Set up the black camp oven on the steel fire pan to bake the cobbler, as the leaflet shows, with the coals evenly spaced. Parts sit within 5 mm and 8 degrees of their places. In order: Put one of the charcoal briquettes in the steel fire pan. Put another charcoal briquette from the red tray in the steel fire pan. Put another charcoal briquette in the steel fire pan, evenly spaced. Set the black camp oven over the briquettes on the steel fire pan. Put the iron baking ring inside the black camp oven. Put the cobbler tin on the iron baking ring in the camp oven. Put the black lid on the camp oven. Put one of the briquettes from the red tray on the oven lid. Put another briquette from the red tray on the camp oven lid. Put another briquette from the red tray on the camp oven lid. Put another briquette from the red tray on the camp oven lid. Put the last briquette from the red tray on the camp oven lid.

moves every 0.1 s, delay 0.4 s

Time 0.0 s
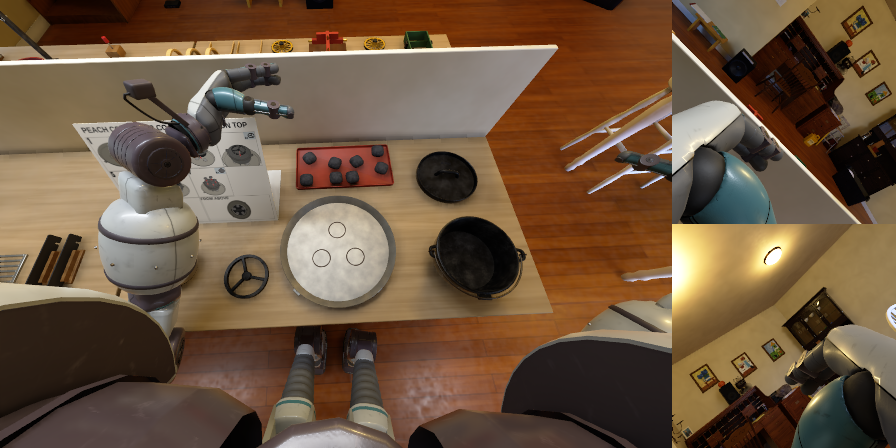C567 R650573324456509589582462544119t521486652i530630654m506630655e593640186 L473575354595514529531489406119t521513652i530370654m506370654e399641230

hold
B497499501
B489496502
B477492505
B465488507
B455485509
B446482510
B440479512
B436477513
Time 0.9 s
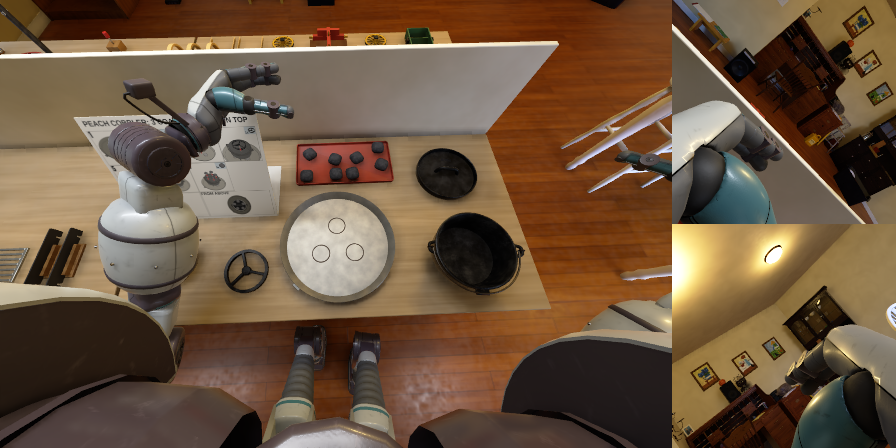C567 R650574323456510589582462544119t521486652i530630654m506630655e593639186 L473576354595514529531488406119t521513652i530370654m506370654e399640230

B434477514
B434477514
B437478513
B442480512
B449482510
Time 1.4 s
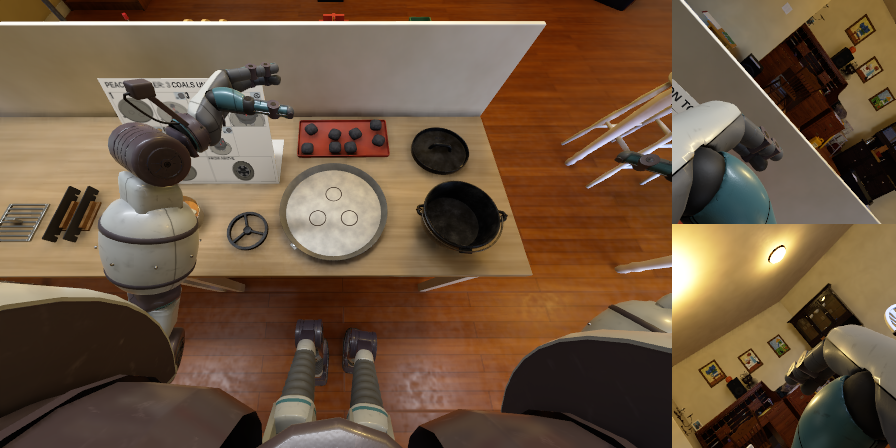C567 R650573324456509589582462544119t521486652i530630654m506630655e592640188 L473575354595514529531488406119t521513652i530370654m506370654e398641233

B458485509
B469489506
B480493504
hold
hold
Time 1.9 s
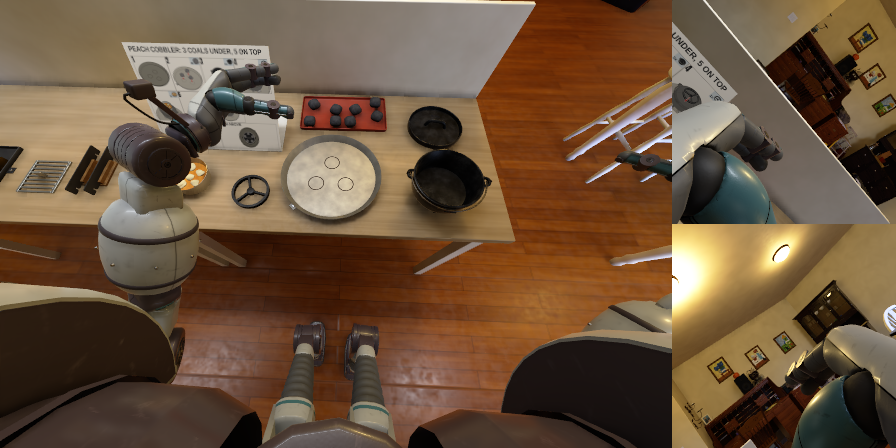C567 R650573324456509589582462544119t521486652i530630654m506630655e593640188 L473575354595514529531489406119t521513652i530370654m506370654e398641233

hold
hold
hold
hold
hold
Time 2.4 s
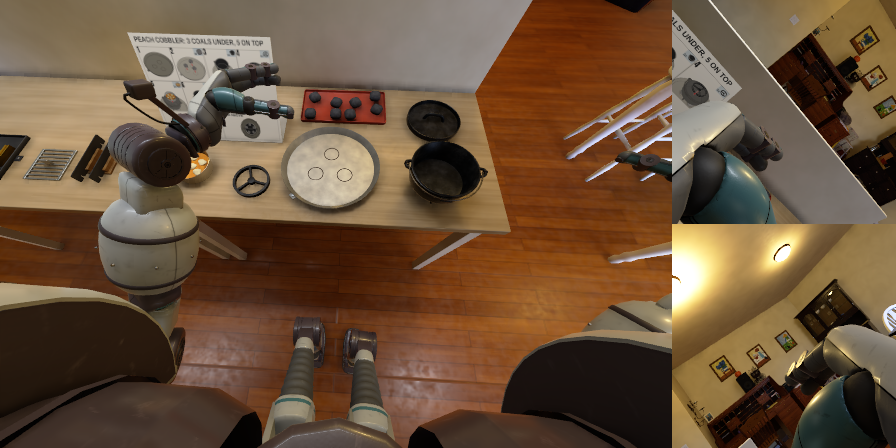C567 R650573324456509589582462544119t521486652i530630654m506630655e593640185 L473575354595514529531489406119t521514652i530370654m506370654e399641230

hold
hold
hold
hold
Lm500501500
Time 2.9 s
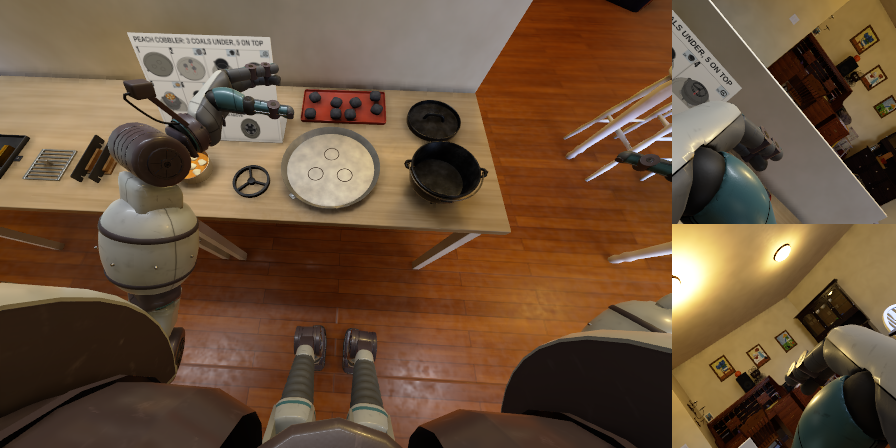C567 R650573324456509589582462544119t521486652i530630654m506630655e593640186 L473575354595514529531489406119t521514652i530370654m506370654e399641230

Li497500500m500518500
Li494500500m500549485
Li493500499m502566457
Li495500499m503551443
Lm503523458
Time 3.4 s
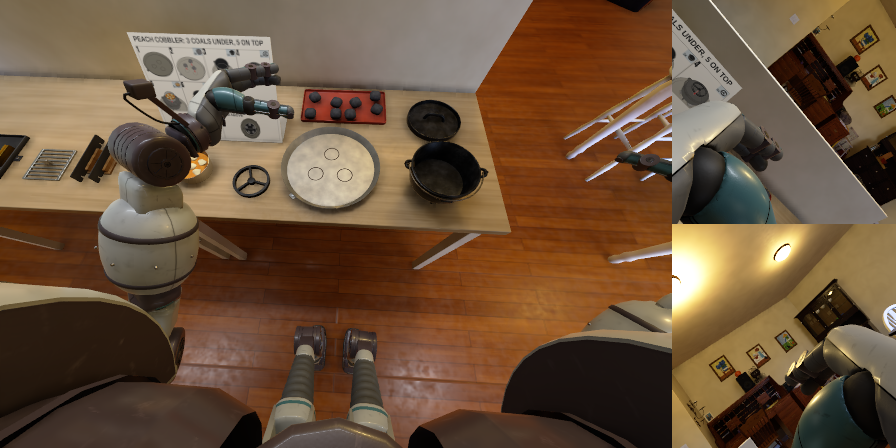C567 R650573324456509589582462544119t521486652i530630654m506630655e593640186 L473575354595514529531489406119t521514652i530370654m506371655e399641230

Lm501506481
Lm500501494
hold
hold
hold
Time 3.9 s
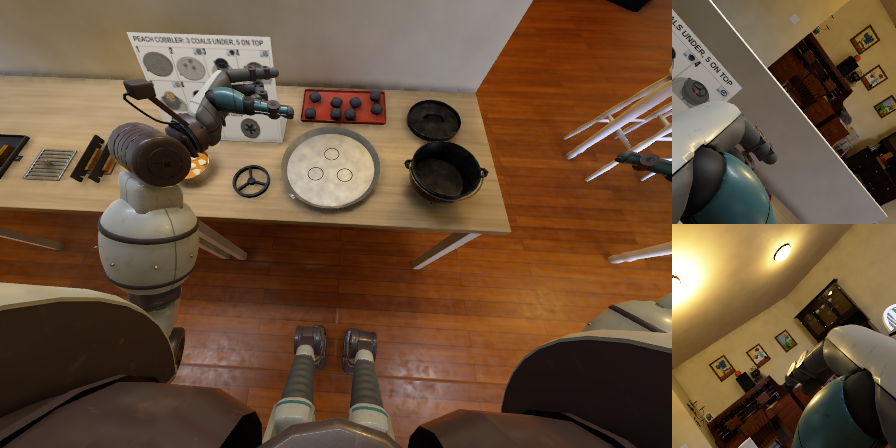C567 R650573324456509589582462544119t521486652i530630654m506630655e593640186 L473575354595514529531489406086t521514652i522371653m509445596e399641230

hold
L502503506498500501500t500499500i499508502
L504507513495499501500t500495501i500512502
L506513524492498502500t500492501i500513501
L509518533489497504500t500491501i500511500
L511521539487496506500t500490500i500510500
L512522542486495507500t500490500i500510500
L512523543486495508500t500489500i500511500
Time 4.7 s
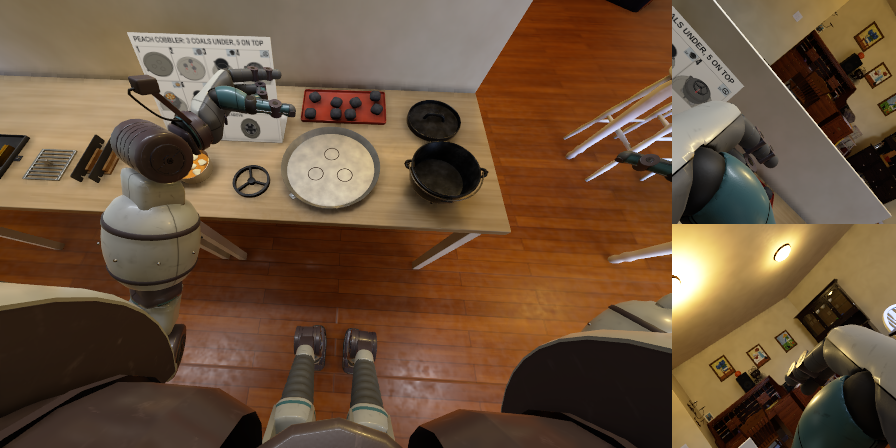C567 R650573324456509589582462544119t521486652i530630654m506630655e593640186 L474576357594516529531486406080t522512652i521378654m508445593e399641233

L512523543486494509500t500489500i500511500
L513522543487493511500t500489500i500505500
L513522543489492512500t500489500i500505500
L513522542490491513500t500501500i500501500
L513523541491491513500t500495500i501509500m500500499
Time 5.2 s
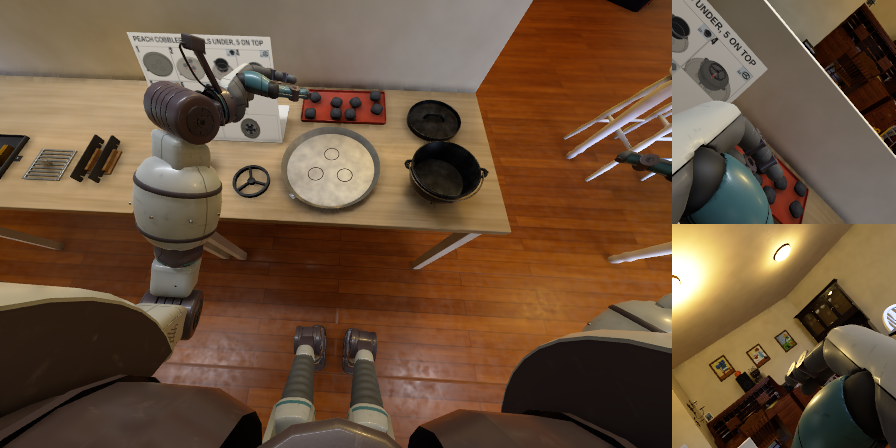C567 R650574324456509589582462544119t521486652i530630654m506630655e593640186 L479587376590531530539470413055t522496653i522397654m508445593e405640255

L514523539493490513500t499500500i500501500m500501500
L514525537495490514500t500495500m500500501
L514526534496489514500t500499500i499499500m500500501e521489529
L513527532497489514500t501490499i501510499m500500498
L512529528499488514500t500499500i499500500m500500499
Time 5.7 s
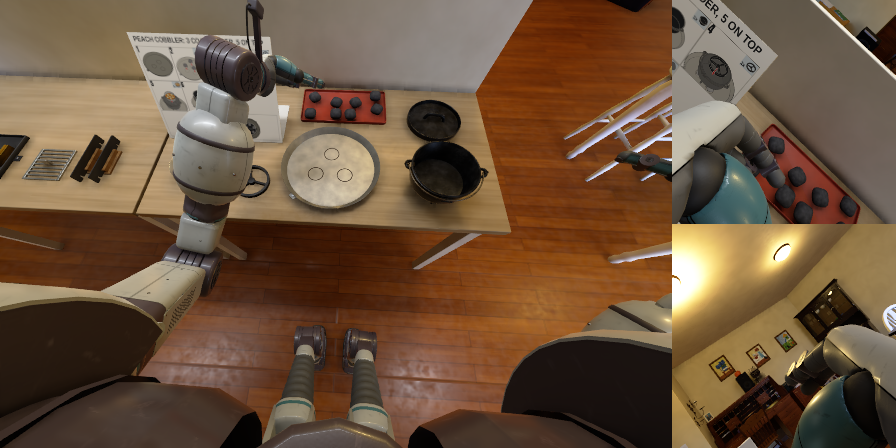C567 R650574324456509589582462544119t521486652i530630654m506630655e593640186 L485600398578553534557463427040t522486653i522405654m508445592e415634278

L511530524501488514500t500498500i500499500
L510531518502489514500t499501500i499495500m500500501
L509530512502490512500m500500501e509495509
L507524506502492509500i500498500e499493509
L503517503502495506500e495494507
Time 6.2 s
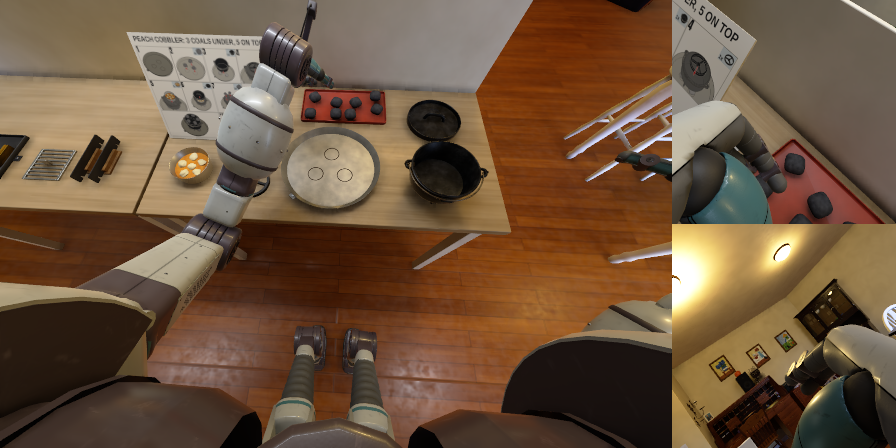C567 R650573324456509589582462544119t521486652i530630654m506630655e593640185 L490614415556572542577474441029t522478653i522411654m509446592e427629292

L502509501501498503500e497497503
hold
hold
hold
hold
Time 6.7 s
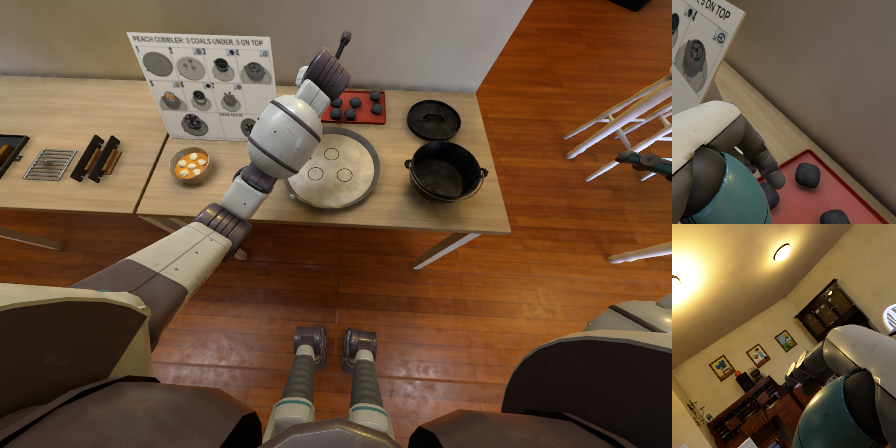C567 R650573324456509589582462544119t521486652i530630654m506630655e593639185 L493627422535578551588491454033t521478653i522405654m509446593e431626297

L500505507
L501512514
L503520523500499500500
L505526528
L506526528e512494510
L505523523e510494509
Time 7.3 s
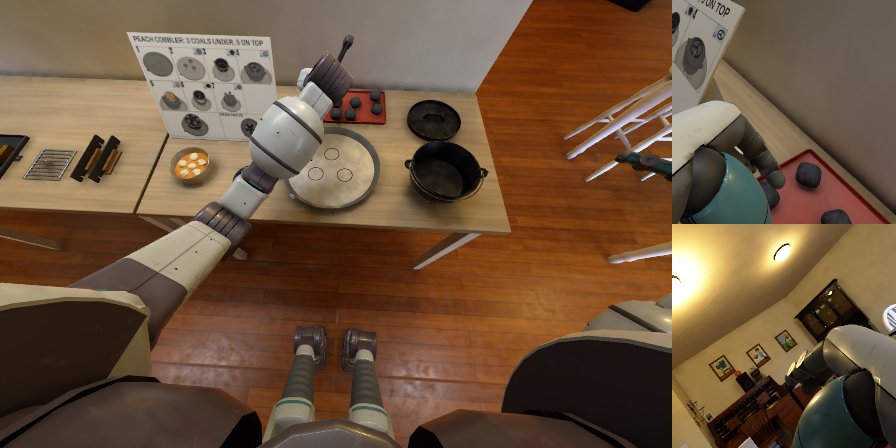C567 R650573324456509589582462544119t521486652i530630654m506630655e593640186 L493628423534579552588492454033t521478653i522405654m509446593e431626298

L505517515e508496506
L504512509501499500500
hold
L501502501
hold
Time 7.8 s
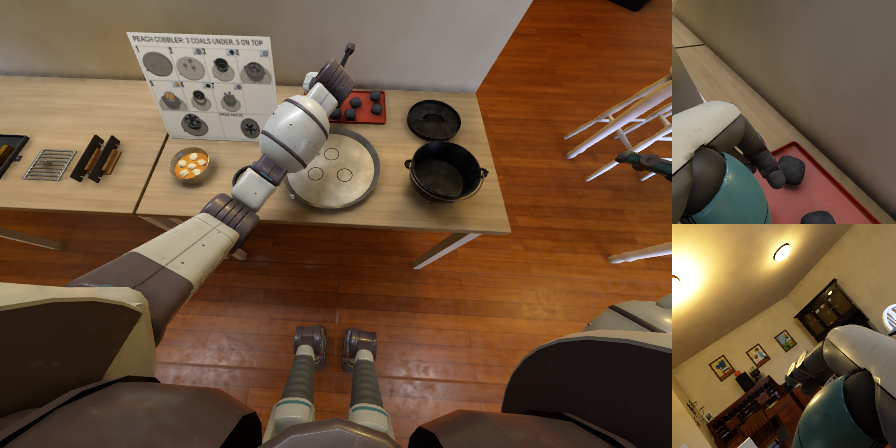C567 R650574324456509589582462544119t521486652i530630654m506630655e593639185 L495640435533579552589492455033t521478653i522405654m509446593e437623302

hold
L502505504
L505511508500501500500
L508517512
L508520513
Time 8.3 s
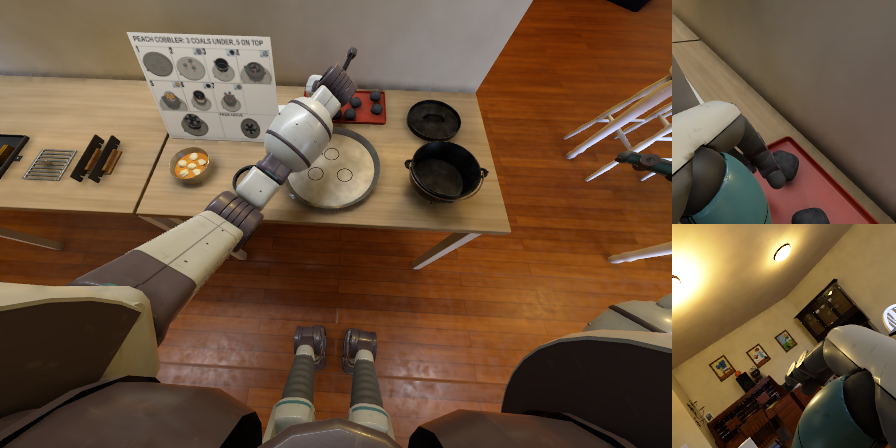C567 R650573324456509589582462544119t521486652i530630654m506630655e593640186 L496643438533578553589493455033t521478653i522405654m509446593e439623303

L508519513
L506516511t500498500i500501500
L505511507t500495500i500504500
L503508505
Lt500496500i500504500
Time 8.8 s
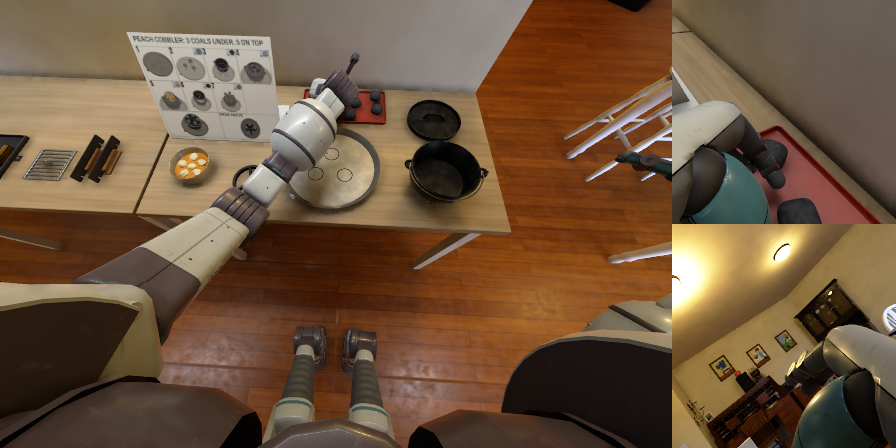C567 R650573324456509589582462544119t521486652i530630654m506630655e593639185 L499650442533579552589492455033t521478653i522405654m509446593e443622304

L501501501t500497500i500504500
Lt500497500
Lt500497500i500504500
Lt500499500i500501500
Lt501494499i501506499m500500498
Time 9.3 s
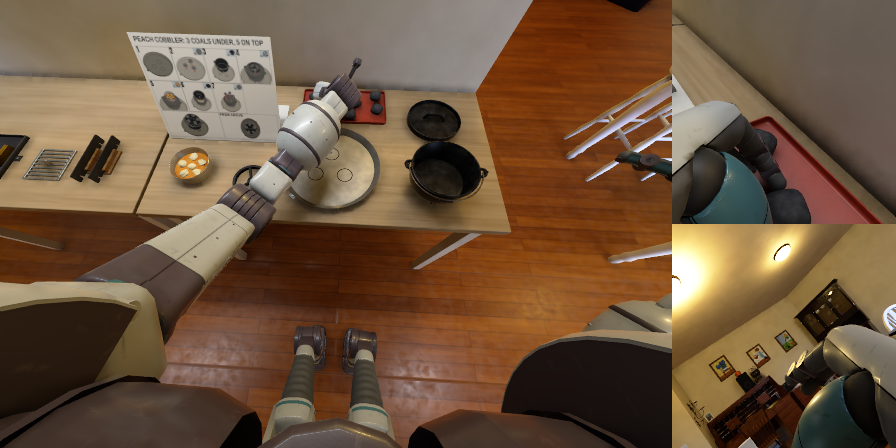C567 R650573324456509589582462544119t521486652i530630654m506630655e593640186 L501654446533578552589493455026t521474653i522409654m509446593e447620306

Lt501489498i502511498m500501496
Lt501487498i502513498
Lt501487498i502513498m500500496
L500495500t500486497m500500496e496498502
L500486499t501488498i501511498m500500496e495497503
L500476491t501493499i500506499m500500496e492500499
L501469477t502495499i500505499m500500496e488507491
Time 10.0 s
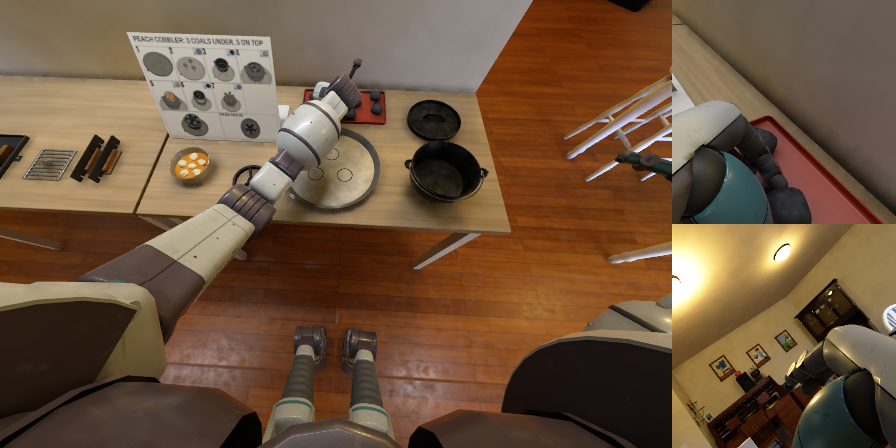C567 R650573324456509589582462544119t521486652i530630654m506630655e593640186 L501654446533578552589493455021t522471653i523413654m509447589e447620306

L502472462500501500500t501493499i500506499m500500496e484514482
L503478452500502500500t501492499i501507499m500499497e482519476
L504485447500503500500t501490498i501509498m500499498e478519474
L504490445500503500500t501489498i501510498m500498498e474516476
L504492444499503500500t501487498i501512498e476514475
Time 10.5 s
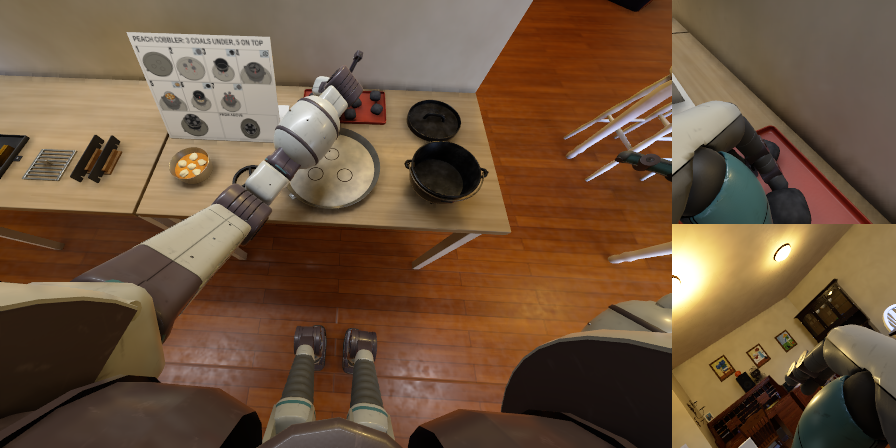C567 R650574324456509589582462544119t521486652i530630654m506630655e593639185 L501646441533578552589493455022t521471653i522413655m509446583e444621305

L504495444499503500500t502486497i502513498e481515473
L504499443e484516470
L505502443499502500500i502513497e485515469
L504503444499503500500e486514469
L504505444499503500500e486514468
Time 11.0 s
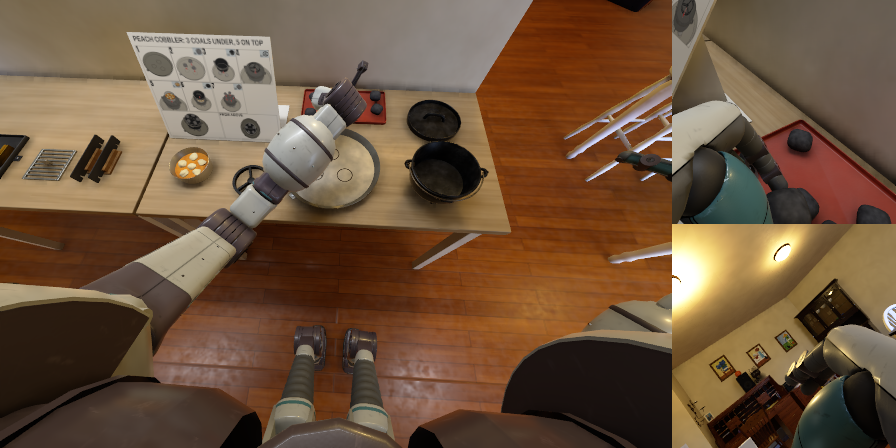C567 R650573324456509589582462544119t521486652i530630654m506630655e593639185 L504638415535578552587493451022t521471653i522413654m509444579e432629293

L504508444500503500500e486513467
L504509446500502500500e487511467
L504513451499502500500e489510469
L503515459e491508472
L503517472e493506478
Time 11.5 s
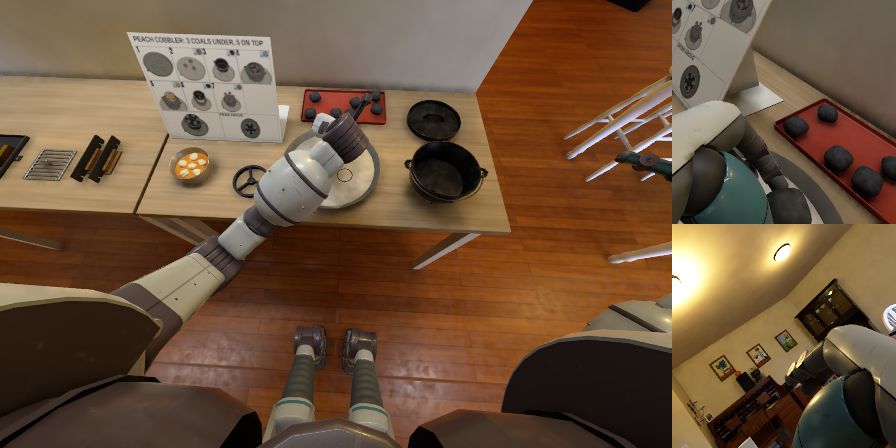C567 R650574324456509589582462544119t521486652i530630654m506630655e593640185 L506639386538578549585492447022t521471653i523414654m509444579e425637277

L502516486e496504486
L501514495t502490498i501508499
Lt501494499i500504499
hold
Lm500500501
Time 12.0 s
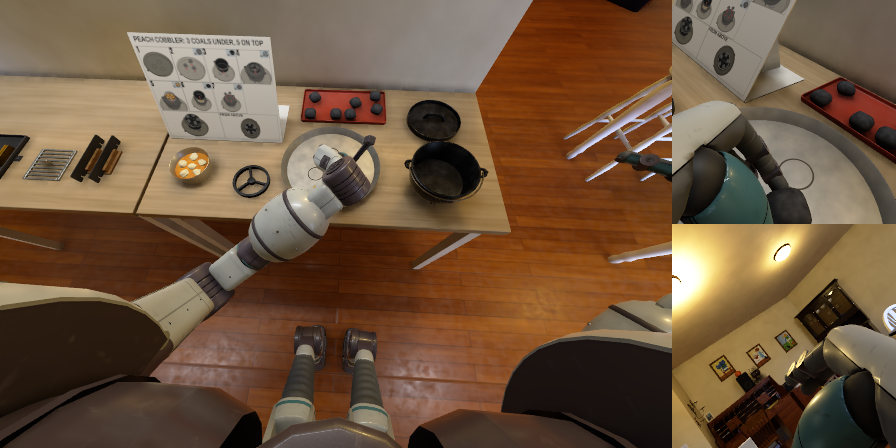C567 R650573324456509589582462544119t521486652i530630654m506630655e593640186 L507645364539578549583492445022t521471653i523414654m509444579e419642263

hold
L500501500
L501505499500501500500
L502510498
L502513498
L501512499
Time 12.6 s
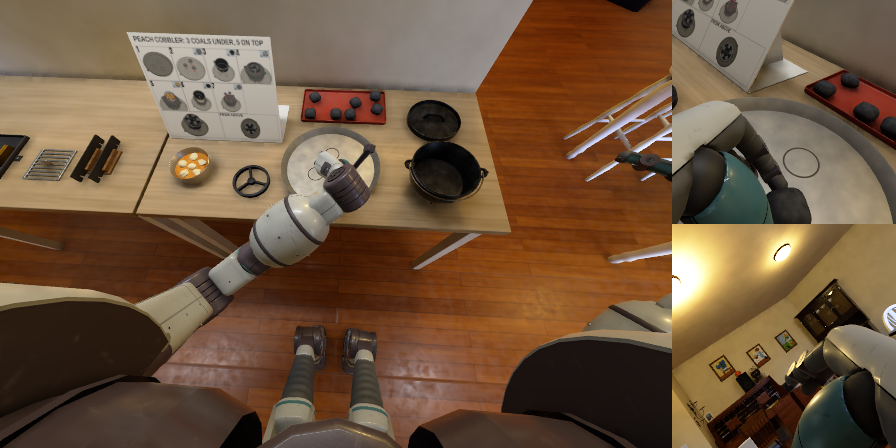C567 R650573324456509589582462544119t521486652i530630654m506630655e593640186 L508649363539578548583492445023t522471653i522412654m509444579e419642261

L500510500
L500507501t501496499i501504499
L500504500t500499500i500501500
L500502500t500501500i500499500
hold
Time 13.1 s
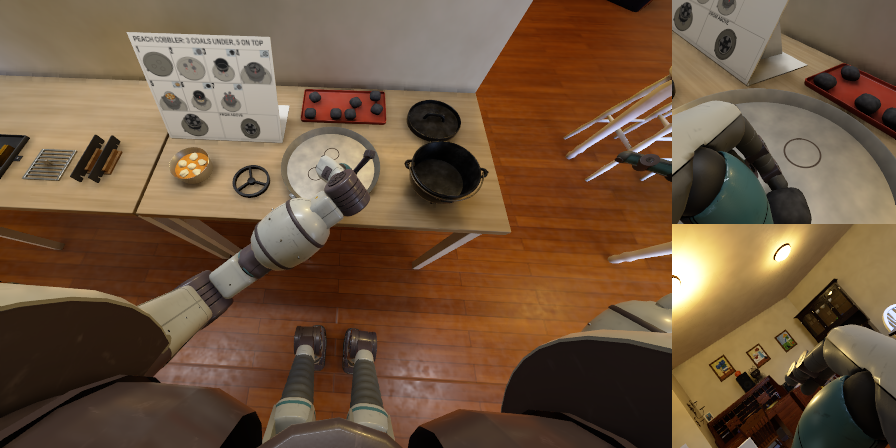C567 R650574324456509589582462544119t521486652i530630654m506630655e593640186 L508653362539579548583492444023t522471653i522412654m509444580e419643259

Lt500501500i500499500
Lt500501500i500498500
Lt500503500i499496500
Lt500507500i499492500m500501504
Lt499505500i498491501m500502508
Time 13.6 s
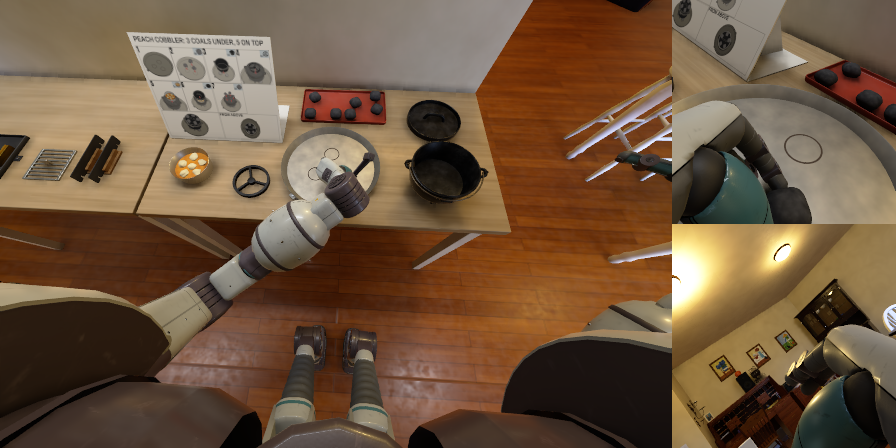C567 R650573324456509589582462544119t521486652i530630654m506630655e593640186 L508655362540578548583492444025t522473653i522412654m509444580e419643258

Li498491501m500502509
Li498492501m500500507
L498497500i498493500m500499505e496498503
L496489498i498493500e495497504
L492479505i499496500m500500502e495496510
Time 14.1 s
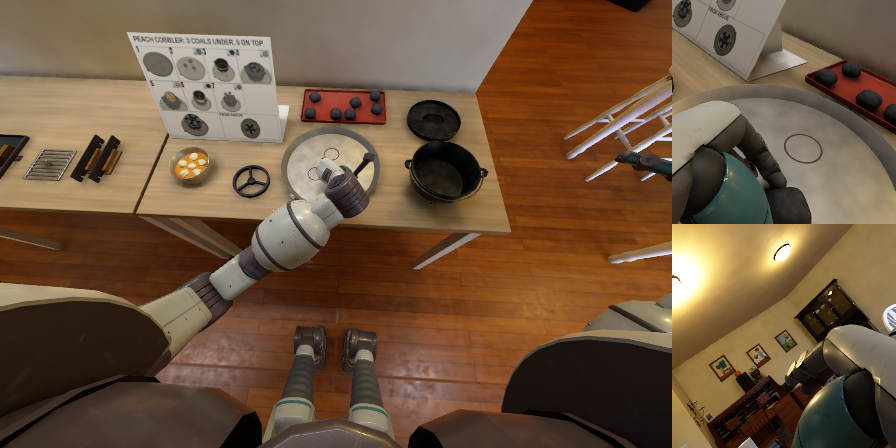C567 R650574324456509589582462544119t521486652i530630654m506630655e593640186 L508655362539578548583492444031t522478653i522408654m509445584e418643258

L487472518499501501500t500499500i500504500e495493519
L483473535498503503500t501496500i501504500e494488530
L482480547496505505500t501500500i501501500e494483538
L483488554495507507500t500501500i500502500e494480543
L484491556494508508500e495478544
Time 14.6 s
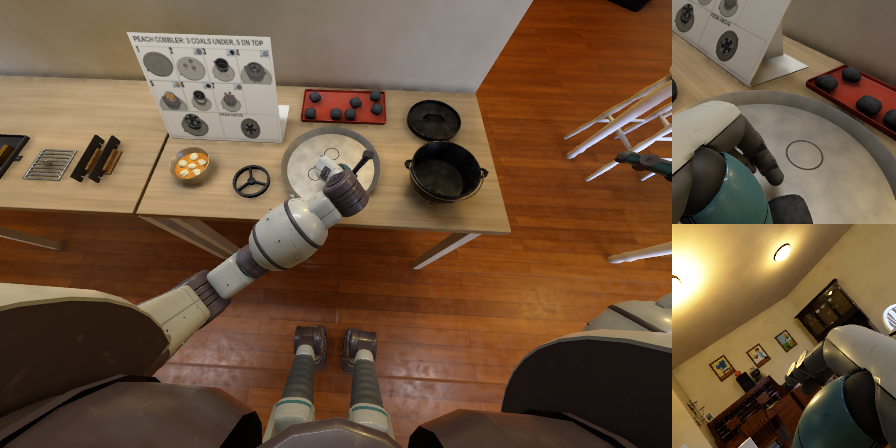C567 R650574324456509589582462544119t521486652i530630654m506630655e593640186 L507651362539578548583492444036t521479653i521400655m509445592e417642260

L484492556494509509500e496476544
L484491556494509509500e497475542
L484492556494509508500e499473541
L484492556494509508500e501472540
L484493556494509509500e503471539
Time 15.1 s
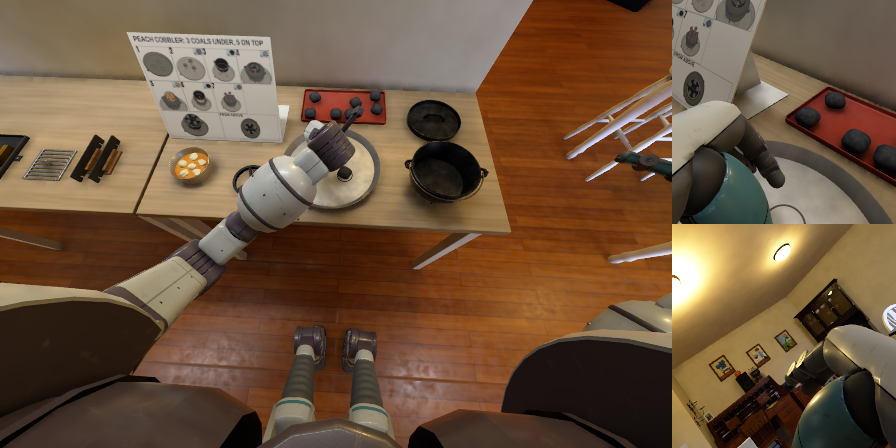C567 R650574324456509589582462544119t521486652i530630654m506630655e593640185 L498642385536585539578496437033t521478653i521404655m509446593e415634278

L484494556494509509500e506470539
L485493556494508509500e509468538
L485493556495508509500e511466537
L486494555495508508500
L485495554495508507500
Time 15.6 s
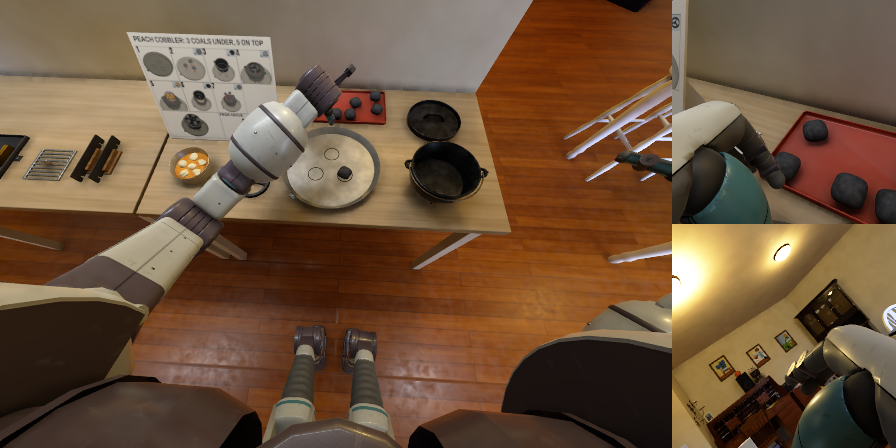C567 R650574324456509589582462544119t521486652i530630654m506630655e593640186 L490638413527593524568500426033t521479653i521405655m509446593e415620300

L488499548496506506500
L490504541499504504500
L494510528500502502500
L497514515
L500512505
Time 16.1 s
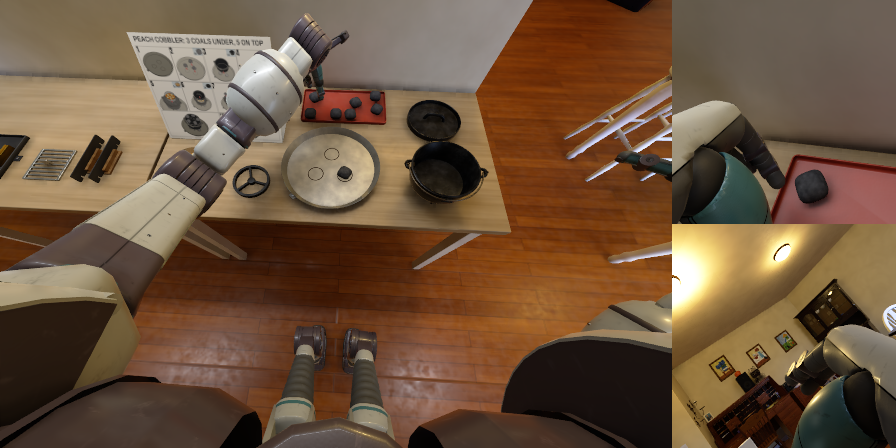C567 R650574324456509589582462544119t521486652i530630654m506630655e593640186 L482635440515598510557500418033t521479653i521405655m509446593e422603319

hold
L500502500
hold
hold
hold
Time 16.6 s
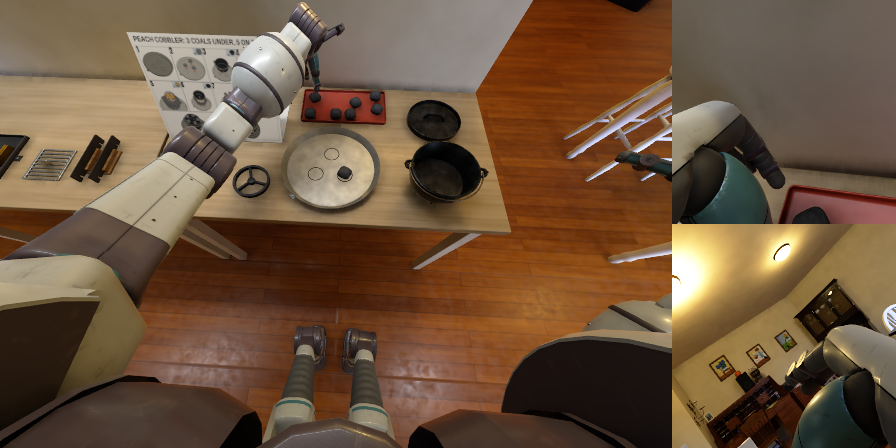C567 R650574324456509589582462544119t521486652i530630654m506630655e593640185 L478639453512599507553500415033t521479653i521405655m509446593e429596325

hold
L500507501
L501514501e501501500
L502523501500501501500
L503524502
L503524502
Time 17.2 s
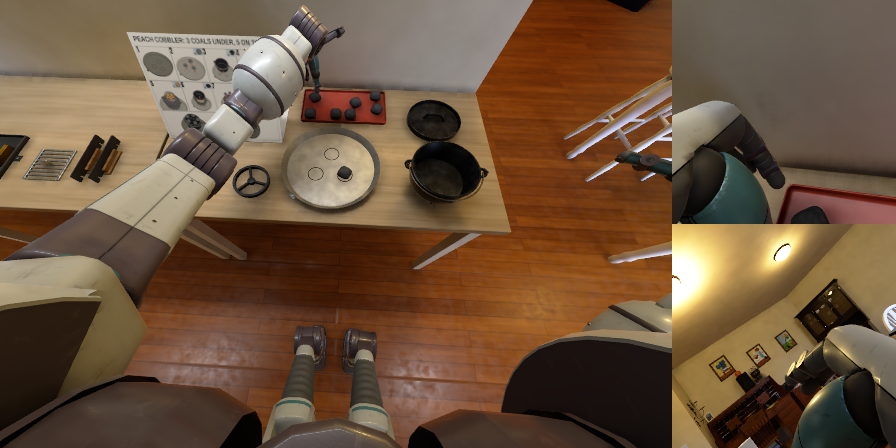C567 R650574324456509589582462544119t521486652i530630654m506630655e593640186 L478639453512599508554500416033t521479653i521405655m509446593e429597324

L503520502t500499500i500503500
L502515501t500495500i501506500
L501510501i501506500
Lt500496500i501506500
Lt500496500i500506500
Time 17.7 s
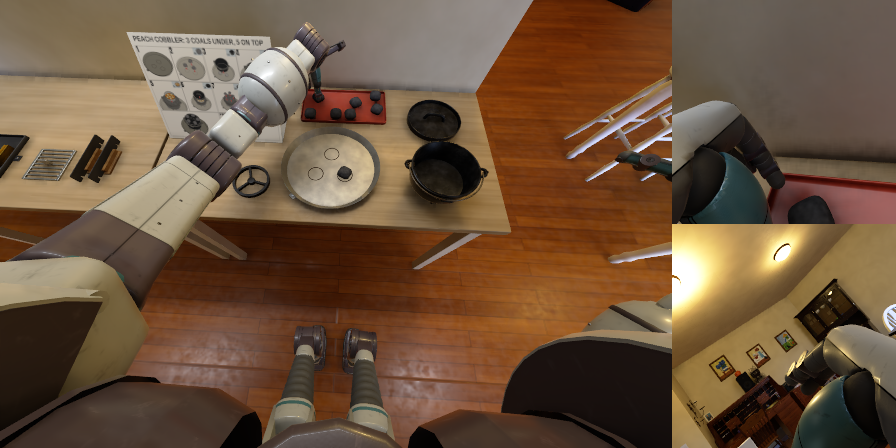C567 R650573324456509589582462544119t521486652i530630654m506630655e593639185 L479649454511599508553501415033t521479653i521405655m509446593e432598324

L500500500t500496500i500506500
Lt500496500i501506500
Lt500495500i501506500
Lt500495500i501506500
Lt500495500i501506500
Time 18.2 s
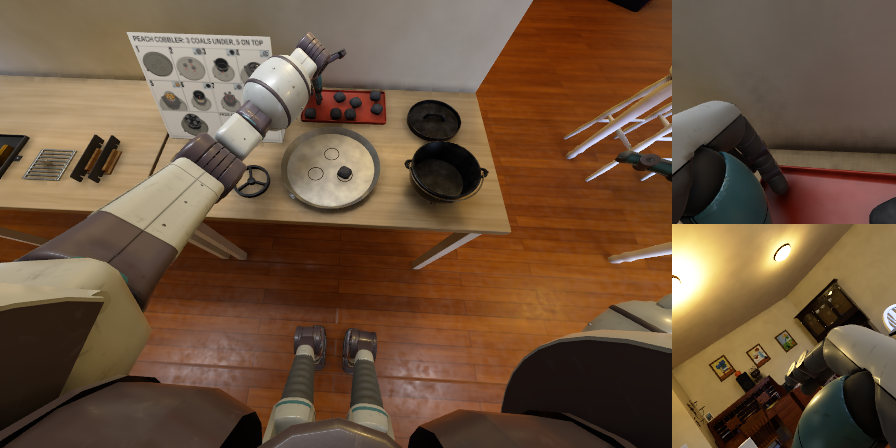C567 R650573324456509589582462544119t521486652i530630654m506630655e593639185 L480653454511599508553501415024t521473653i522413655m509446592e434599324

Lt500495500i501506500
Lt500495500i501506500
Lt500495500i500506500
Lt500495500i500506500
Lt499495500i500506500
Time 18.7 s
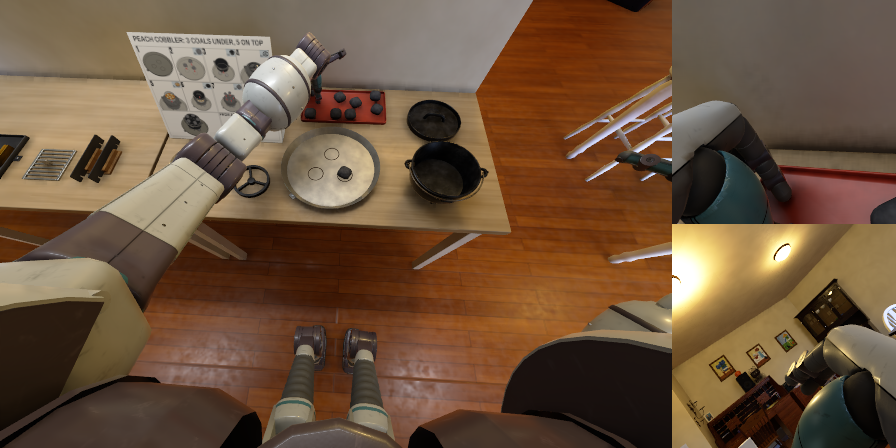C567 R650573324456509589582462544119t521486652i530630654m506630655e593639185 L480654454511599508553501415012t522466653i524422655m509446593e434599324

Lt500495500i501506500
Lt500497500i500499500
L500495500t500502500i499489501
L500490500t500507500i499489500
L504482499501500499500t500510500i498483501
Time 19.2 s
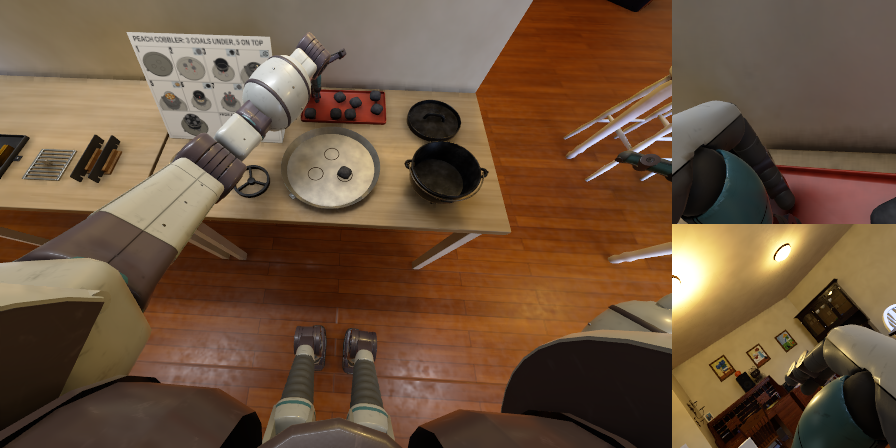C567 R650573324456509589582462544119t521486652i530630654m506630655e593639185 L480654454511599508553501415000t522459654i524431656m509446593e434599324

L509478498501500498500t500511500i498486499
L519477497503500495500t500511500i498487499e498499500
L527480496504500493500t500511500i499489499
L530486494505500492500t500510500i499491499
L529491495504500492500i499494499
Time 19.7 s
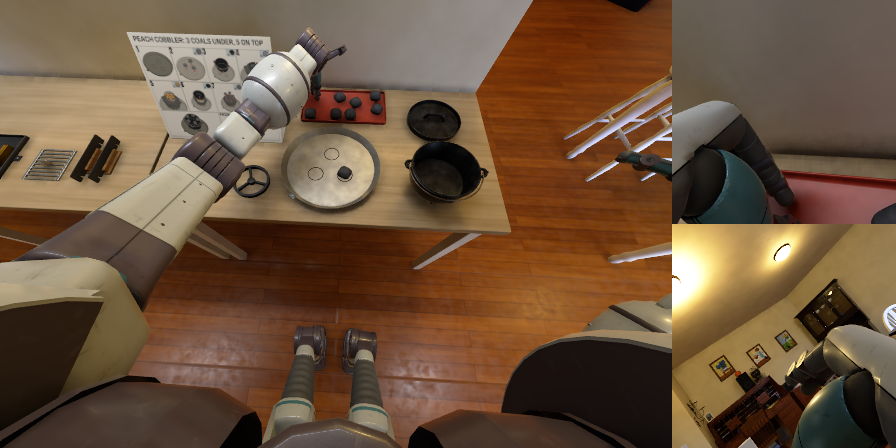C567 R650573324456509589582462544119t521486652i530630654m506630655e593639185 L480650454511599509553501415007t521462654i524424656m509446593e433599324

L524495496503500494500
L521496497502500496500
L516497497502500498500
L511497498
L505499499
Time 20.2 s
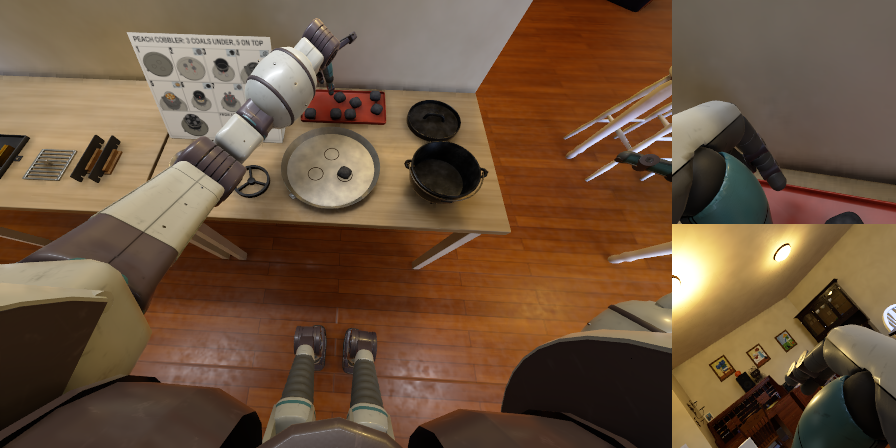C567 R650574324456509589582462544119t521486652i530630654m506630655e593640186 L493641452522596515553501415031t521478654i522407655m509446593e434601322

hold
hold
hold
L502506502
L504514503
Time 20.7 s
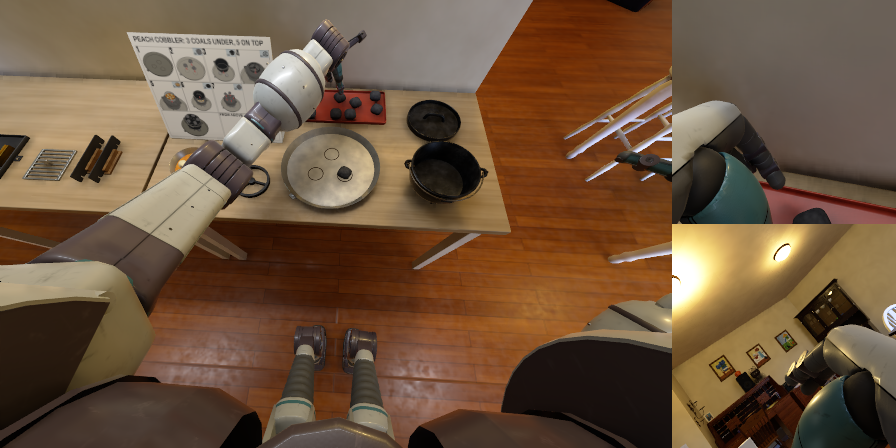C567 R650574324456509589582462544119t521486652i530630654m506630655e593640186 L500639451526595518553501415033t521479654i521406654m509446593e437602322

L506522504e508500501
L507525504
L506523504500500500500
L505519503t500495499i500501500
L504513503t500492500i500504501
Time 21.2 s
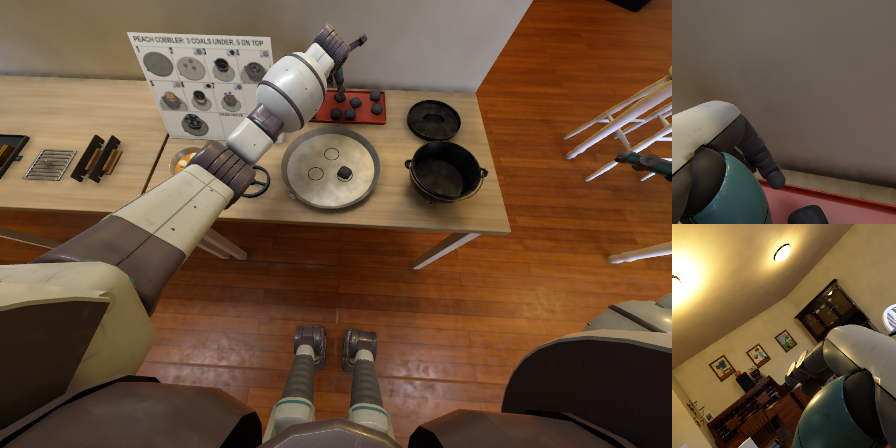C567 R650574324456509589582462544119t521486652i530630654m506630655e593640186 L501643452526595517553501415033t521479654i521406654m509446593e438603322

L504509502i500504500
L502505501t500496500i501505500
Lt500496500i501506500
Lt500499500i500502500
Lt501493499i501507499m500500498
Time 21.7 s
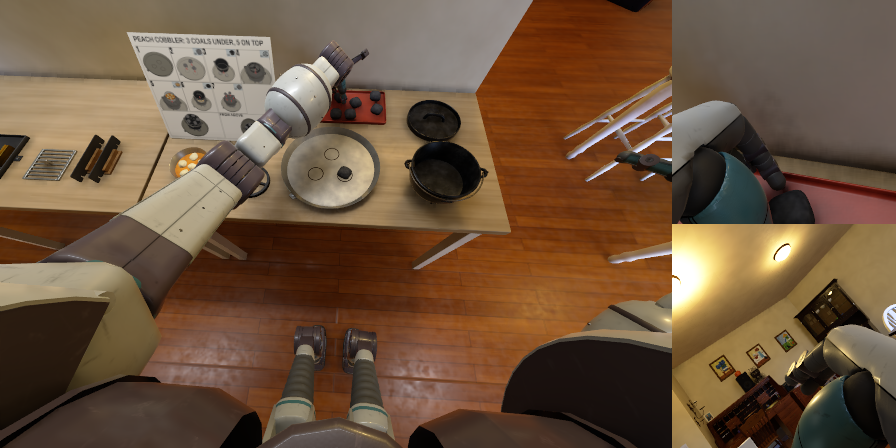C567 R650574324456509589582462544119t521486652i530630654m506630655e593640186 L504653454526595517553501415026t521473653i522408655m509446593e443603322

Lt501488497i501512497m500501496
Lt501486497i502513497
Lt501485497i502514497m500500496
Lm500500496
Lm500500496
L500496500m500500496
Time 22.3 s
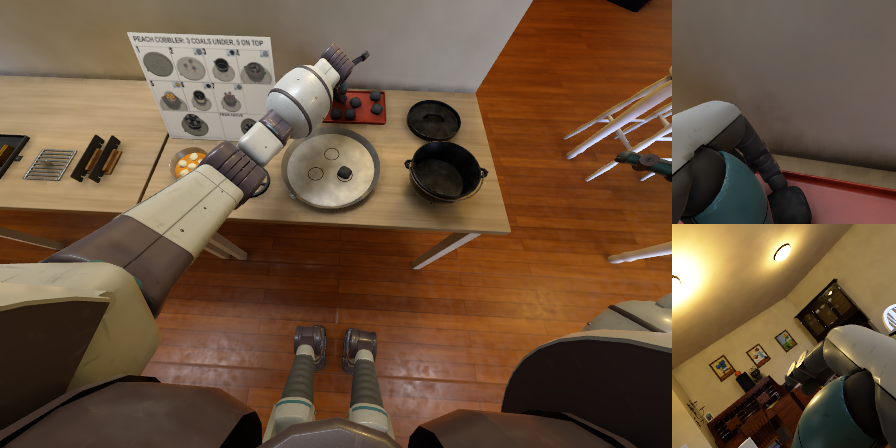C567 R650574324456509589582462544119t521486652i530630654m506630655e593640186 L504654454526595517553501415021t522470653i522412654m509446590e444603322

L500487499
L499478491500501500500m500500496
L497473477500503500500
L495477463500507500500e463514485
L494485454499512500500m500499498e455517479
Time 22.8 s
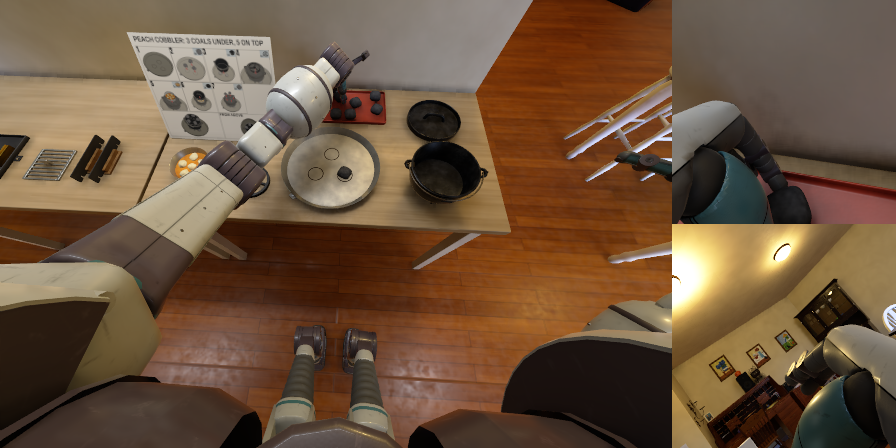C567 R650574324456509589582462544119t521486652i530630654m506630655e593640186 L504653454526595517553501415021t522470653i522412654m509446583e444603322

L493493449499515500500e453517475
L494499447499516499500e453517473
L494499447499517499500
L494500447499517500500
L494499447499517500500
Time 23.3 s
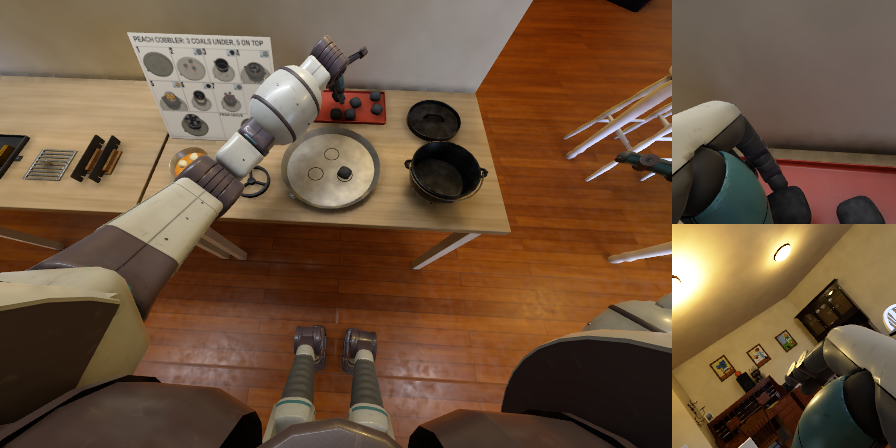C567 R650574324456509589582462544119t521486652i530630654m506630655e593639186 L503642438527595515543502410021t522470653i522412654m509445579e430608317

L494500446499517500500e458502474
L494501447499517499500e458499475
L494502449499516499500e461498476
L495507453498513499500e469500477
L496509461499509500500
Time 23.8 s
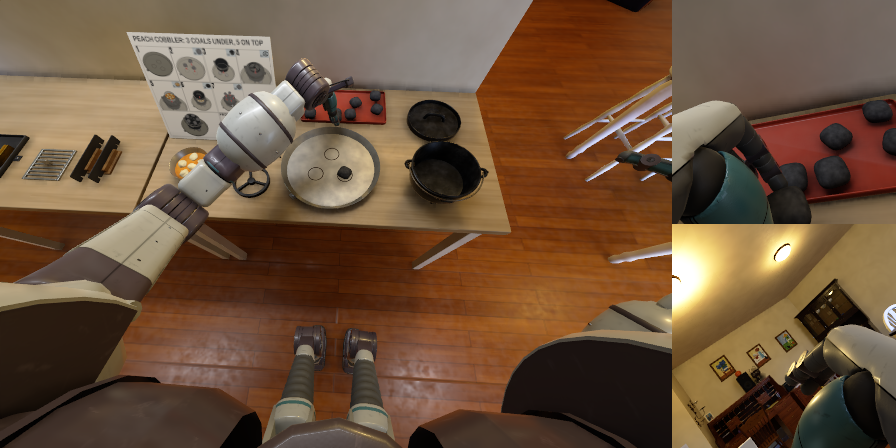C567 R650573324456509589582462544119t521486652i530630654m506630655e593639186 L500642411530595507516502401021t521470653i522412654m509445579e408614303

L498512473499505500500
L499514486
L500512495
hold
hold
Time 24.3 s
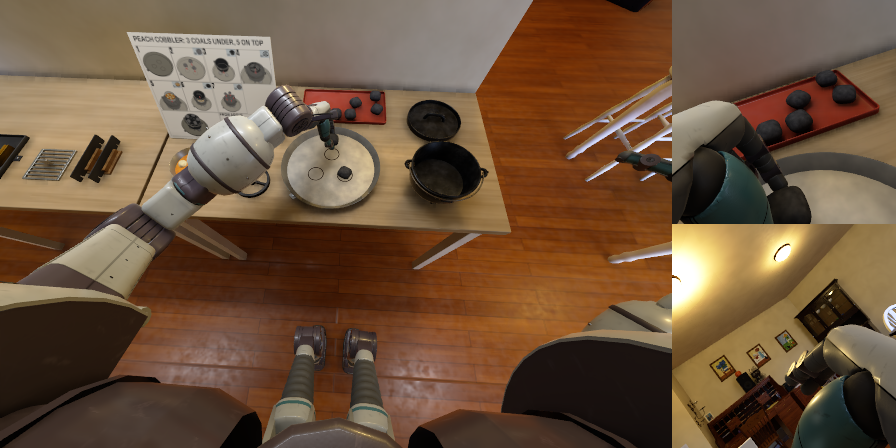C567 R650573324456509589582462544119t521486652i530630654m506630655e594640186 L497645388530595500495502400021t521470653i522412654m509445579e391615291

hold
hold
L500505501
L499510501
L499513501500501500500
L499512501
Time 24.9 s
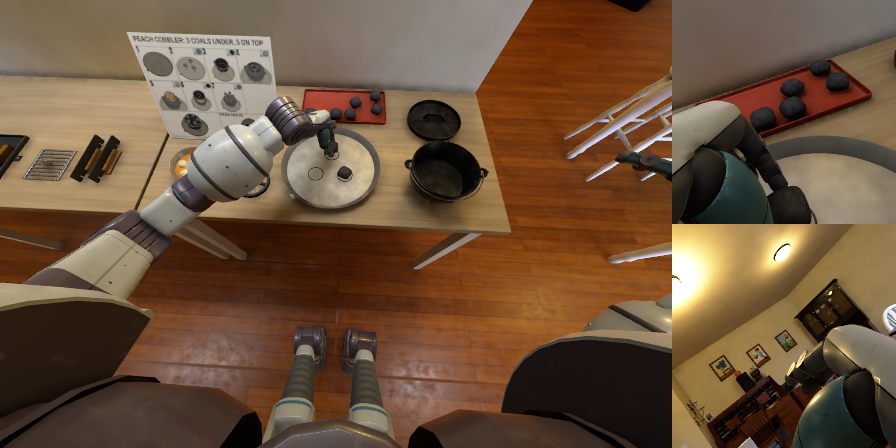C567 R650573324456509589582462544119t521486652i530630654m506630655e593639186 L497648386530595499494501400021t521470653i522412654m509445579e389616287

L500510500
L500507499t502489498i501510499m500499500
L500504500t500496499i500503499
Lt500501500i500500499m500501500
Li500499500m500501500
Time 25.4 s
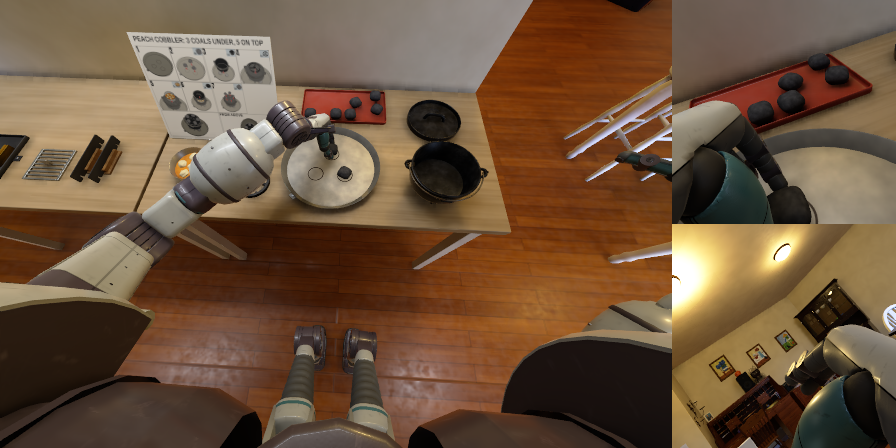C567 R650573324456509589582462544119t521486652i530630654m506630655e593639186 L497653386530595499493501400021t521470653i522412654m509445579e390617286

Lt500501500
Lt500501500
Lt500503500i500498500
Lt500507500i500495500m500500504
Li500495500m500500507
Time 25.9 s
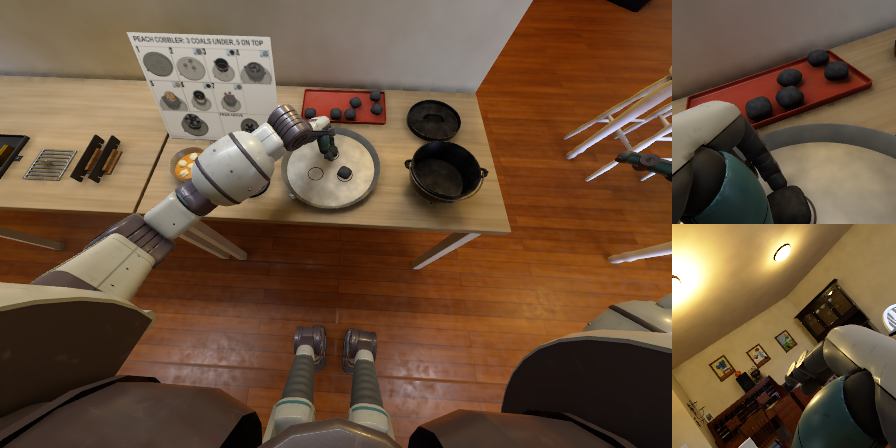C567 R650573324456509589582462544119t521486652i530630654m506630655e593640186 L497655386530595499493501400024t522472653i522410654m509445579e390618286

Lt500504500i500498500m500500510
R499501500500499499500t500503501i500497501m500497500 L499495500t500501500m500500508
R498502501500499497500t500506501i500493501m500493500 L498487500i500501500m500500506
R496503501501497494500t500509501i500490501m500490500 L494479505501498500500
R493505502501495491500t500510500i500490500m500489500 L490474513502494499500i499501500m500500502e497492507
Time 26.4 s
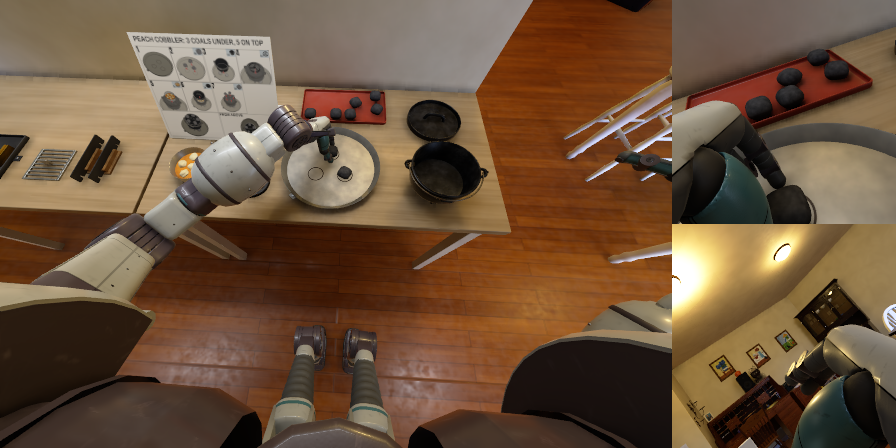C567 R650573324456509589582462544119t521486652i530630654m506630655e593640186 L497655386530595499493501400033t522478653i522405655m509446584e390618286

R490508503501494487500t500510500i500491500m500490500 L488477517503489499500i499500500
R488509504501493485500t500511500i500491500m500490500 L490484515504485499500
R487510504501492483500t500511500i500490500m500489500 L493493510504482498500
R486510504501491482500t500511500i500490500m500489500 L494495510505481498500
R486511504501490482500t500511500i500490500m500489500 L494496509505481499500
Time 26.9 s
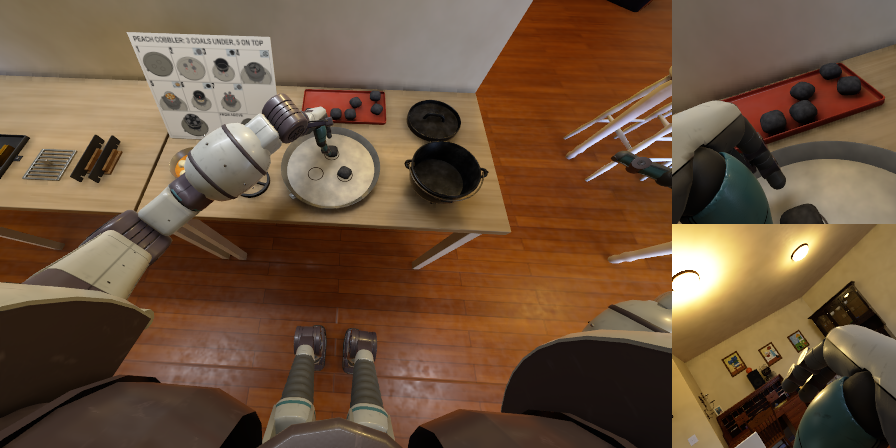C567 R648575324453513587575454548099t522498653i530617655m506618654e594639185 L494646390531595502499503400033t522479653i522406655m509446592e389616287

R486511504501490482500t500511500i500490500m500489500 L494496510505480499500e519514497
R486510504501491482500t500509500i500496500m500495500 L494497510505480499500e520513498
R485510504501491482500t500502500i500495500m500495500 L495499510505481499500e523513498
R485510504501491482500t500502500i500496500 L495499510505481499500e525513498
R485510504501490482500m500499500 L496498511505480499500e526512500
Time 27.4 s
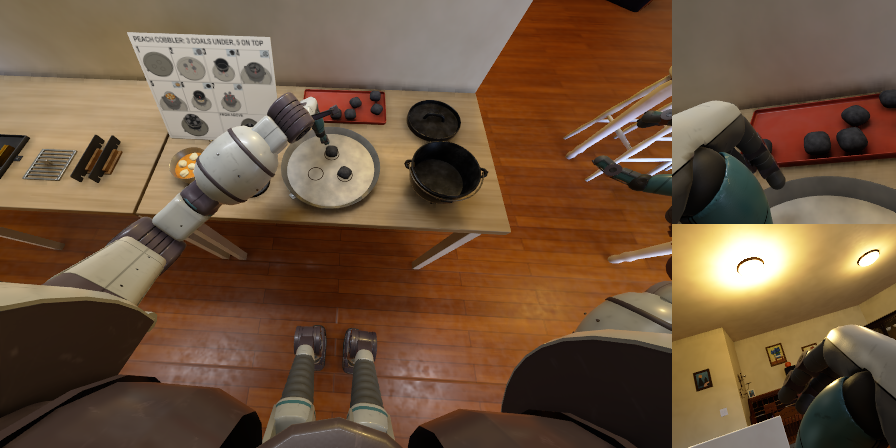C567 R641581326447527580550434556065t521515653i530601655m506601655e596639189 L490642396531593519529510405033t522479653i521405655m509446592e395621285

R486511505501491482500t500510499i500493499m500496499 L496498511506480499500
R486511505501491482500t500501500i500499500m500499500 L495499511506480499500
R485511504501491482500i500501500 L495500511505481499500
R485510504501490482500i500503500 L496499511505481499500
R485511504501491482500m500501500 L496499511505481499500e529504508
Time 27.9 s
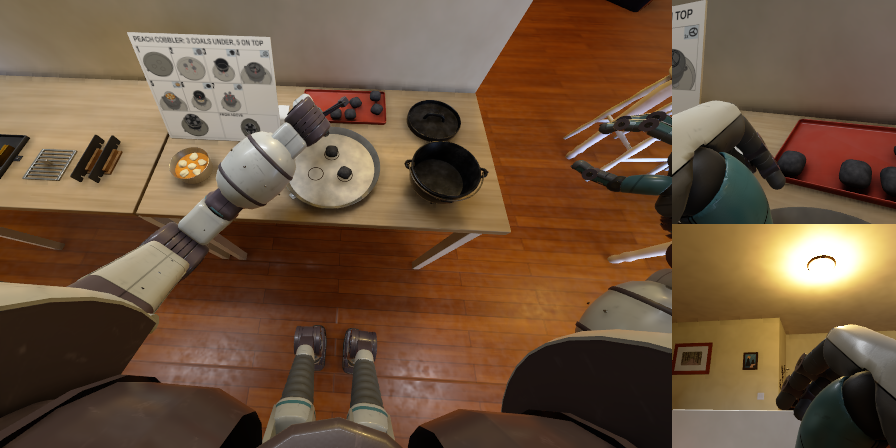C567 R633587328446543572518422560052t522522653i530594655m506594654e600639193 L487640402525590536559516421033t522479653i521405655m509446592e406627284

R486511504501491482500 L496500511505480499500e529503509
R485511504500491482500 L496500512505480499500e530501510
R485511505500491482500 L497500512505481499500
R485512505501491482500 L497500512505481499500
R485513504501491483500 L497502512504480499500
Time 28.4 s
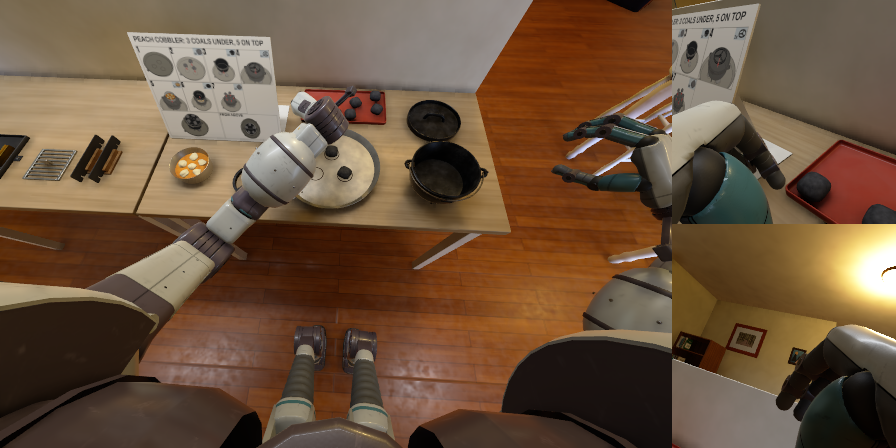C567 R626594330452558566483420558051t521522653i530594655m506594654e607636196 L484639408513585551582519446033t522479653i521405655m509446592e420631286

R486512504501491483500 L496502514504481499500
R488512504501491484500 L495504517505482499500
R489510503501493486500 L495507517504487500500e521492514
R492507502500495490500 L496509514502493500500e511494511
R495504501500497494500 L497507508
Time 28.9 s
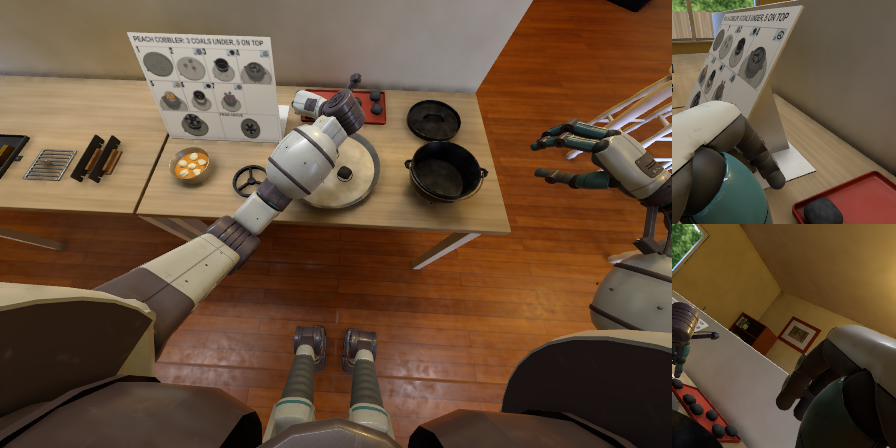C567 R619601332463571560450431552051t521522653i530594655m506594654e614632197 L481639415497580559596520478033t522479653i521405655m509446592e435631291

L499504503
L500500501
hold
hold
L499505504
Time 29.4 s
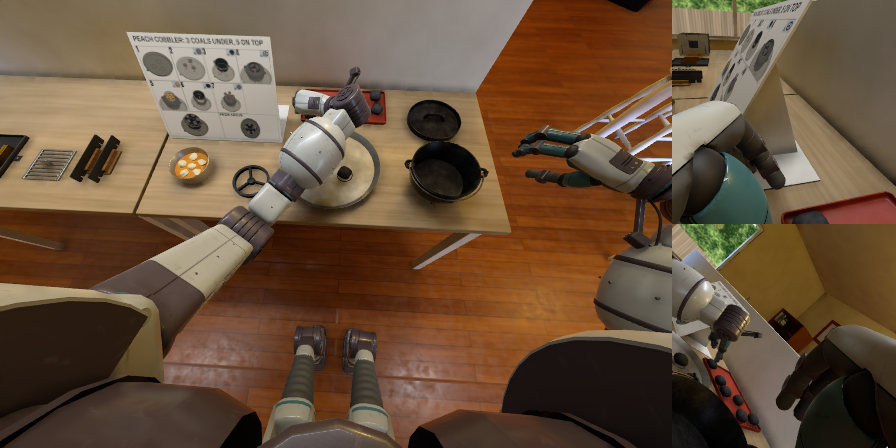C567 R615605333471577557433441546051t521522653i530594655m506594654e620629198 L479642421488578562598519494033t522479653i521405655m509446592e444628296

L498511509
L497518513
L497520515
L497520514
L498516512t500498500i500502500
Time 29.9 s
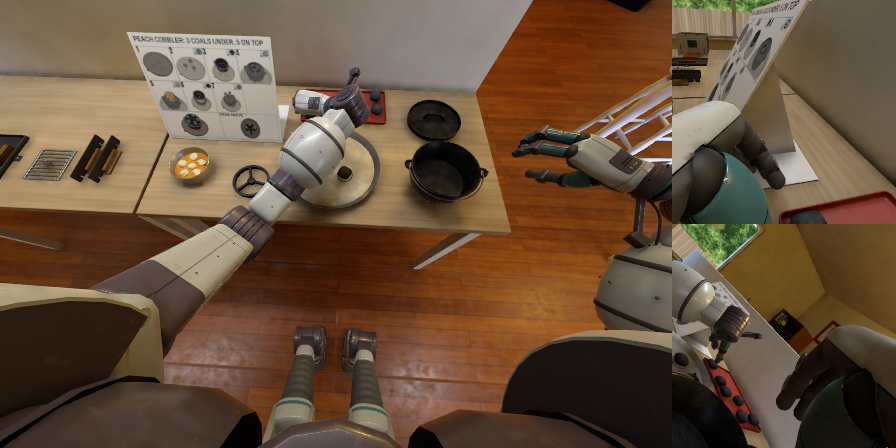C567 R615605333471577557433441546051t521522653i530594655m506594654e620629199 L478643423488578562598519494033t522479653i521405655m509446592e445628296

L499512509t500495500i501505500
L500508506t500495500i501505500
L500504503t500495500i501505500
Lt499496500i500505500
Lt499497500i500505500
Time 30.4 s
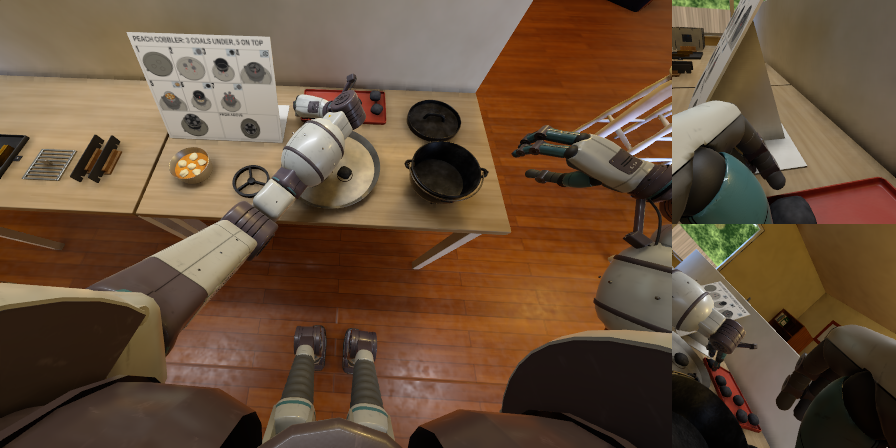C567 R615605333471577557433441546051t521522653i530594655m506594654e620629198 L477652429488578562598519494031t522478653i521406655m509446592e447627298

Lt499496500i500502500
Lt499496499i501505499
Lt499491498i501510498m500500496
Lt499487497i502514497
Lm500500496
Lt499486497i502514497m500500496
R499501500500499499500 L499497500m500500496
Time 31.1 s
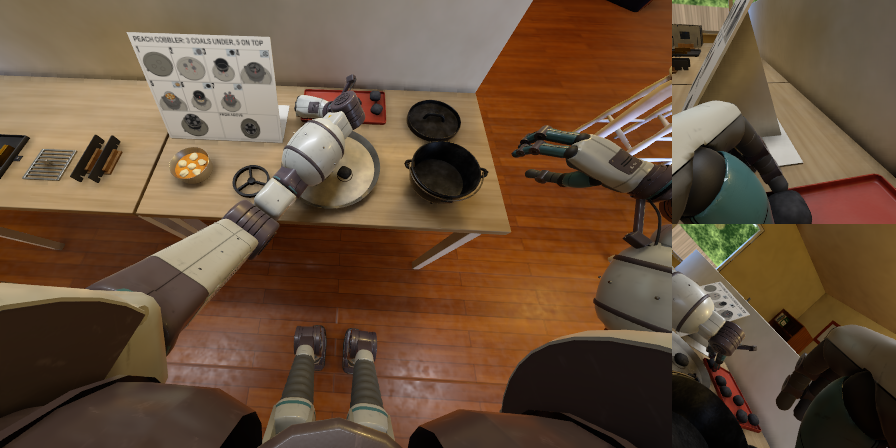C567 R615605333471577557434441546051t521522653i530594655m506594654e620629199 L477653431489578562598519494022t523471654i522413655m509446592e448626299

R498502501500499498500 L499487499m500500496e496497503
R497503501500498496500 L500478490500502500500t500488498i501512498m500500496e488501498
R495505501501497493500 L502472475500506500500t501493499i501508499m500500496e478509486
R494507501501496491500 L502479463499511500500t501494499i501507499m500500496e469517475
R493507502501495490500 L501485462500515500500t501492499i501509498m500499497e461517470
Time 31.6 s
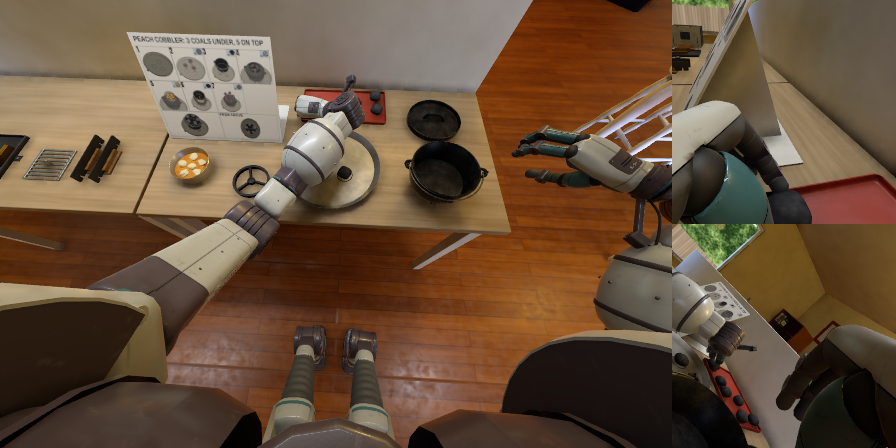C567 R615605333471577557433441545051t521522653i530594655m506594654e620629199 L477653431489578562598519494020t522470653i523414655m509446586e448626299

R492508503500495490500 L500494464500517500500t501490498i501510498e457515468
R492509503500495489500 L501498465500519500500t502488498i502511498m500499499e456512468
R493510502500495489500 L502500465500519500500t502487497i502512497e456509468
R494509502501495490500 L502499464500519500500t502485497i502514497e455505469
R495510502501495490500 L501499464500519499500t502486497e455502470
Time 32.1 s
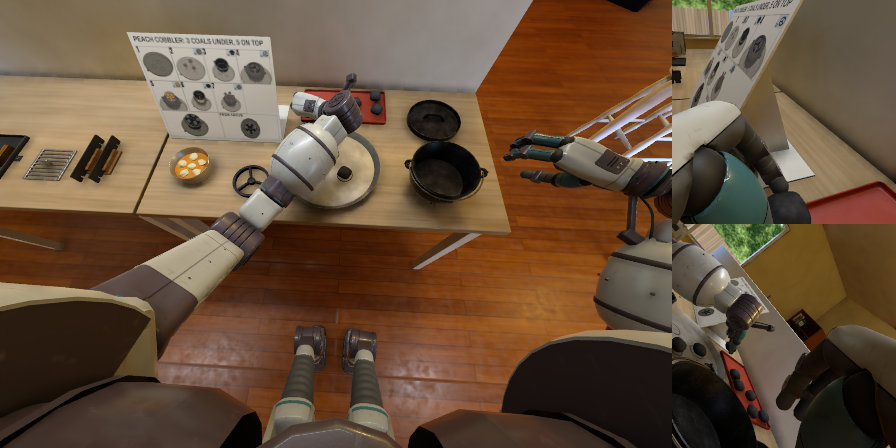C567 R613608334477579557424449541051t521522653i530594655m506594654e622627199 L478643419497578562596519481021t521471653i522414655m509445579e436631291

R495510502500495490500 L501500465500519499500e454498471
R495510502500495489500 L501500466500520499500e454495473
R495510503501495489500 L502500466500520500500e454491474
R496511503501495490500 L501500465500519500500e454488475
R497510502500495490500 L502499466500519499500e455484478
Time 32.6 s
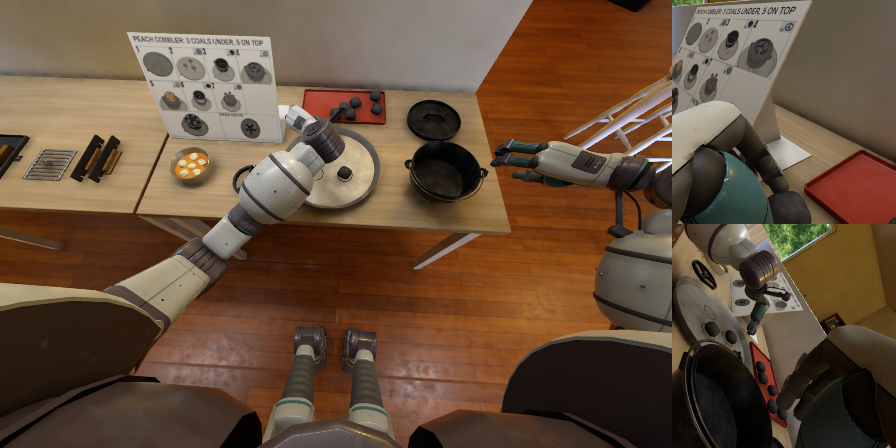C567 R610613335487582556413464533051t521522653i530594655m506594654e627624200 L480642401516578560585520451021t522470653i523414655m509444579e414635276

R498511502500495490500 L502501466500519499500e455482479
R498511502500495490500 L502502466500520499500
R499511502501495490500 L501504466500518500500
R500510502501495490500 L501508465500513500500
R500508502500496492500 L502512472499508499500t501488497i501512497e480490482
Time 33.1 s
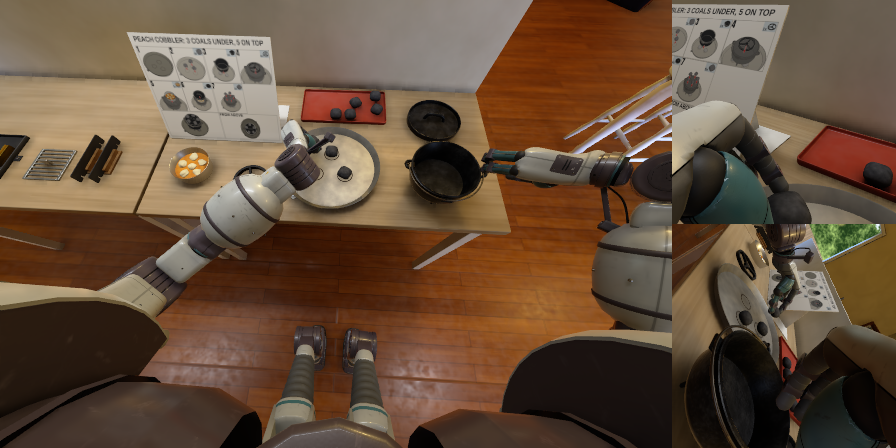C567 R608618336498583556405481525051t521522653i530594655m506594654e631621201 L482642383535578552565520426021t522471653i523415655m509444579e392630264

R500506501500497494500 L502514484499504499500t501490498i501510498e490495489
R500503501 L500511495t501491498i501509498
L500508499t501494499i500506499
hold
L500500500m500500501
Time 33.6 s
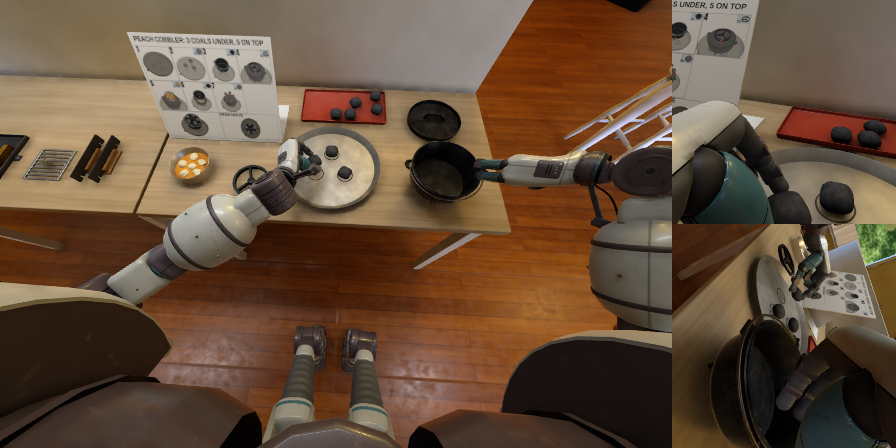C567 R608623337507582557401497517051t521522653i530594655m506594654e635618203 L483646365547578541544520412021t522471653i522414655m509444579e376623253

hold
R500501500 L500500500
L500505500
L500510500
L500512499500501500500
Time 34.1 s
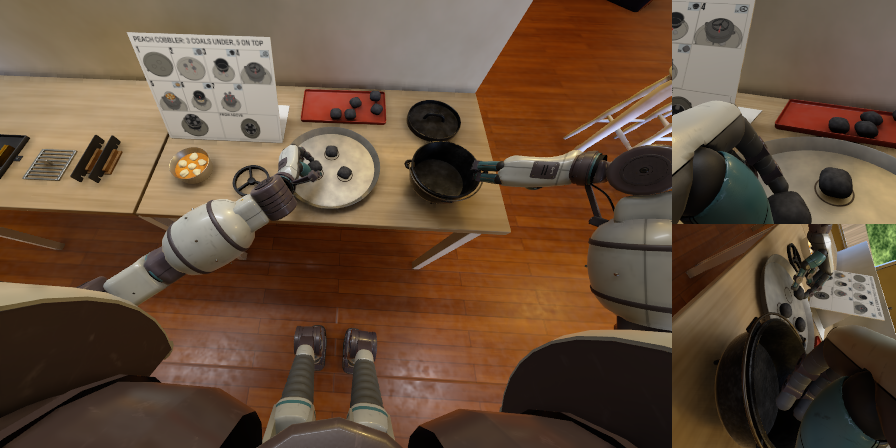C567 R608624338509582557401500515051t521522653i530594655m506594654e635617203 L483649364547578540543519412022t523471653i522414655m509444579e375623252

L500511500
L499509500
L500507500t501495499i501505499
L500504500t500498500i500502500
Lt500501500i500499500
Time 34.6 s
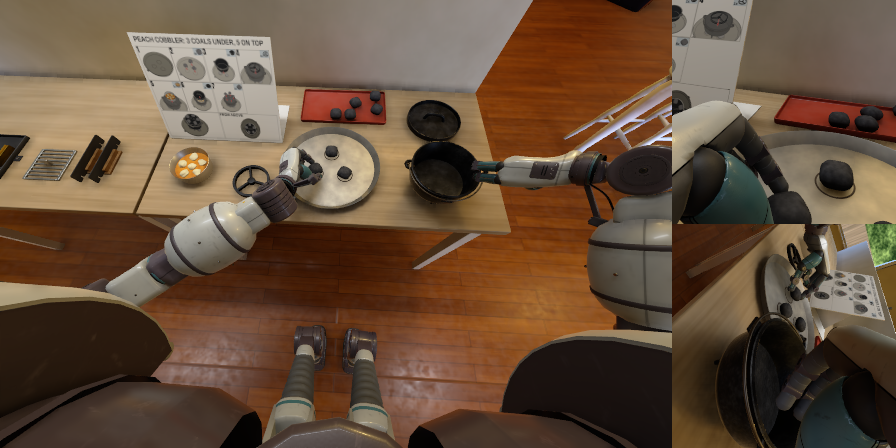C567 R608625338509582557401500515051t521522653i530594655m506594654e635617203 L483652364548578540542519411022t523471653i522414655m509444579e375623251

R500500500
Lt500501500i500499500
Lt500502500i500499500
Lt499504500i499497500
Lt499509500i499493499m500501504
Lt498510500m500501508
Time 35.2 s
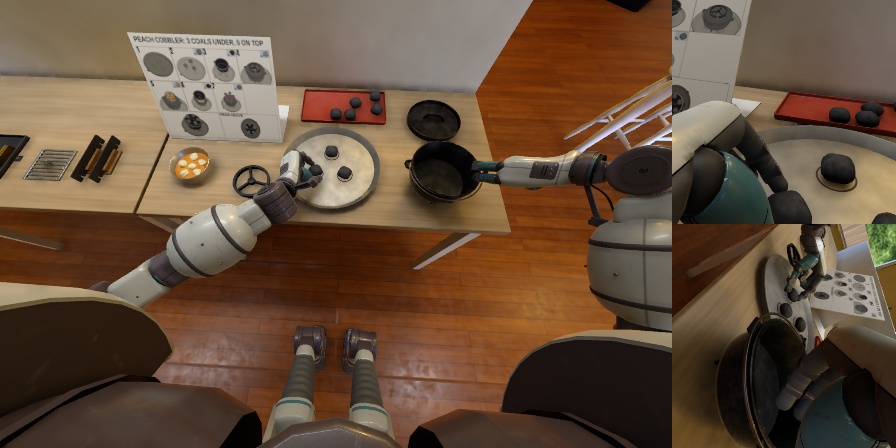C567 R608625338509582557401500515051t521522653i530594655m506594654e635617203 L483655364548578540542519411024t523472653i522412655m509444579e375624250

Lt497510500i500497500m500501509
Lt496508500m500500507
L499499499m500500505
L498493498t496507501e495496502
L498483496m500500502e493494503
L499472494t499499500e493493505
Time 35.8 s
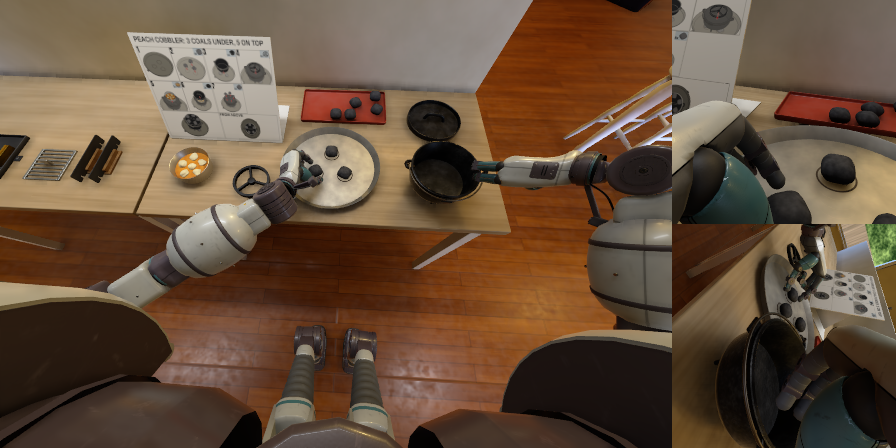C567 R608625338509582557401500515051t521522653i530594655m506594654e635617203 L483654364548578540542519411032t524478653i521405655m509446588e375624250

L505468492t501494500e498497507
L515469491e507503510
L520475493t501496500e513507511
L517483495e513507510
L511492497e508505506
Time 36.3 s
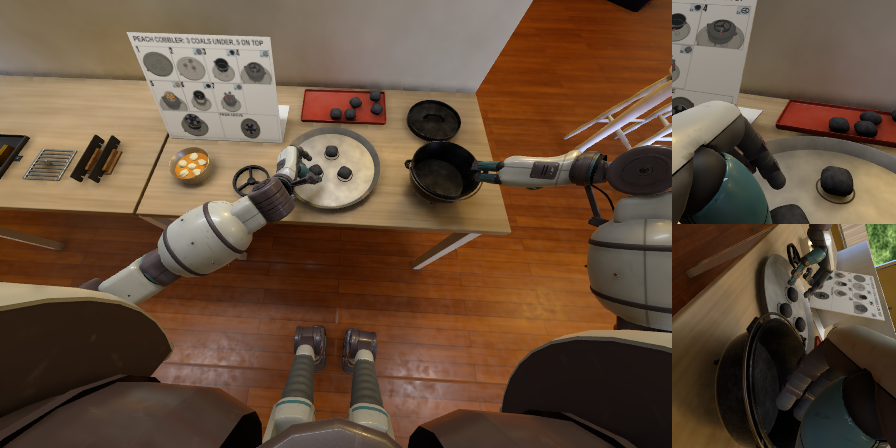C567 R608624338509582557401500515051t521522653i530594655m506594654e635617203 L482646362548578540543519412038t520484653i522406655m509446592e373622251

hold
hold
hold
L500500500
hold
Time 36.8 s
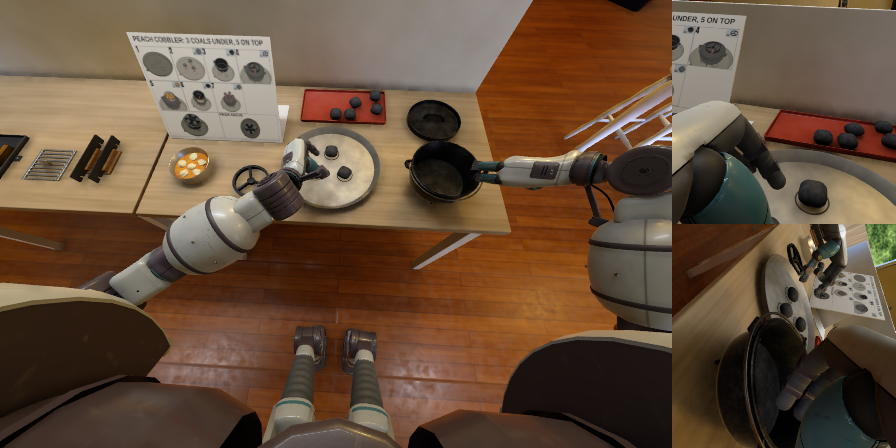C567 R608624337509582557401500515051t521522653i530594655m506594654e635617202 L490637359547579540542519411033t521479653i522406655m509446592e377624255

Lt500503501i501495501m499500506
Lt500514502i504486502m498496525
Lt501523501i507474501m498469551
Lt501526499i506476499m499440553
Lt500521497i506483497m502433532
Li506491497m502456508
Lm502479499
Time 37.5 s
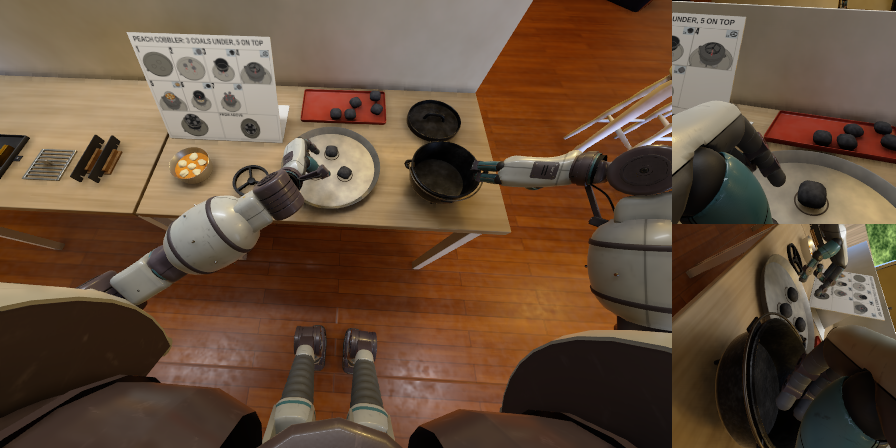C567 R608624338509582557401500515051t521522653i530594655m506594654e635617203 L490637359548578540542519411041t521484655i523399656m508446603e378624255

Li502497499
Lm500497500
hold
hold
hold
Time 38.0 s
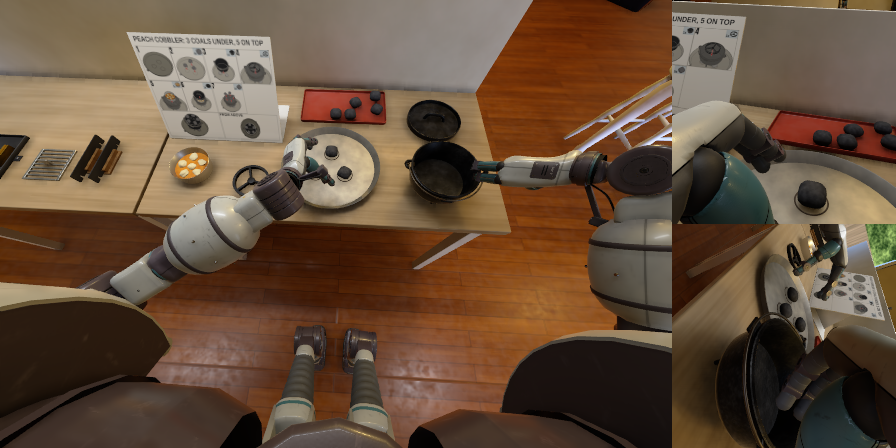C567 R608624337509582557401500515051t521522653i530594655m506594654e635617203 L490637359548578540542519411119t521513652i533375655m509373655e378624255

hold
L509497498501502502500t500492501i500503500m500504500
L518495496502505504500t500488501i500507500m500507500
L524493495504509507500t500487501i500508500m500510500
L523493495505512509500t500488500i500507499m500510500e502495517
L521493496506515511500t500489500i500507499m500511500e497490520
L519494496506516511500t500489500i500509499m500511500e495488520
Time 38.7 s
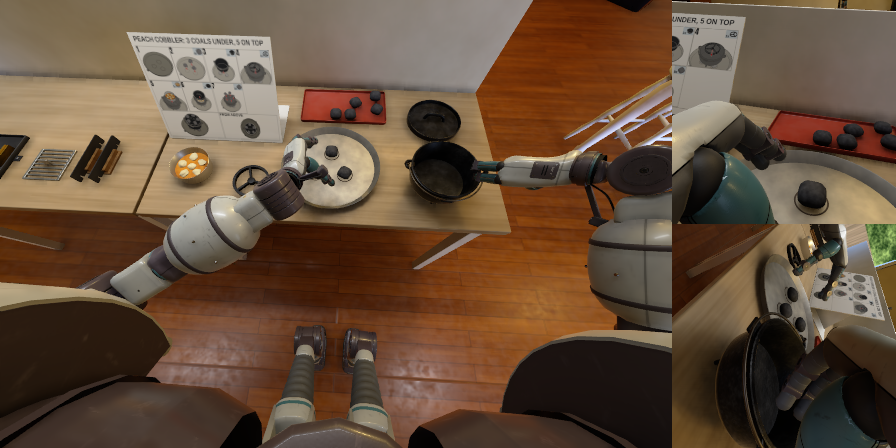C567 R608624338509582557401500515051t521522653i530594655m506594654e635617203 L491637359547579540541520411119t521511652i533374655m509370654e378624256

L518495496506516511500t500489500i500510500m500511500e495489519
L518495496506515511500t500489500i500510500m500510500e496488520
L518495496506515511500t500490500i500510500m500510500
L518494496506515511500t500498500i500510500m500511500
L517495496506516511500t500499500i500505500m500505500
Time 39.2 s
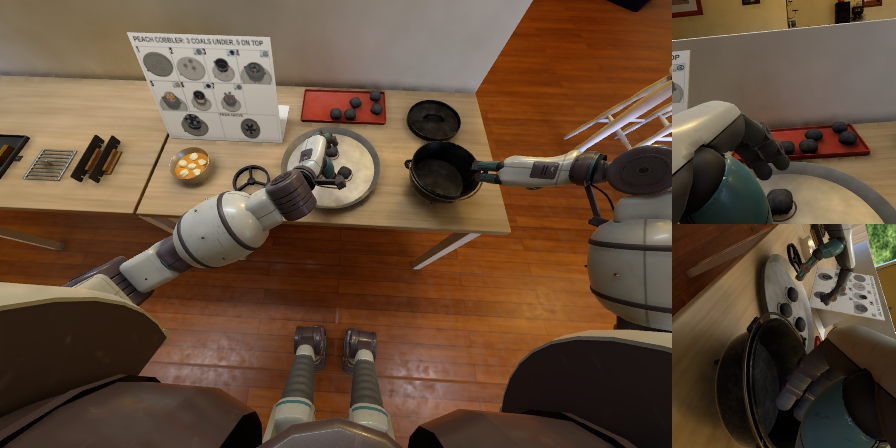C567 R608624338509582557401500515051t521522653i530594655m506594654e635617203 L502634356542583538518533407083t521491653i533388654m509387654e380623264

L517494496506516511500t500498500i500505500m500505500
L517495496506515511500
L518495496506515511500t500499500i500501500m500502500
L518495496506516511500t500494499i500503499m500504499e501484526
L518494496505516511500t500501500i501500500m501500500e502482528
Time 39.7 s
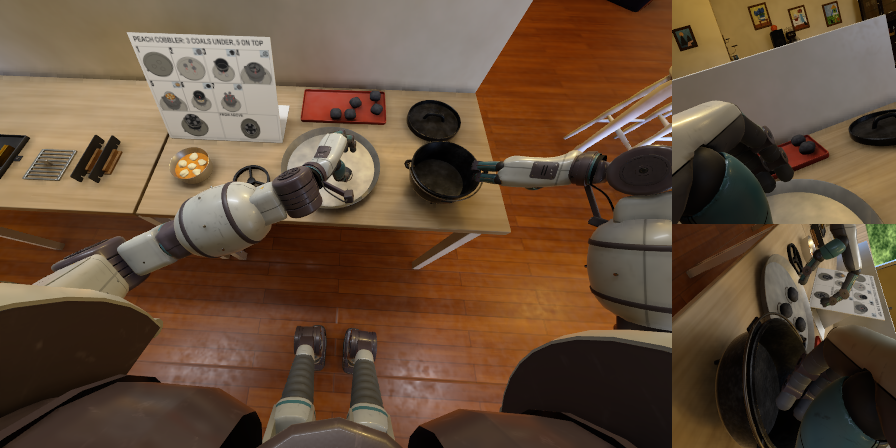C567 R608625338509582557401500515051t521522653i530594655m506594654e635617203 L510631354534586537486544411057t521481653i533403655m509403654e379617274

L518495496505515511500t500496500i500502500m500502500e503482527
L518495496506515511500t500502501i500499501m500499501
L518495495506515511500
L518495495505516511500t500502500m500499500
L518494495505516511500
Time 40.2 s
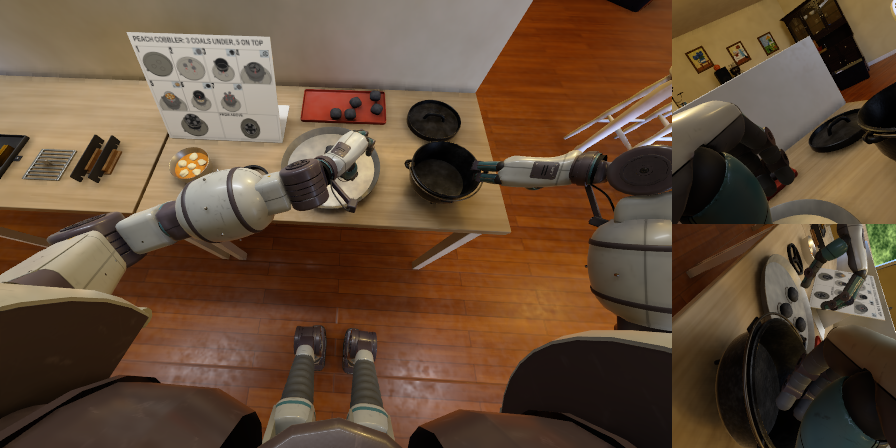C567 R608624337509582557401500515051t521522653i530594655m506594654e635617203 L519629352526588538454547424049t521476653i533407654m509407654e380610286

L518495495506515511500
L518495495506515511500
L518495495505515511500e512476530
L518495496505515511500
L518496495505516512500
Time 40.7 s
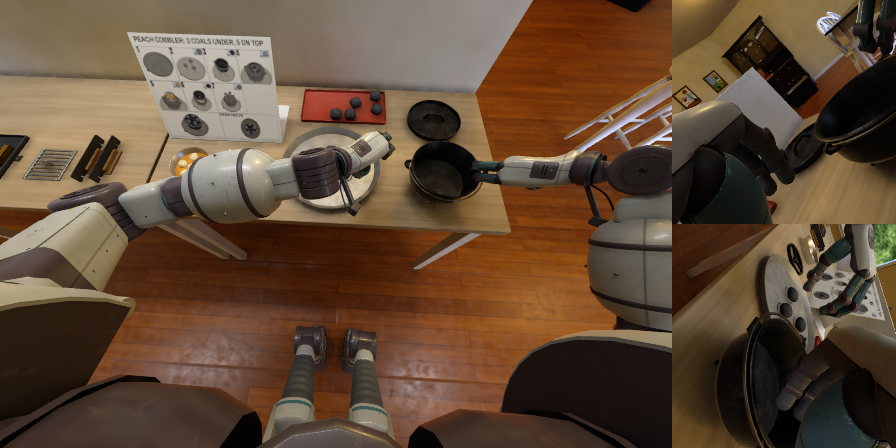C567 R608624338509582557401500515051t521522653i530594655m506594654e635617203 L528626350519589542428542445051t521478653i534406655m509406655e384602299

L517495495506516512500
L517494495506515511500
L517496495505515511500
L518496495505515511500
L519496496506515512500
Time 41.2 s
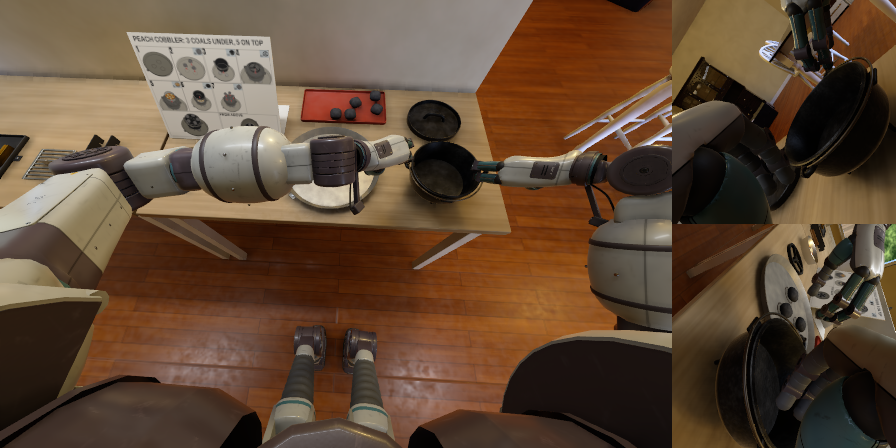C567 R608624337509582557401500515051t521522653i530594655m506594654e635617203 L536624348513587547409529471052t521478653i534406655m509406654e391591313

L521497496506515511500e527470526
L524499497505513510500
L526501499503511508500
L520505502501506505500
L510508505
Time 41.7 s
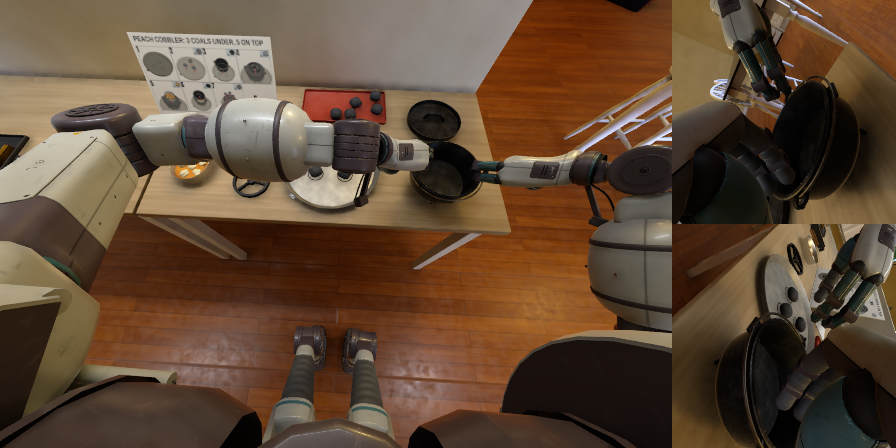C567 R608624337509582557401500515051t521522653i530594655m506594654e635617203 L545622346509584554401512498052t521478653i533406655m509406654e401578326

L503507504500500500500
L500502502
hold
hold
hold
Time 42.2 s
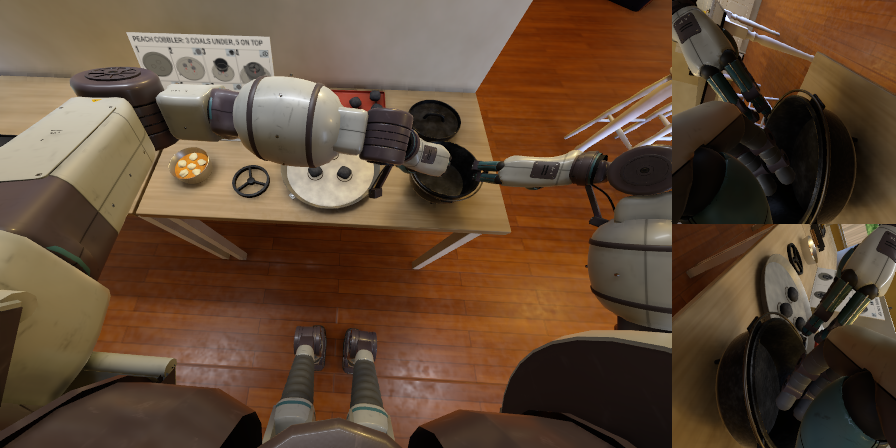C567 R608624337509582557401500515051t521522653i530594655m506594654e635617202 L555623346507582558401499514052t521478653i533406655m509406654e413570334

R503494503500494500500 L502497493500495500500
R505490507500488500500 L504494486500490500500
R508492512500484499500 L507494481500485500500
R507499514500484500500 L508498482500484500500
R504504513500489500500 L505504490501488500500
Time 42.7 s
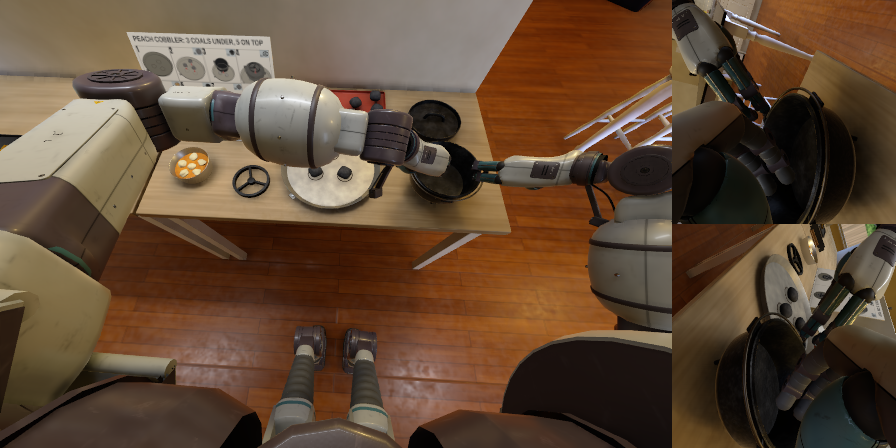C567 R608624337509582557401500515051t521522653i530594655m506594654e635617203 L555623347507581558401499514052t521478653i533406655m509406654e413571334

R501507509500495500500 L502507500501494500500
R499506504 L499506504
R499502502
hold
hold
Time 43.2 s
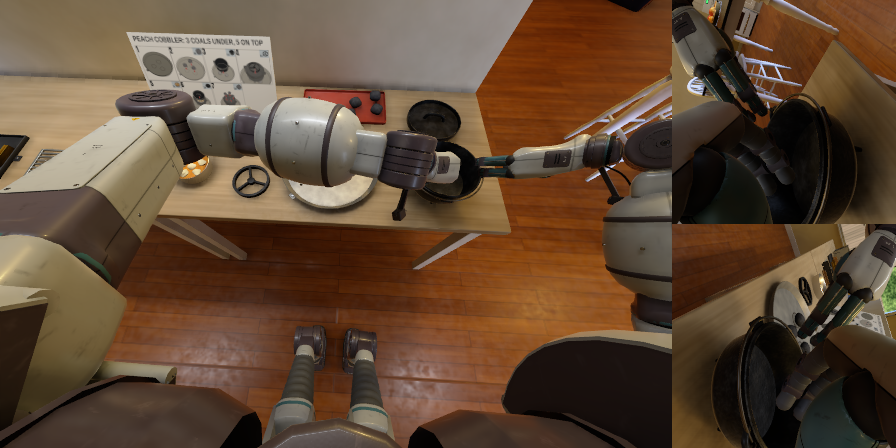C567 R610622343496582557400500493051t521522653i530594655m506594654e641612213 L557622340496581558400500493052t521478653i533406655m509406654e423580333

hold
hold
R497496493500505500500 L497495503500506500500e490488502
R495493485500510500500 L494491506500511500500e480478504
R493492480500515500500 L492492511500516500500e474473504
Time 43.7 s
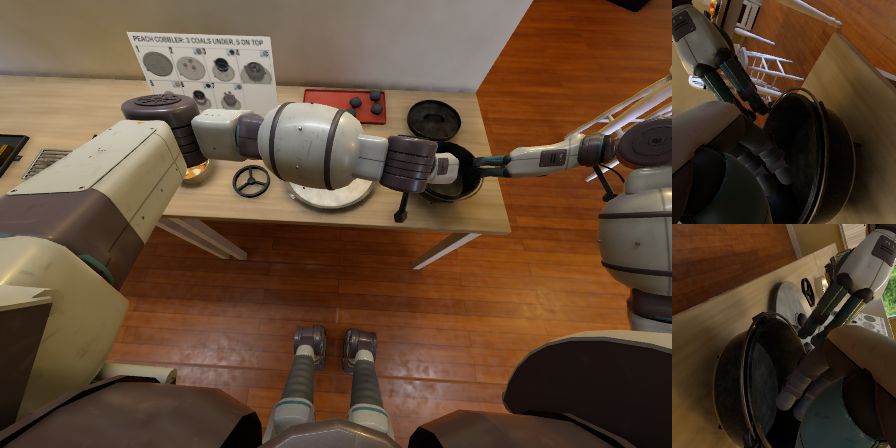C567 R610624344496582557400500492051t521522653i530594655m506594654e642612214 L557624341494581558400500491052t521478653i533406655m509406654e423581332

R492496481500517500500 L492500512500517500500e475477502
R495502491500512500500 L495505513500512499500e482485501
R499508501500505500500 L499507511e492495500
R501508504500501500500 L501507506499501500500e498501499
hold
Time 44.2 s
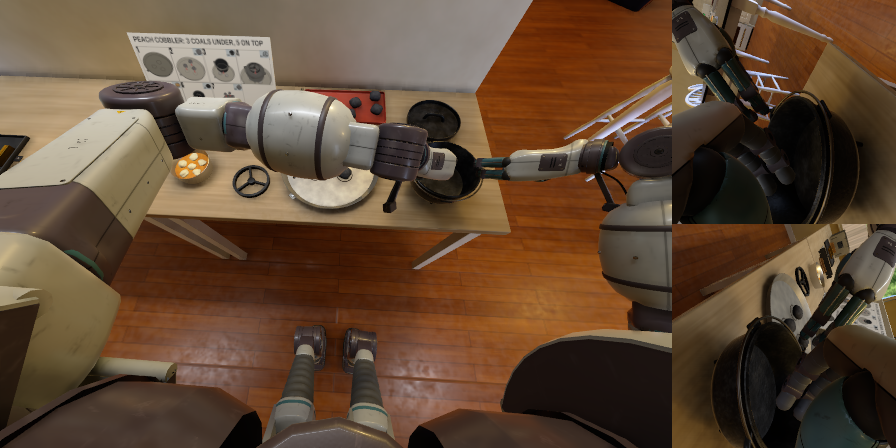C567 R609622339502582557400500504051t521522653i530594655m506594654e640614207 L556622343502581559400499504052t521478653i533406655m509406654e417575334

R500500500
hold
hold
R500506504 L501506504
R501512508 L501513509
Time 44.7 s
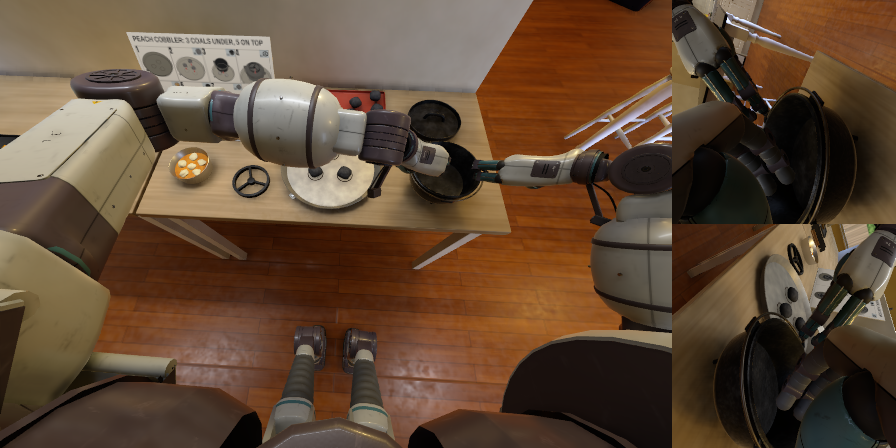C567 R608624338509582557401500515051t521522653i530594655m506594654e636616202 L555624347509581558401500515052t521478653i533406655m509406654e413571333

R502519513 L501520513
R502520515500501500500 L502521514
R501520514 L502520514
R501517511t500502500i500498500m500498500 L502517512t500498500i500503500m500502500
R502512508t500505500i500495500m500495500 L501512508t500495500i500506500m500505500
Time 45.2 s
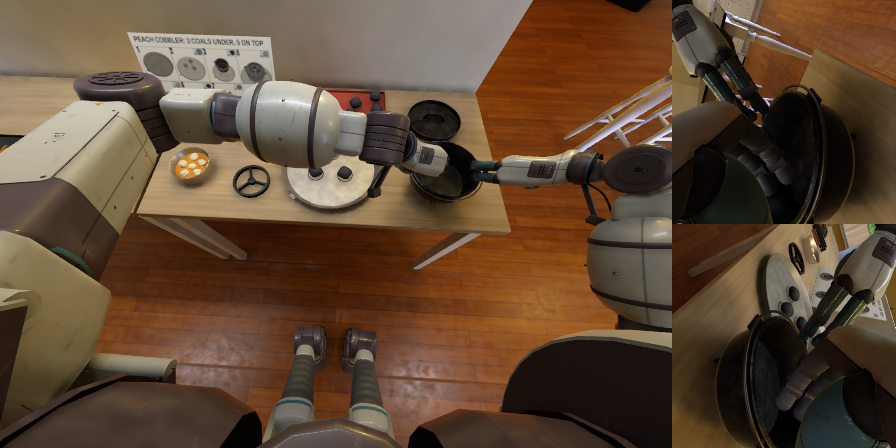C567 R608626339509582557401500515051t521522653i530594655m506594654e636617203 L555626349508581558401500514052t521478653i533406655m509406654e413572333

R501508505t500505500 L501509505t500495500i500506500m500505500
R500504503t500505500i500495500m500495500 L500504503t500495500i500506500m500505500
Rt500504500i500495500m500495500 Lt500496500i500506500m500505500
Rt500504500i500495500m500495500 Lt500496500i500506500m500505500
Rt500504500i500495500m500495500 Lt500496500i500507500m500505500
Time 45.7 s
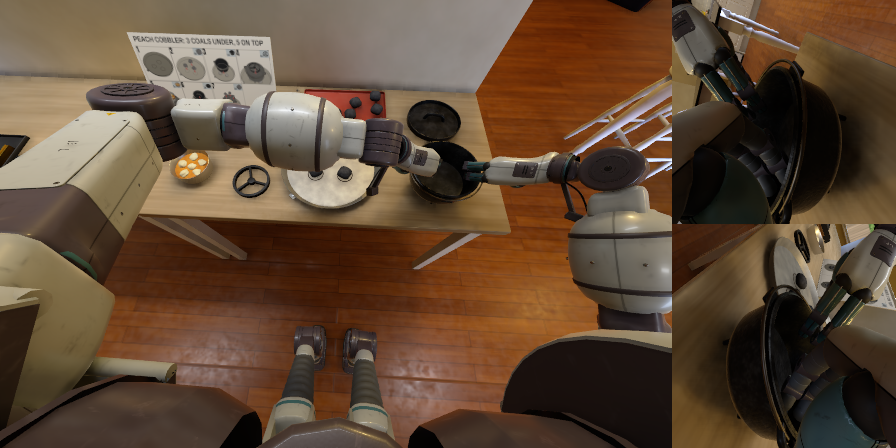C567 R609635345509582557401500516047t522524653i530591655m506592654e634619207 L556635355508581558401500515047t521476653i533409655m509408654e414576332

Rt500504500i500495500m500495500 Lt500496500i500507500m500505500
Rt500504500i500495500m500495500 Lt500496500i500501499m500505500
Rt500504500i500495500m500495500 Lt500496500m500505500
Rt500505500i501500500m499500500 Lt500495500m500501500
Rt499505500i500501500m500501500 Lt500495500
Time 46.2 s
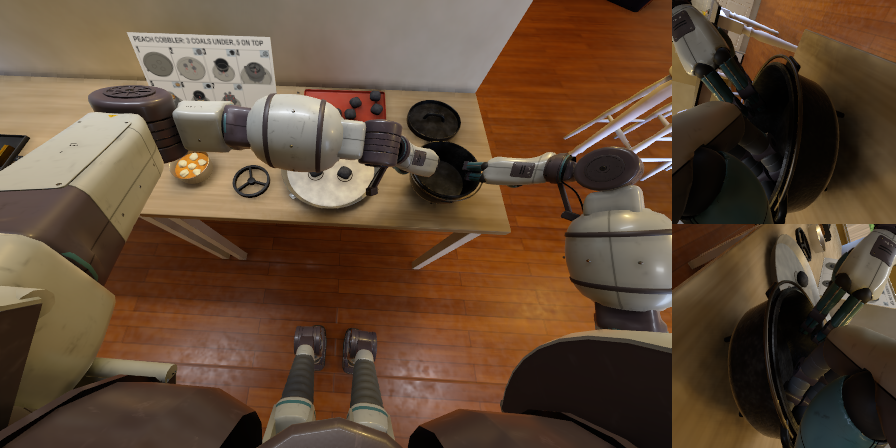C567 R609636346509582557401500516032t522531653i530583655m506584654e634619208 L556636356509581558401500515032t522469653i534418655m509416654e414576332

Rt499505500 Lt500495500m500500499
Rt500505499i500494499m500496499 Lt500495500
Rt501514495i500487496m500492497 Lt500496499i500502500m500504499
Rt503523491i500481494m500489496 Lt501486495i499508498m500509497
Rt503525490i499481493 Lt502477491i498513496m499514495
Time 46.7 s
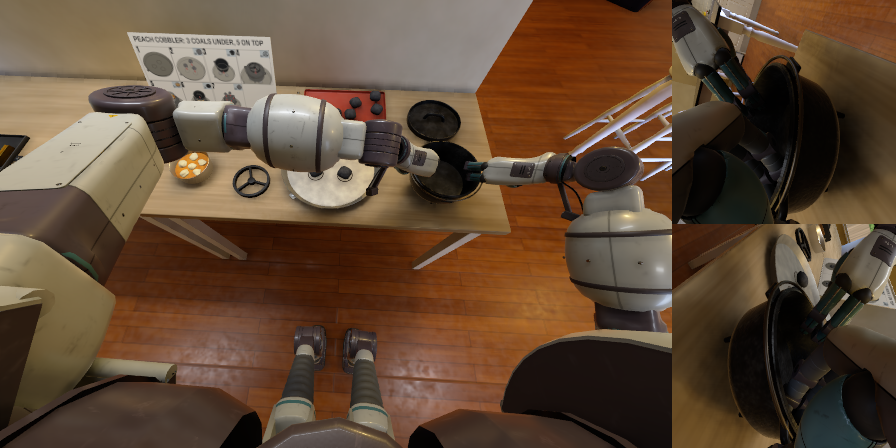C567 R609636346509582557401500516023t522537654i530581655m505581655e634619208 L556636356509581558401500515024t522463653i534418655m509419655e414577332

Rt502525491i499482494 Lt502475491i498514496m499515494
R501495499m501491497 L500495500t501479493i499512497m499513495
R501489500e501499503 L500489500t500485495i499508498m499510497
R498479500e504497506 L497479500t500482494i499510497m499511496e498483507
R493467501e507494510 L493467501t500479492i498512496m499513495
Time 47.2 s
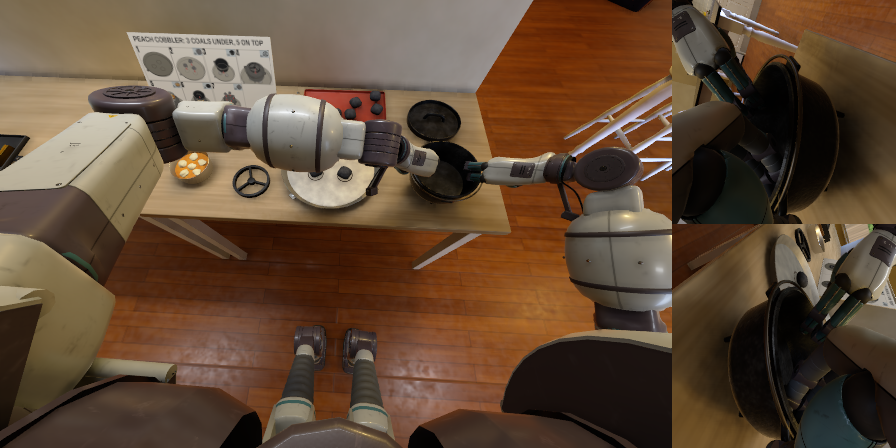C567 R609636346509582557401500515017t523540652i530578654m505578654e634619208 L556637355509581558401500515018t523458652i533420654m509420654e414576331

R483461501 L482461500t500476491i498513496m499514494
R470465504500500499500 L469465503
R458476507500499499500 L457476506500499501500
R453486510500499499500e492508526 L451487508500498501500
R452491512500499499500 L450492509
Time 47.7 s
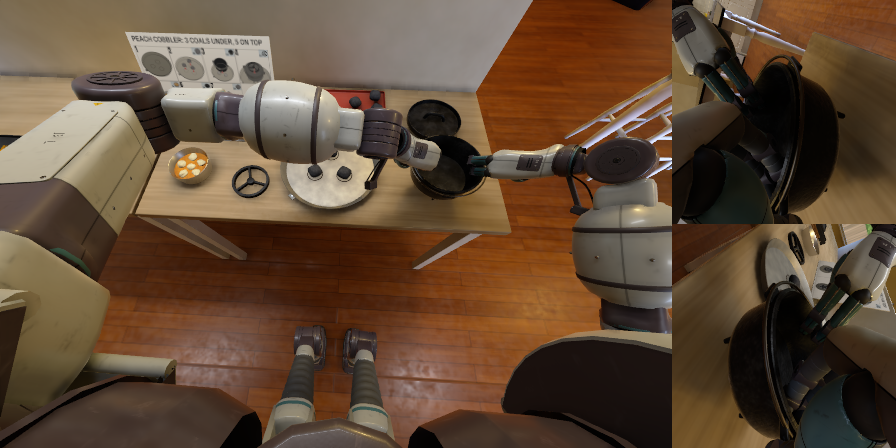C567 R607628346508582557401499515018t523540652i530578654m506578654e635618209 L554629356509581558401500515018t523458652i534420654m509420655e412571333

R452494511500499500500 L450494508500497501500
R452495511501499500500t500524492e485511528 L451495508e459485480
R452496510501499499500e481513528 L451496507500497501500e460483479
R451495510500498499500e479513530 L450496508e461482477
R451495511 L450495508500498501500e463483475
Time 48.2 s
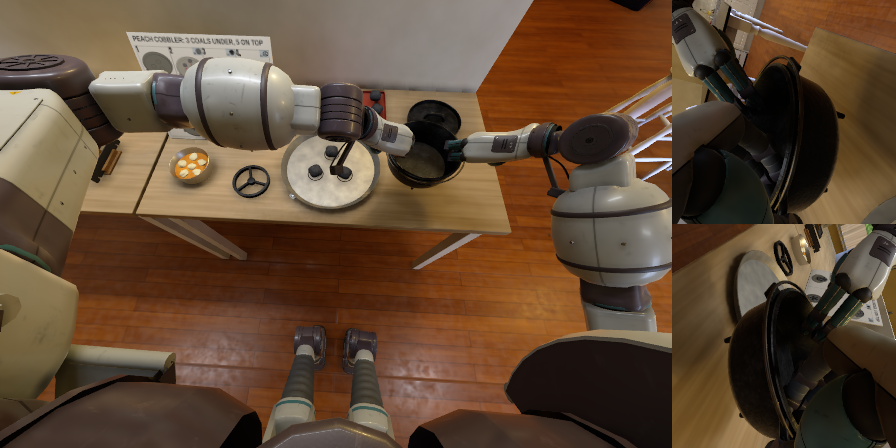C567 R586621352507582557401500513018t523540652i530578654m506578654e634620221 L534621360509581558401501514018t523458652i533420654m509420654e394562328

R451495511500499500500 L450496508500497501500e464483474
R451495510501499499500 L451496507e467483474
R452495510501498499500 L451495507500497501500t499477492e468482473
R452495510 L451495508e470481472
R452496510500499500500 L451496508500498501500e473481472
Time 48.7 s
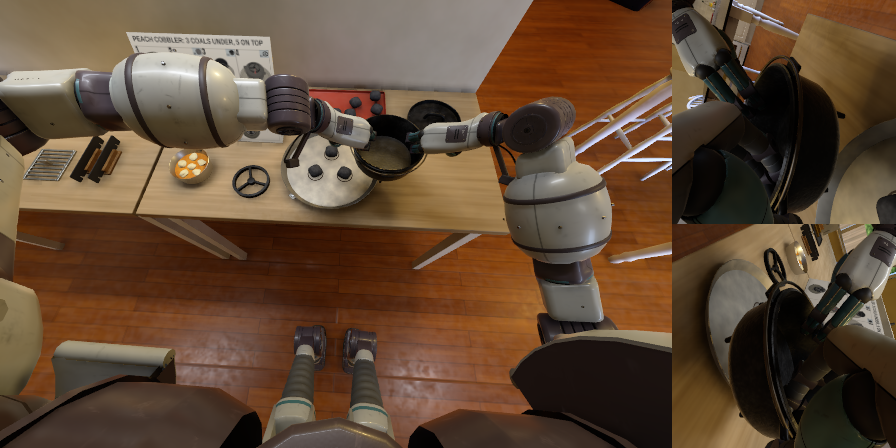C567 R562621358505582557401499510018t523540653i530578654m506578654e624626236 L509620365507581558401501511018t523458652i533420654m509420654e373555316

R453496510500499500500 L453496508500498501500e476483473
R457498509 L457499506e481488476
R464499507500499499500 L464500506500498501500e484489480
R474501504 L474502504
R485505501 L485504501
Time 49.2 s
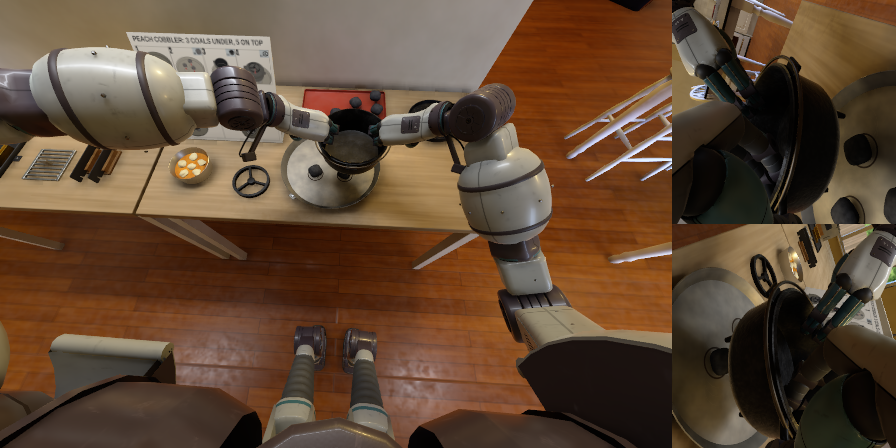C567 R538620364504582557400499508018t523540653i530578654m506578654e611631250 L485620369505581559400501508018t523458652i533420654m509420654e356547302

R494505499 L494504499
Rt499524491 L498501498
L500497498500499502500
hold
R500496498 Lt498477491
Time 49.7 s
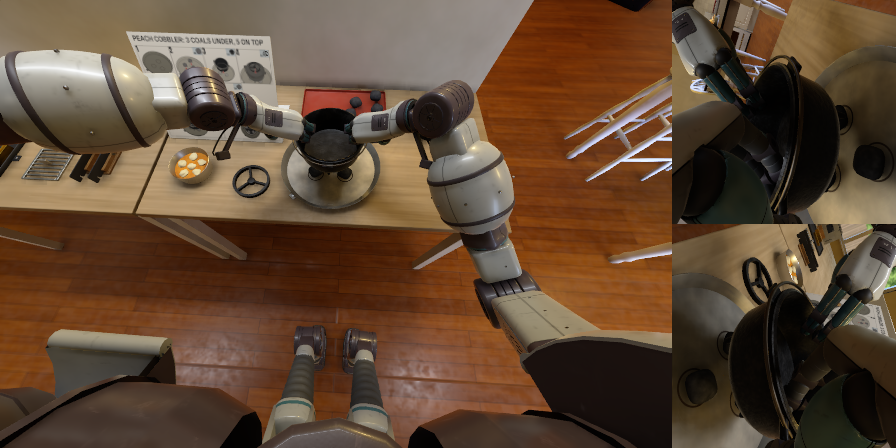C567 R524623368503582557400500506018t523540653i530578654m506578654e601633258 L471623372505581559400501506018t523458653i533420654m509421654e349542292

L499496498
hold
hold
R500495497
hold
hold
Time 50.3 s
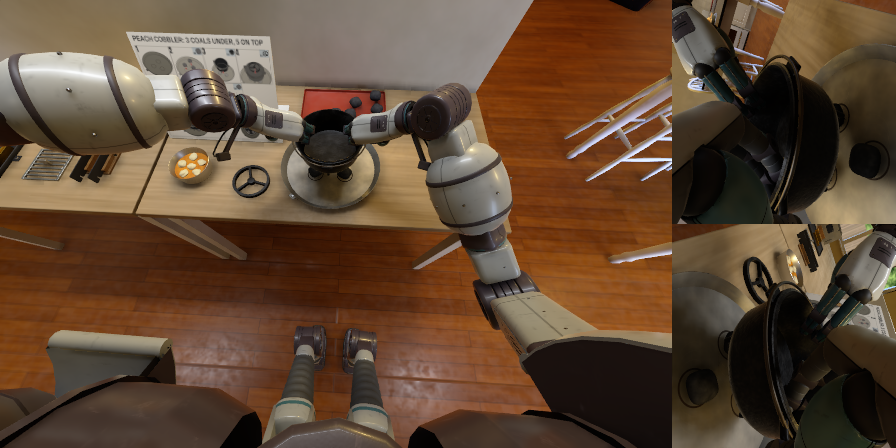C567 R524624368503582557400499506018t523540653i530578654m506578654e600634258 L470623372504581558400500506018t523458652i533420654m509421654e349543292

hold
R501502498t498523491 L500502498
R501508498 L500509498
R501515498 L500515498
R501515498 L500515498500499501500
R500514498 L500514498
R500511497e497504492 L500511498
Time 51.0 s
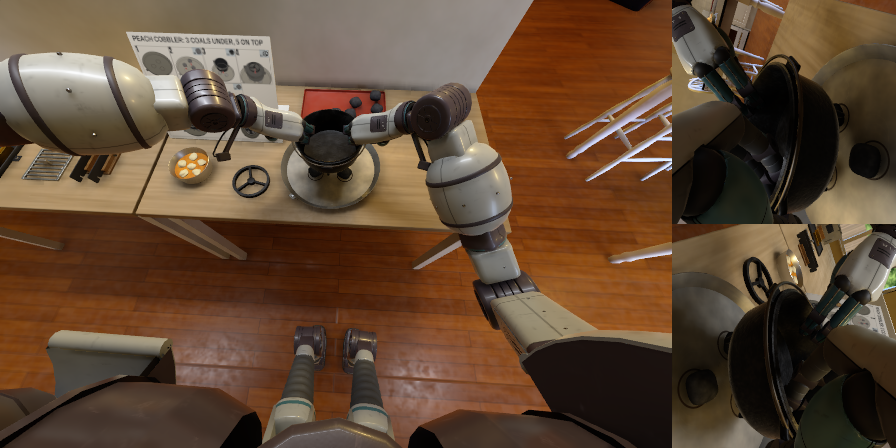C567 R524624368503582557400499506018t523540652i530578654m506578654e600634257 L470624372504581558400500506018t523459652i533420654m509421654e349543292

R500507497 L499507498
R500507498t499518494i500486495m500493497 L500506498500500501500t498483494i499510497m499510496
Rt499506498i500495498m500498499 L500503498t499494498i500503499m500504499
Rt500499500i500501500m500501500 Lt500501500i500499500m500499500
hold
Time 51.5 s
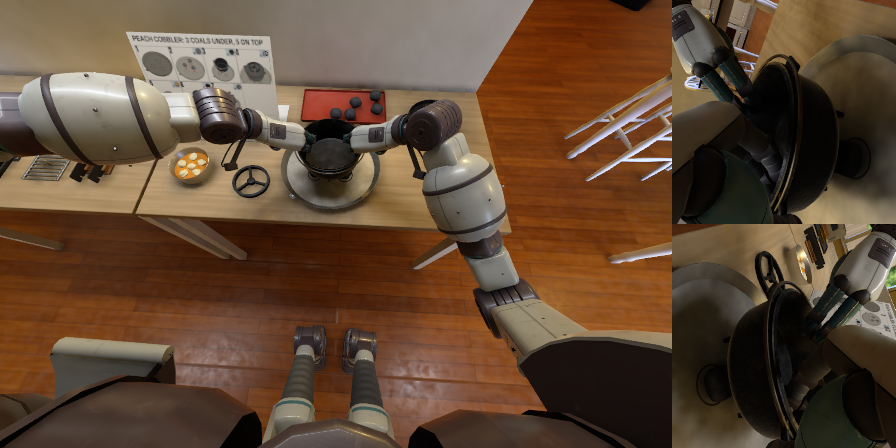C567 R524633368503582557400499506018t522540652i530578654m506578654e600636253 L470633372504581558400500505018t523459652i533420654m509421654e350548293

R500500499i500501500m500501500 L499500499i500499500m500499500
Rt500500499m500501500 Lt500500499i500499500m500499500
Rt500498500i500503500m500503500 Lt500502500i500497500m500497500
Rt499493500i500507500m500507500 Lt499509500i500493500m500493500
R500499500t499488500i500510500m500509500 Lt499513501i500489500m500490500
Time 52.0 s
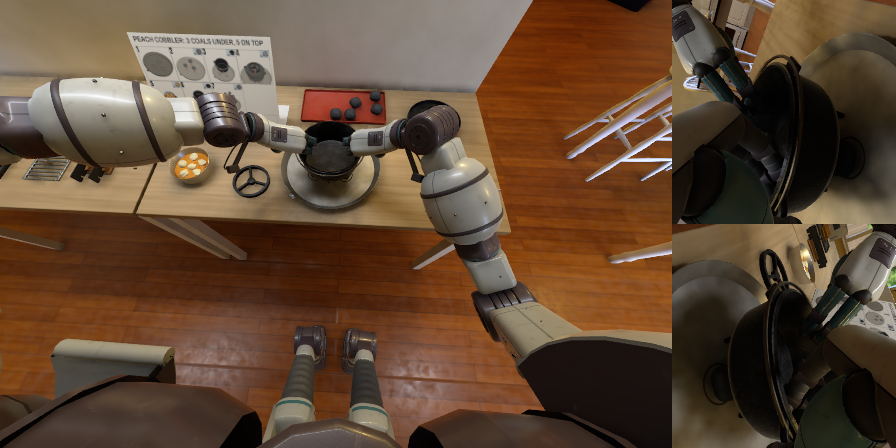C567 R524635368503582558400499506022t523538653i530580655m506580654e600636252 L471635373503581558400500506022t523461653i533418654m509419655e351549294

Rt499490500m500508500 Lt499511501i500492500m500493500
Rt500494501 Li500498500m500497500
Rt500498501 Lt500503500
Li500502500
hold
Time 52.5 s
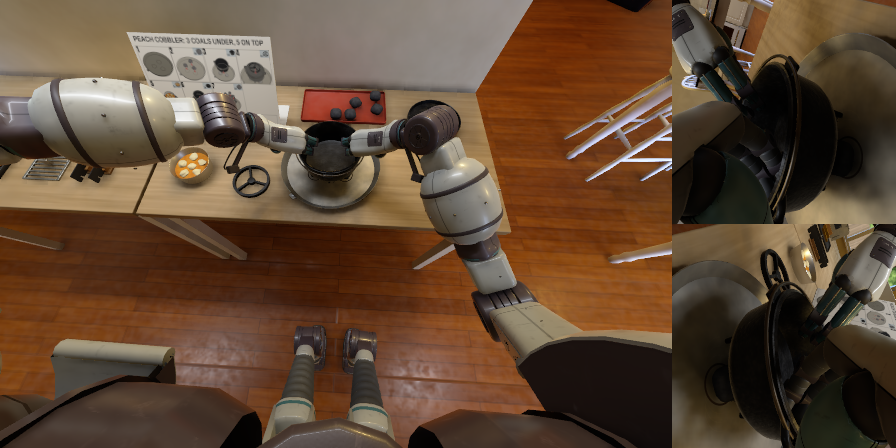C567 R524635368504582557400500506040t522528653i530589655m506588654e600636252 L470635373503581558400500505042t522471653i533408655m509410655e351549294

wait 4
R500500501
hold
hold
hold
R499491495 L499492494
R501482490 L498483488
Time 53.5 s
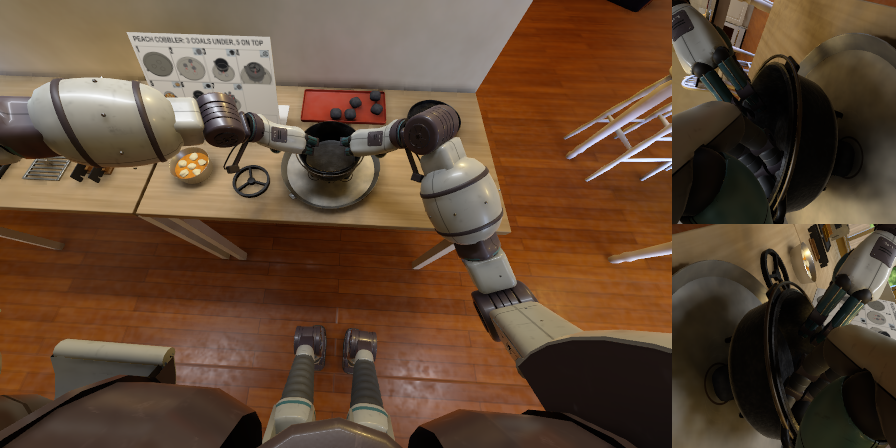C567 R524635368504582557400500506046t521525653i530591655m506591654e600636252 L470635373503581558400500505046t521475653i533409654m509408655e351549294

R510468491500501501500 L491474481499497499500
R520462497499504502500t500503500i500499500m500498500e510492509 L485473478498493498500t500498500i500501500m500502500
R528465509498509504500t500506500i500495500m500495500e505494511 L482480483497488496500t500495500i500505500m500505500
R529477519496515506500t500506500 L484490491496484495500i501500500m500505500
R528486524495518508500i500495500m500495500 L485497497495481494500t500496500i500498500m500505500
R526489524496519508500t500503499i500498500m500499500 L486497499495480494500t500496500m500504500
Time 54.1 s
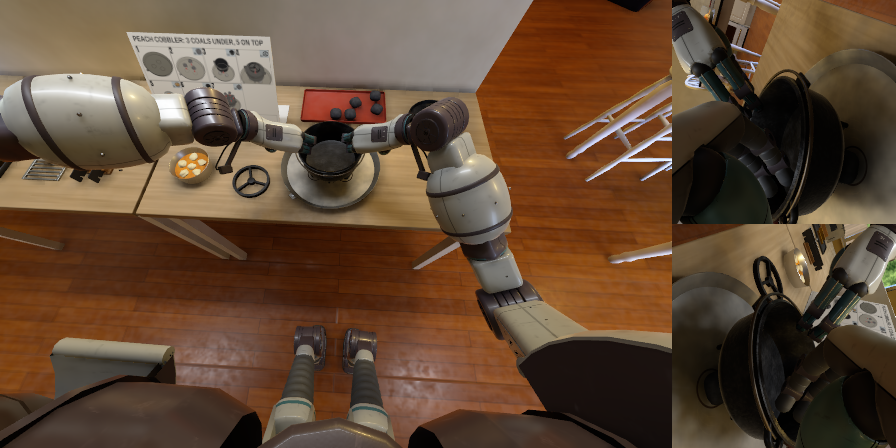C567 R526626365504582557400499507046t521525653i530591655m506591654e602635253 L468628367502582557400500503046t521475653i533409655m509408655e348547290

R525493521496519507500t500510498i500494499m500497499 L486499498496481494500t500495499i499505500m500503499
R524495520496519507500t500501500i500499500m500499500 L487499497496481494500t499500500i500501500m500501500e495503489
R525498520496518507500t500504499i500497499m500498499 L486500498496481495500t500499500i500504500
R525500522497518508500t500495501i500502501m500500501e485504503 L486500499495481495500i500505500
R525502522497519507500e483505503 L486502499495481494500t501492498i500505499m500504498
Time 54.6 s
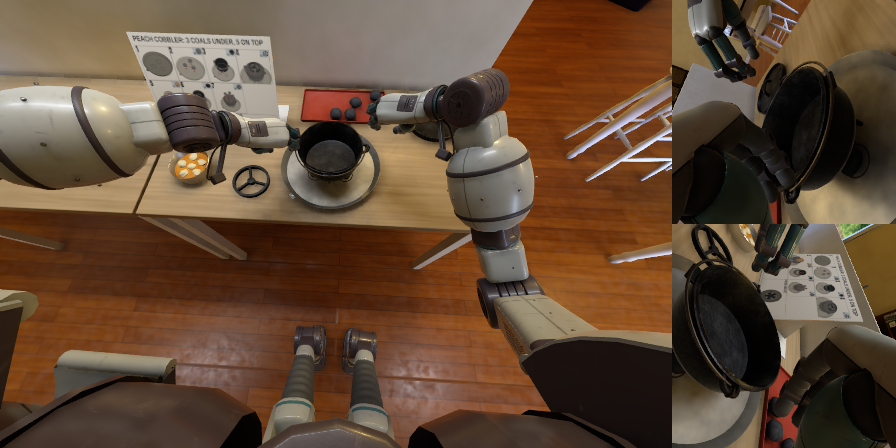C567 R540616374508586550407488534032t522532653i530585654m506585654e601634257 L460623363494586550404509473036t522469653i533409655m509416655e341548279

R524504522496519507500 L486503498496481494500t500500501i500501500m500501500
R524506521496519507500 L486504498496481495500t500501500i501500500
R525506521497519507500 L486504498496481495500t500495499i500503500m500502500
R525507521497519507500 L487504499495481494500t500502500i500501500m500499500
R525507521497518507500 L487504499495481494500
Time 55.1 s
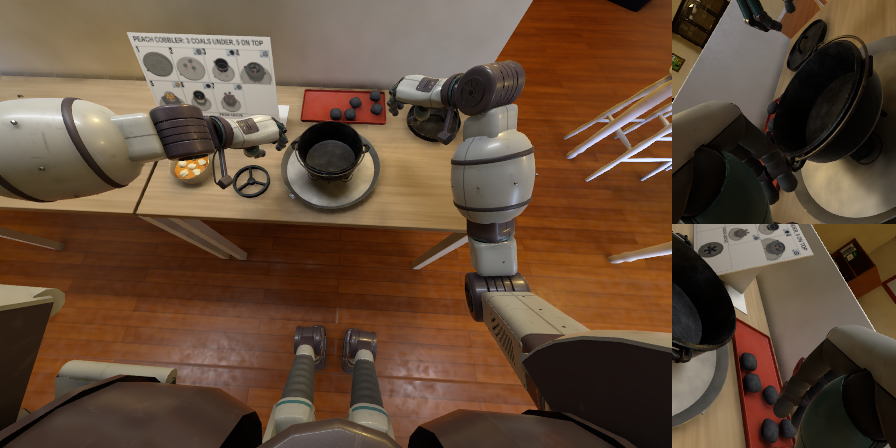C567 R553616385510591541425480563031t522533653i530584655m506584655e595635260 L452624361488591540420515442026t522464652i533416654m509418654e339550274

R524508521496518507500 L486505499495481495500
R524509521496519507500e482501511 L486506498496482495500
R525508521496519507500e482500512 L487506499496482495500
R524508521497519507500e495496512 L487507499495481495500
R525507521497519507500e507492511 L487507499495481495500
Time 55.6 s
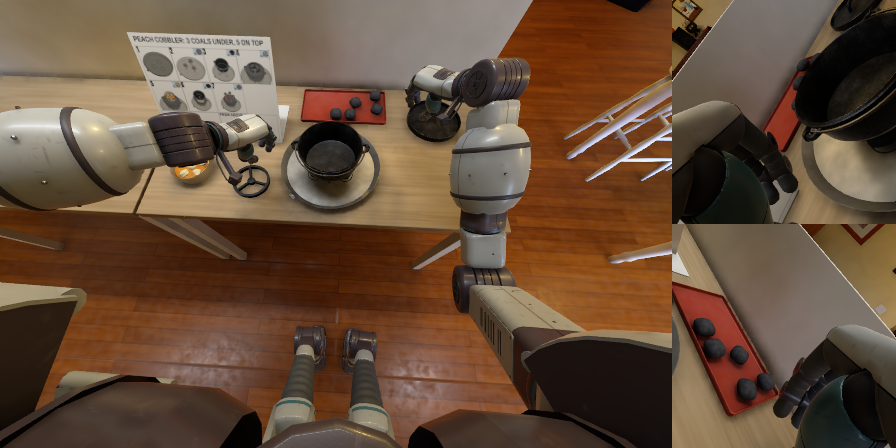C567 R566620395508595531452476584032t522532653i530584655m506584655e588636264 L445626360487595527445516418029t522466653i534417654m509417654e339552271

R526509521496518507500e503492513 L488508498495481495500
R526507521496518507500e494493516 L488507499496481495500
R525509521496518507500e499492515 L487508499495481494500
R525510522496519507500e508489515 L487509499495481494500
R528512523497518507500e506489516 L487510498495481495500
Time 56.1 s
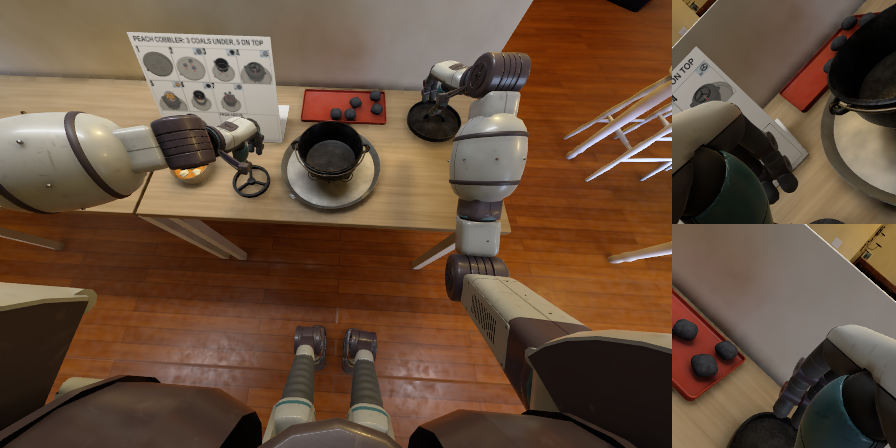C567 R579624405504597522485478597032t522532653i530584655m506584655e584635270 L439630359489598515476512404030t521467653i534417654m509417654e339554271

R527516523498514505500 L488514498496483496500
R523519520498509503500 L487517499496485496500
R514517514499505501500 L491518499498490497500
R506515508 L495516499
R501510503 L499510499
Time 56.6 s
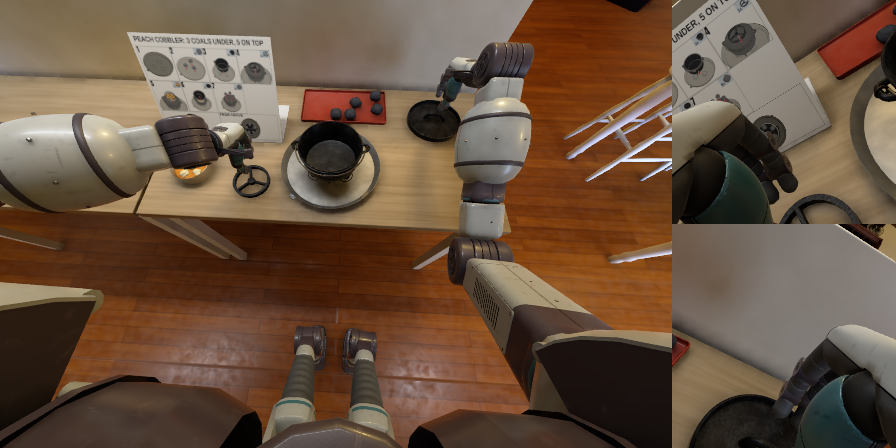C567 R592629416496599515518486597032t522532653i530584655m506584655e585629279 L432635358497600504510505401030t521467653i534417654m509417654e339556271

hold
hold
hold
L500507500499500500500e501499503
L499515500
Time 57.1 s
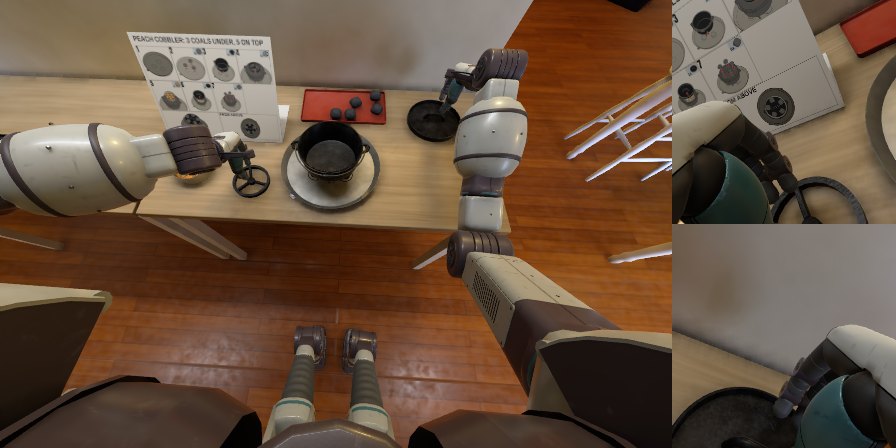C567 R597636421495599514525488596032t522532653i530584655m506584655e585627282 L429642357500600502522502402030t521467653i534417654m509417654e340559271

L499522500
L499525499
L500524499
L500521500t500499500i500501500m500501500
L500516500t500495500i500504500m500505500
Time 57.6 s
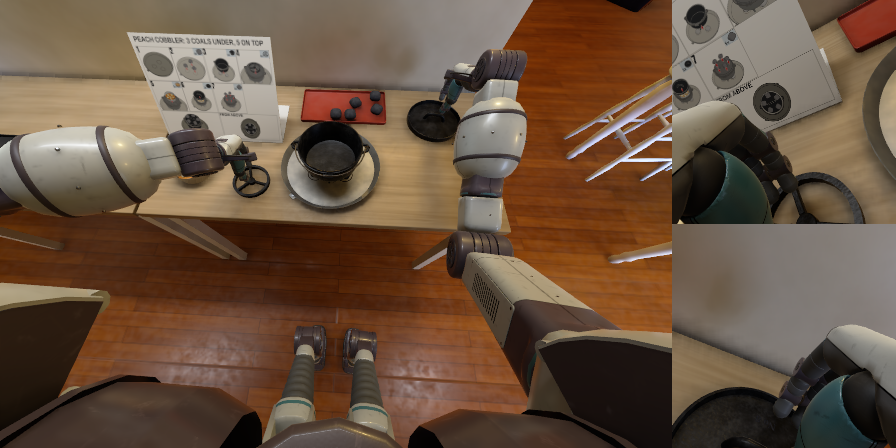C567 R597636421495599515525487596032t522532653i530584655m506584655e584628282 L429646357500600501522501402030t521467653i534417654m509417654e340559272

L500511500
Lt500496500i500504500m500505500
Lt500496500i500504500m500505500
Li500504500m500505500
Lt500501500i500505500m500505500
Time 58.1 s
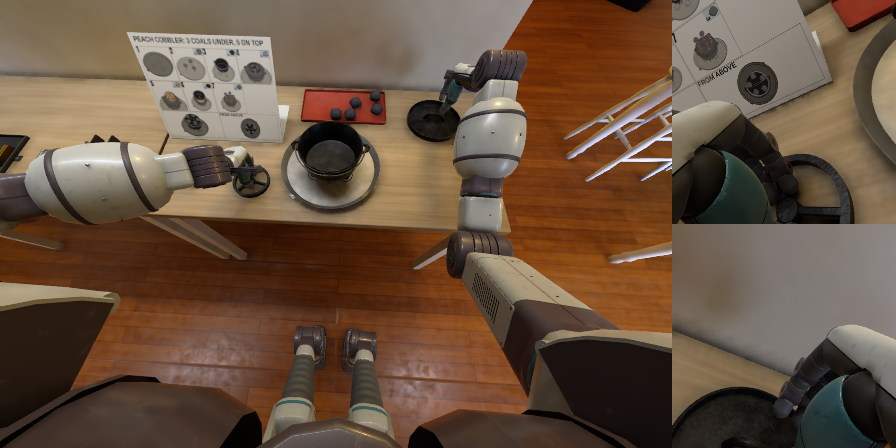C567 R597636421495599514525487596032t522532653i530584655m506584655e585628282 L429656357500600501522501402025t522465653i534419654m509420654e342564272

Li500505500m500501500
Li500506500
Li499504500
Lt500493499i499503499m500504499
Lt501486497i499505498m500507498
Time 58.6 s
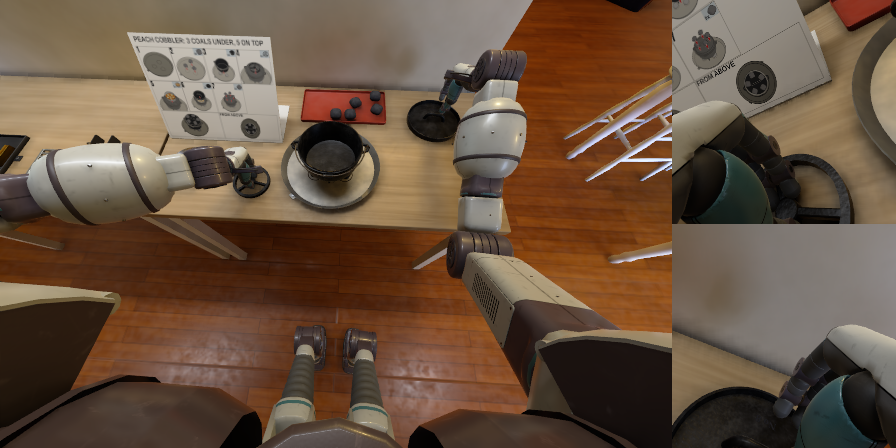C567 R597636421495599515525487596032t522532653i530584655m506584655e584628282 L429656357500600501522501402018t521463653i534424655m509425655e342564273

Lt502482495i498507497m499508497
Li498507497
L499497500t502482495i498509497m499509496
L499488500
L502474502
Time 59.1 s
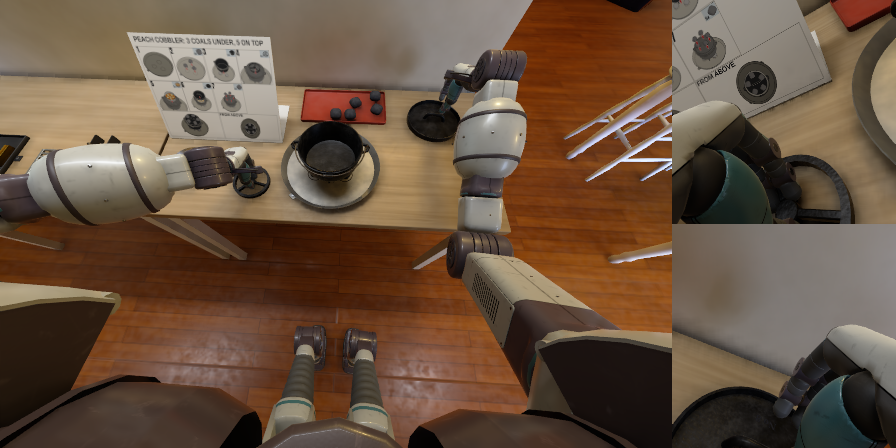C567 R597636421495599515525487596032t522532653i530584655m506584655e584628282 L429656357500600501522501402016t521462653i534427655m509427655e342564273

L507460503e497485504
L515452504500502500500
L524452505500503500500
L532456507500505500500
L539462509499506500500
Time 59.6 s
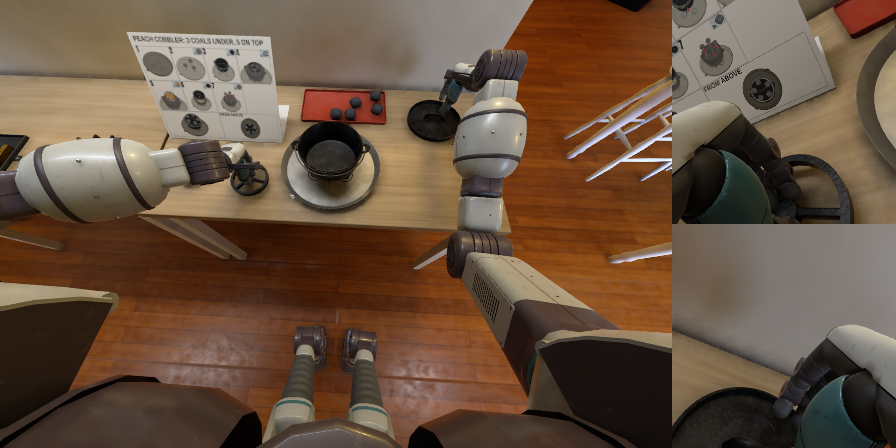C567 R597636421495599514525487596032t522532653i530584655m506584655e585628281 L430650357500600501522501402014t521461653i534427655m508427655e342563272

L543468510499506500500e520504534
L547473511500506500500e524506538
L549480511501506500500e528509539
L552486511500507500500e532513540
L553490512500507500500e535513540
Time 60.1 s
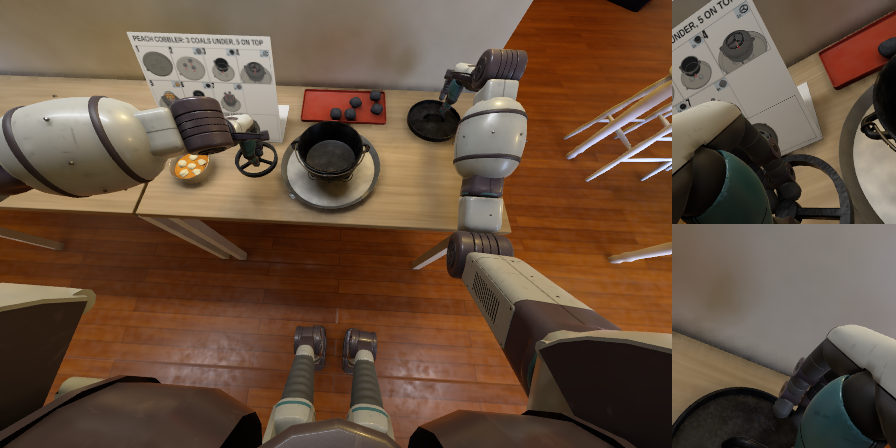C567 R597636421495599514525487596032t522532653i530584655m506584655e585628282 L444628360500600501515501401014t521462653i534427655m508427655e344559280

L553492512500506500500e537512539
L553497511500506500500e539512537
L553499511501506500500e540511534
L549508510501506500500e538513528
L543520509501505499500t501483495m500508497e534517520
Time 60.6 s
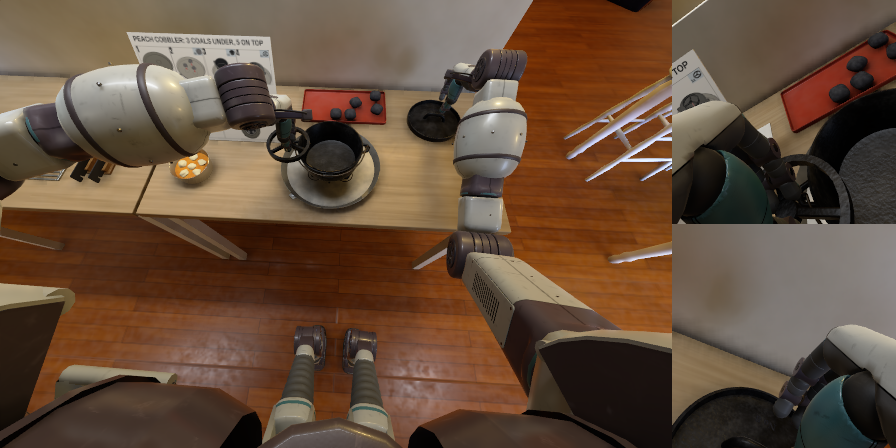C567 R597636421495599514525487596032t522532653i530584655m506584655e585628282 L470620366500600501504501400014t521462653i534427655m508427655e359564299

L531530506e526519511
L516533503e515518503
L505528501e506514498
L500523499e501511496
L499512499
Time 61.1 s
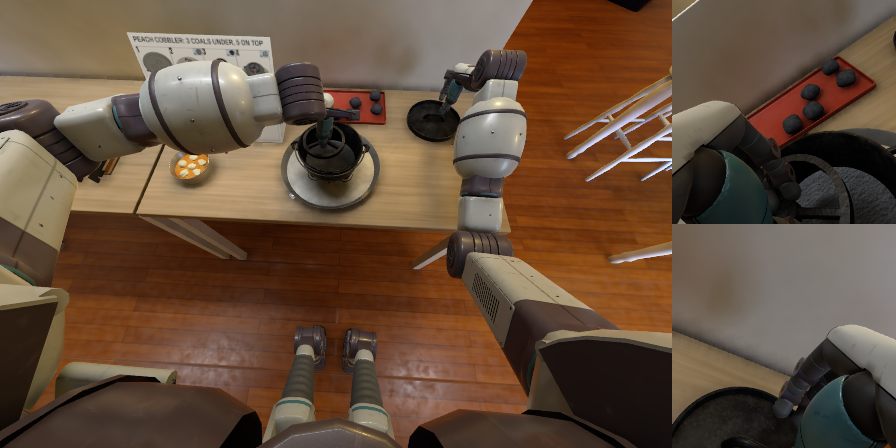C567 R597636421495599514525487596032t522532653i530584655m506584655e584628282 L494625371499600501494501400014t521461653i534427655m508427655e379571315

hold
hold
L500499500
hold
L500500500
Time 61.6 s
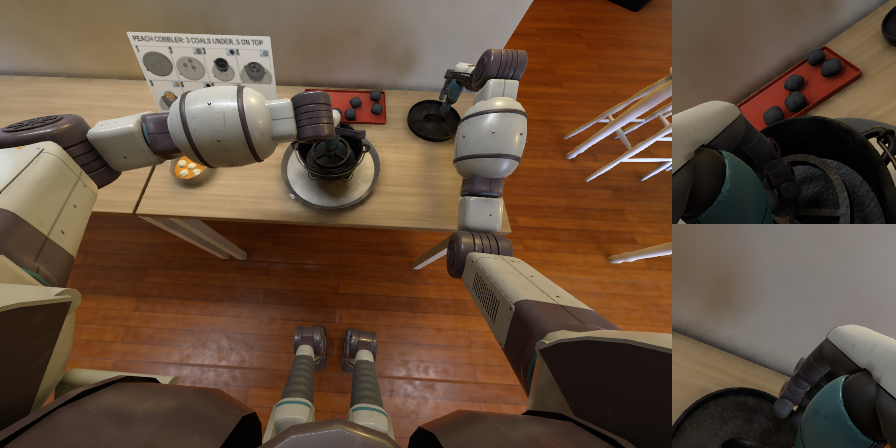C567 R597636421495599515525487596032t522532653i530584655m506584655e585628282 L497637372500600502494502400014t521462653i534427655m509427655e383578315

L500505500499501501500
L500511499
L500515499499501502500
L500514499
L500510499
L500506500
L500503500
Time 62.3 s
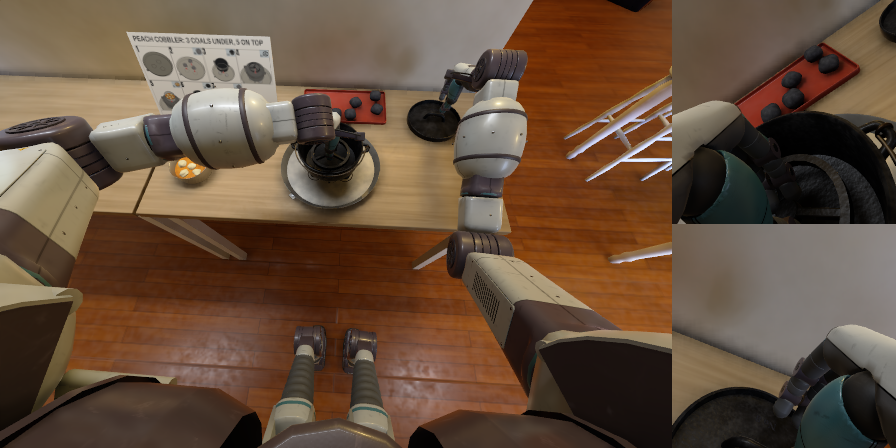C567 R597636421495599515525487596032t522532653i530584655m506584655e585628282 L497639372499600501493501400014t521462653i534427655m509427655e383579315

hold
hold
L500500499t500487497i499507498m500506498
Lt500496499i500502499m500502499
Lt500501500i500499500m500499500
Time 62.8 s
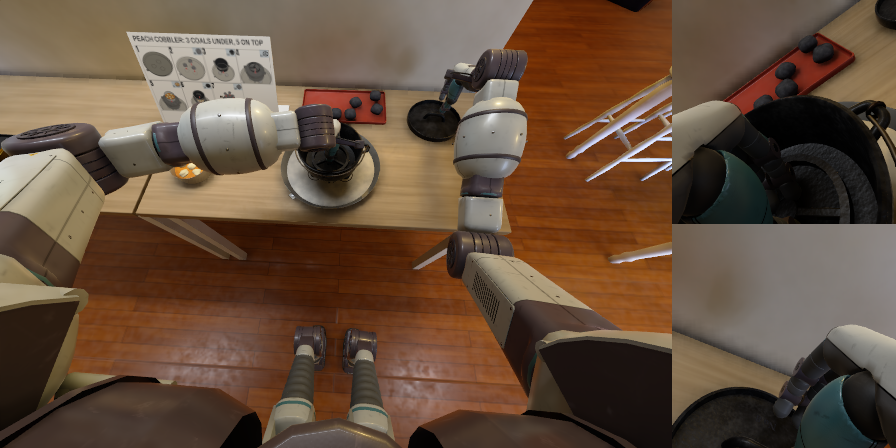C567 R597636421495599515525487596032t522532653i530584655m506584655e585628282 L497644372498600501493500400014t521462653i534427655m509427655e384581314

hold
L500498500i499499500m500499500
L500494500t500501500m500499500
L500486500t500502500i500498500m500498500e498491503
L499477500e497487504
L498464500t500499500i500497500m500497500e496482506
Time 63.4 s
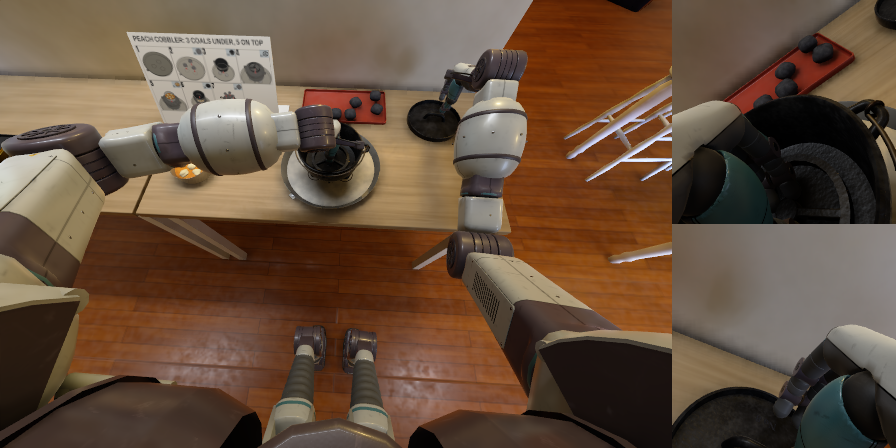C567 R597636421495599515525487596032t522532653i530584655m506584655e585628282 L497644371498600501493501400018t521463653i534425655m509426655e384581314

L496455500e494479506
L485451501t500497500i500499500e485475501
L475455500e477475494
L472468499t500499500e476480490
L478480500e482486491
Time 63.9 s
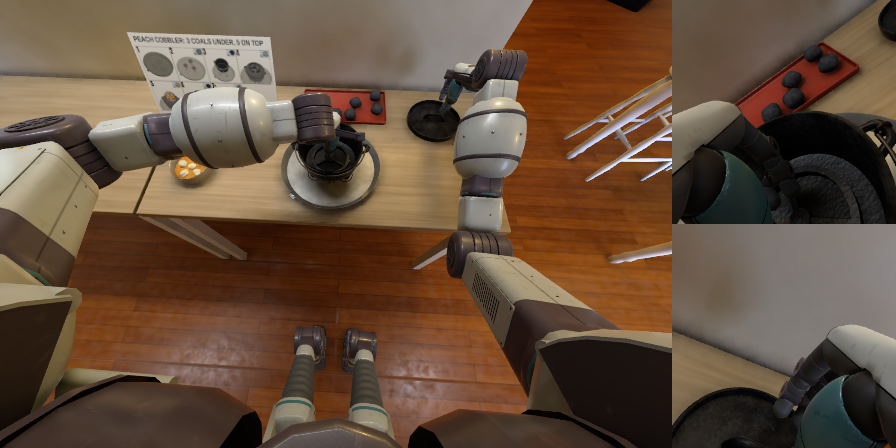C567 R597636421495599515525487596032t522532653i530584655m506584655e585628282 L496636371498600501493501400022t521465653i534423655m509423655e383577316

L488492500
hold
hold
hold
hold
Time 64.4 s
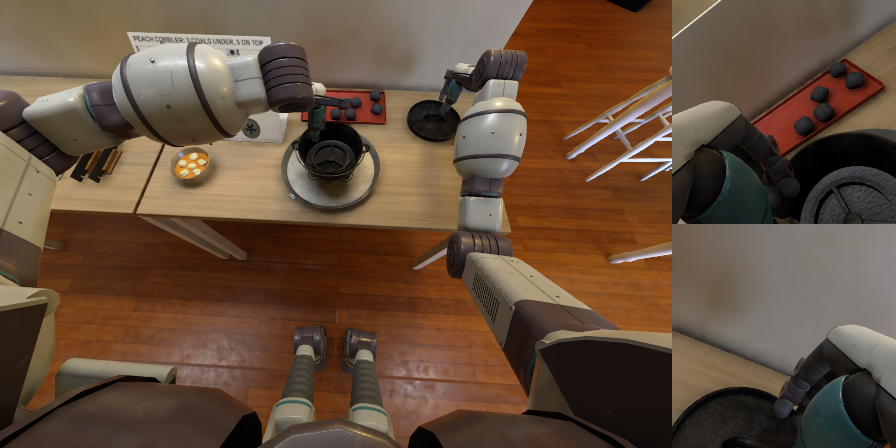C567 R597636421495599515525487596032t522532653i530584655m506584655e585628282 L487616371498600501493501400020t521462653i534422655m509421655e374566314

Lt500503500i500496500
Lt500521503i501477501m501486501
Lt497547499i500445492m500457497
Lt498565486i499432479m498436486
Lt500556479i496452480m497438477
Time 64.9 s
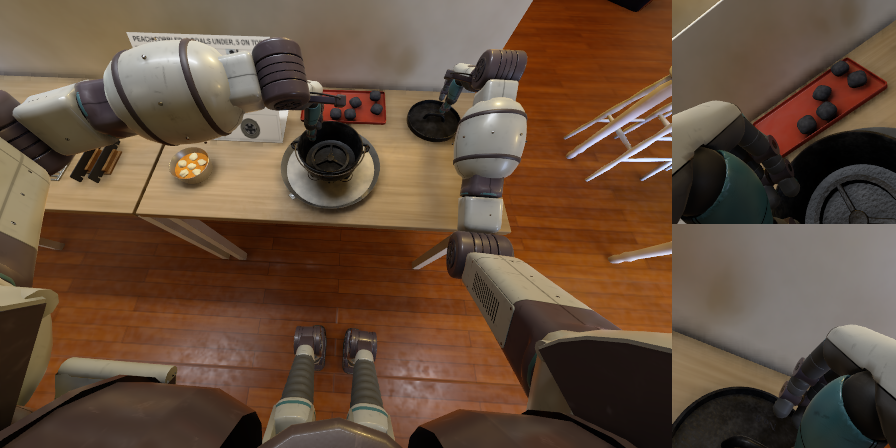C567 R597636421495599514525487596032t522532653i530584655m506584655e584628282 L485616371498600501493500400020t521462653i534422655m509421655e373566313

Li496478487m497463481
Lt502516486i497488491
Lm499494495
hold
Lt500501498i500499499
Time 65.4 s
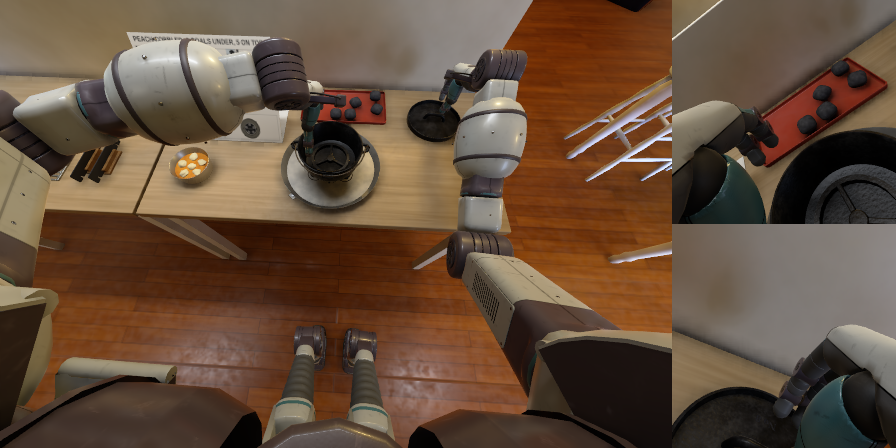C567 R597636421495599515525487596032t522532653i530584655m506584655e584628282 L485616371498600501493500400119t520528644i533352639m507357643e373566313

L494500500t500493507i500504504m500504504
L485502500t500489510i500507507m500508508
L471504500500498500500t500489510i500510510m500511510
L457507499500495500500t500490507i500511510m500511510e470493473
L447509499501493500500t500491506i500511509m500511509e464490466
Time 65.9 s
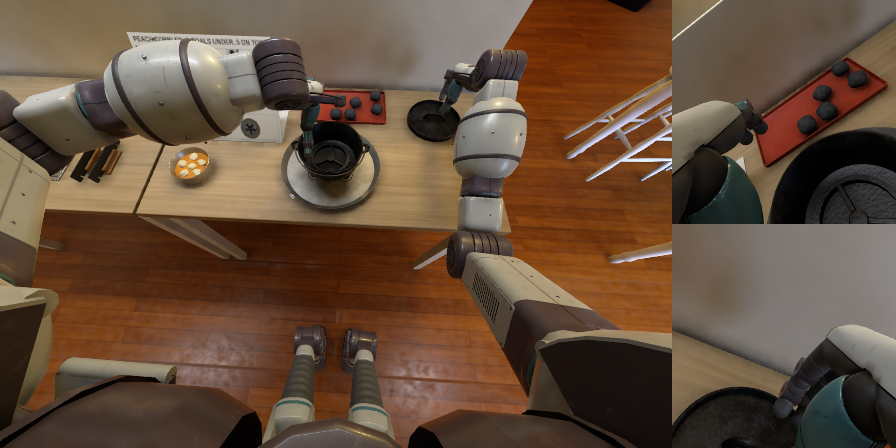C567 R597636421495599515525487596032t522532653i530584655m506584655e585628282 L485616371498600501493500400119t521544630i530340630m505340631e373566313

L442509499501491500500i500507505m500505504e464489463
L441510499500489500500i500505503m500504503e467490463
L441509499500489500500t500506497i500504501m500502500e469489463
L442510500500489500500t500510494i500502501m500502501e471488463
L441510499501489500500t500504497e474487463
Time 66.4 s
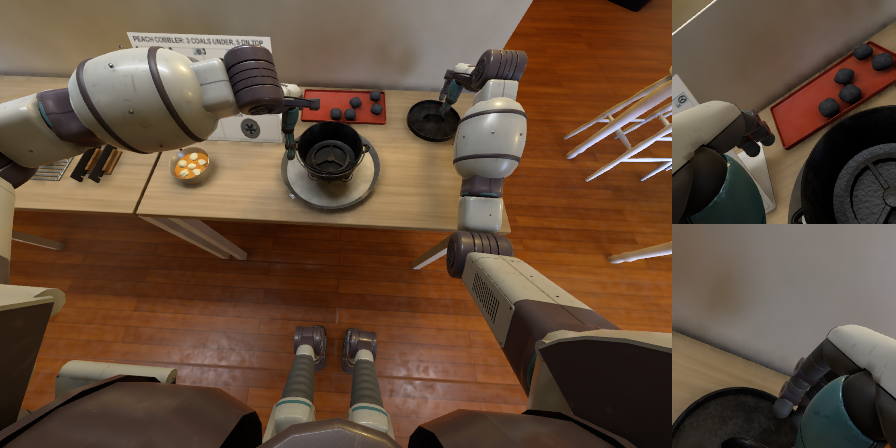C567 R597636421495599515525487596032t522532653i530584655m506584655e585628282 L469618371498600501498501400119t521529643i530354644m506354645e361563303

L441509500501489500500t500497501e477484465
L441510499500489500500
L442510499500489500500t500495503
L441510499501489500500t500496501i500503501m500502500
L441509500501489500500t500492503i500506503m500504501
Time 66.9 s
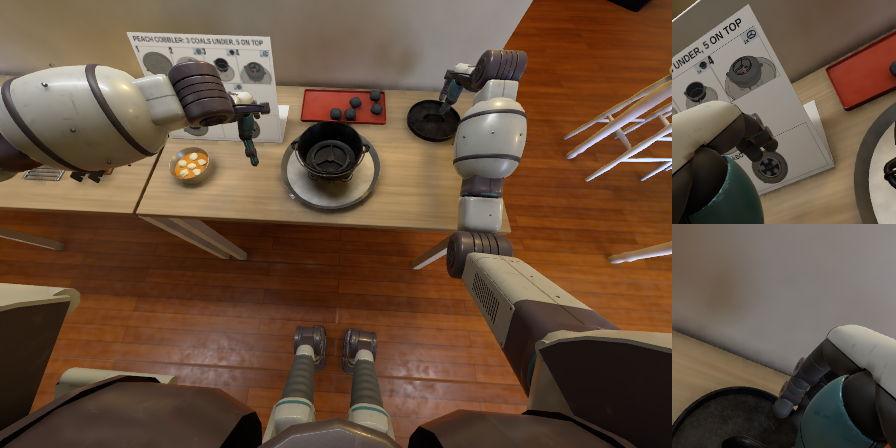C567 R597636421495599515525487596032t522532653i530584655m506584655e585628282 L439623371499600502517502402119t521532641i530359647m506359648e346557284

L441509500501489500500t500499501i500499500m500499500
L443510499500490500500t500498501i500499500m500499500
L444512499500490500500t500503499i500497498m500498499
L449513500500492500500m500499500
L458515500501495501500
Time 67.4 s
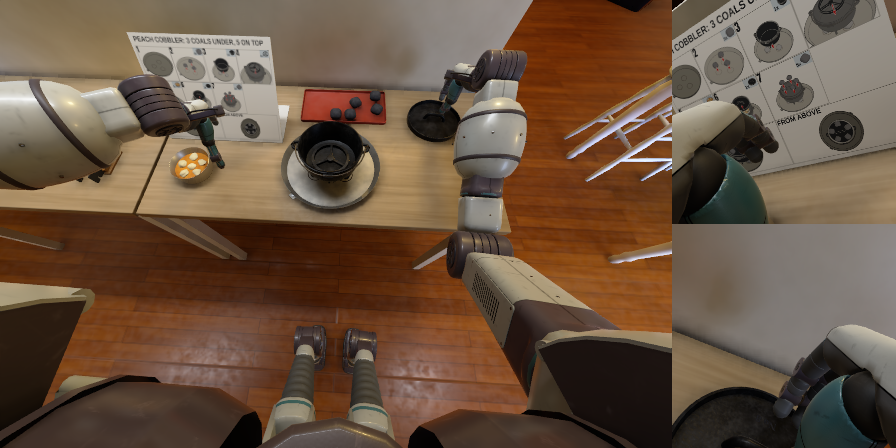C567 R597636421495599515525487596032t522532653i530584655m506584655e584628282 L409628371499600502536502407119t521523645i529362648m506361648e337550267

L471516500
L485517500
L495513500500500500500
hold
hold
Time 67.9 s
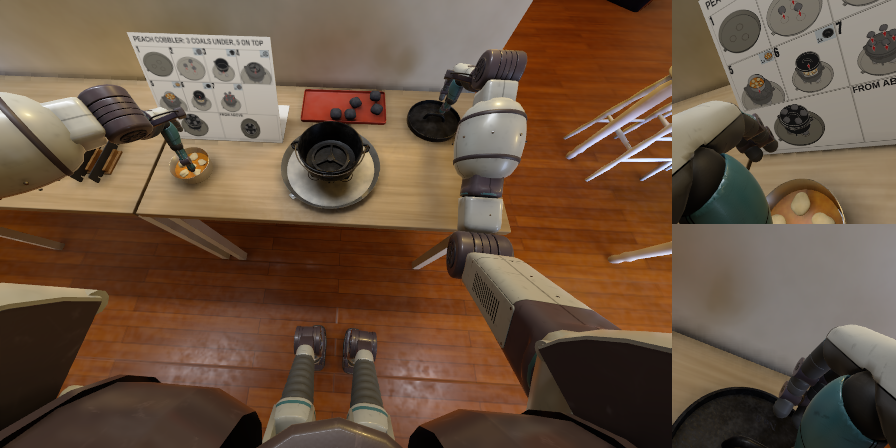C567 R597636421495599515525487596032t522532653i530584655m506584655e585628282 L383634370499600502549502413119t521525645i530360647m506358648e332545256

hold
hold
L500506500
L500514500500501500500e501501504
L500521500
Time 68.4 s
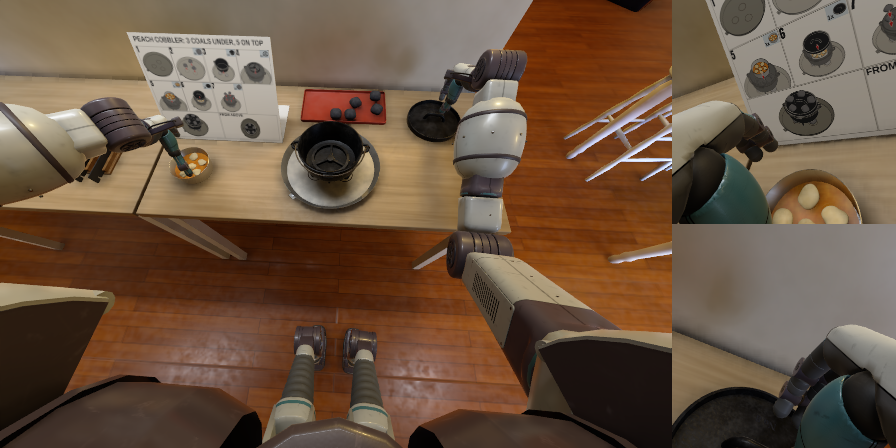C567 R597636421495599515525487596032t522532653i530584655m506584655e584628282 L379639370499600503549503413119t521525645i530360647m506358648e332545255

L499523501500502500500
L500523500
L500520500t500498501m500502501
L500514500t500495504i500503503m500506504
L499510500t500491505i500507505m500509505
Lt500489506i500510506m500511505
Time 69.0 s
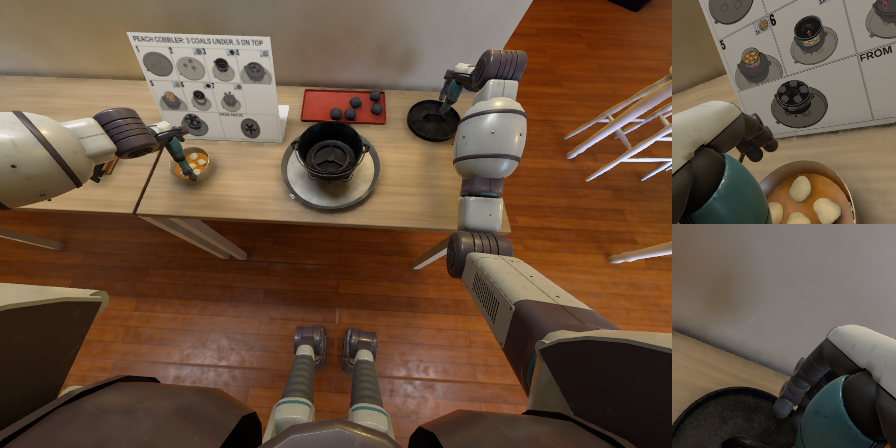C567 R597636421495599515525487596032t522532653i530584655m506584655e584628282 L379646370499600502548503412119t521525645i530360647m506358648e333547257

Lt500489505i500511505m500511503
Lt501501499i500502501m500511501
Lt501499500i500503501m500501500
Lt500485504i500509503m500502501
Lt500473507i500515504m500504501
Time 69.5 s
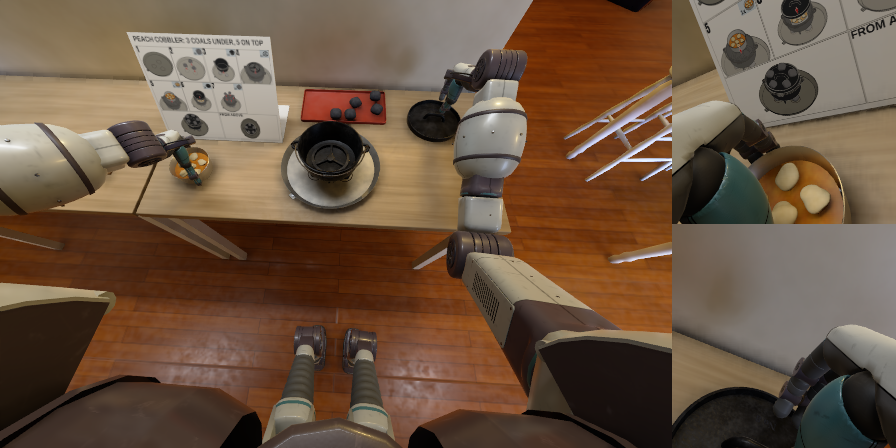C567 R597636421495599515525487596032t522532653i530584655m506584655e585628282 L378653370499600502548503412119t521518650i529366651m506368653e334550259

Lt500465507i500520505m500509501
L500502500t500468506m500510501
hold
hold
L500495500t501468506i499520505
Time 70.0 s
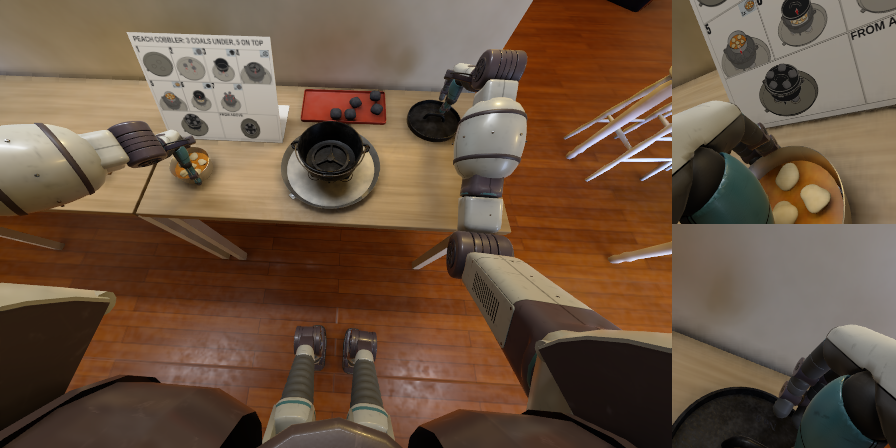C567 R597636421495599515525487596032t522532653i530584655m506584655e584628282 L378653371499600503547503412119t521516651i530368652m506372655e334550259

L500486500
L504474501
L510466501
L522463500500501500500
L533466500500502500500
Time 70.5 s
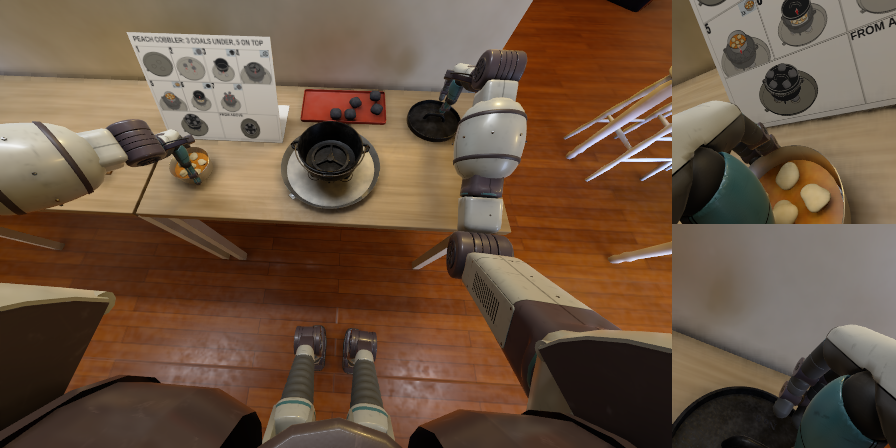C567 R597636421495599514525487596032t522532653i530584655m506584655e585628282 L379652370499600502548502412119t520515651i530368652m505372655e334549258

L542472501500504500500
L546478502500505500500e506505518
L547482501500506500500e509507522
L549483501500506500500e510509524
L548484500499506500500e511511525
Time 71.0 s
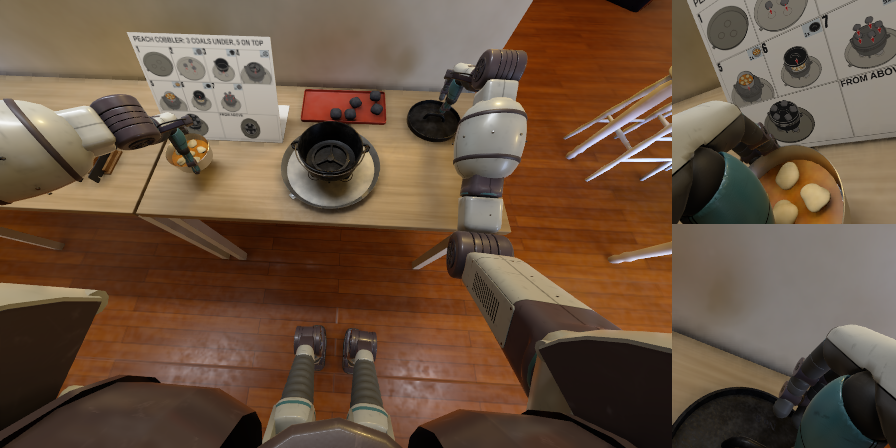C567 R597636421495599515525487596032t522532653i530584655m506584655e585628282 L389636370499600503546503411119t520515651i530368652m505372655e333546258

L549484501499506500500e512510527
L549484501500506500500
L549485501500506500500
L549487500500506500500
L549486501500505500500
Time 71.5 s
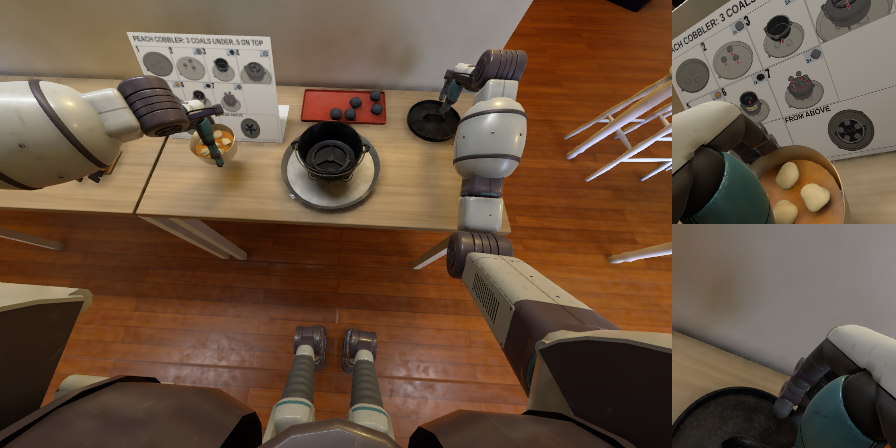C567 R597636421495599514525487596032t522532653i530584655m506584655e585628282 L413627371499600503537503407119t520515651i530368652m505372655e337550268

L549488501500505500500e521511533
L550490500500506499500e523510533
L550492500500506499500e525510533
L550492501500506500500e528512534
L550493501500506500500e530511534
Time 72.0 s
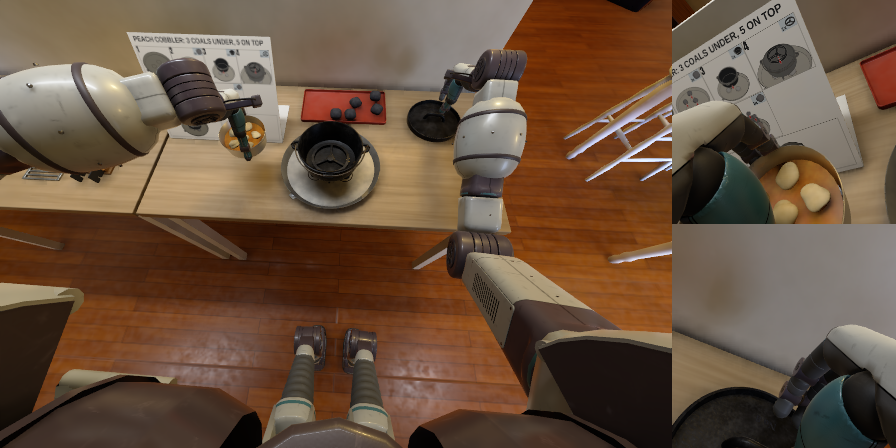C567 R597636421495599514525487596032t522532653i530584655m506584655e585628282 L438620371499600503528503404119t520515651i530368652m505372655e345557283

L551493501500506500500t501469506i498521505m501511501e532511533
L551494500500506500500e533510532
L551494500500506500500e535509531
L550497500500505500500e536510530
L549500501500505499500e537510527
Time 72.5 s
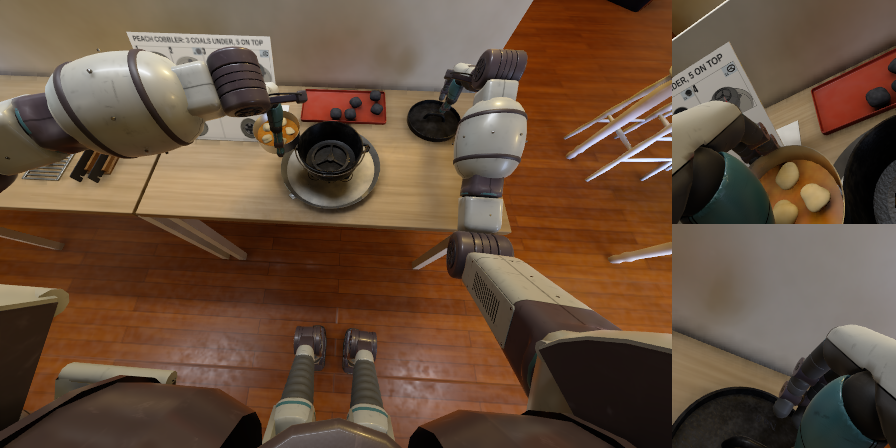C567 R597636421495599514525487596032t522532653i530584655m506584655e585628282 L463617371499600503518503402119t520515651i530368652m505372655e359562300

L545512500500504499500e535514522
L538521500e531516516
L524528499500501500500
L511528499
L503524500
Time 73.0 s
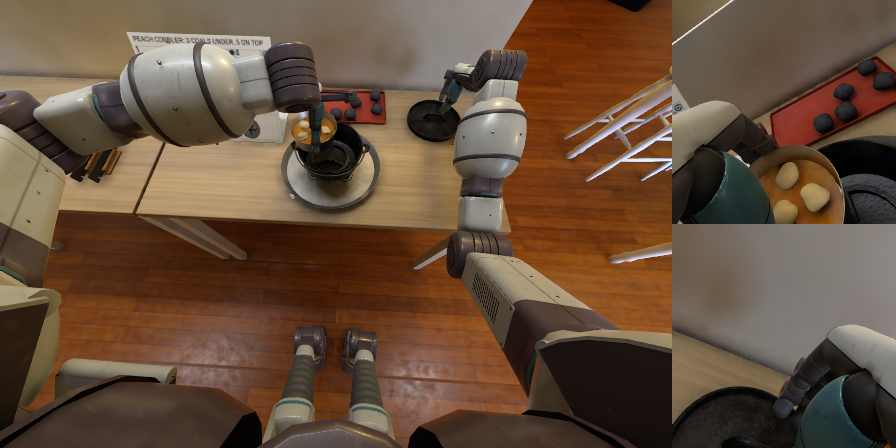C567 R597636421495599514525487596032t522532653i530584655m506584655e584628282 L489616372500600503508503400119t521515651i529368652m505372655e377568315

L500518499
L499508500
hold
hold
hold
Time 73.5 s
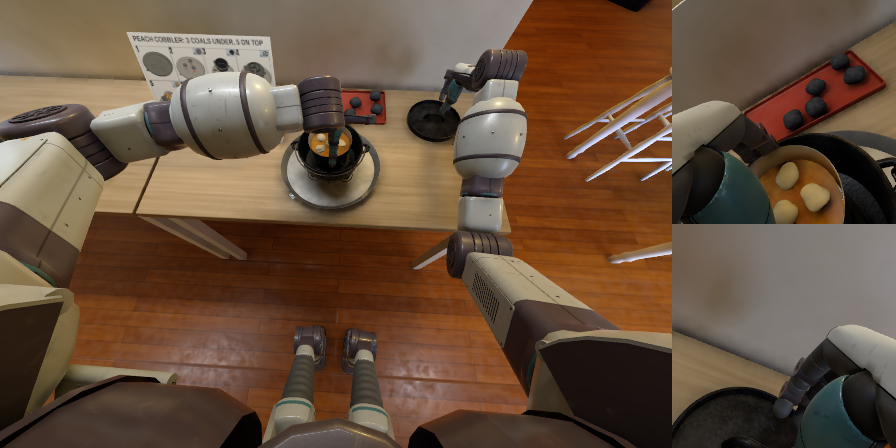C567 R597636421495599514525487596032t522532653i530584655m506584655e585628282 L498629372499600503507503400119t521515651i529368652m506372655e387576319

hold
L500505499
L500512498500499501500e502503499
L500516498e503505499
L500513499e502504499
L500511499
L500507500
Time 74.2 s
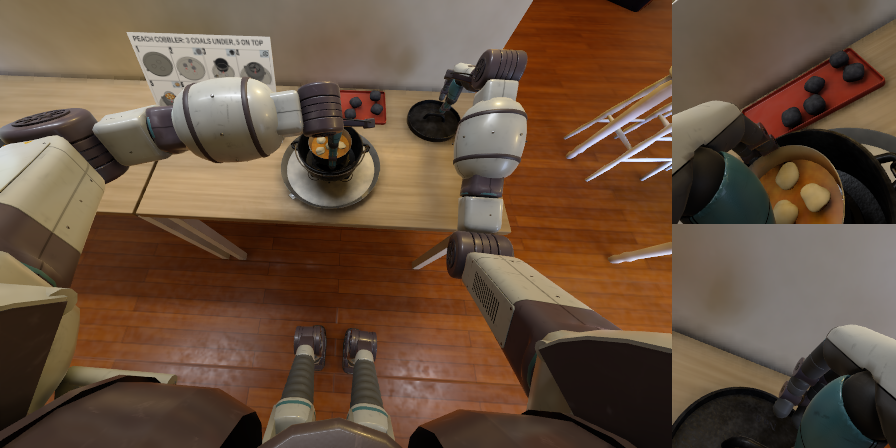C567 R597636421495599515525487596032t522532653i530584655m506584655e585628282 L497631372500600503507503400119t521515651i529368652m506372655e386577318

hold
hold
hold
R500507501 L500501500t500477505i499516504m501508500
R500514503 L500500500t500492502i500505502m500503500
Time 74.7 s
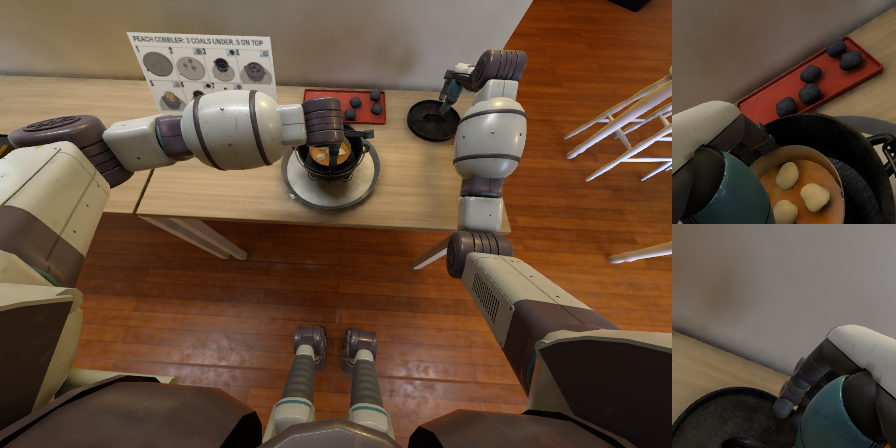C567 R597636421495599515525487596032t522532653i530584655m506584655e585628282 L497638371499600503508503400119t521515651i529368652m506372655e387580317

R499522504500499500500 L500500499t500501500i500499500m500499500
R499525504
R499524503501499500500 L500499499t500501499i500500499m500499500
R499520503t500502500i500497500m500497500 L500499498i500498499m500499500
R499515502t500506500i500493500m500494500 L500498498t500505498i500498498m500497499
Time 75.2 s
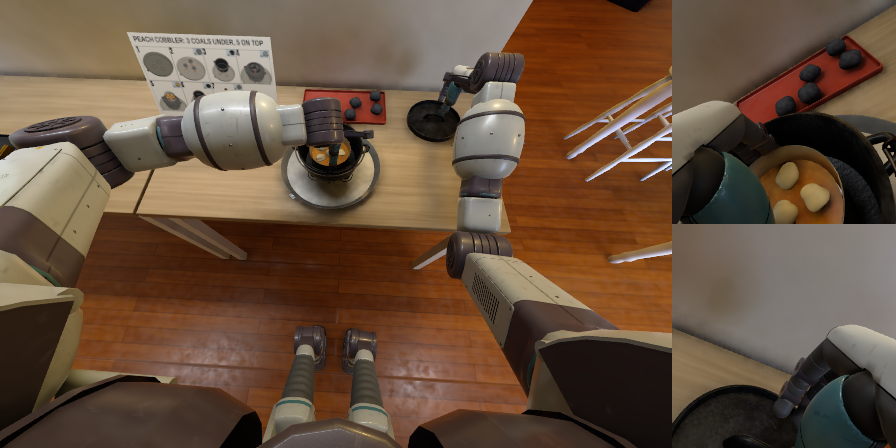C567 R597639421495599514525487596032t522532653i530584655m506584655e584628281 L497638372499600502508502400119t521516651i530367652m505372655e387580317

R499510501m500494500 L500496499t500505497i500498498m500496498
R500505500t500505500i500493500m500494500 L500494500t500506497i500500499
Rt500504500i500493500m500494500 L500493500t500507496i500501500m500499499
Rt500504500i500493500m500494500 L500492499
Rt499505500i500493499m500494499 L500489499t500506498
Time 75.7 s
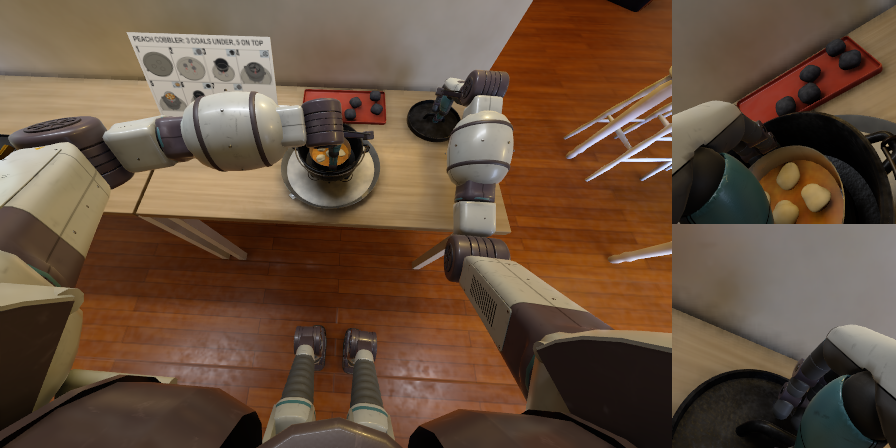C567 R597650423495599515523487596027t522534653i530581655m506581655e583629280 L497638371499600503508503400119t521516650i530364650m505369654e387580317

Rt499505500i500493499m500494499 L500484499
Rt499505500i500498500m500494500 L498479500t500506498e498489504
Rt500501499m500495500 L490471501e489483501
Rt500506498i500494498m500499499 L478465503500500499500e478478495
Rt501516495i499487495m500497497 L464467504500499495500t500498501m500498499e462478482
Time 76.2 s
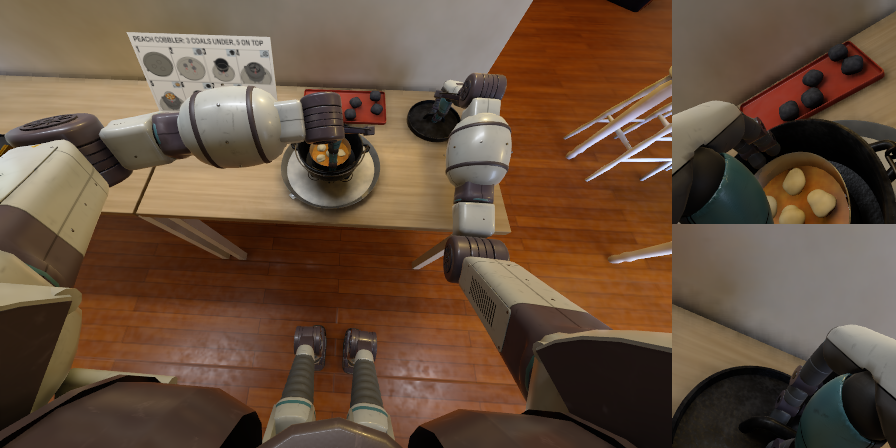C567 R597651423495599515523487596010t522541653i530571655m506572655e583630280 L497634371499600503508503400119t521519648i530364650m505367653e387579318

Rt502526491i499481492m500494496 L454473505500499492500t501496502i500500501e450480469
Rt502527489i499480491m500492495 L448479505500499489500t501496502m500498499e444481457
Ri499479492m501491496 L446482506501500488500t501497501e444479451
Rt503525490i500479491 L446484505501500487500e447478447
Rm501492496 L445485505501499487500e451477445
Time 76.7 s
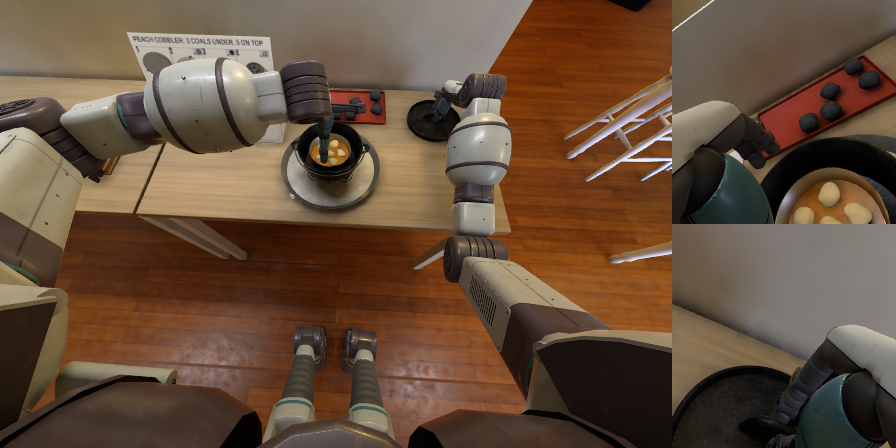C567 R597651423495599515523487596003t522544653i530569655m506568654e583630280 L489620372502600503508503400119t521524646i530364650m505366652e378570315

L446484506501499487500e457475446
L446485506501499487500e463473447
L446485505501499487500
L445485505501499488500
L447487505500500488500
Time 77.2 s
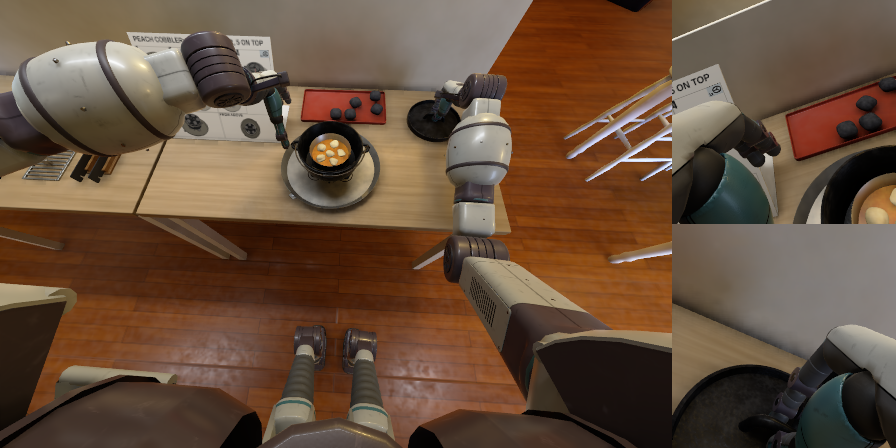C567 R597651423494599515523487596001t523546653i533568655m506567654e583630280 L464610374522598504509503400119t522519648i530364651m505365652e351560291

L451487505501500489500
L458489505501499492500
L466490504500499495500
L476492503500500497500
L484495502
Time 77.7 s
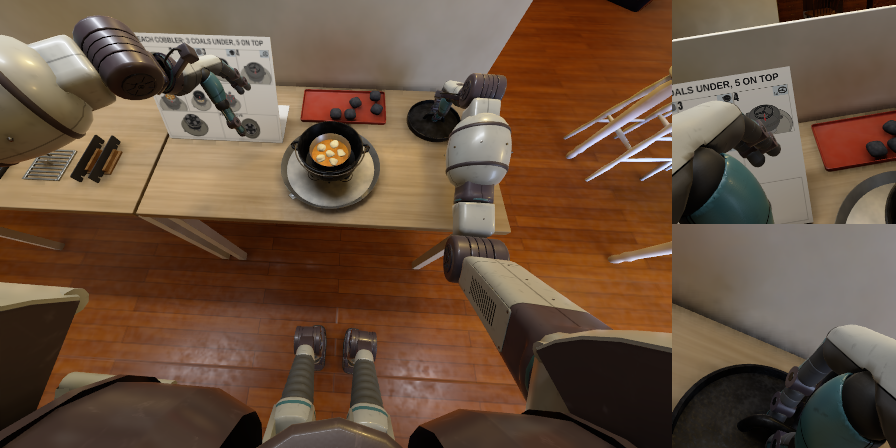C567 R597651423495599515524487596001t523546653i534568655m506567654e583629280 L437602377542591506510502401119t522519648i530364651m505365652e336547266

L492498500
L497500500
hold
hold
hold
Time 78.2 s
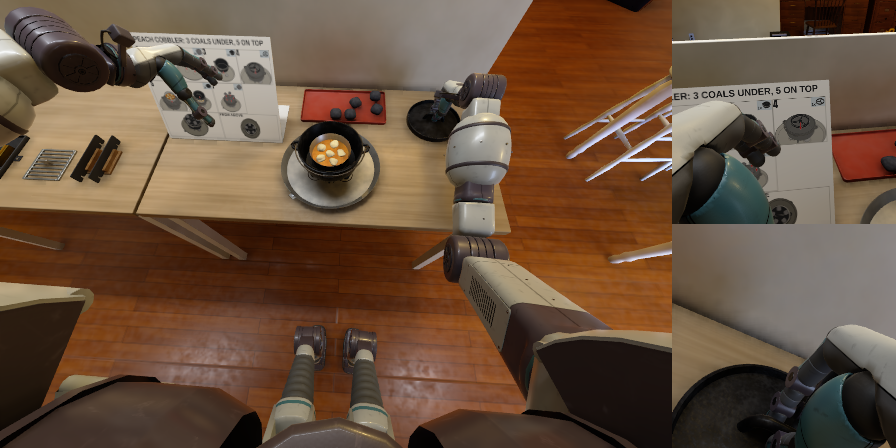C567 R597651423495599515523487596001t523546653i534567655m506567654e583629280 L422598379550587507511502401119t522519648i530364651m505364652e332540255

hold
hold
R500498500i495479491
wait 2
R500488499t501526490i493479490
R498477498
R491461496
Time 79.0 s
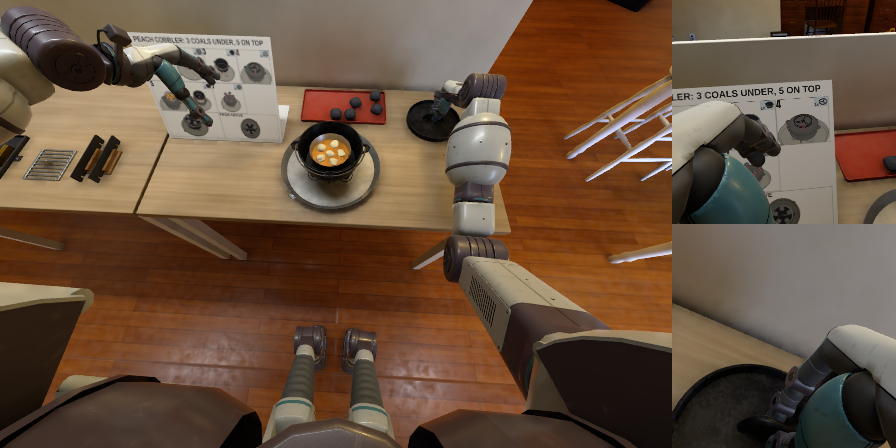C567 R597651423495599515523487596001t523546653i535567655m506567654e583629280 L421598379549587507511502401119t522519648i530364651m505364652e332540255

R482452491t504528489i490482491m500489494
R470450483500499500500e509498498
R461459477500498500500e509502493
R456469475499497500500t506529489i490482491m501487494e500506491
R453476474499497501500e491508492
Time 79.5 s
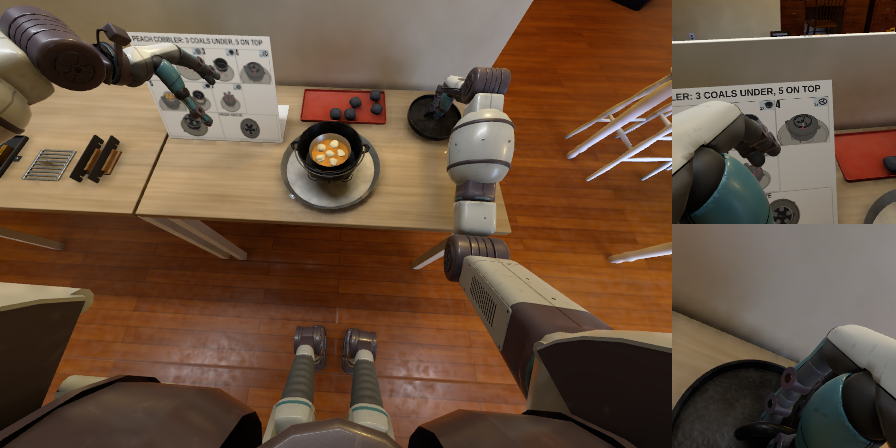C567 R595645422495599515523487596002t520544653i538562653m506570655e583629280 L421598379549587507511502401119t522519648i530364651m505364652e331540254

R453477475499497500500e502504492
R452477474499497500500t508529489i496482491m501491495e503503493
R452478473499497500500e495504495
R452479473500497501500t508529489i500484493e489505497
R452480474499497501500i504486494m500493496e501501499
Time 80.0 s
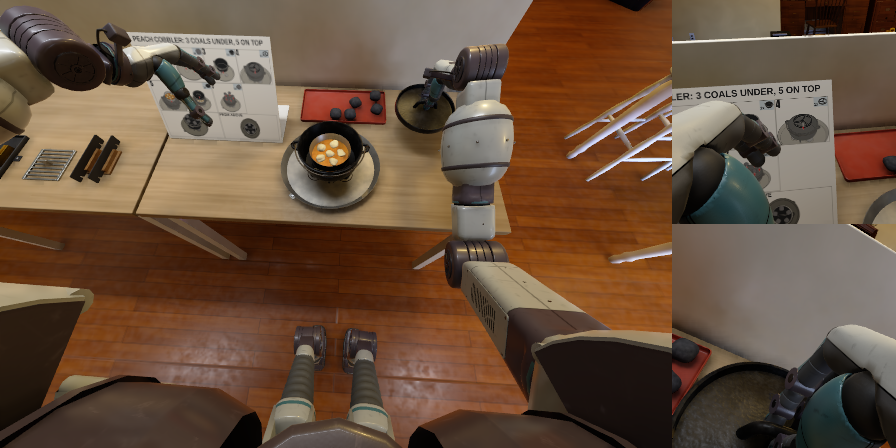C567 R577628412494599515520486597001t520544653i532565654m506567654e583631277 L421597379549587507511502401119t522519648i530364651m505364652e331540255

R451483474499497501500e501500500
R451484473499497500500t505527489i501480491e495501501
R451486473499497500500e500499502
R450487473499497500500e499499504
R451488473499497500500e493500504
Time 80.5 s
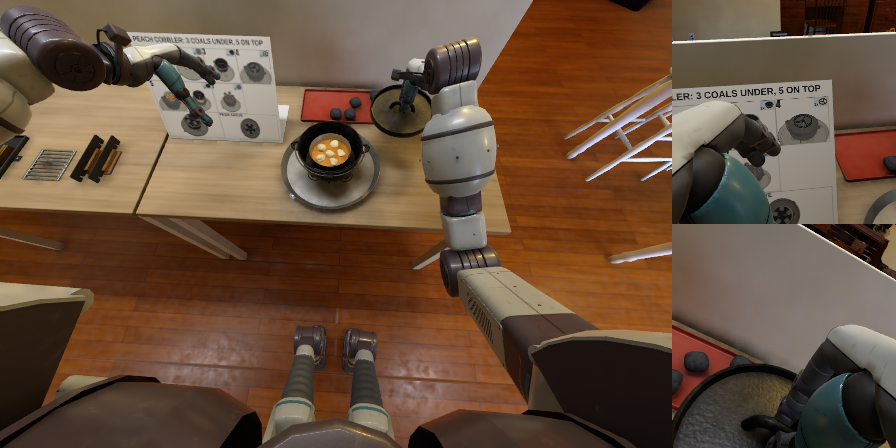C567 R552620400494599515516486598001t523546653i528568655m507565653e582633274 L421598379549587507511502401119t522519648i530364651m505364652e332540255

R450490473499497501500e496498507
R451490473500497501500e494498508
R452490473t504526489i501480492e496495511
R452492474499498500500e494495512
R459495478499498500500e497493512
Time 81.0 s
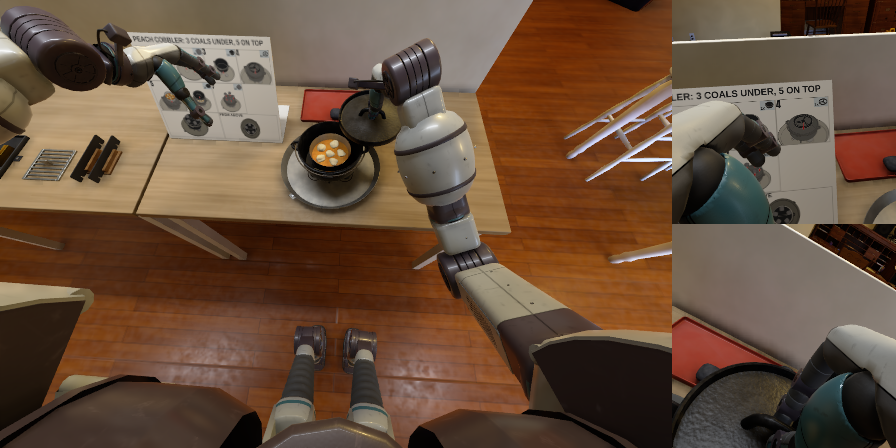C567 R527616387493599514511487599000t523546653i527568655m506566653e580633275 L421598379549587507511502401119t522519648i530364651m505364652e331540255

R467502482e502494510
R480507488e506497505
R492508494e505500499
R499505498t503526490e503502497
Re502501499
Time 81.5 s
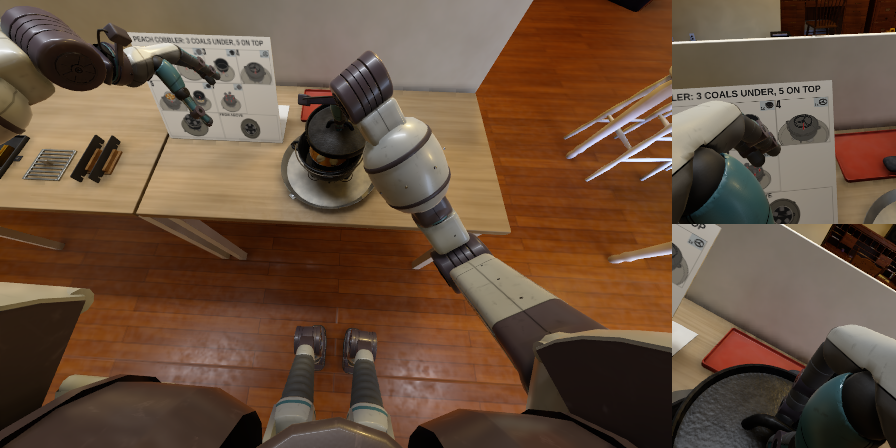C567 R504615374492599514507487599000t523546653i526568655m506565653e578631279 L421598379549587507511502401119t522519648i530364651m505364652e332540255

hold
hold
R501501500499499502500
R502507500497498504500
R503509499
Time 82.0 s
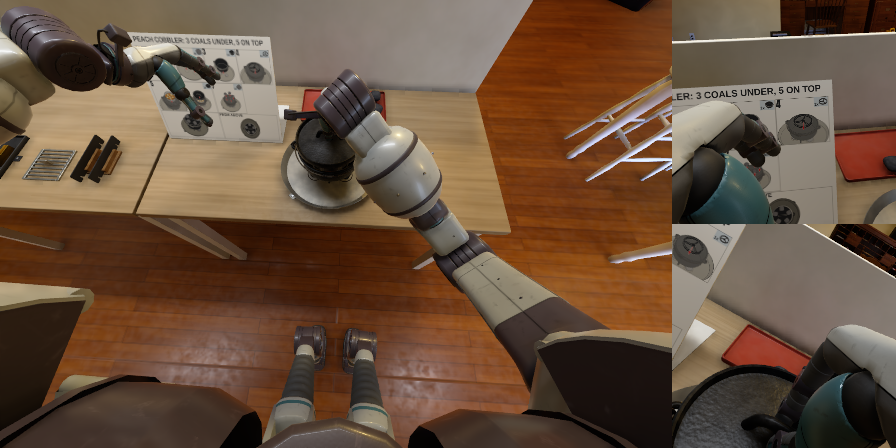C567 R498619371492599513507487599000t522546653i526568655m506566653e579631279 L421598379549587507511502401119t522519648i530364651m505364652e332540255

R502508499t502520493i503484494m500495498
R500504499t501507498i501495498m500498499
R499501499t500499500i499500500m500500499
R499499499500499500500i498500500m500501500
Rt500499500i499500500
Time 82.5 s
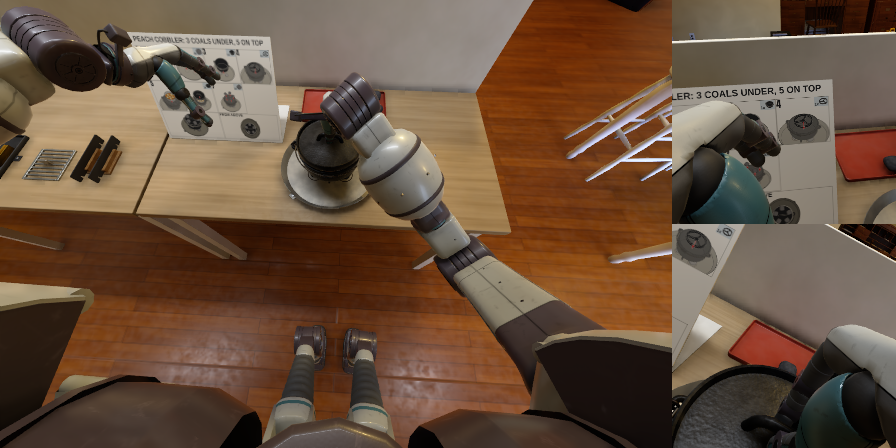C567 R498623371488599510505490599000t522546653i526568655m506566653e580632277 L421598379549587507511502401119t522519648i530364651m505364652e332540255

Ri500500499m500501500
Rt501498499i500502499m500503499
Rt500494500i500510500m500509500
Rt500489500i502514500m500511501
Rt500493500i503508500
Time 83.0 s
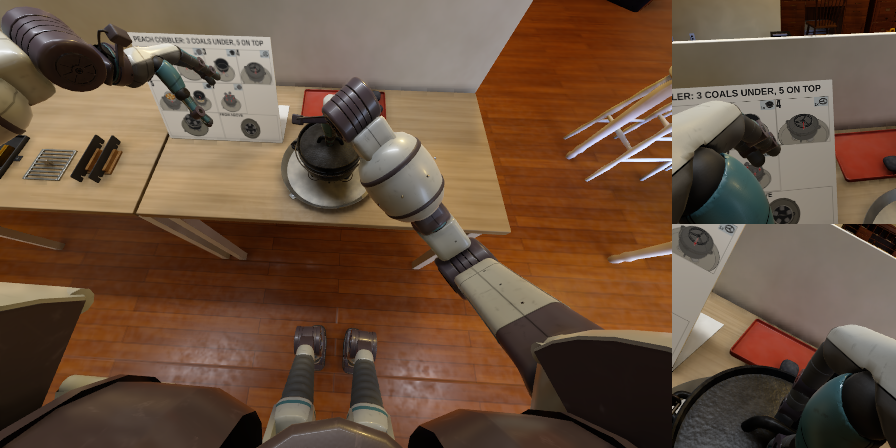C567 R498624371488599511504490599005t521543653i525570655m506568654e581632276 L421598379549587507511502401119t522519648i530364651m505364652e332540255

Rt500498500i503502500m500504500
Ri502498500
Rm500501500
Ri501499500
hold
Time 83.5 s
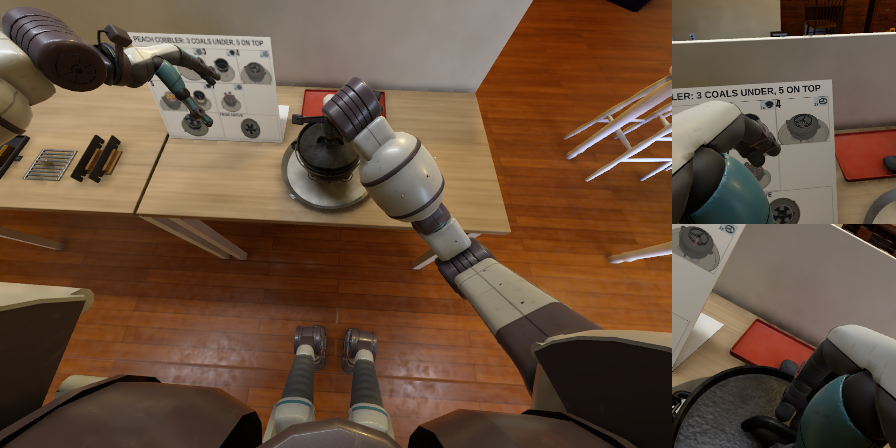C567 R498624371488599511504490599025t521535653i527582655m506579655e581632276 L421598379549587507511502401119t522519648i530364651m505364652e332540255

Rt500501500
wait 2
R501493500
R502484499
R504471501e500491515
R506464504e499487521
R507461514e497483527
R507467522e495483527
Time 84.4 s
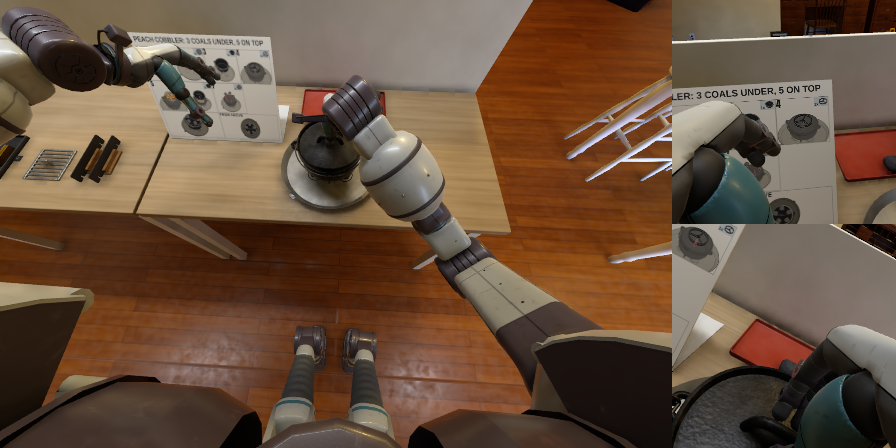C567 R499623371488599510504490599024t522536653i530580655m506580654e581632276 L421598379549587507511502401119t522519648i530364651m505364652e332540255

R506476523e496485523
R504485518
R501493509
hold
hold
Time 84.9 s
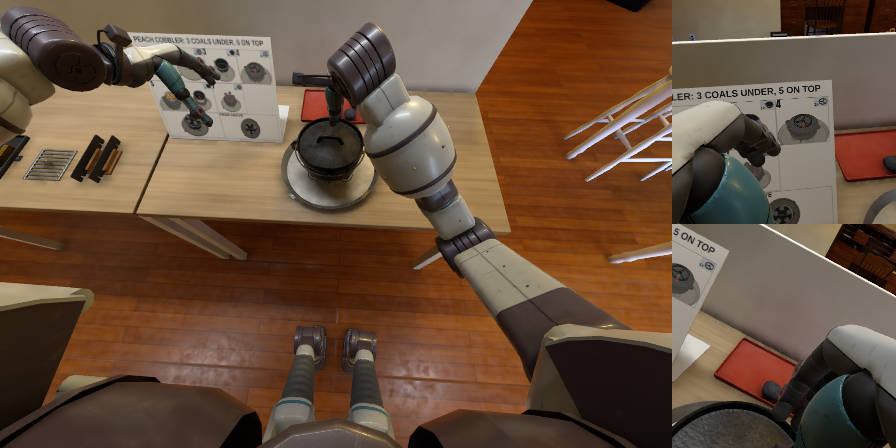C567 R502606377488599510505490599024t522536653i530580655m506580654e579626287 L421598379549587507511502401119t522519648i530364651m505364652e332540255

hold
hold
hold
hold
R500501500
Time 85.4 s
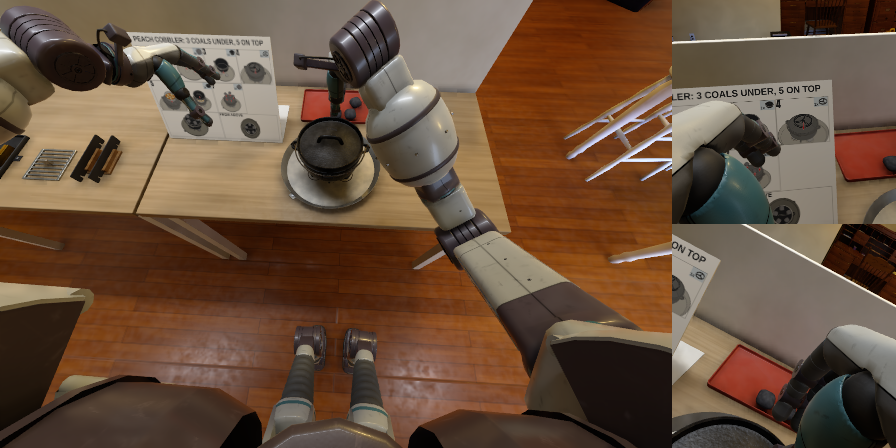C567 R502603380488599510505490599024t522536653i530580655m506580654e578623291 L421597379549587507511502401119t522519648i530364651m505364652e332540255

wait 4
Rt500495501i500507501m500496497
Rt499480503i497524503m501482483
Rt500468502i494534501m502475462
Rt500459497i493539496m502484453
Rt501470496i495526495m502493460
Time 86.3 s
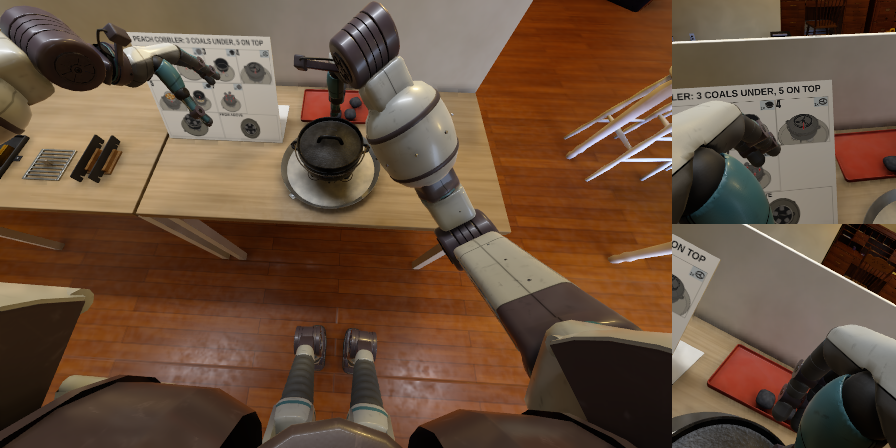C567 R502603380488599510505490599024t522536653i530580655m506580654e579623291 L421597379549587507511502401119t522519648i530364651m505364652e332540255

Rt500482497m501500480
Rm500499491
hold
hold
hold
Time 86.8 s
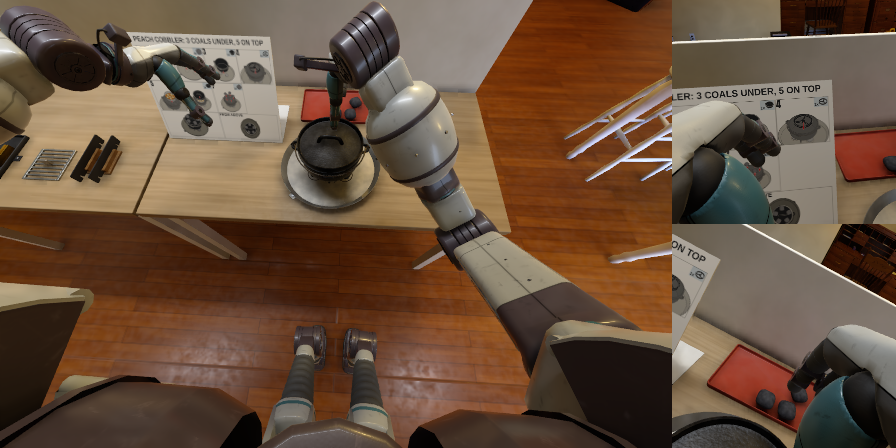C567 R502603380488599511505490599078t521493653i523626654m508555602e579623291 L421597379549587507511502401119t522519648i530364651m505364652e332540255

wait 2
R506504506500501501500t500508502i499491502
R514509512501501502500t500511502i499487502
R524516521502503504500t500513501i500486501
R531521526503506507500t500511500i500489500
R536525530505509510500t500510500i500490500
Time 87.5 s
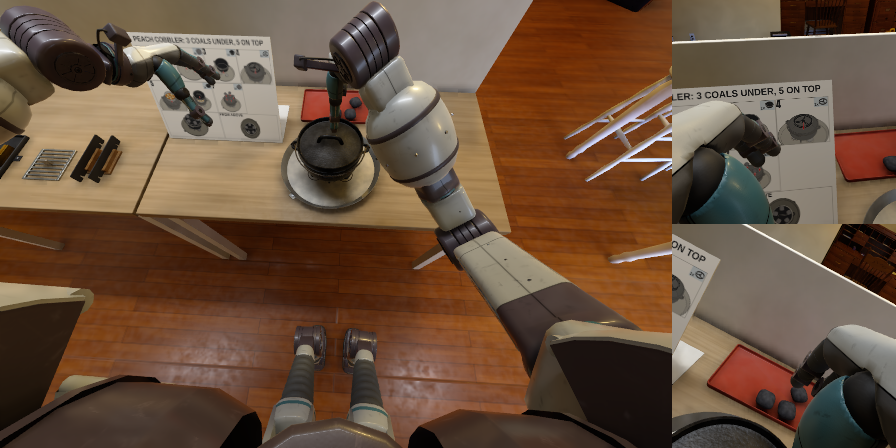C567 R502603380488599511505490599085t521486652i522629653m508554593e579623291 L421597379549587507511502401119t522519648i530364651m505364652e332540255

R538526532506510511500t500509500i500490500e516513474
R539527532507510511500t500510500i500490500e514512474
R540527533507511512500t500510500i500490500e511511476
R540527533507511512500t500510500i500495500e506511477
R540527533507511512500t500509500i500495500
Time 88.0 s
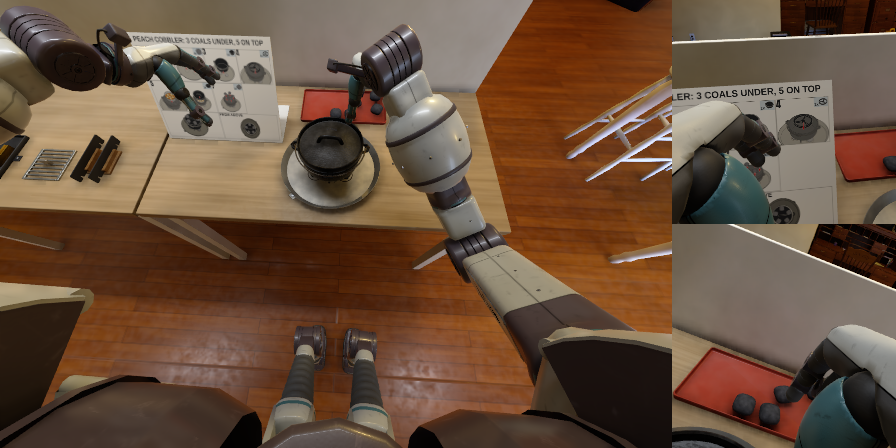C567 R516612392478596517515486598056t521505654i521608655m508554593e584626284 L421597379549587507511502401119t522519648i530364651m505364652e332540255

R539527532507511512500t500503499i500493499m500500499
R538528532507511512500t500498500i500499500m500501500
R536528532506510511500t500500499i500500501m500500501
R533528531506509510500t500504500i500496500m500500501
R524526527505507507500t501513499i502486498m500500497
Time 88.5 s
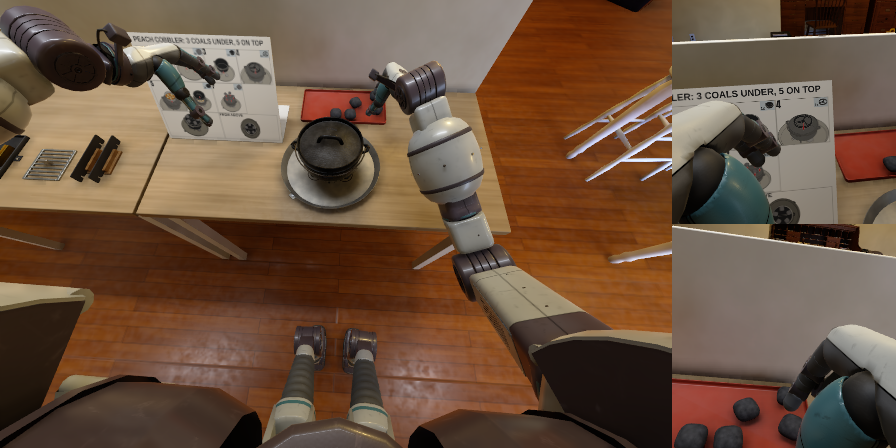C567 R535625410464588531535482592035t521520654i521596655m508554593e589631273 L421597379549587507511502401119t522519648i530364651m505364652e332540255

R515524523503505504500t500501500i500501499m500500499
R505518516i499506500m500500501
R499513510
R496508504
hold
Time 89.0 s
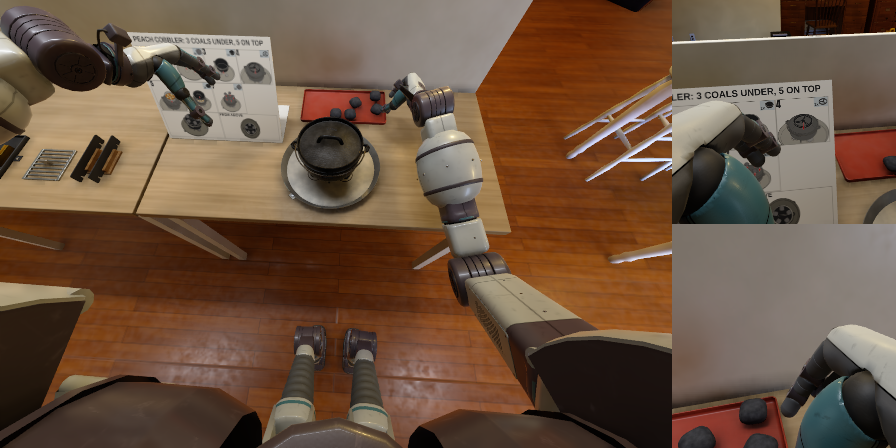C567 R550638425455578544550481584024t522526653i523586654m509554591e586634270 L421598379549587507511502401119t522519648i530364651m505364652e331540255

hold
hold
R497505503
R494511507e496499505
R490517510e492499507
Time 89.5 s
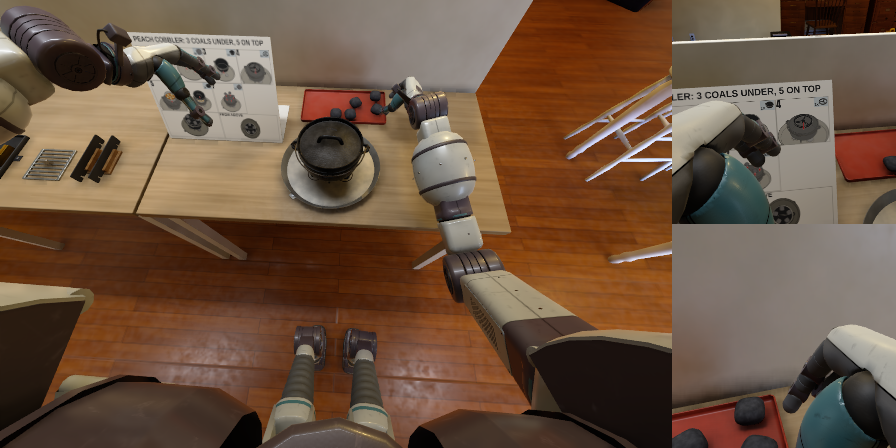C567 R551643429455577545552481584033t521521653i521595654m509554593e583634272 L421598379549587507511502401119t522519648i530364651m505364652e332540255

R489519512e491498508
R489518511e496496509
R490515509t500502500i500499500e504494509
R494512506t500506500i500496500e504495506
R496508505e499498504
Ri500496500e498499502
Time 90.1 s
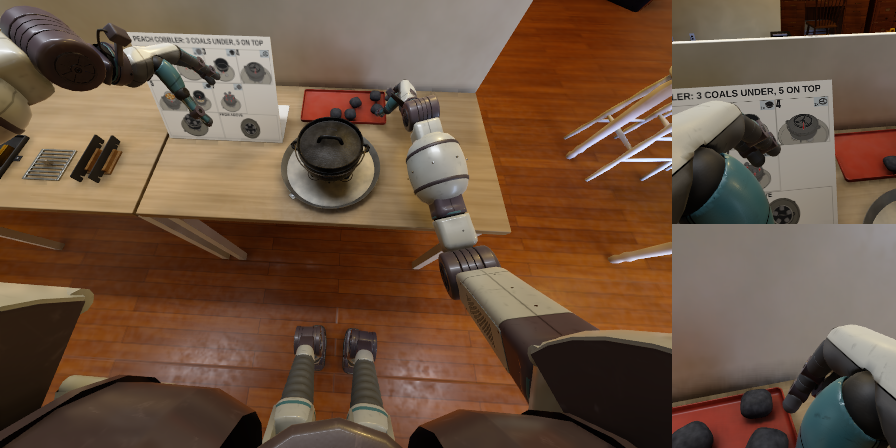C567 R547649433455577545551481584033t521521653i521595654m509554593e581633274 L421597379549587507511502401119t522519648i530364651m505364652e332540255

Rt500503500i501496500
R499502500
Rt499503500i500497500
Ri500497500
Rt499499500i499501500
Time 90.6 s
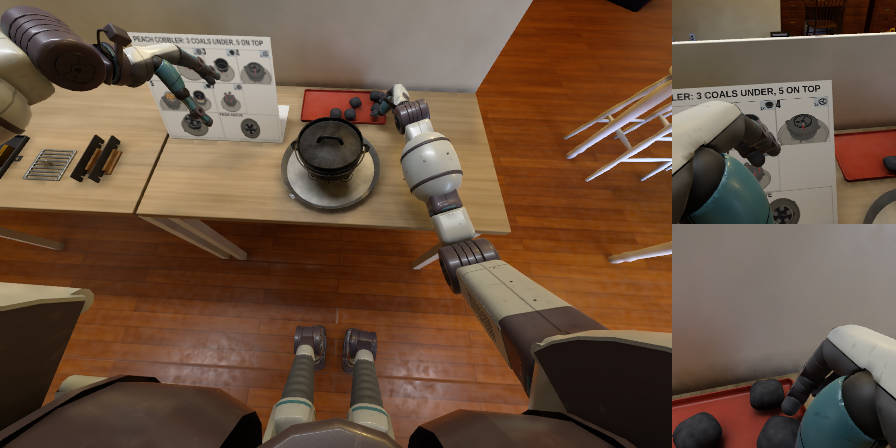C567 R544654436455577545551481584025t522527653i522591654m509554593e581632277 L421598379549587507511502401119t522519648i530364651m505364652e332540255

Rt499504499i500496499m500500498
Rt500509498i501490498m500499496
Rt500512498i502487498
R500496500m500500496
R500486499t500512498i502488498m500500496
R496473495500499500500t500511498i501489498m500500496
R488462487500497500500t500507499i500494499m500500496
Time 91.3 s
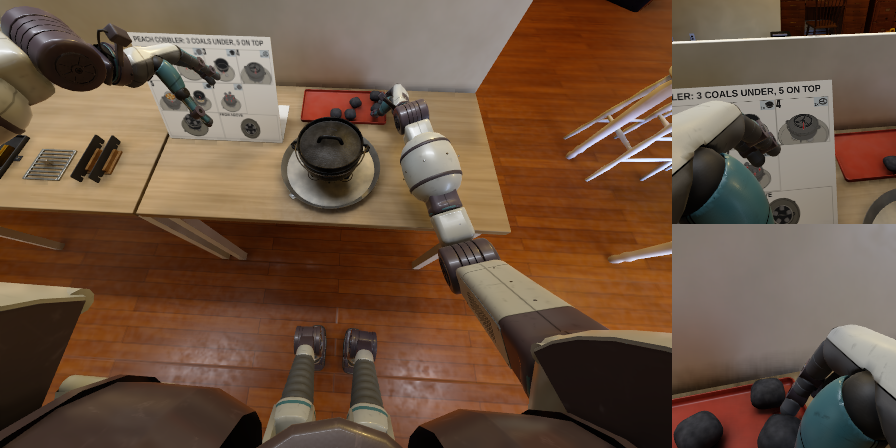C567 R544654436455577545552481584020t522530653i522587654m509554590e581632277 L421598379549587507511502401119t522519648i530364651m505364652e332540255

R481459479499494500500t500505499i500495499m500500496
R475460473497491500500t501506499i501493499m500500496e517496498
R472464469496488501500t501508499i501492499m500500497
R469467467496487502500t501510498i501490498m500501497
R469471465496487502500t501511498i501489498
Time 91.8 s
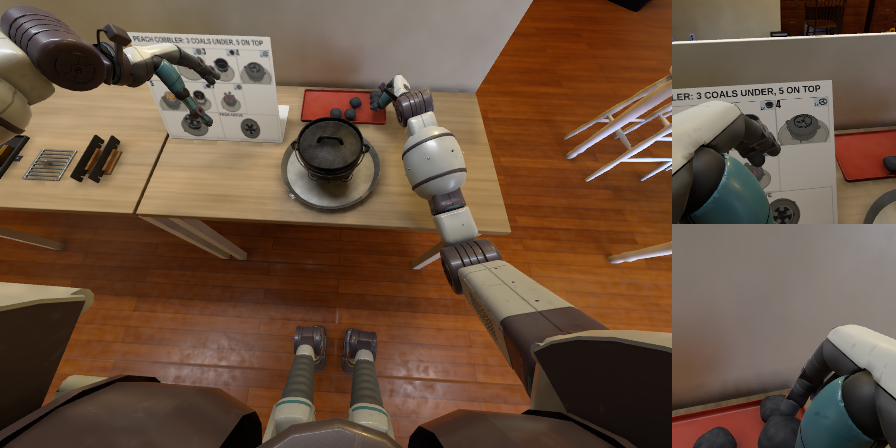C567 R541643432454577544550481585020t521530653i522587655m509554584e582631277 L421598379549587507511502401119t522519648i530364651m505364652e332540255

R467472464496486501500t502513497i502488497m500502498
R467475463496486501500i502487497
R465477463496486502500t501514497i502486497
R464481462496487502500e506497502
R464483462496487501500
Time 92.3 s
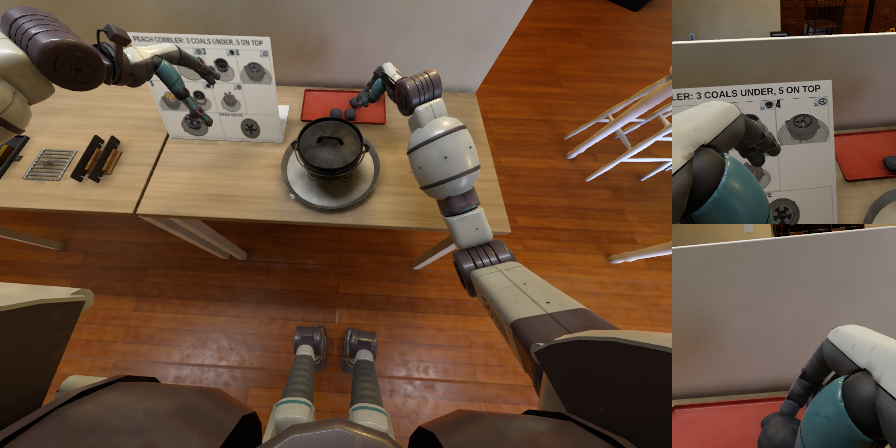C567 R526626416446578530533486593020t522530653i522586655m509555579e589630275 L421598379549587507511502401119t522519648i530364651m505364652e332540255

R467489464496489501500
R471496468497492501500
R479504476
R488511487t501512498i501488498
R496510496t501508499i501493499
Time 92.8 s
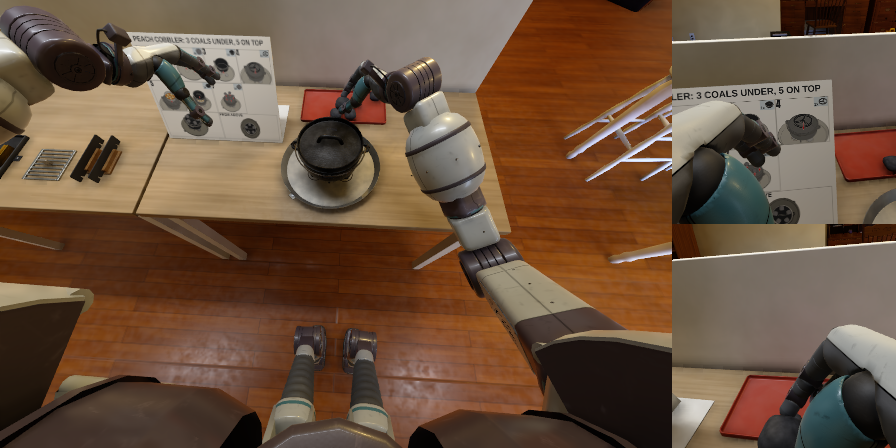C567 R508616396440579513512493599020t522530653i522586654m509556578e592629275 L421597379549587507511502401119t522519648i530364651m505364652e332540255

R499507500500499501500t501506499i501494499
R500502500m500500501
hold
hold
R501504500500499500500
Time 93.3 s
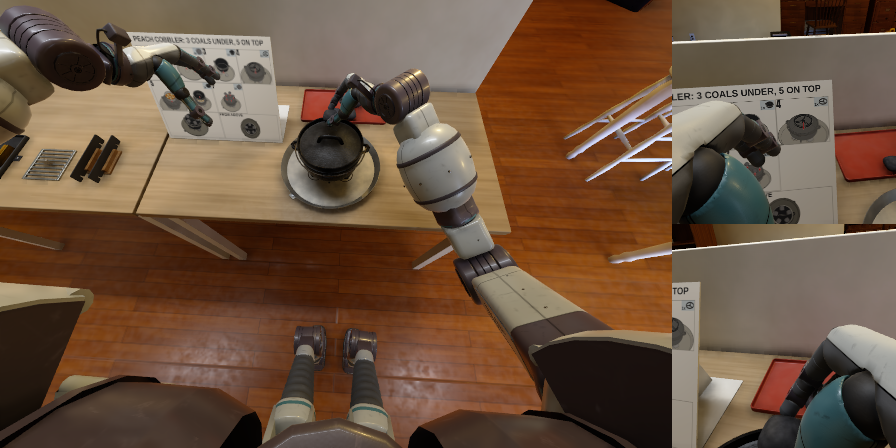C567 R500619388439579509507494600021t522530653i522587655m509556578e590631272 L421597379549587507511502401119t522519648i530364651m505364652e332540255

R502509500500498500500
R502512500500498500500
R501510500
R500508500500499500500
R500506500t501505499i501495499
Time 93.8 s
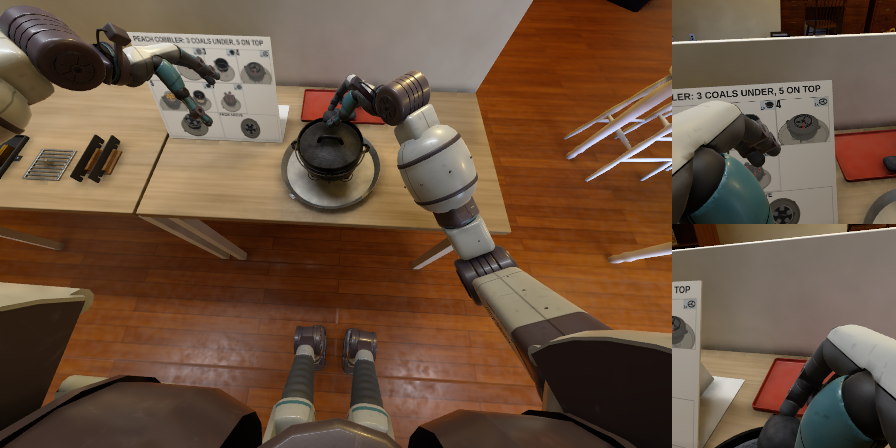C567 R501620388439579508506494600021t522530653i522587655m509556579e591632272 L421597379549587507511502401119t522519648i530364651m505364652e332540255

R500504501t500502500i500498500
Rt500499500i500501500
R500503500
Ri500502500
Rt500499500
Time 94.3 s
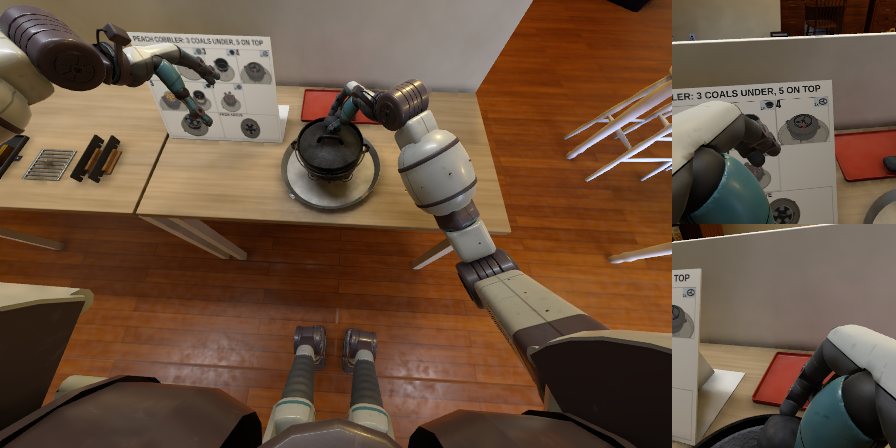C567 R501624387438578507503494600022t522529653i523587655m509556579e592632270 L421597379549587507511502401119t522519648i530364651m505364652e332540255

Rt500497500i499504500
Rt499494500i498508500m500499504
Rm500500507
Rm500500507
Ri499500500m500500507
R501497500t498496500i500499500m500499506
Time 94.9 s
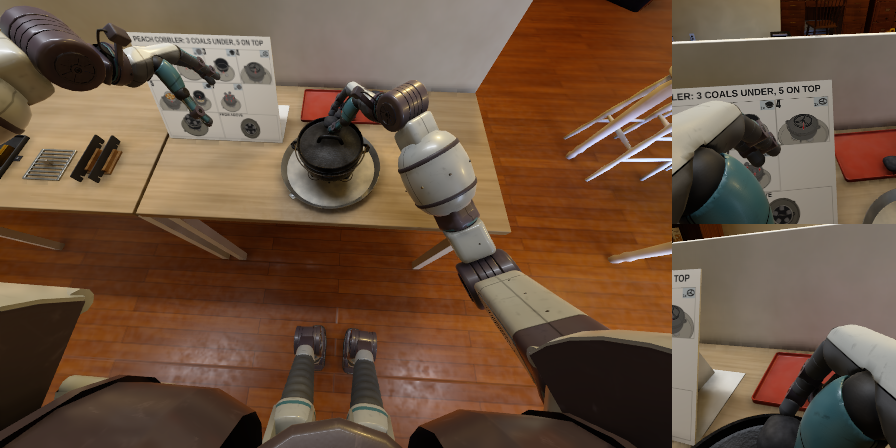C567 R501624387438578507503494600025t522527653i523587655m509556579e592632270 L421597379549587507511502401119t522519648i530364651m505364652e332540255

R504488500m500499505
R513482507i500499500m500500502
R525482519t500501500m500500502
R534491530501501500500t500500501i500501500m500500501
R537502538502501500500t501500500i500501500
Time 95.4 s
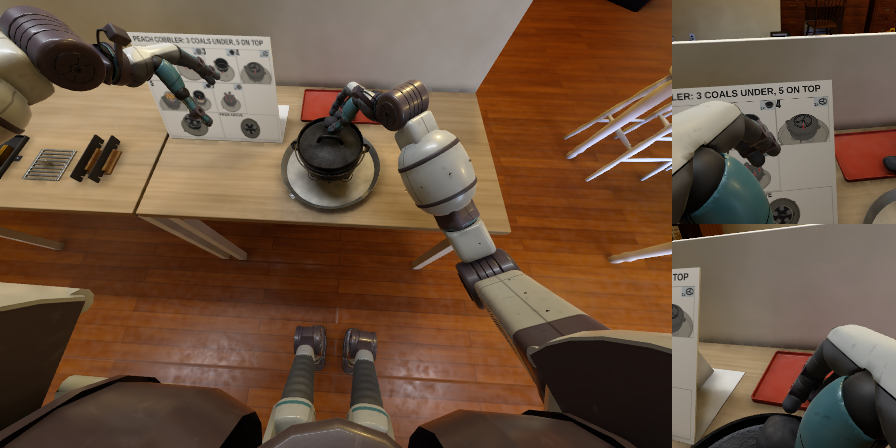C567 R501624387438578506503495600031t522523653i521594655m509555590e592632270 L421597379549587507511502401119t522519648i530364651m505364652e332540255

R537512541502502500500t500499500
R536515542503502500500
R534516542504503499500e507489511
R535516542504503499500
R535516542504503500500
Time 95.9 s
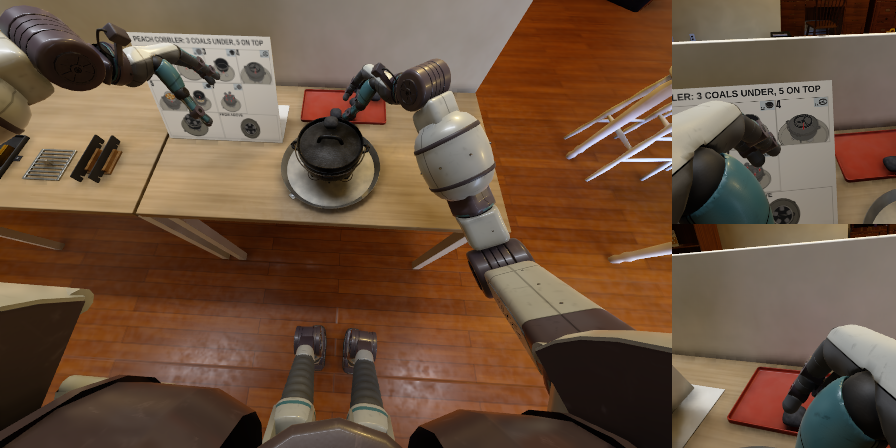C567 R513619398439579508504493600033t521521654i521594655m509554593e597627275 L421597379549587507511502401119t522519648i530364651m505364652e332540255

R535518542504503500500
R535517542504503500500
R535517542504503499500
R534517541503503499500
R531518540503503499500
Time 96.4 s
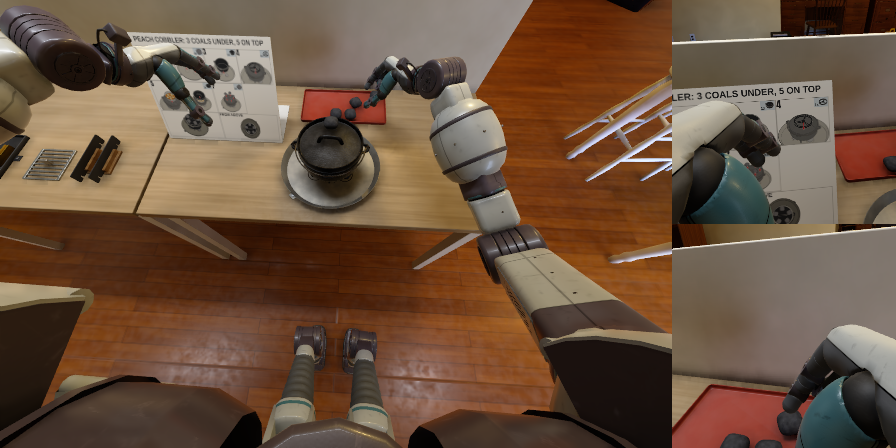C567 R532626420439578514508488599033t521521653i521595655m509554593e600621282 L421597379549587507511502401119t522519648i530364651m505364652e332540255

R526518537503502499500
R518520532
R509518523
R499515514501501500500
R495511506
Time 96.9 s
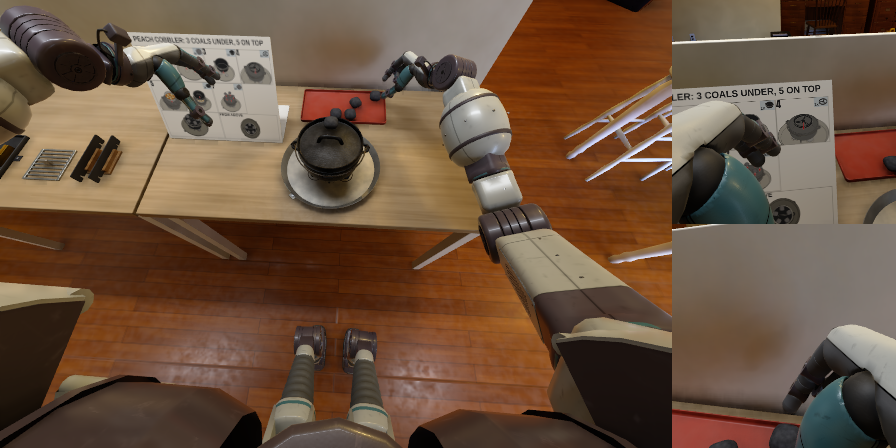C567 R549635441440578520511483598033t521521653i521595655m509555593e598614292 L421597379549587507511502401119t522519648i530364651m505364652e332540255

hold
hold
hold
hold
R495505502
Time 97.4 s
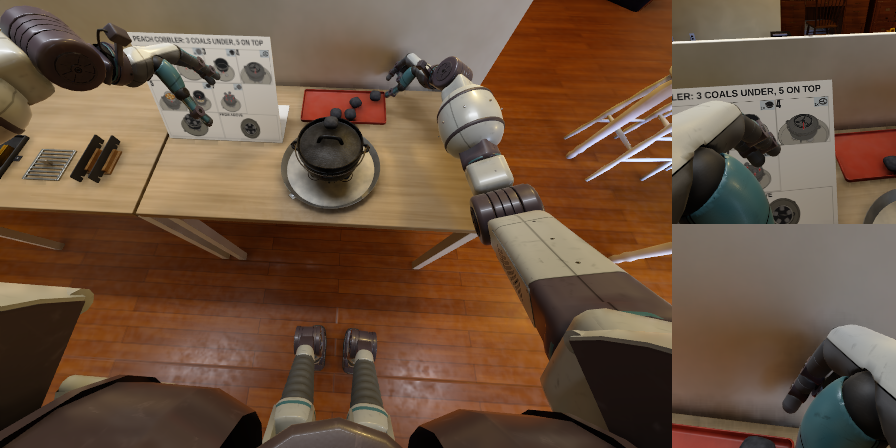C567 R554643451441577522512481597033t521521653i521595655m509555593e593609300 L421598379549587507511502401119t522519648i530364651m505364652e332540255

R491511503500501499500
R485517504
R484520505
R484519505
R488516505t500502500i500498500
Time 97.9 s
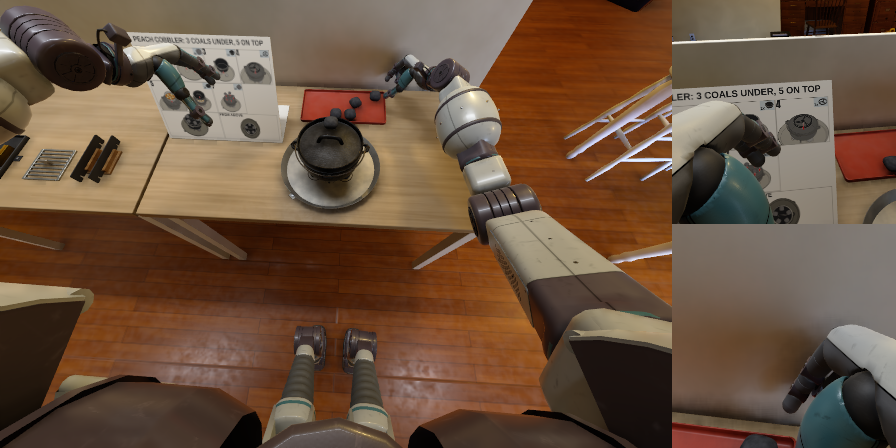C567 R552644452441577522512481597033t521521653i521595655m509555593e592609300 L421597379549587507511502401119t522519648i530364651m505364652e332540255

R492512503t500505500i501495500
R494508502t500505500
R497504501t500505500i501495500
Rt499504500i500495500
Rt499504500i500495500
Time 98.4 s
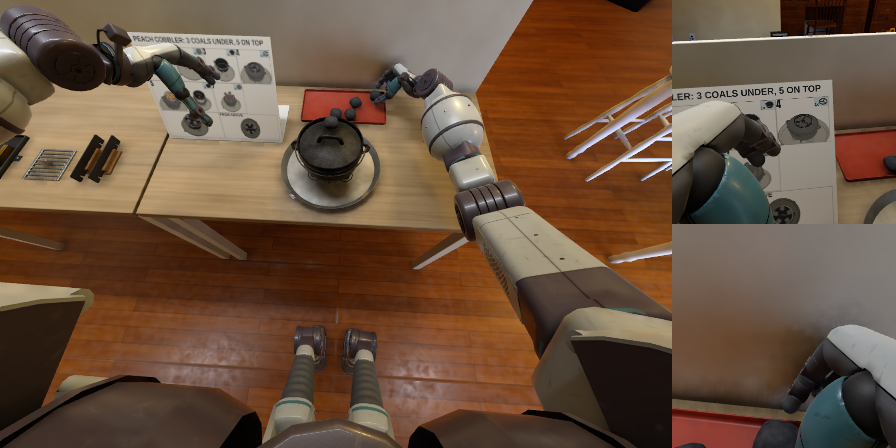C567 R546653454441578523513481597032t521522653i522594655m509554593e585610303 L421597379549587507511502401119t522519648i530364651m505364652e332540255

Rt498504500i500495500
Rt499502499i500497499
Rt499507498i501493498m500500497
Rt500513497i502488497m500499496
Rt500514497i502487497m500500496
Rm500500496
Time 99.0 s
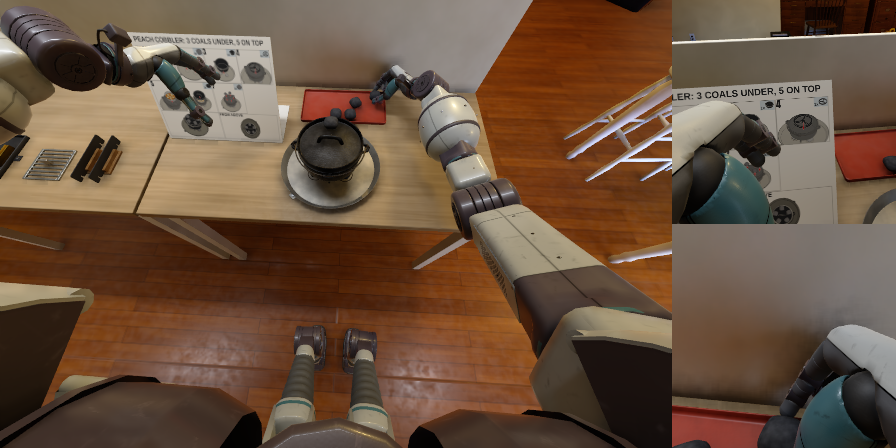C567 R544654455441578523513481597022t523528654i522586655m509554593e583609304 L421597379549587507511502401119t522519648i530364651m505364652e332540255

R500496500m500500496
R500487500t499513498m500500496
R496475494t500511498i501489498m500500496
R491465483500498500500t500506499i500494499m500500496
R484463470500495499500m500500496
R479466463501491499500t501507499i501492499e523509480
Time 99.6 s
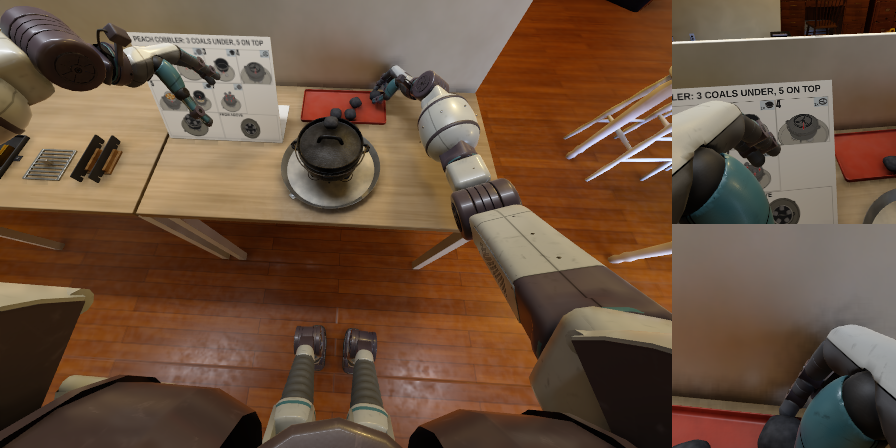C567 R544654454442578523513481597020t523529653i523585654m509554586e583610303 L421597379549587507511502401119t522519648i530364651m505364652e332540255

R476472459501487499500t501509498i501491498m500501498e522507482
R475475458500484499500t501510498i501489498
R473477456500483499500t501512498i502488498m500501499
R473476456500483499500t501513497i502487497
R473477456500482499500
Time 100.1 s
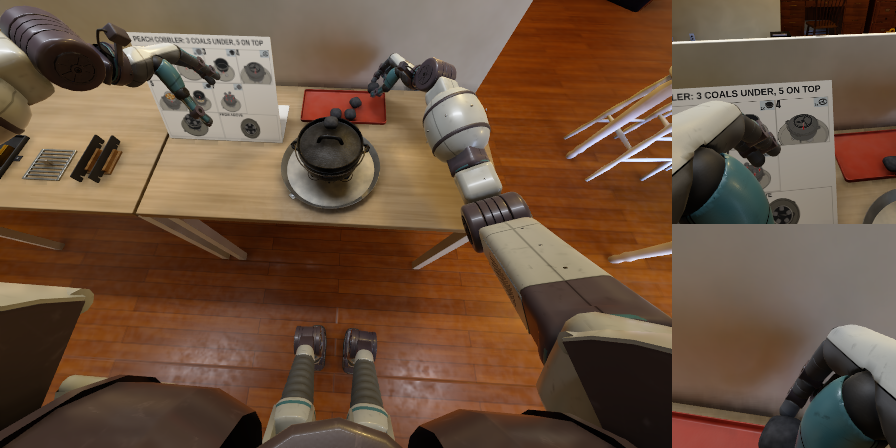C567 R538639444442579520507480598021t522529653i522586655m509554580e591614296 L421597379550587507511502401119t522519648i530364651m505364652e332540255

R474477456500482499500t502515498i502486497
R473476456500483499500t502515497
R474476456500483499500
R473476456500483498500
R473478456500483498500
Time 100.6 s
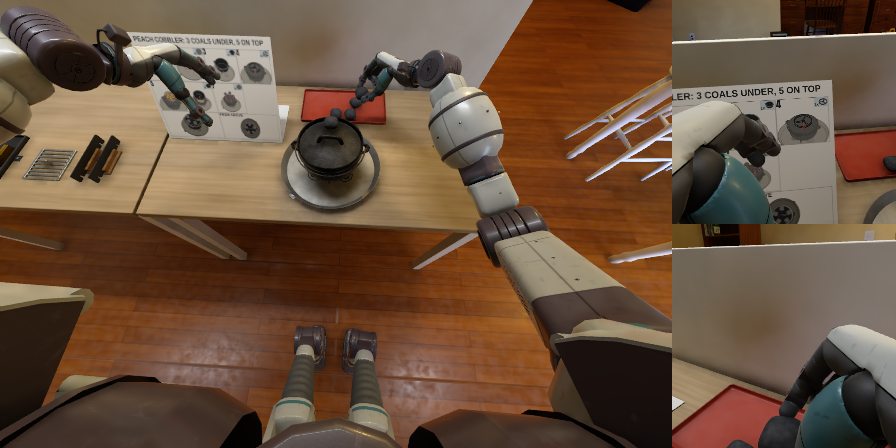C567 R525627422441581506480479596021t522529653i523585655m509556579e599616289 L421598379550587507511502401119t522519648i530364651m505364652e332540255

R472481455500483498500
R472484454500483499500
R471489453500482499500
R471494453500482499500
R471499453500484498500
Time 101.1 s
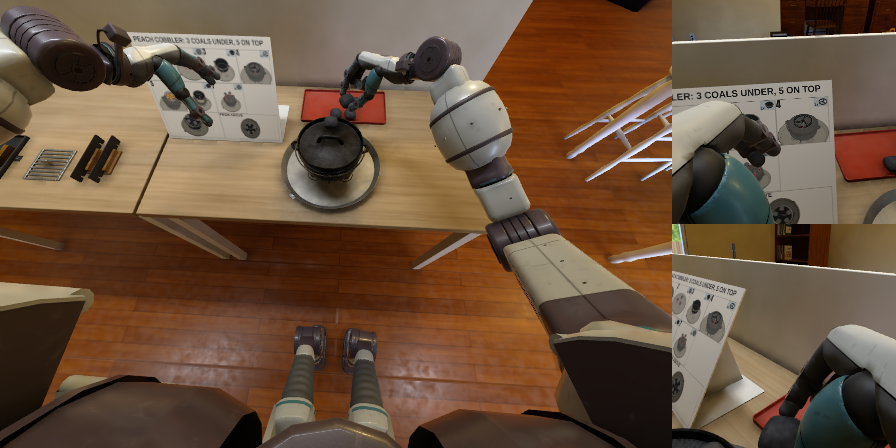C567 R511616399445583490454480586021t522530653i523585655m509556579e604615287 L421598379549587507511502401119t522519648i530364651m505364652e332540255

R471504453500486498500
R474508456499489499500
R479512463499493500500
R486514475
R492516487t501509499i501490498
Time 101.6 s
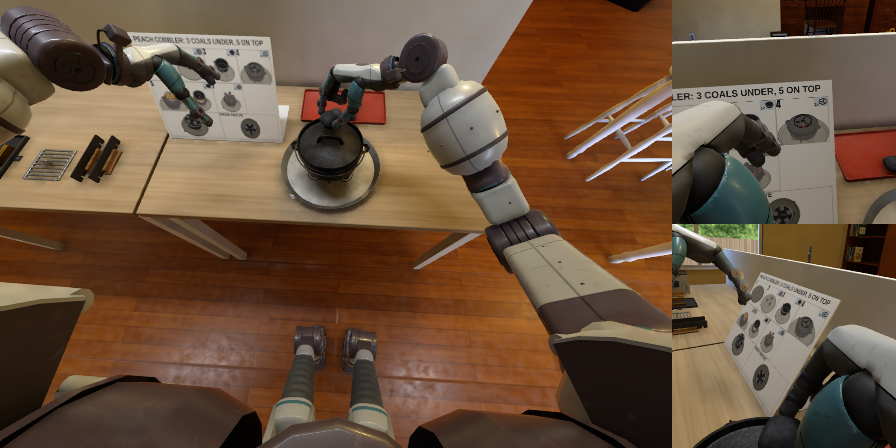C567 R497612375453585477431481570021t522530653i523585655m509556579e604615287 L421598379549587507511502401119t522519648i530364651m505364652e332540255

R497513495499499500500t501506499i500493498
R500507500
Ri501494499
Rm500500501
hold
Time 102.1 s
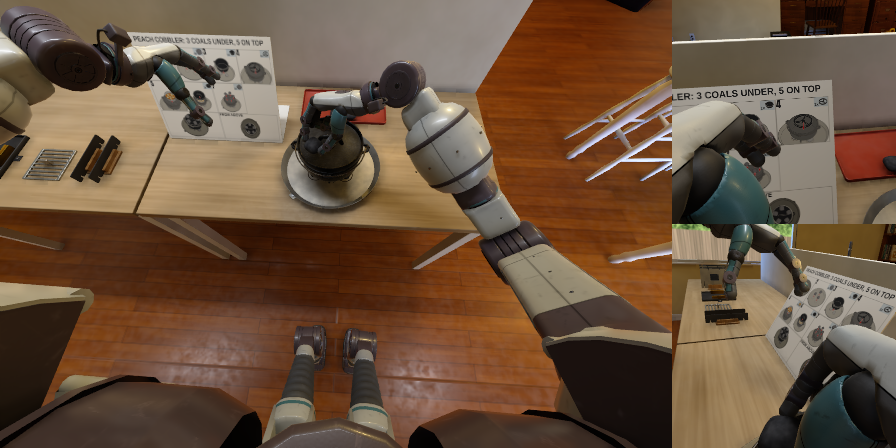C567 R488618359456586472424482562021t522529653i523585655m509556579e602620282 L421597379549587507511502401119t522519648i530364651m505364652e332540255

R500501499
R501504499
R501509500500499500500
R501511500
R500510500500499500500
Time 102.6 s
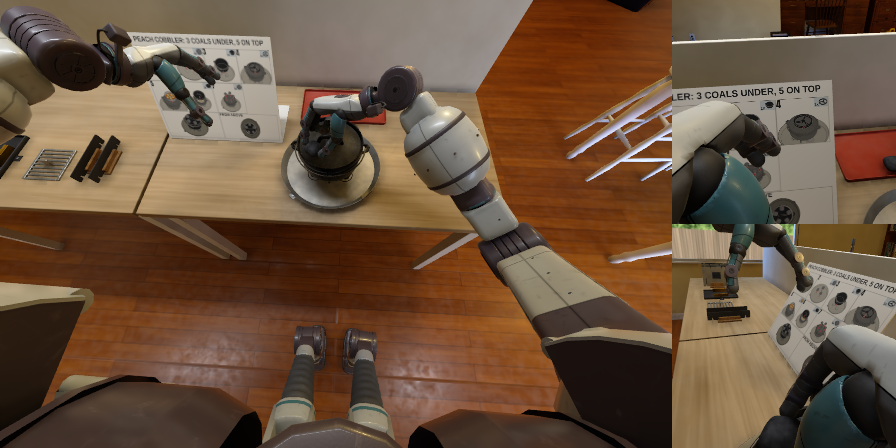C567 R488619359457585471424482562022t523529653i523586655m509556580e602621281 L421598379549587507511502401119t522519648i530364651m505364652e332540255

R500508500
R500505500t501505499i501495499
R500504500t500502500i500498500
Rt500499500i500501500
hold
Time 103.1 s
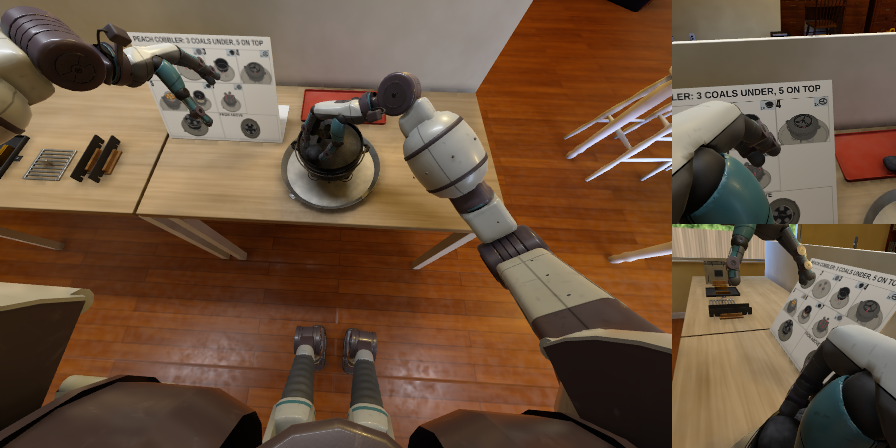C567 R488623358457585471423482561022t523529653i523586655m509556580e602622280 L421598379549587507511502401119t522519648i530364651m505364652e332540255

Rt500499500i500501500
Rt500499500i500501500
Rt500497500i500503500
Rt500494500i499507500m500499504
Rt499495500m500500507
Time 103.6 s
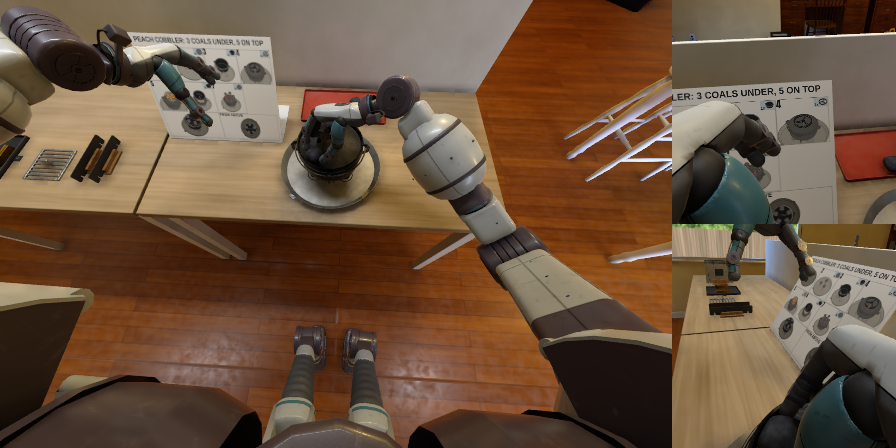C567 R488625359457585471423482561024t523528653i523587655m509556580e602622279 L421597379549587507511502401119t522519648i530364651m505364652e332540255

Ri499503500m500500507
Rm500500507
R502496501t499499500m500499506
R504487503t498499500
R508479512
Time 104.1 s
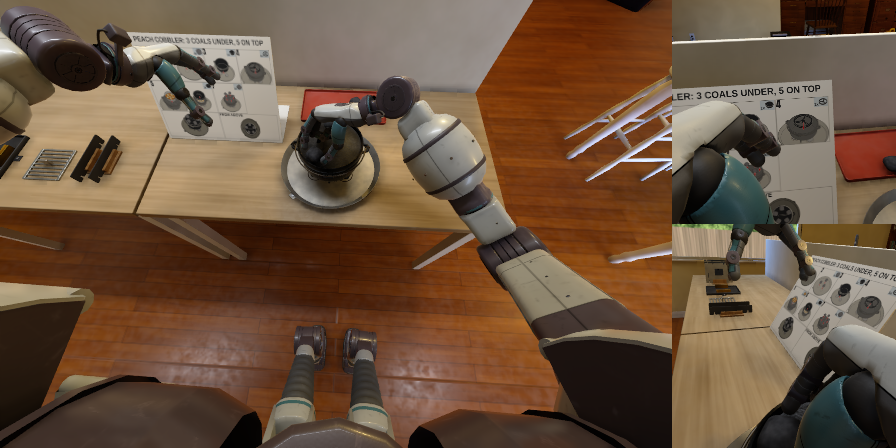C567 R488625358457585471423482561031t523523653i522594655m509555584e602622279 L421598379549587507511502401119t522519648i530364651m505364652e332540255

R513475525499502500500m500500501
R517479537497506500500t500499500
R519486545495511500500
R519495547493515500500
R518500547493518499500
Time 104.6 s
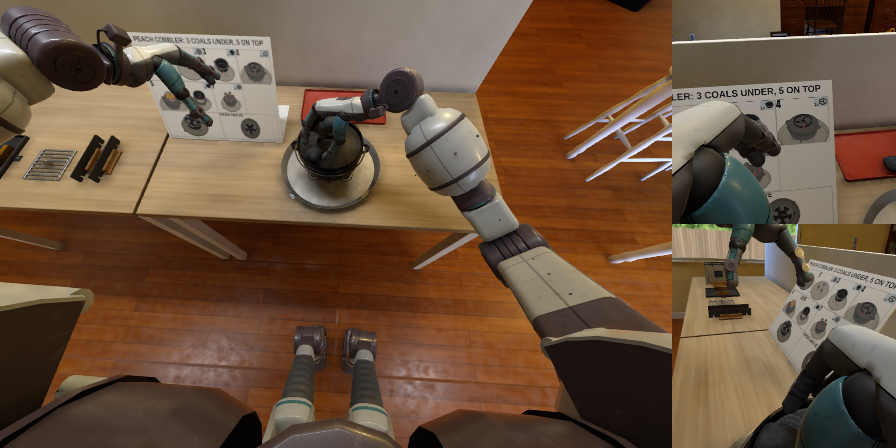C567 R490620360457585471423482561032t521522653i521594655m509554592e602620282 L421597379549587507511502401119t522519648i530364651m505364652e332540255

R517503546493519499500
R516507545493519499500
R516511545493518499500
R516515544493518499500
R516519543493519499500
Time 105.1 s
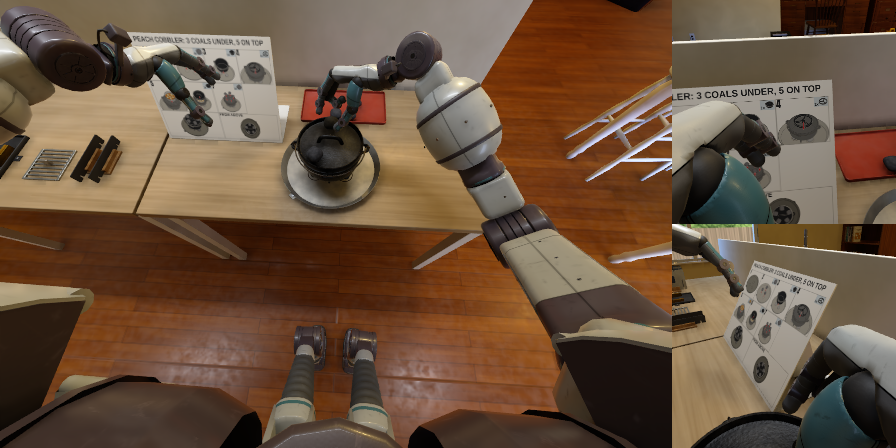C567 R499614382452583472436489576033t521521653i521594655m509554592e601614290 L421598379549587507511502401119t522519648i530364651m505364652e332540255

R515522542493519499500
R515525540493519498500e491496510
R515527539493519498500e490495510
R513528538493519498500
R511529538494518499500
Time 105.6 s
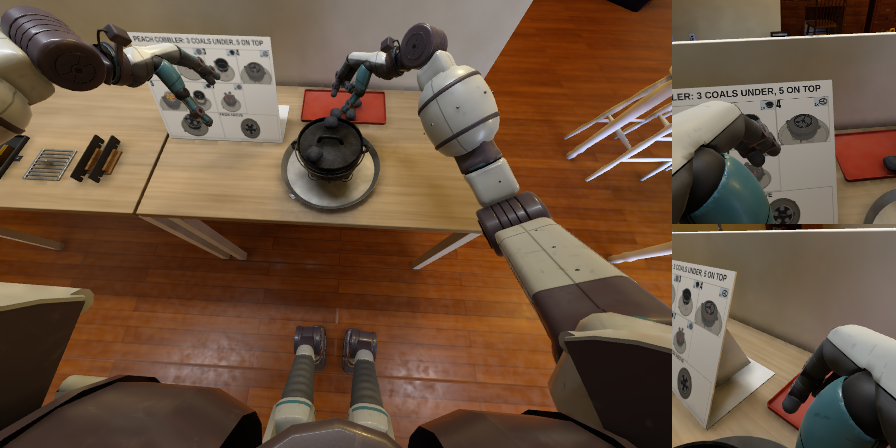C567 R507619405444580477463501593033t521521653i521594655m509554593e598611296 L421598379549587507511502401119t522519648i530364651m505364652e332540255

R509530534495515499500
R505529529497510499500
R500524519
R494519509500502499500
R494512502
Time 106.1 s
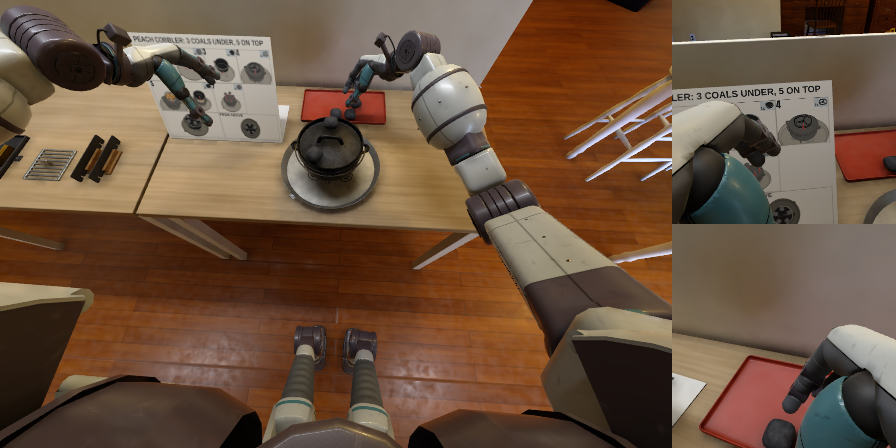C567 R514632425439578485494514599033t521521653i521594655m509554593e591608302 L421598379549587507511502401119t522519648i530364651m505364652e332540255

R496505500501501499500
hold
hold
hold
R496506499
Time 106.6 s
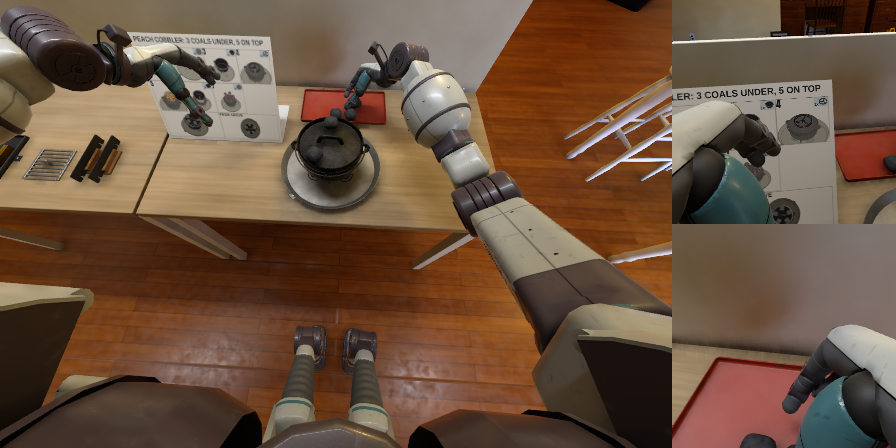C567 R514643433438577487502518598033t521521653i521594655m509554593e583607305 L421598379549587507511502401119t522519648i530364651m505364652e332540255

R491512498
R485518496
R483520496
R484519496
R487516497t500502500i500497500
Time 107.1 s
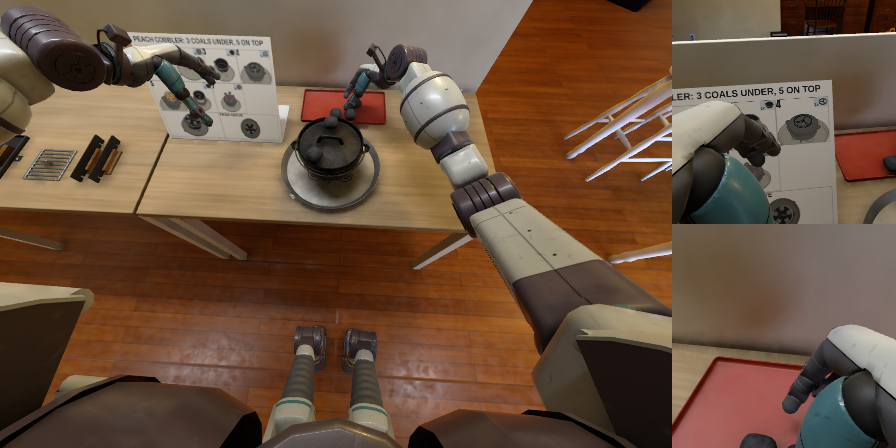C567 R514644434438578489503517598033t521521653i521594655m509554593e583608305 L421598379549587507511502401119t522519648i530364651m505364652e332540255

R491511499500501500500t501506500i501494500
R494508499i501493500
R496504499t500505500i501493500
Rt500504500i501494500
Rt499504500i500494500
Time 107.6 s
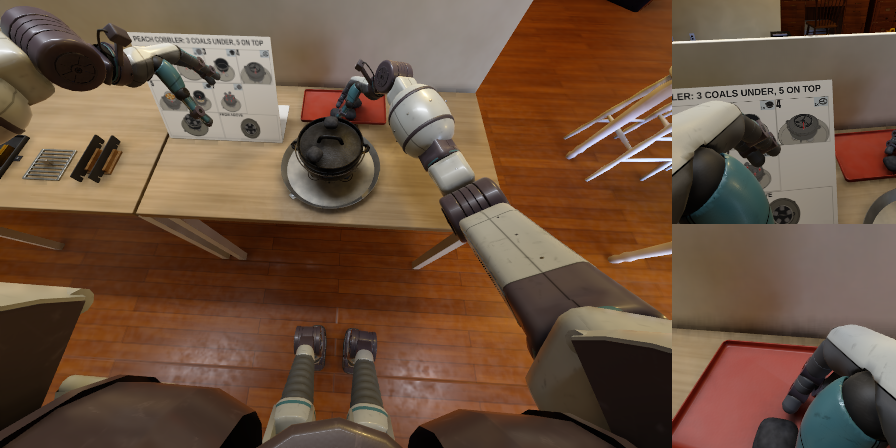C567 R507653432438578488503517598032t521521653i521594655m509554593e578611304 L421598379549587507511502401119t522519648i530364651m505364652e332540255

Rt500504499i500495499
Rt501509498i501490497m500500496
Rt501514497i502486496
Rm500500496
R500501500t501516497i502487497m500500496
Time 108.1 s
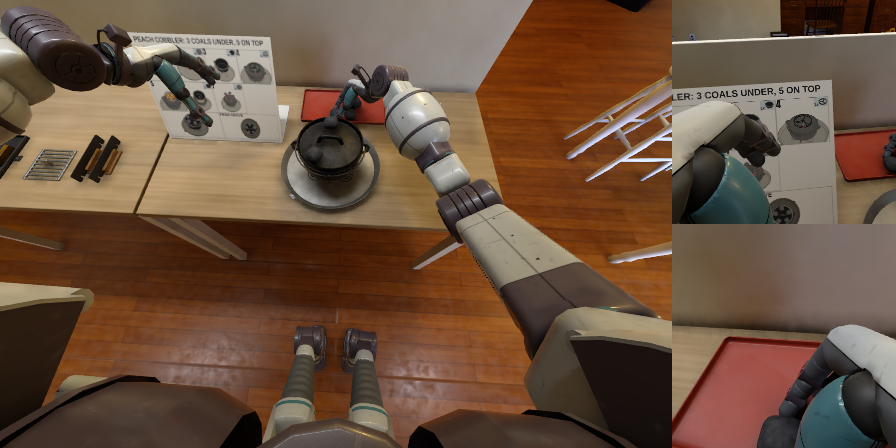C567 R505655432438578489504517598023t522527654i523586655m509554593e577612304 L421598379549587507511502401119t522519648i530364651m505364652e332540255

Rm500500496
R500496500t501515497m500500496
R500487499
R501474495500499500500t501513498i501489498m500500496
R503463488t501508499i500493499e518496498
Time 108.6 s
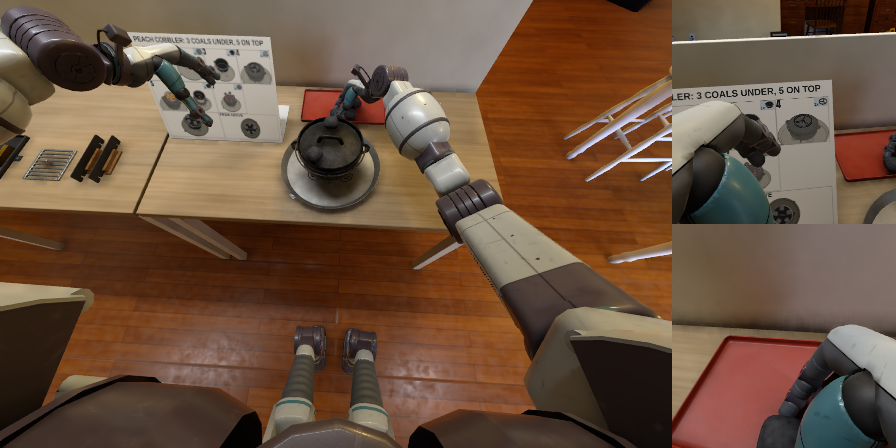C567 R505655432438578489504517598021t522527653i523584654m509554587e577612304 L421598379549587507511502401119t522519648i530364651m505364652e332540255

R505457480500497502500t501507499i500494499m500500497e525498494
R507456472499495503500t501508499i501492499m500501498
R509459467499493504500t501510498i501491498
R509460464499492504500t501511498i501489498m500501499
R509464462499492504500t502513497i502488497
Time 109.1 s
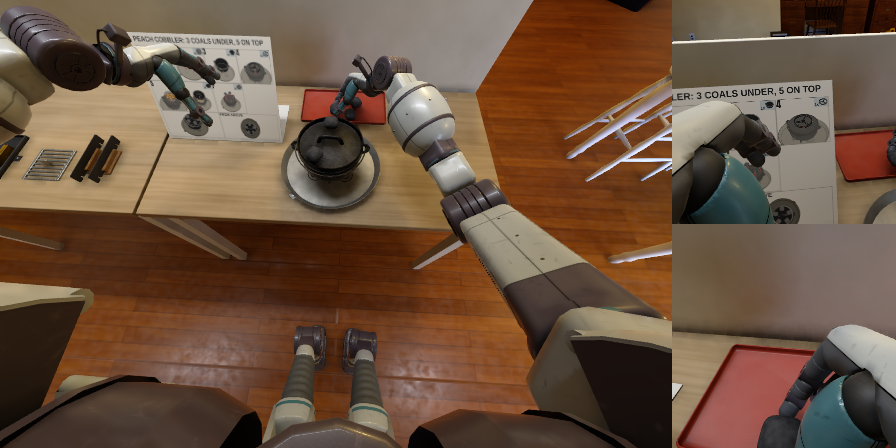C567 R505646429439578488503517598021t521528653i523584655m509554581e581611303 L421598379550587507511502401119t522519648i530364651m505364652e332540255

R509467459499492504500t502514497i502487497
R510472456499492504500t502515497i502486496
R511476453499492505500
R512484451498492505500
R512491450498492504500
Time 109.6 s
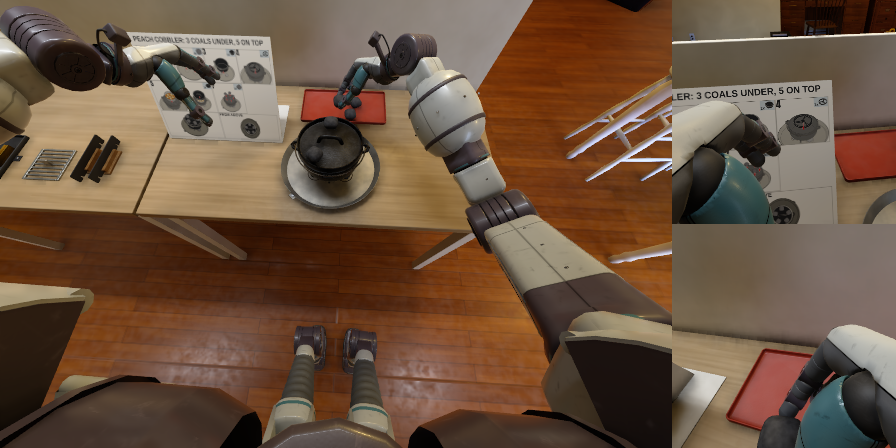C567 R509625412436575482493517598022t521528653i523584655m509556579e594612296 L421597379550587507511502401119t522519648i530364651m505364652e332540255

R510498454499494503500
R508505461499496502500
R505511473499497502500
R503513486
R501512496t502513498i502488498
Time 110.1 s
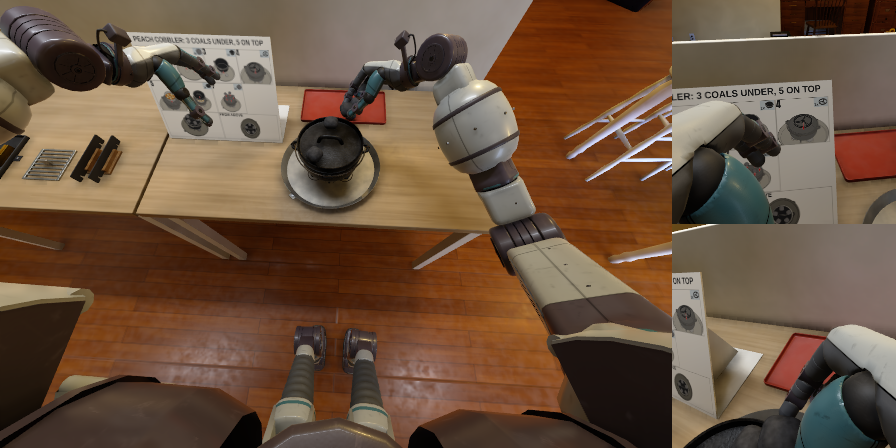C567 R514615388434571474480517596022t522528653i523584654m509556579e607616284 L421597379550587507511502401119t522519648i530364651m505364652e332540255

Rt501509499i501492499m500500499
Rt501507499i501494499
Rm500500501
hold
R500501500
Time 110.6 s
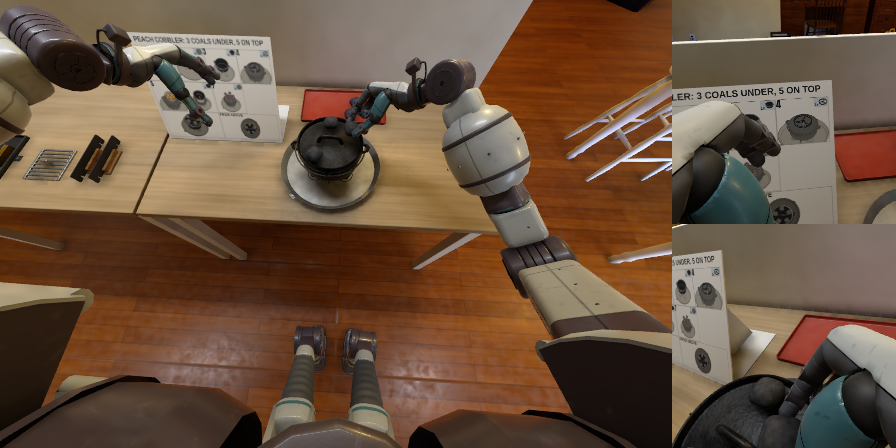C567 R516619376434569471475517595022t522528653i523584654m509556579e612620274 L421597379549587507511502401119t522519648i530364651m505364652e332540255

R500505500500501500500
R501509500500502500500
R501511499500502500500
R501511500
R500509500500501500500
R500506500t501505499i501495499
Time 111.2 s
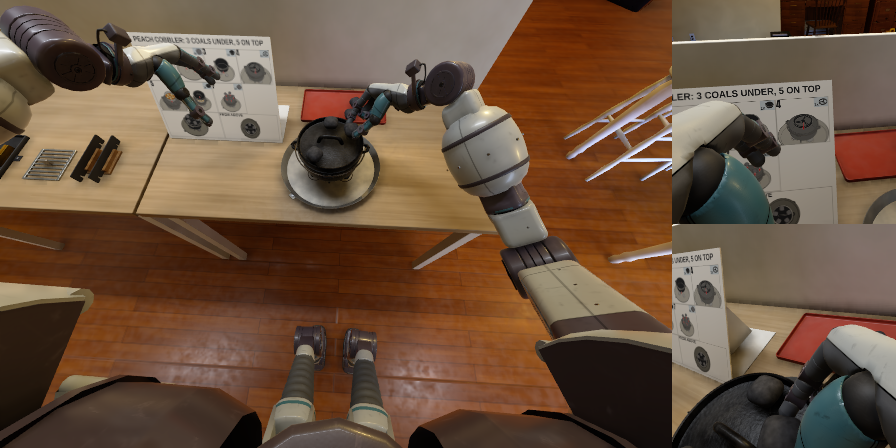C567 R516620376434569471475517595022t522528653i523585655m509556580e612620273 L421597379549587507511502401119t522519648i530364651m505364652e332540255

R500504500t500502500i500498500
Rt500499500i500501500
hold
Ri500501500
Rt500499500i500501500
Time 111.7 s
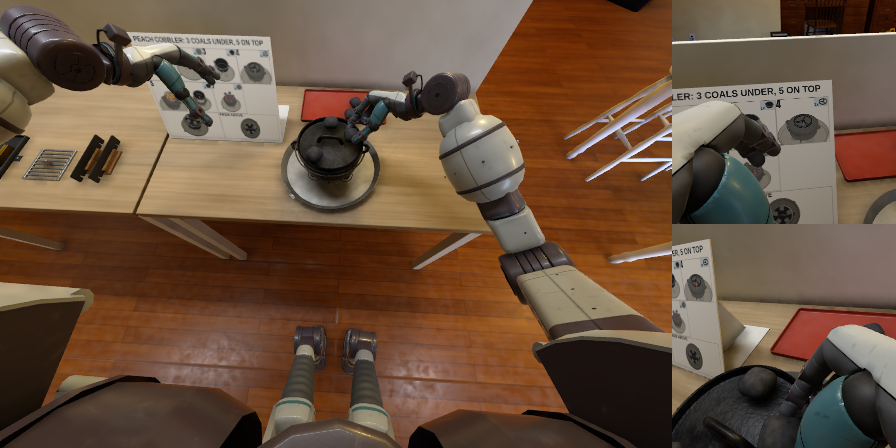C567 R516625376433569472478517596022t522527653i523585655m509556580e611622271 L421597379549587507511502401119t522519648i530364651m505364652e332540255

Rt499497500i499504500
Rt499493500i498509500m500499504
Ri498511500m500499508
Rt500498500i498510500m500499509
Rt501501500i499508500m500500507
Rt500502500m500500505
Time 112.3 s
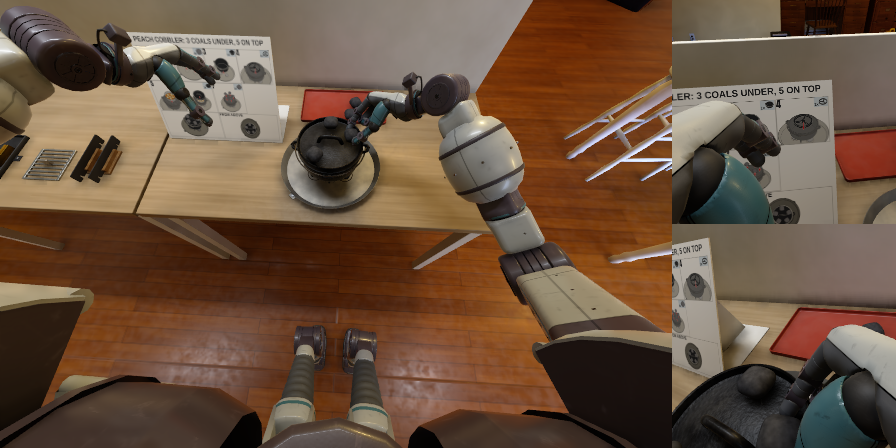C567 R516625376433569472478517596027t522524654i523587655m509556580e611622271 L421597379549587507511502401119t522519648i530364651m505364652e332540255

hold
Rm500500502
hold
Ri498502500
hold
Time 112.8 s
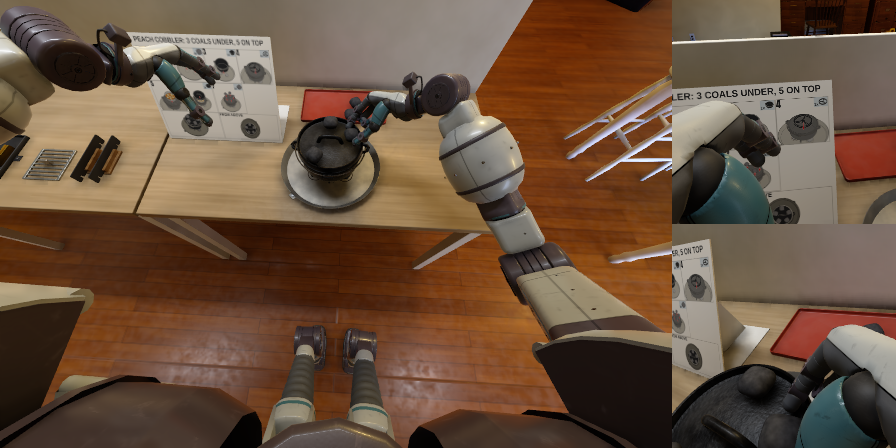C567 R516625376433569472478517596034t521521653i522596655m509554591e611622271 L421597379549587507511502401119t522519648i530364651m505364652e332540255

hold
Ri499501500
Ri499500500
hold
hold
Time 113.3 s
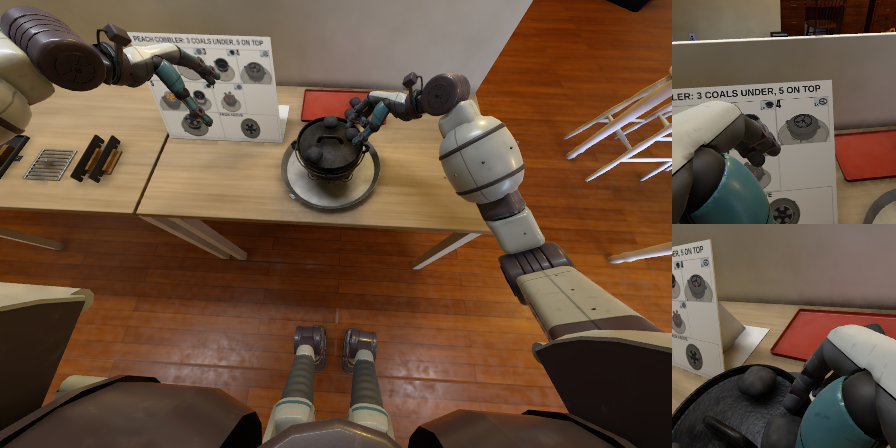C567 R516625376433569472478517596034t521521653i521597655m509554593e612622271 L421597379549587507511502401119t522519648i530364651m505364652e332540255

R503494502i499499500
R507486506
R512481522500499499500i500499500
R514485537502498497500
R511495549505496495500
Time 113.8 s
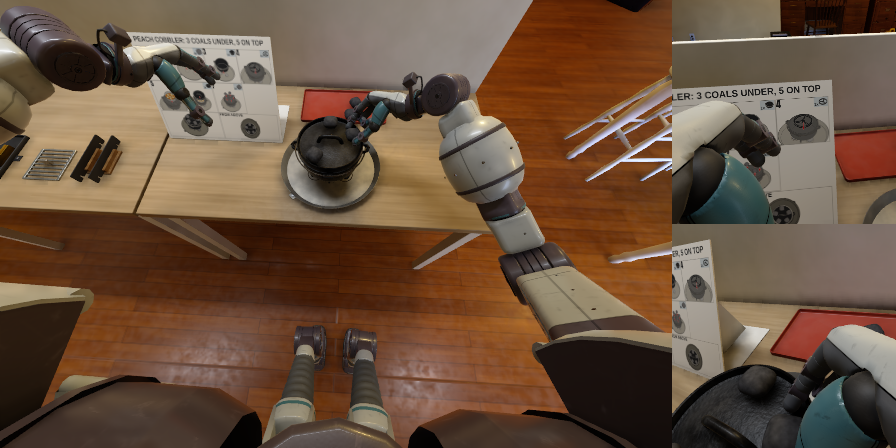C567 R516625376433569472478517596033t521521653i521596655m509554593e611622271 L421597379549587507511502401119t522519648i530364651m505364652e332540255

R507505554507495492500
R506512556508494490500
R506512556509494489500
R505514555510494489500
R505514555511494488500
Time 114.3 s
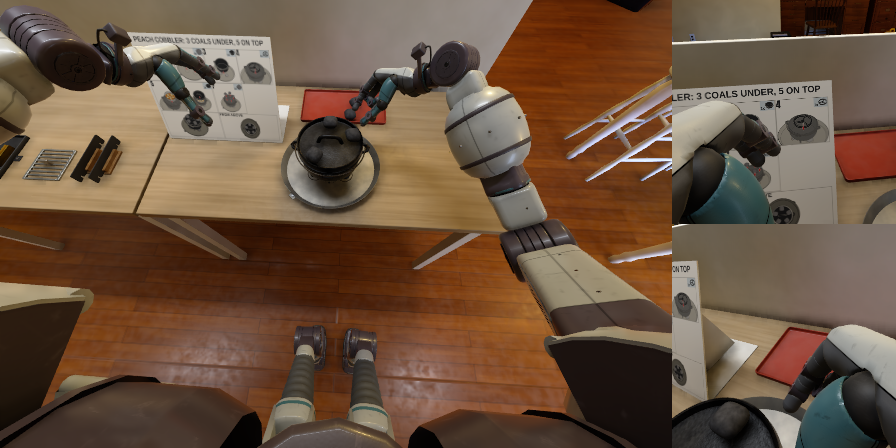C567 R522620392437573472474514596033t521521653i521595655m509554593e610615282 L421597379549587507511502401119t522519648i530364651m505364652e332540255

R505515555510493488500
R505515555510493489500
R504516553510494489500
R503518550510495490500
R502519542508496492500
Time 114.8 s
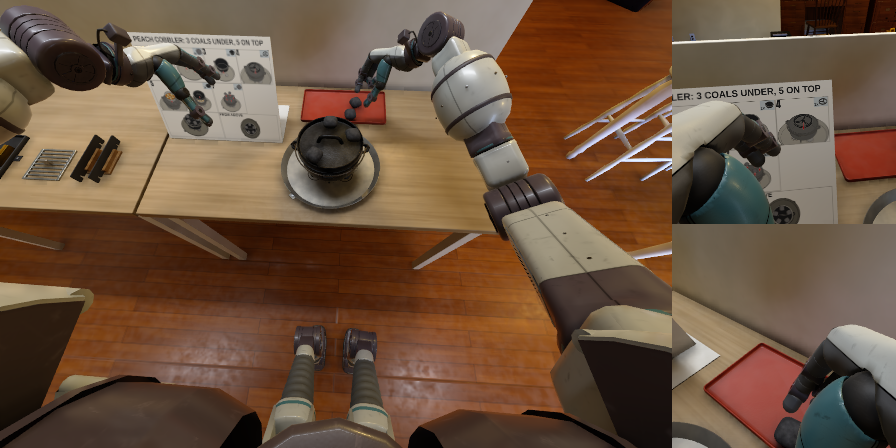C567 R526627420455587478465506594033t521521653i521595655m509554593e599604302 L421597379549587507511502401119t522519648i530364651m505364652e332540255

R501520532505498495500
R499519518503500497500
R497516507
R498510501
R500504500501500499500
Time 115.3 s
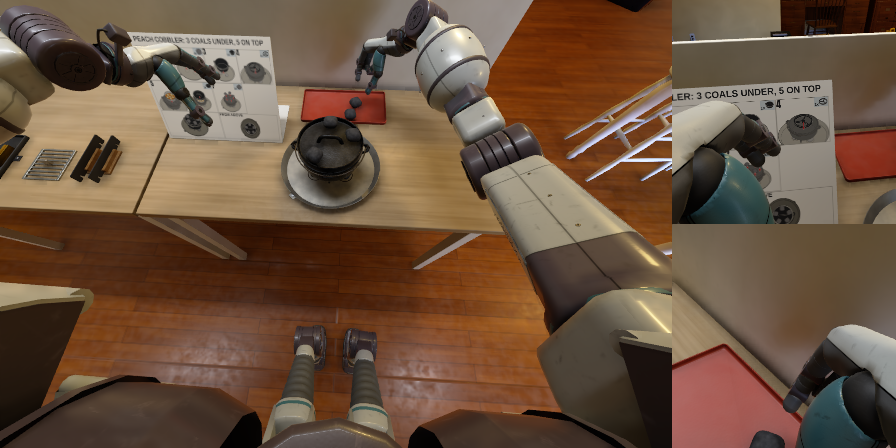C567 R529635445471594485456500590033t521521653i521595655m509554593e582589319 L421597379549587507511502401119t522519648i530364651m505364652e332540255

hold
hold
hold
R498507499
R496514498
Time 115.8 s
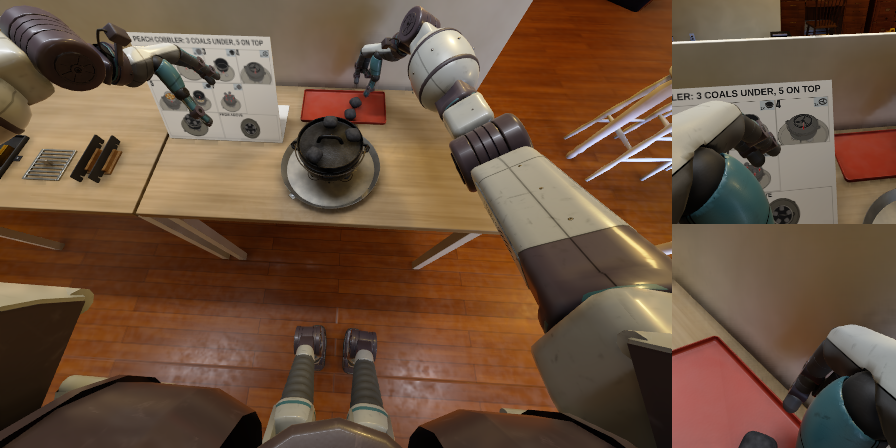C567 R528640448473595487456499590033t521521653i521595655m509554593e576586322 L421597379549587507511502401119t522519648i530364651m505364652e332540255

R493522497
R492524497
R492524497e494505498
R494520497t500502500i500498500e496504498
R496514498t500505500i500495500
R497510498t500505500i501495500
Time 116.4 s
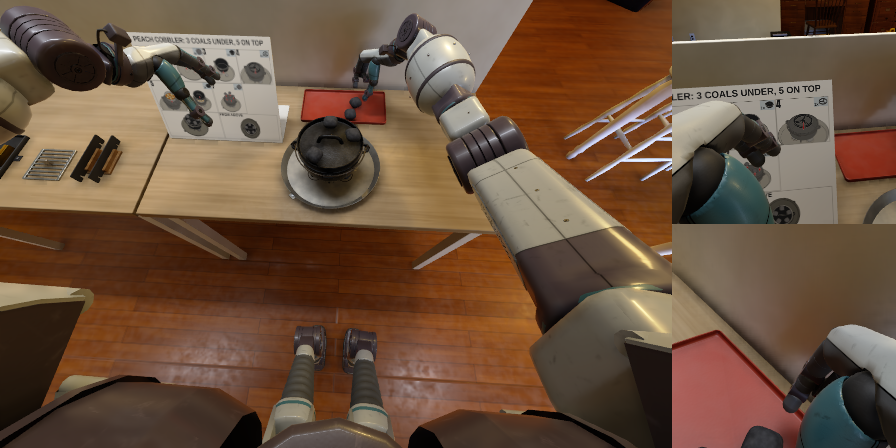C567 R527645448473595487456499590033t521521653i521595655m509554593e574588321 L421597379549587507511502401119t522519648i530364651m505364652e332540255

Rt500505500i501494500
Rt500504500i501495500
Rt500505500i500495500
R500500500t500503499
Rt501508498i501492498m500500497
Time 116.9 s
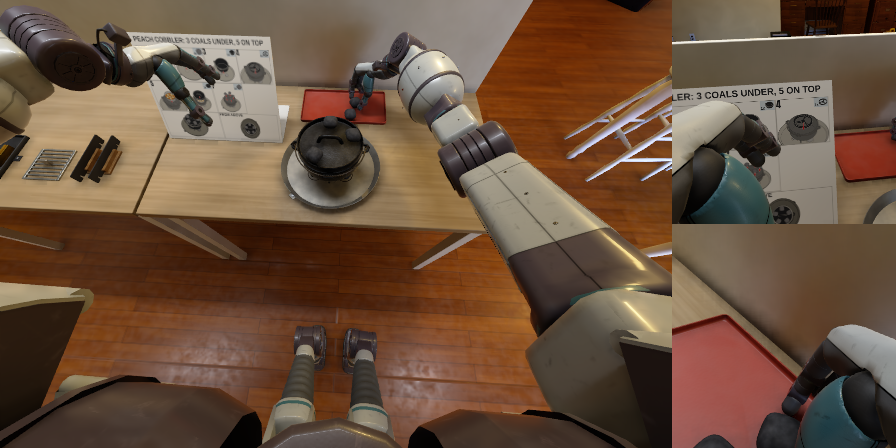C567 R524655446473595487456500590027t521525654i522591655m509554593e571590321 L421597379549587507511502401119t522519648i530364651m505364652e332540255

Rt501513497i502486497m500499496
Rt501514497m500500496
Rt501515497i502486497m500500496
Rm500500496
R500495500m500500496
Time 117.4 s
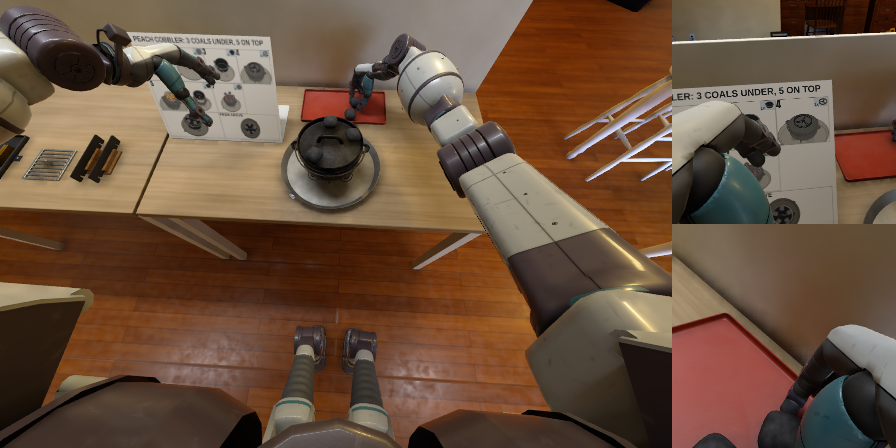C567 R524655446473595487456499590023t521528653i522588655m509554592e571590321 L421597379549587507511502401119t522519648i530364651m505364652e332540255

R500487500m500500496
R497475496500501500500
R493465488500503500500m500500496
R488461478500506499500
R484462469500510498500
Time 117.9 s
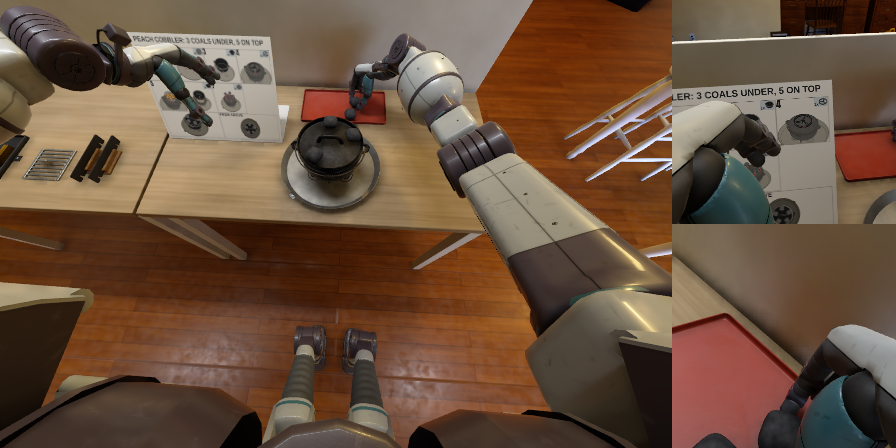C567 R524654446473595487456499590022t521528653i522587655m509554585e572590321 L421597379549587507511502401119t522519648i530364651m505364652e332540255

R480465464499514498500m500502498
R479468462499516498500
R477470461499516498500
R477471460499516498500
R476473459499517497500
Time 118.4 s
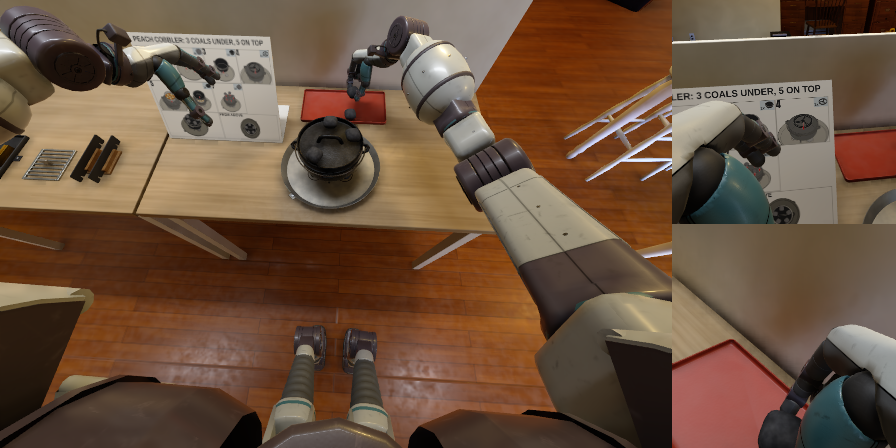C567 R519638439474596490463499593022t521528653i522587655m509554580e583596314 L421597379550587507511502401119t522519648i530364651m505364652e331540255

R476476458499517497500e497510493
R474479457499516497500e492509495
R474484456499516497500e486511496
R472488455499516497500e480512497
R471493454499517497500e476513497
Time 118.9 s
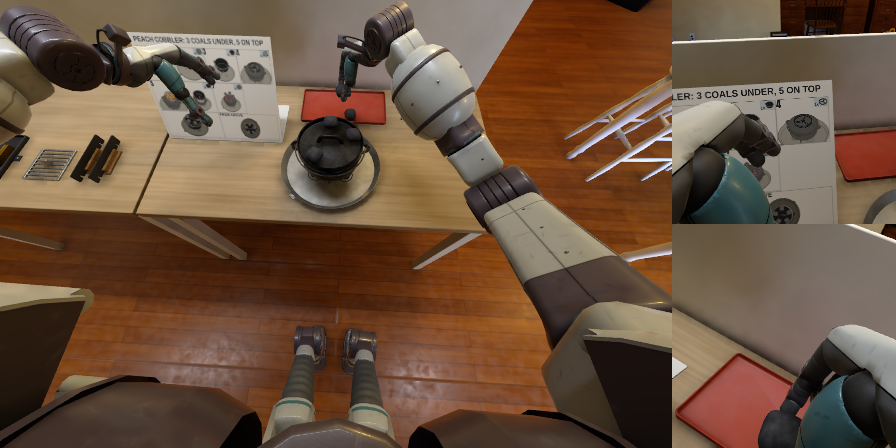C567 R508623419475597498492500600023t521528653i522587655m509556578e590604305 L421597379550587507511502401119t522519648i530364651m505364652e332540255

R471495454499516496500
R472499455499515496500e478505502
R475503460499511497500e488497506
R480507467499507498500e499491509
R486511478e503491508
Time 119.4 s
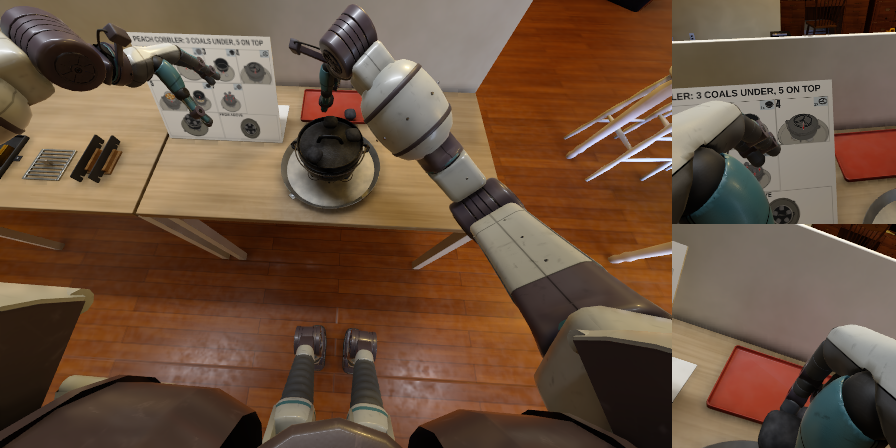C567 R495615397479598506521499598023t521528653i522587655m509556578e583611302 L421597379549587507511502401119t522519648i530364651m505364652e332540255

R493513489e503496503
R497512496
hold
hold
R500500501
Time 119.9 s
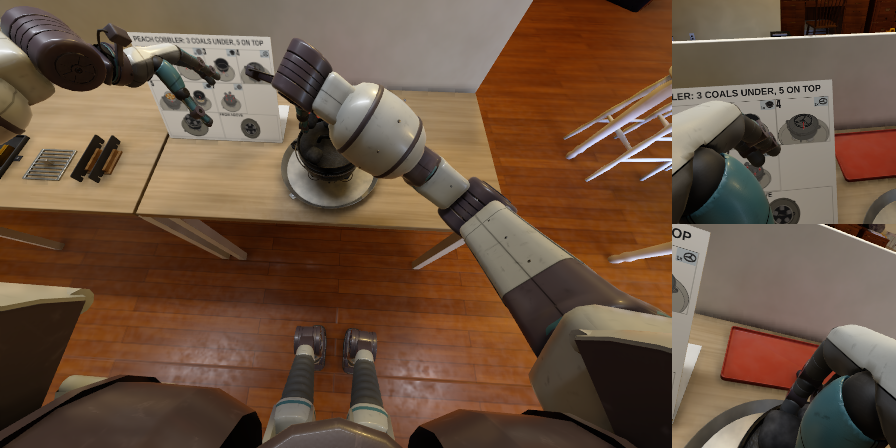C567 R484616378483598510538498592023t521528653i522587655m509556578e579610304 L421598379549587507511502401119t522519648i530364651m505364652e332540255

hold
hold
hold
R500505500
R500510499
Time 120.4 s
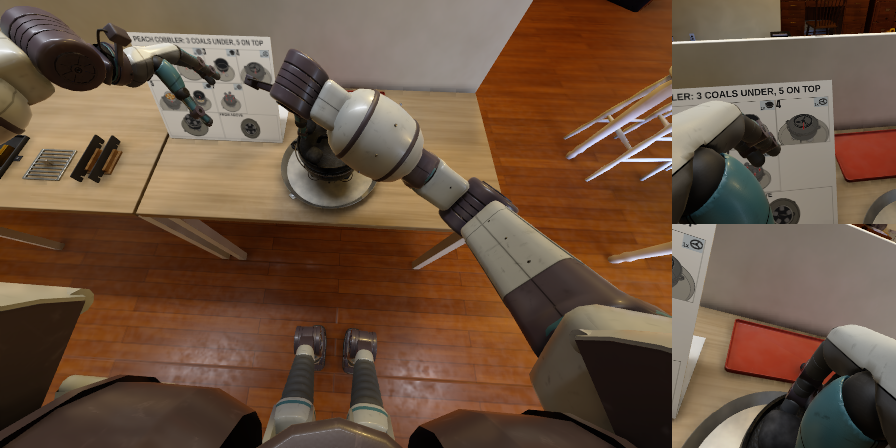C567 R483619377483598509538498593023t521528653i522587655m509556578e579611304 L421598379549587507511502401119t522519648i530364651m505364652e332540255

R500512499
R500510500
R500508500
R501507500t502511498i501490498
R501504500t500504499i500496499
R500502500t500499500i500501500
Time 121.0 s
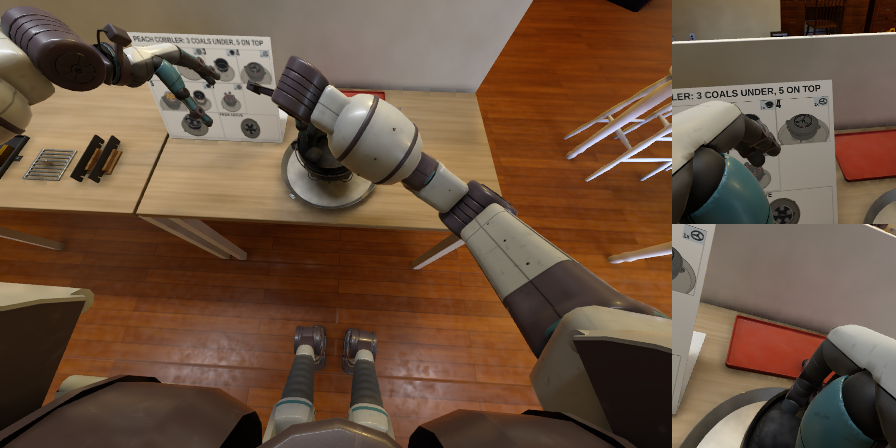C567 R483623377483598508537499593023t521528653i522587655m509556578e580612302 L421598379549587507511502401119t522519648i530364651m505364652e332540255

hold
Rt500499500i500501500
hold
Rt500497500i500503500
Rt500495500i499505500m500499504
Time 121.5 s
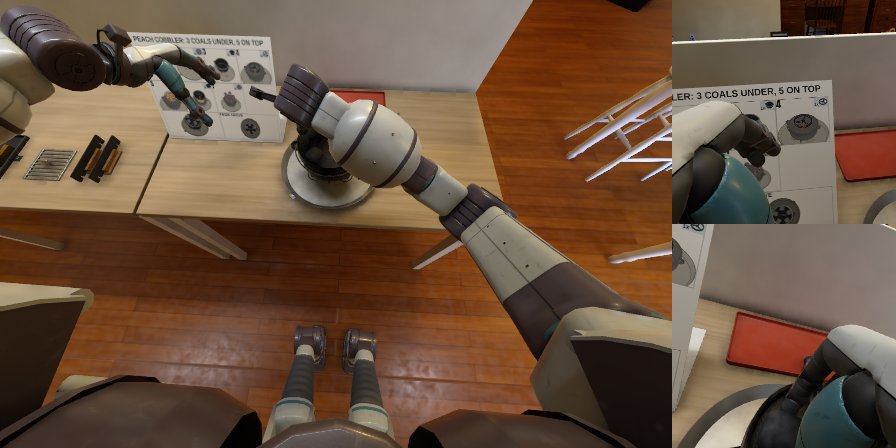C567 R483625377483598508537499593025t521527653i522588655m509556578e580613301 L421598379549587507511502401119t522519648i530364651m505364652e332540255

Rm500498509
Rt500498500m500498509
R501496500m500499508
R502487500m500500506
R507479506e504489509
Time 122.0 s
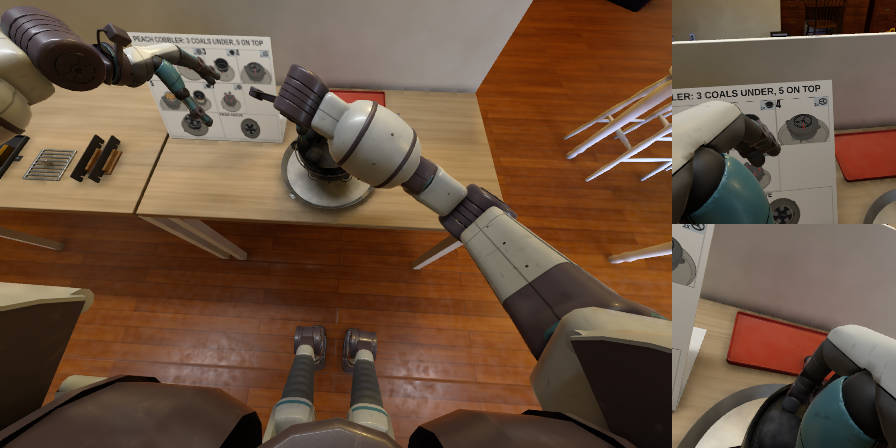C567 R483625377483598508537499593031t521523653i522593655m509555581e580613301 L421598379549587507511502401119t522519648i530364651m505364652e332540255

R514474516e509484512
R524476529499497502500t500499500e517483510
R530483538498493505500e523486505
R534492543497491507500e527488500
R535499545497490508500e527489498
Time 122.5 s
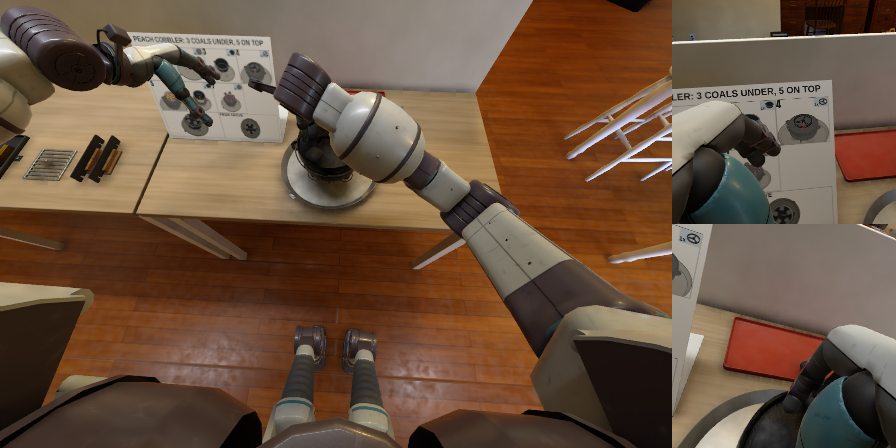C567 R485620379483598509538498593032t521522653i521594655m509554592e580611303 L421597379549587507511502401119t522519648i530364651m505364652e332540255

R534504545497489508500e524490497
R533510545497489508500e520492498
R533515544497489509500e516493498
R532521542497490509500
R532525541498490509500
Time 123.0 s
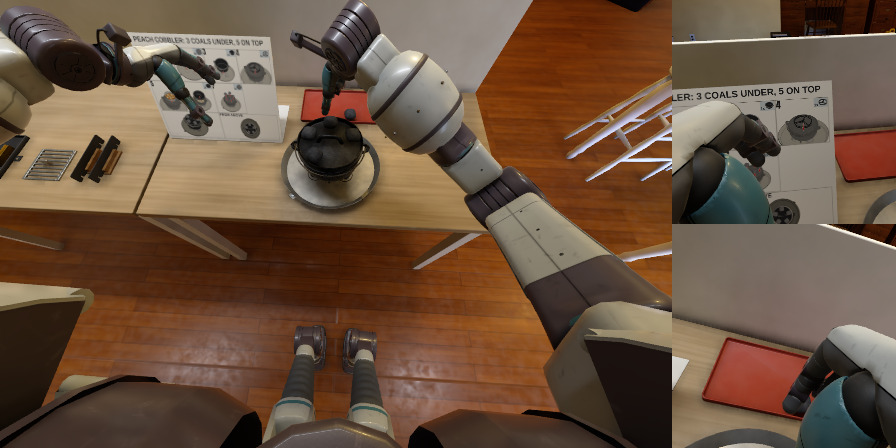C567 R500614398474597501525506597033t521521653i521594655m509554592e591604305 L421597379549587507511502401119t522519648i530364651m505364652e331540255

R530529540498490508500
R528531538498490508500
R525531536498490507500
R520531531499493506500
R513530523499496504500
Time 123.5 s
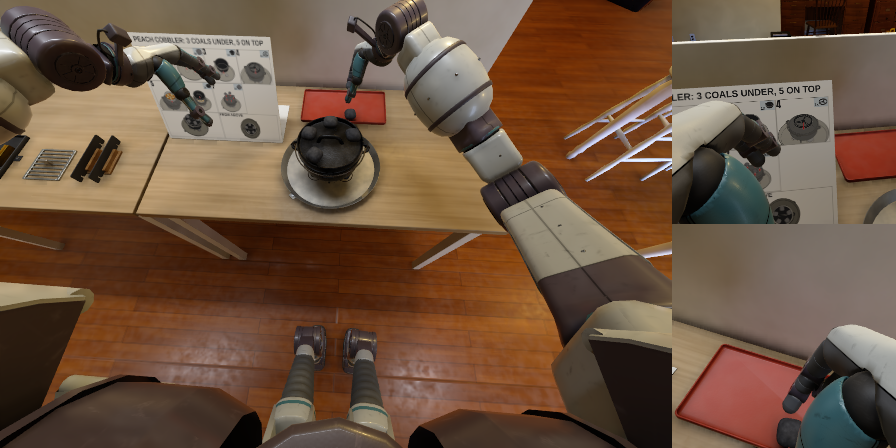C567 R516623419462592489504514599033t521521653i521594655m509554592e597600306 L421598379549587507511502401119t522519648i530364651m505364652e332540255

R506526514500498502500
R500519505
R497512500
R498506498
hold
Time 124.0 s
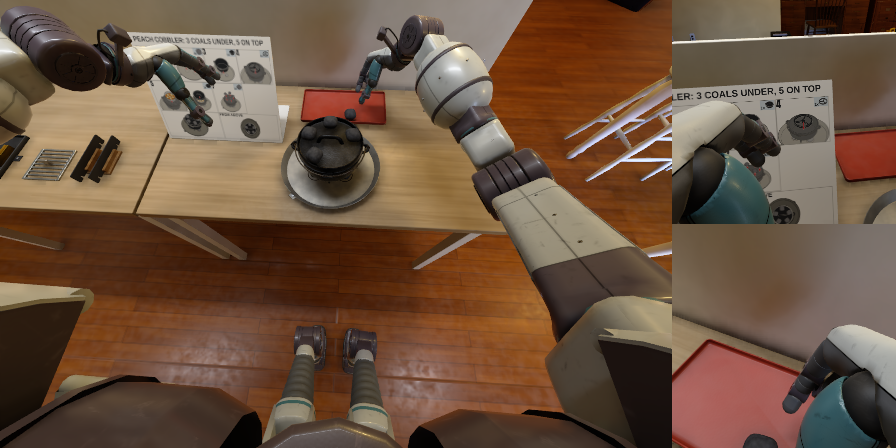C567 R526638433455587479490518598033t521521653i521594655m509554592e591597311 L421598379549587507511502401119t522519648i530364651m505364652e332540255

hold
R496506499
R493513497
R489520495
R488522495500500499500
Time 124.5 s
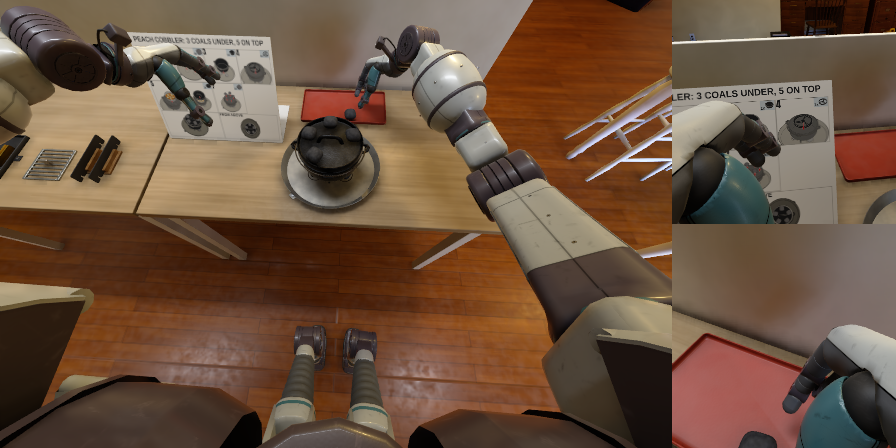C567 R525642434455587480489517598033t521521653i521594655m509554592e589598311 L421598379549587507511502401119t522519648i530364651m505364652e332540255

R488522495e495506497
R490518496t500502500i500498500
R494513497t501505500i501495500
R495509498
R498505499t500504500i500495500
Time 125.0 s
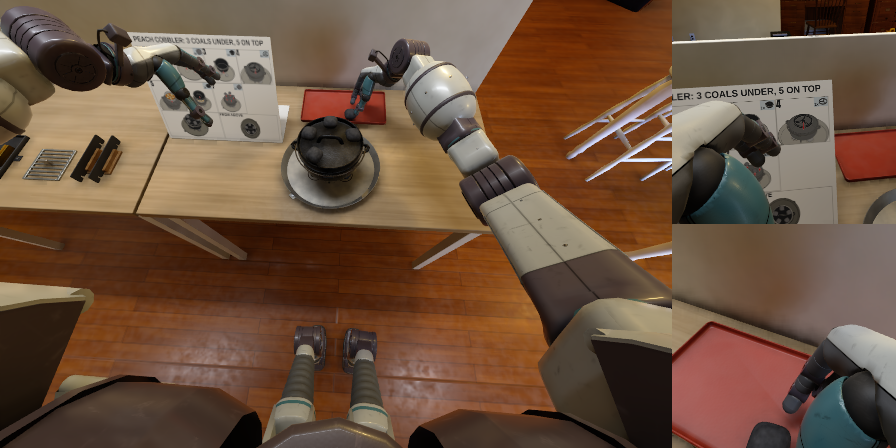C567 R521650432456587480489518598033t521521653i521594655m509554592e587601310 L421598379549587507511502401119t522519648i530364651m505364652e332540255

Rt500504500i500495500
hold
Rt500504500i501495500
Rt500502500i500497500
Rt500508498i501492498m500500497
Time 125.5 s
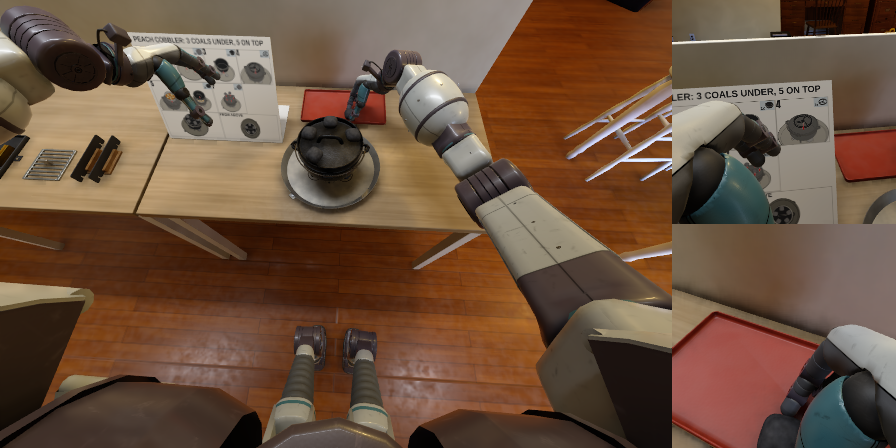C567 R518654431456588480490517598025t521526653i522588655m509554592e585602309 L421597379549587507511502401119t522519648i530364651m505364652e332540255

Rt501513497i502488497m500499496
Rt501514497i502488497m500500496
Rt501515497i502487497m500500496
R500496500m500500496
R500487499m500500496
R500473494501502501500t501512498i501490498m500500496
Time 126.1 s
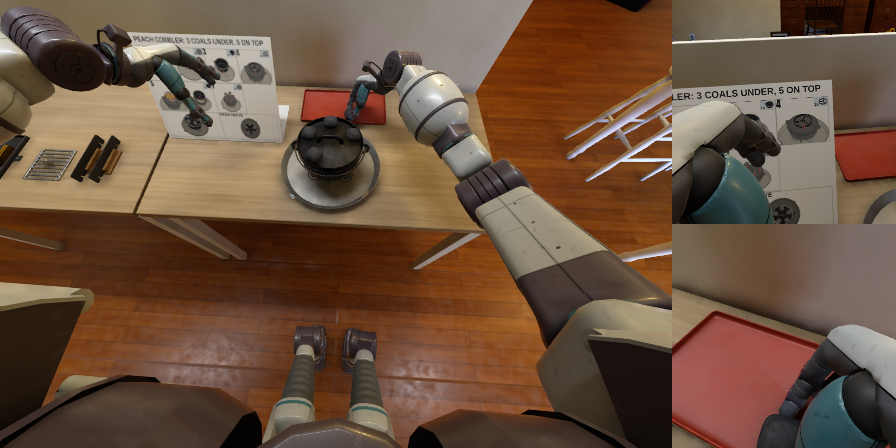C567 R518654431456588480490517598021t522528653i523585654m509554589e585602309 L421598379549587507511502401119t522519648i530364651m505364652e332540255

R499460485501504501500t500508499i500494499m500500496
R498456476501508501500t501506499i500495499m500500497
R497459470501513501500t501508499i501493499m500501497
R497465467502517502500t501509498i501492498
R497468466502518502500t501511498i501490498m500502498
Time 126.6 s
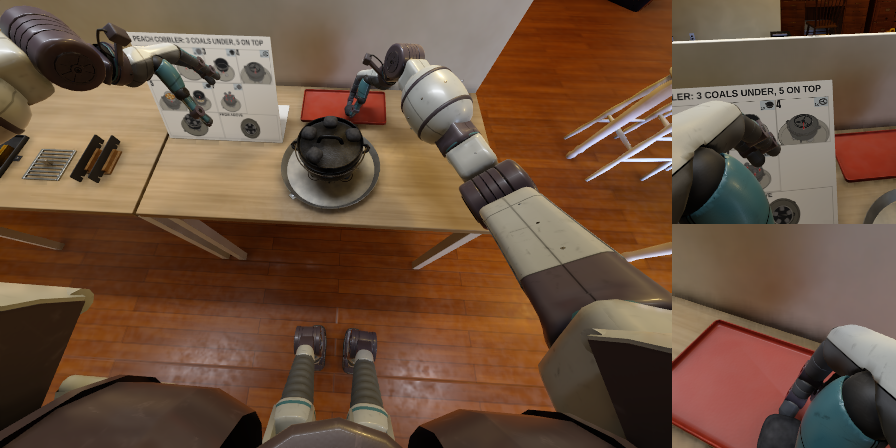C567 R518647429455587481491517598021t521528653i523585654m509554583e587602308 L421598379550587507511502401119t522519648i530364651m505364652e332540255

R497469466502518502500t501512498i501489498
R497469465502518501500t502514497i502488497e511511482
R496471464502518501500i502487497e507511484
R495472464502518502500e502512486
R495476462501518502500
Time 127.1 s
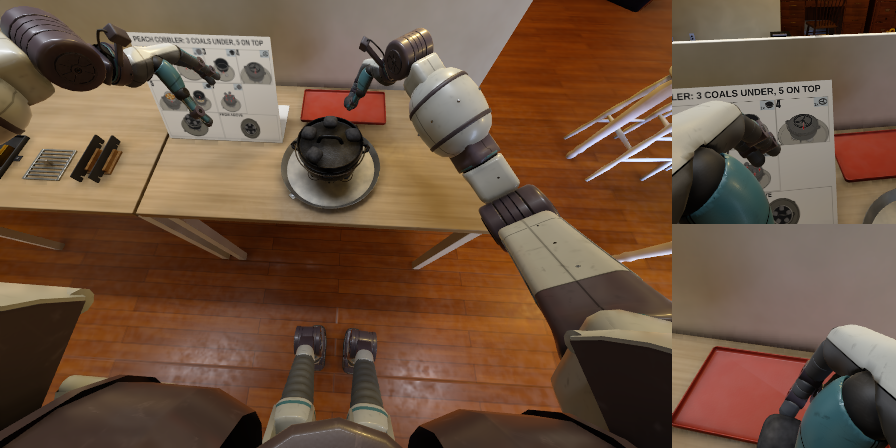C567 R516628415450587497516512598022t521528653i523585654m509556579e599608297 L421598379550587507511502401119t522519648i530364651m505364652e332540255

R495480460501518501500
R494485457501518501500
R493490455502518501500
R492495454502518501500e486518485
R492500454502518500500e484518485
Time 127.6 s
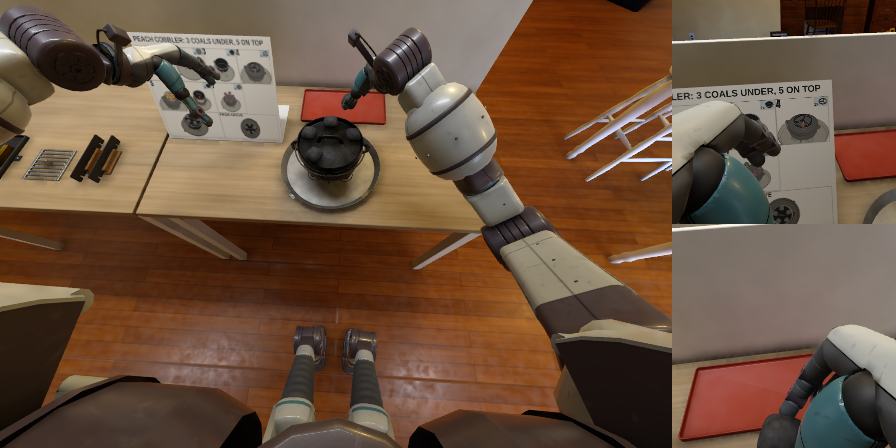C567 R514614397450585518546509588022t522529653i523585654m509556578e602615288 L421597379550587507511502401119t522519648i530364651m505364652e332540255

R492504454502518500500e482519483
R492507452502518501500e479520481
R492511455501515501500e482519480
R493515460500511500500e488516479
R495517472e494511482
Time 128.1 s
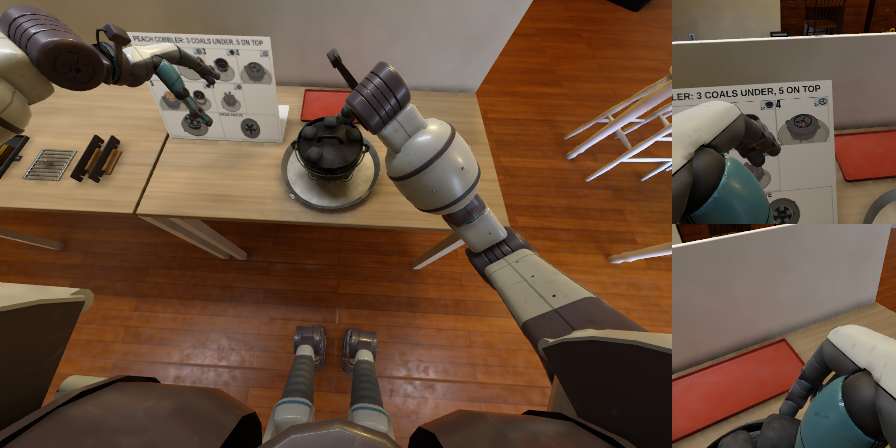C567 R511610375456582537571507570022t522529653i523585654m509556578e596624280 L421597379549587507511502401119t522519648i530364651m505364652e332540255

R497517485e500507486
R499515495499501500500e502504491
Rt501509498i501491498e501502497
Rt500506499i500495499
Rm500499501
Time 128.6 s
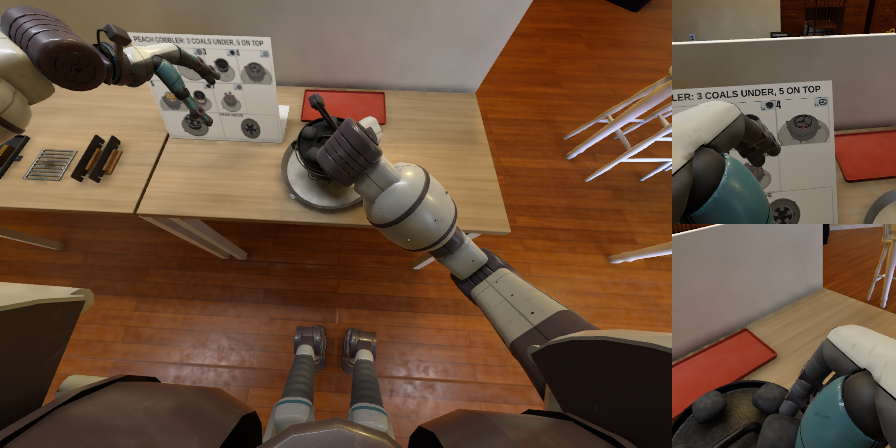C567 R509616357463580547583506555022t522529653i523585654m509556578e590633270 L421598379549587507511502401119t522519648i530364651m505364652e332540255

Rt501506499
R500502499
R500507499
R500513499
R500513500
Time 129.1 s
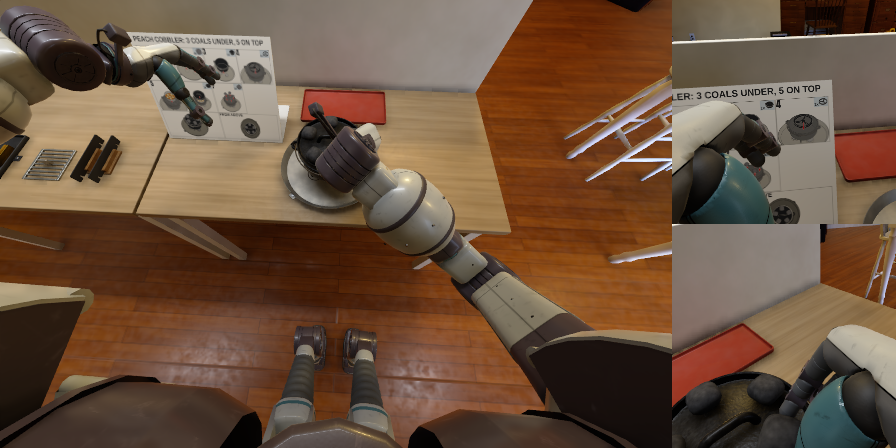C567 R508619356463580547584507555022t521528653i522585654m509556579e590634267 L421597379549587507511502401119t522519648i530364651m505364652e332540255

R500510500t500505499i500496499
R500506500t500502500i500499500
Rt500499500i500501500
R500501500
Rt500499500
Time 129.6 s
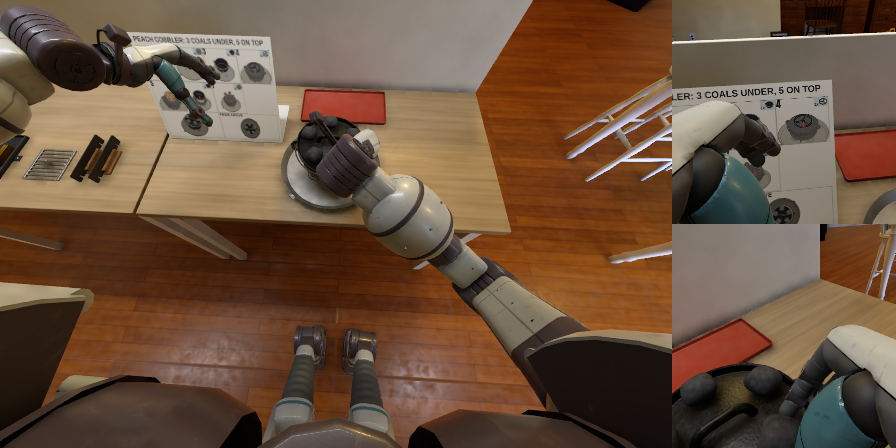C567 R508623356463580547584507555022t522528653i522585654m509555579e591635265 L421597379549587507511502401119t522519648i530364651m505364652e332540255

Rt500499500i500501500
Rt500497500i499503500
Rt500494500i499507500m500499504
Rt500496500m500500507
Rm500500507
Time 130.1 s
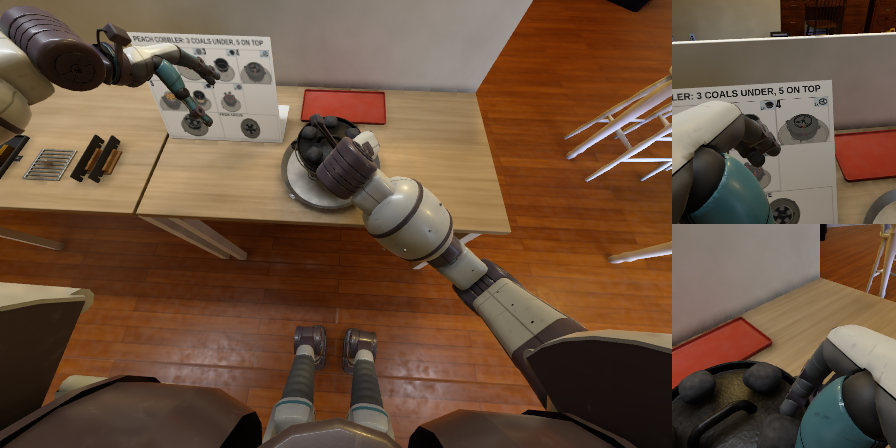C567 R508624356463580547583507555024t522526653i522587655m509555579e591635264 L421597379549587507511502401119t522519648i530364651m505364652e332540255

R501495499m499500508
R503486497m499500506e501496506
R508478500500497500500m500500505e508492510
R513474507501493499500e518488511
R516479512501488499500e527485508
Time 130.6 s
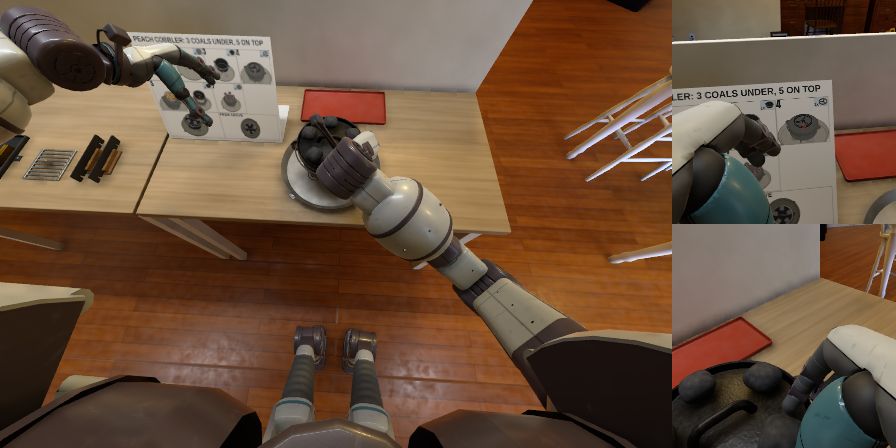C567 R508624356463580547583507555032t521522653i521594655m509555587e591635264 L421597379549587507511502401119t522519648i530364651m505364652e332540255

R514485513501483499500e535483503
R512492513500480499500e539482499
R511494513501479499500e539480497
R510495513501479499500e538479496
R510495513501479500500e537478496
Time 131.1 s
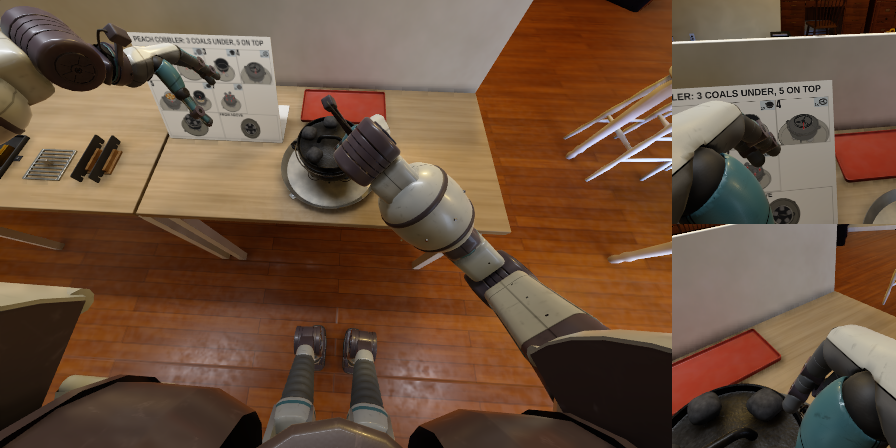C567 R513614358459580543577505564033t521521653i521594655m509555593e597631268 L421598379549587507511502401119t522519648i530364651m505364652e332540255

R510496513501479500500e535477497
R510497514501479500500e533477498
R509498514501479499500e529476500
R509497514501479499500e526475502
R509497514501479500500e524476504
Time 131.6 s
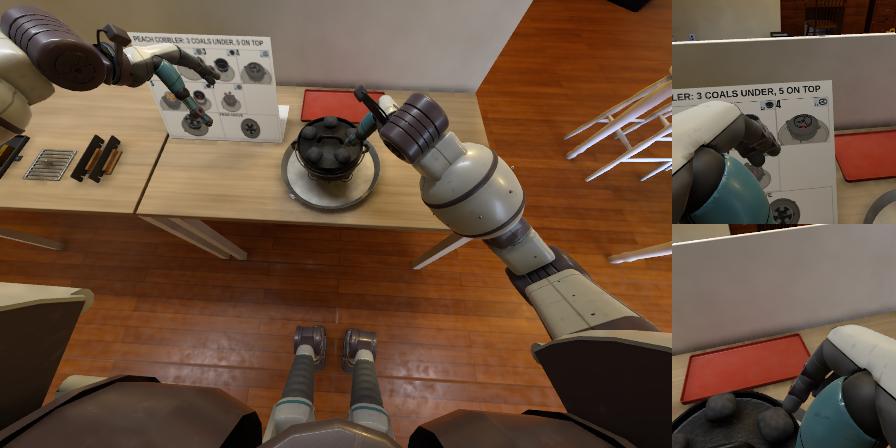C567 R518611364448582526549503587033t521521653i521594655m509555593e615621267 L421598379549587507511502401119t522519648i530364651m505364652e332540255

R509498515501480500500e520477506
R508498515501480500500
R508498515501479499500
R508500516501479499500
R508502518501480500500
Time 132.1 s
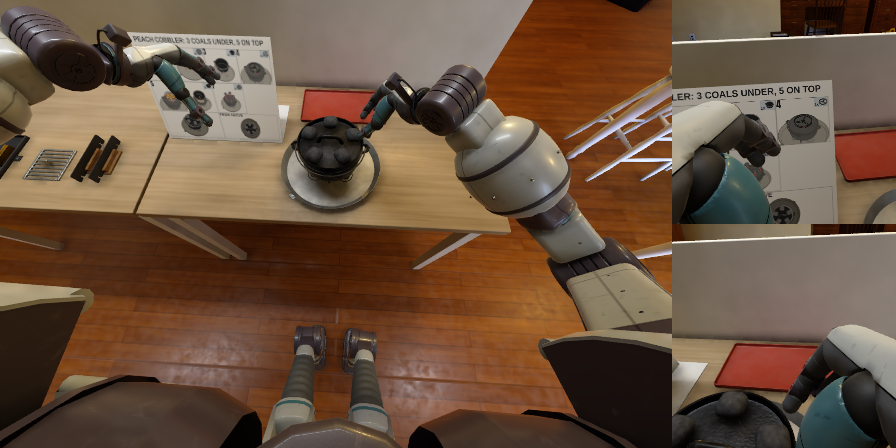C567 R522610370444583507515501599033t521521653i521594655m509555593e629609268 L421597379549587507511502401119t522519648i530364651m505364652e332540255

R504506516501485500500
R499510509500492500500
R496510502500497500500
hold
hold
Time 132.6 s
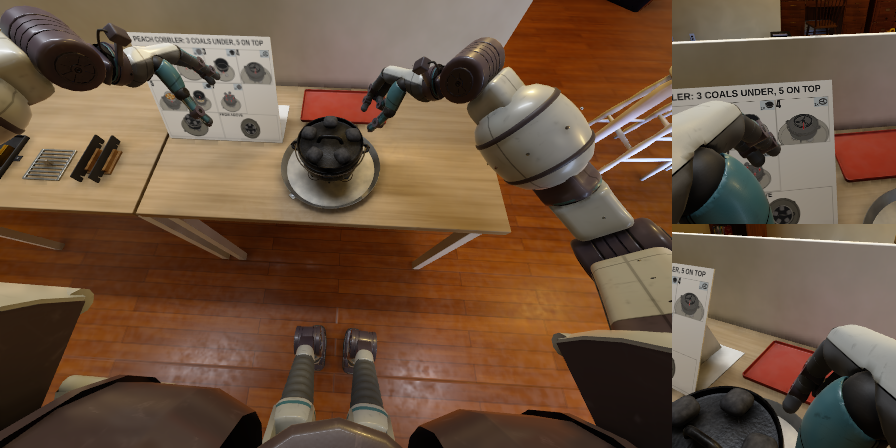C567 R526610377447584489480499598033t521522653i521594655m509555593e635599274 L421597379549587507511502401119t522519648i530364651m505364652e332540255

hold
hold
R496506499500501500500
R491512498
R487519497500502500500
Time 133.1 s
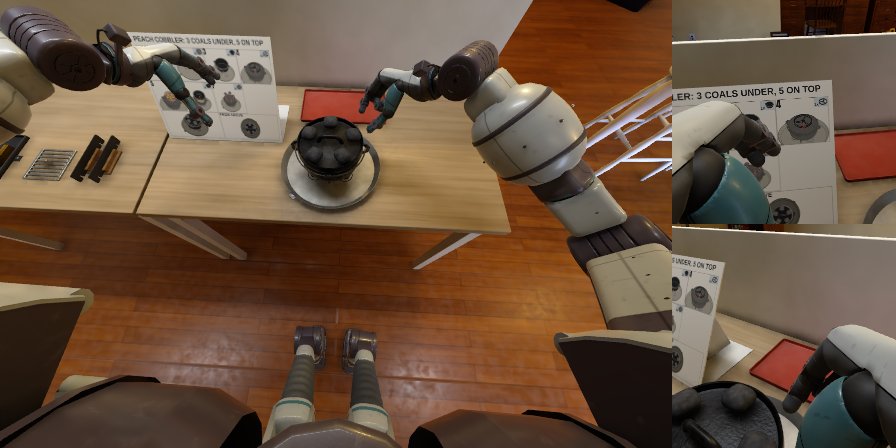C567 R525613378448584487475499597033t521522653i521594655m509555593e633599276 L421597379549587507511502401119t522519648i530364651m505364652e332540255

R486521496501502500500
R486521496
R489517497500501500500t500502500i500498500
R492513499t500505500i501495500
R494510499
Rt500504500i501495500
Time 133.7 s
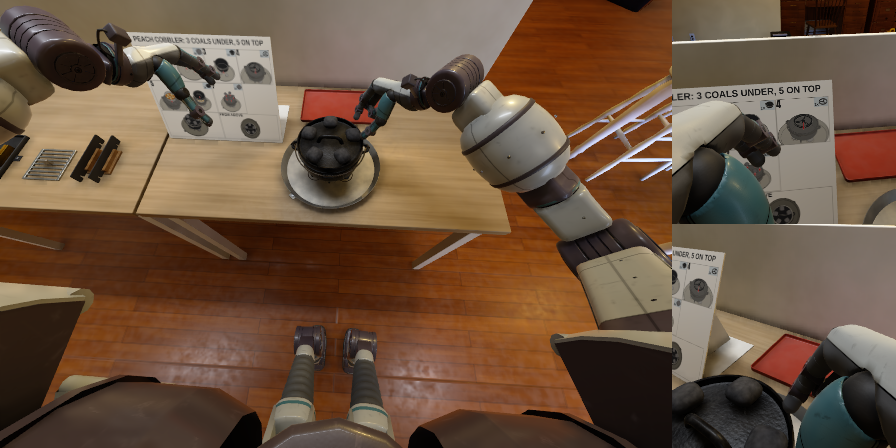C567 R521620377447584489477499597033t521522653i521594655m509555593e631603275 L421597379549587507511502401119t522519648i530364651m505364652e332540255

Rt500503500i500495500
Rt500503500
Rt500502500i500498500
Rt500508499i501493499m500500497
Rt501513497i502488497m500499496
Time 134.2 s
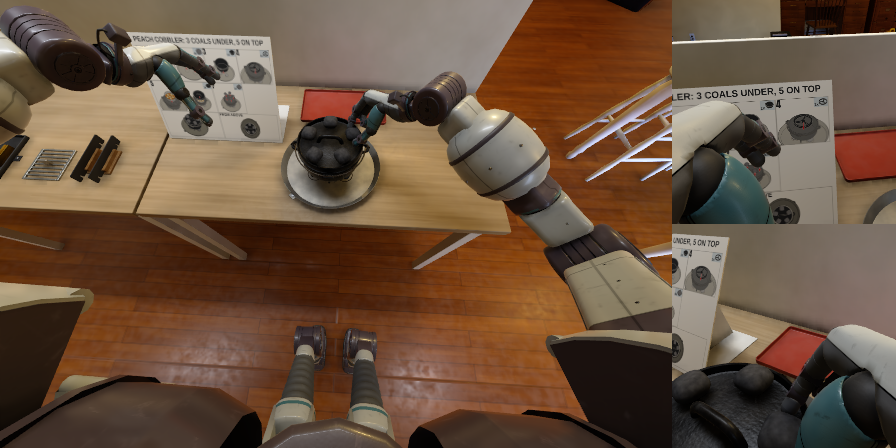C567 R517626376447584489478499598026t522526653i522590655m509555593e628606274 L421597379549587507511502401119t522519648i530364651m505364652e332540255

Ri502487497m500500496
Rt501515497i502485497m500500496
Rm500500496
R499496499501500499500m500500496
R499489499501499497500m500500496
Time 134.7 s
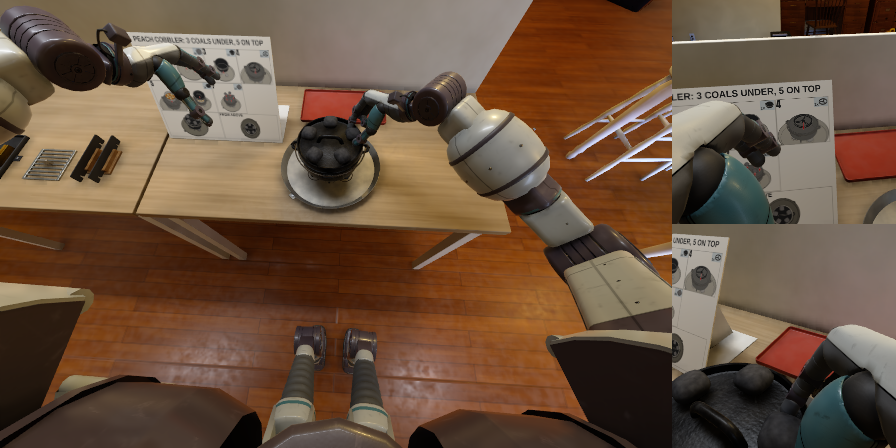C567 R517626376447584489478499598023t521528653i522587655m509554590e628606274 L421597379549587507511502401119t522519648i530364651m505364652e332540255

R497485499501498496500e502490511
R496485499500498497500m500500496
R497491498500499498500
R498495499500500499500
Rm500501498
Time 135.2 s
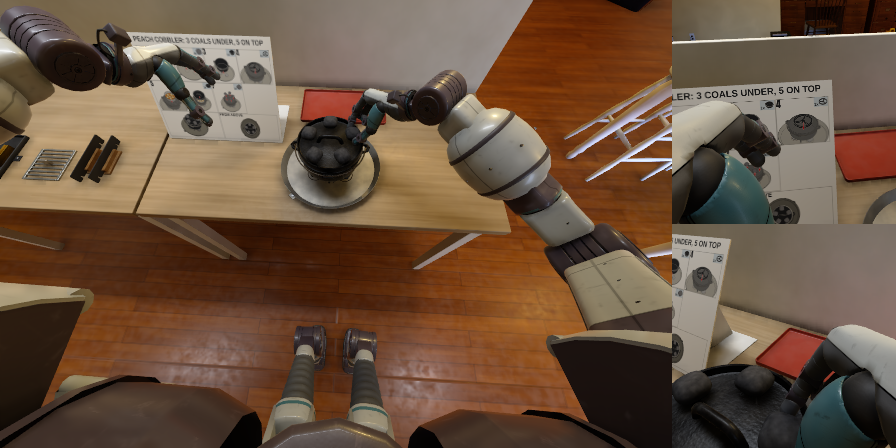C567 R516624376449585490478499598022t521528653i523587655m509554584e628606275 L421597379549587507511502401119t522519648i530364651m505364652e332540255

hold
hold
R500504500
R500509499
R500512499500501500500
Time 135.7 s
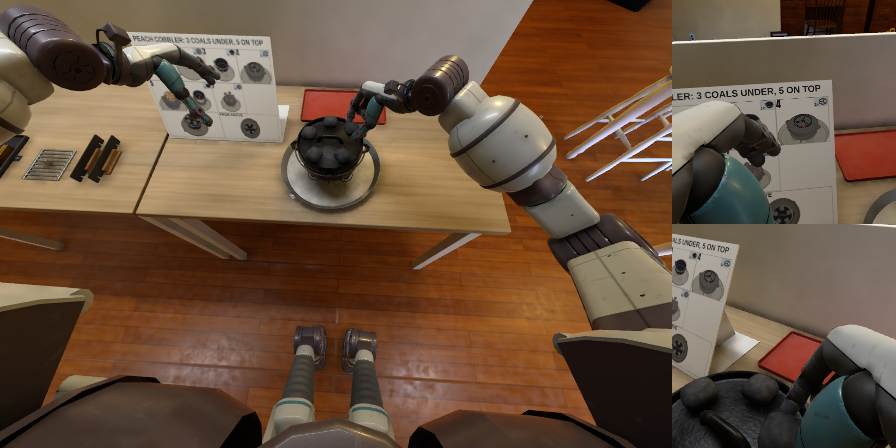C567 R515620375452587489477499597023t521528653i523587655m509555579e628603278 L421597379549587507511502401119t522519648i530364651m505364652e332540255

R501512499
R500509500
R500506500t501511498i501489498
R500503500t500504500i500496500
Rt500499500i500501500
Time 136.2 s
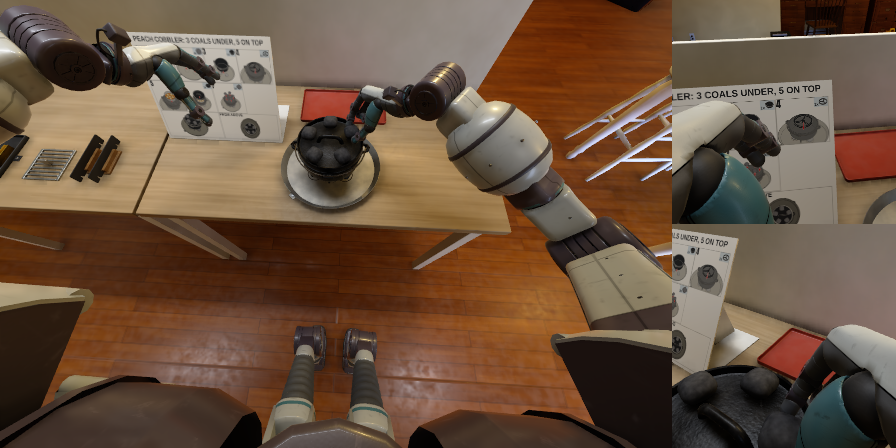C567 R515623375452587489477499597023t521528653i523587655m509555578e628604277 L421597379549587507511502401119t522519648i530364651m505364652e332540255

R500502500
Rt500499500
Rt500499500i500501500
R500500500t500497500i500503500
Rt500496500i499504500
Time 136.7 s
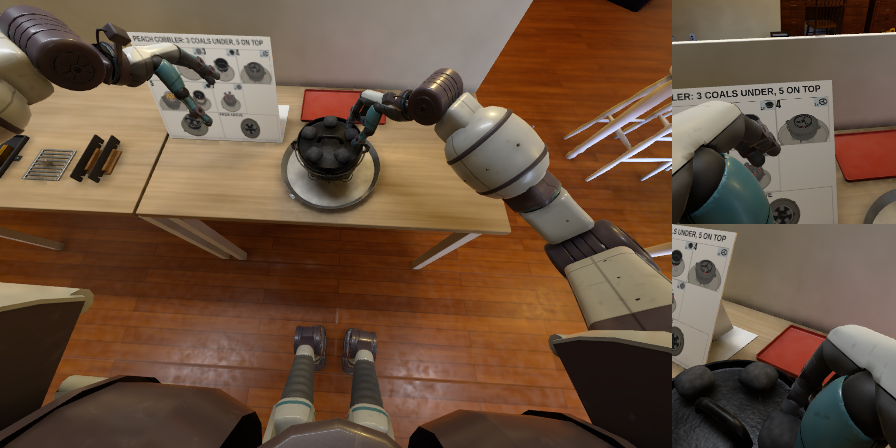C567 R516625375452587490477499597025t521527653i522589655m509555578e628605276 L421597379549587507511502401119t522519648i530364651m505364652e332540255

Rt500497500m500499503
Rt500499500m500500507
R500495500m500500507
R501486500m500500508
R506473497500499500500m500500507
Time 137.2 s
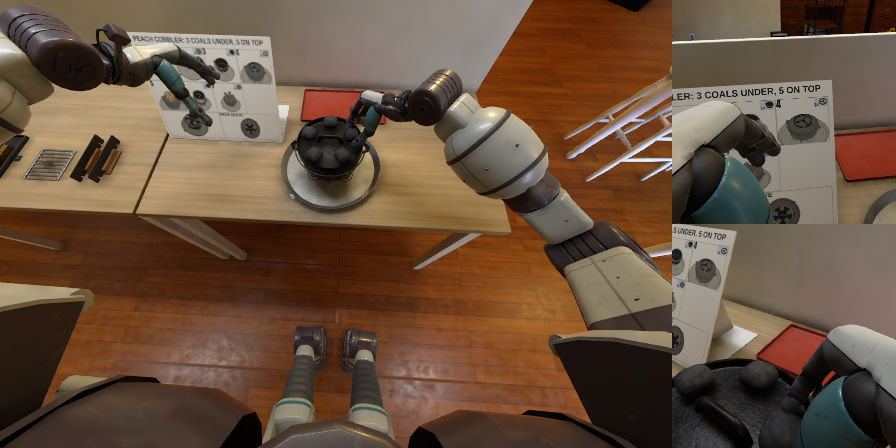C567 R515626375452587490477499597030t521523653i522592655m509555579e628605276 L421597379549587507511502401119t522519648i530364651m505364652e332540255

R515463493m500499506
R526458487500497500500
R535461483500495500500
R540465480500493500500
R542469479499493501500e535469478
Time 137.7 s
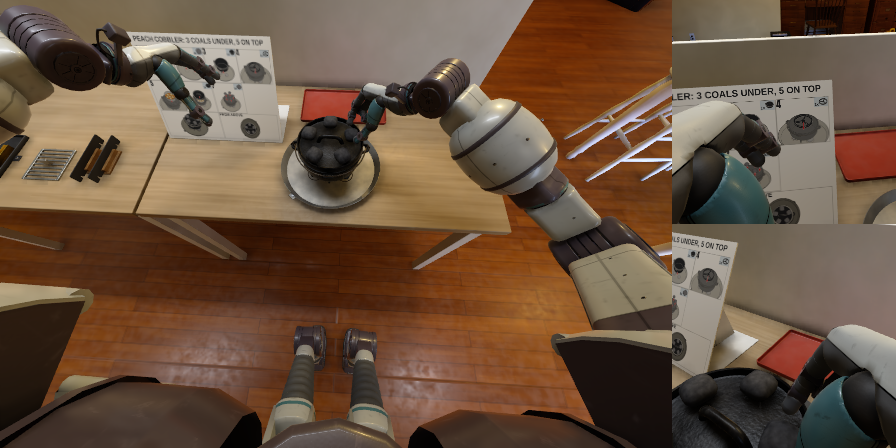C567 R517618374452587489477499597031t521523653i522593655m509555590e629603277 L421597379549587507511502401119t522519648i530364651m505364652e332540255

R539472481499493501500
R534477484499495500500
R526484487499496500500
R518488491
R510493495
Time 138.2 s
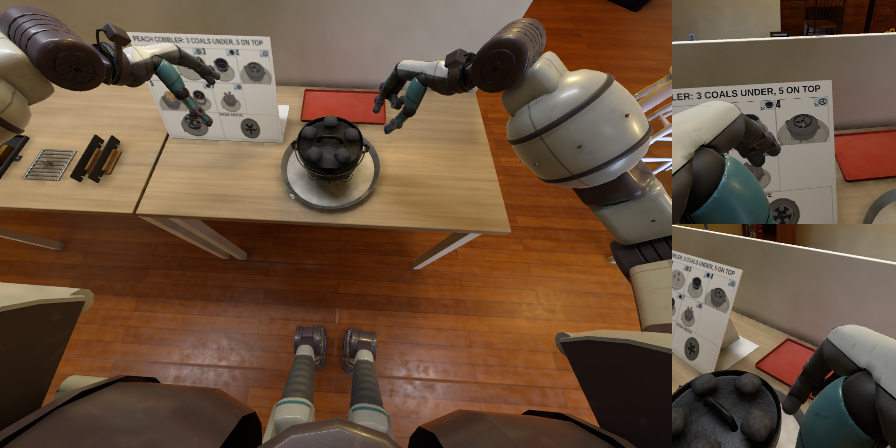C567 R535600365453587485468499595030t521523653i521593655m509554593e643591270 L421597379550587507511502401119t522519648i530364651m505364652e332540255

R504497498
hold
hold
hold
hold
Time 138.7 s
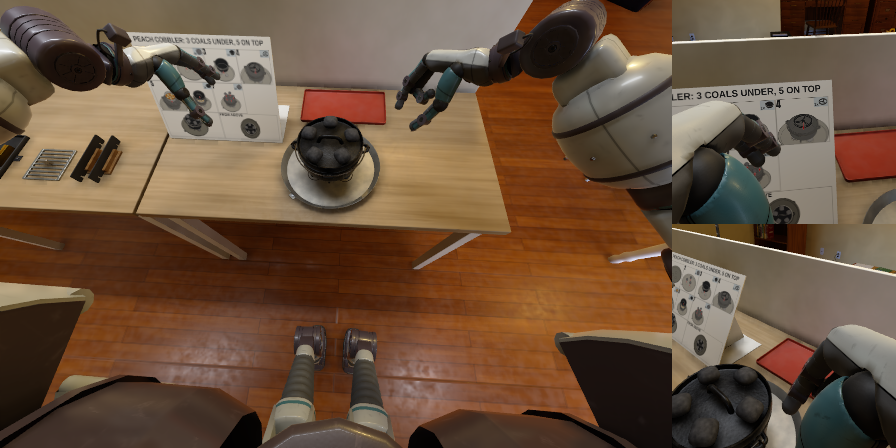C567 R545594360454587483464499593030t521523653i521593655m509554593e652582262 L421597379549587507511502401119t522519648i530364651m505364652e332540255

hold
hold
hold
hold
hold
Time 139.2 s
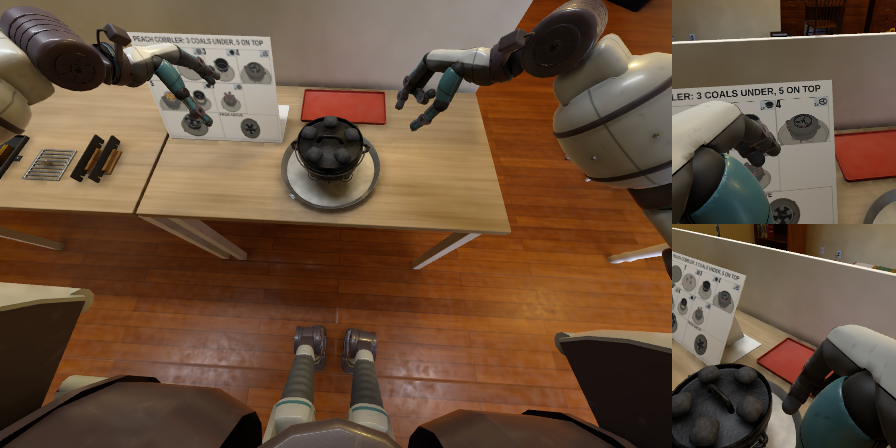C567 R545594360454587483464499593030t521523653i521593655m509554593e652582262 L421597379549587507511502401119t522519648i530364651m505364652e332540255

hold
hold
hold
hold
hold
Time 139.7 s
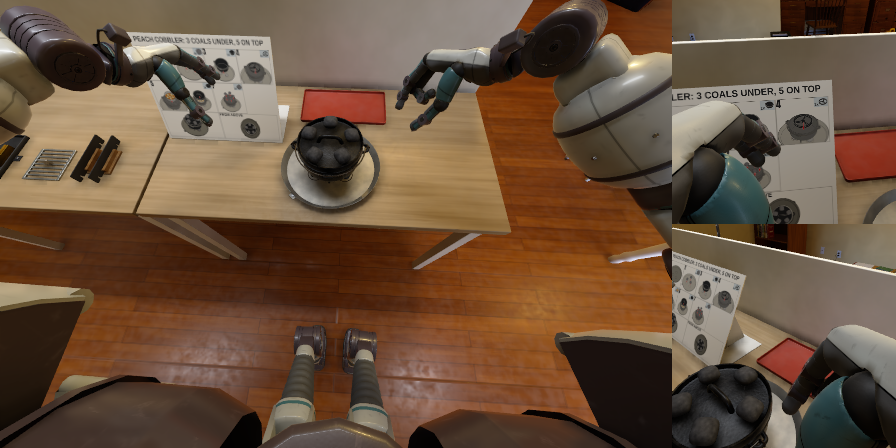C567 R545594360454587483464499593030t521523653i521593655m509554593e652582262 L421597379549587507511502401119t522519648i530364651m505364652e332540255

done
